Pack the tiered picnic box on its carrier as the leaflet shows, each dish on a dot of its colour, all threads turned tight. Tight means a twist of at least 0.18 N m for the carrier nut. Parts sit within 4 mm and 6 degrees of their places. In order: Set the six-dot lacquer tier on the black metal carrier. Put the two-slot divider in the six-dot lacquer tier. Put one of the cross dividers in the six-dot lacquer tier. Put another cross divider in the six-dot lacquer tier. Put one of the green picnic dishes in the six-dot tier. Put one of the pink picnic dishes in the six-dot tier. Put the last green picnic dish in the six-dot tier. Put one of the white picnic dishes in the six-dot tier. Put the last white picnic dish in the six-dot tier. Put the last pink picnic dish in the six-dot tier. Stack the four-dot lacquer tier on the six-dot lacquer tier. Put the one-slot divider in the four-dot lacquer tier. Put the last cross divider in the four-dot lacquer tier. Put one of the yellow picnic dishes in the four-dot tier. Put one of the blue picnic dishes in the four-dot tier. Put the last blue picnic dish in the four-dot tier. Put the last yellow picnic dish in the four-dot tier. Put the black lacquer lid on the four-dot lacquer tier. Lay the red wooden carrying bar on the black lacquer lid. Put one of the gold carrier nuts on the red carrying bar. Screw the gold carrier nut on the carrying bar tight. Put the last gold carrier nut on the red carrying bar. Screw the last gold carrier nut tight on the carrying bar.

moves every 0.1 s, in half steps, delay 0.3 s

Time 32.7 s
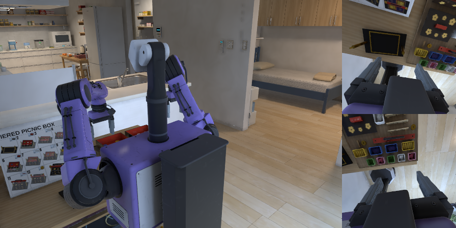C520 R507620574500600500574500568094e503545493 L420630528500600500574500568094e426557446

hold
R500496500 L500496500
R500486500e500486500 L500486500e500486500
R500470500e500470500 L500470500e500470500
R500456500e500456500 L500454500e500456500
R500444498e502450498 L500444498e500450498
R500440498e502448498 L500440498e500448498
R500444500e502448498 L500444500e500448498
R500448500e500450500 L500448500e500450500
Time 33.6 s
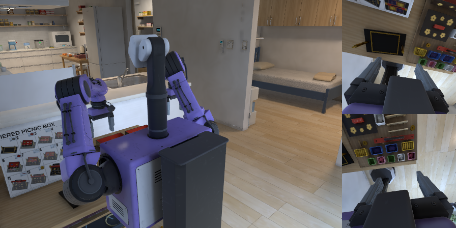C520 R507614574500600500574500568094e503538492 L420623528500600500574500568094e426550446

R500450500e500450500 L500452500e500452500
R500452500e500452500 L500452500e500452500
R500454500e500452500 L500454500e500452500
R500452500e500452500 L500450500e500452500
R500452498e500452500 L500452500e500452500
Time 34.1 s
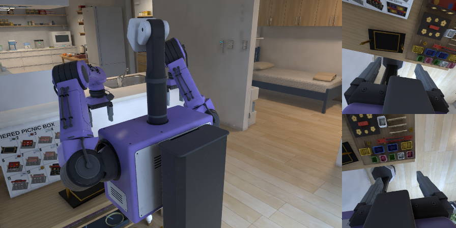C520 R507601574500600500574500568094e503526492 L420611528500600500574500568094e426538446

R500452500e500452500 L500452500e500452500
R500456500e498452500 L500458500e500452500
R500466500e496456504 L500466498e500454502
R500480500e496470502 L500480498e500470502
hold
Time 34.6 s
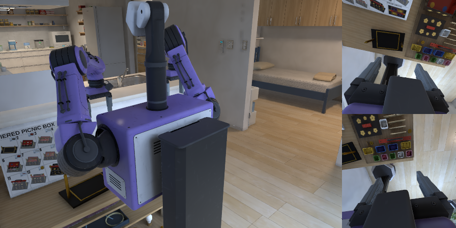C520 R507590574500600500574500568094e503515492 L420600528500600500574500568094e426527446

hold
hold
hold
L500498500
hold
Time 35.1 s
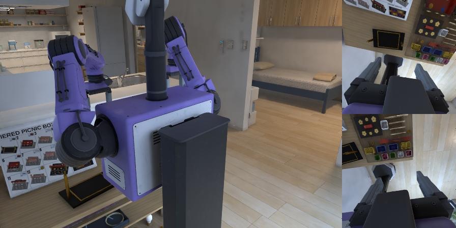C520 R507587574500600500573500568094e502511493 L420596528500600500574500568094e426523446

L500500500 B500500498
B500500493
B500500486
B500500478
R504500500 B500500472
B500500466
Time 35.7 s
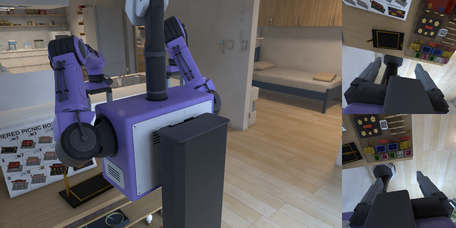C520 R509587574500600500575500566094e504511493 L421596529500600500575500566094e426523447

B500500460
L502500500 B500500454
R502500498 B500500449
B500500443
L502498500 B500500438
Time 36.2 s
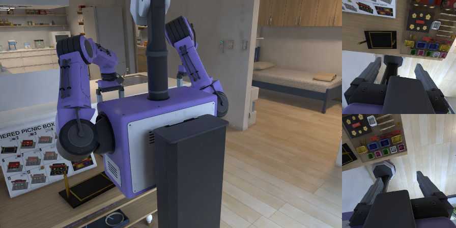C520 R529587571500600500583500556094e513511492 L436596539500600500583500555094e430523457

B500500434
L502498500 B500500430
B500500427
B500500423
B500500421
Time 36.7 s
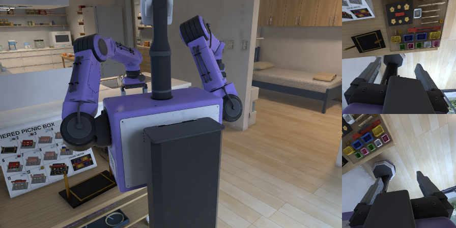C520 R563587560500600500594500534094e528511487 L465596551500600500594500534094e439523473

R502500498 B500500418
B500500417
B500500415
B500500415
L500500498 B500500415
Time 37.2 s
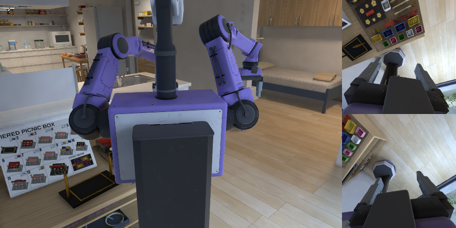C520 R600587536500600500600500505094e544511476 L503596556500600500600500505094e456523489

B500500415
B500500416
B500500418
B500500420
B500500423
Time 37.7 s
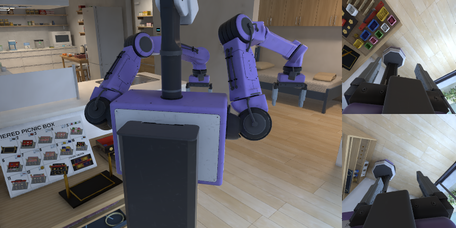C520 R629587499500600500596500473094e557511460 L544596549500600500596500473094e478523500

B500500426
B500500429
B500500433
B500500438
R498498502 B500500443
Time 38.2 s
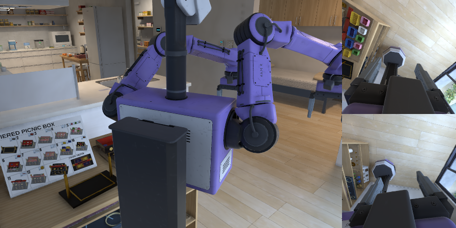C520 R644587460500600500585500447094e564511443 L577596531500600500585500447094e499523504

L498500502 B500500449
B500500454
B500500460
B500500465
R500500502 B500500472
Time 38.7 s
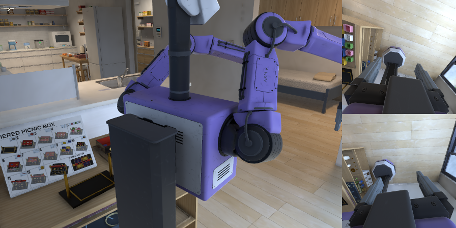C520 R648587429500600500572500430094e566511429 L597596513500600500572500430094e515523503

B500500479
L498498502 B500500485
R498500504 L498500504 B500500492
B502500497
L498500502 B507500500
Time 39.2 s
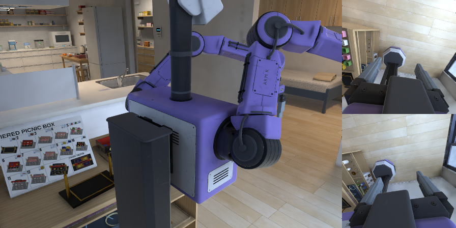C520 R647587415500600500565500424094e566511423 L605596504500600500564500424094e523523501

B515500501
B524500501
B533500500
B540500500
R506502504 B547500500
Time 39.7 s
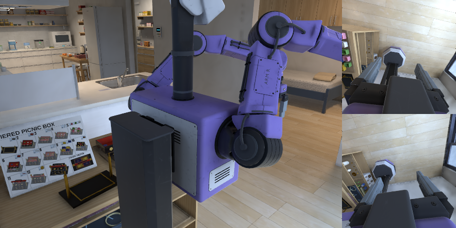C520 R651586418501600500564500423094e570511426 L609596507500600500564500423094e527523505

B553500499
B559500499
B563500499
B567500500
B569500500
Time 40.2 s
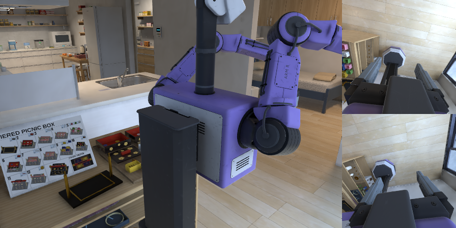C520 R672586435500600500564500423094e591511443 L629596524500600500564500423094e548523522

B570500499
B570500499
B570500499
B568500500
B564500500
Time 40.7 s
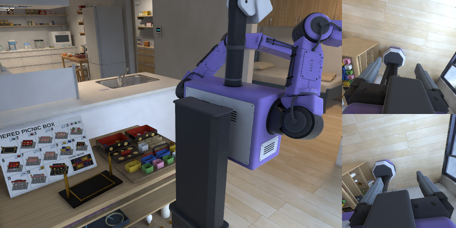C520 R701587459500600500564500423094e620511467 L659596548500600500564500423094e577523546

B559500499
B554500499
B549500500
B542500500
B534500500
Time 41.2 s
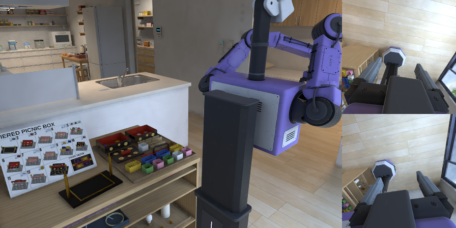C520 R727587480500600500564500423094e646511488 L685597569500600500564500423094e603523567

B526500500
B518500500
B509500500
B502500502
B500500509
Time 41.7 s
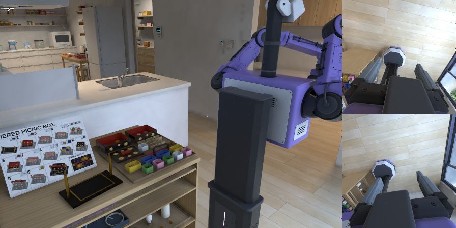C520 R740587491500600500564500423094e659511499 L699597581500600500564500423094e616523578

B500500519
B500500529
B499500538
R500500506 L500500506 B500500547
L496498502 B500500554
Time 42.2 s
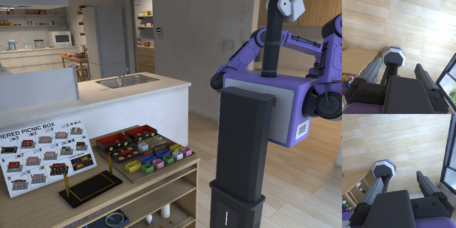C520 R741587498500600500568500426094e659511503 L695596585500600500567500426094e613523579

B500500561
R498498502 B500500567
L498500502 B500500572
B500500575
B500500578
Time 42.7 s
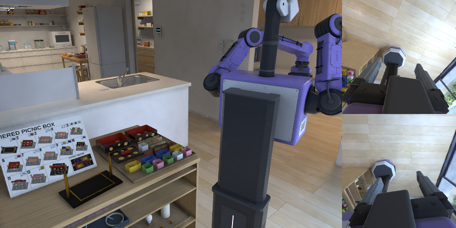C520 R739587530500600500582500442094e658511517 L675596605500600500581500442094e597523582

B500500581
B500500582
B500500581
B500500579
B500500577
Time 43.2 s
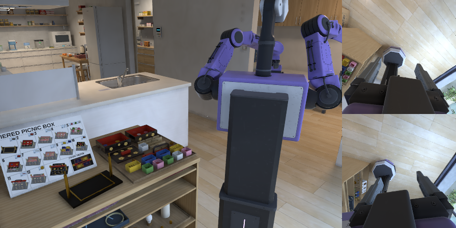C520 R725587571500600500595500469094e652511535 L642596625500600500595500468094e574523579

B500500573
B500500568
B500500562
B500500555
B500500547
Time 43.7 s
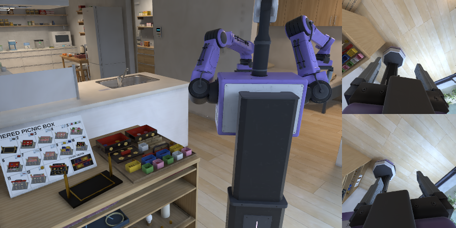C520 R701587605500600500600500496094e641511550 L607596633500600500600500496094e554523571

R502500498 B500500539
L504500500 B500500530
B500500521
R502500498 B500500512
R504500498
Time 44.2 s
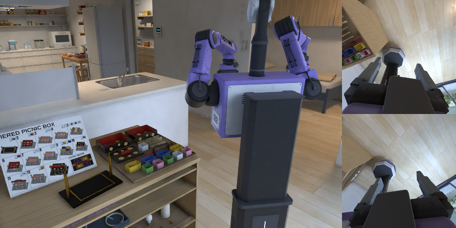C520 R683587622500600500599500513094e633511557 L585596634500600500599500513094e543523563

hold
hold
hold
L500500500
hold
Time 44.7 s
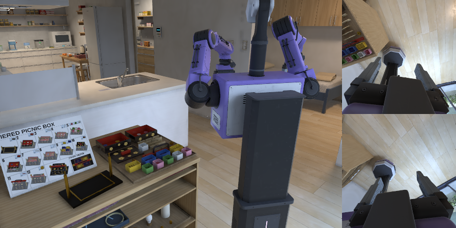C520 R681587623500600500599500515094e632511558 L583596633500600500599500515094e542523562

hold
L476512500500504500497
L448526501500508502491
L414542501500514504500
L392554502500518504493
L376562502500524504500
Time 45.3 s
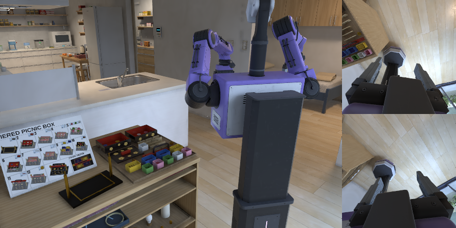C520 R681587623500600500599500515094e632511558 L579598634500600500599500513085e540523562

L370566502500528506493
L370568500500530506500
L370568500500532508493e424516507
L368566502500532508500
L368566502502534508494
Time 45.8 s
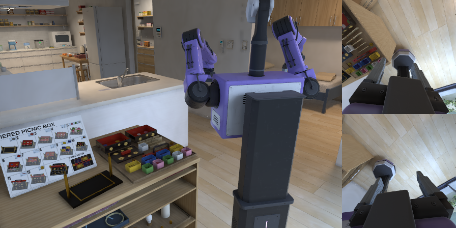C520 R681587623500600500599500515094e632511558 L551613634496600500600504494071e525523563

L368566504502534508500
L368568502502536508493
L368566504504536508500e426538499
L368566504504536508493
L368566504504534506500
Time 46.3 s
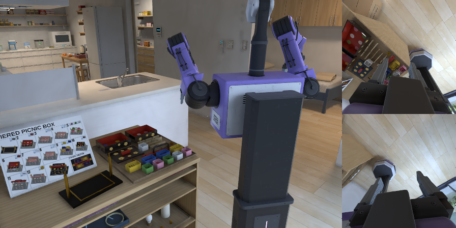C520 R681587623500600500599500515094e632511558 L521628635491600503594510467051e508529564

L368568504504534506494
L368566504506532506500
L370566504506532506493e432562487
L368566506506530506500e436568487
L372568506506528506494e442574487
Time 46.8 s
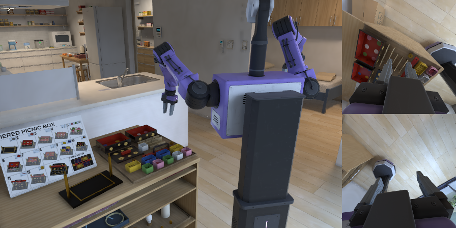C520 R681587623500600500599500515094e632511558 L490644636488599509580515442038e491541563

L388574504506524506500
L412580503504520504500
L446574503504512502500
L476562504504506502500
L496540504
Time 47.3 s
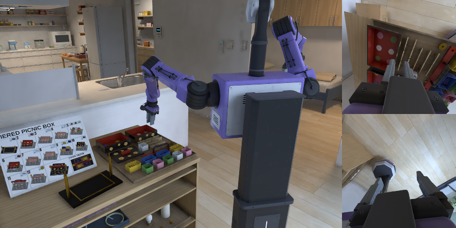C520 R680586623500600500599500515094e632511558 L463661636487598514565519427025e479558561

L502522504
hold
L500502500500500500500
hold
hold
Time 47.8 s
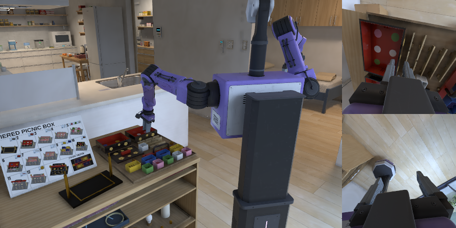C520 R681587623500600500599500515094e632511558 L460671637487598516563521425025e479565563

hold
L498518504
L498536508
L496548508
L496546508
L496536506
L496524504
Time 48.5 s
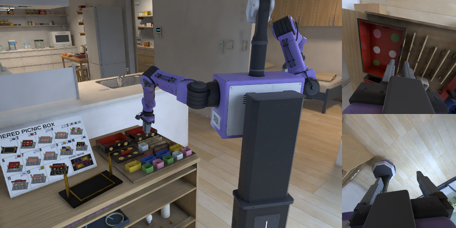C520 R681587623500600500599500515094e632511558 L459675637487598516563521425025e480569565

hold
hold
hold
L500500500500500500475
hold
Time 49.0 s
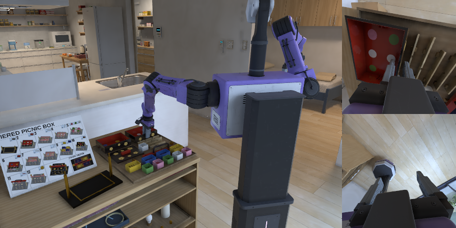C520 R681587623500600500599500515094e632511558 L459681638487598516563521425025e482574567

hold
hold
hold
hold
hold
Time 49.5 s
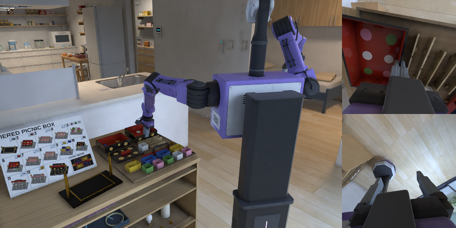C520 R681587623500600500599500515094e632511558 L459682638487598515563520425004e482575567

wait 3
L502470500
L500438498
L494400484500500500500e473424464
L489382462498498500500
L477384428498498498500
L468404397496498498500
L460432371494498496500
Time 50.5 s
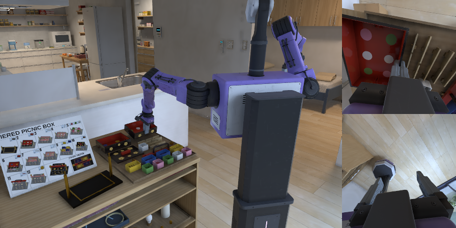C520 R681587624500600500599500515094e632511558 L458670637487598516563520425004e478562561

L458452361494496496500e450460367
L458464355494496496500
L460468355494498496500
L464470355494498496500e500452392
L464472355494498494500e533418435
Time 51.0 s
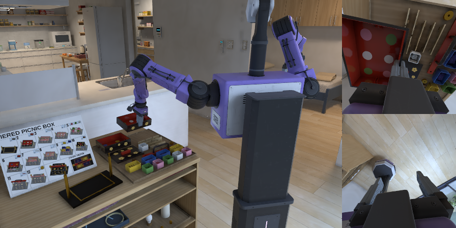C520 R681587623500600500599500515094e632511558 L450651611489599513565517426004e466548533

L460468353492496496500e564388479
L454464353492496496500e578390507
L452462353494494498500e578408517
L452462353496494498500e568432515
L452462353496496498500e554450511
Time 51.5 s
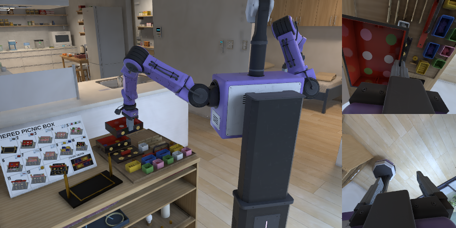C520 R681586623500600500599500515094e632511558 L441645578493599509567511426004e474531518

L452462355494496498500e540466507
L454464355494496498500e526478502
L454464355494496498500e516488498
L456464355496496498500e506494494
L456466355496496498500e496502494
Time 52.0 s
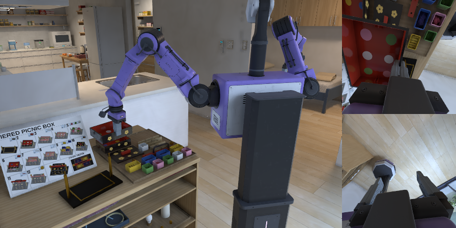C520 R681586623500600500599500515094e632511558 L430637545496600505570506429004e485519519

L456480355496498498500e480516500
L458502361496498498500e464532509
L468552391496498498500e444558521
L477598428496498498500e430578527
L489634464e428590515
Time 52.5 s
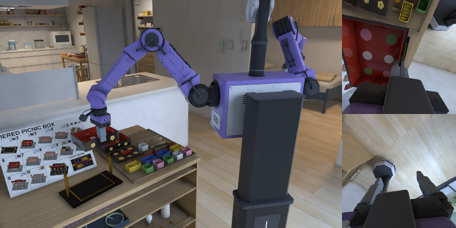C520 R681587623500600500599500515094e632511558 L420630511499600502571502430004e482521518

L496646486
L502644498
L504632500
L504606502
L502580504
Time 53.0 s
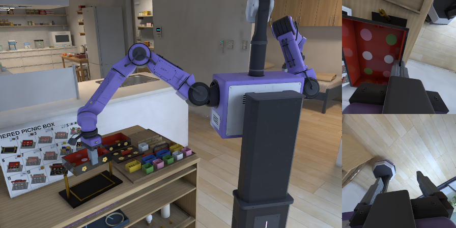C520 R680587624500600500599500515094e632511558 L416656498501600500572499431004e467541520

L500548506
L500526504
hold
hold
hold
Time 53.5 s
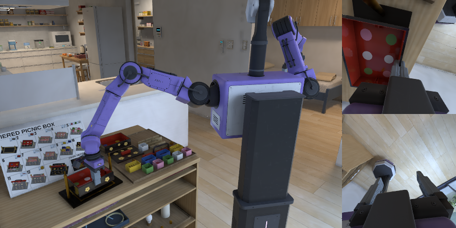C520 R680586623500600500599500515094e632511558 L416676498501600500572499431004e461553516

hold
hold
L502504504506500504500
L502508508510500504500
L502512506
L502512500506500502500
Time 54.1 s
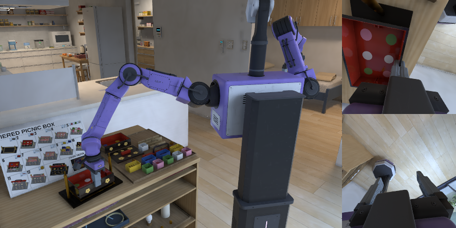C520 R680587623500600500599500515094e632511558 L416677498500600500572500431004e461553515

L500508494
L500502492
L500500492498500500500
L502500496496498500500
L500502498492500500500
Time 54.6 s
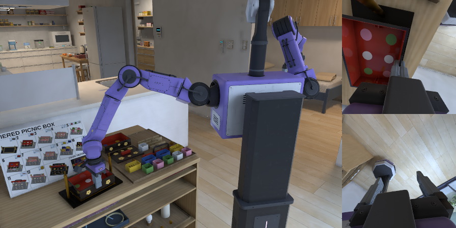C520 R680587623500600500599500515094e632511558 L416680499499600505572504431004e461555512

L500504500492500500500
L500502500494500500500
hold
L500500502
L500500504500500500500
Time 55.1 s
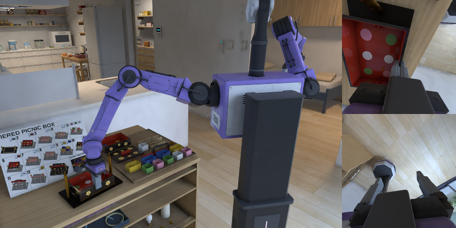C520 R681587624500600500599500515094e632511558 L416680498499600501572501431004e461556514

hold
hold
hold
hold
hold
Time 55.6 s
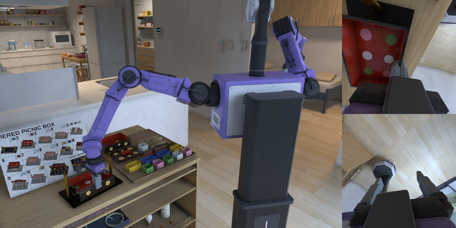C520 R681587623500600500599500515094e632511558 L416680499500600500572500431004e461556515

L498502502
hold
hold
hold
L500504500500500500514
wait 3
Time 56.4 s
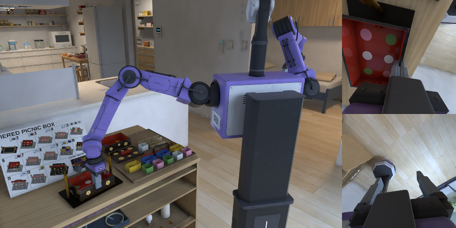C520 R681587623500600500599500515094e632511558 L416680499500600500572500431016e461556515

L500494500
L500470500
L500440502
L502402504
L504378510e541412533
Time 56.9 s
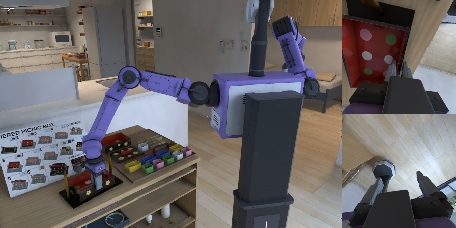C520 R681587623500600500599500515094e632511558 L416679499500600500572500431018e461555515

L512364528500502500500e553404543
L519368552e563408551
L531396587e567422561
L540432615500504498500e563442567
L548472635e553466571
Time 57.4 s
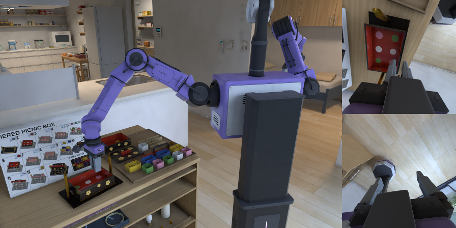C520 R681586623500600500599500515094e632511558 L418653504499600500572501430018e471535523

L550502641500504498500e543484573
L550520643500504498500e535500573
L550528643e531510571
L552530643502504498500e533516571
L552530643
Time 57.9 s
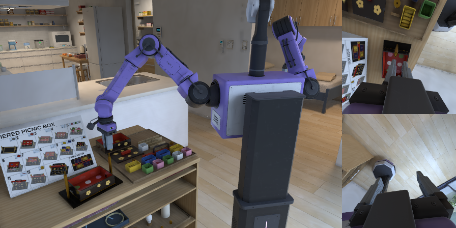C520 R681587623500600500599500515094e632511558 L428645533499600500570501429018e483527539

L550530641500504500500
L550530641500504500500
L550530641
L550530643502504500500e541540567
L550530643e543546567
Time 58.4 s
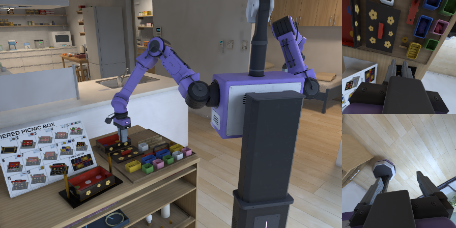C520 R681587623500600500599500515094e632511558 L439653566499600499568500427018e492532556

L550530641502504498500e543552563
L550530641
L550530641502504500500
L550530643
L548532639
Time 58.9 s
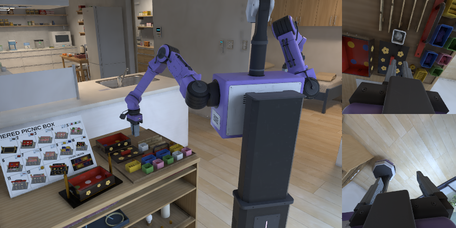C520 R681587623500600500599500515094e632511558 L451660599500600500566500425018e501544571

L542542627502502500500
L536554607
L521562568502502500500
L507560532e498574510
L496542508
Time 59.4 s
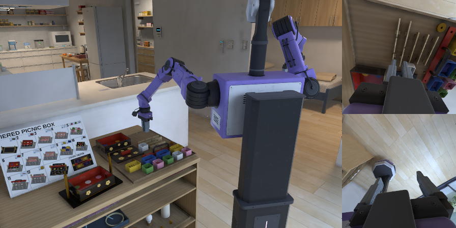C520 R681587623500600500599500515094e632511558 L462669629500600499565500424018e507563580

L496524500
hold
hold
L498500500
hold
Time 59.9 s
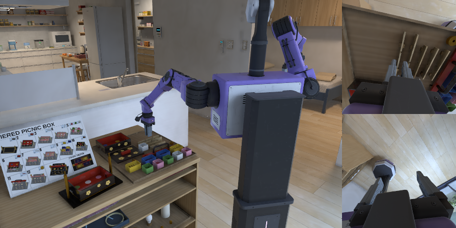C520 R681587623500600500599500515094e632511558 L463678633500600500564500423018e507573581

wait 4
L500498498
hold
hold
hold
L500522500
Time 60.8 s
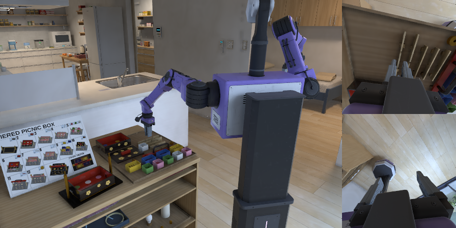C520 R681587623500600500599500515094e632511558 L463678633500600500564500423018e507573581

L500542500
L500546500498500500500
L498534500
L500518500
hold
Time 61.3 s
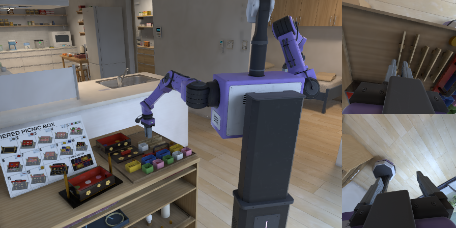C520 R681587623500600500599500515094e632511558 L463683633500600500564500423018e505578581

hold
L500500500502500500482
hold
L500500500500500500500
hold
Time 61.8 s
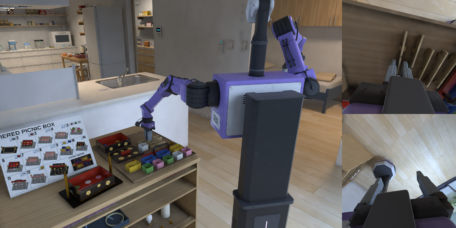C520 R681587623500600500599500515094e632511558 L463686633500600500564500423018e505581581

hold
hold
L500472500
L498440498
L492404486500502500500
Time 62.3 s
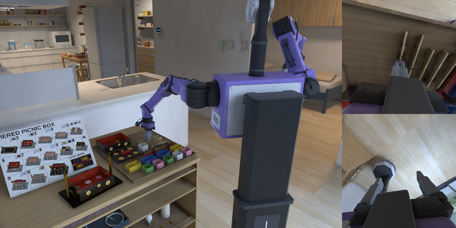C520 R681587623500600500599500515094e632511558 L463686633500600500564500423003e505581581

L487388464
L471390432e504382482
L456408403498502500500e496390470
L444436381498504500500e483408462
L438456369e467426455
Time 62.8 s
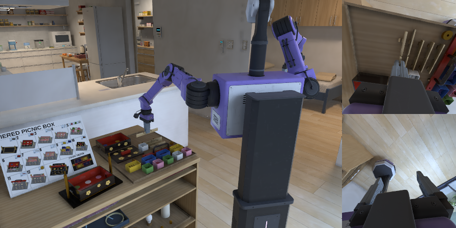C520 R681587624500600500599500515094e632511558 L460666628499600501563501423003e507560580

L436468363498504498500e459438451
L434470363
L436472363498504500500
L436472363
L438470363498504500500
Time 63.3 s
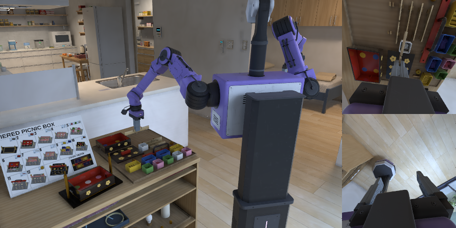C520 R681587623500600500599500515094e632511558 L447655599500600501561500421003e500542569

L436470363498504500500e457468437
L436470363498504500500e459474437
L438470365500504500500e461480435
L438470365500504500500
L438472365
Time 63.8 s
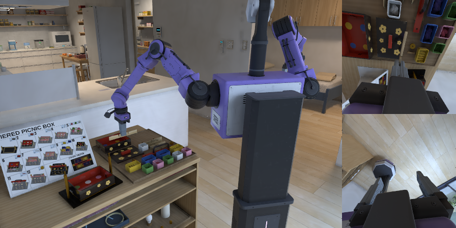C520 R681587623500600500599500515094e632511558 L432648567500600500559500419003e489533554

L436472365498504500500
L438476365
L436488365498504502500e459514437
L438510369e453530439
L446550385e443552443
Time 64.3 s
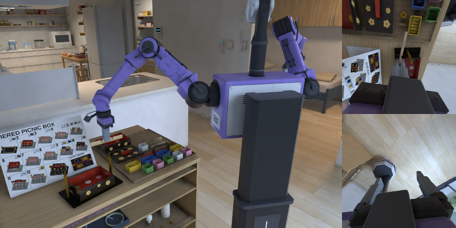C520 R681587623500600500599500515094e632511558 L417641536500600500556500417003e479530537

L456588407500502500500e439572447
L471614438
L483622466500502502500
L494604488
L500578498
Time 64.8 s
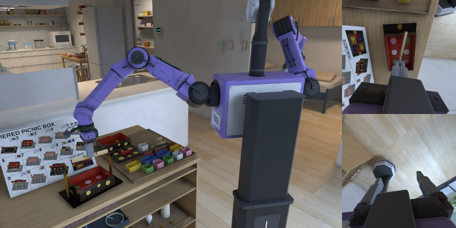C520 R681586623500600500599500515094e632511558 L406654511501600500554500416003e466543524

L500546504
L502524502
L500510502
hold
hold
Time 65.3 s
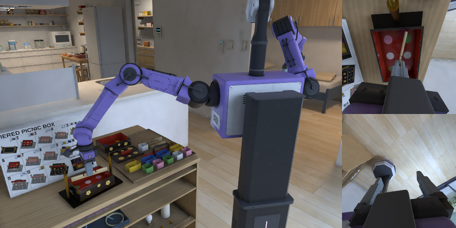C520 R681587623500600500599500515094e632511558 L405671510500600500554500416003e461554520

hold
L500502500
L500504500500502500500
L500510500
L498516500500498500500
L500520500500486500500
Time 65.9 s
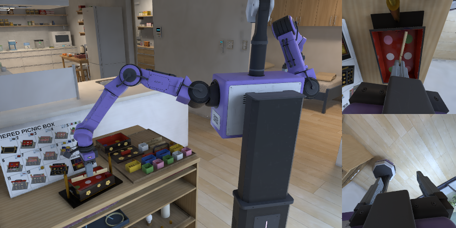C520 R681587623500600500599500515094e632511558 L405672510500600500554500416003e461555520

L500520500500474500500
L500520500500466500500
L500518500500464500500
L500514500500476500500
hold
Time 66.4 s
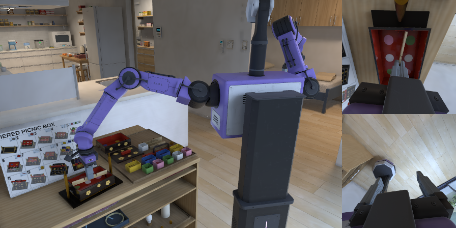C520 R681587623500600500599500515094e632511558 L405676510500600500564500424003e460559520

L500502500
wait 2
L500504500
L500510500500498500500
L500518500
L500524500
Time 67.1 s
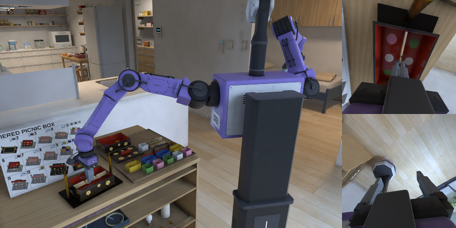C520 R681587623500600500599500515094e632511558 L405678510500600500572500431003e460561520

L500528500
L500526500
hold
hold
hold
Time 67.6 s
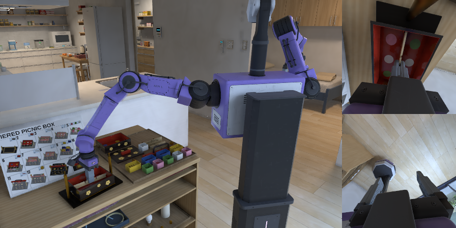C520 R681587623500600500599500515094e632511558 L405681510499600499572500431003e459563519

hold
L500504500
L500490500
L500474500
L500462500
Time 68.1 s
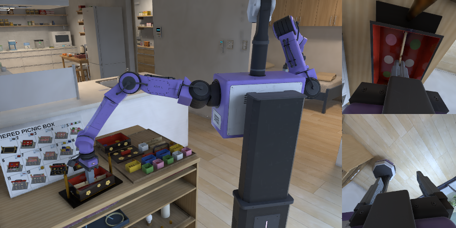C520 R681587623500600500599500515094e632511558 L405681510499600499572500431003e459563519

L502456500
L502460502
L502472500
L500486500
hold
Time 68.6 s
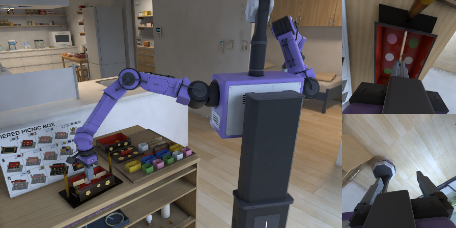C520 R681587623500600500599500515094e632511558 L405673510500600500573500431003e461557521

L500498500
hold
hold
hold
L502494500504514496500
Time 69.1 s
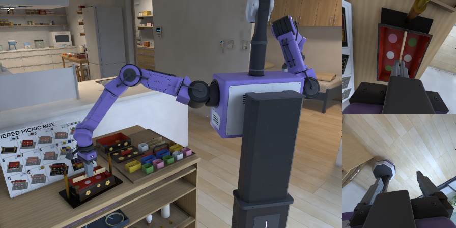C520 R680586623500600500599500515094e632511558 L405672510500600500573500431003e461555521

L502488502506528492500
L500484500508536488500
L498488498508534490500
L500496496506524492500
L500506498
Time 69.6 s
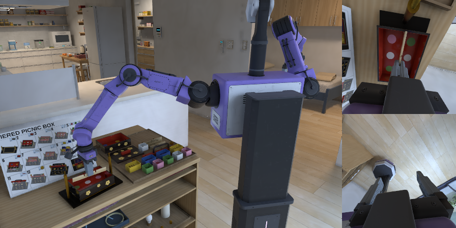C520 R681587623500600500599500515094e632511558 L405670510503600502565500424003e461555519

L500510500
L500514500
hold
hold
hold
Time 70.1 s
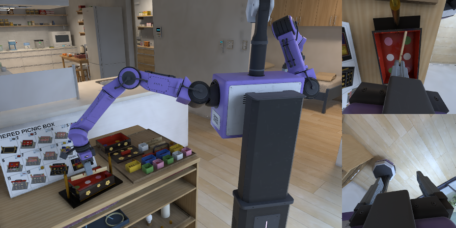C520 R681587623500600500599500515094e632511558 L405670510508600505554500416003e460558516

hold
L500502500
L498506500
L498512500
L500516500502498500500
L502520500502488500500
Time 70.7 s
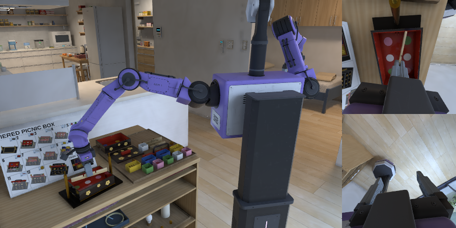C520 R681587623500600500599500515094e632511558 L405672510508600505554500416003e460559516

L500520500500474500500
L500520500500466500500
L500518500500464500500
L502514500500476500500
L500508500
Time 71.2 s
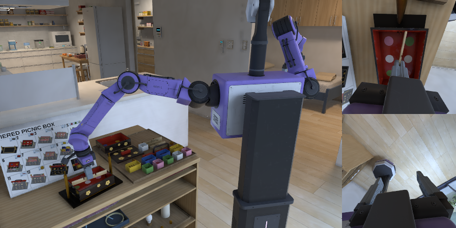C520 R681587623500600500599500515094e632511558 L405676510508599506565500424003e459562515

hold
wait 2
L500504498
L500510498
L500518498
L500522500
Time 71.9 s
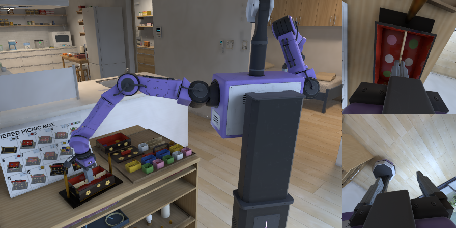C520 R681587623500600500599500515094e632511558 L405678510507599507572500431003e459563515

L500520500
L500516500
L500510500
hold
hold
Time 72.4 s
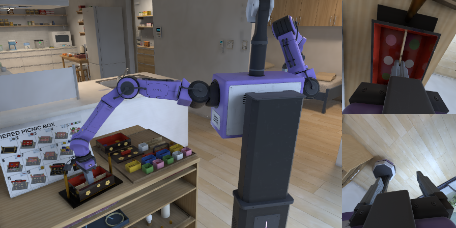C520 R681587623500600500599500515094e632511558 L405682510507599507572500431003e458567513

hold
hold
hold
L500500500500500500512
hold
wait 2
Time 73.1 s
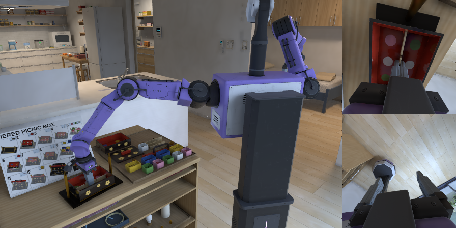C520 R681587623500600500599500515094e632511558 L405683510507600507572500431003e458567513

L500484500
L500460500
L500424502
L504394504e519420538
L512372512
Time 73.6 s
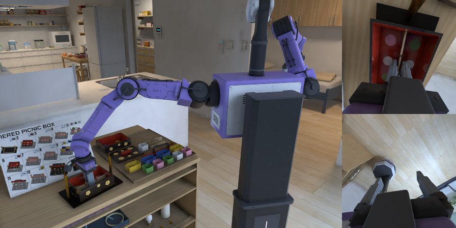C520 R680586623500600500599500515094e632511558 L404680510507600507572500431015e459565514

L522364524498502500500
L537374543
L557392565498504500500
L575424587498504500500
L586458603498504500500e569432565
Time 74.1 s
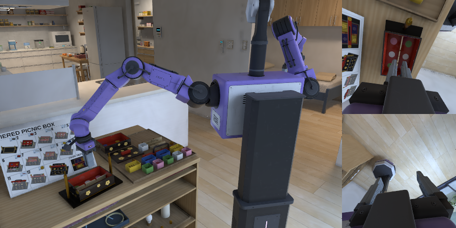C520 R681587623500600500599500515094e632511558 L408653514506600506572500430015e467543524

L592490612498504500500e563454567
L594514612498504500500e555472565
L594528612498504500500e549482561
L594532610498504500500e547490559
L592534610498504502500e547496559
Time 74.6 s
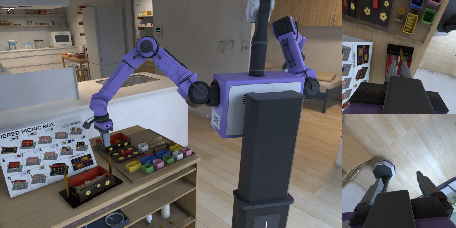C520 R681587623500600500599500515094e632511558 L427644536504600505570500428015e482528538

L592534610e549502561
L594534610500504502500e551508563
L592532610498504500500
L592532610498504500500
L592532608498504502500
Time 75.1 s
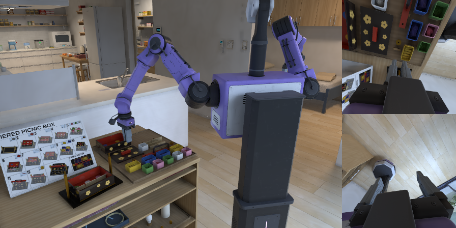C520 R681587623500600500599500515094e632511558 L448652562502600503568500426015e493527552

L592534608
L592534610500504502500
L590532609500504500503e573538557
L590532609500504500500
L584540601
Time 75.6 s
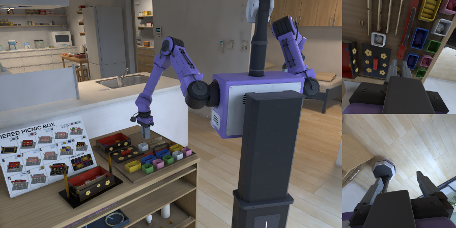C520 R681587623500600500599500515094e632511558 L470660587501600500566500425015e508533567

L575554587500502502500
L551564563
L525564532
L506550512
L498530502
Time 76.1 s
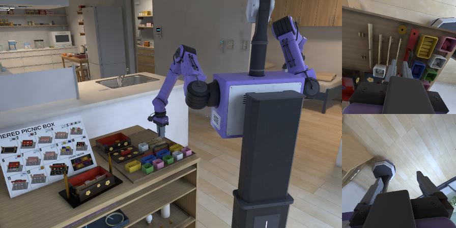C520 R681587623500600500599500515094e632511558 L488671609500600499564500423018e523545578

L498514500
hold
hold
hold
hold
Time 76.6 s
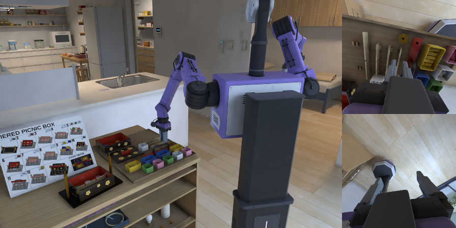C520 R681587623500600500599500515094e632511558 L489678610500600500564500423018e521551581

hold
L498522500
L500544502e496538512
L500548502
L500536502
L500518500
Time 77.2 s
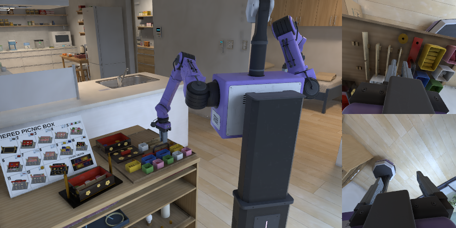C520 R681587623500600500599500515094e632511558 L489680610500600500564500423018e520554582

hold
hold
L500498500500500500482
hold
hold
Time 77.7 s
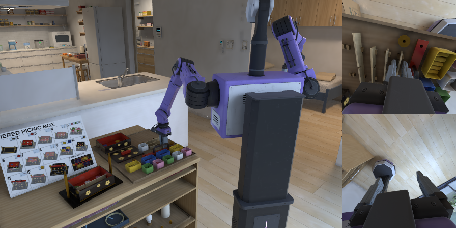C520 R681587623500600500599500515094e632511558 L489686610500600500564500423018e520558583

hold
hold
hold
L500474500500498500500
L496444496500494500500
L480414480500486500500
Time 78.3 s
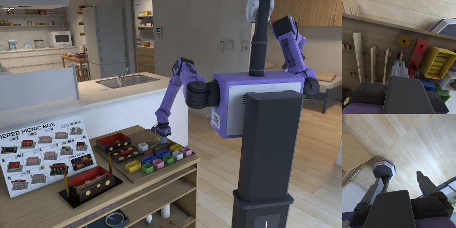C520 R681587623500600500599500515094e632511558 L489686610500600500564500423003e520558583

L463404457500478500500e501420468
L439416429500472500500e481426462
L419436409498468500500e461440461
L408452396498462498500e445454459
L404458392498460498500e441462459
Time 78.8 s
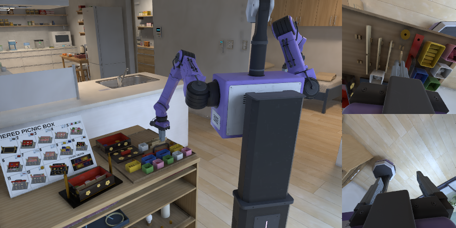C520 R681587623500600500599500515094e632511558 L485671606499600501571501430003e519543577

L404462392500458500500e443468459
L406460392498456500500
L406460392498454500500
L406460392498454500500
L406460392500454502500e455490461
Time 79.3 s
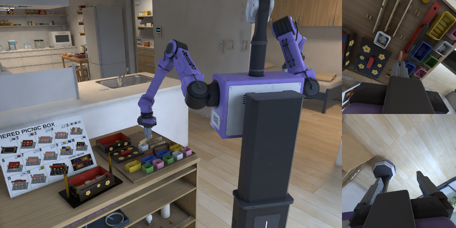C520 R680586624500600500599500515094e632511558 L463659582500600500589500455003e506534567

L404460394500454502500
L406460394498454500500
L406460394498454500500
L406460392498454500500
L404464394500456502500e447516461
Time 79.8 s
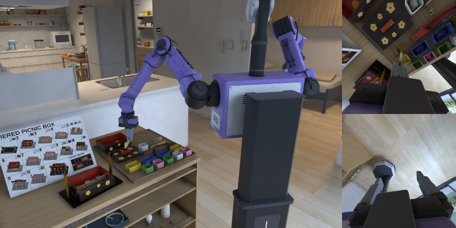C520 R681587623500600500599500515094e632511558 L441650558500600501600500491003e494531557

L404478392500458502500e439530461
L406502394498460502500
L418544407498462500500
L433584425500466500500
L457612453500470502500
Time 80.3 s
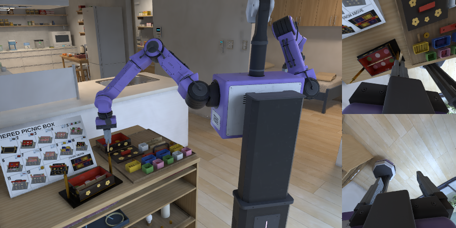C520 R681587623500600500599500515094e632511558 L419642533500600500596500526003e480536548

L476618476500476504500
L492600494500484504500
L500574500
L502544504
L502524502
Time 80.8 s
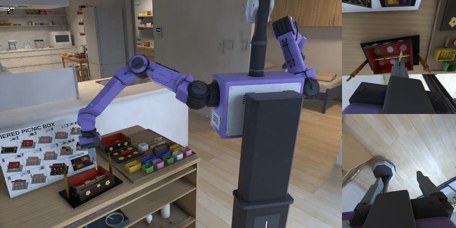C520 R680586623500600500599500515094e632511558 L407665519501600500587499550003e466554539

L500510502
hold
hold
hold
hold
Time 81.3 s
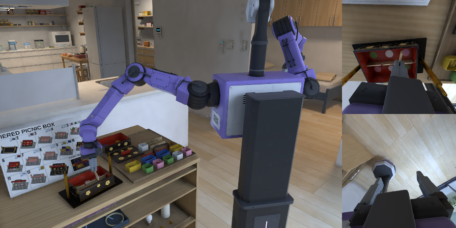C520 R681587623500600500599500515094e632511558 L407671519500600500586500551003e464558537

L502502500e500506506
L500506502
L500512502
L500516500500498500500
L498518496500484500500
L496518496500470500500
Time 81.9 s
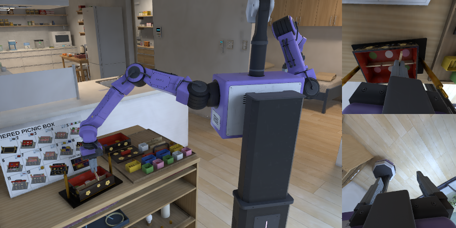C520 R681587623500600500599500515094e632511558 L407673520500600500586500551003e464559538

L494516496500460500500
L494512496500460500500
L498508496500472500500
L500506498
L500502500
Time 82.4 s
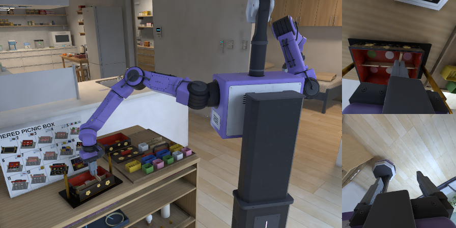C520 R681587623500600500599500515094e632511558 L406676519500600500573500569003e463563537

hold
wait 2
L500508500
L500516500
L500524498
L500524500
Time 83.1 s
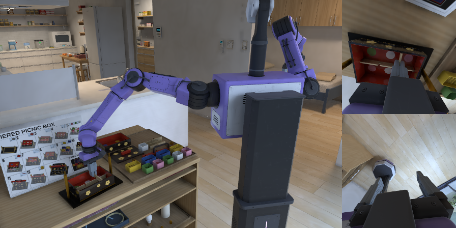C520 R681587623500600500599500515094e632511558 L406677519500600500569500572003e463564537

L500522500
L500516500
L500508500
hold
hold
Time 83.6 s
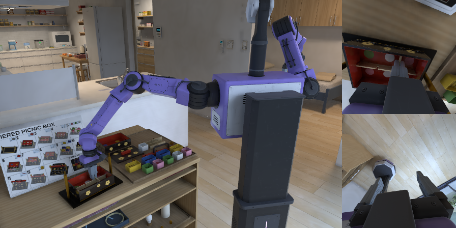C520 R681587623500600500599500515094e632511558 L406682519500600500569500572003e462568536

hold
L500502500500500500512
hold
hold
hold
L500484500
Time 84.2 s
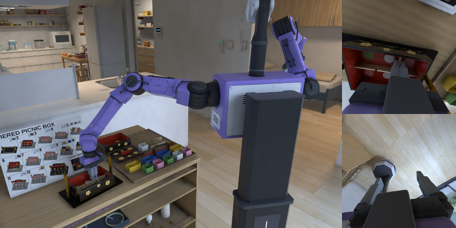C520 R681587623500600500599500515094e632511558 L406683519500600500569500572015e462568536

L500458500500502500500
L506430514500510500500
L517410538500522500500e531430543
L531416573500532500500e543428557
L544446605500540500500e549444565
L554478627500546498500e549464565
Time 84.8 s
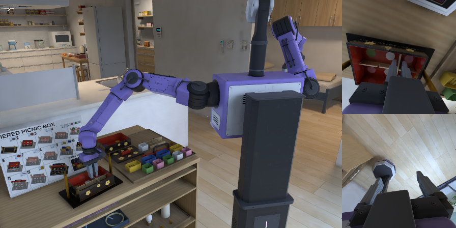C520 R680586623500600500599500515094e632511558 L406675520500600500572500570015e465559539

L558498637500552498500e549478565
L560502637500554498500
L566502637500556500500
L572500633500558500500
L578500629500560500500
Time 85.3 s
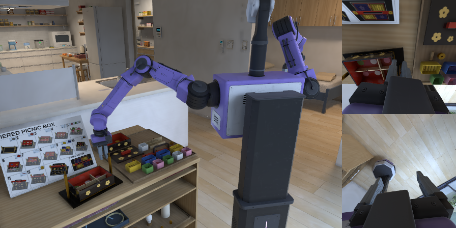C520 R681587624500600500599500515094e632511558 L418666549500600500593500537015e476550554

L584500623500562498500e561490549
L590502617500562498500
L598502612500560498500
L606500606500558500500
L612500600502558500500
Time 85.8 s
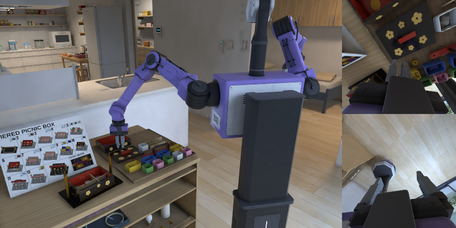C520 R681587623500600500599500515094e632511558 L437666579500600499599500489015e490547566

L616500594502556500500e571490531
L619500590500552500500
L621502588500550498500
L615512582500546498503
L601528574500540498500
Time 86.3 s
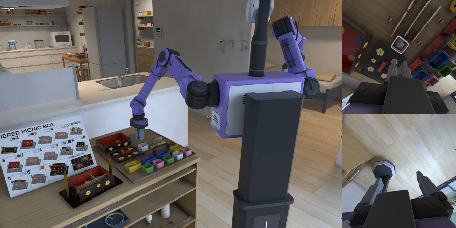C520 R681587623500600500599500515094e632511558 L460666600499600500586501449015e506545574

L573544553500528500500
L540554529500518500500e516546522
L514548510e502538514
L502534502e496526508
L500516500e496512504
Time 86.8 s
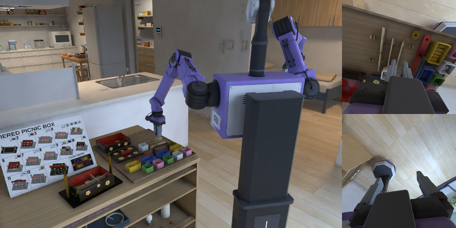C520 R681587623500600500599500515094e632511558 L483672616500600499566500425018e517551580

Le498504502
L500500500
hold
hold
hold
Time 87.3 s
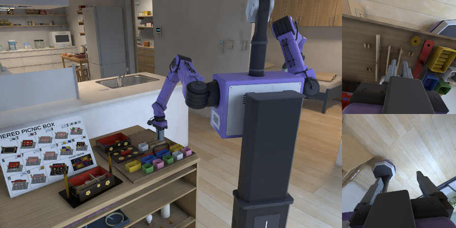C520 R681587623500600500599500515094e632511558 L484678617500600500564500423018e516555581

L500522500
L500542500
L500548498500502500500
L498536500
L500518500
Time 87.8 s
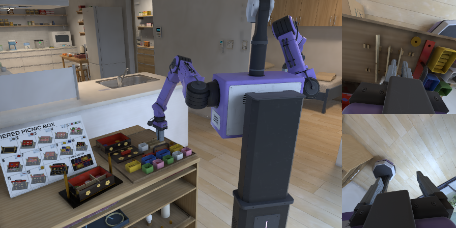C520 R681587623500600500599500515094e632511558 L484681617500600499564500423018e516558582

L500506500502500500500
L502500500
L500500500500500500482
L500500500
L500500500500500500500
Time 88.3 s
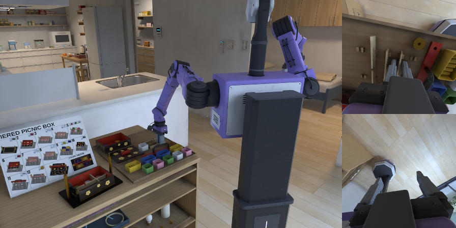C520 R681587623500600500599500515094e632511558 L483686617500600500564500423018e514561582

hold
hold
hold
L500472500500498500500
L498440498500494500500
L488404486500488500500e516422480
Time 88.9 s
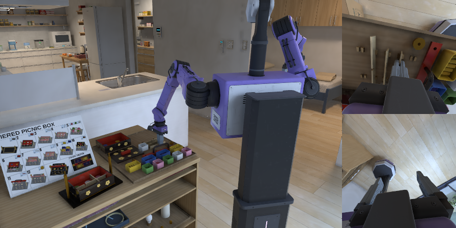C520 R681587623500600500599500515094e632511558 L484686617500600500564500423003e514561582

L477386468500482500500
L455392441498474500500
L433410417498470498500
L416438395498466498500
L408458386498464498500e451454453
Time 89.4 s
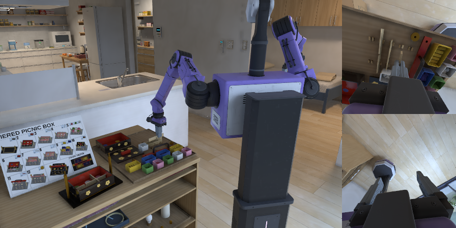C520 R681587623500600500599500515094e632511558 L480666612499600501572501430003e516544577

L406470380498462500500e449468457
L406472380498462500500e449474457
L408470380500460500500e447476453
L408470380500458500500
L408470382498458500500
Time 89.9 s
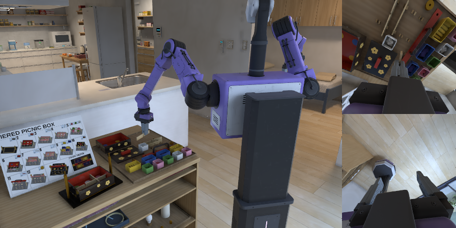C520 R680586623500600500599500515094e632511558 L459655587500600500589500454003e505533566

L406472382498458500500
L406470382498458502500
L406470382498456502500
L408470382498458502500e453510461
L408470382500458500500e449518459
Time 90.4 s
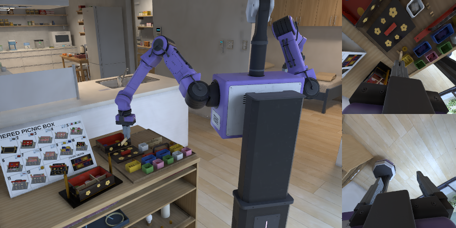C520 R681587623500600500599500515094e632511558 L437648559501600501599500486003e492530554

L408472382500460500500
L406474382500460500500
L406488382498462502500
L410508385498464502500
L420548399498466502500
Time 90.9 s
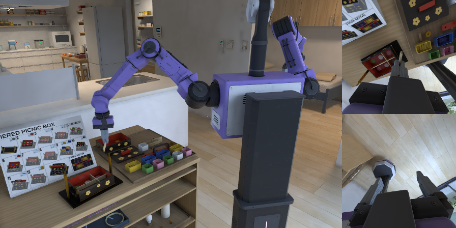C520 R681587623500600500599500515094e632511558 L416641532501600501598499519003e480534543

L433586417500470502500
L455616445500474502500
L474624470500478502500
L490606490500484502500e474576482
L498578500
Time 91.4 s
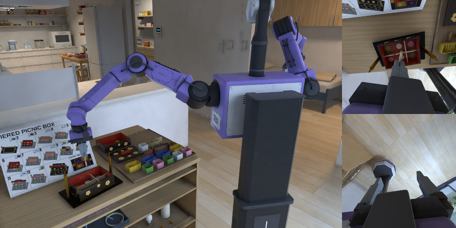C520 R681586623500600500599500515094e632511558 L398654510501600500590499544003e464551529

L502548504
L502526504
L500510502500500502500
L500504500
hold
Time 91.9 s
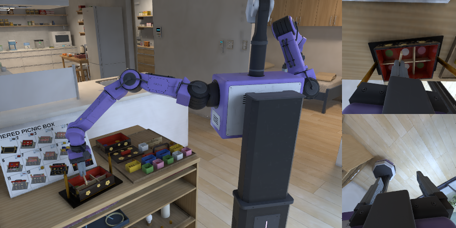C520 R681587623500600500599500515094e632511558 L397671509500600500586500550003e460563526

hold
L500502500
L500506500
L500512500
L500516500500498500500
L498518500500484500500
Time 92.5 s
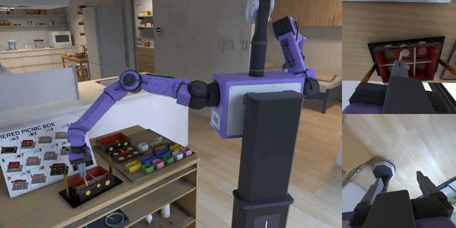C520 R681587623500600500599500515094e632511558 L397672509500600500586500550003e460564525

L494518498500470500500
L494516496500460500500
L494514494500460502500
L496508498500472502500
L498504498
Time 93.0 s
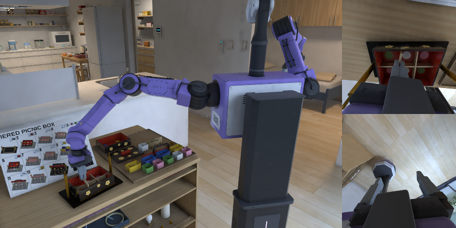C520 R681587623500600500599500515094e632511558 L396676508500600500575500566003e459568524

hold
L502500500
hold
hold
L500500500
hold
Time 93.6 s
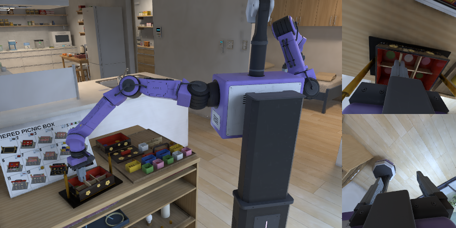C520 R681587623500600500599500515094e632511558 L396677508500600500569501572003e459569524

hold
L502502500
L502512502500500498500
L502520500
L500524500
L500522500
L500518500
L500512498
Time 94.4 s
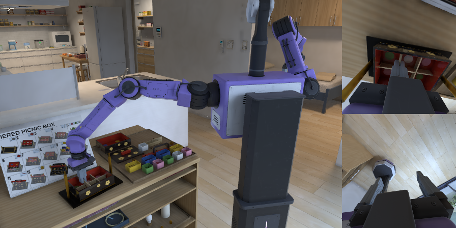C520 R681587623500600500599500515094e632511558 L396680508501600500569500572003e459571523

L500506500
hold
hold
L500502500500500500512
hold
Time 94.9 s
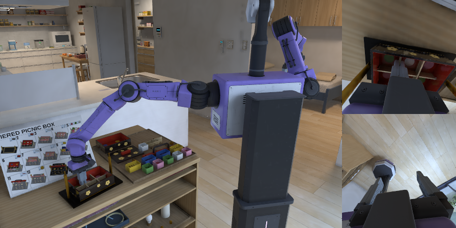C520 R681587623500600500599500515094e632511558 L396683508500600500569500572003e458573521

hold
hold
L502494500
L502472500500498500500
L506444502500494500500
L528418502500482500500
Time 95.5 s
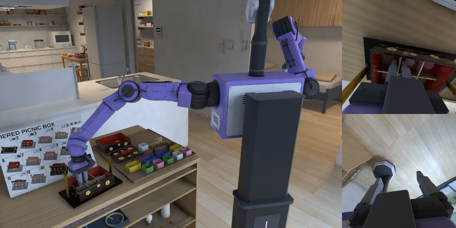C520 R681587623500600500599500515094e632511558 L396683508500600500569500572015e458573522

L558406501500466500500
L596426498500450500500
L628458496500440500500e545408555
L648484498500434498500e545422547
L652494506500430498500e545432539
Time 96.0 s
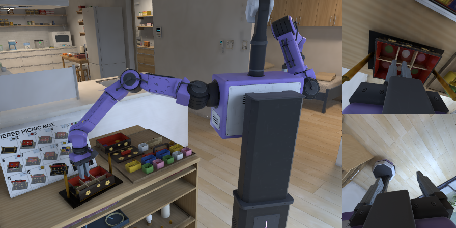C520 R680586623500600500599500515094e632511558 L403668509500600500558500582015e463555531

L650498524500426498500e547438535
L647500542500426498500e549444533
L641498562500426498500e553448535
L633498578500428498500e555454535
L622498594500430498500
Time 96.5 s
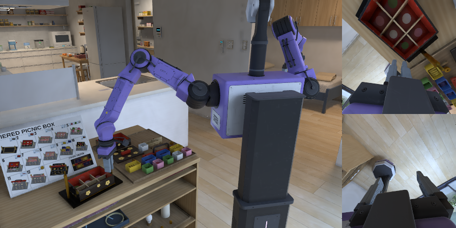C520 R680587623500600500599500515094e632511558 L435665511499600500507500600015e474538540

L614500600500434498500
L600516594502444498500
L585532581502454498500e500502506
L557548551502468496500e484532522
L528554522500482498500e487550546
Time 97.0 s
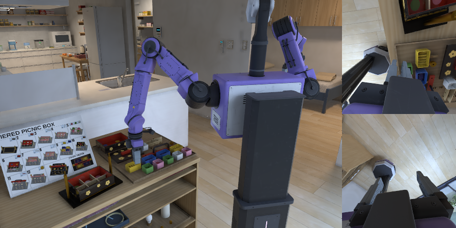C520 R681587623500600500599500515094e632511558 L464664530499600500453500588015e486529546

L508544506500492500500e489546538
L500526502e496530524
L500510500e498512510
Le500506504
hold
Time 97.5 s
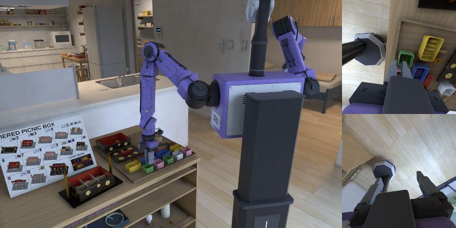C520 R680587624500600500599500515094e632511558 L473674539500600500436500577015e483537553

hold
hold
L500520500
L500538500
L500542500
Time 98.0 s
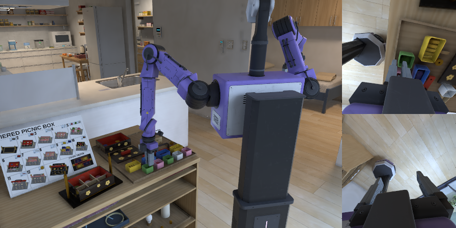C520 R681587623500600500599500515094e632511558 L473675539500600500436500577015e483538553

L500532500
hold
L500506500
hold
L500500498500500500485
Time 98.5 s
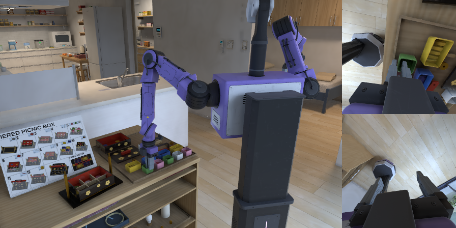C520 R681587624500600500599500515094e632511558 L473682539500600500436500577015e483546559

hold
hold
hold
hold
hold
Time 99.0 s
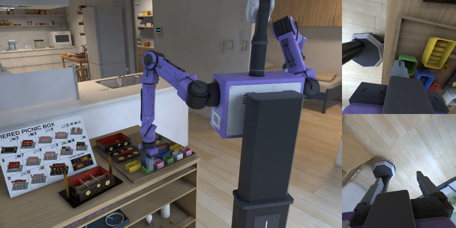C520 R681587623500600500599500515094e632511558 L473682539500600500436500577002e482546559

L498470500
L496442496
L482426484500498498500
L471430466500498500500e491426410
L457438451500498500500e515450460
L433454427500496500500e516480496
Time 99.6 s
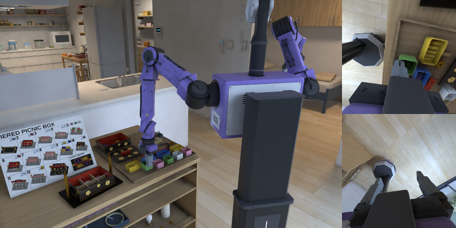C520 R681587624500600500599500515094e632511558 L471672537500600500436500577002e482536550

L413468409
L396480396498494500500
L386482396498494500500
L376484404498494500500
L367482420500494502500
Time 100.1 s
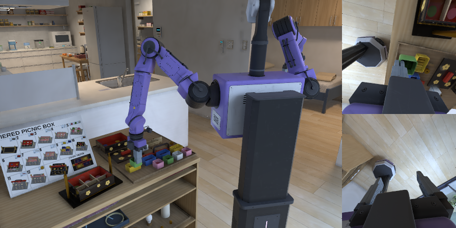C520 R681587624500600500599500515094e632511558 L456664521500600501434500575002e481532544

L359482440500494502500
L355482458500494502500e454560477
L350482474
L348486484498496502500
L356500490500496502500
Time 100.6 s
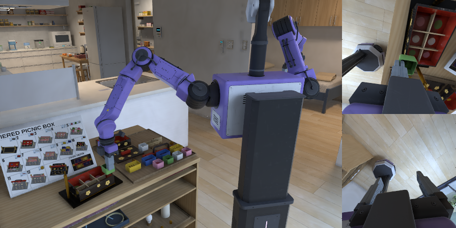C520 R681587623500600500599500515094e632511558 L425660504501600500430500571002e470544539

L372518492500496504500
L416538497
L458550499502498504500
L488544504
L498526506
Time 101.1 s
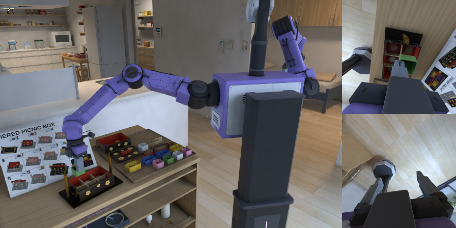C520 R680586623500600500599500515094e632511558 L394661500501600499428501569002e460562527

L500510504
L502504502
hold
hold
hold
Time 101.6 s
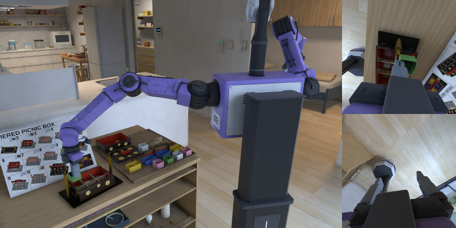C520 R681587623500600500599500515094e632511558 L393667501500600500428500569002e459566524

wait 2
L500506502498500500500
L502514502
L502530502
L500542502
L500544500
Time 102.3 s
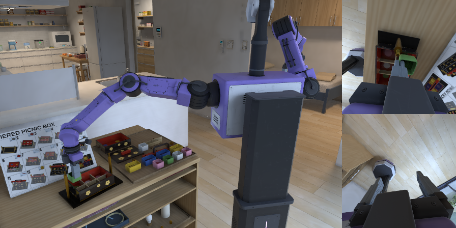C520 R681587623500600500599500515094e632511558 L393669501500600499428500569002e459567524

L500540498
L500528500
L500518500
L500510500
L500504500
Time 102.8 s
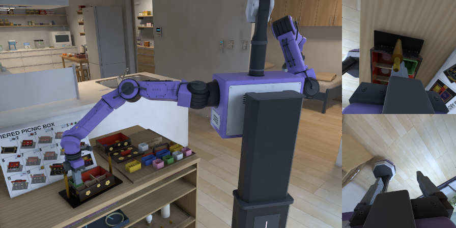C520 R680586623500600500599500515094e632511558 L393678501500600499428501569002e458573521

hold
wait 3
L502500502
hold
hold
hold
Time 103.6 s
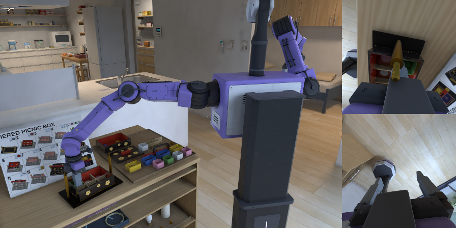C520 R681587623500600500599500515094e632511558 L393679501500600499428500569002e458574520

L500502500500500500510
L500502500500500500508
hold
hold
L500494500
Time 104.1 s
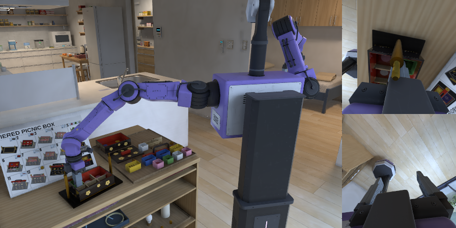C520 R681587623500600500599500515094e632511558 L393679501500600499428500569010e458574520

L502472500500502500500
L508444502500508500500
L532422507500522498500
L564414513500536500500e529402568
L602436518500548500500
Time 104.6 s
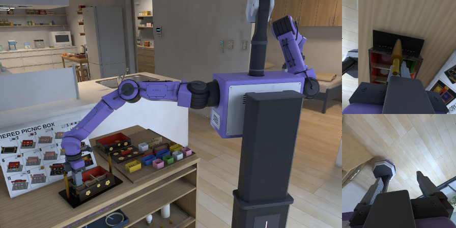C520 R680586623500600500599500515094e632511558 L394675501500600499429500570010e459570522

L632466522500556500500
L648490528500564498500
L649500534500570498500
L647504542498574498500
L645504554498576496500
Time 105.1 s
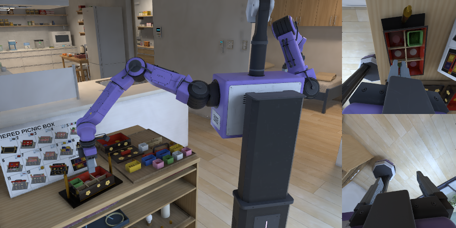C520 R681587624500600500599500515094e632511558 L416663506498600500460499592010e467547535

L639502568498576496500e544440503
L631502582500576498505e542448501
L622502594500574498500e540458505
L614502604500572498500
L606502610500568498500
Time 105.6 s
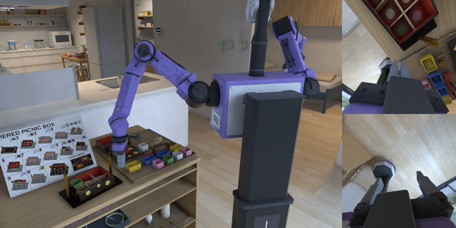C520 R681587623500600500599500515094e632511558 L448663519499600500519500598014e478531536

L598506612500564498500
L588520601500556498500
L577536587500546498497
L549550557500530498500
L522554526502518498500
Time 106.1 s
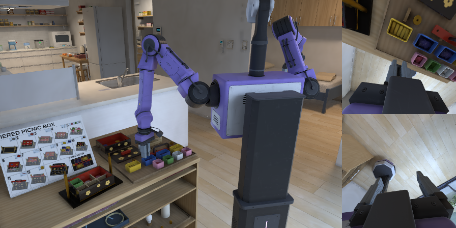C520 R681587623500600500599500515094e632511558 L473665544499600500566501575015e486527543

L504542506
L500526500
hold
hold
hold
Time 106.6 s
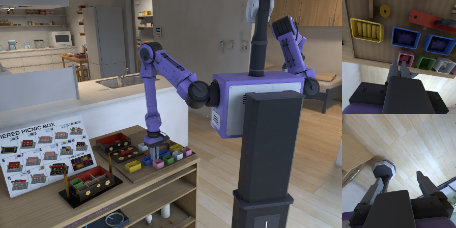C520 R680586623500600500599500515094e632511558 L479675551500600500577500564012e479536546

L500500500
hold
hold
hold
L500520500
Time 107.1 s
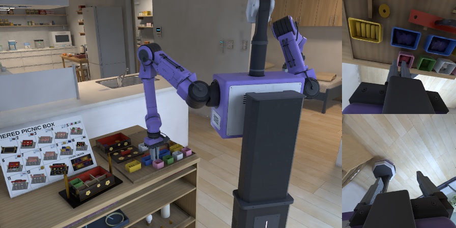C520 R681587623500600500599500515094e632511558 L479675551500600500577500564012e479536545

L500538500
L498542500
L498530500
L498516500
hold
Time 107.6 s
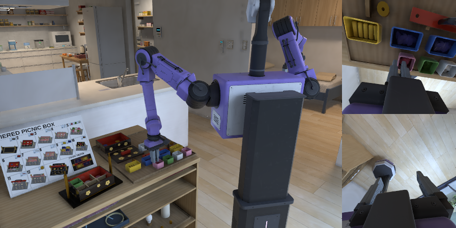C520 R681587623500600500599500515094e632511558 L479680551500600500577500564012e475542545

L502500500
L502500500500500500488
hold
hold
hold
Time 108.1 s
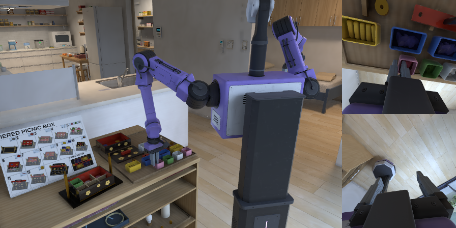C520 R681587623500600500599500515094e632511558 L479682551500600500577500564003e473544544

hold
L500500500
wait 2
L500474500500496500500
L496444498500490500500
L480412492500476500500
L460394481498462500500
L433396469498448500500e607424538
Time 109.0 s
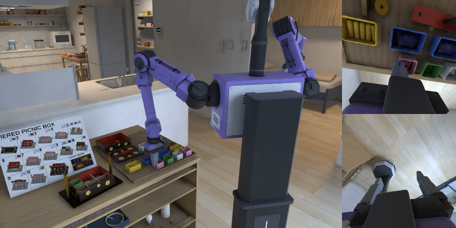C520 R680587623500600500599500515094e632511558 L479680551500600500576500565002e476539545

L407406460500440500500e587456539
L389418454500432500500
L381424450500428500500
L381426448498426500500
L383426446498424502500
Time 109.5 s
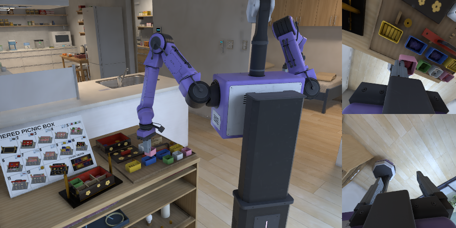C520 R681587623500600500599500515094e632511558 L465657545500600500548500588002e496524551

L383428446498422502500
L381436446500422502500
L375462444500424500500e436544489
L375496444500428500500
L397550454500434500500
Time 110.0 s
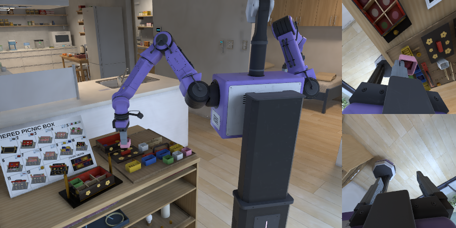C520 R681587623500600500599500515094e632511558 L438640533500600500489500599002e493527553

L425596467500438502500
L456620481500448502500
L480620492500458504500
L496598498500474504500e466564493
L502574500
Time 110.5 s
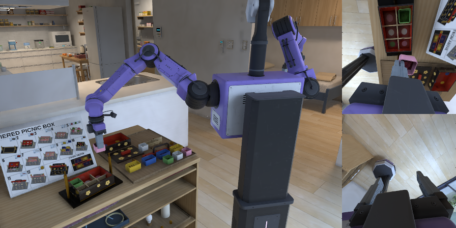C520 R680586623500600500599500515094e632511558 L414648523501600500439501579002e475544547

L502546500
L502524502
L500510500
hold
hold
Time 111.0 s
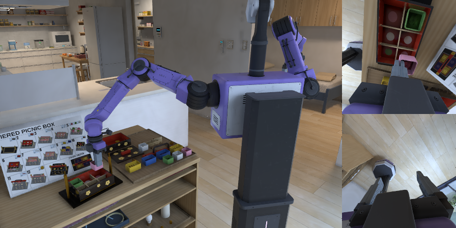C520 R681587623500600500599500515094e632511558 L413667522500600500427500569002e469555546

hold
L502506500
L502514498
L502530498
L502542498
L500548500
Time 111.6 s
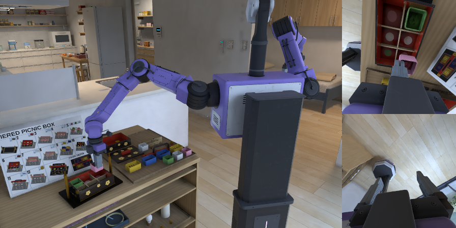C520 R681587623500600500599500515094e632511558 L413668522500600500428500569002e469555545

L500542500
L500530500
L500518500
L502510500
hold
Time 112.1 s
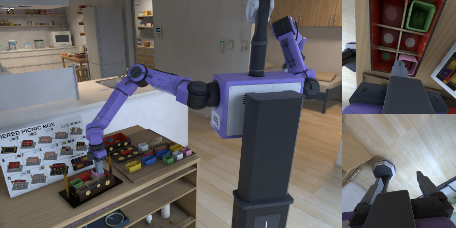C520 R680587623500600500599500515094e632511558 L413678522500600500428500569002e466562543

hold
hold
L500504500500500500510
L500504500500500500508
hold
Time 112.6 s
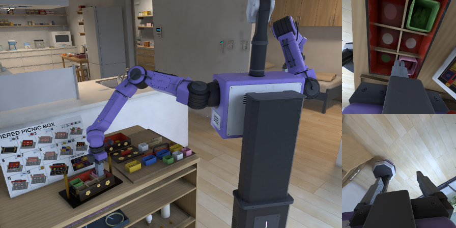C520 R681587623500600500599500515094e632511558 L413679522500600500428500569002e466562543

hold
L500494500
L500470500
L500442500
L504406502500502500500e528440522
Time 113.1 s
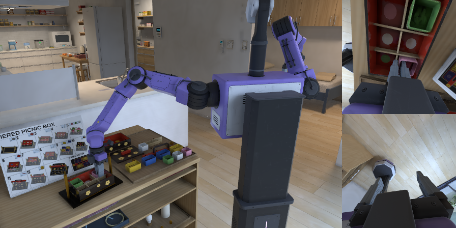C520 R681587623500600500599500515094e632511558 L413680522500600500428500569010e466562543

L508382506e542426529
L524368514500502498500e555414533
L544370525500502498500e569410535
L571392541500504498500e585414543
L595422558
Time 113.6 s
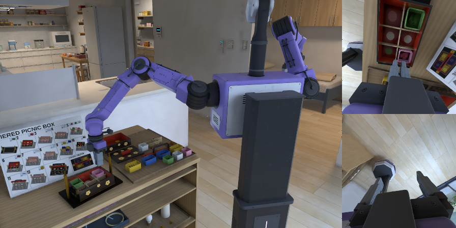C520 R681587623500600500599500515094e632511558 L415658523499600500428499570010e473548548

L615462568500504498500
L623496574498506498500
L627524574e585476541
L625540574500506498504e577486539
L625548574
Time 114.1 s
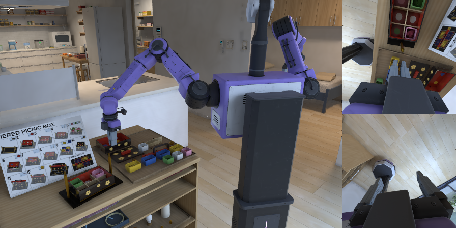C520 R681587623500600500599500515094e632511558 L436643536499600500430499572010e494531558

L623548574500504498500
L623548572500504498500
L623546572500506498500e560500521
L623546572e560506521
L619548572500504498500e556510523
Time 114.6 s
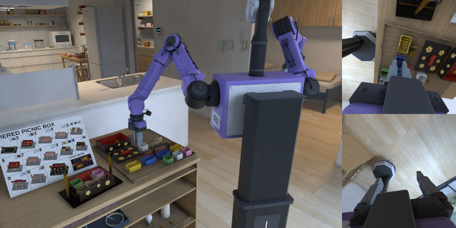C520 R681587623500600500599500515094e632511558 L464653553500600500433500574014e511529565

L605558564e530522522
L585568551502504498500e504532526
L554570531
L524562514
L504544504500500500500
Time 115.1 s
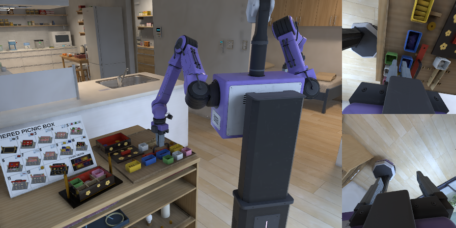C520 R681587623500600500599500515094e632511558 L490665568500600499435500576014e521533571

L500526500
hold
hold
hold
hold
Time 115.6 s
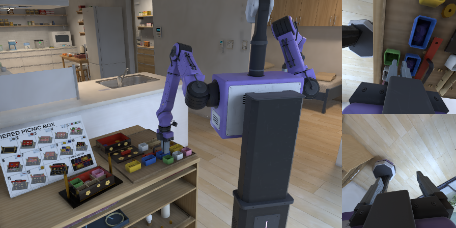C520 R680587623500600500599500515094e632511558 L493675570500600499436501577014e516539574

L498500500
hold
hold
L500520500
L500538500
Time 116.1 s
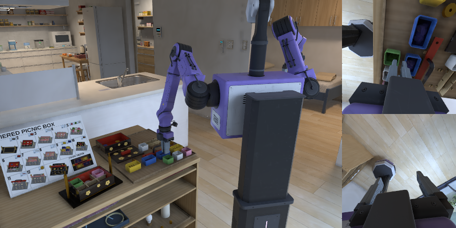C520 R681587623500600500599500515094e632511558 L493675570500600500436500577014e516539574

L500542500
L498532500
hold
L500506500
hold
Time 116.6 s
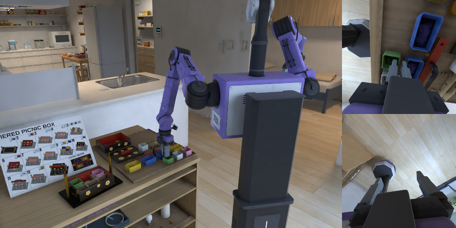C520 R681587624500600500599500515094e632511558 L493682570500600499436501577014e514546577

L500500500502500500486
hold
hold
hold
hold
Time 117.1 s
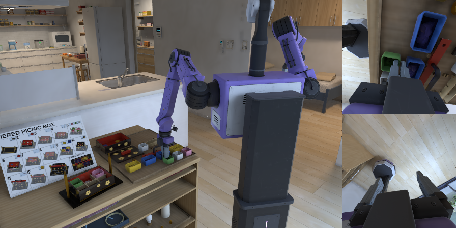C520 R681587623500600500599500515094e632511558 L493682570500600500436500577002e514547577

hold
L500474500
L498446494
L484420476500498500500e499422456
L467414449
L445432421498496500500
L430458399
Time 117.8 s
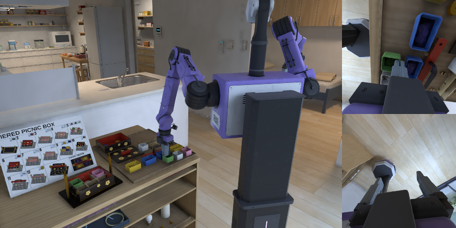C520 R681587624500600500599500515094e632511558 L492676570500600501436500577002e514538573

L418478387498496500500
L412484385500496500500e430504471
L404486392500494500500
L398484400498494500500
L387484412498494500500
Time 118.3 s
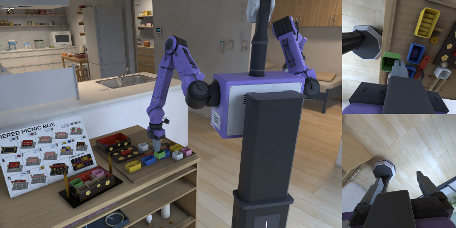C520 R681587623500600500599500515094e632511558 L478664550500600501434500575002e503531563

L379484424498496502500e442534483
L371484438498496502500e444540485
L365484450498496502500e444544483
L363484460500494500500e440546475
L365488464e440550469
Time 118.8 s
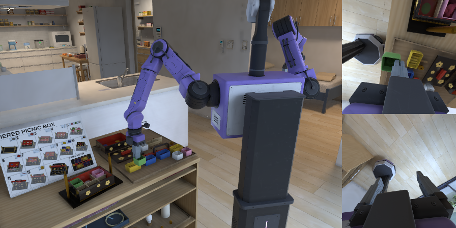C520 R681587623500600500599500515094e632511558 L453660529501600501431500572002e488537558

L378506470500496502500
L398526476
L436544487500498502500
L472548496
L496538502
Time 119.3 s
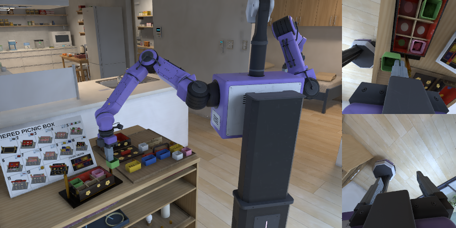C520 R681587623500600500599500515094e632511558 L423659520501600500428501570002e474550551

L502522502
L502508502
hold
hold
hold
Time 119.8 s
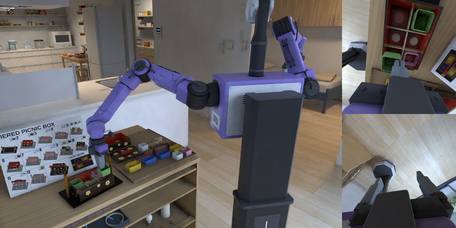C520 R681587623500600500599500515094e632511558 L417667519501600500428500569002e470555548

L500506500
L500514500
L500530500
L500542500
L500548500e488534496
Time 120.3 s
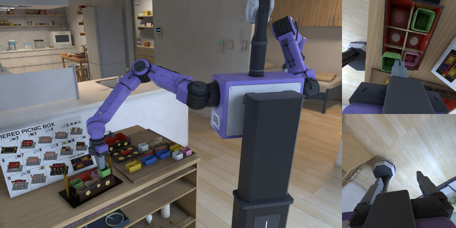C520 R681587623500600500599500515094e632511558 L417668519501600500428500569002e470556548

L500542500500500502500
L500530500
L500520500
hold
hold
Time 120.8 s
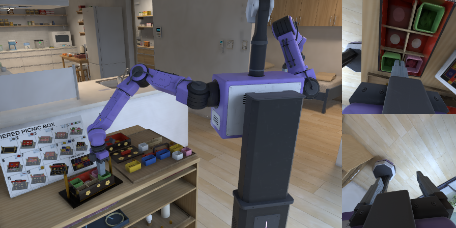C520 R680586623500600500599500515094e632511558 L417678519500600500428500569002e467562547

hold
hold
L500502500500500500510
L500502500500500500508
hold
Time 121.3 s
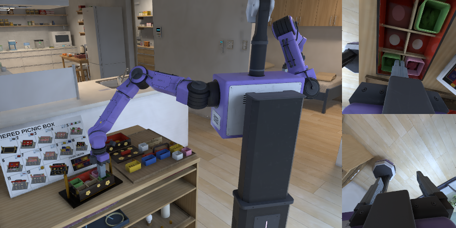C520 R681587623500600500599500515094e632511558 L417679519500600500428500569002e467563546

hold
L502484500
L502460500
L502426502
L502394506500502500500
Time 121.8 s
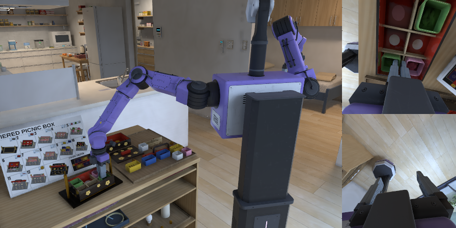C520 R681587623500600500599500515094e632511558 L417679519500600500428500569010e467563546

L508372514e548424531
L518364530500504498500e563422541
L531378557500504498500
L547406587500504498500
L560444609498504498500
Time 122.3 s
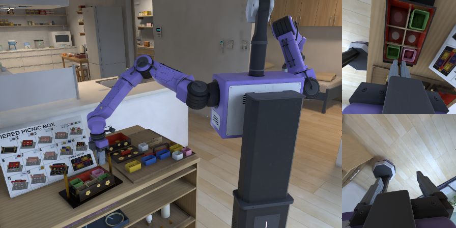C520 R681587623500600500599500515094e632511558 L418655521500600500429499570010e476548552

L566482623498506498500
L570512627500506498500e579496555
L570534627500506500500e571510553
L568544625500504500504e565518549
L568546625500504498500e559522543
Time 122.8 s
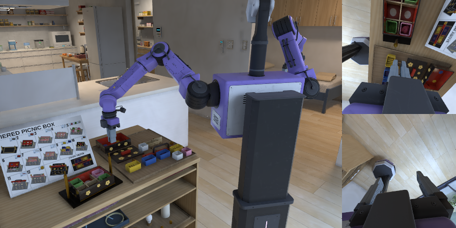C520 R681587623500600500599500515094e632511558 L431643545500600500431500573010e495538564

L568546623502506498500e555526539
L568546625502506500500
L568548623502506500500
L568548623
L562554613500504500500e542546531
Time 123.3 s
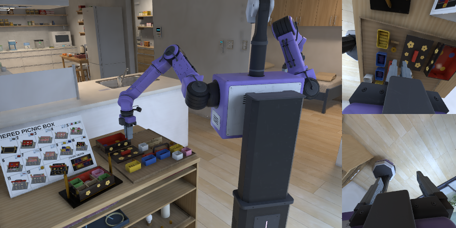C520 R681587623500600500599500515094e632511558 L447654574500600500434500575014e510543575

L552564599e532556529
L539570571502502500500e514558522
L519568536e496550514
L506552512e488536508
L498532500e488522504
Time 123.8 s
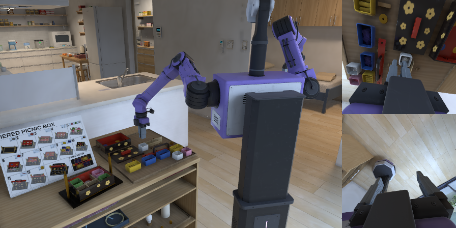C520 R681587624500600500599500515094e632511558 L460667599500600499437500577014e519555581

L498514498e496512502
L500504500500502500500
hold
hold
hold
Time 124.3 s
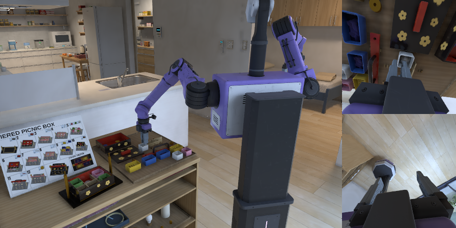C520 R681587623500600500599500515094e632511558 L461675600500600500437500577014e517560583

hold
hold
hold
hold
L500500498
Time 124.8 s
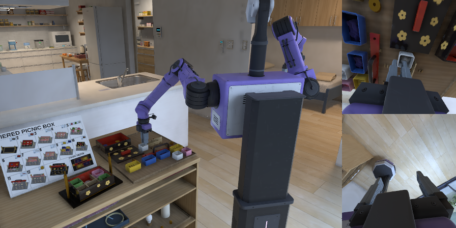C520 R681587623500600500599500515094e632511558 L461675600500600500437500578014e517560583

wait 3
L500518500
L500536500
L500542498
L500532500
L500518500
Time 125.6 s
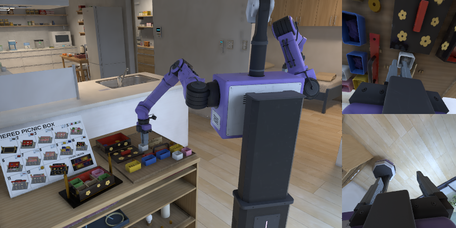C520 R681587623500600500599500515094e632511558 L461678600500600500437500578014e516562583

hold
hold
L500498500500500500486
hold
L500500500
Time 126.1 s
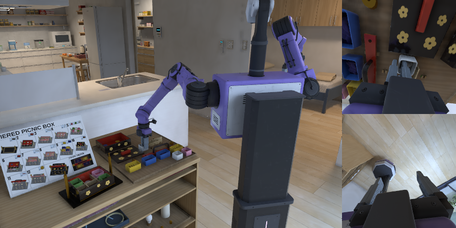C520 R681587623500600500599500515094e632511558 L461682600500600500437500578014e515565583

hold
hold
hold
L500470498
L494440494
L468414475502498500500e500442488
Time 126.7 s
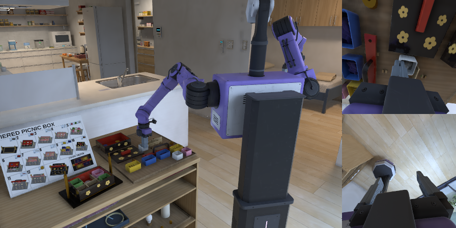C520 R681587623500600500599500515094e632511558 L461682600500600500437500578002e515565583

L441412451500496500500
L411432429500494500500
L391462412
L382482400500496500500e411504469
L380486396500496500500
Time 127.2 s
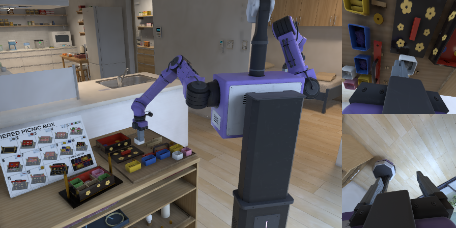C520 R681587623500600500599500515094e632511558 L452666593500600500436500577002e512554580

L388484390500494500500
L398482382500494502500
L410484373500494502500e425508449
L420484365500494502500
L432484359498494500500
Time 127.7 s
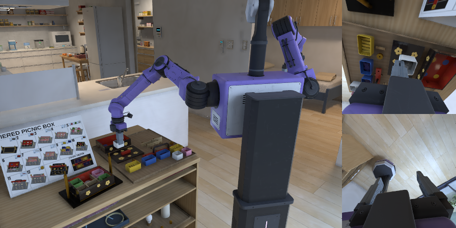C520 R681587624500600500599500515094e632511558 L425662568501600500433500574002e491555570

L442484355498494500500
L454486351500494500500e443504435
L460488351500494502500e447506433
L464498359e449518433
L468516375
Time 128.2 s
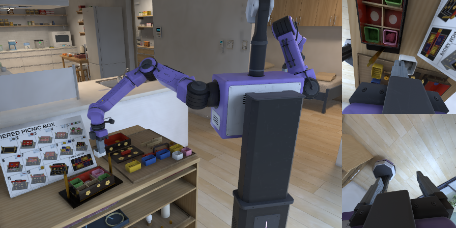C520 R681587623500600500599500515094e632511558 L409658536501600500429500571002e475556556

L477538416498498500500
L489552458
L496544490
L500528500
hold
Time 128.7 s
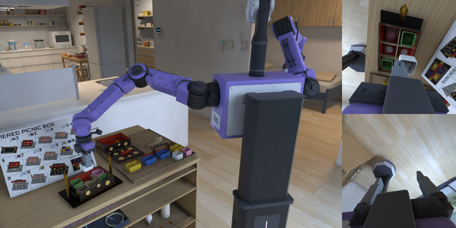C520 R681586623500600500599500515094e632511558 L403664511501600500428501569002e465562542

hold
hold
hold
L500500502
hold
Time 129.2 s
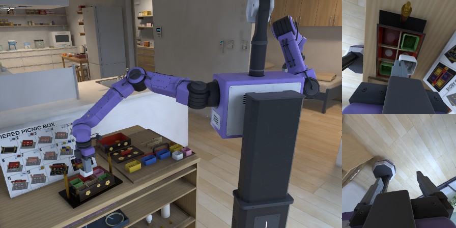C520 R681587623500600500599500515094e632511558 L403667511500600500428500569002e465564541

hold
hold
L502498500
hold
hold
hold
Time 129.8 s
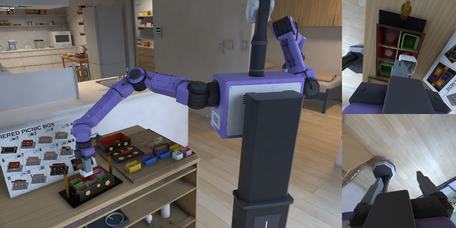C520 R681587623500600500599500515094e632511558 L403667511500600500428500569002e465564541

L500506502
L500514502
L500530500
L500542498
L500548500
L500544500
L500532500
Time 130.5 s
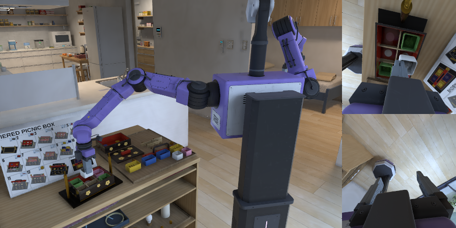C520 R681587623500600500599500515094e632511558 L403671511501600500428501569002e464567540

L500520500
hold
hold
hold
L500502500
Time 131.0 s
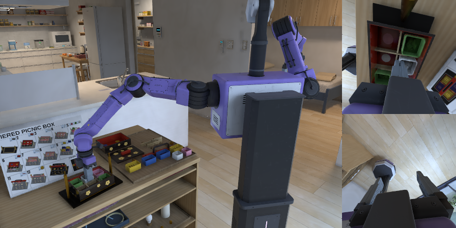C520 R681587623500600500599500515094e632511558 L403679511500600500428501569002e462571538

hold
L500502500500500500510
L500502500500500500508
hold
hold
L500494500
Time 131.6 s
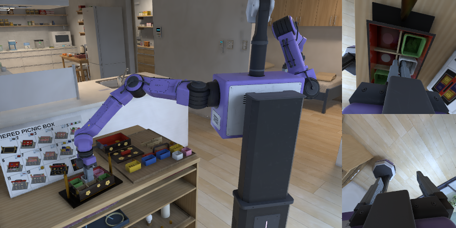C520 R681587623500600500599500515094e632511558 L403679511500600500428500569010e462571538

L500472500
L502444500e512466520
L506410504e521444532
L512384508e529430538
L532372521500502500500e545414549
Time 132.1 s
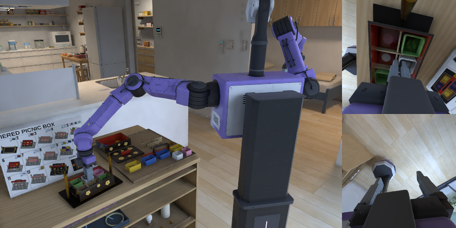C520 R680586623500600500599500515094e632511558 L403675511500600500428500569010e463568539

L553378535e561408557
L581406553500504498500e577416567
L601438568500504498500e587428569
L615476578500504498500e591446569
L621502582500504498500e593458564
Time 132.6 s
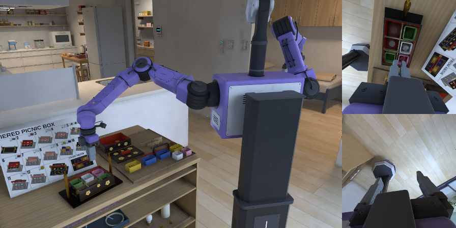C520 R681586623500600500599500515094e632511558 L412649517499600500428499570010e475549551

L623520582e591470555
L625526582500504498504e591474547
L625528582500504498500e591478542
L625528580500504498500e593480536
L623528580500504498500e594484530
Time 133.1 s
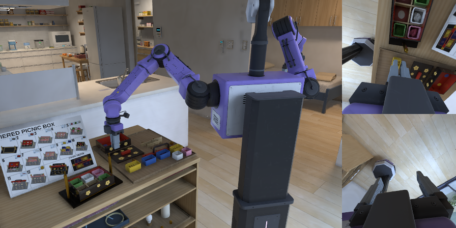C520 R681587623500600500599500515094e632511558 L439648536499600500430499572014e496539566

L623528580500504498500e594486522
L621528582500504498500e594490516
L621528580500504498503e594492512
L623528580502504498500e586490501
L623528580502504498500e556476487
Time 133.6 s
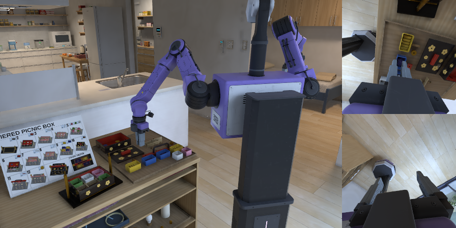C520 R681587623500600500599500515094e632511558 L470655557499600500433500574015e519535572

L623528582e534470479
L619530580500504498500e520476482
L605542572e504498498
L585556559e486518514
L553562539502502498500e468532523
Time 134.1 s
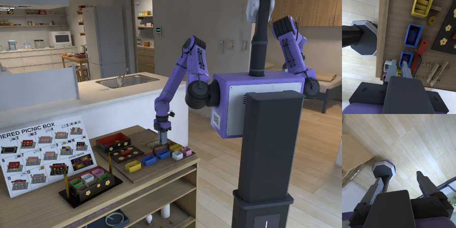C520 R681587623500600500599500515094e632511558 L495661573499600500435500576017e533531570

L524558518e456534523
L506540506e458526515
L500522502e470514508
L500508500500500500496e484506502
Le492502500
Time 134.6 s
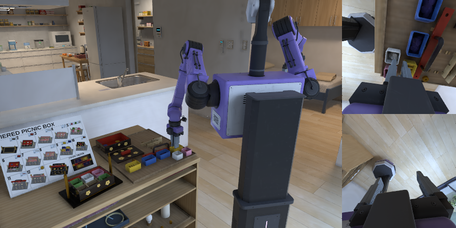C520 R681587624500600500599500515094e632511558 L506674581500600500436500577017e527538575

hold
hold
hold
L500500500
hold
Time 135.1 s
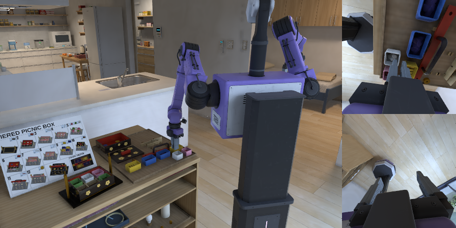C520 R681587623500600500599500515094e632511558 L507675581500600500436500577013e525538575

hold
L500520502e480516508
L500538502e474532516
L498544500e482538520
L498532498e500530516
L500516500
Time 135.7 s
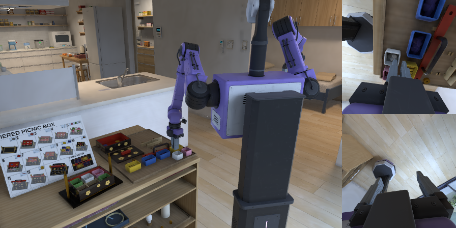C520 R681587623500600500599500515094e632511558 L507677581500600500436500577013e523541576

hold
hold
L500500500502500500487
hold
hold
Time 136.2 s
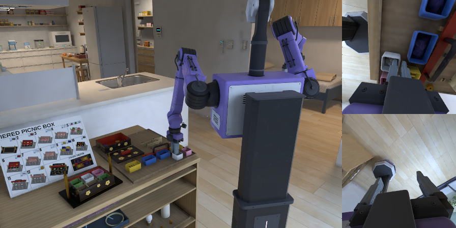C520 R681587623500600500599500515094e632511558 L507682581500600500436500577013e523545578

hold
hold
hold
hold
L500474500e506476488
L496444494e516450474
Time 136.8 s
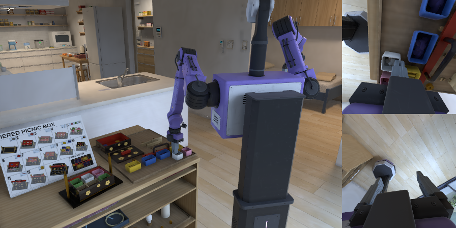C520 R681587623500600500599500515094e632511558 L507682581500600500436500577002e522545578

L480418476500498500500
L461414449
L437434419498496500500
L422462397e419460453
L412482385498496500500e399478454
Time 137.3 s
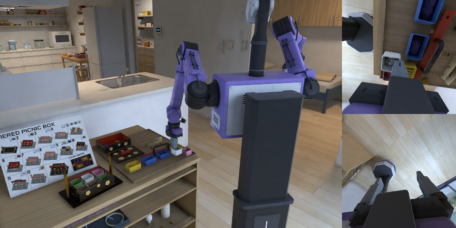C520 R681587624500600500599500515094e632511558 L503669578500600501435499576002e524533572

L408490382e407490458
L406490384500496500500e423502465
L404488386
L398488392498496502500
L390488400498496502500
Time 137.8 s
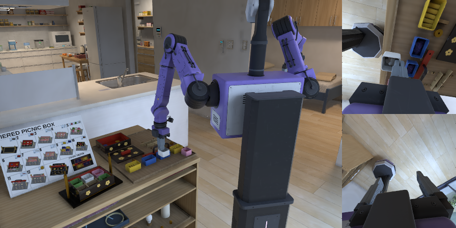C520 R680587623500600500599500515094e632511558 L483663553501600501433500575002e505528561

L381488408498494500500e444532487
L377488414e444538487
L373488422498496502500e442542485
L371488430498496502500e438544479
L367486436e438548475
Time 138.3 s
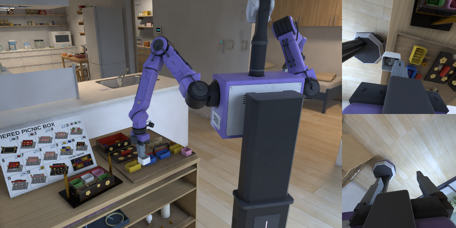C520 R681587623500600500599500515094e632511558 L455660529501600501431500572002e491533556

L363486442500496502500e438550469
L361486446500496502500
L363490450
L377508454500498502500
L399528462500498502500
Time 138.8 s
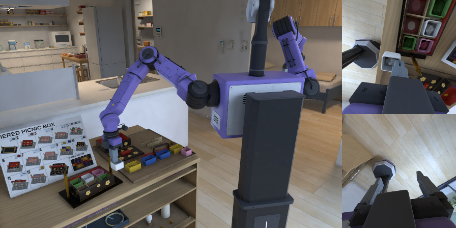C520 R681587623500600500599500515094e632511558 L427658516501600501429500570002e476544550

L436544477
L470550492
L492540500
L500524502
hold
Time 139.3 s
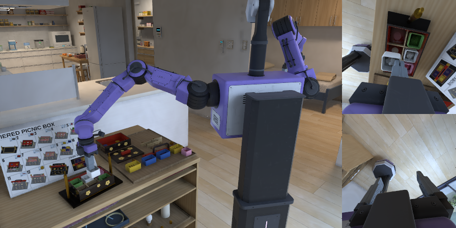C520 R680586623500600500599500515094e632511558 L407664508501600500428501569002e465557539

hold
hold
L500506502
L500516502498500500500
L502532502e496526504
L502544500
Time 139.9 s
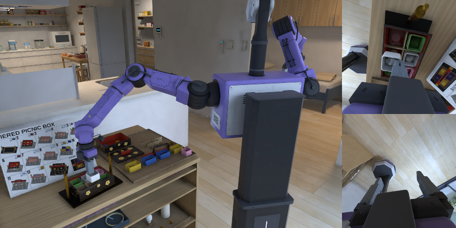C520 R681587623500600500599500515094e632511558 L407667508500600500428500569002e464559538

L500546500
L500542500
L500532500
L500520500
L500508500
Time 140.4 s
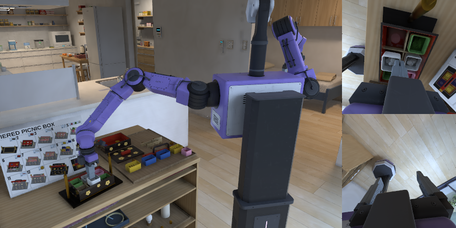C520 R681587623500600500599500515094e632511558 L407676508500600499428501569002e462565536

hold
hold
L500504500
hold
L500504500500500500510
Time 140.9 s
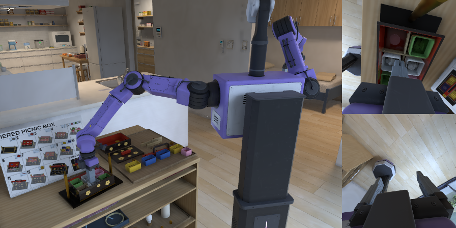C520 R681587623500600500599500515094e632511558 L407679508500600500428500569002e462567535

L500504500500500500508
hold
hold
L502494500
L502470500
L502442502
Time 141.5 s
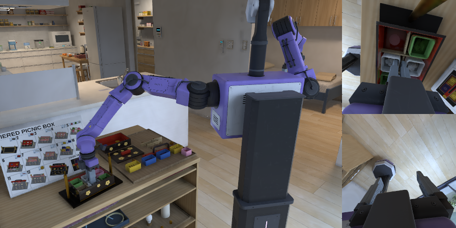C520 R680587623500600500599500515094e632511558 L407680508500600500428500569010e462567535

L504408504
L512382508
L530370522500502498500e549414549
L551376539e565412559
L579404559500502498500e579416567
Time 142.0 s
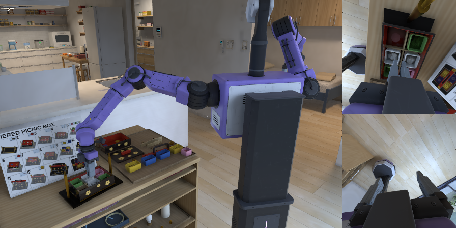C520 R680586623500600500599500515094e632511558 L407665509500600500428500569010e466557540

L601438574500502500500e589426567
L615476584e593442566
L619502588500504498500e591458559
L621516588e587468551
L621522588500504498500e587474545
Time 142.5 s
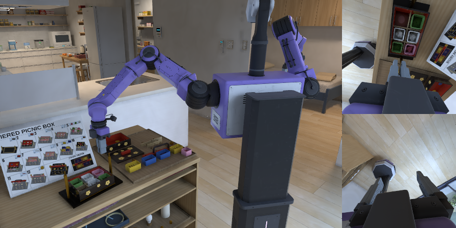C520 R681587623500600500599500515094e632511558 L425645523499600500429499570010e484538555

L621526588500504498500e587476539
L621526588500504498500e587480533
L621526588500504498500e588484527
L621524588502504498505e590486523
L621524588502504498500
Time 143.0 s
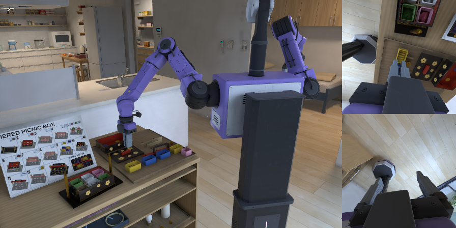C520 R681587623500600500599500515094e632511558 L453650543499600500431500572010e505532565

L621524588
L621526588500504498500e592500512
L621526588e580498503
L621526588500504498500e554490493
L621526588e530484486
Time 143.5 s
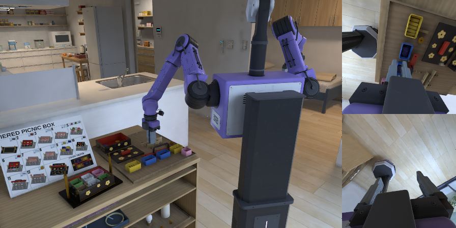C520 R681587623500600500599500515094e632511558 L480655563500600500433500574015e526530569

L621524590502504498500e524490490
L619526590502502500497e528504500
L607538582502502500500e520520514
L589552567502502498500e506536528
L555560543e487544534
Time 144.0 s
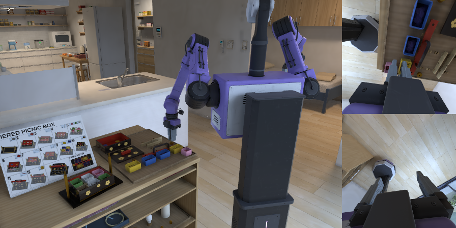C520 R681586623500600500599500515094e632511558 L508661583500600499435500576012e537529568

L526558520e473542532
L506544506
L502526502
hold
L502502500
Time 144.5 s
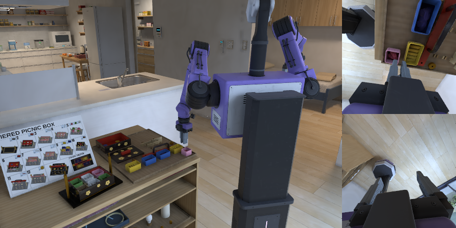C520 R681587624500600500599500515094e632511558 L520674592500600500436500577012e536538575

hold
hold
hold
hold
hold
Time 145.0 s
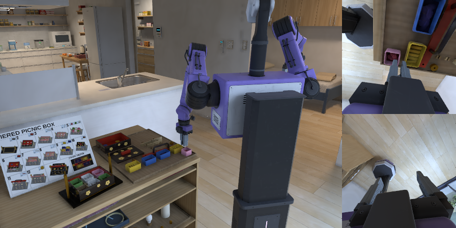C520 R681587623500600500599500515094e632511558 L520675592500600500436500577012e535539575

L500520500
L498538500
L498544498
L498532500
L500516500
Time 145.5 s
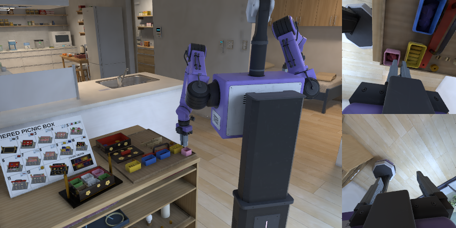C520 R681587623500600500599500515094e632511558 L520678592500600500436500577012e533542577

hold
hold
L500500500500500502488
hold
L500500500500500500500
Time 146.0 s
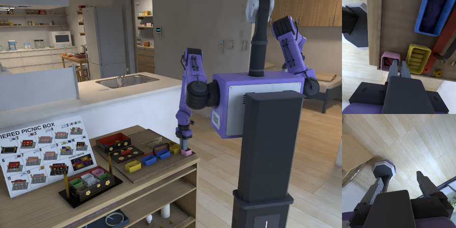C520 R681587623500600500599500515094e632511558 L520682592500600500436500577012e530545579

hold
hold
hold
L500472498
L494442496
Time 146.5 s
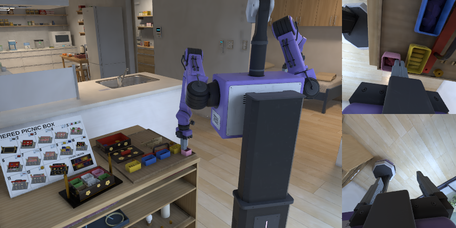C520 R681587623500600500599500515094e632511558 L520682593500600500436500577002e531545579

L472416480
L445410457500498500500
L415430435
L391456418
L379476408498496500500
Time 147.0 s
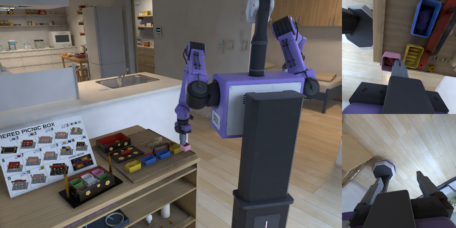C520 R681587624500600500599500515094e632511558 L515669589500600501436499576002e531533572

L378480404
L380482404498496502500
L382480402
L382480404498496502500
L380480404
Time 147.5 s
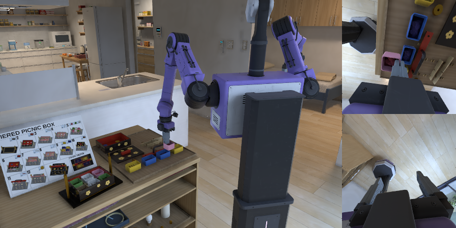C520 R680587624500600500599500515094e632511558 L489661569500600501434500575002e507525559

L378482404498496500500
L376482404
L376480404498496502500
L376480404
L378478404500496502500
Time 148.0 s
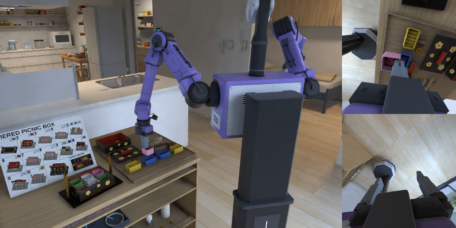C520 R681587623500600500599500515094e632511558 L461657548501600501432500573002e491523545

L378480404
L378480406498496502500
L378480406498496502500
L378478406
L380480406500498502500
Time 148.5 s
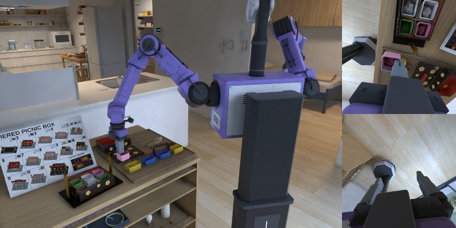C520 R681587623500600500599500515094e632511558 L433652526501600501430500571002e480528534

L380490406500498502500
L385506410498496502500
L407546428
L435580451
L464590473500498502500
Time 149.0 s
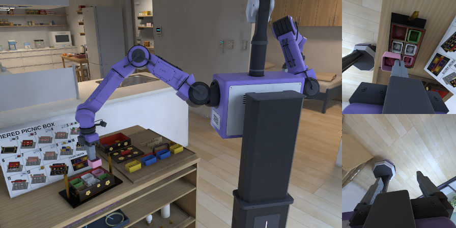C520 R681587623500600500599500515094e632511558 L405649504501600501428500570002e467541522

L486576490
L498548500
L502526502
hold
hold
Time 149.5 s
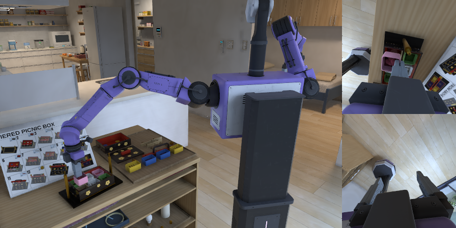C520 R680586623500600500599500515094e632511558 L396666497500600500427500569002e460559515

hold
L500506500
L500512500498500498500
L500528500
L500542500
L502550500
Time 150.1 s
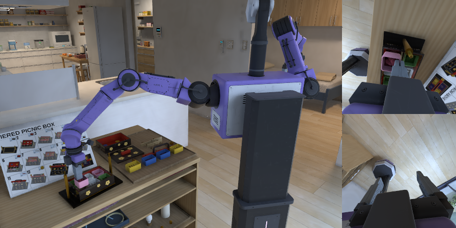C520 R681587623500600500599500515094e632511558 L397668498500600500427500569002e459560514

L500544500
L500532500
L500522500
L500510500500500502500
hold
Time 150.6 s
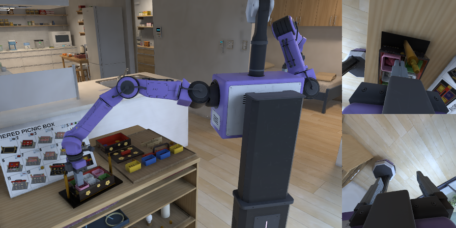C520 R680586623500600500599500515094e632511558 L397677498501600499427501569002e458568511

hold
L500504500
hold
L500504500500500500510
L500504500500500500508
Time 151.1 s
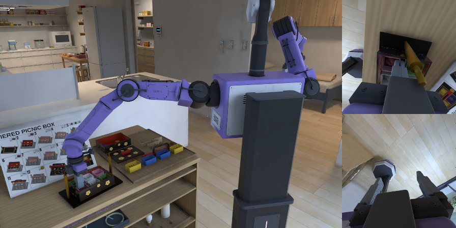C520 R681587623500600500599500515094e632511558 L397679498500600499427500569002e458569511

hold
hold
L502494500
L502468500
L502440508
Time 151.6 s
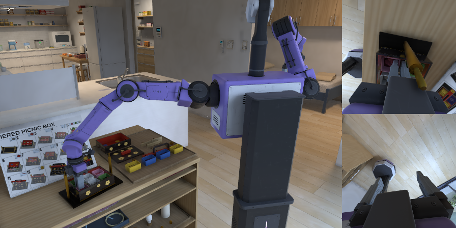C520 R680587623500600500599500515094e632511558 L396680498500600500427501569010e458569511

L505416534502502502500
L515412566504504502500
L524434606504504504500
L530464635506504504505
L534488651506504504500
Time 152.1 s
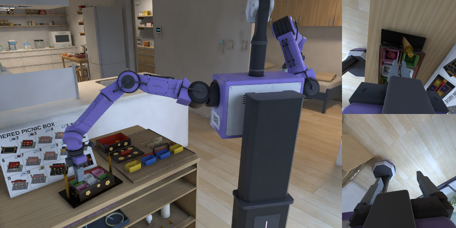C520 R680586623500600500599500515094e632511558 L398667503499600501428499569010e460557517

L534494653506504504500
L534496653506506506500
L533496655508506506500
L533494655508506506500
L534494653508504506503
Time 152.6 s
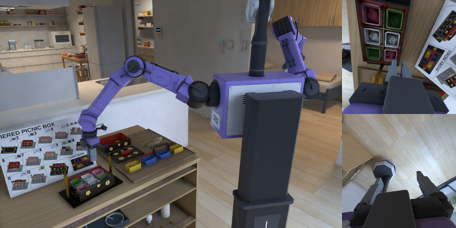C520 R680587623500600500599500515094e632511558 L405662536494600505431493572015e467547532

L534494653508504506500
L534496653508504506500
L533496655508506504500
L534498651508506504503
L532510641506504504500
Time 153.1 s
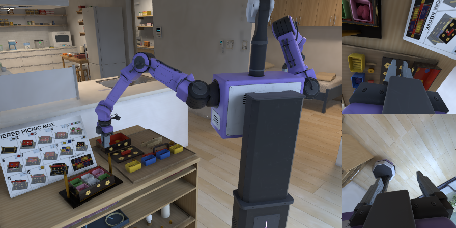C520 R681587623500600500599500515094e632511558 L413660576489599511434484574018e474546548

L528526622506502504500
L519544580
L507554538504502502503
L500544508
L496526498
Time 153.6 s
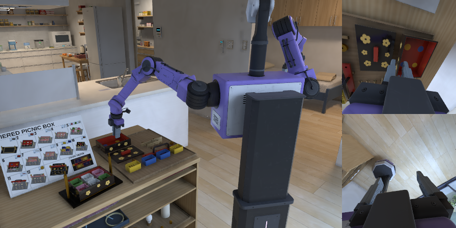C520 R681587624500600500599500515094e632511558 L420665602487598515437480575021e481555562

hold
L500502498
hold
hold
hold
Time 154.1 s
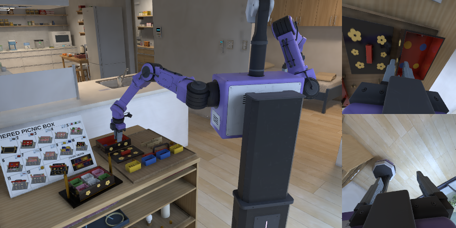C520 R681587623500600500599500515094e632511558 L420671603487598516437479575024e480560563

hold
hold
L500500498
hold
hold
hold
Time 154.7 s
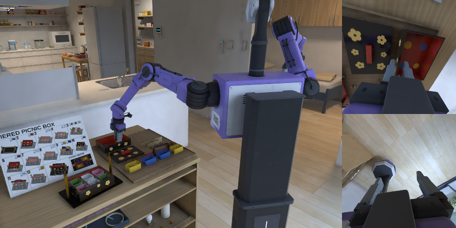C520 R681587623500600500599500515094e632511558 L420671603487598516437479575024e480560563

L498518502
L496536504
L494548506
L494544508
L496534506
L498524504
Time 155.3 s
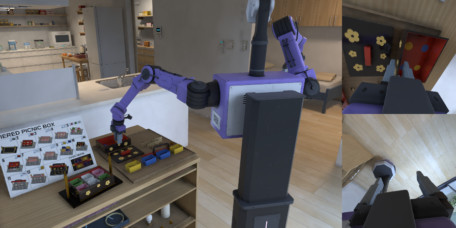C520 R681587623500600500599500515094e632511558 L419676604487598516437479575024e479565563

hold
hold
hold
L500500500500500500476
hold
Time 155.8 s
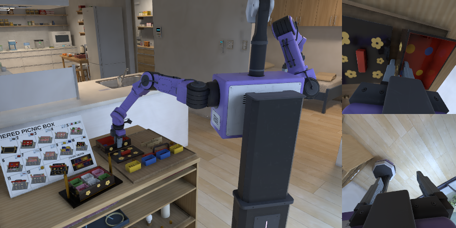C520 R681587623500600500599500515094e632511558 L418681605487598516437479575024e478571563

hold
hold
hold
hold
L500470498
L502438492
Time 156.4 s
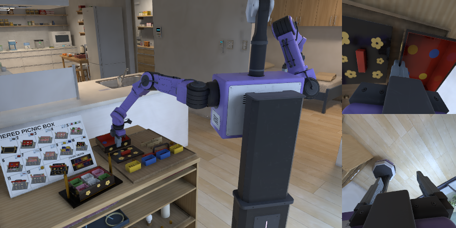C520 R681587623500600500599500515094e632511558 L418682605487598516437480575005e479571563

L508404472500498500500
L519392442498498498500
L530400404496498496500
L538420377494496496500
L540436361494496496500
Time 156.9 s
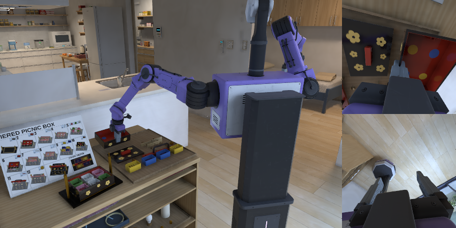C520 R680587624500600500599500515094e632511558 L420667600487598515437480575004e480556561

L538442359494496496500
L534442357494496494500
L526440354494496494500
L514440354494496494500
L502440354494496494500
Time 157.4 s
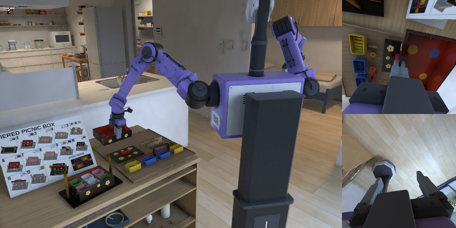C520 R680587623500600500599500515094e632511558 L428651570490599511434485574004e483531545

L490440354492496494500e521462452
L480442354492494494500e518478482
L468442355494494496500e510494506
L458448359494496496500e492510510
L450472359494496496500e466528501
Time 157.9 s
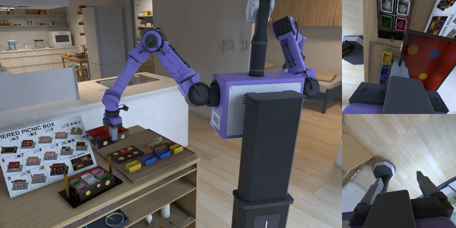C520 R681586623500600500599500515094e632511558 L428638536495600507431492572004e487521532

L450506361494496496500e444544479
L458558385494496498500
L469602415496498498500
L485628454496498498500
L494632480
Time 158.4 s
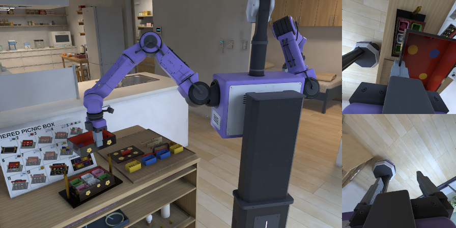C520 R681587623500600500599500515094e632511558 L418636505499600502428497570004e478528529

L500610496498498502500
L502582502
L502550502
L502526502
L502510502
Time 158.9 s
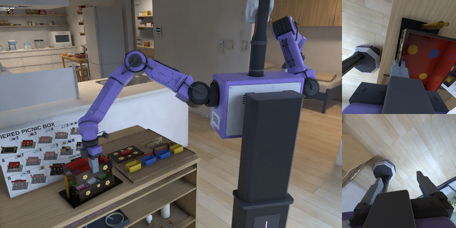C520 R680586624500600500599500515094e632511558 L416663498501600500427501569004e466545523

hold
L500498502
hold
hold
hold
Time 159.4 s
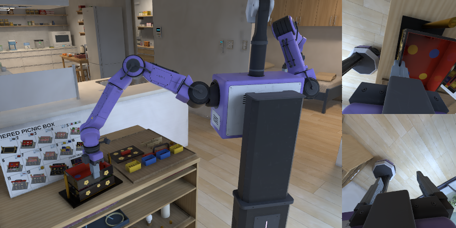C520 R681587623500600500599500515094e632511558 L416666499500600500427500569004e464547522

L498502500502500506500
L496506500504500510500
L498510500504500510500
L502510500
L506506498500500504500
L510502500
L510500500500500498500
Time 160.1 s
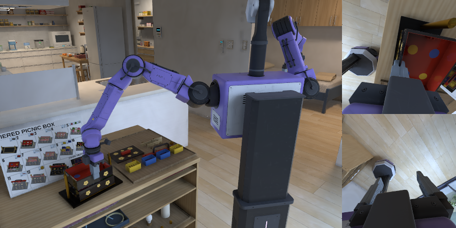C520 R681587623500600500599500515094e632511558 L415668499495600502428495569004e464547520

L506502502500502496500
L500504500498500492500
L498504500498500492500
hold
hold
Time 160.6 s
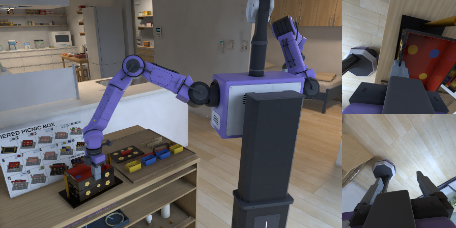C520 R681587623500600500599500515094e632511558 L417669499497600501428496569004e464547520

L498502500
L496500500
hold
hold
hold
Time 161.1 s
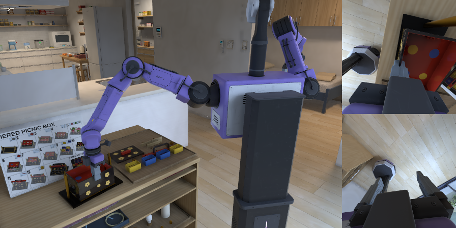C520 R681587623500600500599500515094e632511558 L416669499500600500428500569004e464548521

hold
L500502500500500500514
hold
hold
hold
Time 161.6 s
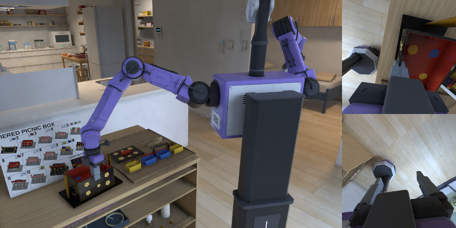C520 R681587623500600500599500515094e632511558 L416669499500600500428500569016e464549521

L500494500
L500470500
L500440502
L506404512
L514382526500502500500
L527394564
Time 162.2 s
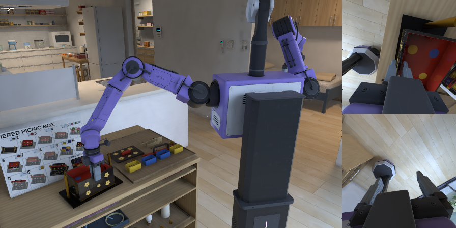C520 R680586623500600500599500515094e632511558 L416666499500600500428500569018e465545522

L542426601500502500500
L554472629500504498500
L558502639500504498500
L560520643500504498500
L560524643
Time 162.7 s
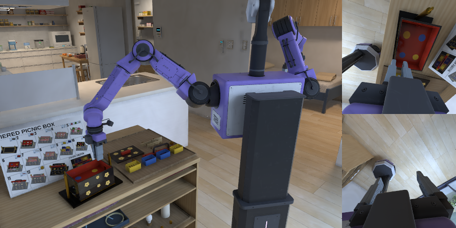C520 R681587623500600500599500515094e632511558 L421645512499600500428499570018e478529534

L560524643500504498500
L560522643e549512573
L560520643502504500500e551516573
L560522643502504500500
L560522643502504500500
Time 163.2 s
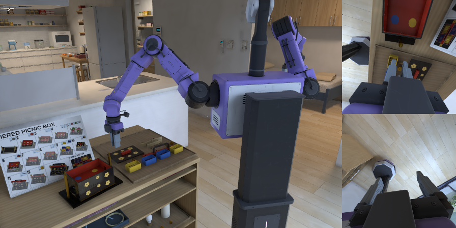C520 R681587623500600500599500515094e632511558 L435649545499600500430500572018e489529551

L560522643502504498500
L560522643502504498500
L558522643500504500500
L558522643500504500500
L558522643500504500500
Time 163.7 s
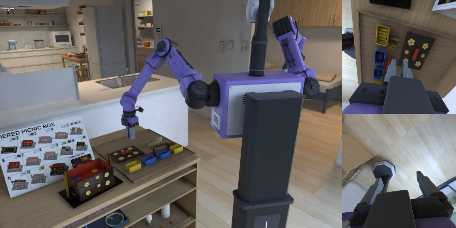C520 R681587623500600500599500515094e632511558 L449654578500600500432500574018e502535566

L558522643502504500500
L556528639502504500500
L548552617e523582538
L537578589e509596534
L521584552502502500500
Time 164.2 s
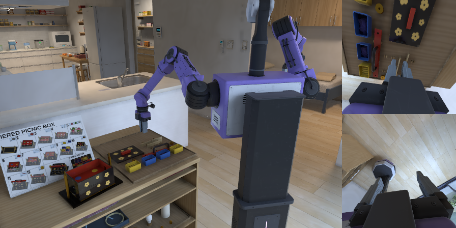C520 R681587623500600500599500515094e632511558 L462660611500600499435500576018e513548578

L508574524
L498548506
L494526498
L496508498
hold
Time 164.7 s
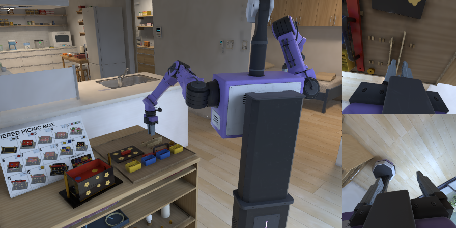C520 R681587624500600500599500515094e632511558 L469676627500600499436501577018e513566583

hold
hold
hold
L500500500
L500504500
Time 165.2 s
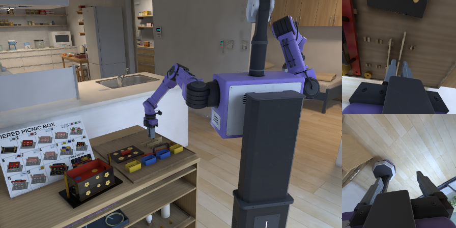C520 R681587623500600500599500515094e632511558 L469678626500600500436500577018e513566583

L500522500
L500542502
L500546500
L498536500
L498518500
hold
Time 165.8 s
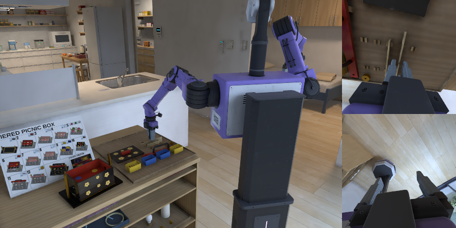C520 R681587623500600500599500515094e632511558 L469684627500600500436500577018e512571583

hold
L502498500500498500482
L500500500
L500500500
hold
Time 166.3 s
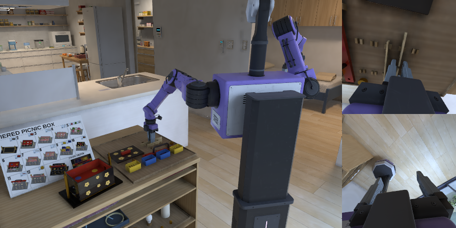C520 R681587623500600500599500515094e632511558 L468686627500600500436500577003e511573583

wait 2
L500472500
L496444494500502500500
L486414474
L473406448
L455418415500502498500e486408474
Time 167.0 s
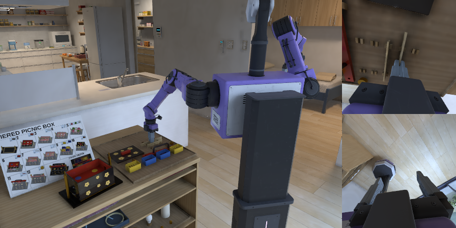C520 R681587624500600500599500515094e632511558 L468684627500600500435500576003e512569583

L440442389498504498500
L432460373
L430466371498504500500
L430466369
L430466369498504500500
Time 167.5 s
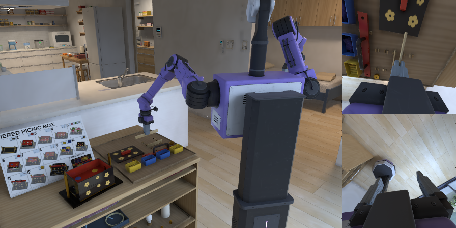C520 R681587623500600500599500515094e632511558 L459666610500600501437499578003e507550577

L432466369498504500500
L432466371498504500500
L430466371500504500500e451470443
L430468373500504500500e453476441
L432468371498504500500
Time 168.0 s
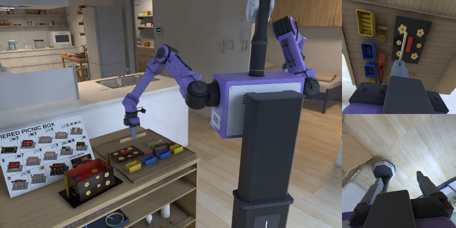C520 R681587623500600500599500515094e632511558 L443658580500600500440499580003e494538564

L432466373498504500500
L432466371498504500500
L432466373500504500500
L432466371498504500500
L430468373498504502500
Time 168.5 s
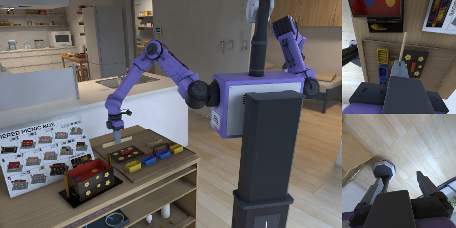C520 R681587623500600500599500515094e632511558 L427650551500600501442500582003e483534549

L430478373
L434496377500502502500
L448538403500502500500
L465576433
L481586468498502502500
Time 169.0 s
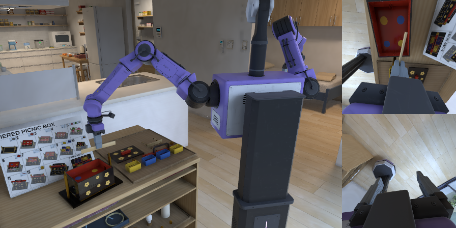C520 R681587623500600500599500515094e632511558 L411643521500600500445500583003e473536533

L492572490
L500546500
L502524502
hold
hold
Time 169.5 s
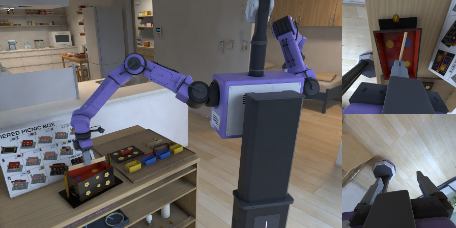C520 R680586623500600500599500515094e632511558 L404658509500600500446500584003e465548526

L500502500
hold
hold
L502502502
L502504500
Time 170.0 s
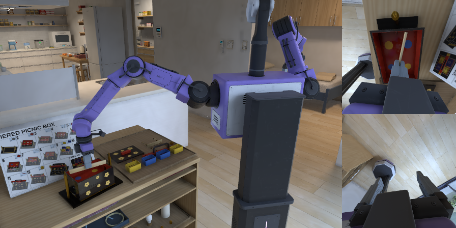C520 R681587623500600500599500515094e632511558 L404660509499600500446500584003e464548526

L500512500
L500516500500498500500
L500520500500486500500
L500520500500474500500
L500520500500466500500
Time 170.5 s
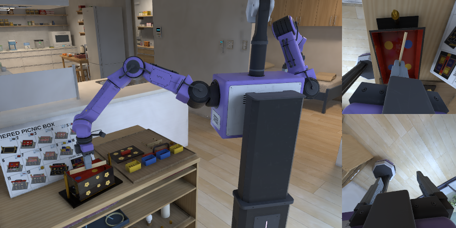C520 R681587623500600500599500515094e632511558 L405662509500600500446500584003e464550526

L500518500500466500500
L500512500500476500500
L500508500
hold
hold
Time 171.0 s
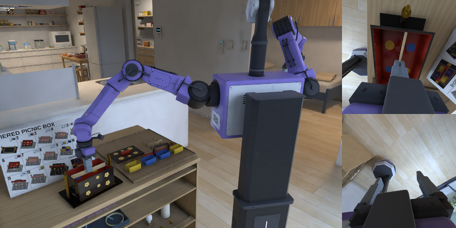C520 R681587623500600500599500515094e632511558 L405666509500600499429500571003e463553526

hold
L502504500
L502510500
L502516500
L500520500
L500520500
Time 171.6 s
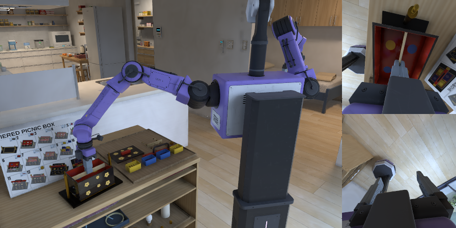C520 R681587623500600500599500515094e632511558 L405668509500600500428500569003e462554526

L500516500
L500510500
L500504500
hold
hold
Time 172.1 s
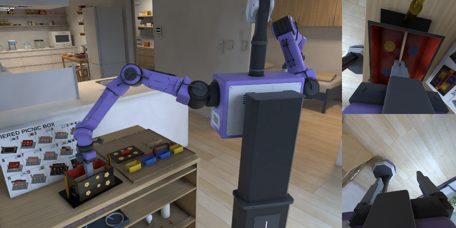C520 R681587623500600500599500515094e632511558 L405672509500600500428500569003e461557525

L500502500500500500512
hold
hold
hold
L500494500
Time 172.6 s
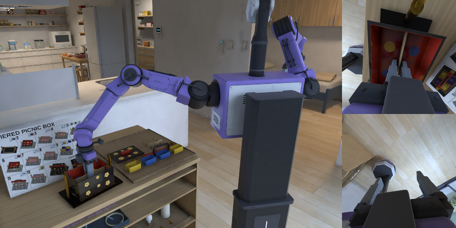C520 R681587623500600500599500515094e632511558 L405672509500600500428500569015e461557525

L500470500
L502444506
L510420526
L517412556500502500500
L526438594
L536476625
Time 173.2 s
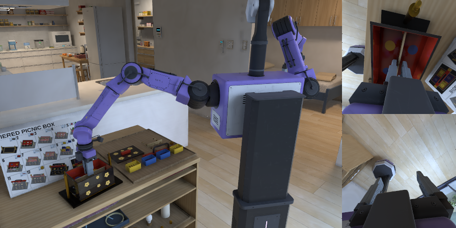C520 R680586623500600500599500515094e632511558 L405666510500600500428500569015e464551528

L540504641500504498500e535492577
L542514645
L546516643500504500500
L552514641502504500500
L558512639502504500500
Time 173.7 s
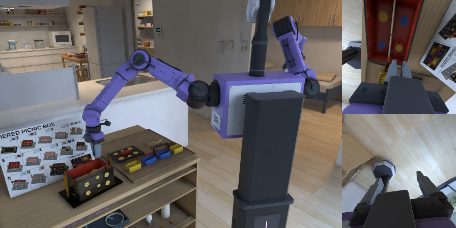C520 R681587623500600500599500515094e632511558 L412657535500600500429500570015e473543543

L564512635502504498500
L574514631500504498500
L580516627500506500500
L588516619
L594514614502504500500
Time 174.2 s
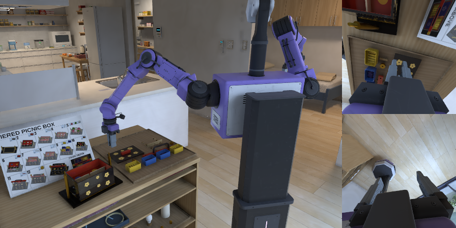C520 R681587623500600500599500515094e632511558 L425660567500600500431500572015e483545559

L602512610502504500500
L606512606
L608514604500504498500
L606516600500504498503e575520541
L597530592
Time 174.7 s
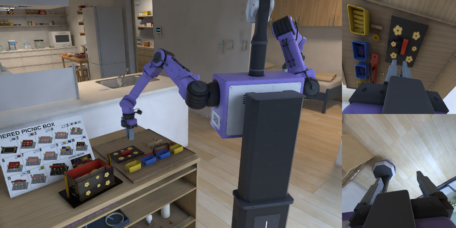C520 R681587623500600500599500515094e632511558 L446663595499600500434500575015e499546572

L581544575
L551556547502502500500
L524558520
L506544504
L498524500
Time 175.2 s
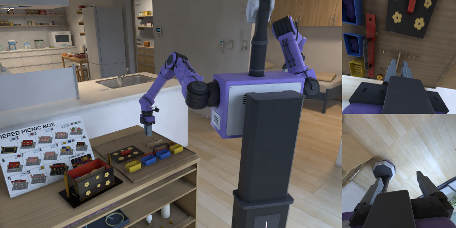C520 R681587624500600500599500515094e632511558 L468670615500600499435500576018e512555580

L498508500
L500502500
hold
hold
hold
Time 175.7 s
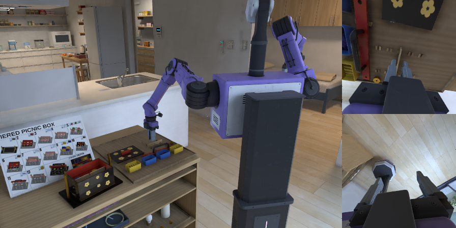C520 R681587623500600500599500515094e632511558 L470678617500600500436500577018e511559581

L500522500
L500542500
L502546500
L500534500500500500500
L500518500
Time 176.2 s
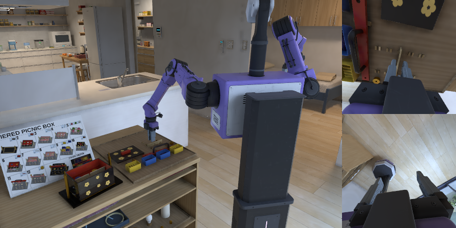C520 R681587623500600500599500515094e632511558 L470681617500600500436500577018e511562581

hold
hold
L500500500500500500482
L500500500
hold
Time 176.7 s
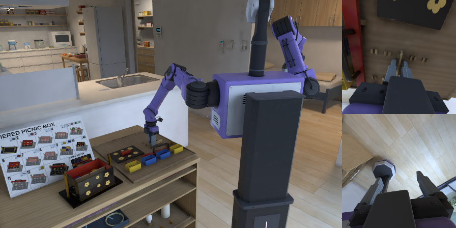C520 R681587623500600500599500515094e632511558 L470686617500600500436500577018e510566582

hold
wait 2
L500472500
L500440498500496500500
L496402492500488500500
L488380478500480500500
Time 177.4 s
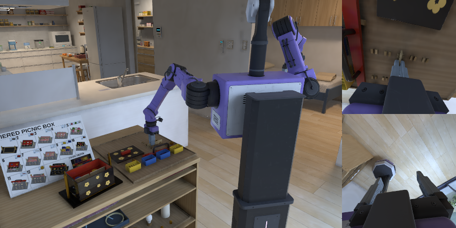C520 R681587623500600500599500515094e632511558 L470686617500600500436500577003e510565582

L475376454498472500500e519402468
L459386425498466498500e509408462
L444414401498462498500
L434440383500460498500
L428464373498458500500
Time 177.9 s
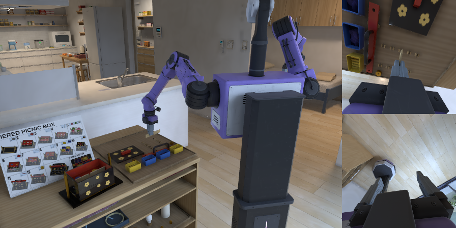C520 R681587623500600500599500515094e632511558 L467662611499600501426499567003e513544576

L428476369498456500500
L426480367498456500500
L426480367500454500500
L426480367500454500500
L426482367498454500500
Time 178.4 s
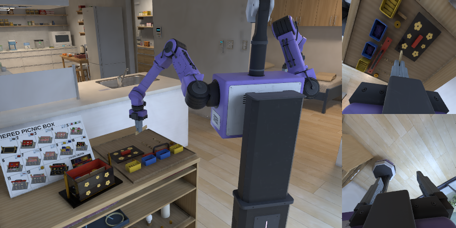C520 R681587623500600500599500515094e632511558 L452650584500600501408500539003e504533566

L428482367498454500500e451500461
L428482369498454500500e451506461
L428482371500454502500e447508457
L426482369500456502500
L426480369498458502500
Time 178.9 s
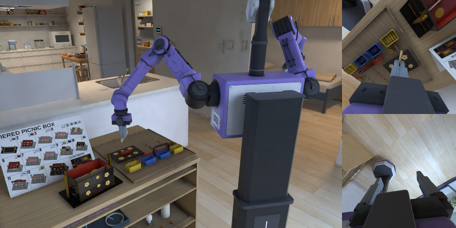C520 R681587623500600500599500515094e632511558 L434646553501600501400501503003e492531555

L426482367498460500500
L428492369498462500500
L430510375500464500500
L446548401500470502500
L461582433500474502500
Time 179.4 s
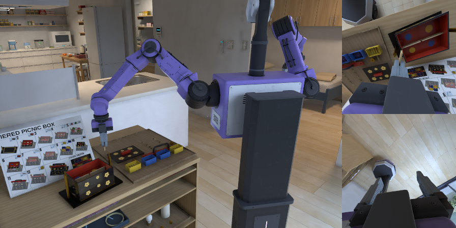C520 R681587623500600500599500515094e632511558 L417642523500600501405501469003e478535542

L481590466498482502500
L492576488
L498548500
L500524504
L502508502
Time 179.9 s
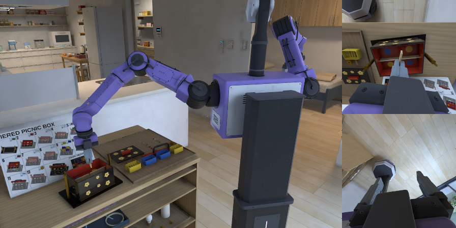C520 R680586623500600500599500515094e632511558 L407655505501600500414501450003e466548532

hold
hold
hold
hold
L500500502
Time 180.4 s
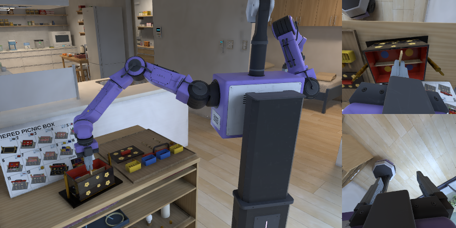C520 R681587623500600500599500515094e632511558 L407660505500600500414500449003e465550532

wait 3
L500502502
L500506502
L500510502
L502516502500496500500
L502518502500484500500
L504518502500470500500
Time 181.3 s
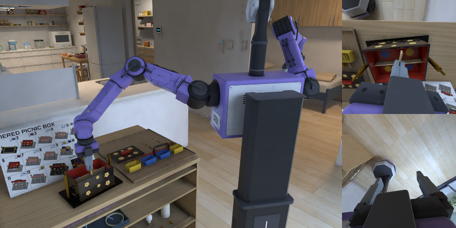C520 R681587623500600500599500515094e632511558 L407661505500600500414500449003e465551532

L506516504500460502500
L506514504500460502500
L504510504500472500500
hold
hold
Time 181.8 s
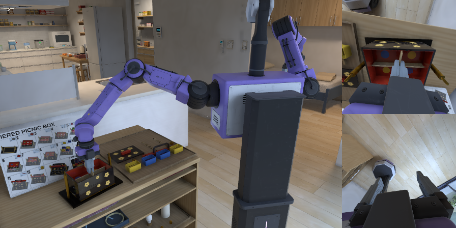C520 R681587623500600500599500515094e632511558 L408665506500600500425500434003e464553533

hold
L500500498
L500502498
L500512498
L500520500
L500524500
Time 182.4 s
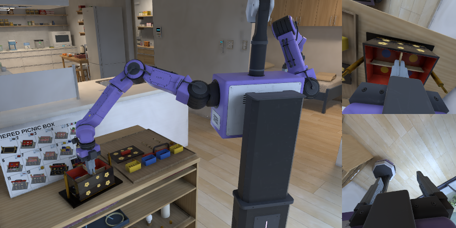C520 R681587623500600500599500515094e632511558 L409666506500600500431500427003e464554533

L502522500
L502518500
L500514500
L500508500
hold
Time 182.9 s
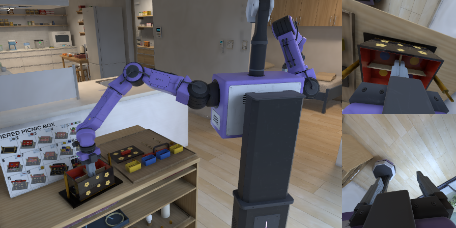C520 R681587623500600500599500515094e632511558 L409671506500600500431500427003e463557532

hold
hold
L500504500500500500512
hold
hold
L500500500
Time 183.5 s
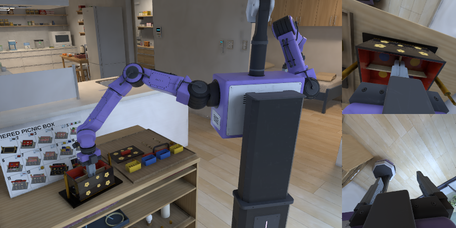C520 R681587623500600500599500515094e632511558 L409672506500600500431500427005e463557531

L500482500
L502454500502502500500
L508420506500516500500
L518392514500538500500
L541388535500560500500e555412541
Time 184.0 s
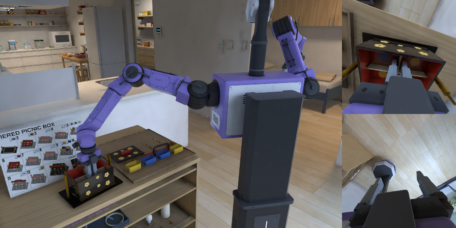C520 R680586623500600500599500515094e632511558 L408669506500600500431500428015e463555532

L573406559500578498500
L599440582500588498500
L610470594500596498500
L616492596500600498500
L618502598500602498500
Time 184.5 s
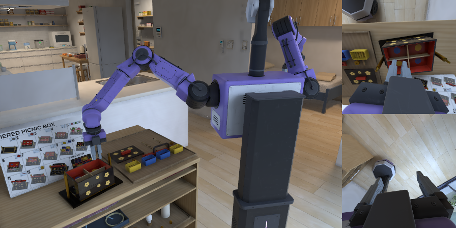C520 R681587623500600500599500515094e632511558 L420648516499600500405500467015e477536541

L614522594500600498500
L607552588500598498500
L585584569500588498500
L555610547500576500500
L528612524500554500500
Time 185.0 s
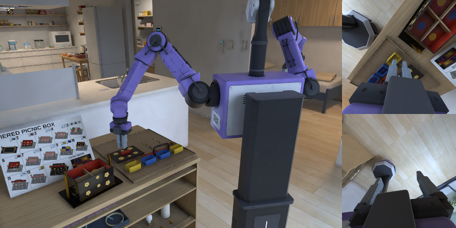C520 R681587623500600500599500515094e632511558 L446650538500600500411500545015e490524545

L512594510502532500500
L504564502502514500497
L502536500502504500497
L502516500
hold
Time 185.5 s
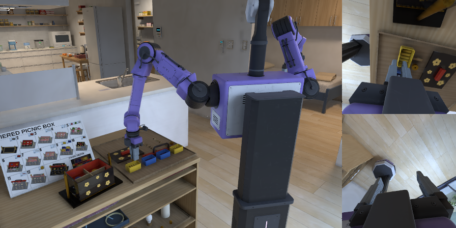C520 R680586623500600500599500515094e632511558 L454673544500600500436500576012e477537543

hold
hold
hold
hold
hold
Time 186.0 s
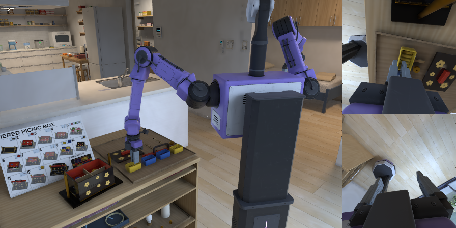C520 R681587623500600500599500515094e632511558 L454675544500600500436500577012e476539543

hold
L498520500
L498538500
L498542498
L498532500
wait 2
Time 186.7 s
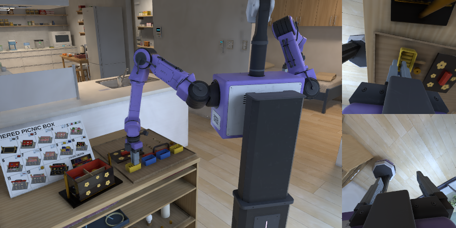C520 R681587623500600500599500515094e632511558 L454679544500600500436500576012e473543543

hold
L500500498500500500488
hold
hold
hold
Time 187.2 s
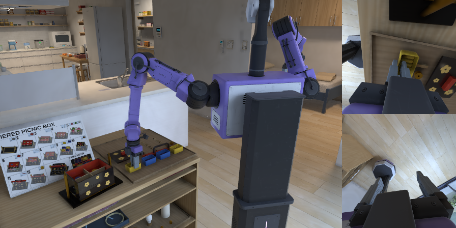C520 R681587623500600500599500515094e632511558 L454682544500600501436500577012e472545542

hold
hold
L500472500
L500440500
L500400502
L502374500498498500500
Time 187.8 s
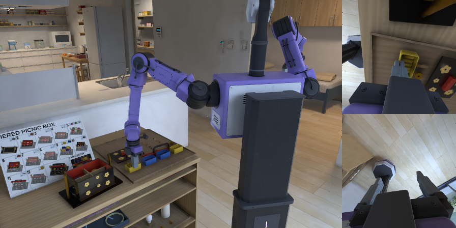C520 R681587623500600500599500515094e632511558 L453681544500600500436500577002e472544542

L492356494498494500500
L478354488
L448372469500492500500
L417396453500492498500
L389436436500492498500
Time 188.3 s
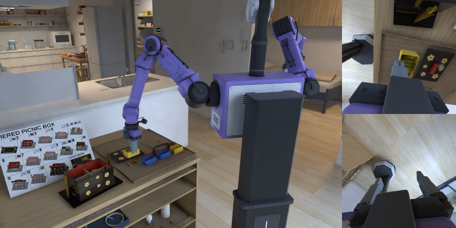C520 R681587623500600500599500515094e632511558 L452653543500600500434500575002e491523544

L373470426500494500500
L367496422498494500500
L369512424498494502500
L389542434498494502500
L417570449500496502500
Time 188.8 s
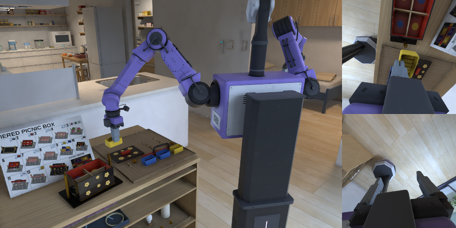C520 R681587623500600500599500515094e632511558 L428639529501600501430500571002e486524537

L450580471500496502500
L478572488
L494548498
L502526502
hold
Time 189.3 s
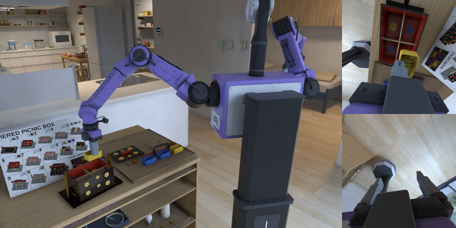C520 R680586623500600500599500515094e632511558 L410652519501600500427501569002e470540530

L502502500
hold
hold
hold
L502506500
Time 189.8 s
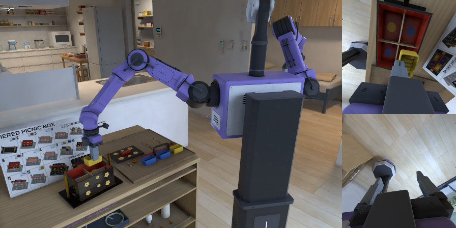C520 R681587623500600500599500515094e632511558 L410656519501600500427500569002e469542530

L502514500
L502530500
L500542500500502502500
L500548500
L500542500
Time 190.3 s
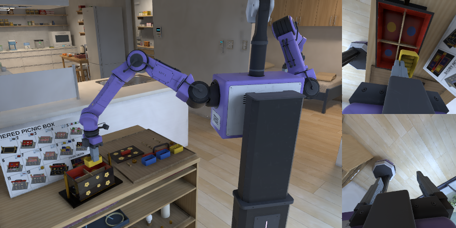C520 R681587623500600500599500515094e632511558 L411658519501600500427500569002e468543530

L500530500
L500518500
L502508500
hold
hold
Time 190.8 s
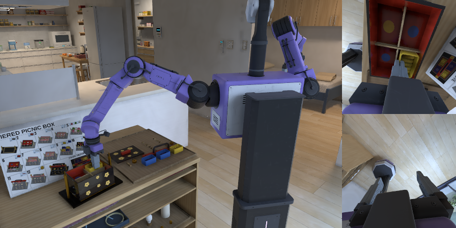C520 R681587623500600500599500515094e632511558 L410667519500600500428500569002e465549529

L500502500
hold
L500502500500498500510
L500502500500498500508
L500502500500500500500
hold
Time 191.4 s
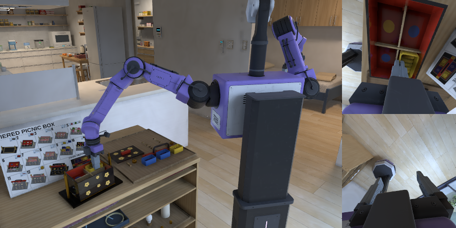C520 R681587623500600500599500515094e632511558 L411668519500600500428500569012e465549529

L500496500
L500472500
L502442502
L510406506
L524388514500502500500
L557408537500504500500
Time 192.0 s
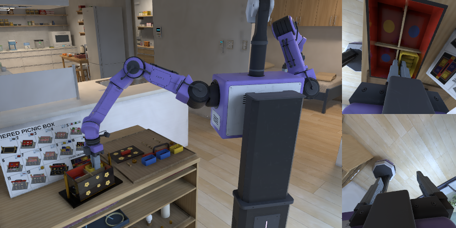C520 R680586623500600500599500515094e632511558 L411665519500600500428500569010e466546529

L593444562
L617484578500504498500
L625506582500506498500
L627518582498508498500
L627520582498506498504
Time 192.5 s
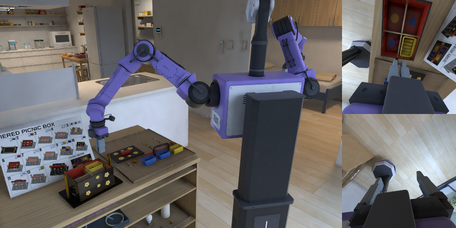C520 R681587623500600500599500515094e632511558 L422646527499600501429499570010e481528536

L627520582500506498500
L627522582500506498500
L623534580500506498500
L615550576500506500500
L587578557
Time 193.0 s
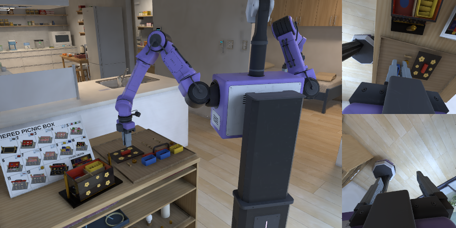C520 R681587623500600500599500515094e632511558 L451650546500600500433500574014e495522546

L557598539502504498500
L528596518
L510576506
L500548502
L500526500
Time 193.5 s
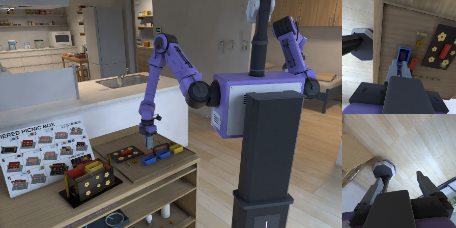C520 R681587624500600500599500515094e632511558 L473666560500600499436500576014e491531555

hold
hold
hold
hold
hold
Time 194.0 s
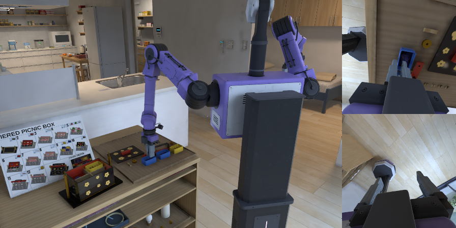C520 R681587623500600500599500515094e632511558 L473675560500600500436500577014e486537555

hold
L500520500
L500538500
L498542500
L500532500
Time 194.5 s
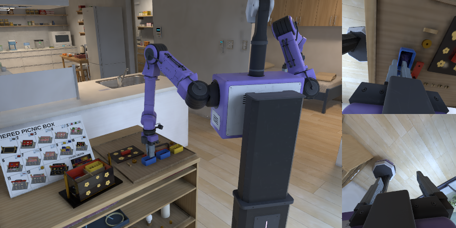C520 R681587623500600500599500515094e632511558 L473675561500600500436500577014e485538555

L500516500
hold
hold
L500500500500500500486
hold
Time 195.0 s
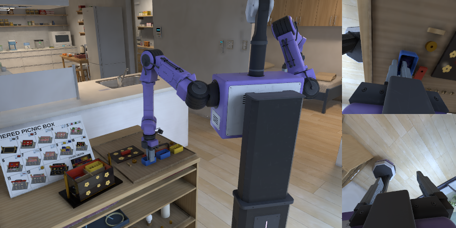C520 R680587623500600500599500515094e632511558 L473682561500600500436500577014e481544556

hold
hold
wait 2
L500474500
L498442500
L496402496
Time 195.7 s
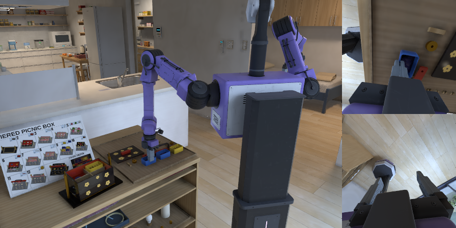C520 R681587623500600500599500515094e632511558 L473682561500600500436500577002e481544556

L488378490500498502500
L472366476
L451370461498496500500
L425390445498496498500
L405412430498494498500
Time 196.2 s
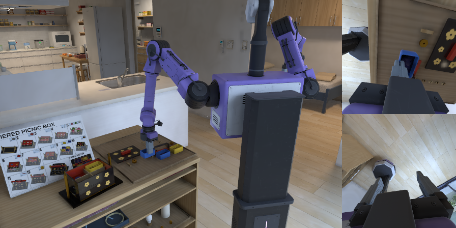C520 R681587624500600500599500515094e632511558 L471664560500600501435499576002e495525552

L389440418
L381462412498496500500e455506467
L379476408498496500500e438520469
L377482408500494502500e433528465
L377484408
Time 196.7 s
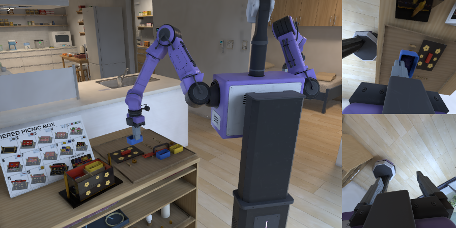C520 R681587623500600500599500515094e632511558 L452642545501600501433500574002e498518542

L375486408500496502500
L377486408498496502500
L378488406498496502500
L379496408498496502500
L383514412500496502500e427582453
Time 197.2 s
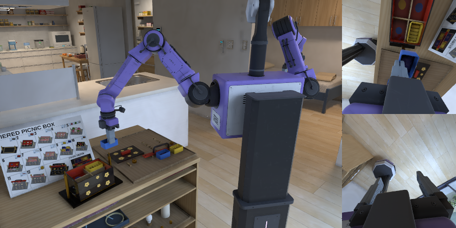C520 R681587623500600500599500515094e632511558 L424638524501600501430500572002e481526533

L407552430500496502500e433594465
L437584453
L466590475
L486574492
L498548498
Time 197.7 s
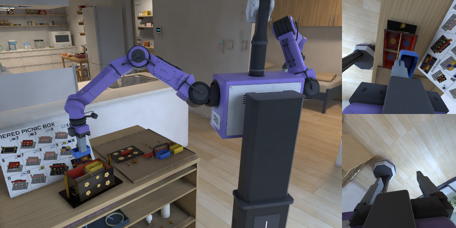C520 R681586623500600500599500515094e632511558 L399642506501600501428500569002e465545523

L502526500
hold
hold
hold
L500506500
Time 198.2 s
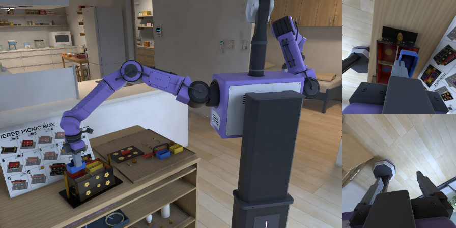C520 R681587623500600500599500515094e632511558 L396656504500600501428500569002e462552520

L500514500500500502500
L500530500
L500542500
L498546500
L498542500
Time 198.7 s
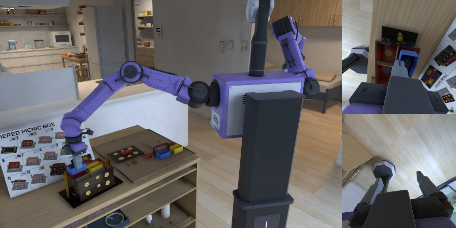C520 R681587623500600500599500515094e632511558 L396659503500600500428499569002e462554520

L500532500
L502520502
hold
L500502500
hold
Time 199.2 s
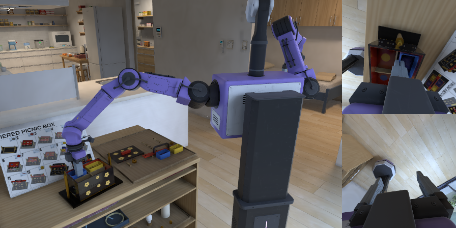C520 R680586623500600500599500515094e632511558 L396668504500600500428499569002e460560518

hold
L500502500498500500510
L500502500498500500508
hold
hold
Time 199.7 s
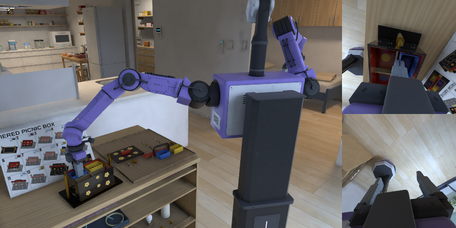C520 R681587623500600500599500515094e632511558 L396668504500600501428499569004e460560518

L500494500
L500470500
L502442502
L514408512
L532392529500502500500
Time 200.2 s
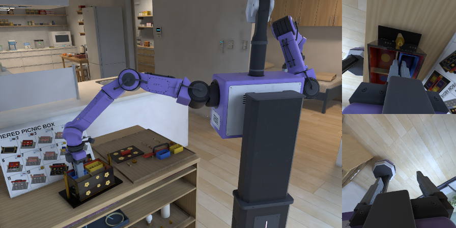C520 R681587623500600500599500515094e632511558 L396666504500600500428500569010e460559519

L561406555
L589438579
L606474596500504498500
L612498602
L614512604500504498500
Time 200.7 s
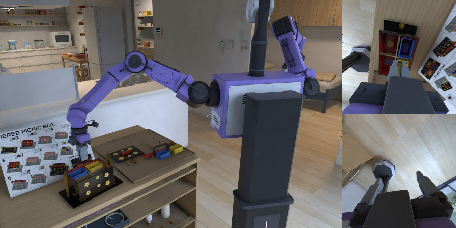C520 R681587623500600500599500515094e632511558 L405647512499600500428499570010e470539528

L614514604500504498500
L616514604500504498500
L616512604500504498504
L616514604500504498500
L614514604500504498500
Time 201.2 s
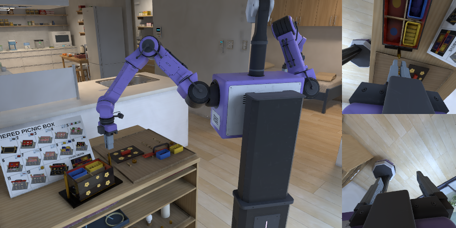C520 R680587623500600500599500515094e632511558 L431648536499600500431499572010e485527542

L614514604500504498500
L614512604502504498500
L614512602502504498500
L614514602502504498497
L612526600500504498500
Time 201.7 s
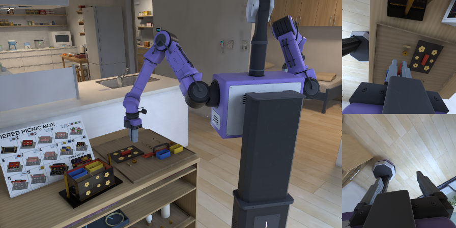C520 R681587623500600500599500515094e632511558 L457651560499600499433500574014e501524554

L604542596500504498500
L583572575
L557596553502502498500
L528596528502502498500
L510578512502502498503
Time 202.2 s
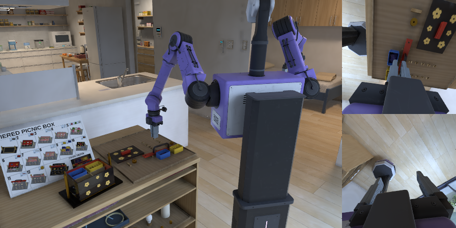C520 R681587623500600500599500515094e632511558 L482658582499600499435500576011e516528566

L500548504
L500526500
hold
hold
hold
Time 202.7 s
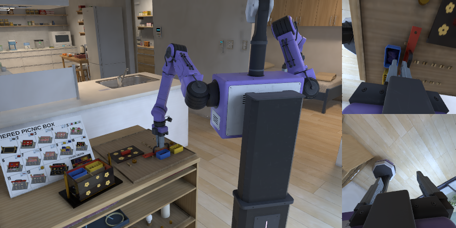C520 R680586623500600500599500515094e632511558 L485674585500600499436501577014e509540572

L500502500
hold
L500504500
L502520500
L502536500
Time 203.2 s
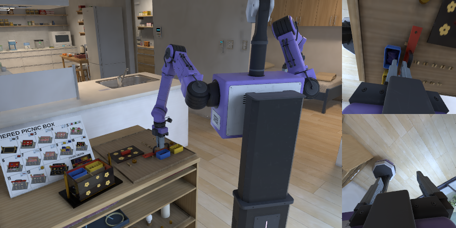C520 R681587623500600500599500515094e632511558 L485675585500600500436500577014e508540572

L500540500
L500530500
L500516500
hold
L500500500
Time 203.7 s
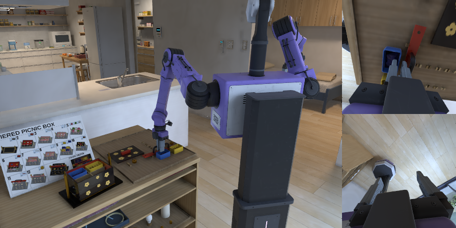C520 R681587624500600500599500515094e632511558 L486681585500600500436500577014e505546574

L500500500500498500486
hold
hold
hold
hold
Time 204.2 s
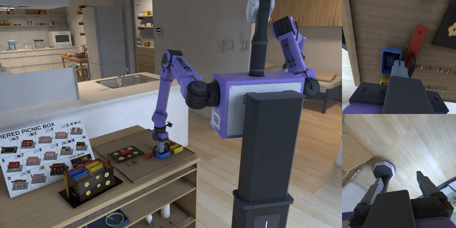C520 R681587623500600500599500515094e632511558 L486682585500600500435500576002e505546574

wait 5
L498474498
L496444492
L484414470e525426466
L473404442500498500500e513418448
L454420407500496500500e477426434
L442446381500496500500e447444423
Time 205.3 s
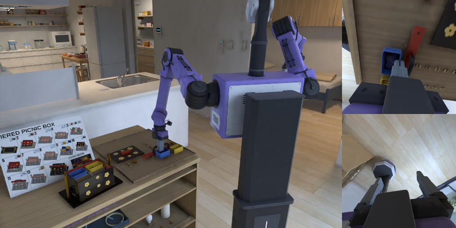C520 R680587624500600500599500515094e632511558 L485676585500600500435500576002e507539571

L432464367498496500500e431460417
L428470367498496500500e435468415
L420470371498494500500e445476419
L414470377498494500500
L402470386498494500500
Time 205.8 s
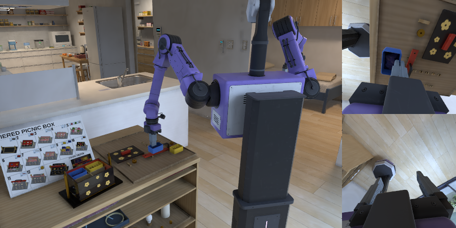C520 R681587623500600500599500515094e632511558 L473661561500600501433499575002e496525552

L390468396
L377468408498496502500
L371468418498494502500
L365470426
L365472432498496500500
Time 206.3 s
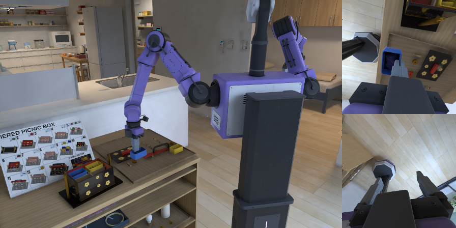C520 R681587623500600500599500515094e632511558 L451653535501600501430500572002e487524538

L373486438
L391506446500496502500
L429532465
L464548483
L490542498
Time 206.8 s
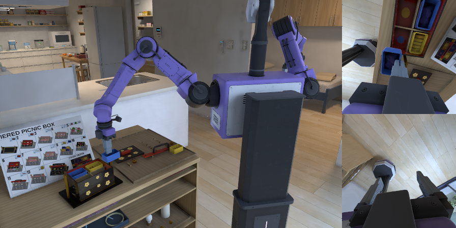C520 R681587623500600500599500515094e632511558 L421648519501600500428501570002e475533531

L500524502
L502510502
hold
hold
hold
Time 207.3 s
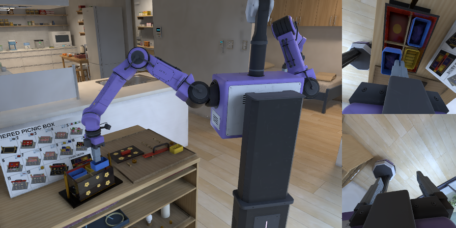C520 R681587623500600500599500515094e632511558 L414656516500600500427500569002e469540529

hold
hold
hold
L502498500
L502498500
hold
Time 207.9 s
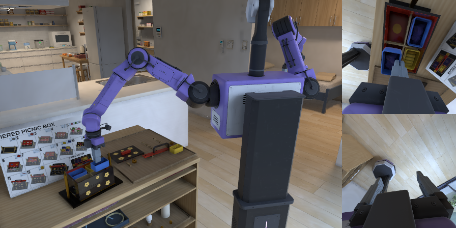C520 R681587623500600500599500515094e632511558 L414656516500600500427500569002e469540529

L502498500
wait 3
L500504500498500500500
L502514502
L502530502498500498500
L502542502
L500546498
L500542498
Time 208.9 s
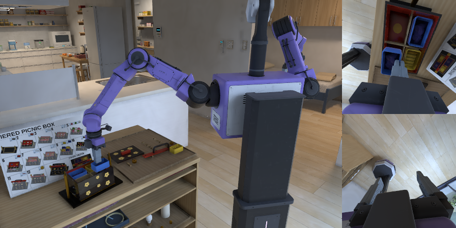C520 R681587623500600500599500515094e632511558 L414659516500600499427501569002e469541530

L500530498
L500518500
L500508502
hold
hold
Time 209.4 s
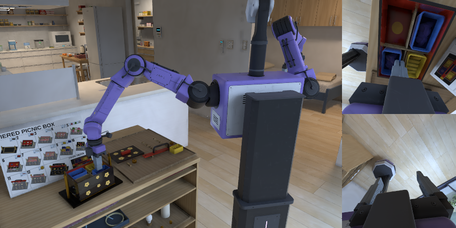C520 R680586623500600500599500515094e632511558 L414667516501600499427501569002e465547529

hold
L500502500500500500510
L500502500500500500508
hold
hold
L500494500
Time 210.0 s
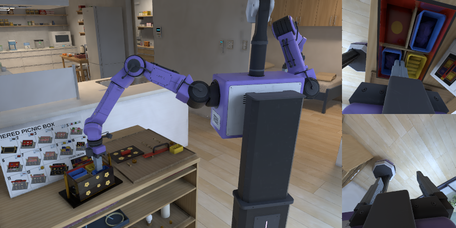C520 R681587623500600500599500515094e632511558 L414668516501600499427501569012e465548528

L502470500
L504440502
L514408512500502500500
L532392529
L561410557500502500500
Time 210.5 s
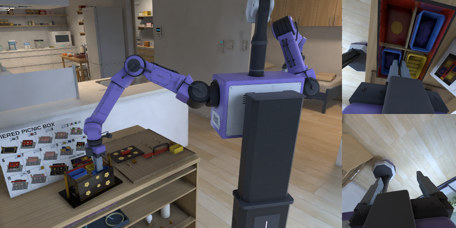C520 R680586623500600500599500515094e632511558 L414665516501600499427501569010e467544529

L589442583500502500500
L604480600500504500500
L610504604500504498500
L612518604500504498500
L612520604500504498500
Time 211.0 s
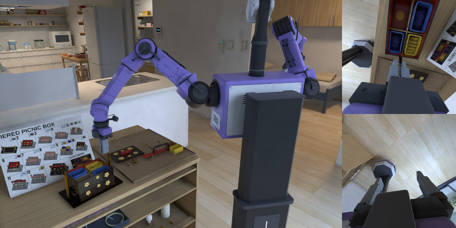C520 R681587623500600500599500515094e632511558 L426646528499600500428500570010e483527538

L612520606500504498500
L612518606500504498504
L612518606502504498500
L612518606502506500500
L612518604
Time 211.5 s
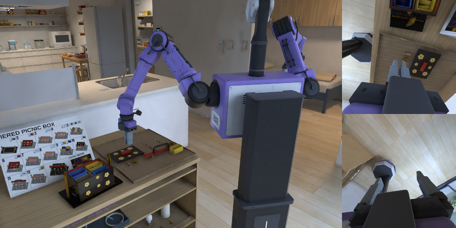C520 R681586623500600500599500515094e632511558 L452650552500600499431500572011e498523551

L612518604500504498500
L612518606502504498500
L612518608502504498497
L612520606502504500500e595528544
L608526602e591538542
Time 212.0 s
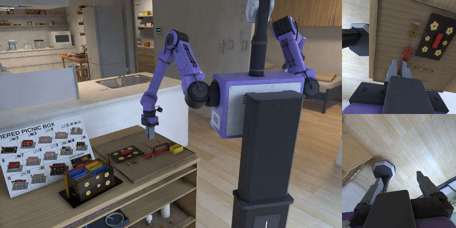C520 R681587623500600500599500515094e632511558 L478654576500600499433501574014e516525563

L595552588502504498500e561552543
L573576567
L541584541
L516572518502500498503
L502548506502500500500
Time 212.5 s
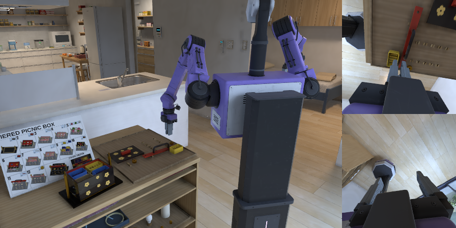C520 R681587623500600500599500515094e632511558 L502662598499600499435500576011e533535573

L500526502
L502510500
L502504500
hold
hold
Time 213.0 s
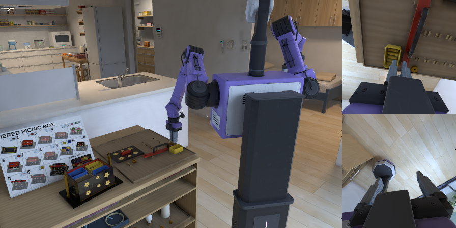C520 R680586623500600500599500515094e632511558 L505674602500600500436500577014e531543578

L498500500
hold
hold
hold
L498500500
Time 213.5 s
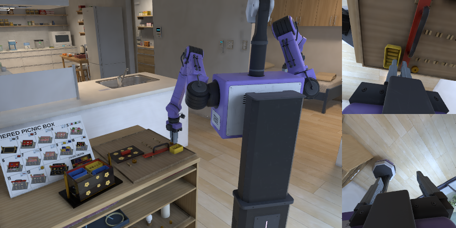C520 R681587623500600500599500515094e632511558 L505675602500600500436500577014e531543578

hold
hold
hold
L500520498
L500538498
L498542498
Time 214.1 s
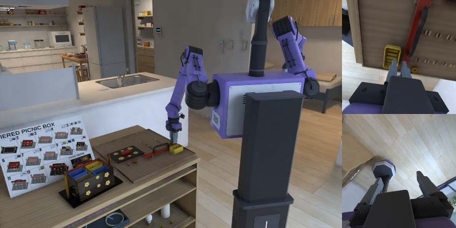C520 R681587623500600500599500515094e632511558 L505675602500600500436500577014e530543578

L498532500
hold
L502506500
hold
L502500498500500500486
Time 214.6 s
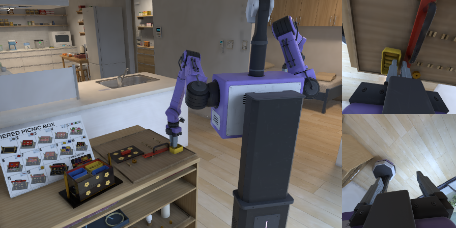C520 R680587624500600500599500515094e632511558 L505682602500600500436500577014e527549580

L500500500
hold
hold
hold
hold
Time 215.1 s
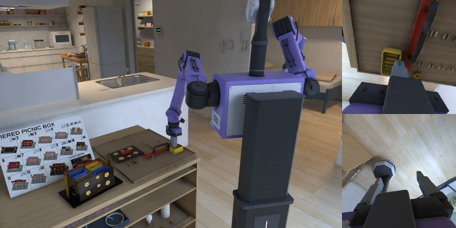C520 R681587623500600500599500515094e632511558 L505682601500600500436500577002e527549580

L500470498
L496440494
L480414470
L461408439
L440428407500498498500
L426454387498496498500
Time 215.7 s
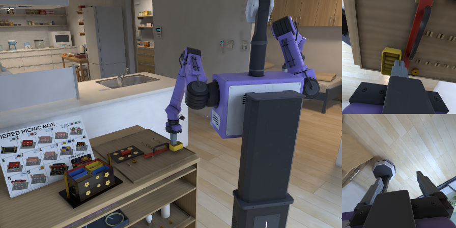C520 R681587624500600500599500515094e632511558 L504673600500600500436499577002e529541577

L418474373
L416478371498496500500
L416478369
L414478371498496502500
L410478373498496502500
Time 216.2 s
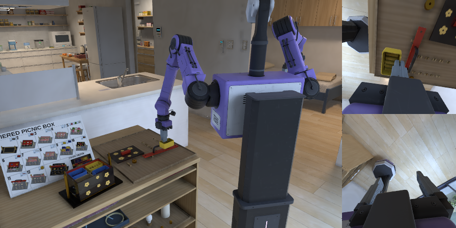C520 R680587624500600500599500515094e632511558 L487662575500600501434500575002e510527563

L404480378498496500500
L396480384498496500500
L390478388
L386478392498496502500
L382476396498496502500
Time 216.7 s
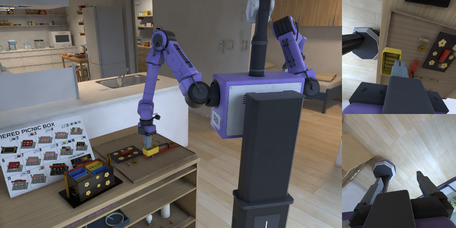C520 R681587623500600500599500515094e632511558 L463656544501600501432500573002e492522544

L376476402498496502500
L371476408498496502500
L367478414498496502500
L367478418
L365476420498496502500
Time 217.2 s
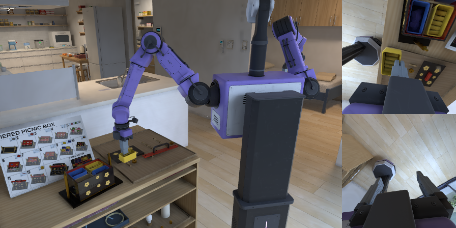C520 R681587623500600500599500515094e632511558 L439651524501600501430500571002e482525532

L369480422
L377494426
L393512434500498502500
L427534457
L464548479
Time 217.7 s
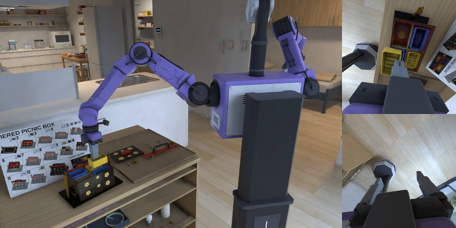C520 R681587623500600500599500515094e632511558 L409647506501600500428501570002e469538523

L488542496
L500526500
hold
hold
L500500500
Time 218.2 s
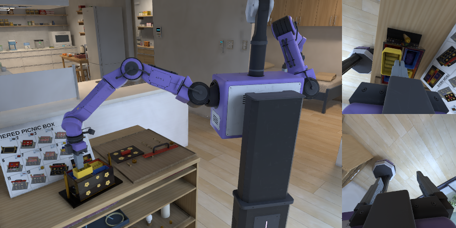C520 R680587623500600500599500515094e632511558 L399656500500600500428500569002e463549518

hold
hold
L498506500498500498500
L498514500
L498530498
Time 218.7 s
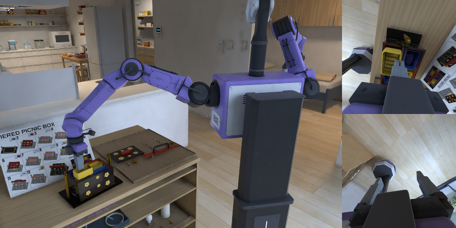C520 R680587623500600500599500515094e632511558 L399656500500600500428500569002e463549518

L500542500
L500546500
L500542500
L500530500
L502520500
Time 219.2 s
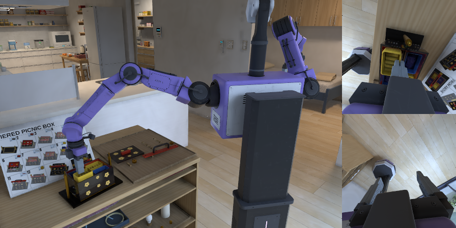C520 R681587623500600500599500515094e632511558 L399663500501600499428501569002e461555517

hold
hold
hold
hold
hold
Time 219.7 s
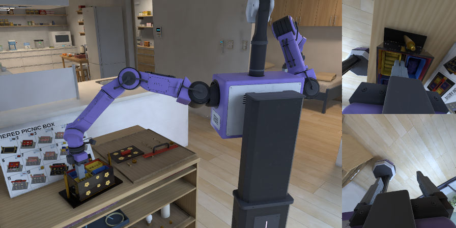C520 R681587623500600500599500515094e632511558 L399668500501600499428501569002e460558516

L500502500500500500510
L500502500500500500508
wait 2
L500494500
L500472500
L502446506
L512424528
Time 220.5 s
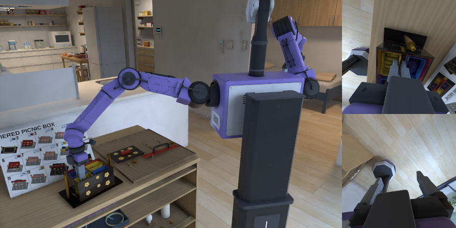C520 R681587623500600500599500515094e632511558 L399668500501600499428501569010e460558516

L523418556500502500500
L537442591500504500500
L546478619500504500503
L554504633500504498500
L554514635500506498503
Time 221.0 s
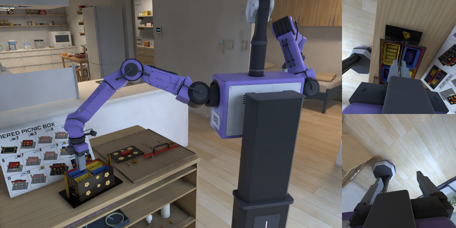C520 R681586623500600500599500515094e632511558 L401654506500600499428501569010e465545523

L554514635
L554514635502506500503
L554512635502506500500
L554512635502506500503
L552512635500506500500
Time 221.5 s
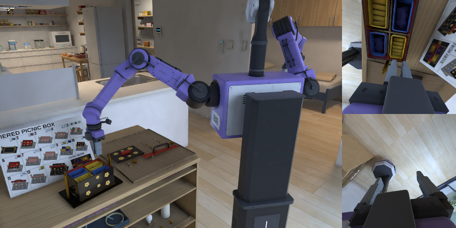C520 R680587623500600500599500515094e632511558 L413655537500600499431501572019e473540539

L554514635500504498503
L554518635502504498500
L552526629502504500503
L540550603502504500500
L529574572502504500503
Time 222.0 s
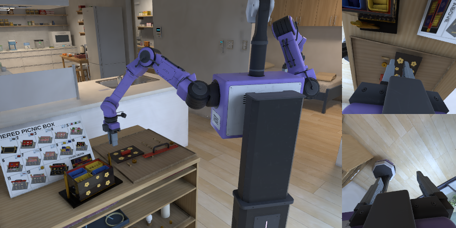C520 R681587623500600500599500515094e632511558 L427659571500600499434501575025e481542555

L513580538
L504568516502502500503
L498542502
L498522498
hold
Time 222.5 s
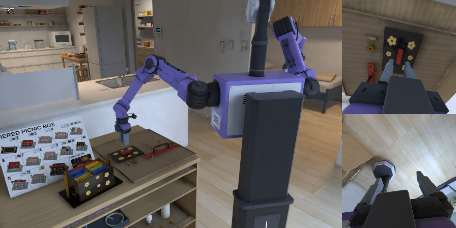C520 R681587624500600500599500515094e632511558 L433672587501600499436501577034e483555564

hold
hold
hold
L500522498
L502542498500498500500
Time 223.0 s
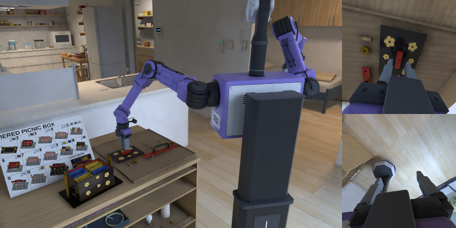C520 R681587623500600500599500515094e632511558 L433676587500600500436500577034e482557564

L502548498
L500534500
L500518502
L500506500
hold
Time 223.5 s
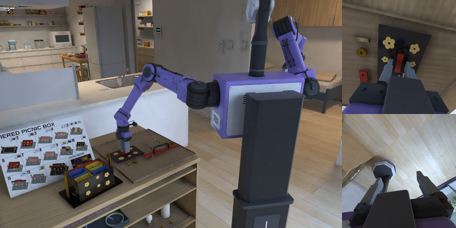C520 R681587623500600500599500515094e632511558 L433683587501600500436501576034e481563564

L500498500500500500466
hold
hold
hold
hold
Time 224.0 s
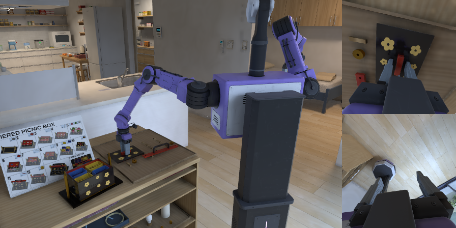C520 R681587623500600500599500515094e632511558 L433684587500600500435500576016e481564564

hold
L500472500
L500440500
L498400494
L496374482500498500500e526404484
L489362462500496500500
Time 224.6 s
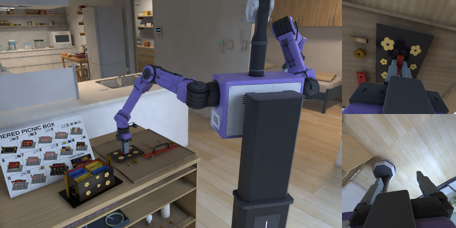C520 R680587624500600500599500515094e632511558 L433680587500600500436500576015e481560564

L479366440
L467388411498496500500
L460410389498494500500
L454438369
L450458361498494498500
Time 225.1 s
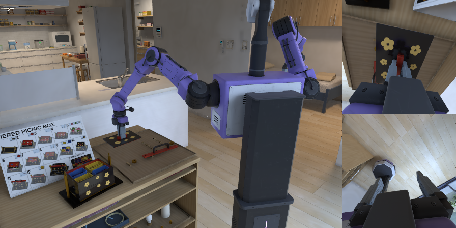C520 R681587624500600500599500515094e632511558 L429651577500600501434499575015e486538556

L448474355498494498500
L448480355498494500500
L448482355
L448482355500496500500
L448492357500494500500
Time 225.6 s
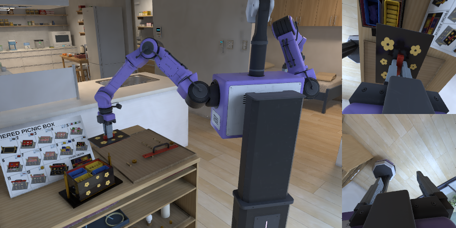C520 R681587623500600500599500515094e632511558 L418641546501600500431500572015e480530540

L452508363e461532451
L462548389498496502500e455552467
L471580424498496502500e452564475
L485590460
L494574486
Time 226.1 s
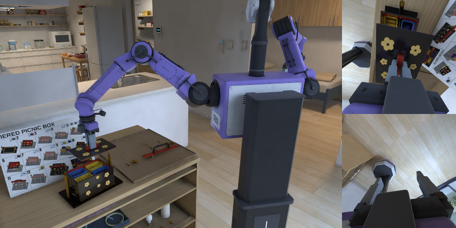C520 R681586623500600500599500515094e632511558 L406642514501600501428500570015e471536526

L500548498
L502524502
hold
hold
L500500500
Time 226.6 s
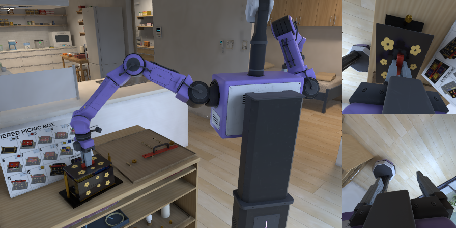C520 R680587623500600500599500515094e632511558 L404657509500600500427500569015e465546523

hold
hold
L498502500500500504500
L496504500500500508500
L498508500
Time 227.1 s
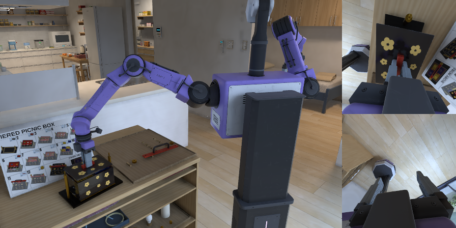C520 R680587623500600500599500515094e632511558 L404658509500600500427500569015e465546523

L500508500502500506500
L506506500
L510502500
L510502500498500498500
L506504500498500496500
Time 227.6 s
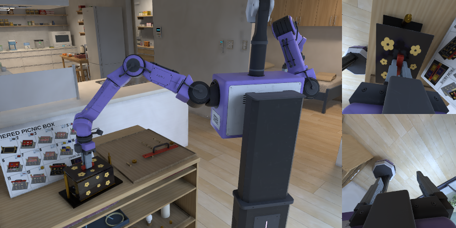C520 R680587623500600500599500515094e632511558 L404660509496600501427496569015e465546523

L502508500498500492500
L500510500500500490500
hold
hold
L498502500
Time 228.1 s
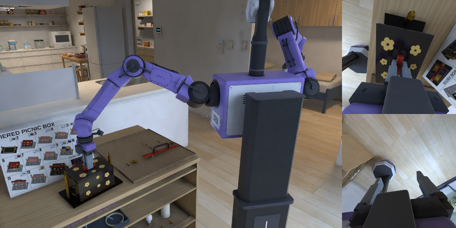C520 R681587623500600500599500515094e632511558 L405661509501600500427500569015e464548523

L498500502500500500500
hold
hold
hold
L500502500500500500515
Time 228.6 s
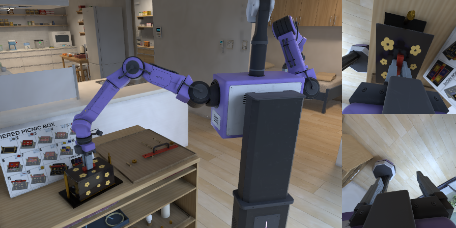C520 R681587623500600500599500515094e632511558 L405661510501600500427501569015e464548523

hold
hold
hold
L500494498
L500470498
L504442504
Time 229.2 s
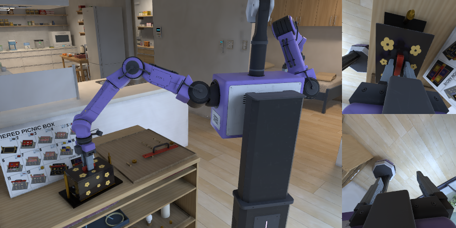C520 R681587623500600500599500515094e632511558 L405661510501600500427501569030e464548523

L524420526500502502500
L547416549
L575446577498504500500
L592482598498504500500
L602510610498506500500
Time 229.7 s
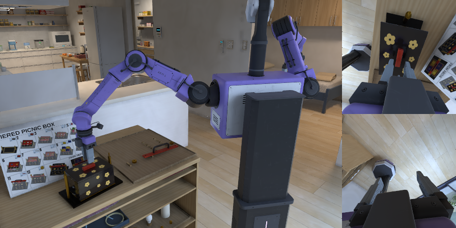C520 R680586623500600500599500515094e632511558 L408649513500600500428500569030e470538527

L604518612
L606520610500506498500
L606518610500506500500
L606518610500506500500
L606518610498506500500
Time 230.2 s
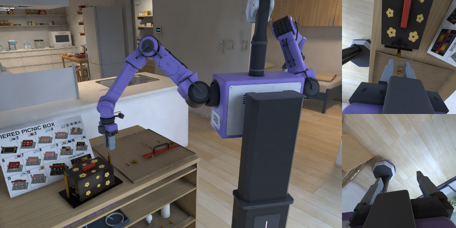C520 R680587623500600500599500515094e632511558 L431648538499600499430500572030e484527541

L606518610500506500500
L606518612500506500500
L604518610500504500500
L604518610500504500500
L604518610500504500500
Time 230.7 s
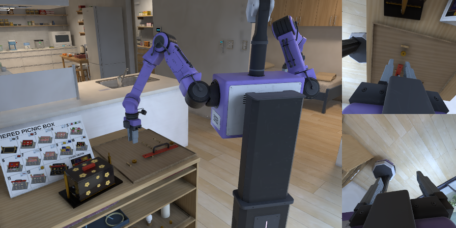C520 R681587623500600500599500515094e632511558 L456653563498600498434500575030e499526555

L604520610500506500500
L594532602
L581544587502504500500
L551556557502502500500
L524558528
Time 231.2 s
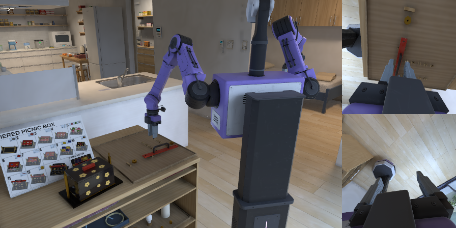C520 R681587623500600500599500515094e632511558 L479658588497600496437501577030e519531569

L504544508
L498526502
L498510502
hold
hold
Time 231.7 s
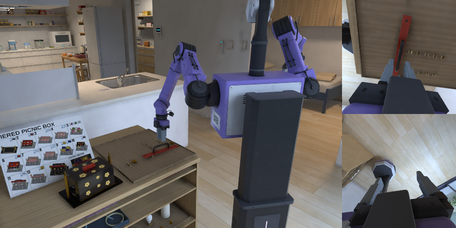C520 R680587623500600500599500515094e632511558 L486669595497600497437500578030e520539575

hold
hold
L498518498
L498534498
L500544498
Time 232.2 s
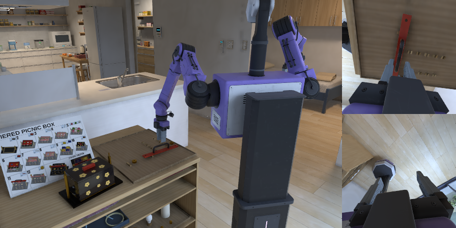C520 R681587623500600500599500515094e632511558 L486669595496600497437500578030e520539575

L498542500
L500534498
L500522498
L500510500
hold
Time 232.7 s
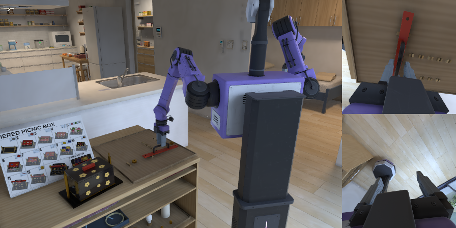C520 R681587624500600500599500515094e632511558 L486678595497600497437500578030e516546578

hold
L500500500500500500470
hold
hold
hold
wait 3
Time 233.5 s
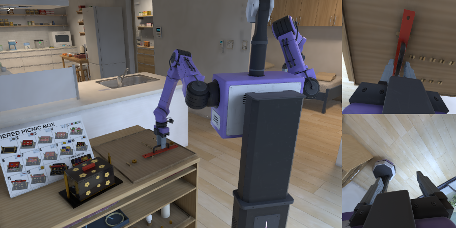C520 R681587623500600500599500515094e632511558 L486679595497600497437500578030e516547578

hold
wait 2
L500472500
L498442498
L494404492
L486382482500498498500
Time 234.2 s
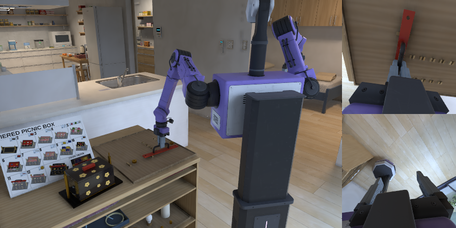C520 R681587623500600500599500515094e632511558 L486679595497600497437500578011e516546578

L469376461
L449386439500496498500
L427412417
L414436403498496498500e465456443
L406458392498494498500e449472449
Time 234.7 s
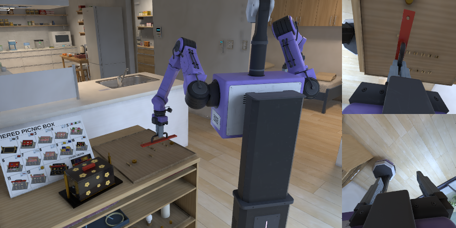C520 R681587623500600500599500515094e632511558 L482655591497600498437499578011e520527566

L404470388e441480451
L402476386500494500500e433486449
L402478386
L402478386500494500500
L402478386
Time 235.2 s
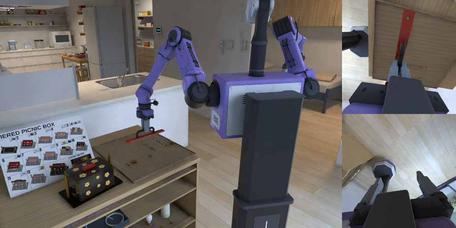C520 R681587623500600500599500515094e632511558 L462643568499600499434500575011e508519553

L402478386500494500500
L400478386
L400478384500496500500
L402478384498496500500
L402478386500496500500e443534465
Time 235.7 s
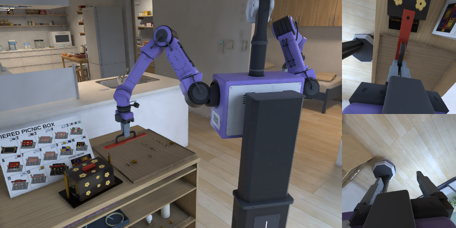C520 R681587623500600500599500515094e632511558 L439637542499600500431500572011e493519539

L404482388500496500500e440542469
L412498399500496500500e438552477
L423518413e440556473
L451538443
L476548472
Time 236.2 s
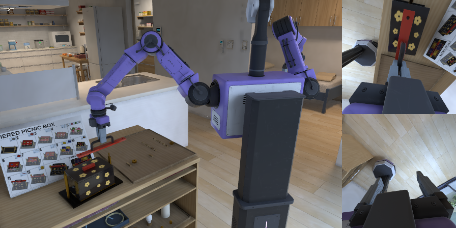C520 R681587623500600500599500515094e632511558 L417633516501600501428500570011e479527530

L494540492498498502500
L500524500
hold
hold
hold
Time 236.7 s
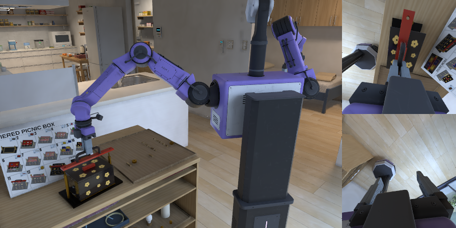C520 R680586623500600500599500515094e632511558 L408641506500600500427500569011e472535527

L490502512502500502500
L482504524
L484504522
L492504512
L498514502
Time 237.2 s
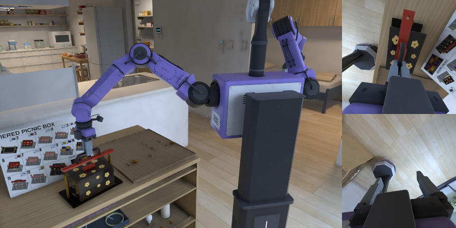C520 R681586623500600500599500515094e632511558 L407642508500600500427499569011e471536527

L500526500
L500534498
L500534500
L500528500
L500518500
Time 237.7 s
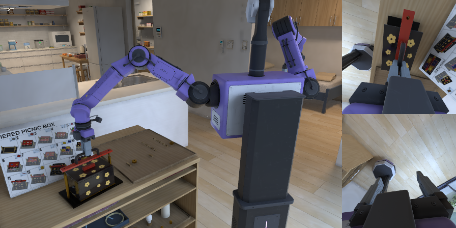C520 R681587623500600500599500515094e632511558 L405646510499600501427499569011e469539527

L502510500
L502504500
hold
hold
hold
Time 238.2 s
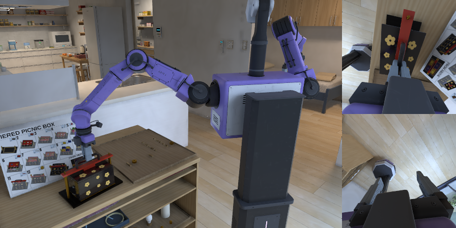C520 R681587623500600500599500515094e632511558 L405650510499600501427499569011e468541526

L500504500500500500515
hold
hold
hold
L502484500
L502458500
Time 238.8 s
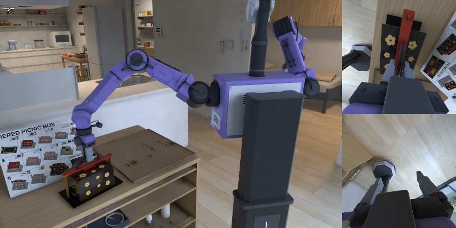C520 R681587623500600500599500515094e632511558 L405651510499600501427499569026e468542526

L508432510500498500500
L520412524500490500500
L541432549500482500500
L561480577500476500500
L576528597500472498503
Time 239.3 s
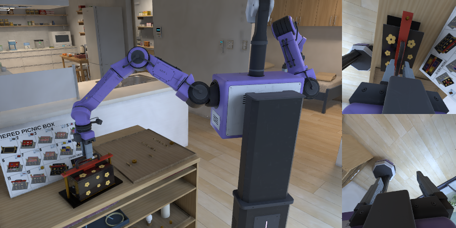C520 R680586623500600500599500515094e632511558 L406643511499600501427499568026e472535529

L582554603500468498500
L582560603500466498500
L582560601500464498500
L584558601500464498503
L584558601500464498500
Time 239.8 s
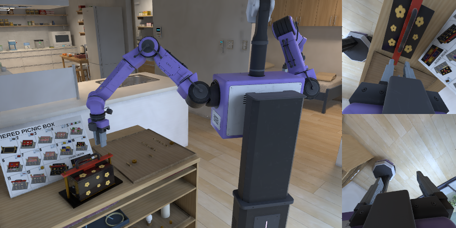C520 R681587623500600500599500515094e632511558 L421643530499600500414499551029e482530543

L582562601500466500500
L578568599502468500500
L569578583502472500504
L549592561502476498500
L529592534500484498500
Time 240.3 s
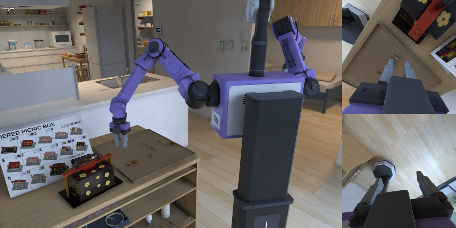C520 R681587623500600500599500515094e632511558 L440657554499600499403500524032e490535558

L512578516502490500500
L502554504502496500503
L498530500
L500514500
hold
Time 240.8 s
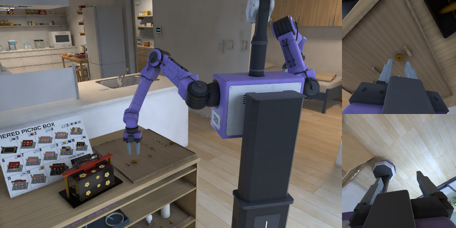C520 R681587624500600500599500515094e632511558 L449677565500600500400500509039e487547564

L500500500
hold
hold
hold
L498520500
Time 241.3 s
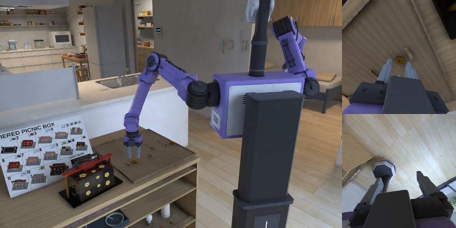C520 R681587623500600500599500515094e632511558 L449679565500600500400500509039e486549563

L498540500
L498544500
L498532500e494526506
L500516500e500514506
L500506500e502506504
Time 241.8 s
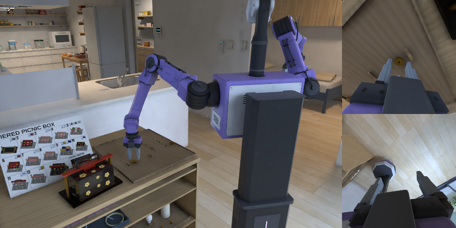C520 R681587623500600500599500515094e632511558 L449684565500600500400500509039e483553564

Le500500500
L500500500500500500461
hold
hold
hold
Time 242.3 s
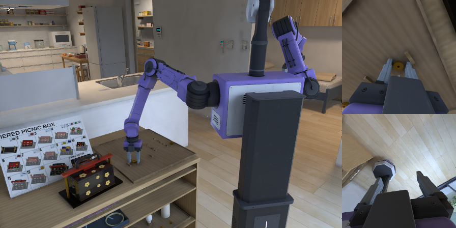C520 R681587623500600500599500515094e632511558 L449687565500600500400500509033e483556564

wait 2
L500474500500498500500
L500444498500492500500
L494408492500480500500
L488386478500466500500
L475376458500454500500
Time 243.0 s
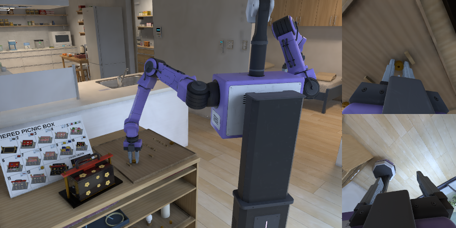C520 R680587623500600500599500515094e632511558 L449684565500600500400500508025e485552564

L463382437498444500500
L449396417498438500500
L442410403498436498500
L438416397500438498500
L436424395500440500500
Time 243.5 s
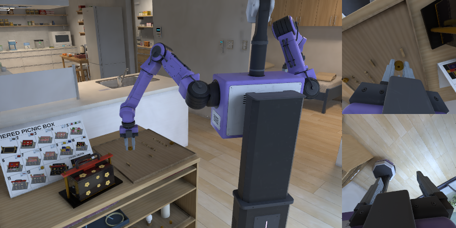C520 R681587623500600500599500515094e632511558 L444659556500600501403500476025e493535560

L440444401500448500500
L449474411498458500500
L467510443498472500500
L482534474498484500500e472528498
L494536494e482524504
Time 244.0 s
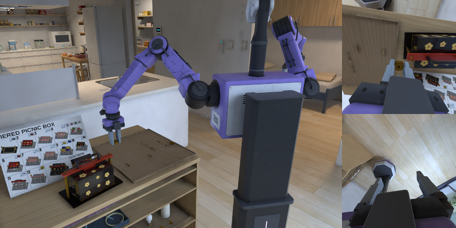C520 R681587623500600500599500515094e632511558 L430642533500600501424501435025e488531552

L500522500500498502500
L502508500
L502502500
hold
hold
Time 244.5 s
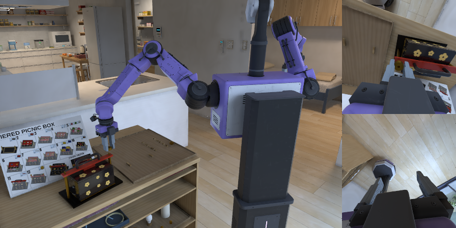C520 R680587624500600500599500515094e632511558 L426647528500600500431500428025e484536551

hold
hold
hold
L494502506
L488506512
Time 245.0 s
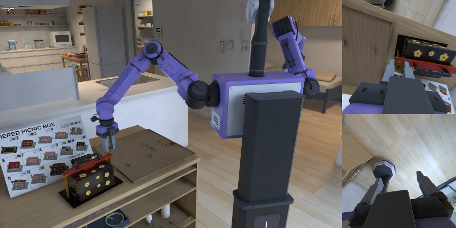C520 R680587623500600500599500515094e632511558 L426648528500600500431500428025e484536551

L488516512
L494524506
L498526502
L500522500
L500518500
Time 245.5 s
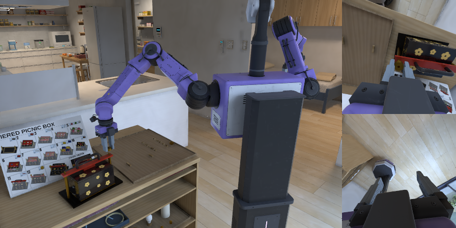C520 R681587623500600500599500515094e632511558 L425649530500600500431500428025e482538552

L500514500
hold
hold
hold
L500504500500546500504
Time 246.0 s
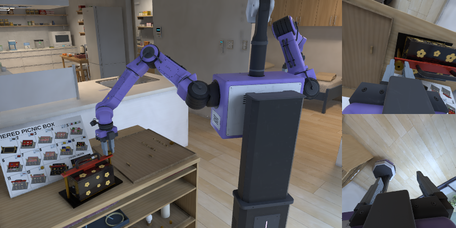C520 R681587623500600500599500515094e632511558 L425654530500600500431500428025e480540551

L500504500500594500500
L500504500500626500500
L498504500500632500500
L498504500500634498500e489486466
L498502500500634498500
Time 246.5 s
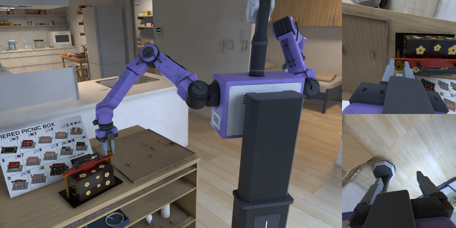C520 R681587623500600500599500515094e632511558 L424654530500600500410500457026e479538548

L500502500500634498500
L500502500500632498504
L500502500500632498500
L500502500500632498500
L500502500500632498500
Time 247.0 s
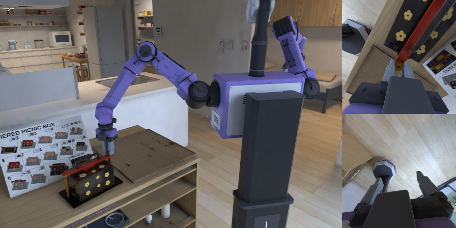C520 R681587623500600500599500515094e632511558 L424654530500600500419500558024e477534539

L500502500500632498500
L500502500500632500500
L500500500500632500500e492498470
L500500500500632500500e496500490
L500500500500632500500e500500498
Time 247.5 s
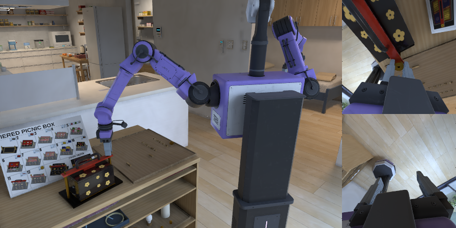C520 R681587623500600500599500515094e632511558 L424654530500600500512500599024e474532528

L500500500500632500500e500500498
L500500500498632500500e500500500
L500500500498632500500e500500504
L500500500500632500500e500500504
L500500500500632500500e500500500
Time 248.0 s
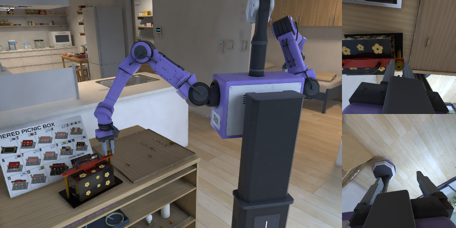C520 R681587623500600500599500515094e632511558 L424654530500600500593500537024e474532526

L500500500498632500500e500500498
L500500500500632500500e500500498
L500500500500632500500
L500500500500632500500e496498470
L500500500500624500500
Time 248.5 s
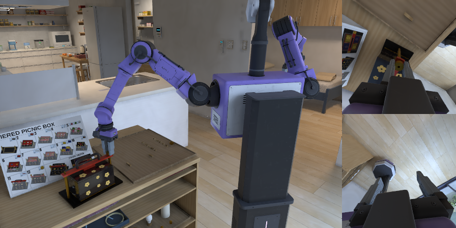C520 R681587623500600500599500515094e632511558 L425654530500600500578500437024e474531526

L500500500500586500500
hold
hold
hold
L500498500500500500500
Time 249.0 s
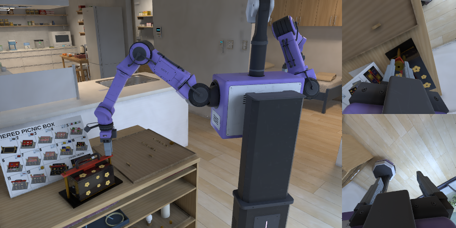C520 R681586623500600500599500515094e632511558 L425654530500600500499500400024e473531519

L500500500500494500511
L500500500500452500500
L500500500500406500500
L498498500500374500500
L498498500500366500500
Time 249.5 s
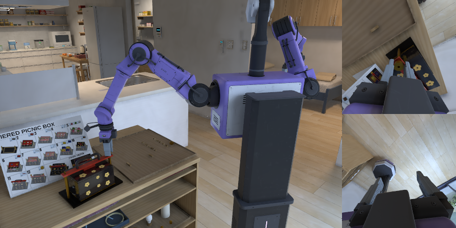C520 R681586623500600500599500515094e632511558 L425654530500600500515500401035e473531520

L500500500500366500500e511506560
L500500500500366500500
L500500500500366500500
L500500500500364500500
L502500500500364500500
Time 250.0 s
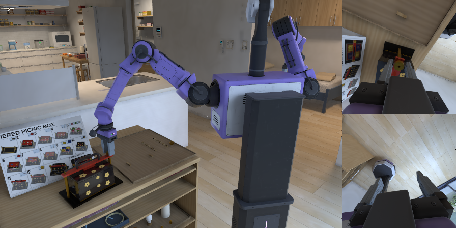C520 R681587623500600500599500515094e632511558 L424654530500600500590500456035e475532532

L500500500500364500500
L500500500500366500500e509520546
L500500500500366500500
L500500500500366500500
L500500500500364500500
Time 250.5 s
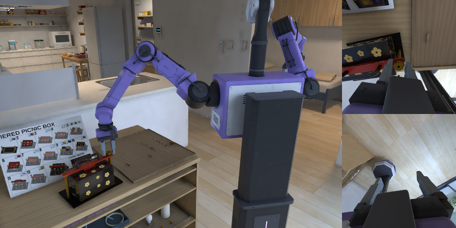C520 R681587623500600500599500515094e632511558 L424654530500600499580500560035e478536543

L500498500502364500500e509520532
L502500500502364500500
L502500500500366500500
L500500500500366500500
L500500500500364500500e506516522
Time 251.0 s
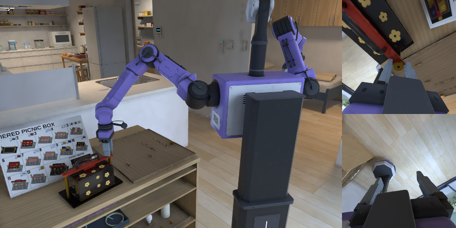C520 R681587623500600500599500515094e632511558 L424654530500600500483500599035e480540551

L500500500500364500500
L500500498500364500500
L500500500500366500500e506514516
L500498500500364500500
L500498500500364500500e508514518
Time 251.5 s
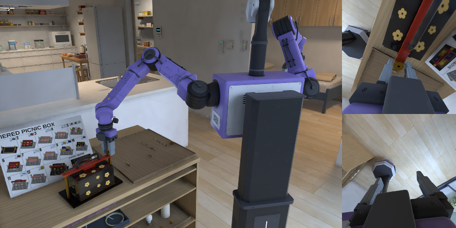C520 R681587623500600500599500515094e632511558 L424654530500600500405500530035e482544556

L500500500500364502500
L500500500500374502500
L500500500500414500500
L500500500500458500500
hold
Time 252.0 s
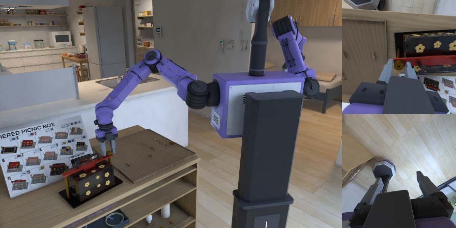C520 R681587623500600500599500515094e632511558 L424654530500600500428500430035e483546560

hold
hold
L500500500500552500493e500502500
L500500500500600500500
L500500500500632500493e496492490
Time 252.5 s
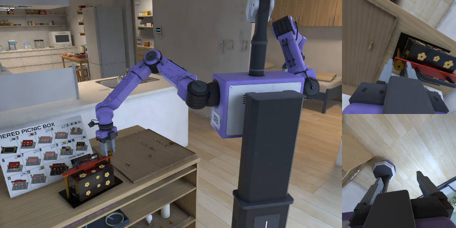C520 R681587623500600500599500515094e632511558 L424654530500600500442500418035e483547560

L500500500500638500500
L500500500500640500500e494488486
L500500500500640500500
L500500500500640498493e494488484
L500500500500638498504
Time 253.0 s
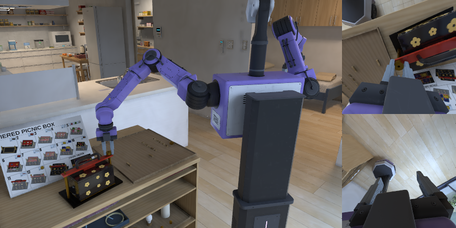C520 R681587623500600500599500515094e632511558 L424654530500600500400500500025e482545557

L500500500500638498500e492488482
L500500500500640500500
L498500500500640500500
L498500500500640500500e492482474
L500500500500638500500
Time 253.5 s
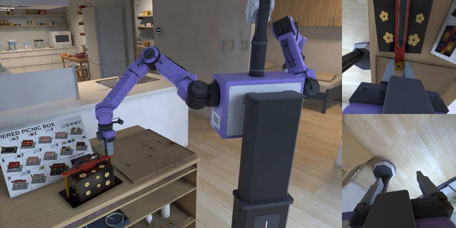C520 R681587623500600500599500515094e632511558 L425654530501600500456500590025e480541553

L500500500500638500500
L500500500500638500504e491482466
L500500500500640498500
L500500500500640498500
L500498500500638500500
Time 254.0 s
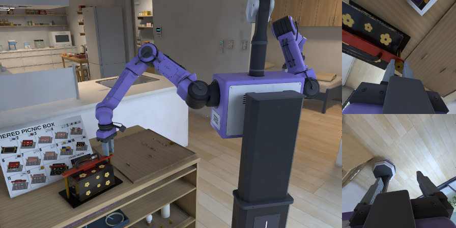C520 R681587623500600500599500515094e632511558 L424654530500600499562500579024e478537546

L500498500500638500500e491484456
L500498500500638498500
L500500500500640498500
L500500500500640498500
L500500500500638500500e491492448
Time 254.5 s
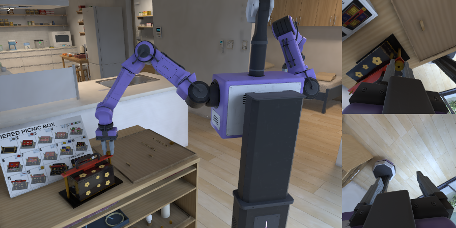C520 R681587623500600500599500515094e632511558 L424654530500600499598500478024e476533536

L500500500500638500500
L500500500500638498500
L500500500500630498500
L500498500500588500500e495500466
L500498500500542500500
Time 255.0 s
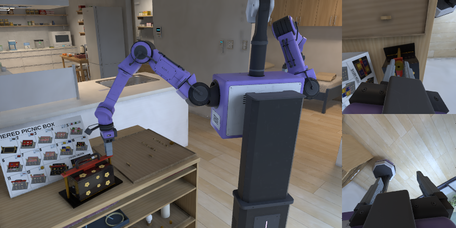C520 R681587623500600500599500515094e632511558 L424654530499600500523500403024e474531523

hold
hold
hold
L500498500500452500511
L500498500500406500500
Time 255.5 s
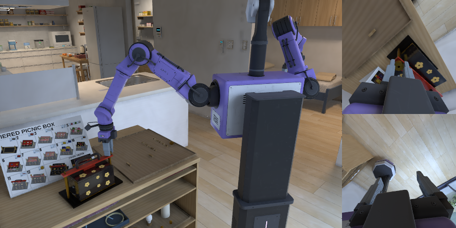C520 R681587623500600500599500515094e632511558 L424654530499600500483500401024e473532519

L500498500500376500500
L500500500500372500500e509504554
L500500500500372500500
L500502500500370500500
L500500500500370500500
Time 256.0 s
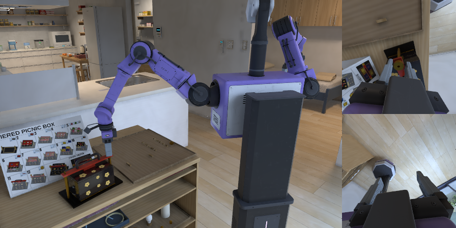C520 R681587623500600500599500515094e632511558 L424654530500600499549500413035e474532526

L500500500500370500500e509512550
L500498500500372500500
L502500500500372500500
L500500500500372500500
L500500500500370500500e511518542
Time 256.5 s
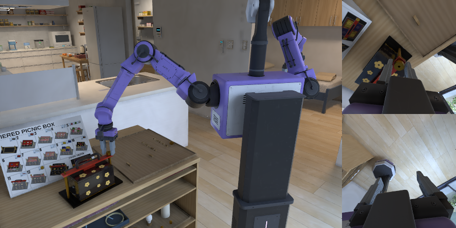C520 R681586623500600500599500515094e632511558 L424654530500600499600500499035e476534538

L500500500500370500500
L500500500500370500500
L502500500500372500500e509518534
L500500500500372500500
L500500500500372500500
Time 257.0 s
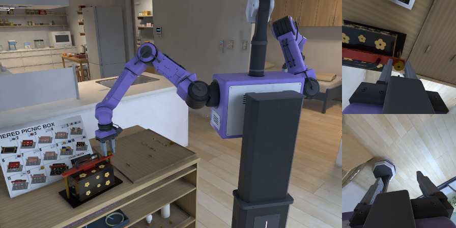C520 R681587623500600500599500515094e632511558 L424654530501600499551500586035e479538547

L500500500500370500500
L500500500500370500500e508516524
L502500498500370500500
L500500500500370500500
L500500500500370502500e508514518
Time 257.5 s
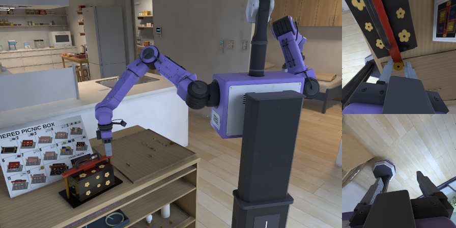C520 R681587623500600500599500515094e632511558 L424654530501600500451500587035e480542553

L500498500500370502500
L500498500500372500500e508514518
L500500500500372500500
L500500500500370500500
L500500500500370500500e506512512
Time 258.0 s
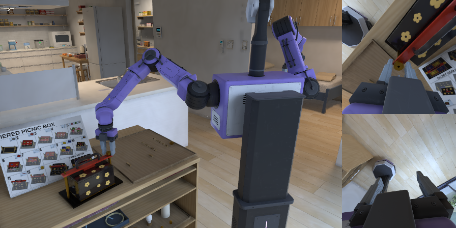C520 R681587623500600500599500515094e632511558 L424654530500600500400500501035e482545558

L500500500500378500500
L500500500500418500500
L500500500500460500500
hold
hold
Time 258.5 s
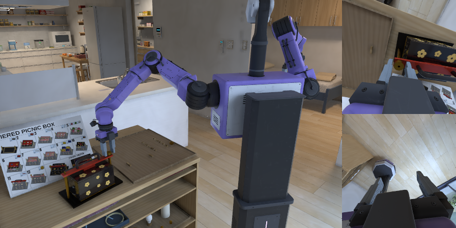C520 R681587623500600500599500515094e632511558 L424654530500600500441500419035e483547560

hold
L500500500500550500493
L500500500500600500500e498494496
L500500500500632500493
L500500500500638500500e496492492
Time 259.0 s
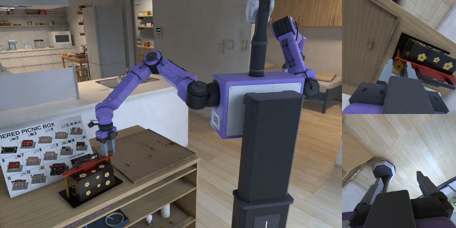C520 R681587623500600500599500515094e632511558 L424654530500600500439500421028e483547560

L500500498500640500493
L500500498502640500500e494488486
L500500498500640500500
L500500498500640500500
L500500500500638500500e494484480
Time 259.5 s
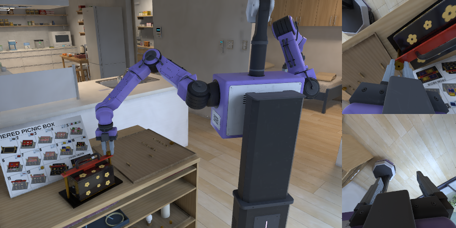C520 R681587623500600500599500515094e632511558 L424654530500600500402500518024e482545557

L498500500500638500500
L498500500500640500500e492486478
L498500500500640500500
L498500500500640500500
L498500500500638500500e490484472
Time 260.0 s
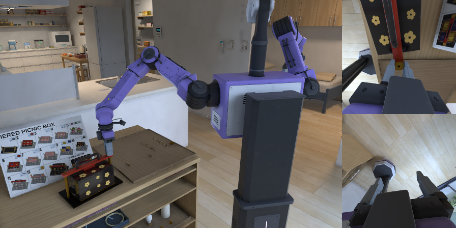C520 R681587623500600500599500515094e632511558 L425654530500600500474500597024e480541553

L498500500500638500500
L498500500500638500500
L498500500500640500500
L498500502500640500500e491484460
L498500502500640500500
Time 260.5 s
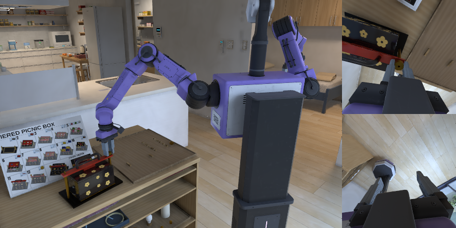C520 R681587623500600500599500515094e632511558 L425655530500600500575500566024e478537545

L498500502500638500500
L500500502500638498500
L500500502500638498500
L500500502500640498500e489490450
L500500502500640498500
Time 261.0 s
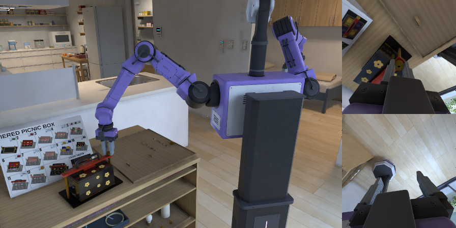C520 R681587623500600500599500515094e632511558 L424655530499600499592500460024e476533535

L500500502500640500500
L502500500500630500500
L502500500502588500500
L502500500500542498500
hold
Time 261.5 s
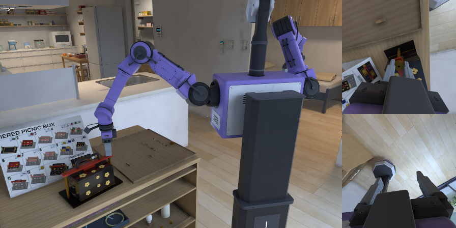C520 R681587623500600500599500515094e632511558 L424655530499600500505500400024e473532522

hold
hold
L502500500500452500511e504500524
L502500500502406500500
L502500500500376500500
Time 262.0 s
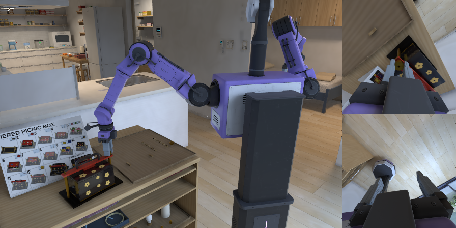C520 R681587623500600500599500515094e632511558 L424655530499600500486500401024e473532520

L500498502500372500500e509506554
L498498500500370500500
L498500500500370500500
L500500500500370500500
L500500500500372500500e511514550
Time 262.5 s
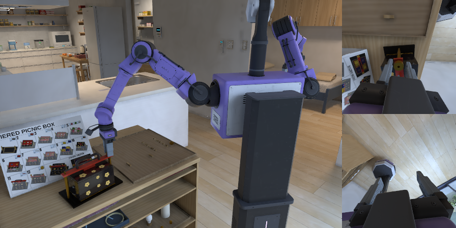C520 R681587623500600500599500515094e632511558 L424655530499600499569500427035e475532531

L500498500500372500500
L500500500500372500500
L502500500500370500500
L502500500500370500500e509518540
L500500498500370500500
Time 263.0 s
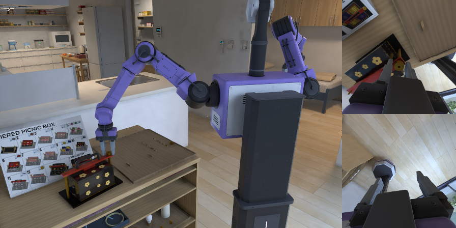C520 R681587623500600500599500515094e632511558 L424654530500600499597500523035e477535542

L500500500500372500500
L500500500500372500500e510518530
L500500500500370500500
L500500500500370500500
L500498500502370502500e508516524
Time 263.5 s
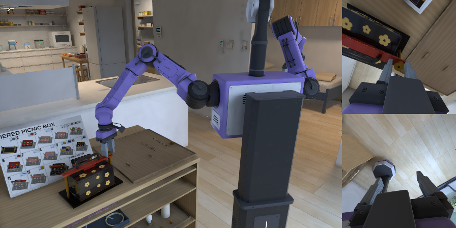C520 R681587623500600500599500515094e632511558 L424655530501600499529500596035e479539550

L502500500500372500500
L502500500500370500500
L500500500500370500500
L500500500500370500500e506514516
L500500500500370500500
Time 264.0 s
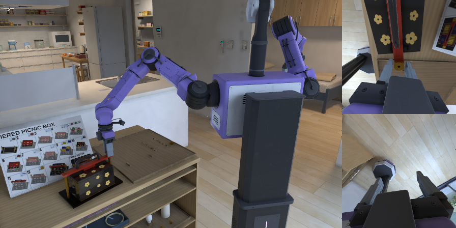C520 R681587623500600500599500515094e632511558 L424655530501600500431500573035e481543555

L498500500500370502500
L500498500500370502500e506512514
L500498500500372500500
L500500500500372500500
L500500500500378500500e504510510
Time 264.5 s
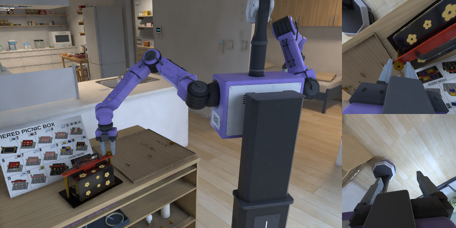C520 R681587623500600500599500515094e632511558 L424655530500600500403500477035e482546559

L500500500500416500500
L500500500500460500500
L500500500
hold
hold
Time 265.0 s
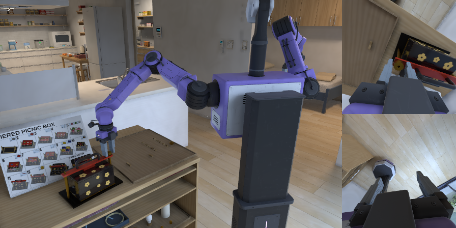C520 R681587623500600500599500515094e632511558 L424655530500600500448500415035e483548561

L500500500500550500493
L500500500500600500500e498494494
L500500500500632500493
L500500500500638500500e496492492
L500500500500640500493
L500500500500640500500
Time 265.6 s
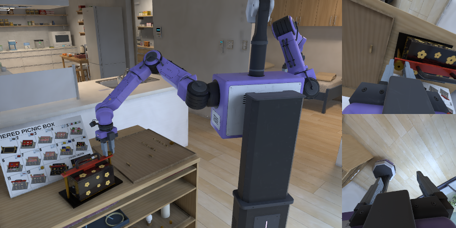C520 R681587623500600500599500515094e632511558 L424655530500600500419500441025e483547559

L500500500500640500500e494488486
L500500500500640500500
L500500500500640500500e494488484
L500500500500638500500
L498500500500638498500
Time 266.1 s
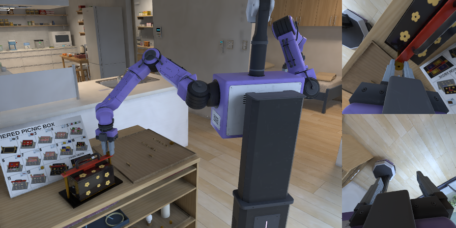C520 R681587623500600500599500515094e632511558 L425655530500600500412500547024e481544556

L498500500500638498500e492486478
L498500500500640500500
L498500500500640500500
L498500500500640500500e492482472
L498500500500638500500
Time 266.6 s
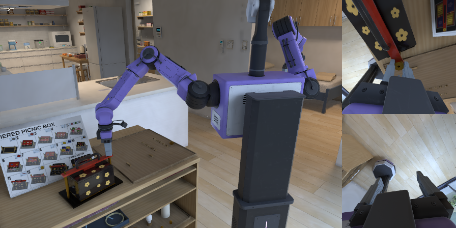C520 R681587623500600500599500515094e632511558 L425655530501600500503500600024e480540551

L498500500500638500500
L498500500500638500500
L498500502500640500500e491482458
L500500502500640500500
L500500502502640498500
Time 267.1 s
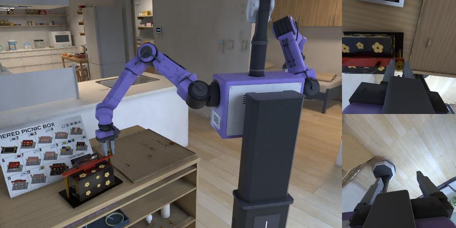C520 R681587623500600500599500515094e632511558 L425655530500600499592500540024e477536543

L500500502500638498500e489486450
L500500502500638498500
L500500500500638500500
L500500500500640498500e491494448
L500500500500632498500
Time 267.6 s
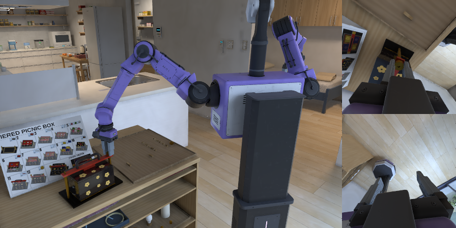C520 R681586623500600500599500515094e632511558 L424655530499600499576500435024e475533532

L500500500500588498500
L500500500502542500500
hold
hold
hold
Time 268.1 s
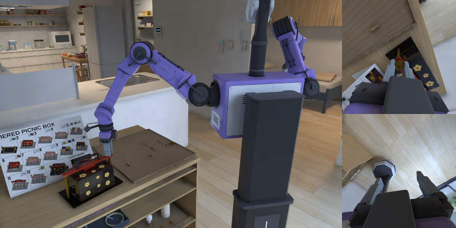C520 R681587623500600500599500515094e632511558 L424655530499600500492500400024e473532523

L500500500500452500511
L500500500500406500500
L500500500500376500500e509504552
L502498502502372500500
L502500502502370500500
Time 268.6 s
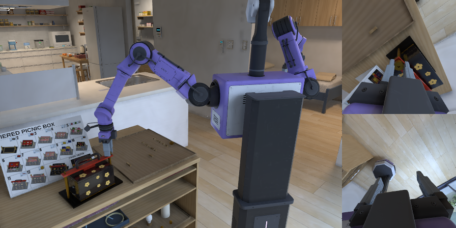C520 R681587623500600500599500515094e632511558 L424655530499600500507500400035e474532525

L500500500500370500500
L500500498500372500500e511514554
L500498500500372500500
L502500500500372500500
L500500500500370500500
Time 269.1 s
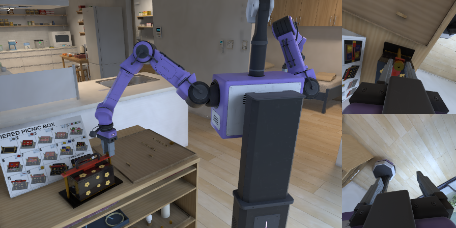C520 R681587623500600500599500515094e632511558 L424655530500600500590500455035e476534537

L500500500500370500500
L500500500500372500500e509520538
L500500500500372500500
L500500500500372500500
L500500500502370500500e508518528
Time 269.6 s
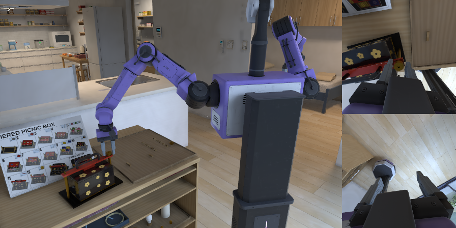C520 R681587623500600500599500515094e632511558 L424655530500600499583500555035e478538547

L500500500502370500500
L500500500500370500500
L500500500500372500500
L500500500500372500500e506516520
L502500500500370500500
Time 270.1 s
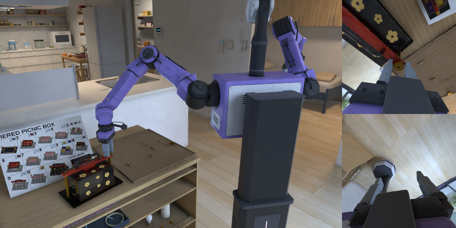C520 R681587623500600500599500515094e632511558 L424655530500600500494500600035e480542553

L500498500500370500500
L500498500500370500500e506514516
L500500498500370500500
L500500498500378500500
L500500500500418502500
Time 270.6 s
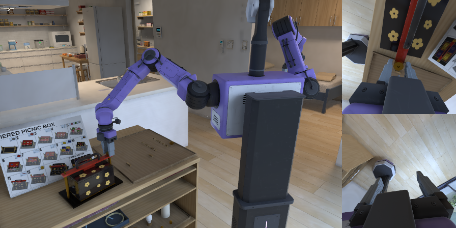C520 R681587623500600500599500515094e632511558 L424655530500600500411500545035e482545557

L500500500500462502500
hold
hold
hold
L500500500500544500493e500500500
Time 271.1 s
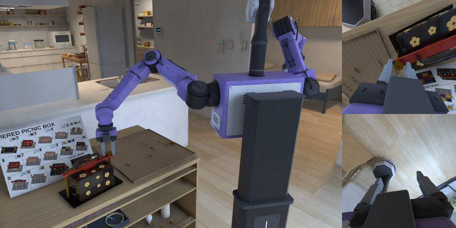C520 R681587623500600500599500515094e632511558 L424655530500600500402500479035e482546559

L500500500500588500500
L500500500500618500500e496494492
L500498500500622498493
L500498500500624498500
L500500500500624500500e494488484
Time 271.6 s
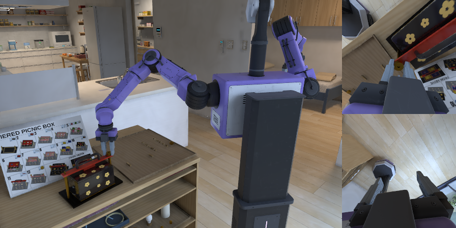C520 R681587623500600500599500515094e632511558 L424655530500600500403500523028e482545558

L500500500500624500493
L500500500500624500500
L500500500500624500500e494486482
L500500500500624500500
L500500500500622500500
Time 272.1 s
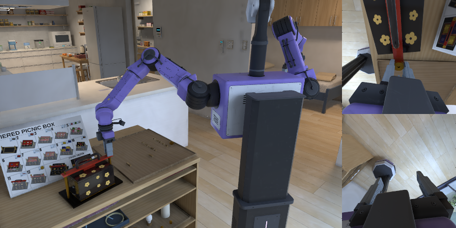C520 R681587623500600500599500515094e632511558 L424655530500600500467500594025e481543554

L500500500500622500500e492484476
L500498500500624500500
L500498500500624498500
L500498500500624498500e492484470
L500500500500624500500
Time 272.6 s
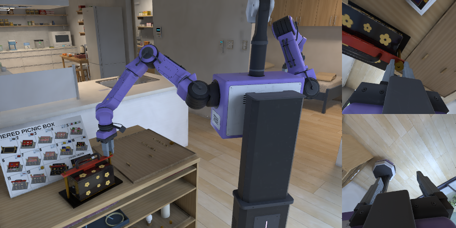C520 R681587623500600500599500515094e632511558 L424655530500600500561500579025e479539549

L500500500500624500500
L500500500500616500500
L500500500500578500500
L500500500502536500500
hold
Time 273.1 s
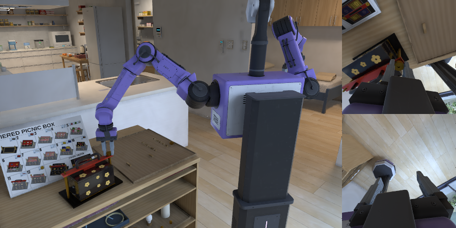C520 R681587623500600500599500515094e632511558 L424655530500600499600500492025e477535541

hold
hold
L500498500500532500500e500498496
L500500500500558500500
L500500500500552500500
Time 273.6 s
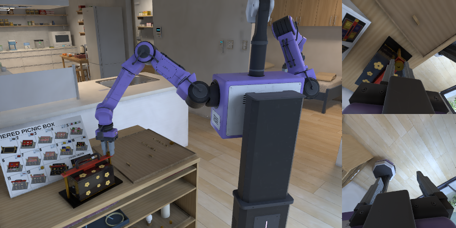C520 R681587623500600500599500515094e632511558 L424655530500600500597500477025e476534538

hold
hold
hold
L500498500500532500500
L500498500500558500500
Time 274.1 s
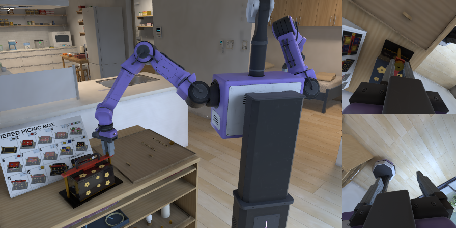C520 R681587623500600500599500515094e632511558 L424655530500600500587500451025e476534536

L500498500500552500500
hold
L500500500500510500504
hold
hold
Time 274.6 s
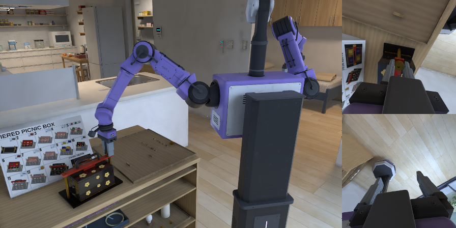C520 R681586623500600500599500515094e632511558 L424655530500600500571500430026e475533533

hold
hold
L500500500500532500500
L500500500500558500500
L500500500500552500500
L500500500500526500504
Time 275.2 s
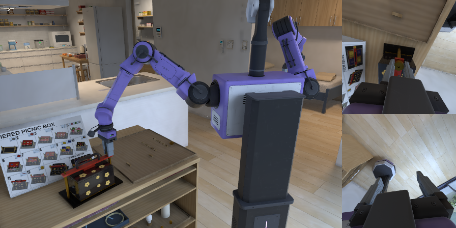C520 R681587623500600500599500515094e632511558 L424655530500600499567500425026e475533533

hold
hold
hold
hold
hold
hold
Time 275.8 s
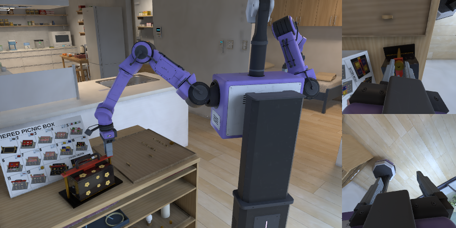C520 R681587623500600500599500515094e632511558 L424655530500600499548500412026e475532530

hold
hold
L502500500500532500500e498498494
L502500500500558500500
L500500500500552500500
L500500500
L500500500502506500504
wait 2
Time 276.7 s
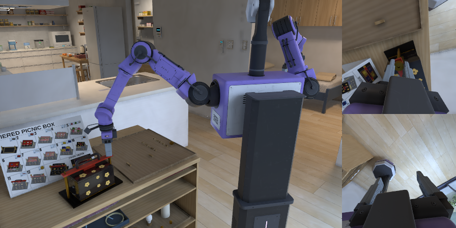C520 R681587623500600500599500515094e632511558 L425655530500600500522500403025e474532527

hold
hold
L500500500500532500500
L500500500500558500500
L500500500500554500500
hold
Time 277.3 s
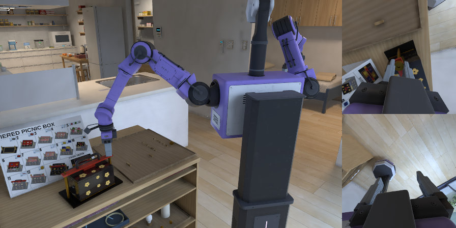C520 R681587623500600500599500515094e632511558 L425655530500600500517500402025e474532526

hold
hold
L500500500500502500512
hold
hold
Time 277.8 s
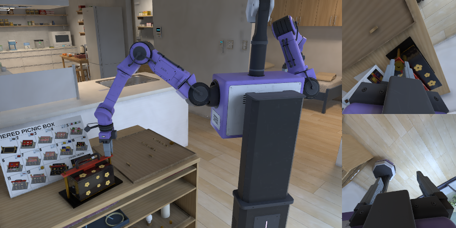C520 R681587623500600500599500515094e632511558 L424655530500600500495500400025e473532524

hold
L500494500
L502470500
L506442506
L526426528e552448519
L549430557
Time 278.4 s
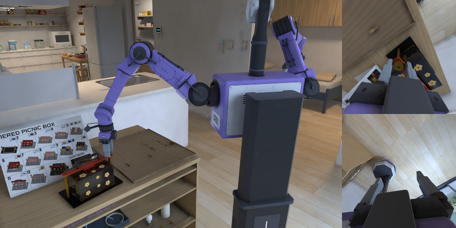C520 R681587623500600500599500515094e632511558 L424654530500600500494500400037e474531523

L575466587
L588504607
L596532616500502498500
L596540616
L598540616e537512579
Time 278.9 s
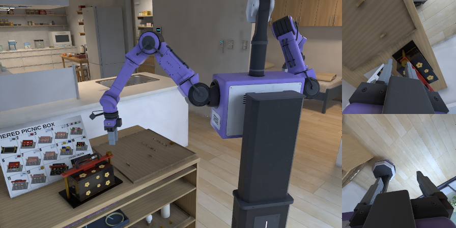C520 R681587623500600500599500515094e632511558 L434642542499600500494500400037e486521531

L598538616e543516583
L600538616500502500500e547522583
L600538616e549526579
L598538618502502498500e553530577
L598538618
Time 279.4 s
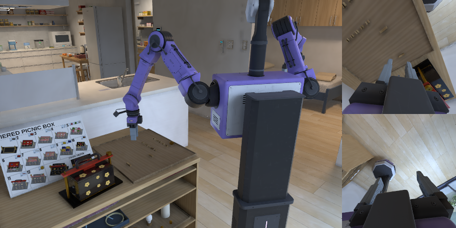C520 R680586623500600500599500515094e632511558 L456651568499600500493500400037e496524550

L598538618
L598538618
L598538618
L598540618502502500500
L590550607
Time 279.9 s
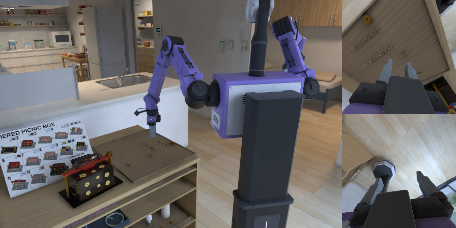C520 R681587623500600500599500515094e632511558 L479660595500600499492499400037e510532568

L577560591e553574549
L549566559e529570536
L524564530e510560526
L504546510e496540514
L498526504e494520506
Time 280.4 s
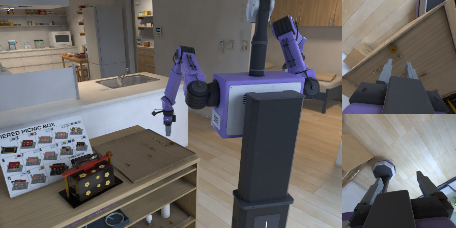C520 R681587624500600500599500515094e632511558 L500671619500600499491499400037e523548580

Le496508502
hold
L500500500
hold
hold
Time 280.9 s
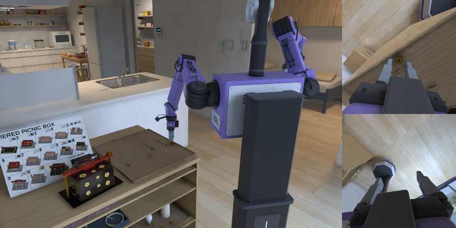C520 R681587623500600500599500515094e632511558 L501679621500600500491500400037e523553582

hold
hold
L498500500
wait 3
L500520498
L500540498
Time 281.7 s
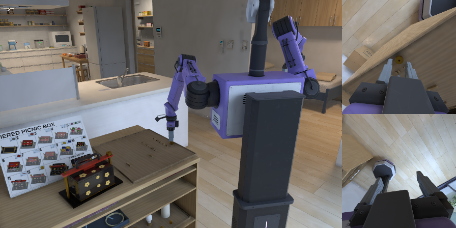C520 R681587623500600500599500515094e632511558 L501679621500600500491500400037e522553582

L500544498
L500532502
L500518502
L502506500
L502504498500500500463
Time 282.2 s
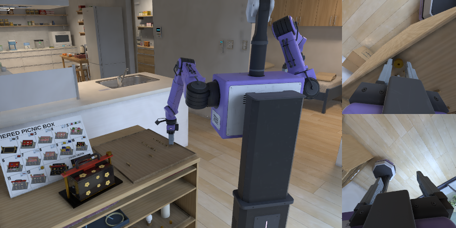C520 R681587624500600500599500515094e632511558 L501686621500600500491500400037e521559583

hold
hold
hold
hold
hold
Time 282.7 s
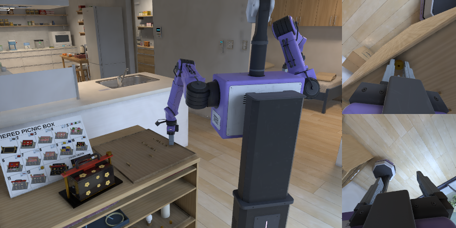C520 R681587623500600500599500515094e632511558 L501687621500600501491500400025e521559583

L500474498498496500500
L496446494498488500500
L478412480500476500500e506422476
L459402453500462500500e497412466
L433416425500450500500e477416460
L416438405498444498500e459432457
L404456392498438498500e447446457
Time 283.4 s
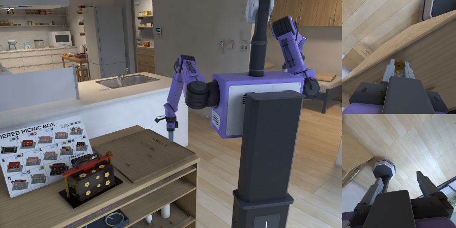C520 R681587624500600500599500515094e632511558 L499676619500600500501500400025e522547579

L400462390498434500500e447454455
L402464388500428500500e449460455
L402462388500426500500
L402462388498424500500
L402462388498422500500
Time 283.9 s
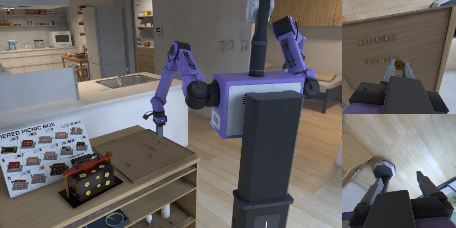C520 R680587623500600500599500515094e632511558 L479663597500600500547500412025e510534569

L402464388498418500500
L402464388498416500500
L402462390498416500500e464496473
L402460390500416502500e464502477
L402462390498416502500
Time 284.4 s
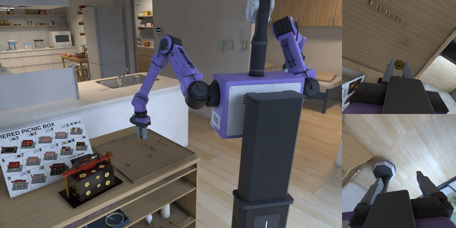C520 R681587623500600500599500515094e632511558 L456654571501600501590500457025e499528558

L402464390498416502500
L402464390498418500500
L402462390500418500500
L402462390500420500500
L404462390500420502500e445534463
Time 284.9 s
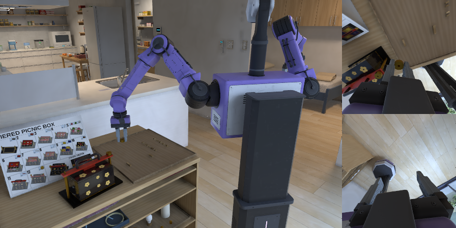C520 R681587623500600500599500515094e632511558 L433645546500600500597500523025e490530552

L404462390498422502500
L404462390498426502500
L402462390500430500500
L402466390500432502500
L402474390500434502500
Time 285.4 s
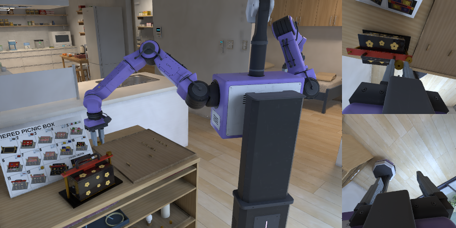C520 R681587623500600500599500515094e632511558 L410636520500600500564500577025e476538542

L406490394500440502500
L425532415500448502500
L447574441500456502500
L470586470500468502500
L486574490500482502500
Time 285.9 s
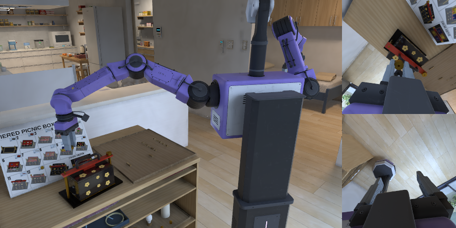C520 R681587623500600500599500515094e632511558 L388631495501600500516500599025e462553521

L496546500
L502524504500498502500
L502508502
hold
L500502500
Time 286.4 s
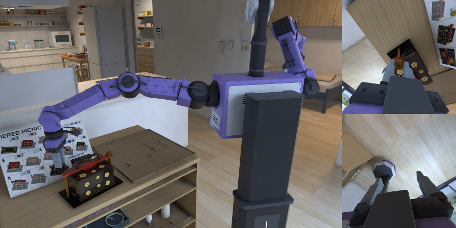C520 R680586623500600500599500515094e632511558 L383646489501600500497500600025e459565514

hold
hold
hold
hold
L502498502
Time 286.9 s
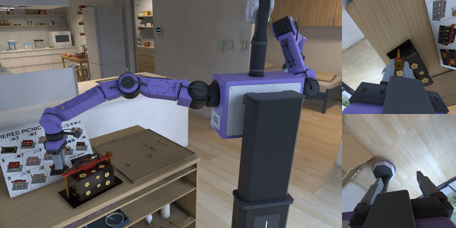C520 R681587623500600500599500515094e632511558 L383647489500600500497500600025e459565514

hold
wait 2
L512502500
L522506500
L520514502
L512520502
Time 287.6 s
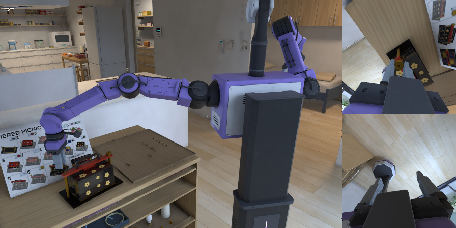C520 R681587623500600500599500515094e632511558 L384647489500600500497500600025e459564515

L504524500
L500524498
L500520498
L500516500
hold
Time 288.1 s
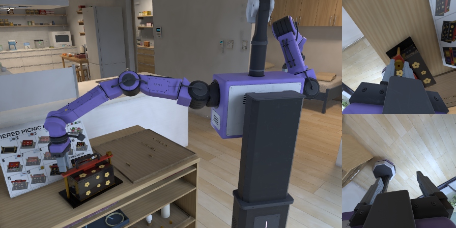C520 R681587623500600500599500515094e632511558 L386652490500600500497500600025e459564516

hold
hold
hold
L502502500500546500504
L500502500500592500500
L500502500500624500500
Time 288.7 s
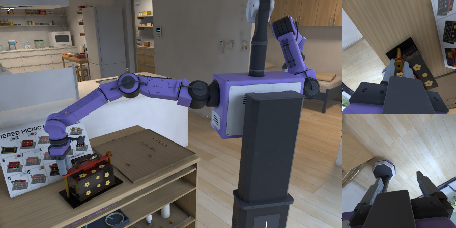C520 R681587623500600500599500515094e632511558 L386653489500600500497500600024e459565515

L500502500500630500500e500500498
L500502500500632500500
L500502500500632500500
L500502500500630500500
L500500500500630500500
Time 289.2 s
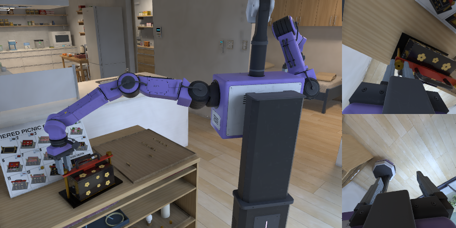C520 R681587623500600500599500515094e632511558 L386653489500600500568500573024e459565514

L500500500500630500500
L500500500500632500500
L500500502500632500500
L500500502500632500500
L500500502500632500500
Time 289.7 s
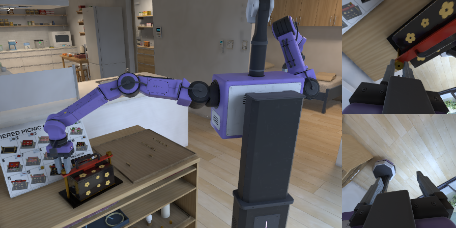C520 R681587623500600500599500515094e632511558 L386654489500600500598500478024e459564512

L500500502500624500500
L502500502500584500500
L502500500500540500500
hold
hold
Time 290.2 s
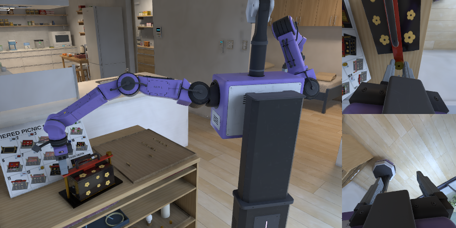C520 R681587623500600500599500515094e632511558 L385654489500600500532500405024e459563510

hold
L502500500500452500511
L502500500500402498500
L502498500500370500500
L502500500500364500500
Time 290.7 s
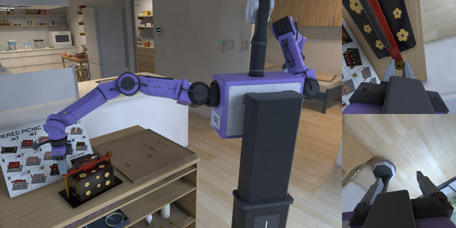C520 R681587623500600500599500515094e632511558 L385654489500600500525500403027e459563510

L500500502500364500500
L500500500500364500500
L500500500500364500500
L500500500500364500500
L502500500500364500500
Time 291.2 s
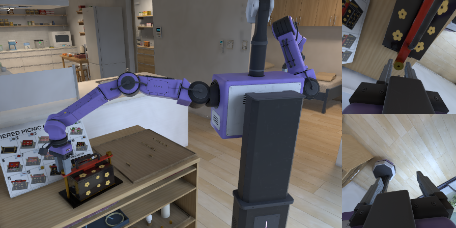C520 R681587623500600500599500515094e632511558 L386654490500600500596500471035e459564512

L502498500500362500500
L500500500500362500500
L500500500500364500500
L500500500502364500500
L500500500502364500500
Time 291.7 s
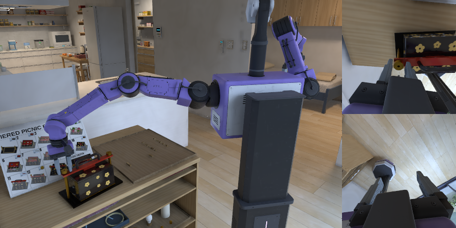C520 R681587623500600500599500515094e632511558 L386654490500600500569500572035e459564514

L500500500500364500500
L500500500500364500500
L500498500500364500500
L500498500500364500500
L500500500500364500500
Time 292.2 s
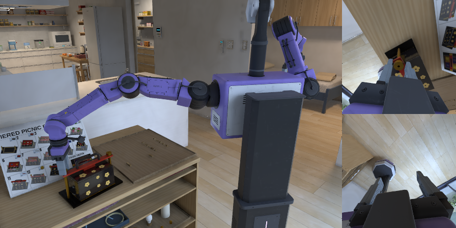C520 R681587623500600500599500515094e632511558 L386654490500600500467500594035e458566516

L500500500500364500500
L500500500500362500500
L500498500500362502500e498506512
L500500500500364502500
L502500500500364500500
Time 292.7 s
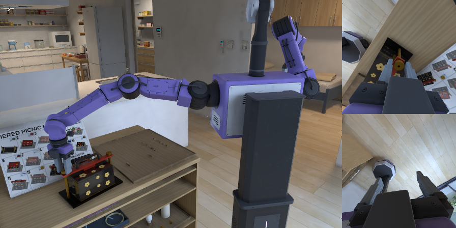C520 R681587623500600500599500515094e632511558 L386654489500600500401500513035e458567517

L502500500500364500500
L500500500500372500500
L500500500500412500500
L500500500500458500500
hold
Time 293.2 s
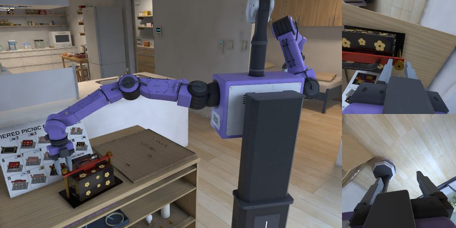C520 R681587623500600500599500515094e632511558 L386654490500600500443500418035e458568519

hold
hold
L500498500500550500493
L500500500500598500500
L500500500500630500493
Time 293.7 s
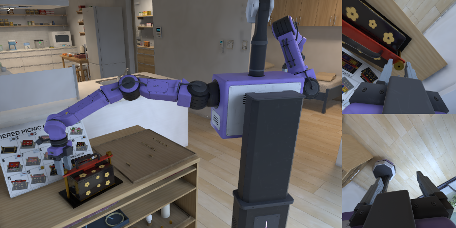C520 R681587623500600500599500515094e632511558 L386654490500600500469500405035e458568519

L502500500500634500500
L502500500500636500493
L502500500500636500500e498500500
L502500500500636500493
L502500500500636498504
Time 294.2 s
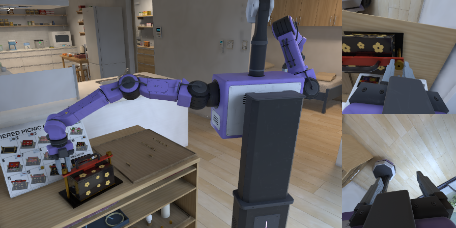C520 R681587623500600500599500515094e632511558 L386654490500600500409500458025e458567518

L500500500500636498500
L500500500500636500500
L500500500500636500500
L500500500500636500500
L500500500500634500500
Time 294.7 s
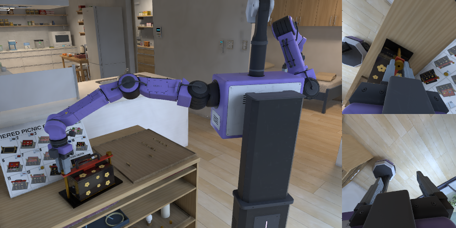C520 R681587623500600500599500515094e632511558 L386654490500600500421500562024e458566517

L500500500500634500500
L500500500500636500500
L500500500500636500500
L500500500500636500500
L500500500500636500500
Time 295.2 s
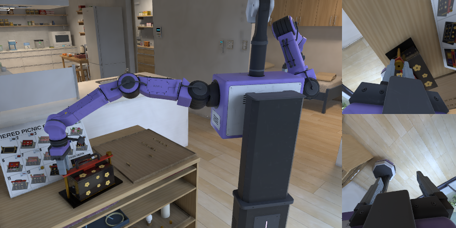C520 R681587623500600500599500515094e632511558 L386654489500600500518500598024e459565515

L500500500500636500500
L500500500500636500500
L500500502500636500500
L502500502500636500500
L502500502500636500500
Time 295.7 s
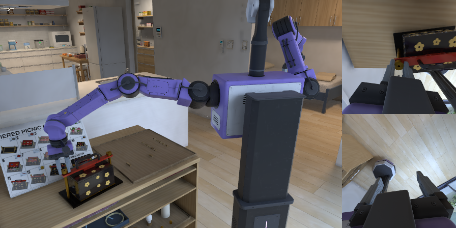C520 R681587623500600500599500515094e632511558 L386654489500600500596500529024e459564512

L502500500500636500500
L502500500500636500500e500498498
L502500500500628500500
L502500500500586500500
L502500500500540500500
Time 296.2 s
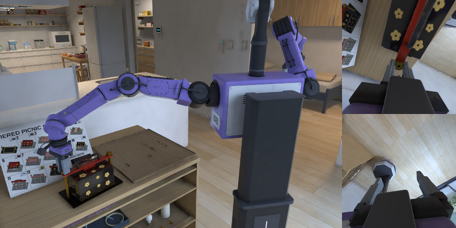C520 R680587623500600500599500515094e632511558 L386654489500600500569500428024e459563511

hold
hold
hold
L502500500500452500511
L502500500500402500500
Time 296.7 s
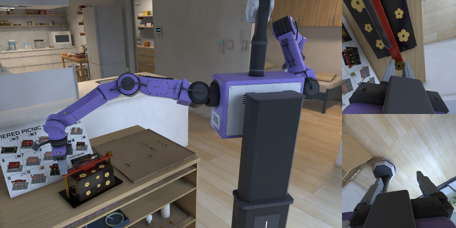C520 R681587623500600500599500515094e632511558 L386654489500600500527500404024e459563511

L502500500500370500500
L500498502500364500500
L500498502500364500500
L500498500500364500500
L500500500500362500500
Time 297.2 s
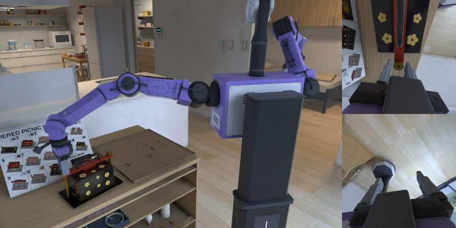C520 R681587623500600500599500515094e632511558 L386654489500600500576500436035e459564512

L500500500500362500500
L500500500500364500500
L500500500500364500500
L502500498500364500500
L502500500500364500500
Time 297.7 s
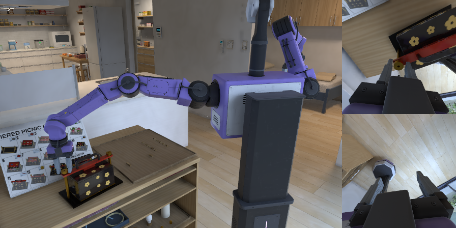C520 R681587623500600500599500515094e632511558 L386654490500600500592500539035e459565514

L500500500500364500500
L500500500500364500500
L500500500500364500500
L500500500500364500500
L500498500500364500500
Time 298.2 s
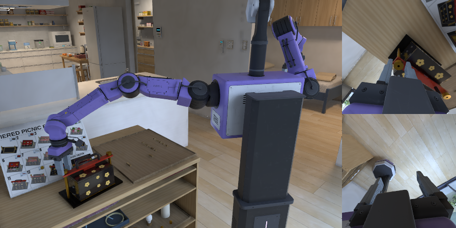C520 R681587623500600500599500515094e632511558 L386654490500600500507500600035e458565516

L500498500502362500500
L500500500500362502500
L500500500500364502500
L500500500500364500500
L500500500500364500500
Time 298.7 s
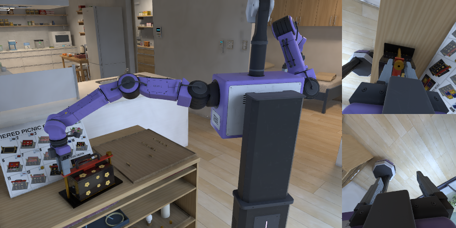C520 R681587623500600500599500515094e632511558 L386654489500600500414500551035e458567517

L500500500500364500500
L500500500500364502500
L500498500500364500500
L500498500500372500500e502508510
L500500500500412500500
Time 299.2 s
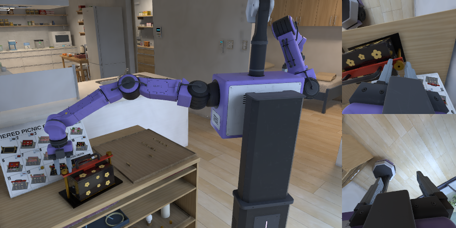C520 R681587623500600500599500515094e632511558 L386654490500600500415500447035e458567518

L500500500500458500500
hold
hold
hold
L502500500500550500493
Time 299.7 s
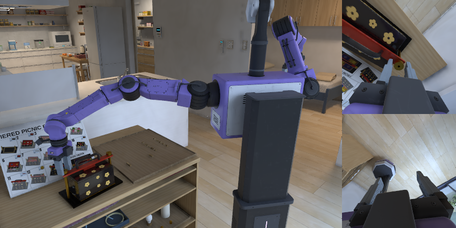C520 R681587623500600500599500515094e632511558 L386654490500600500472500404035e458569519

L500500500500598500500
L500500500500628500493
L500500500500634500500
L502500500500636500493
L502500500500636500500
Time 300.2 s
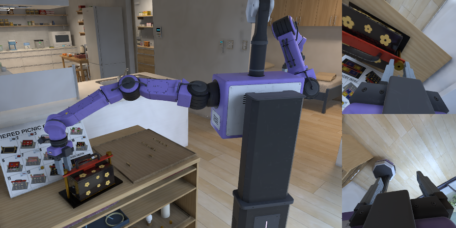C520 R681587623500600500599500515094e632511558 L386654489500600500438500422026e458568518

L502500500500636500500
L502500500500636500500
L502500500500636500500
L502500500500636498500
L502500500500636498500
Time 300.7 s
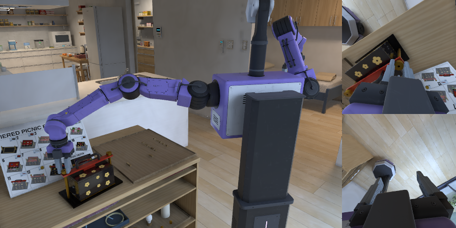C520 R681587623500600500599500515094e632511558 L386654489500600500402500519025e458566517

L502500500500636498500e500502498
L500500500500636500500
L500500500500636500500
L500500500500636500500
L500500500500636500500
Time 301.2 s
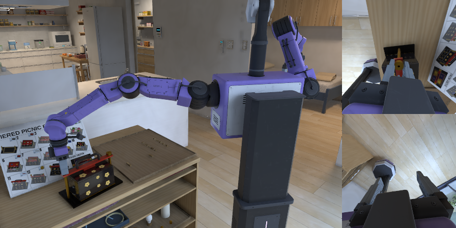C520 R681586623500600500599500515094e632511558 L386654489500600500472500596025e458566516

L500500500500636500500
L500500500500634500500
L502500500500634500500
L502500500500636500500
L502500500500636500500
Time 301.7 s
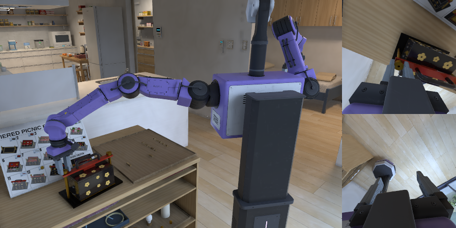C520 R681587623500600500599500515094e632511558 L386654489500600500572500569025e459565514

L502500500500636500500
L502500500500636500500
L502500500500636500500
L502500500500636500500
L502500500500628500500
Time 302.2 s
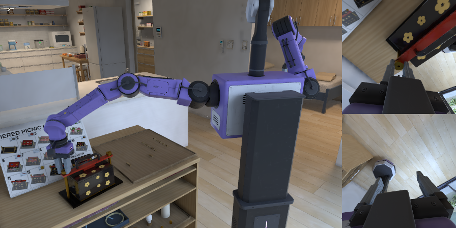C520 R681587623500600500599500515094e632511558 L386654489500600500595500468025e459564512

L502500500500588500500
hold
hold
hold
hold
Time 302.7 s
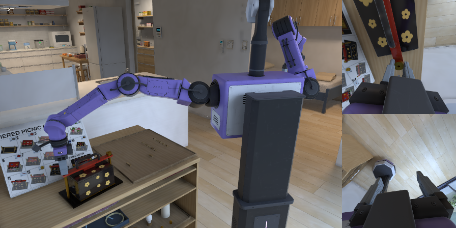C520 R681587623500600500599500515094e632511558 L386654489500600500532500405025e459563510

L502500500500452500510
L502500500500402500500
L500500500500370500500
L500498500500364500500
L500498500500364500500
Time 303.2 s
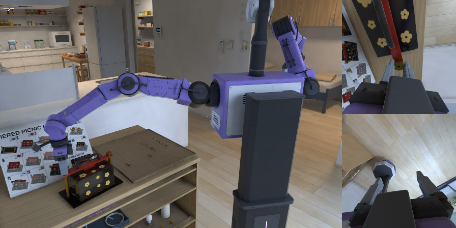C520 R681587623500600500599500515094e632511558 L386654489500600500555500416035e459563511

L500500500500364500500
L500500500500364500500
L500500500500364500500
L500500500500364500500
L500500500500364500500
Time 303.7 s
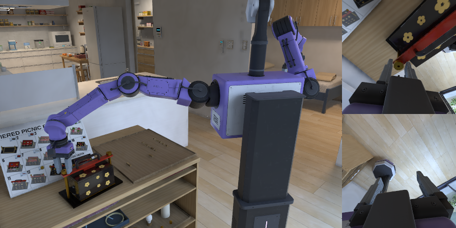C520 R681587623500600500599500515094e632511558 L386654489500600500599500510035e459564513

L500500500500362500500
L500498500502362500500
L502500500502364500500
L502500500500364500500
L500500500500364500500
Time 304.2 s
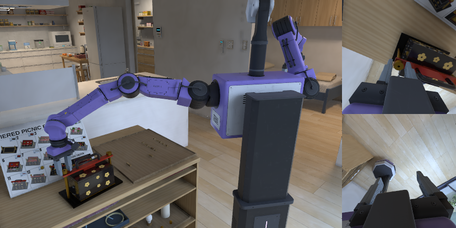C520 R681587623500600500599500515094e632511558 L386654489500600500535500594035e459565515

L500498500500364500500
L500500500500364500500
L500500500500364500500
L500500500500364500500
L500500500500364500500e500510510
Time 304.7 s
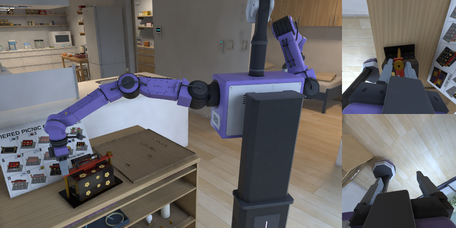C520 R681587623500600500599500515094e632511558 L386654489500600500433500574035e458566516

L500500500500364500500
L500498500500362502500
L500498502500362502500
L500500500500364500500
L500500500500364500500
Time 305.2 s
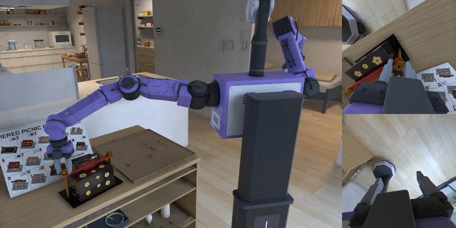C520 R681587623500600500599500515094e632511558 L386654489500600500404500474035e458568518

L500500500500372500500
L500500500500412500500
L502500500500458500500
hold
L500498500
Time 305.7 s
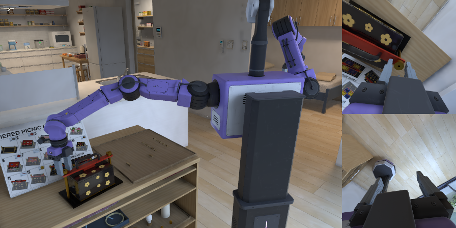C520 R681587623500600500599500515094e632511558 L386654490500600500471500404035e458568519

hold
L500500498500510500493
L500500500500550500500
L500500500500594500500
L500500500500624500493
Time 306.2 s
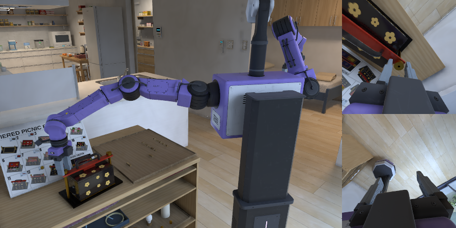C520 R681587623500600500599500515094e632511558 L386654489500600500474500403035e458568519

L500500500500634500500
L500500500500636500500
L500500500500636500500e500498498
L500500500500636500493
L502500500500636500504
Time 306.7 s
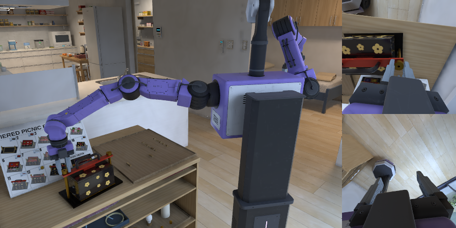C520 R681587623500600500599500515094e632511558 L386654489500600500408500462026e458567517

L502500500500636500500
L502500500500636500500
L502500500500636498500
L502500500500636498500
L502500500500636498500
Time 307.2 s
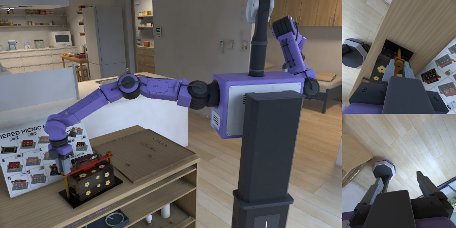C520 R681587623500600500599500515094e632511558 L386654489499600500424500565026e458566517

L502500500500636500500
L502500500500636500500
L502500500500634500500e500500502
L502500500500634500500
L502500500500636500500
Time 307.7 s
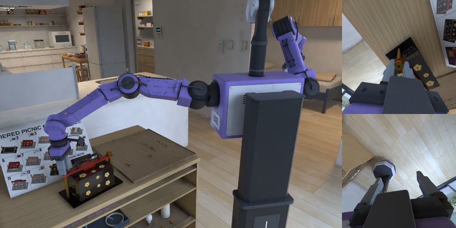C520 R681587623500600500599500515094e632511558 L386654489500600500523500597026e459565514

L502500500500636500500
L502500500500636500500
L502500500500636500500
L502500500500636500500
L502500500500636500500
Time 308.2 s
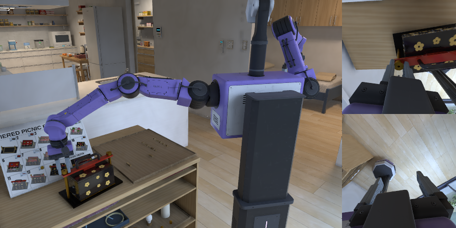C520 R681587623500600500599500515094e632511558 L386654490500600500597500525026e459565514

L502500500500636500500
L500500500500636500500
L500500500500628500500
L500500500500588500500
hold
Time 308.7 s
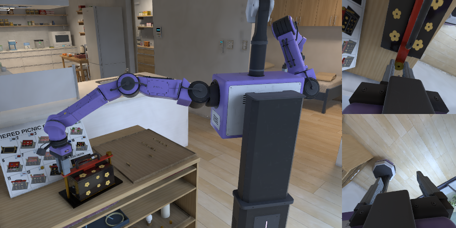C520 R681587623500600500599500515094e632511558 L386654489500600500567500425026e459564511

hold
hold
hold
L500500500500454500510
L500500500500406500500
L500500500500374500500
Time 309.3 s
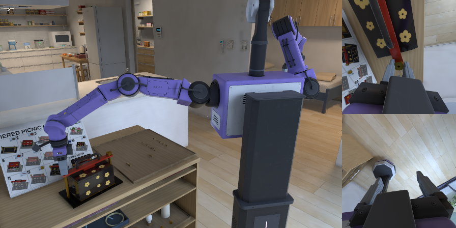C520 R681587623500600500599500515094e632511558 L386654489500600500534500406026e459564511

L500498500500368500500
L500498500500368500500
L500498500500368500500
L502500500500368500500
L500500500500368500500
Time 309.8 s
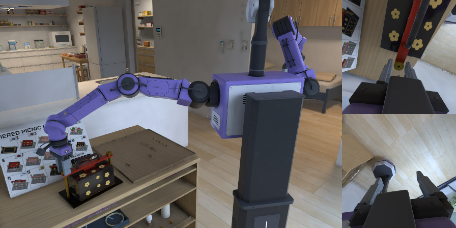C520 R681587623500600500599500515094e632511558 L386654489500600500591500458036e459564512

L500500500500368500500
L500500500500368500500
L502500500500368500500
L502500500500368498500
L500500500500368500500
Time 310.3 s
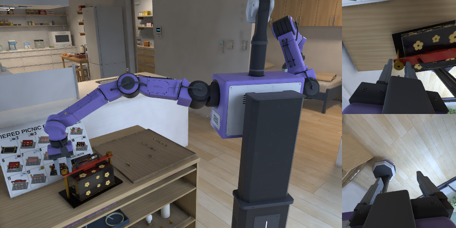C520 R681587623500600500599500515094e632511558 L386654489500600500581500559036e459565514

L500500500500368500500
L500500500500366500500
L502500500500366500500
L500500500500368500500
L500498500500368500500
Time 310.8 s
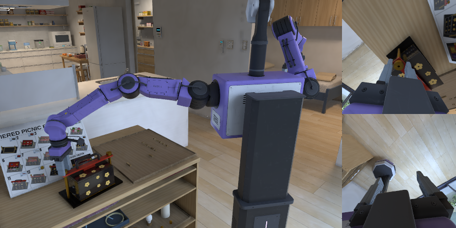C520 R681587623500600500599500515094e632511558 L386654490500600500487500599036e458566516

L500498500500368500500
L500500500500368502500
L500500500500368502500
L500500500500368500500
L500500500500368500500
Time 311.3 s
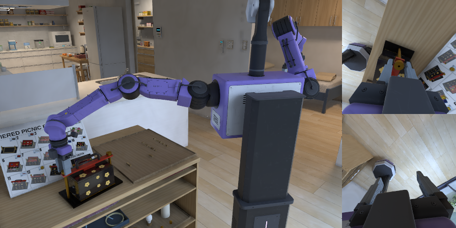C520 R681587623500600500599500515094e632511558 L386654490500600500407500536036e458567517

L500500500500368500500
L500500500500368502500
L500498500500376500500e500508508
L500498500500414500500
hold
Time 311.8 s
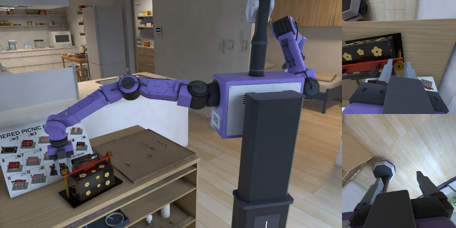C520 R681587623500600500599500515094e632511558 L386654489500600500423500436036e458568518

L500500500
hold
hold
L500500500500548500493
L500500500500594500500
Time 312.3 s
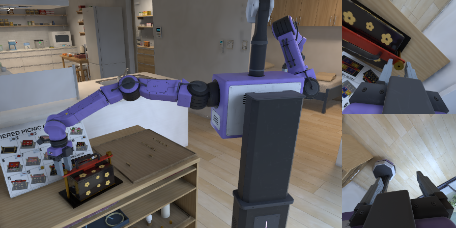C520 R681587623500600500599500515094e632511558 L386654489500600500462500408036e458569519

L500500500500624500493
L502500500500630500500
L502500500500632500493
L502500500500632500500
L502500500500632500500
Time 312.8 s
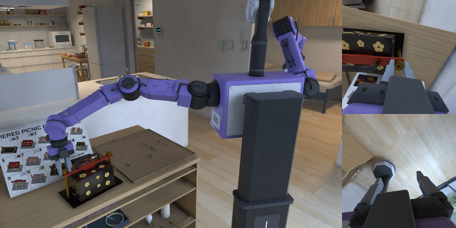C520 R681587623500600500599500515094e632511558 L386654489500600500412500452026e458568518

L500500500500632500500
L500500500500632500500
L500500500500632498500
L500500500500632498500e502500496
L500500500500630500500
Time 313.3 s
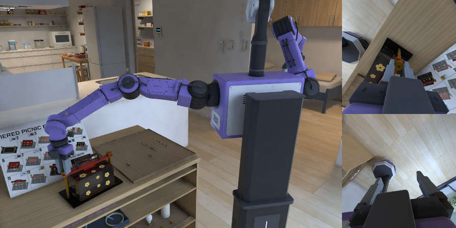C520 R681587623500600500599500515094e632511558 L386654489499600500416500554026e458567517

L500500500500630500500
L500500500500632500500
L500500500500632500500
L500500500500632500500
L500500500500632500500
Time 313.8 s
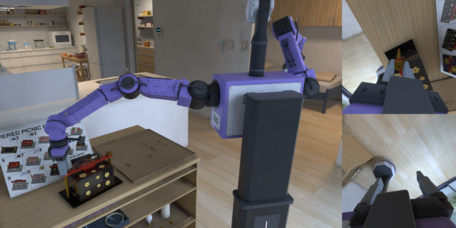C520 R681587623500600500599500515094e632511558 L386655489500600500506500600026e458566515

L500500500500632500500
L500500500500632500500
L500500500500630500500
L500500500500630500500
L500500500500632500500
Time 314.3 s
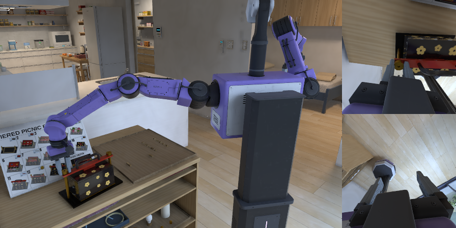C520 R681587623500600500599500515094e632511558 L386655489500600500590500544026e459565513

L502500500500632500500
L502500500500632500500
L502500500500632500500
L502500500500624500500
L502500500500584500500
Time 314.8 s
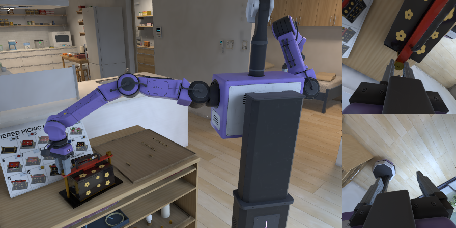C520 R681587623500600500599500515094e632511558 L386655489500600500582500443026e459564511

L502500500500540500500
hold
hold
hold
L502498500500452500510
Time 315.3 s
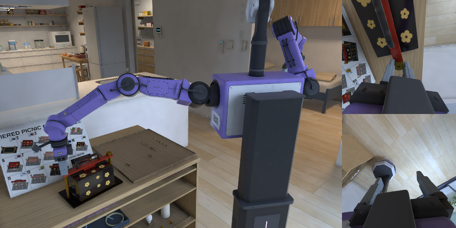C520 R681587623500600500599500515094e632511558 L386655489500600500536500407026e459564510

L502498500500402500509
L502498500500370500500
L500500502500366500500
L500500502500366500500e498508516
L500500500500366500500
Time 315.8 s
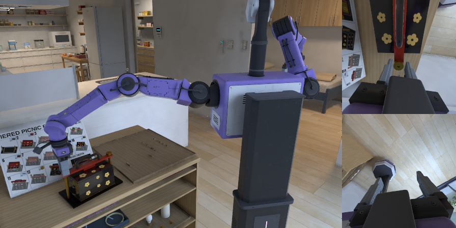C520 R681587623500600500599500515094e632511558 L386654489500600500576500435035e459564511

L500500500500366500500
L500500500500366500500
L500498500500366500500
L500498500500366500500
L500500500500366500500
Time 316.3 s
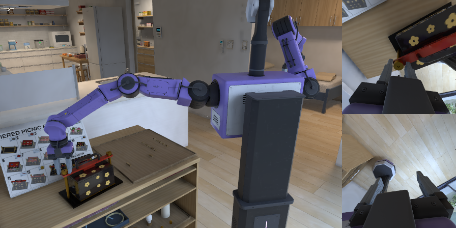C520 R681587623500600500599500515094e632511558 L386655490500600500589500546035e458565514

L500500500500374500500
L500500500500414500500
hold
L500500500500490500500
hold
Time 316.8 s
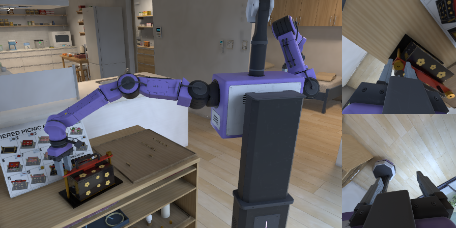C520 R681587623500600500599500515094e632511558 L386654490500600500521500598035e458566515

hold
L502500500500550500493
L502500500500600500500
L500500500502632500493
L500500500500638500500
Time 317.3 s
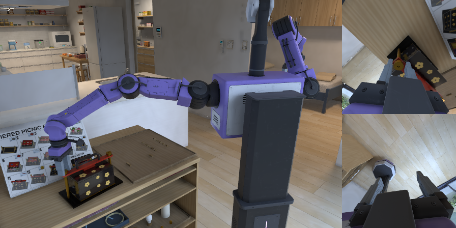C520 R681587623500600500599500515094e632511558 L386655489500600500525500597028e458566515

L500500500500638500500
L500500500500630500500
L500498502500590500493
hold
L500498500500512500500
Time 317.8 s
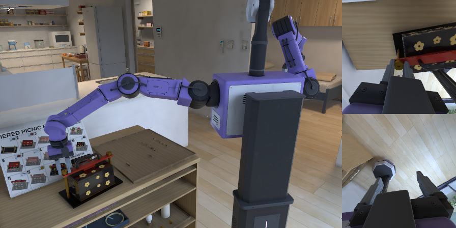C520 R681587623500600500599500515094e632511558 L386655489500600500597500525025e459565513

hold
hold
L502498502500530500500
L502498502500556500500
L502498502500552500500
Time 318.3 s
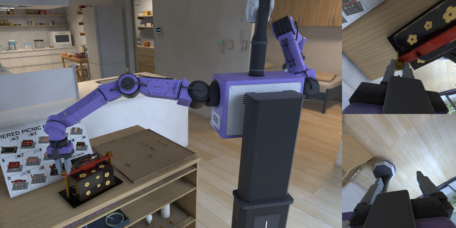C520 R681587623500600500599500515094e632511558 L386655489500600500600500506024e459565513

L502498502500528500500
hold
hold
hold
L502498500500532500500
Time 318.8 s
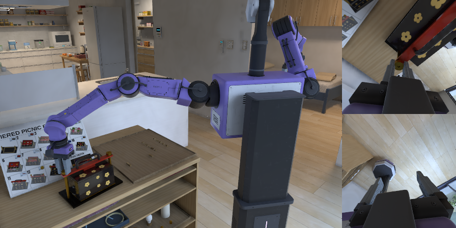C520 R680586623500600500599500515094e632511558 L386655489500600500598500479024e459564512

L502498500500558500500
L502498500500554500500
hold
hold
hold
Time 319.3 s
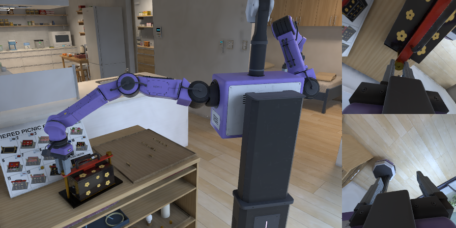C520 R680587623500600500599500515094e632511558 L386655490500600500590500456025e459564512

hold
hold
hold
L500498498
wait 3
L500498498500534500500
L500498498500558500500
L500498500500554500504
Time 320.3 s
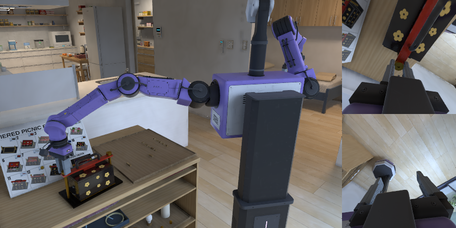C520 R681587623500600500599500515094e632511558 L386655490500600500588500453025e459564512

L502498500
hold
hold
hold
hold
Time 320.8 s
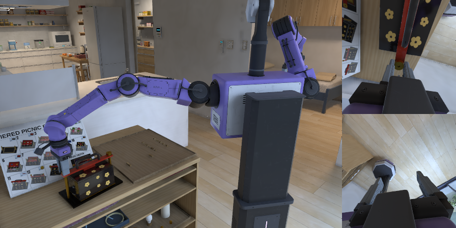C520 R680587623500600500599500515094e632511558 L386655489500600500572500430026e459564511

hold
L502498500500532500500
L502498500500558500500
L502498498500552500500
hold
L500500498500506500500
L502500500498500500504
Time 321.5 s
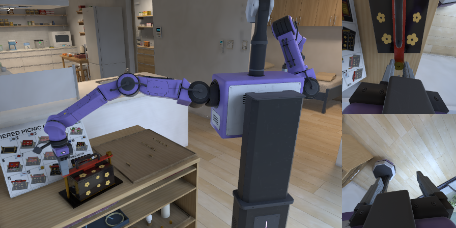C520 R681587623500600500599500515094e632511558 L386655489500600500552500414025e459564511

hold
hold
hold
hold
L502500498500450500511
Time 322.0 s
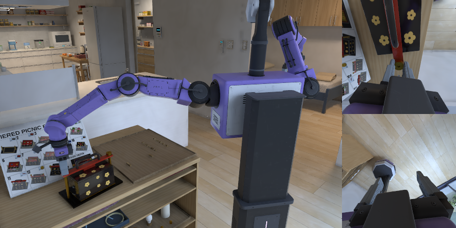C520 R681587623500600500599500515094e632511558 L386655489500600500549500413025e459563511

L502500498500400500500
L500498498500368500500
L500498502502364500500
L500498502500364500500
L500500500500364500500
L500500500500364500500
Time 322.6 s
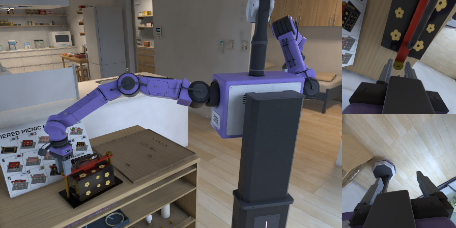C520 R681587623500600500599500515094e632511558 L386654489500600500594500466036e459564512

L500500500500364500500
L500500500500364500500
L500498500500372500500
L500498500502412500500
L500500500502458500500
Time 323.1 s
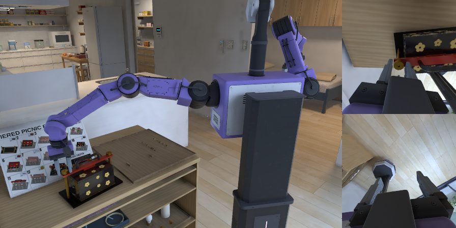C520 R681587623500600500599500515094e632511558 L386655489500600500573500568036e458565514

hold
hold
hold
hold
hold
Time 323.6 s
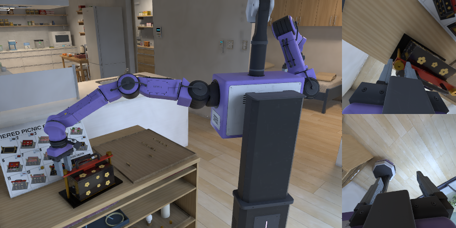C520 R681587623500600500599500515094e632511558 L386655489500600501541499591036e458566514

hold
L500500502
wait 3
L500500500498524500493e502502508
L502500500498550500500
L502498500500566500493
L500498500500566500500
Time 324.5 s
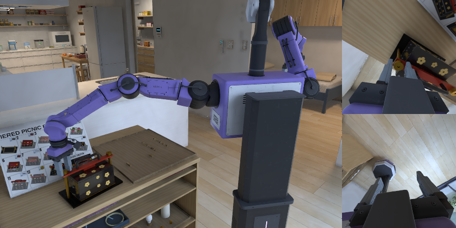C520 R681587623500600500599500515094e632511558 L386655490500600500545500589029e458566514

L500498500500546500500
L500498500500522500500
L502498500500506500493
hold
hold
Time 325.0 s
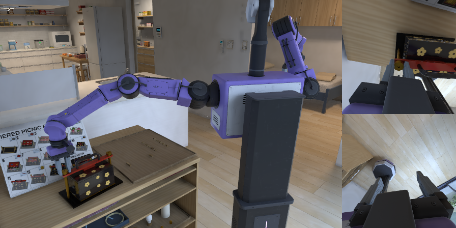C520 R681587623500600500599500515094e632511558 L386655490500600500577500564026e458566514

L500500500500530500500
L500500500500556500500
L500500500500552500500
hold
hold
hold
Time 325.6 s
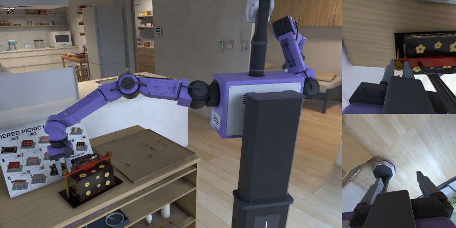C520 R681587623500600500599500515094e632511558 L386655490500600500589500546025e458566514

L502498498500534500504
L502498498500560500500
L500498500500554500500
L500500502500528500504
hold
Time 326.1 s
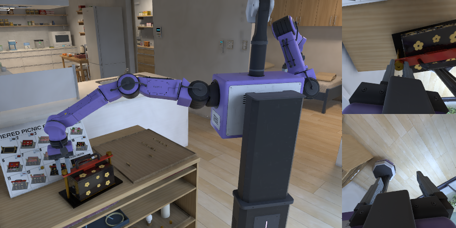C520 R681587623500600500599500515094e632511558 L386655489500600500595500531026e459565513

hold
hold
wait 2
L500500500500532500500
L500500500500558500500
L500500500500552500500
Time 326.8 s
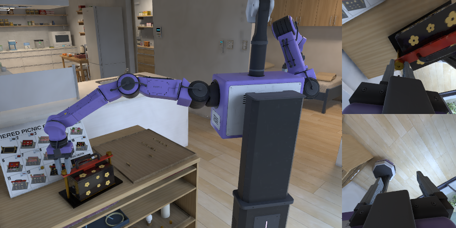C520 R681587623500600500599500515094e632511558 L386655489500600500599500513026e459565513

L500500500500526500500
hold
hold
hold
L500498500500530500500
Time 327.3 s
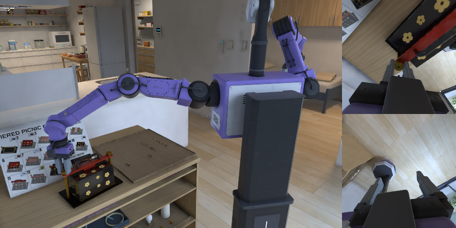C520 R681587623500600500599500515094e632511558 L386655490500600500599500485026e459565513

L500498500500556500500
L500498500500552500500
L500500498500526500504
L500500500
hold
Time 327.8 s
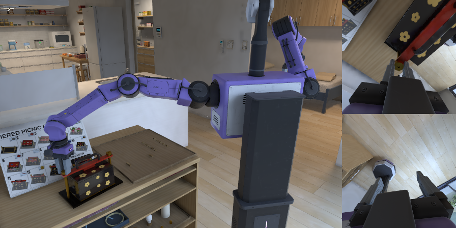C520 R681587623500600500599500515094e632511558 L386655490500600500594500465025e459565512

hold
hold
hold
L500500500500502500512
hold
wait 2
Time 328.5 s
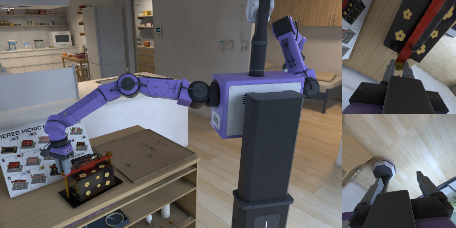C520 R681587623500600500599500515094e632511558 L386655490500600500591500459036e459565512

L500484500
L500458500
L504422500500500500526
L510392500
L526380502500500500539
L548384503e537406545
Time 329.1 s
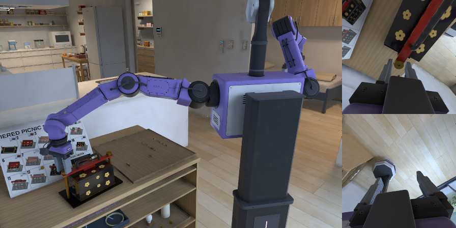C520 R680586623500600500599500515094e632511558 L385650490500600500591500459037e459560514

L560408503500500500510e541412547
L558436503e539432539
L544464503e528456524
L524486502
hold
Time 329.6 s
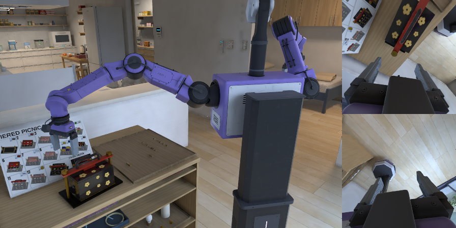C520 R681587623500600500599500515094e632511558 L394626490499600500591501458094e467541523

hold
hold
hold
hold
hold
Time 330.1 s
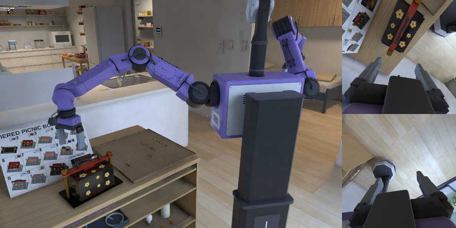C520 R680586623500600500599500515094e632511558 L398623490500600500591500458094e469538524

hold
hold
hold
hold
hold
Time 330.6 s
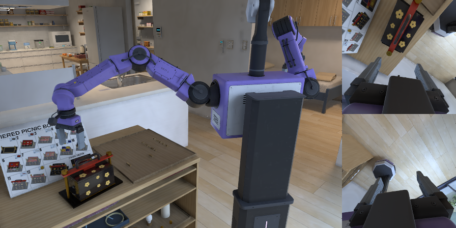C520 R681587623500600500599500515094e632511558 L398623490500600500591500458094e469538524

hold
hold
hold
hold
hold
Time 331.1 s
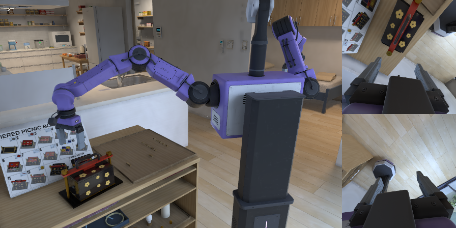C520 R681587623500600500599500515094e632511558 L398623490500600500591500458094e469538524

done
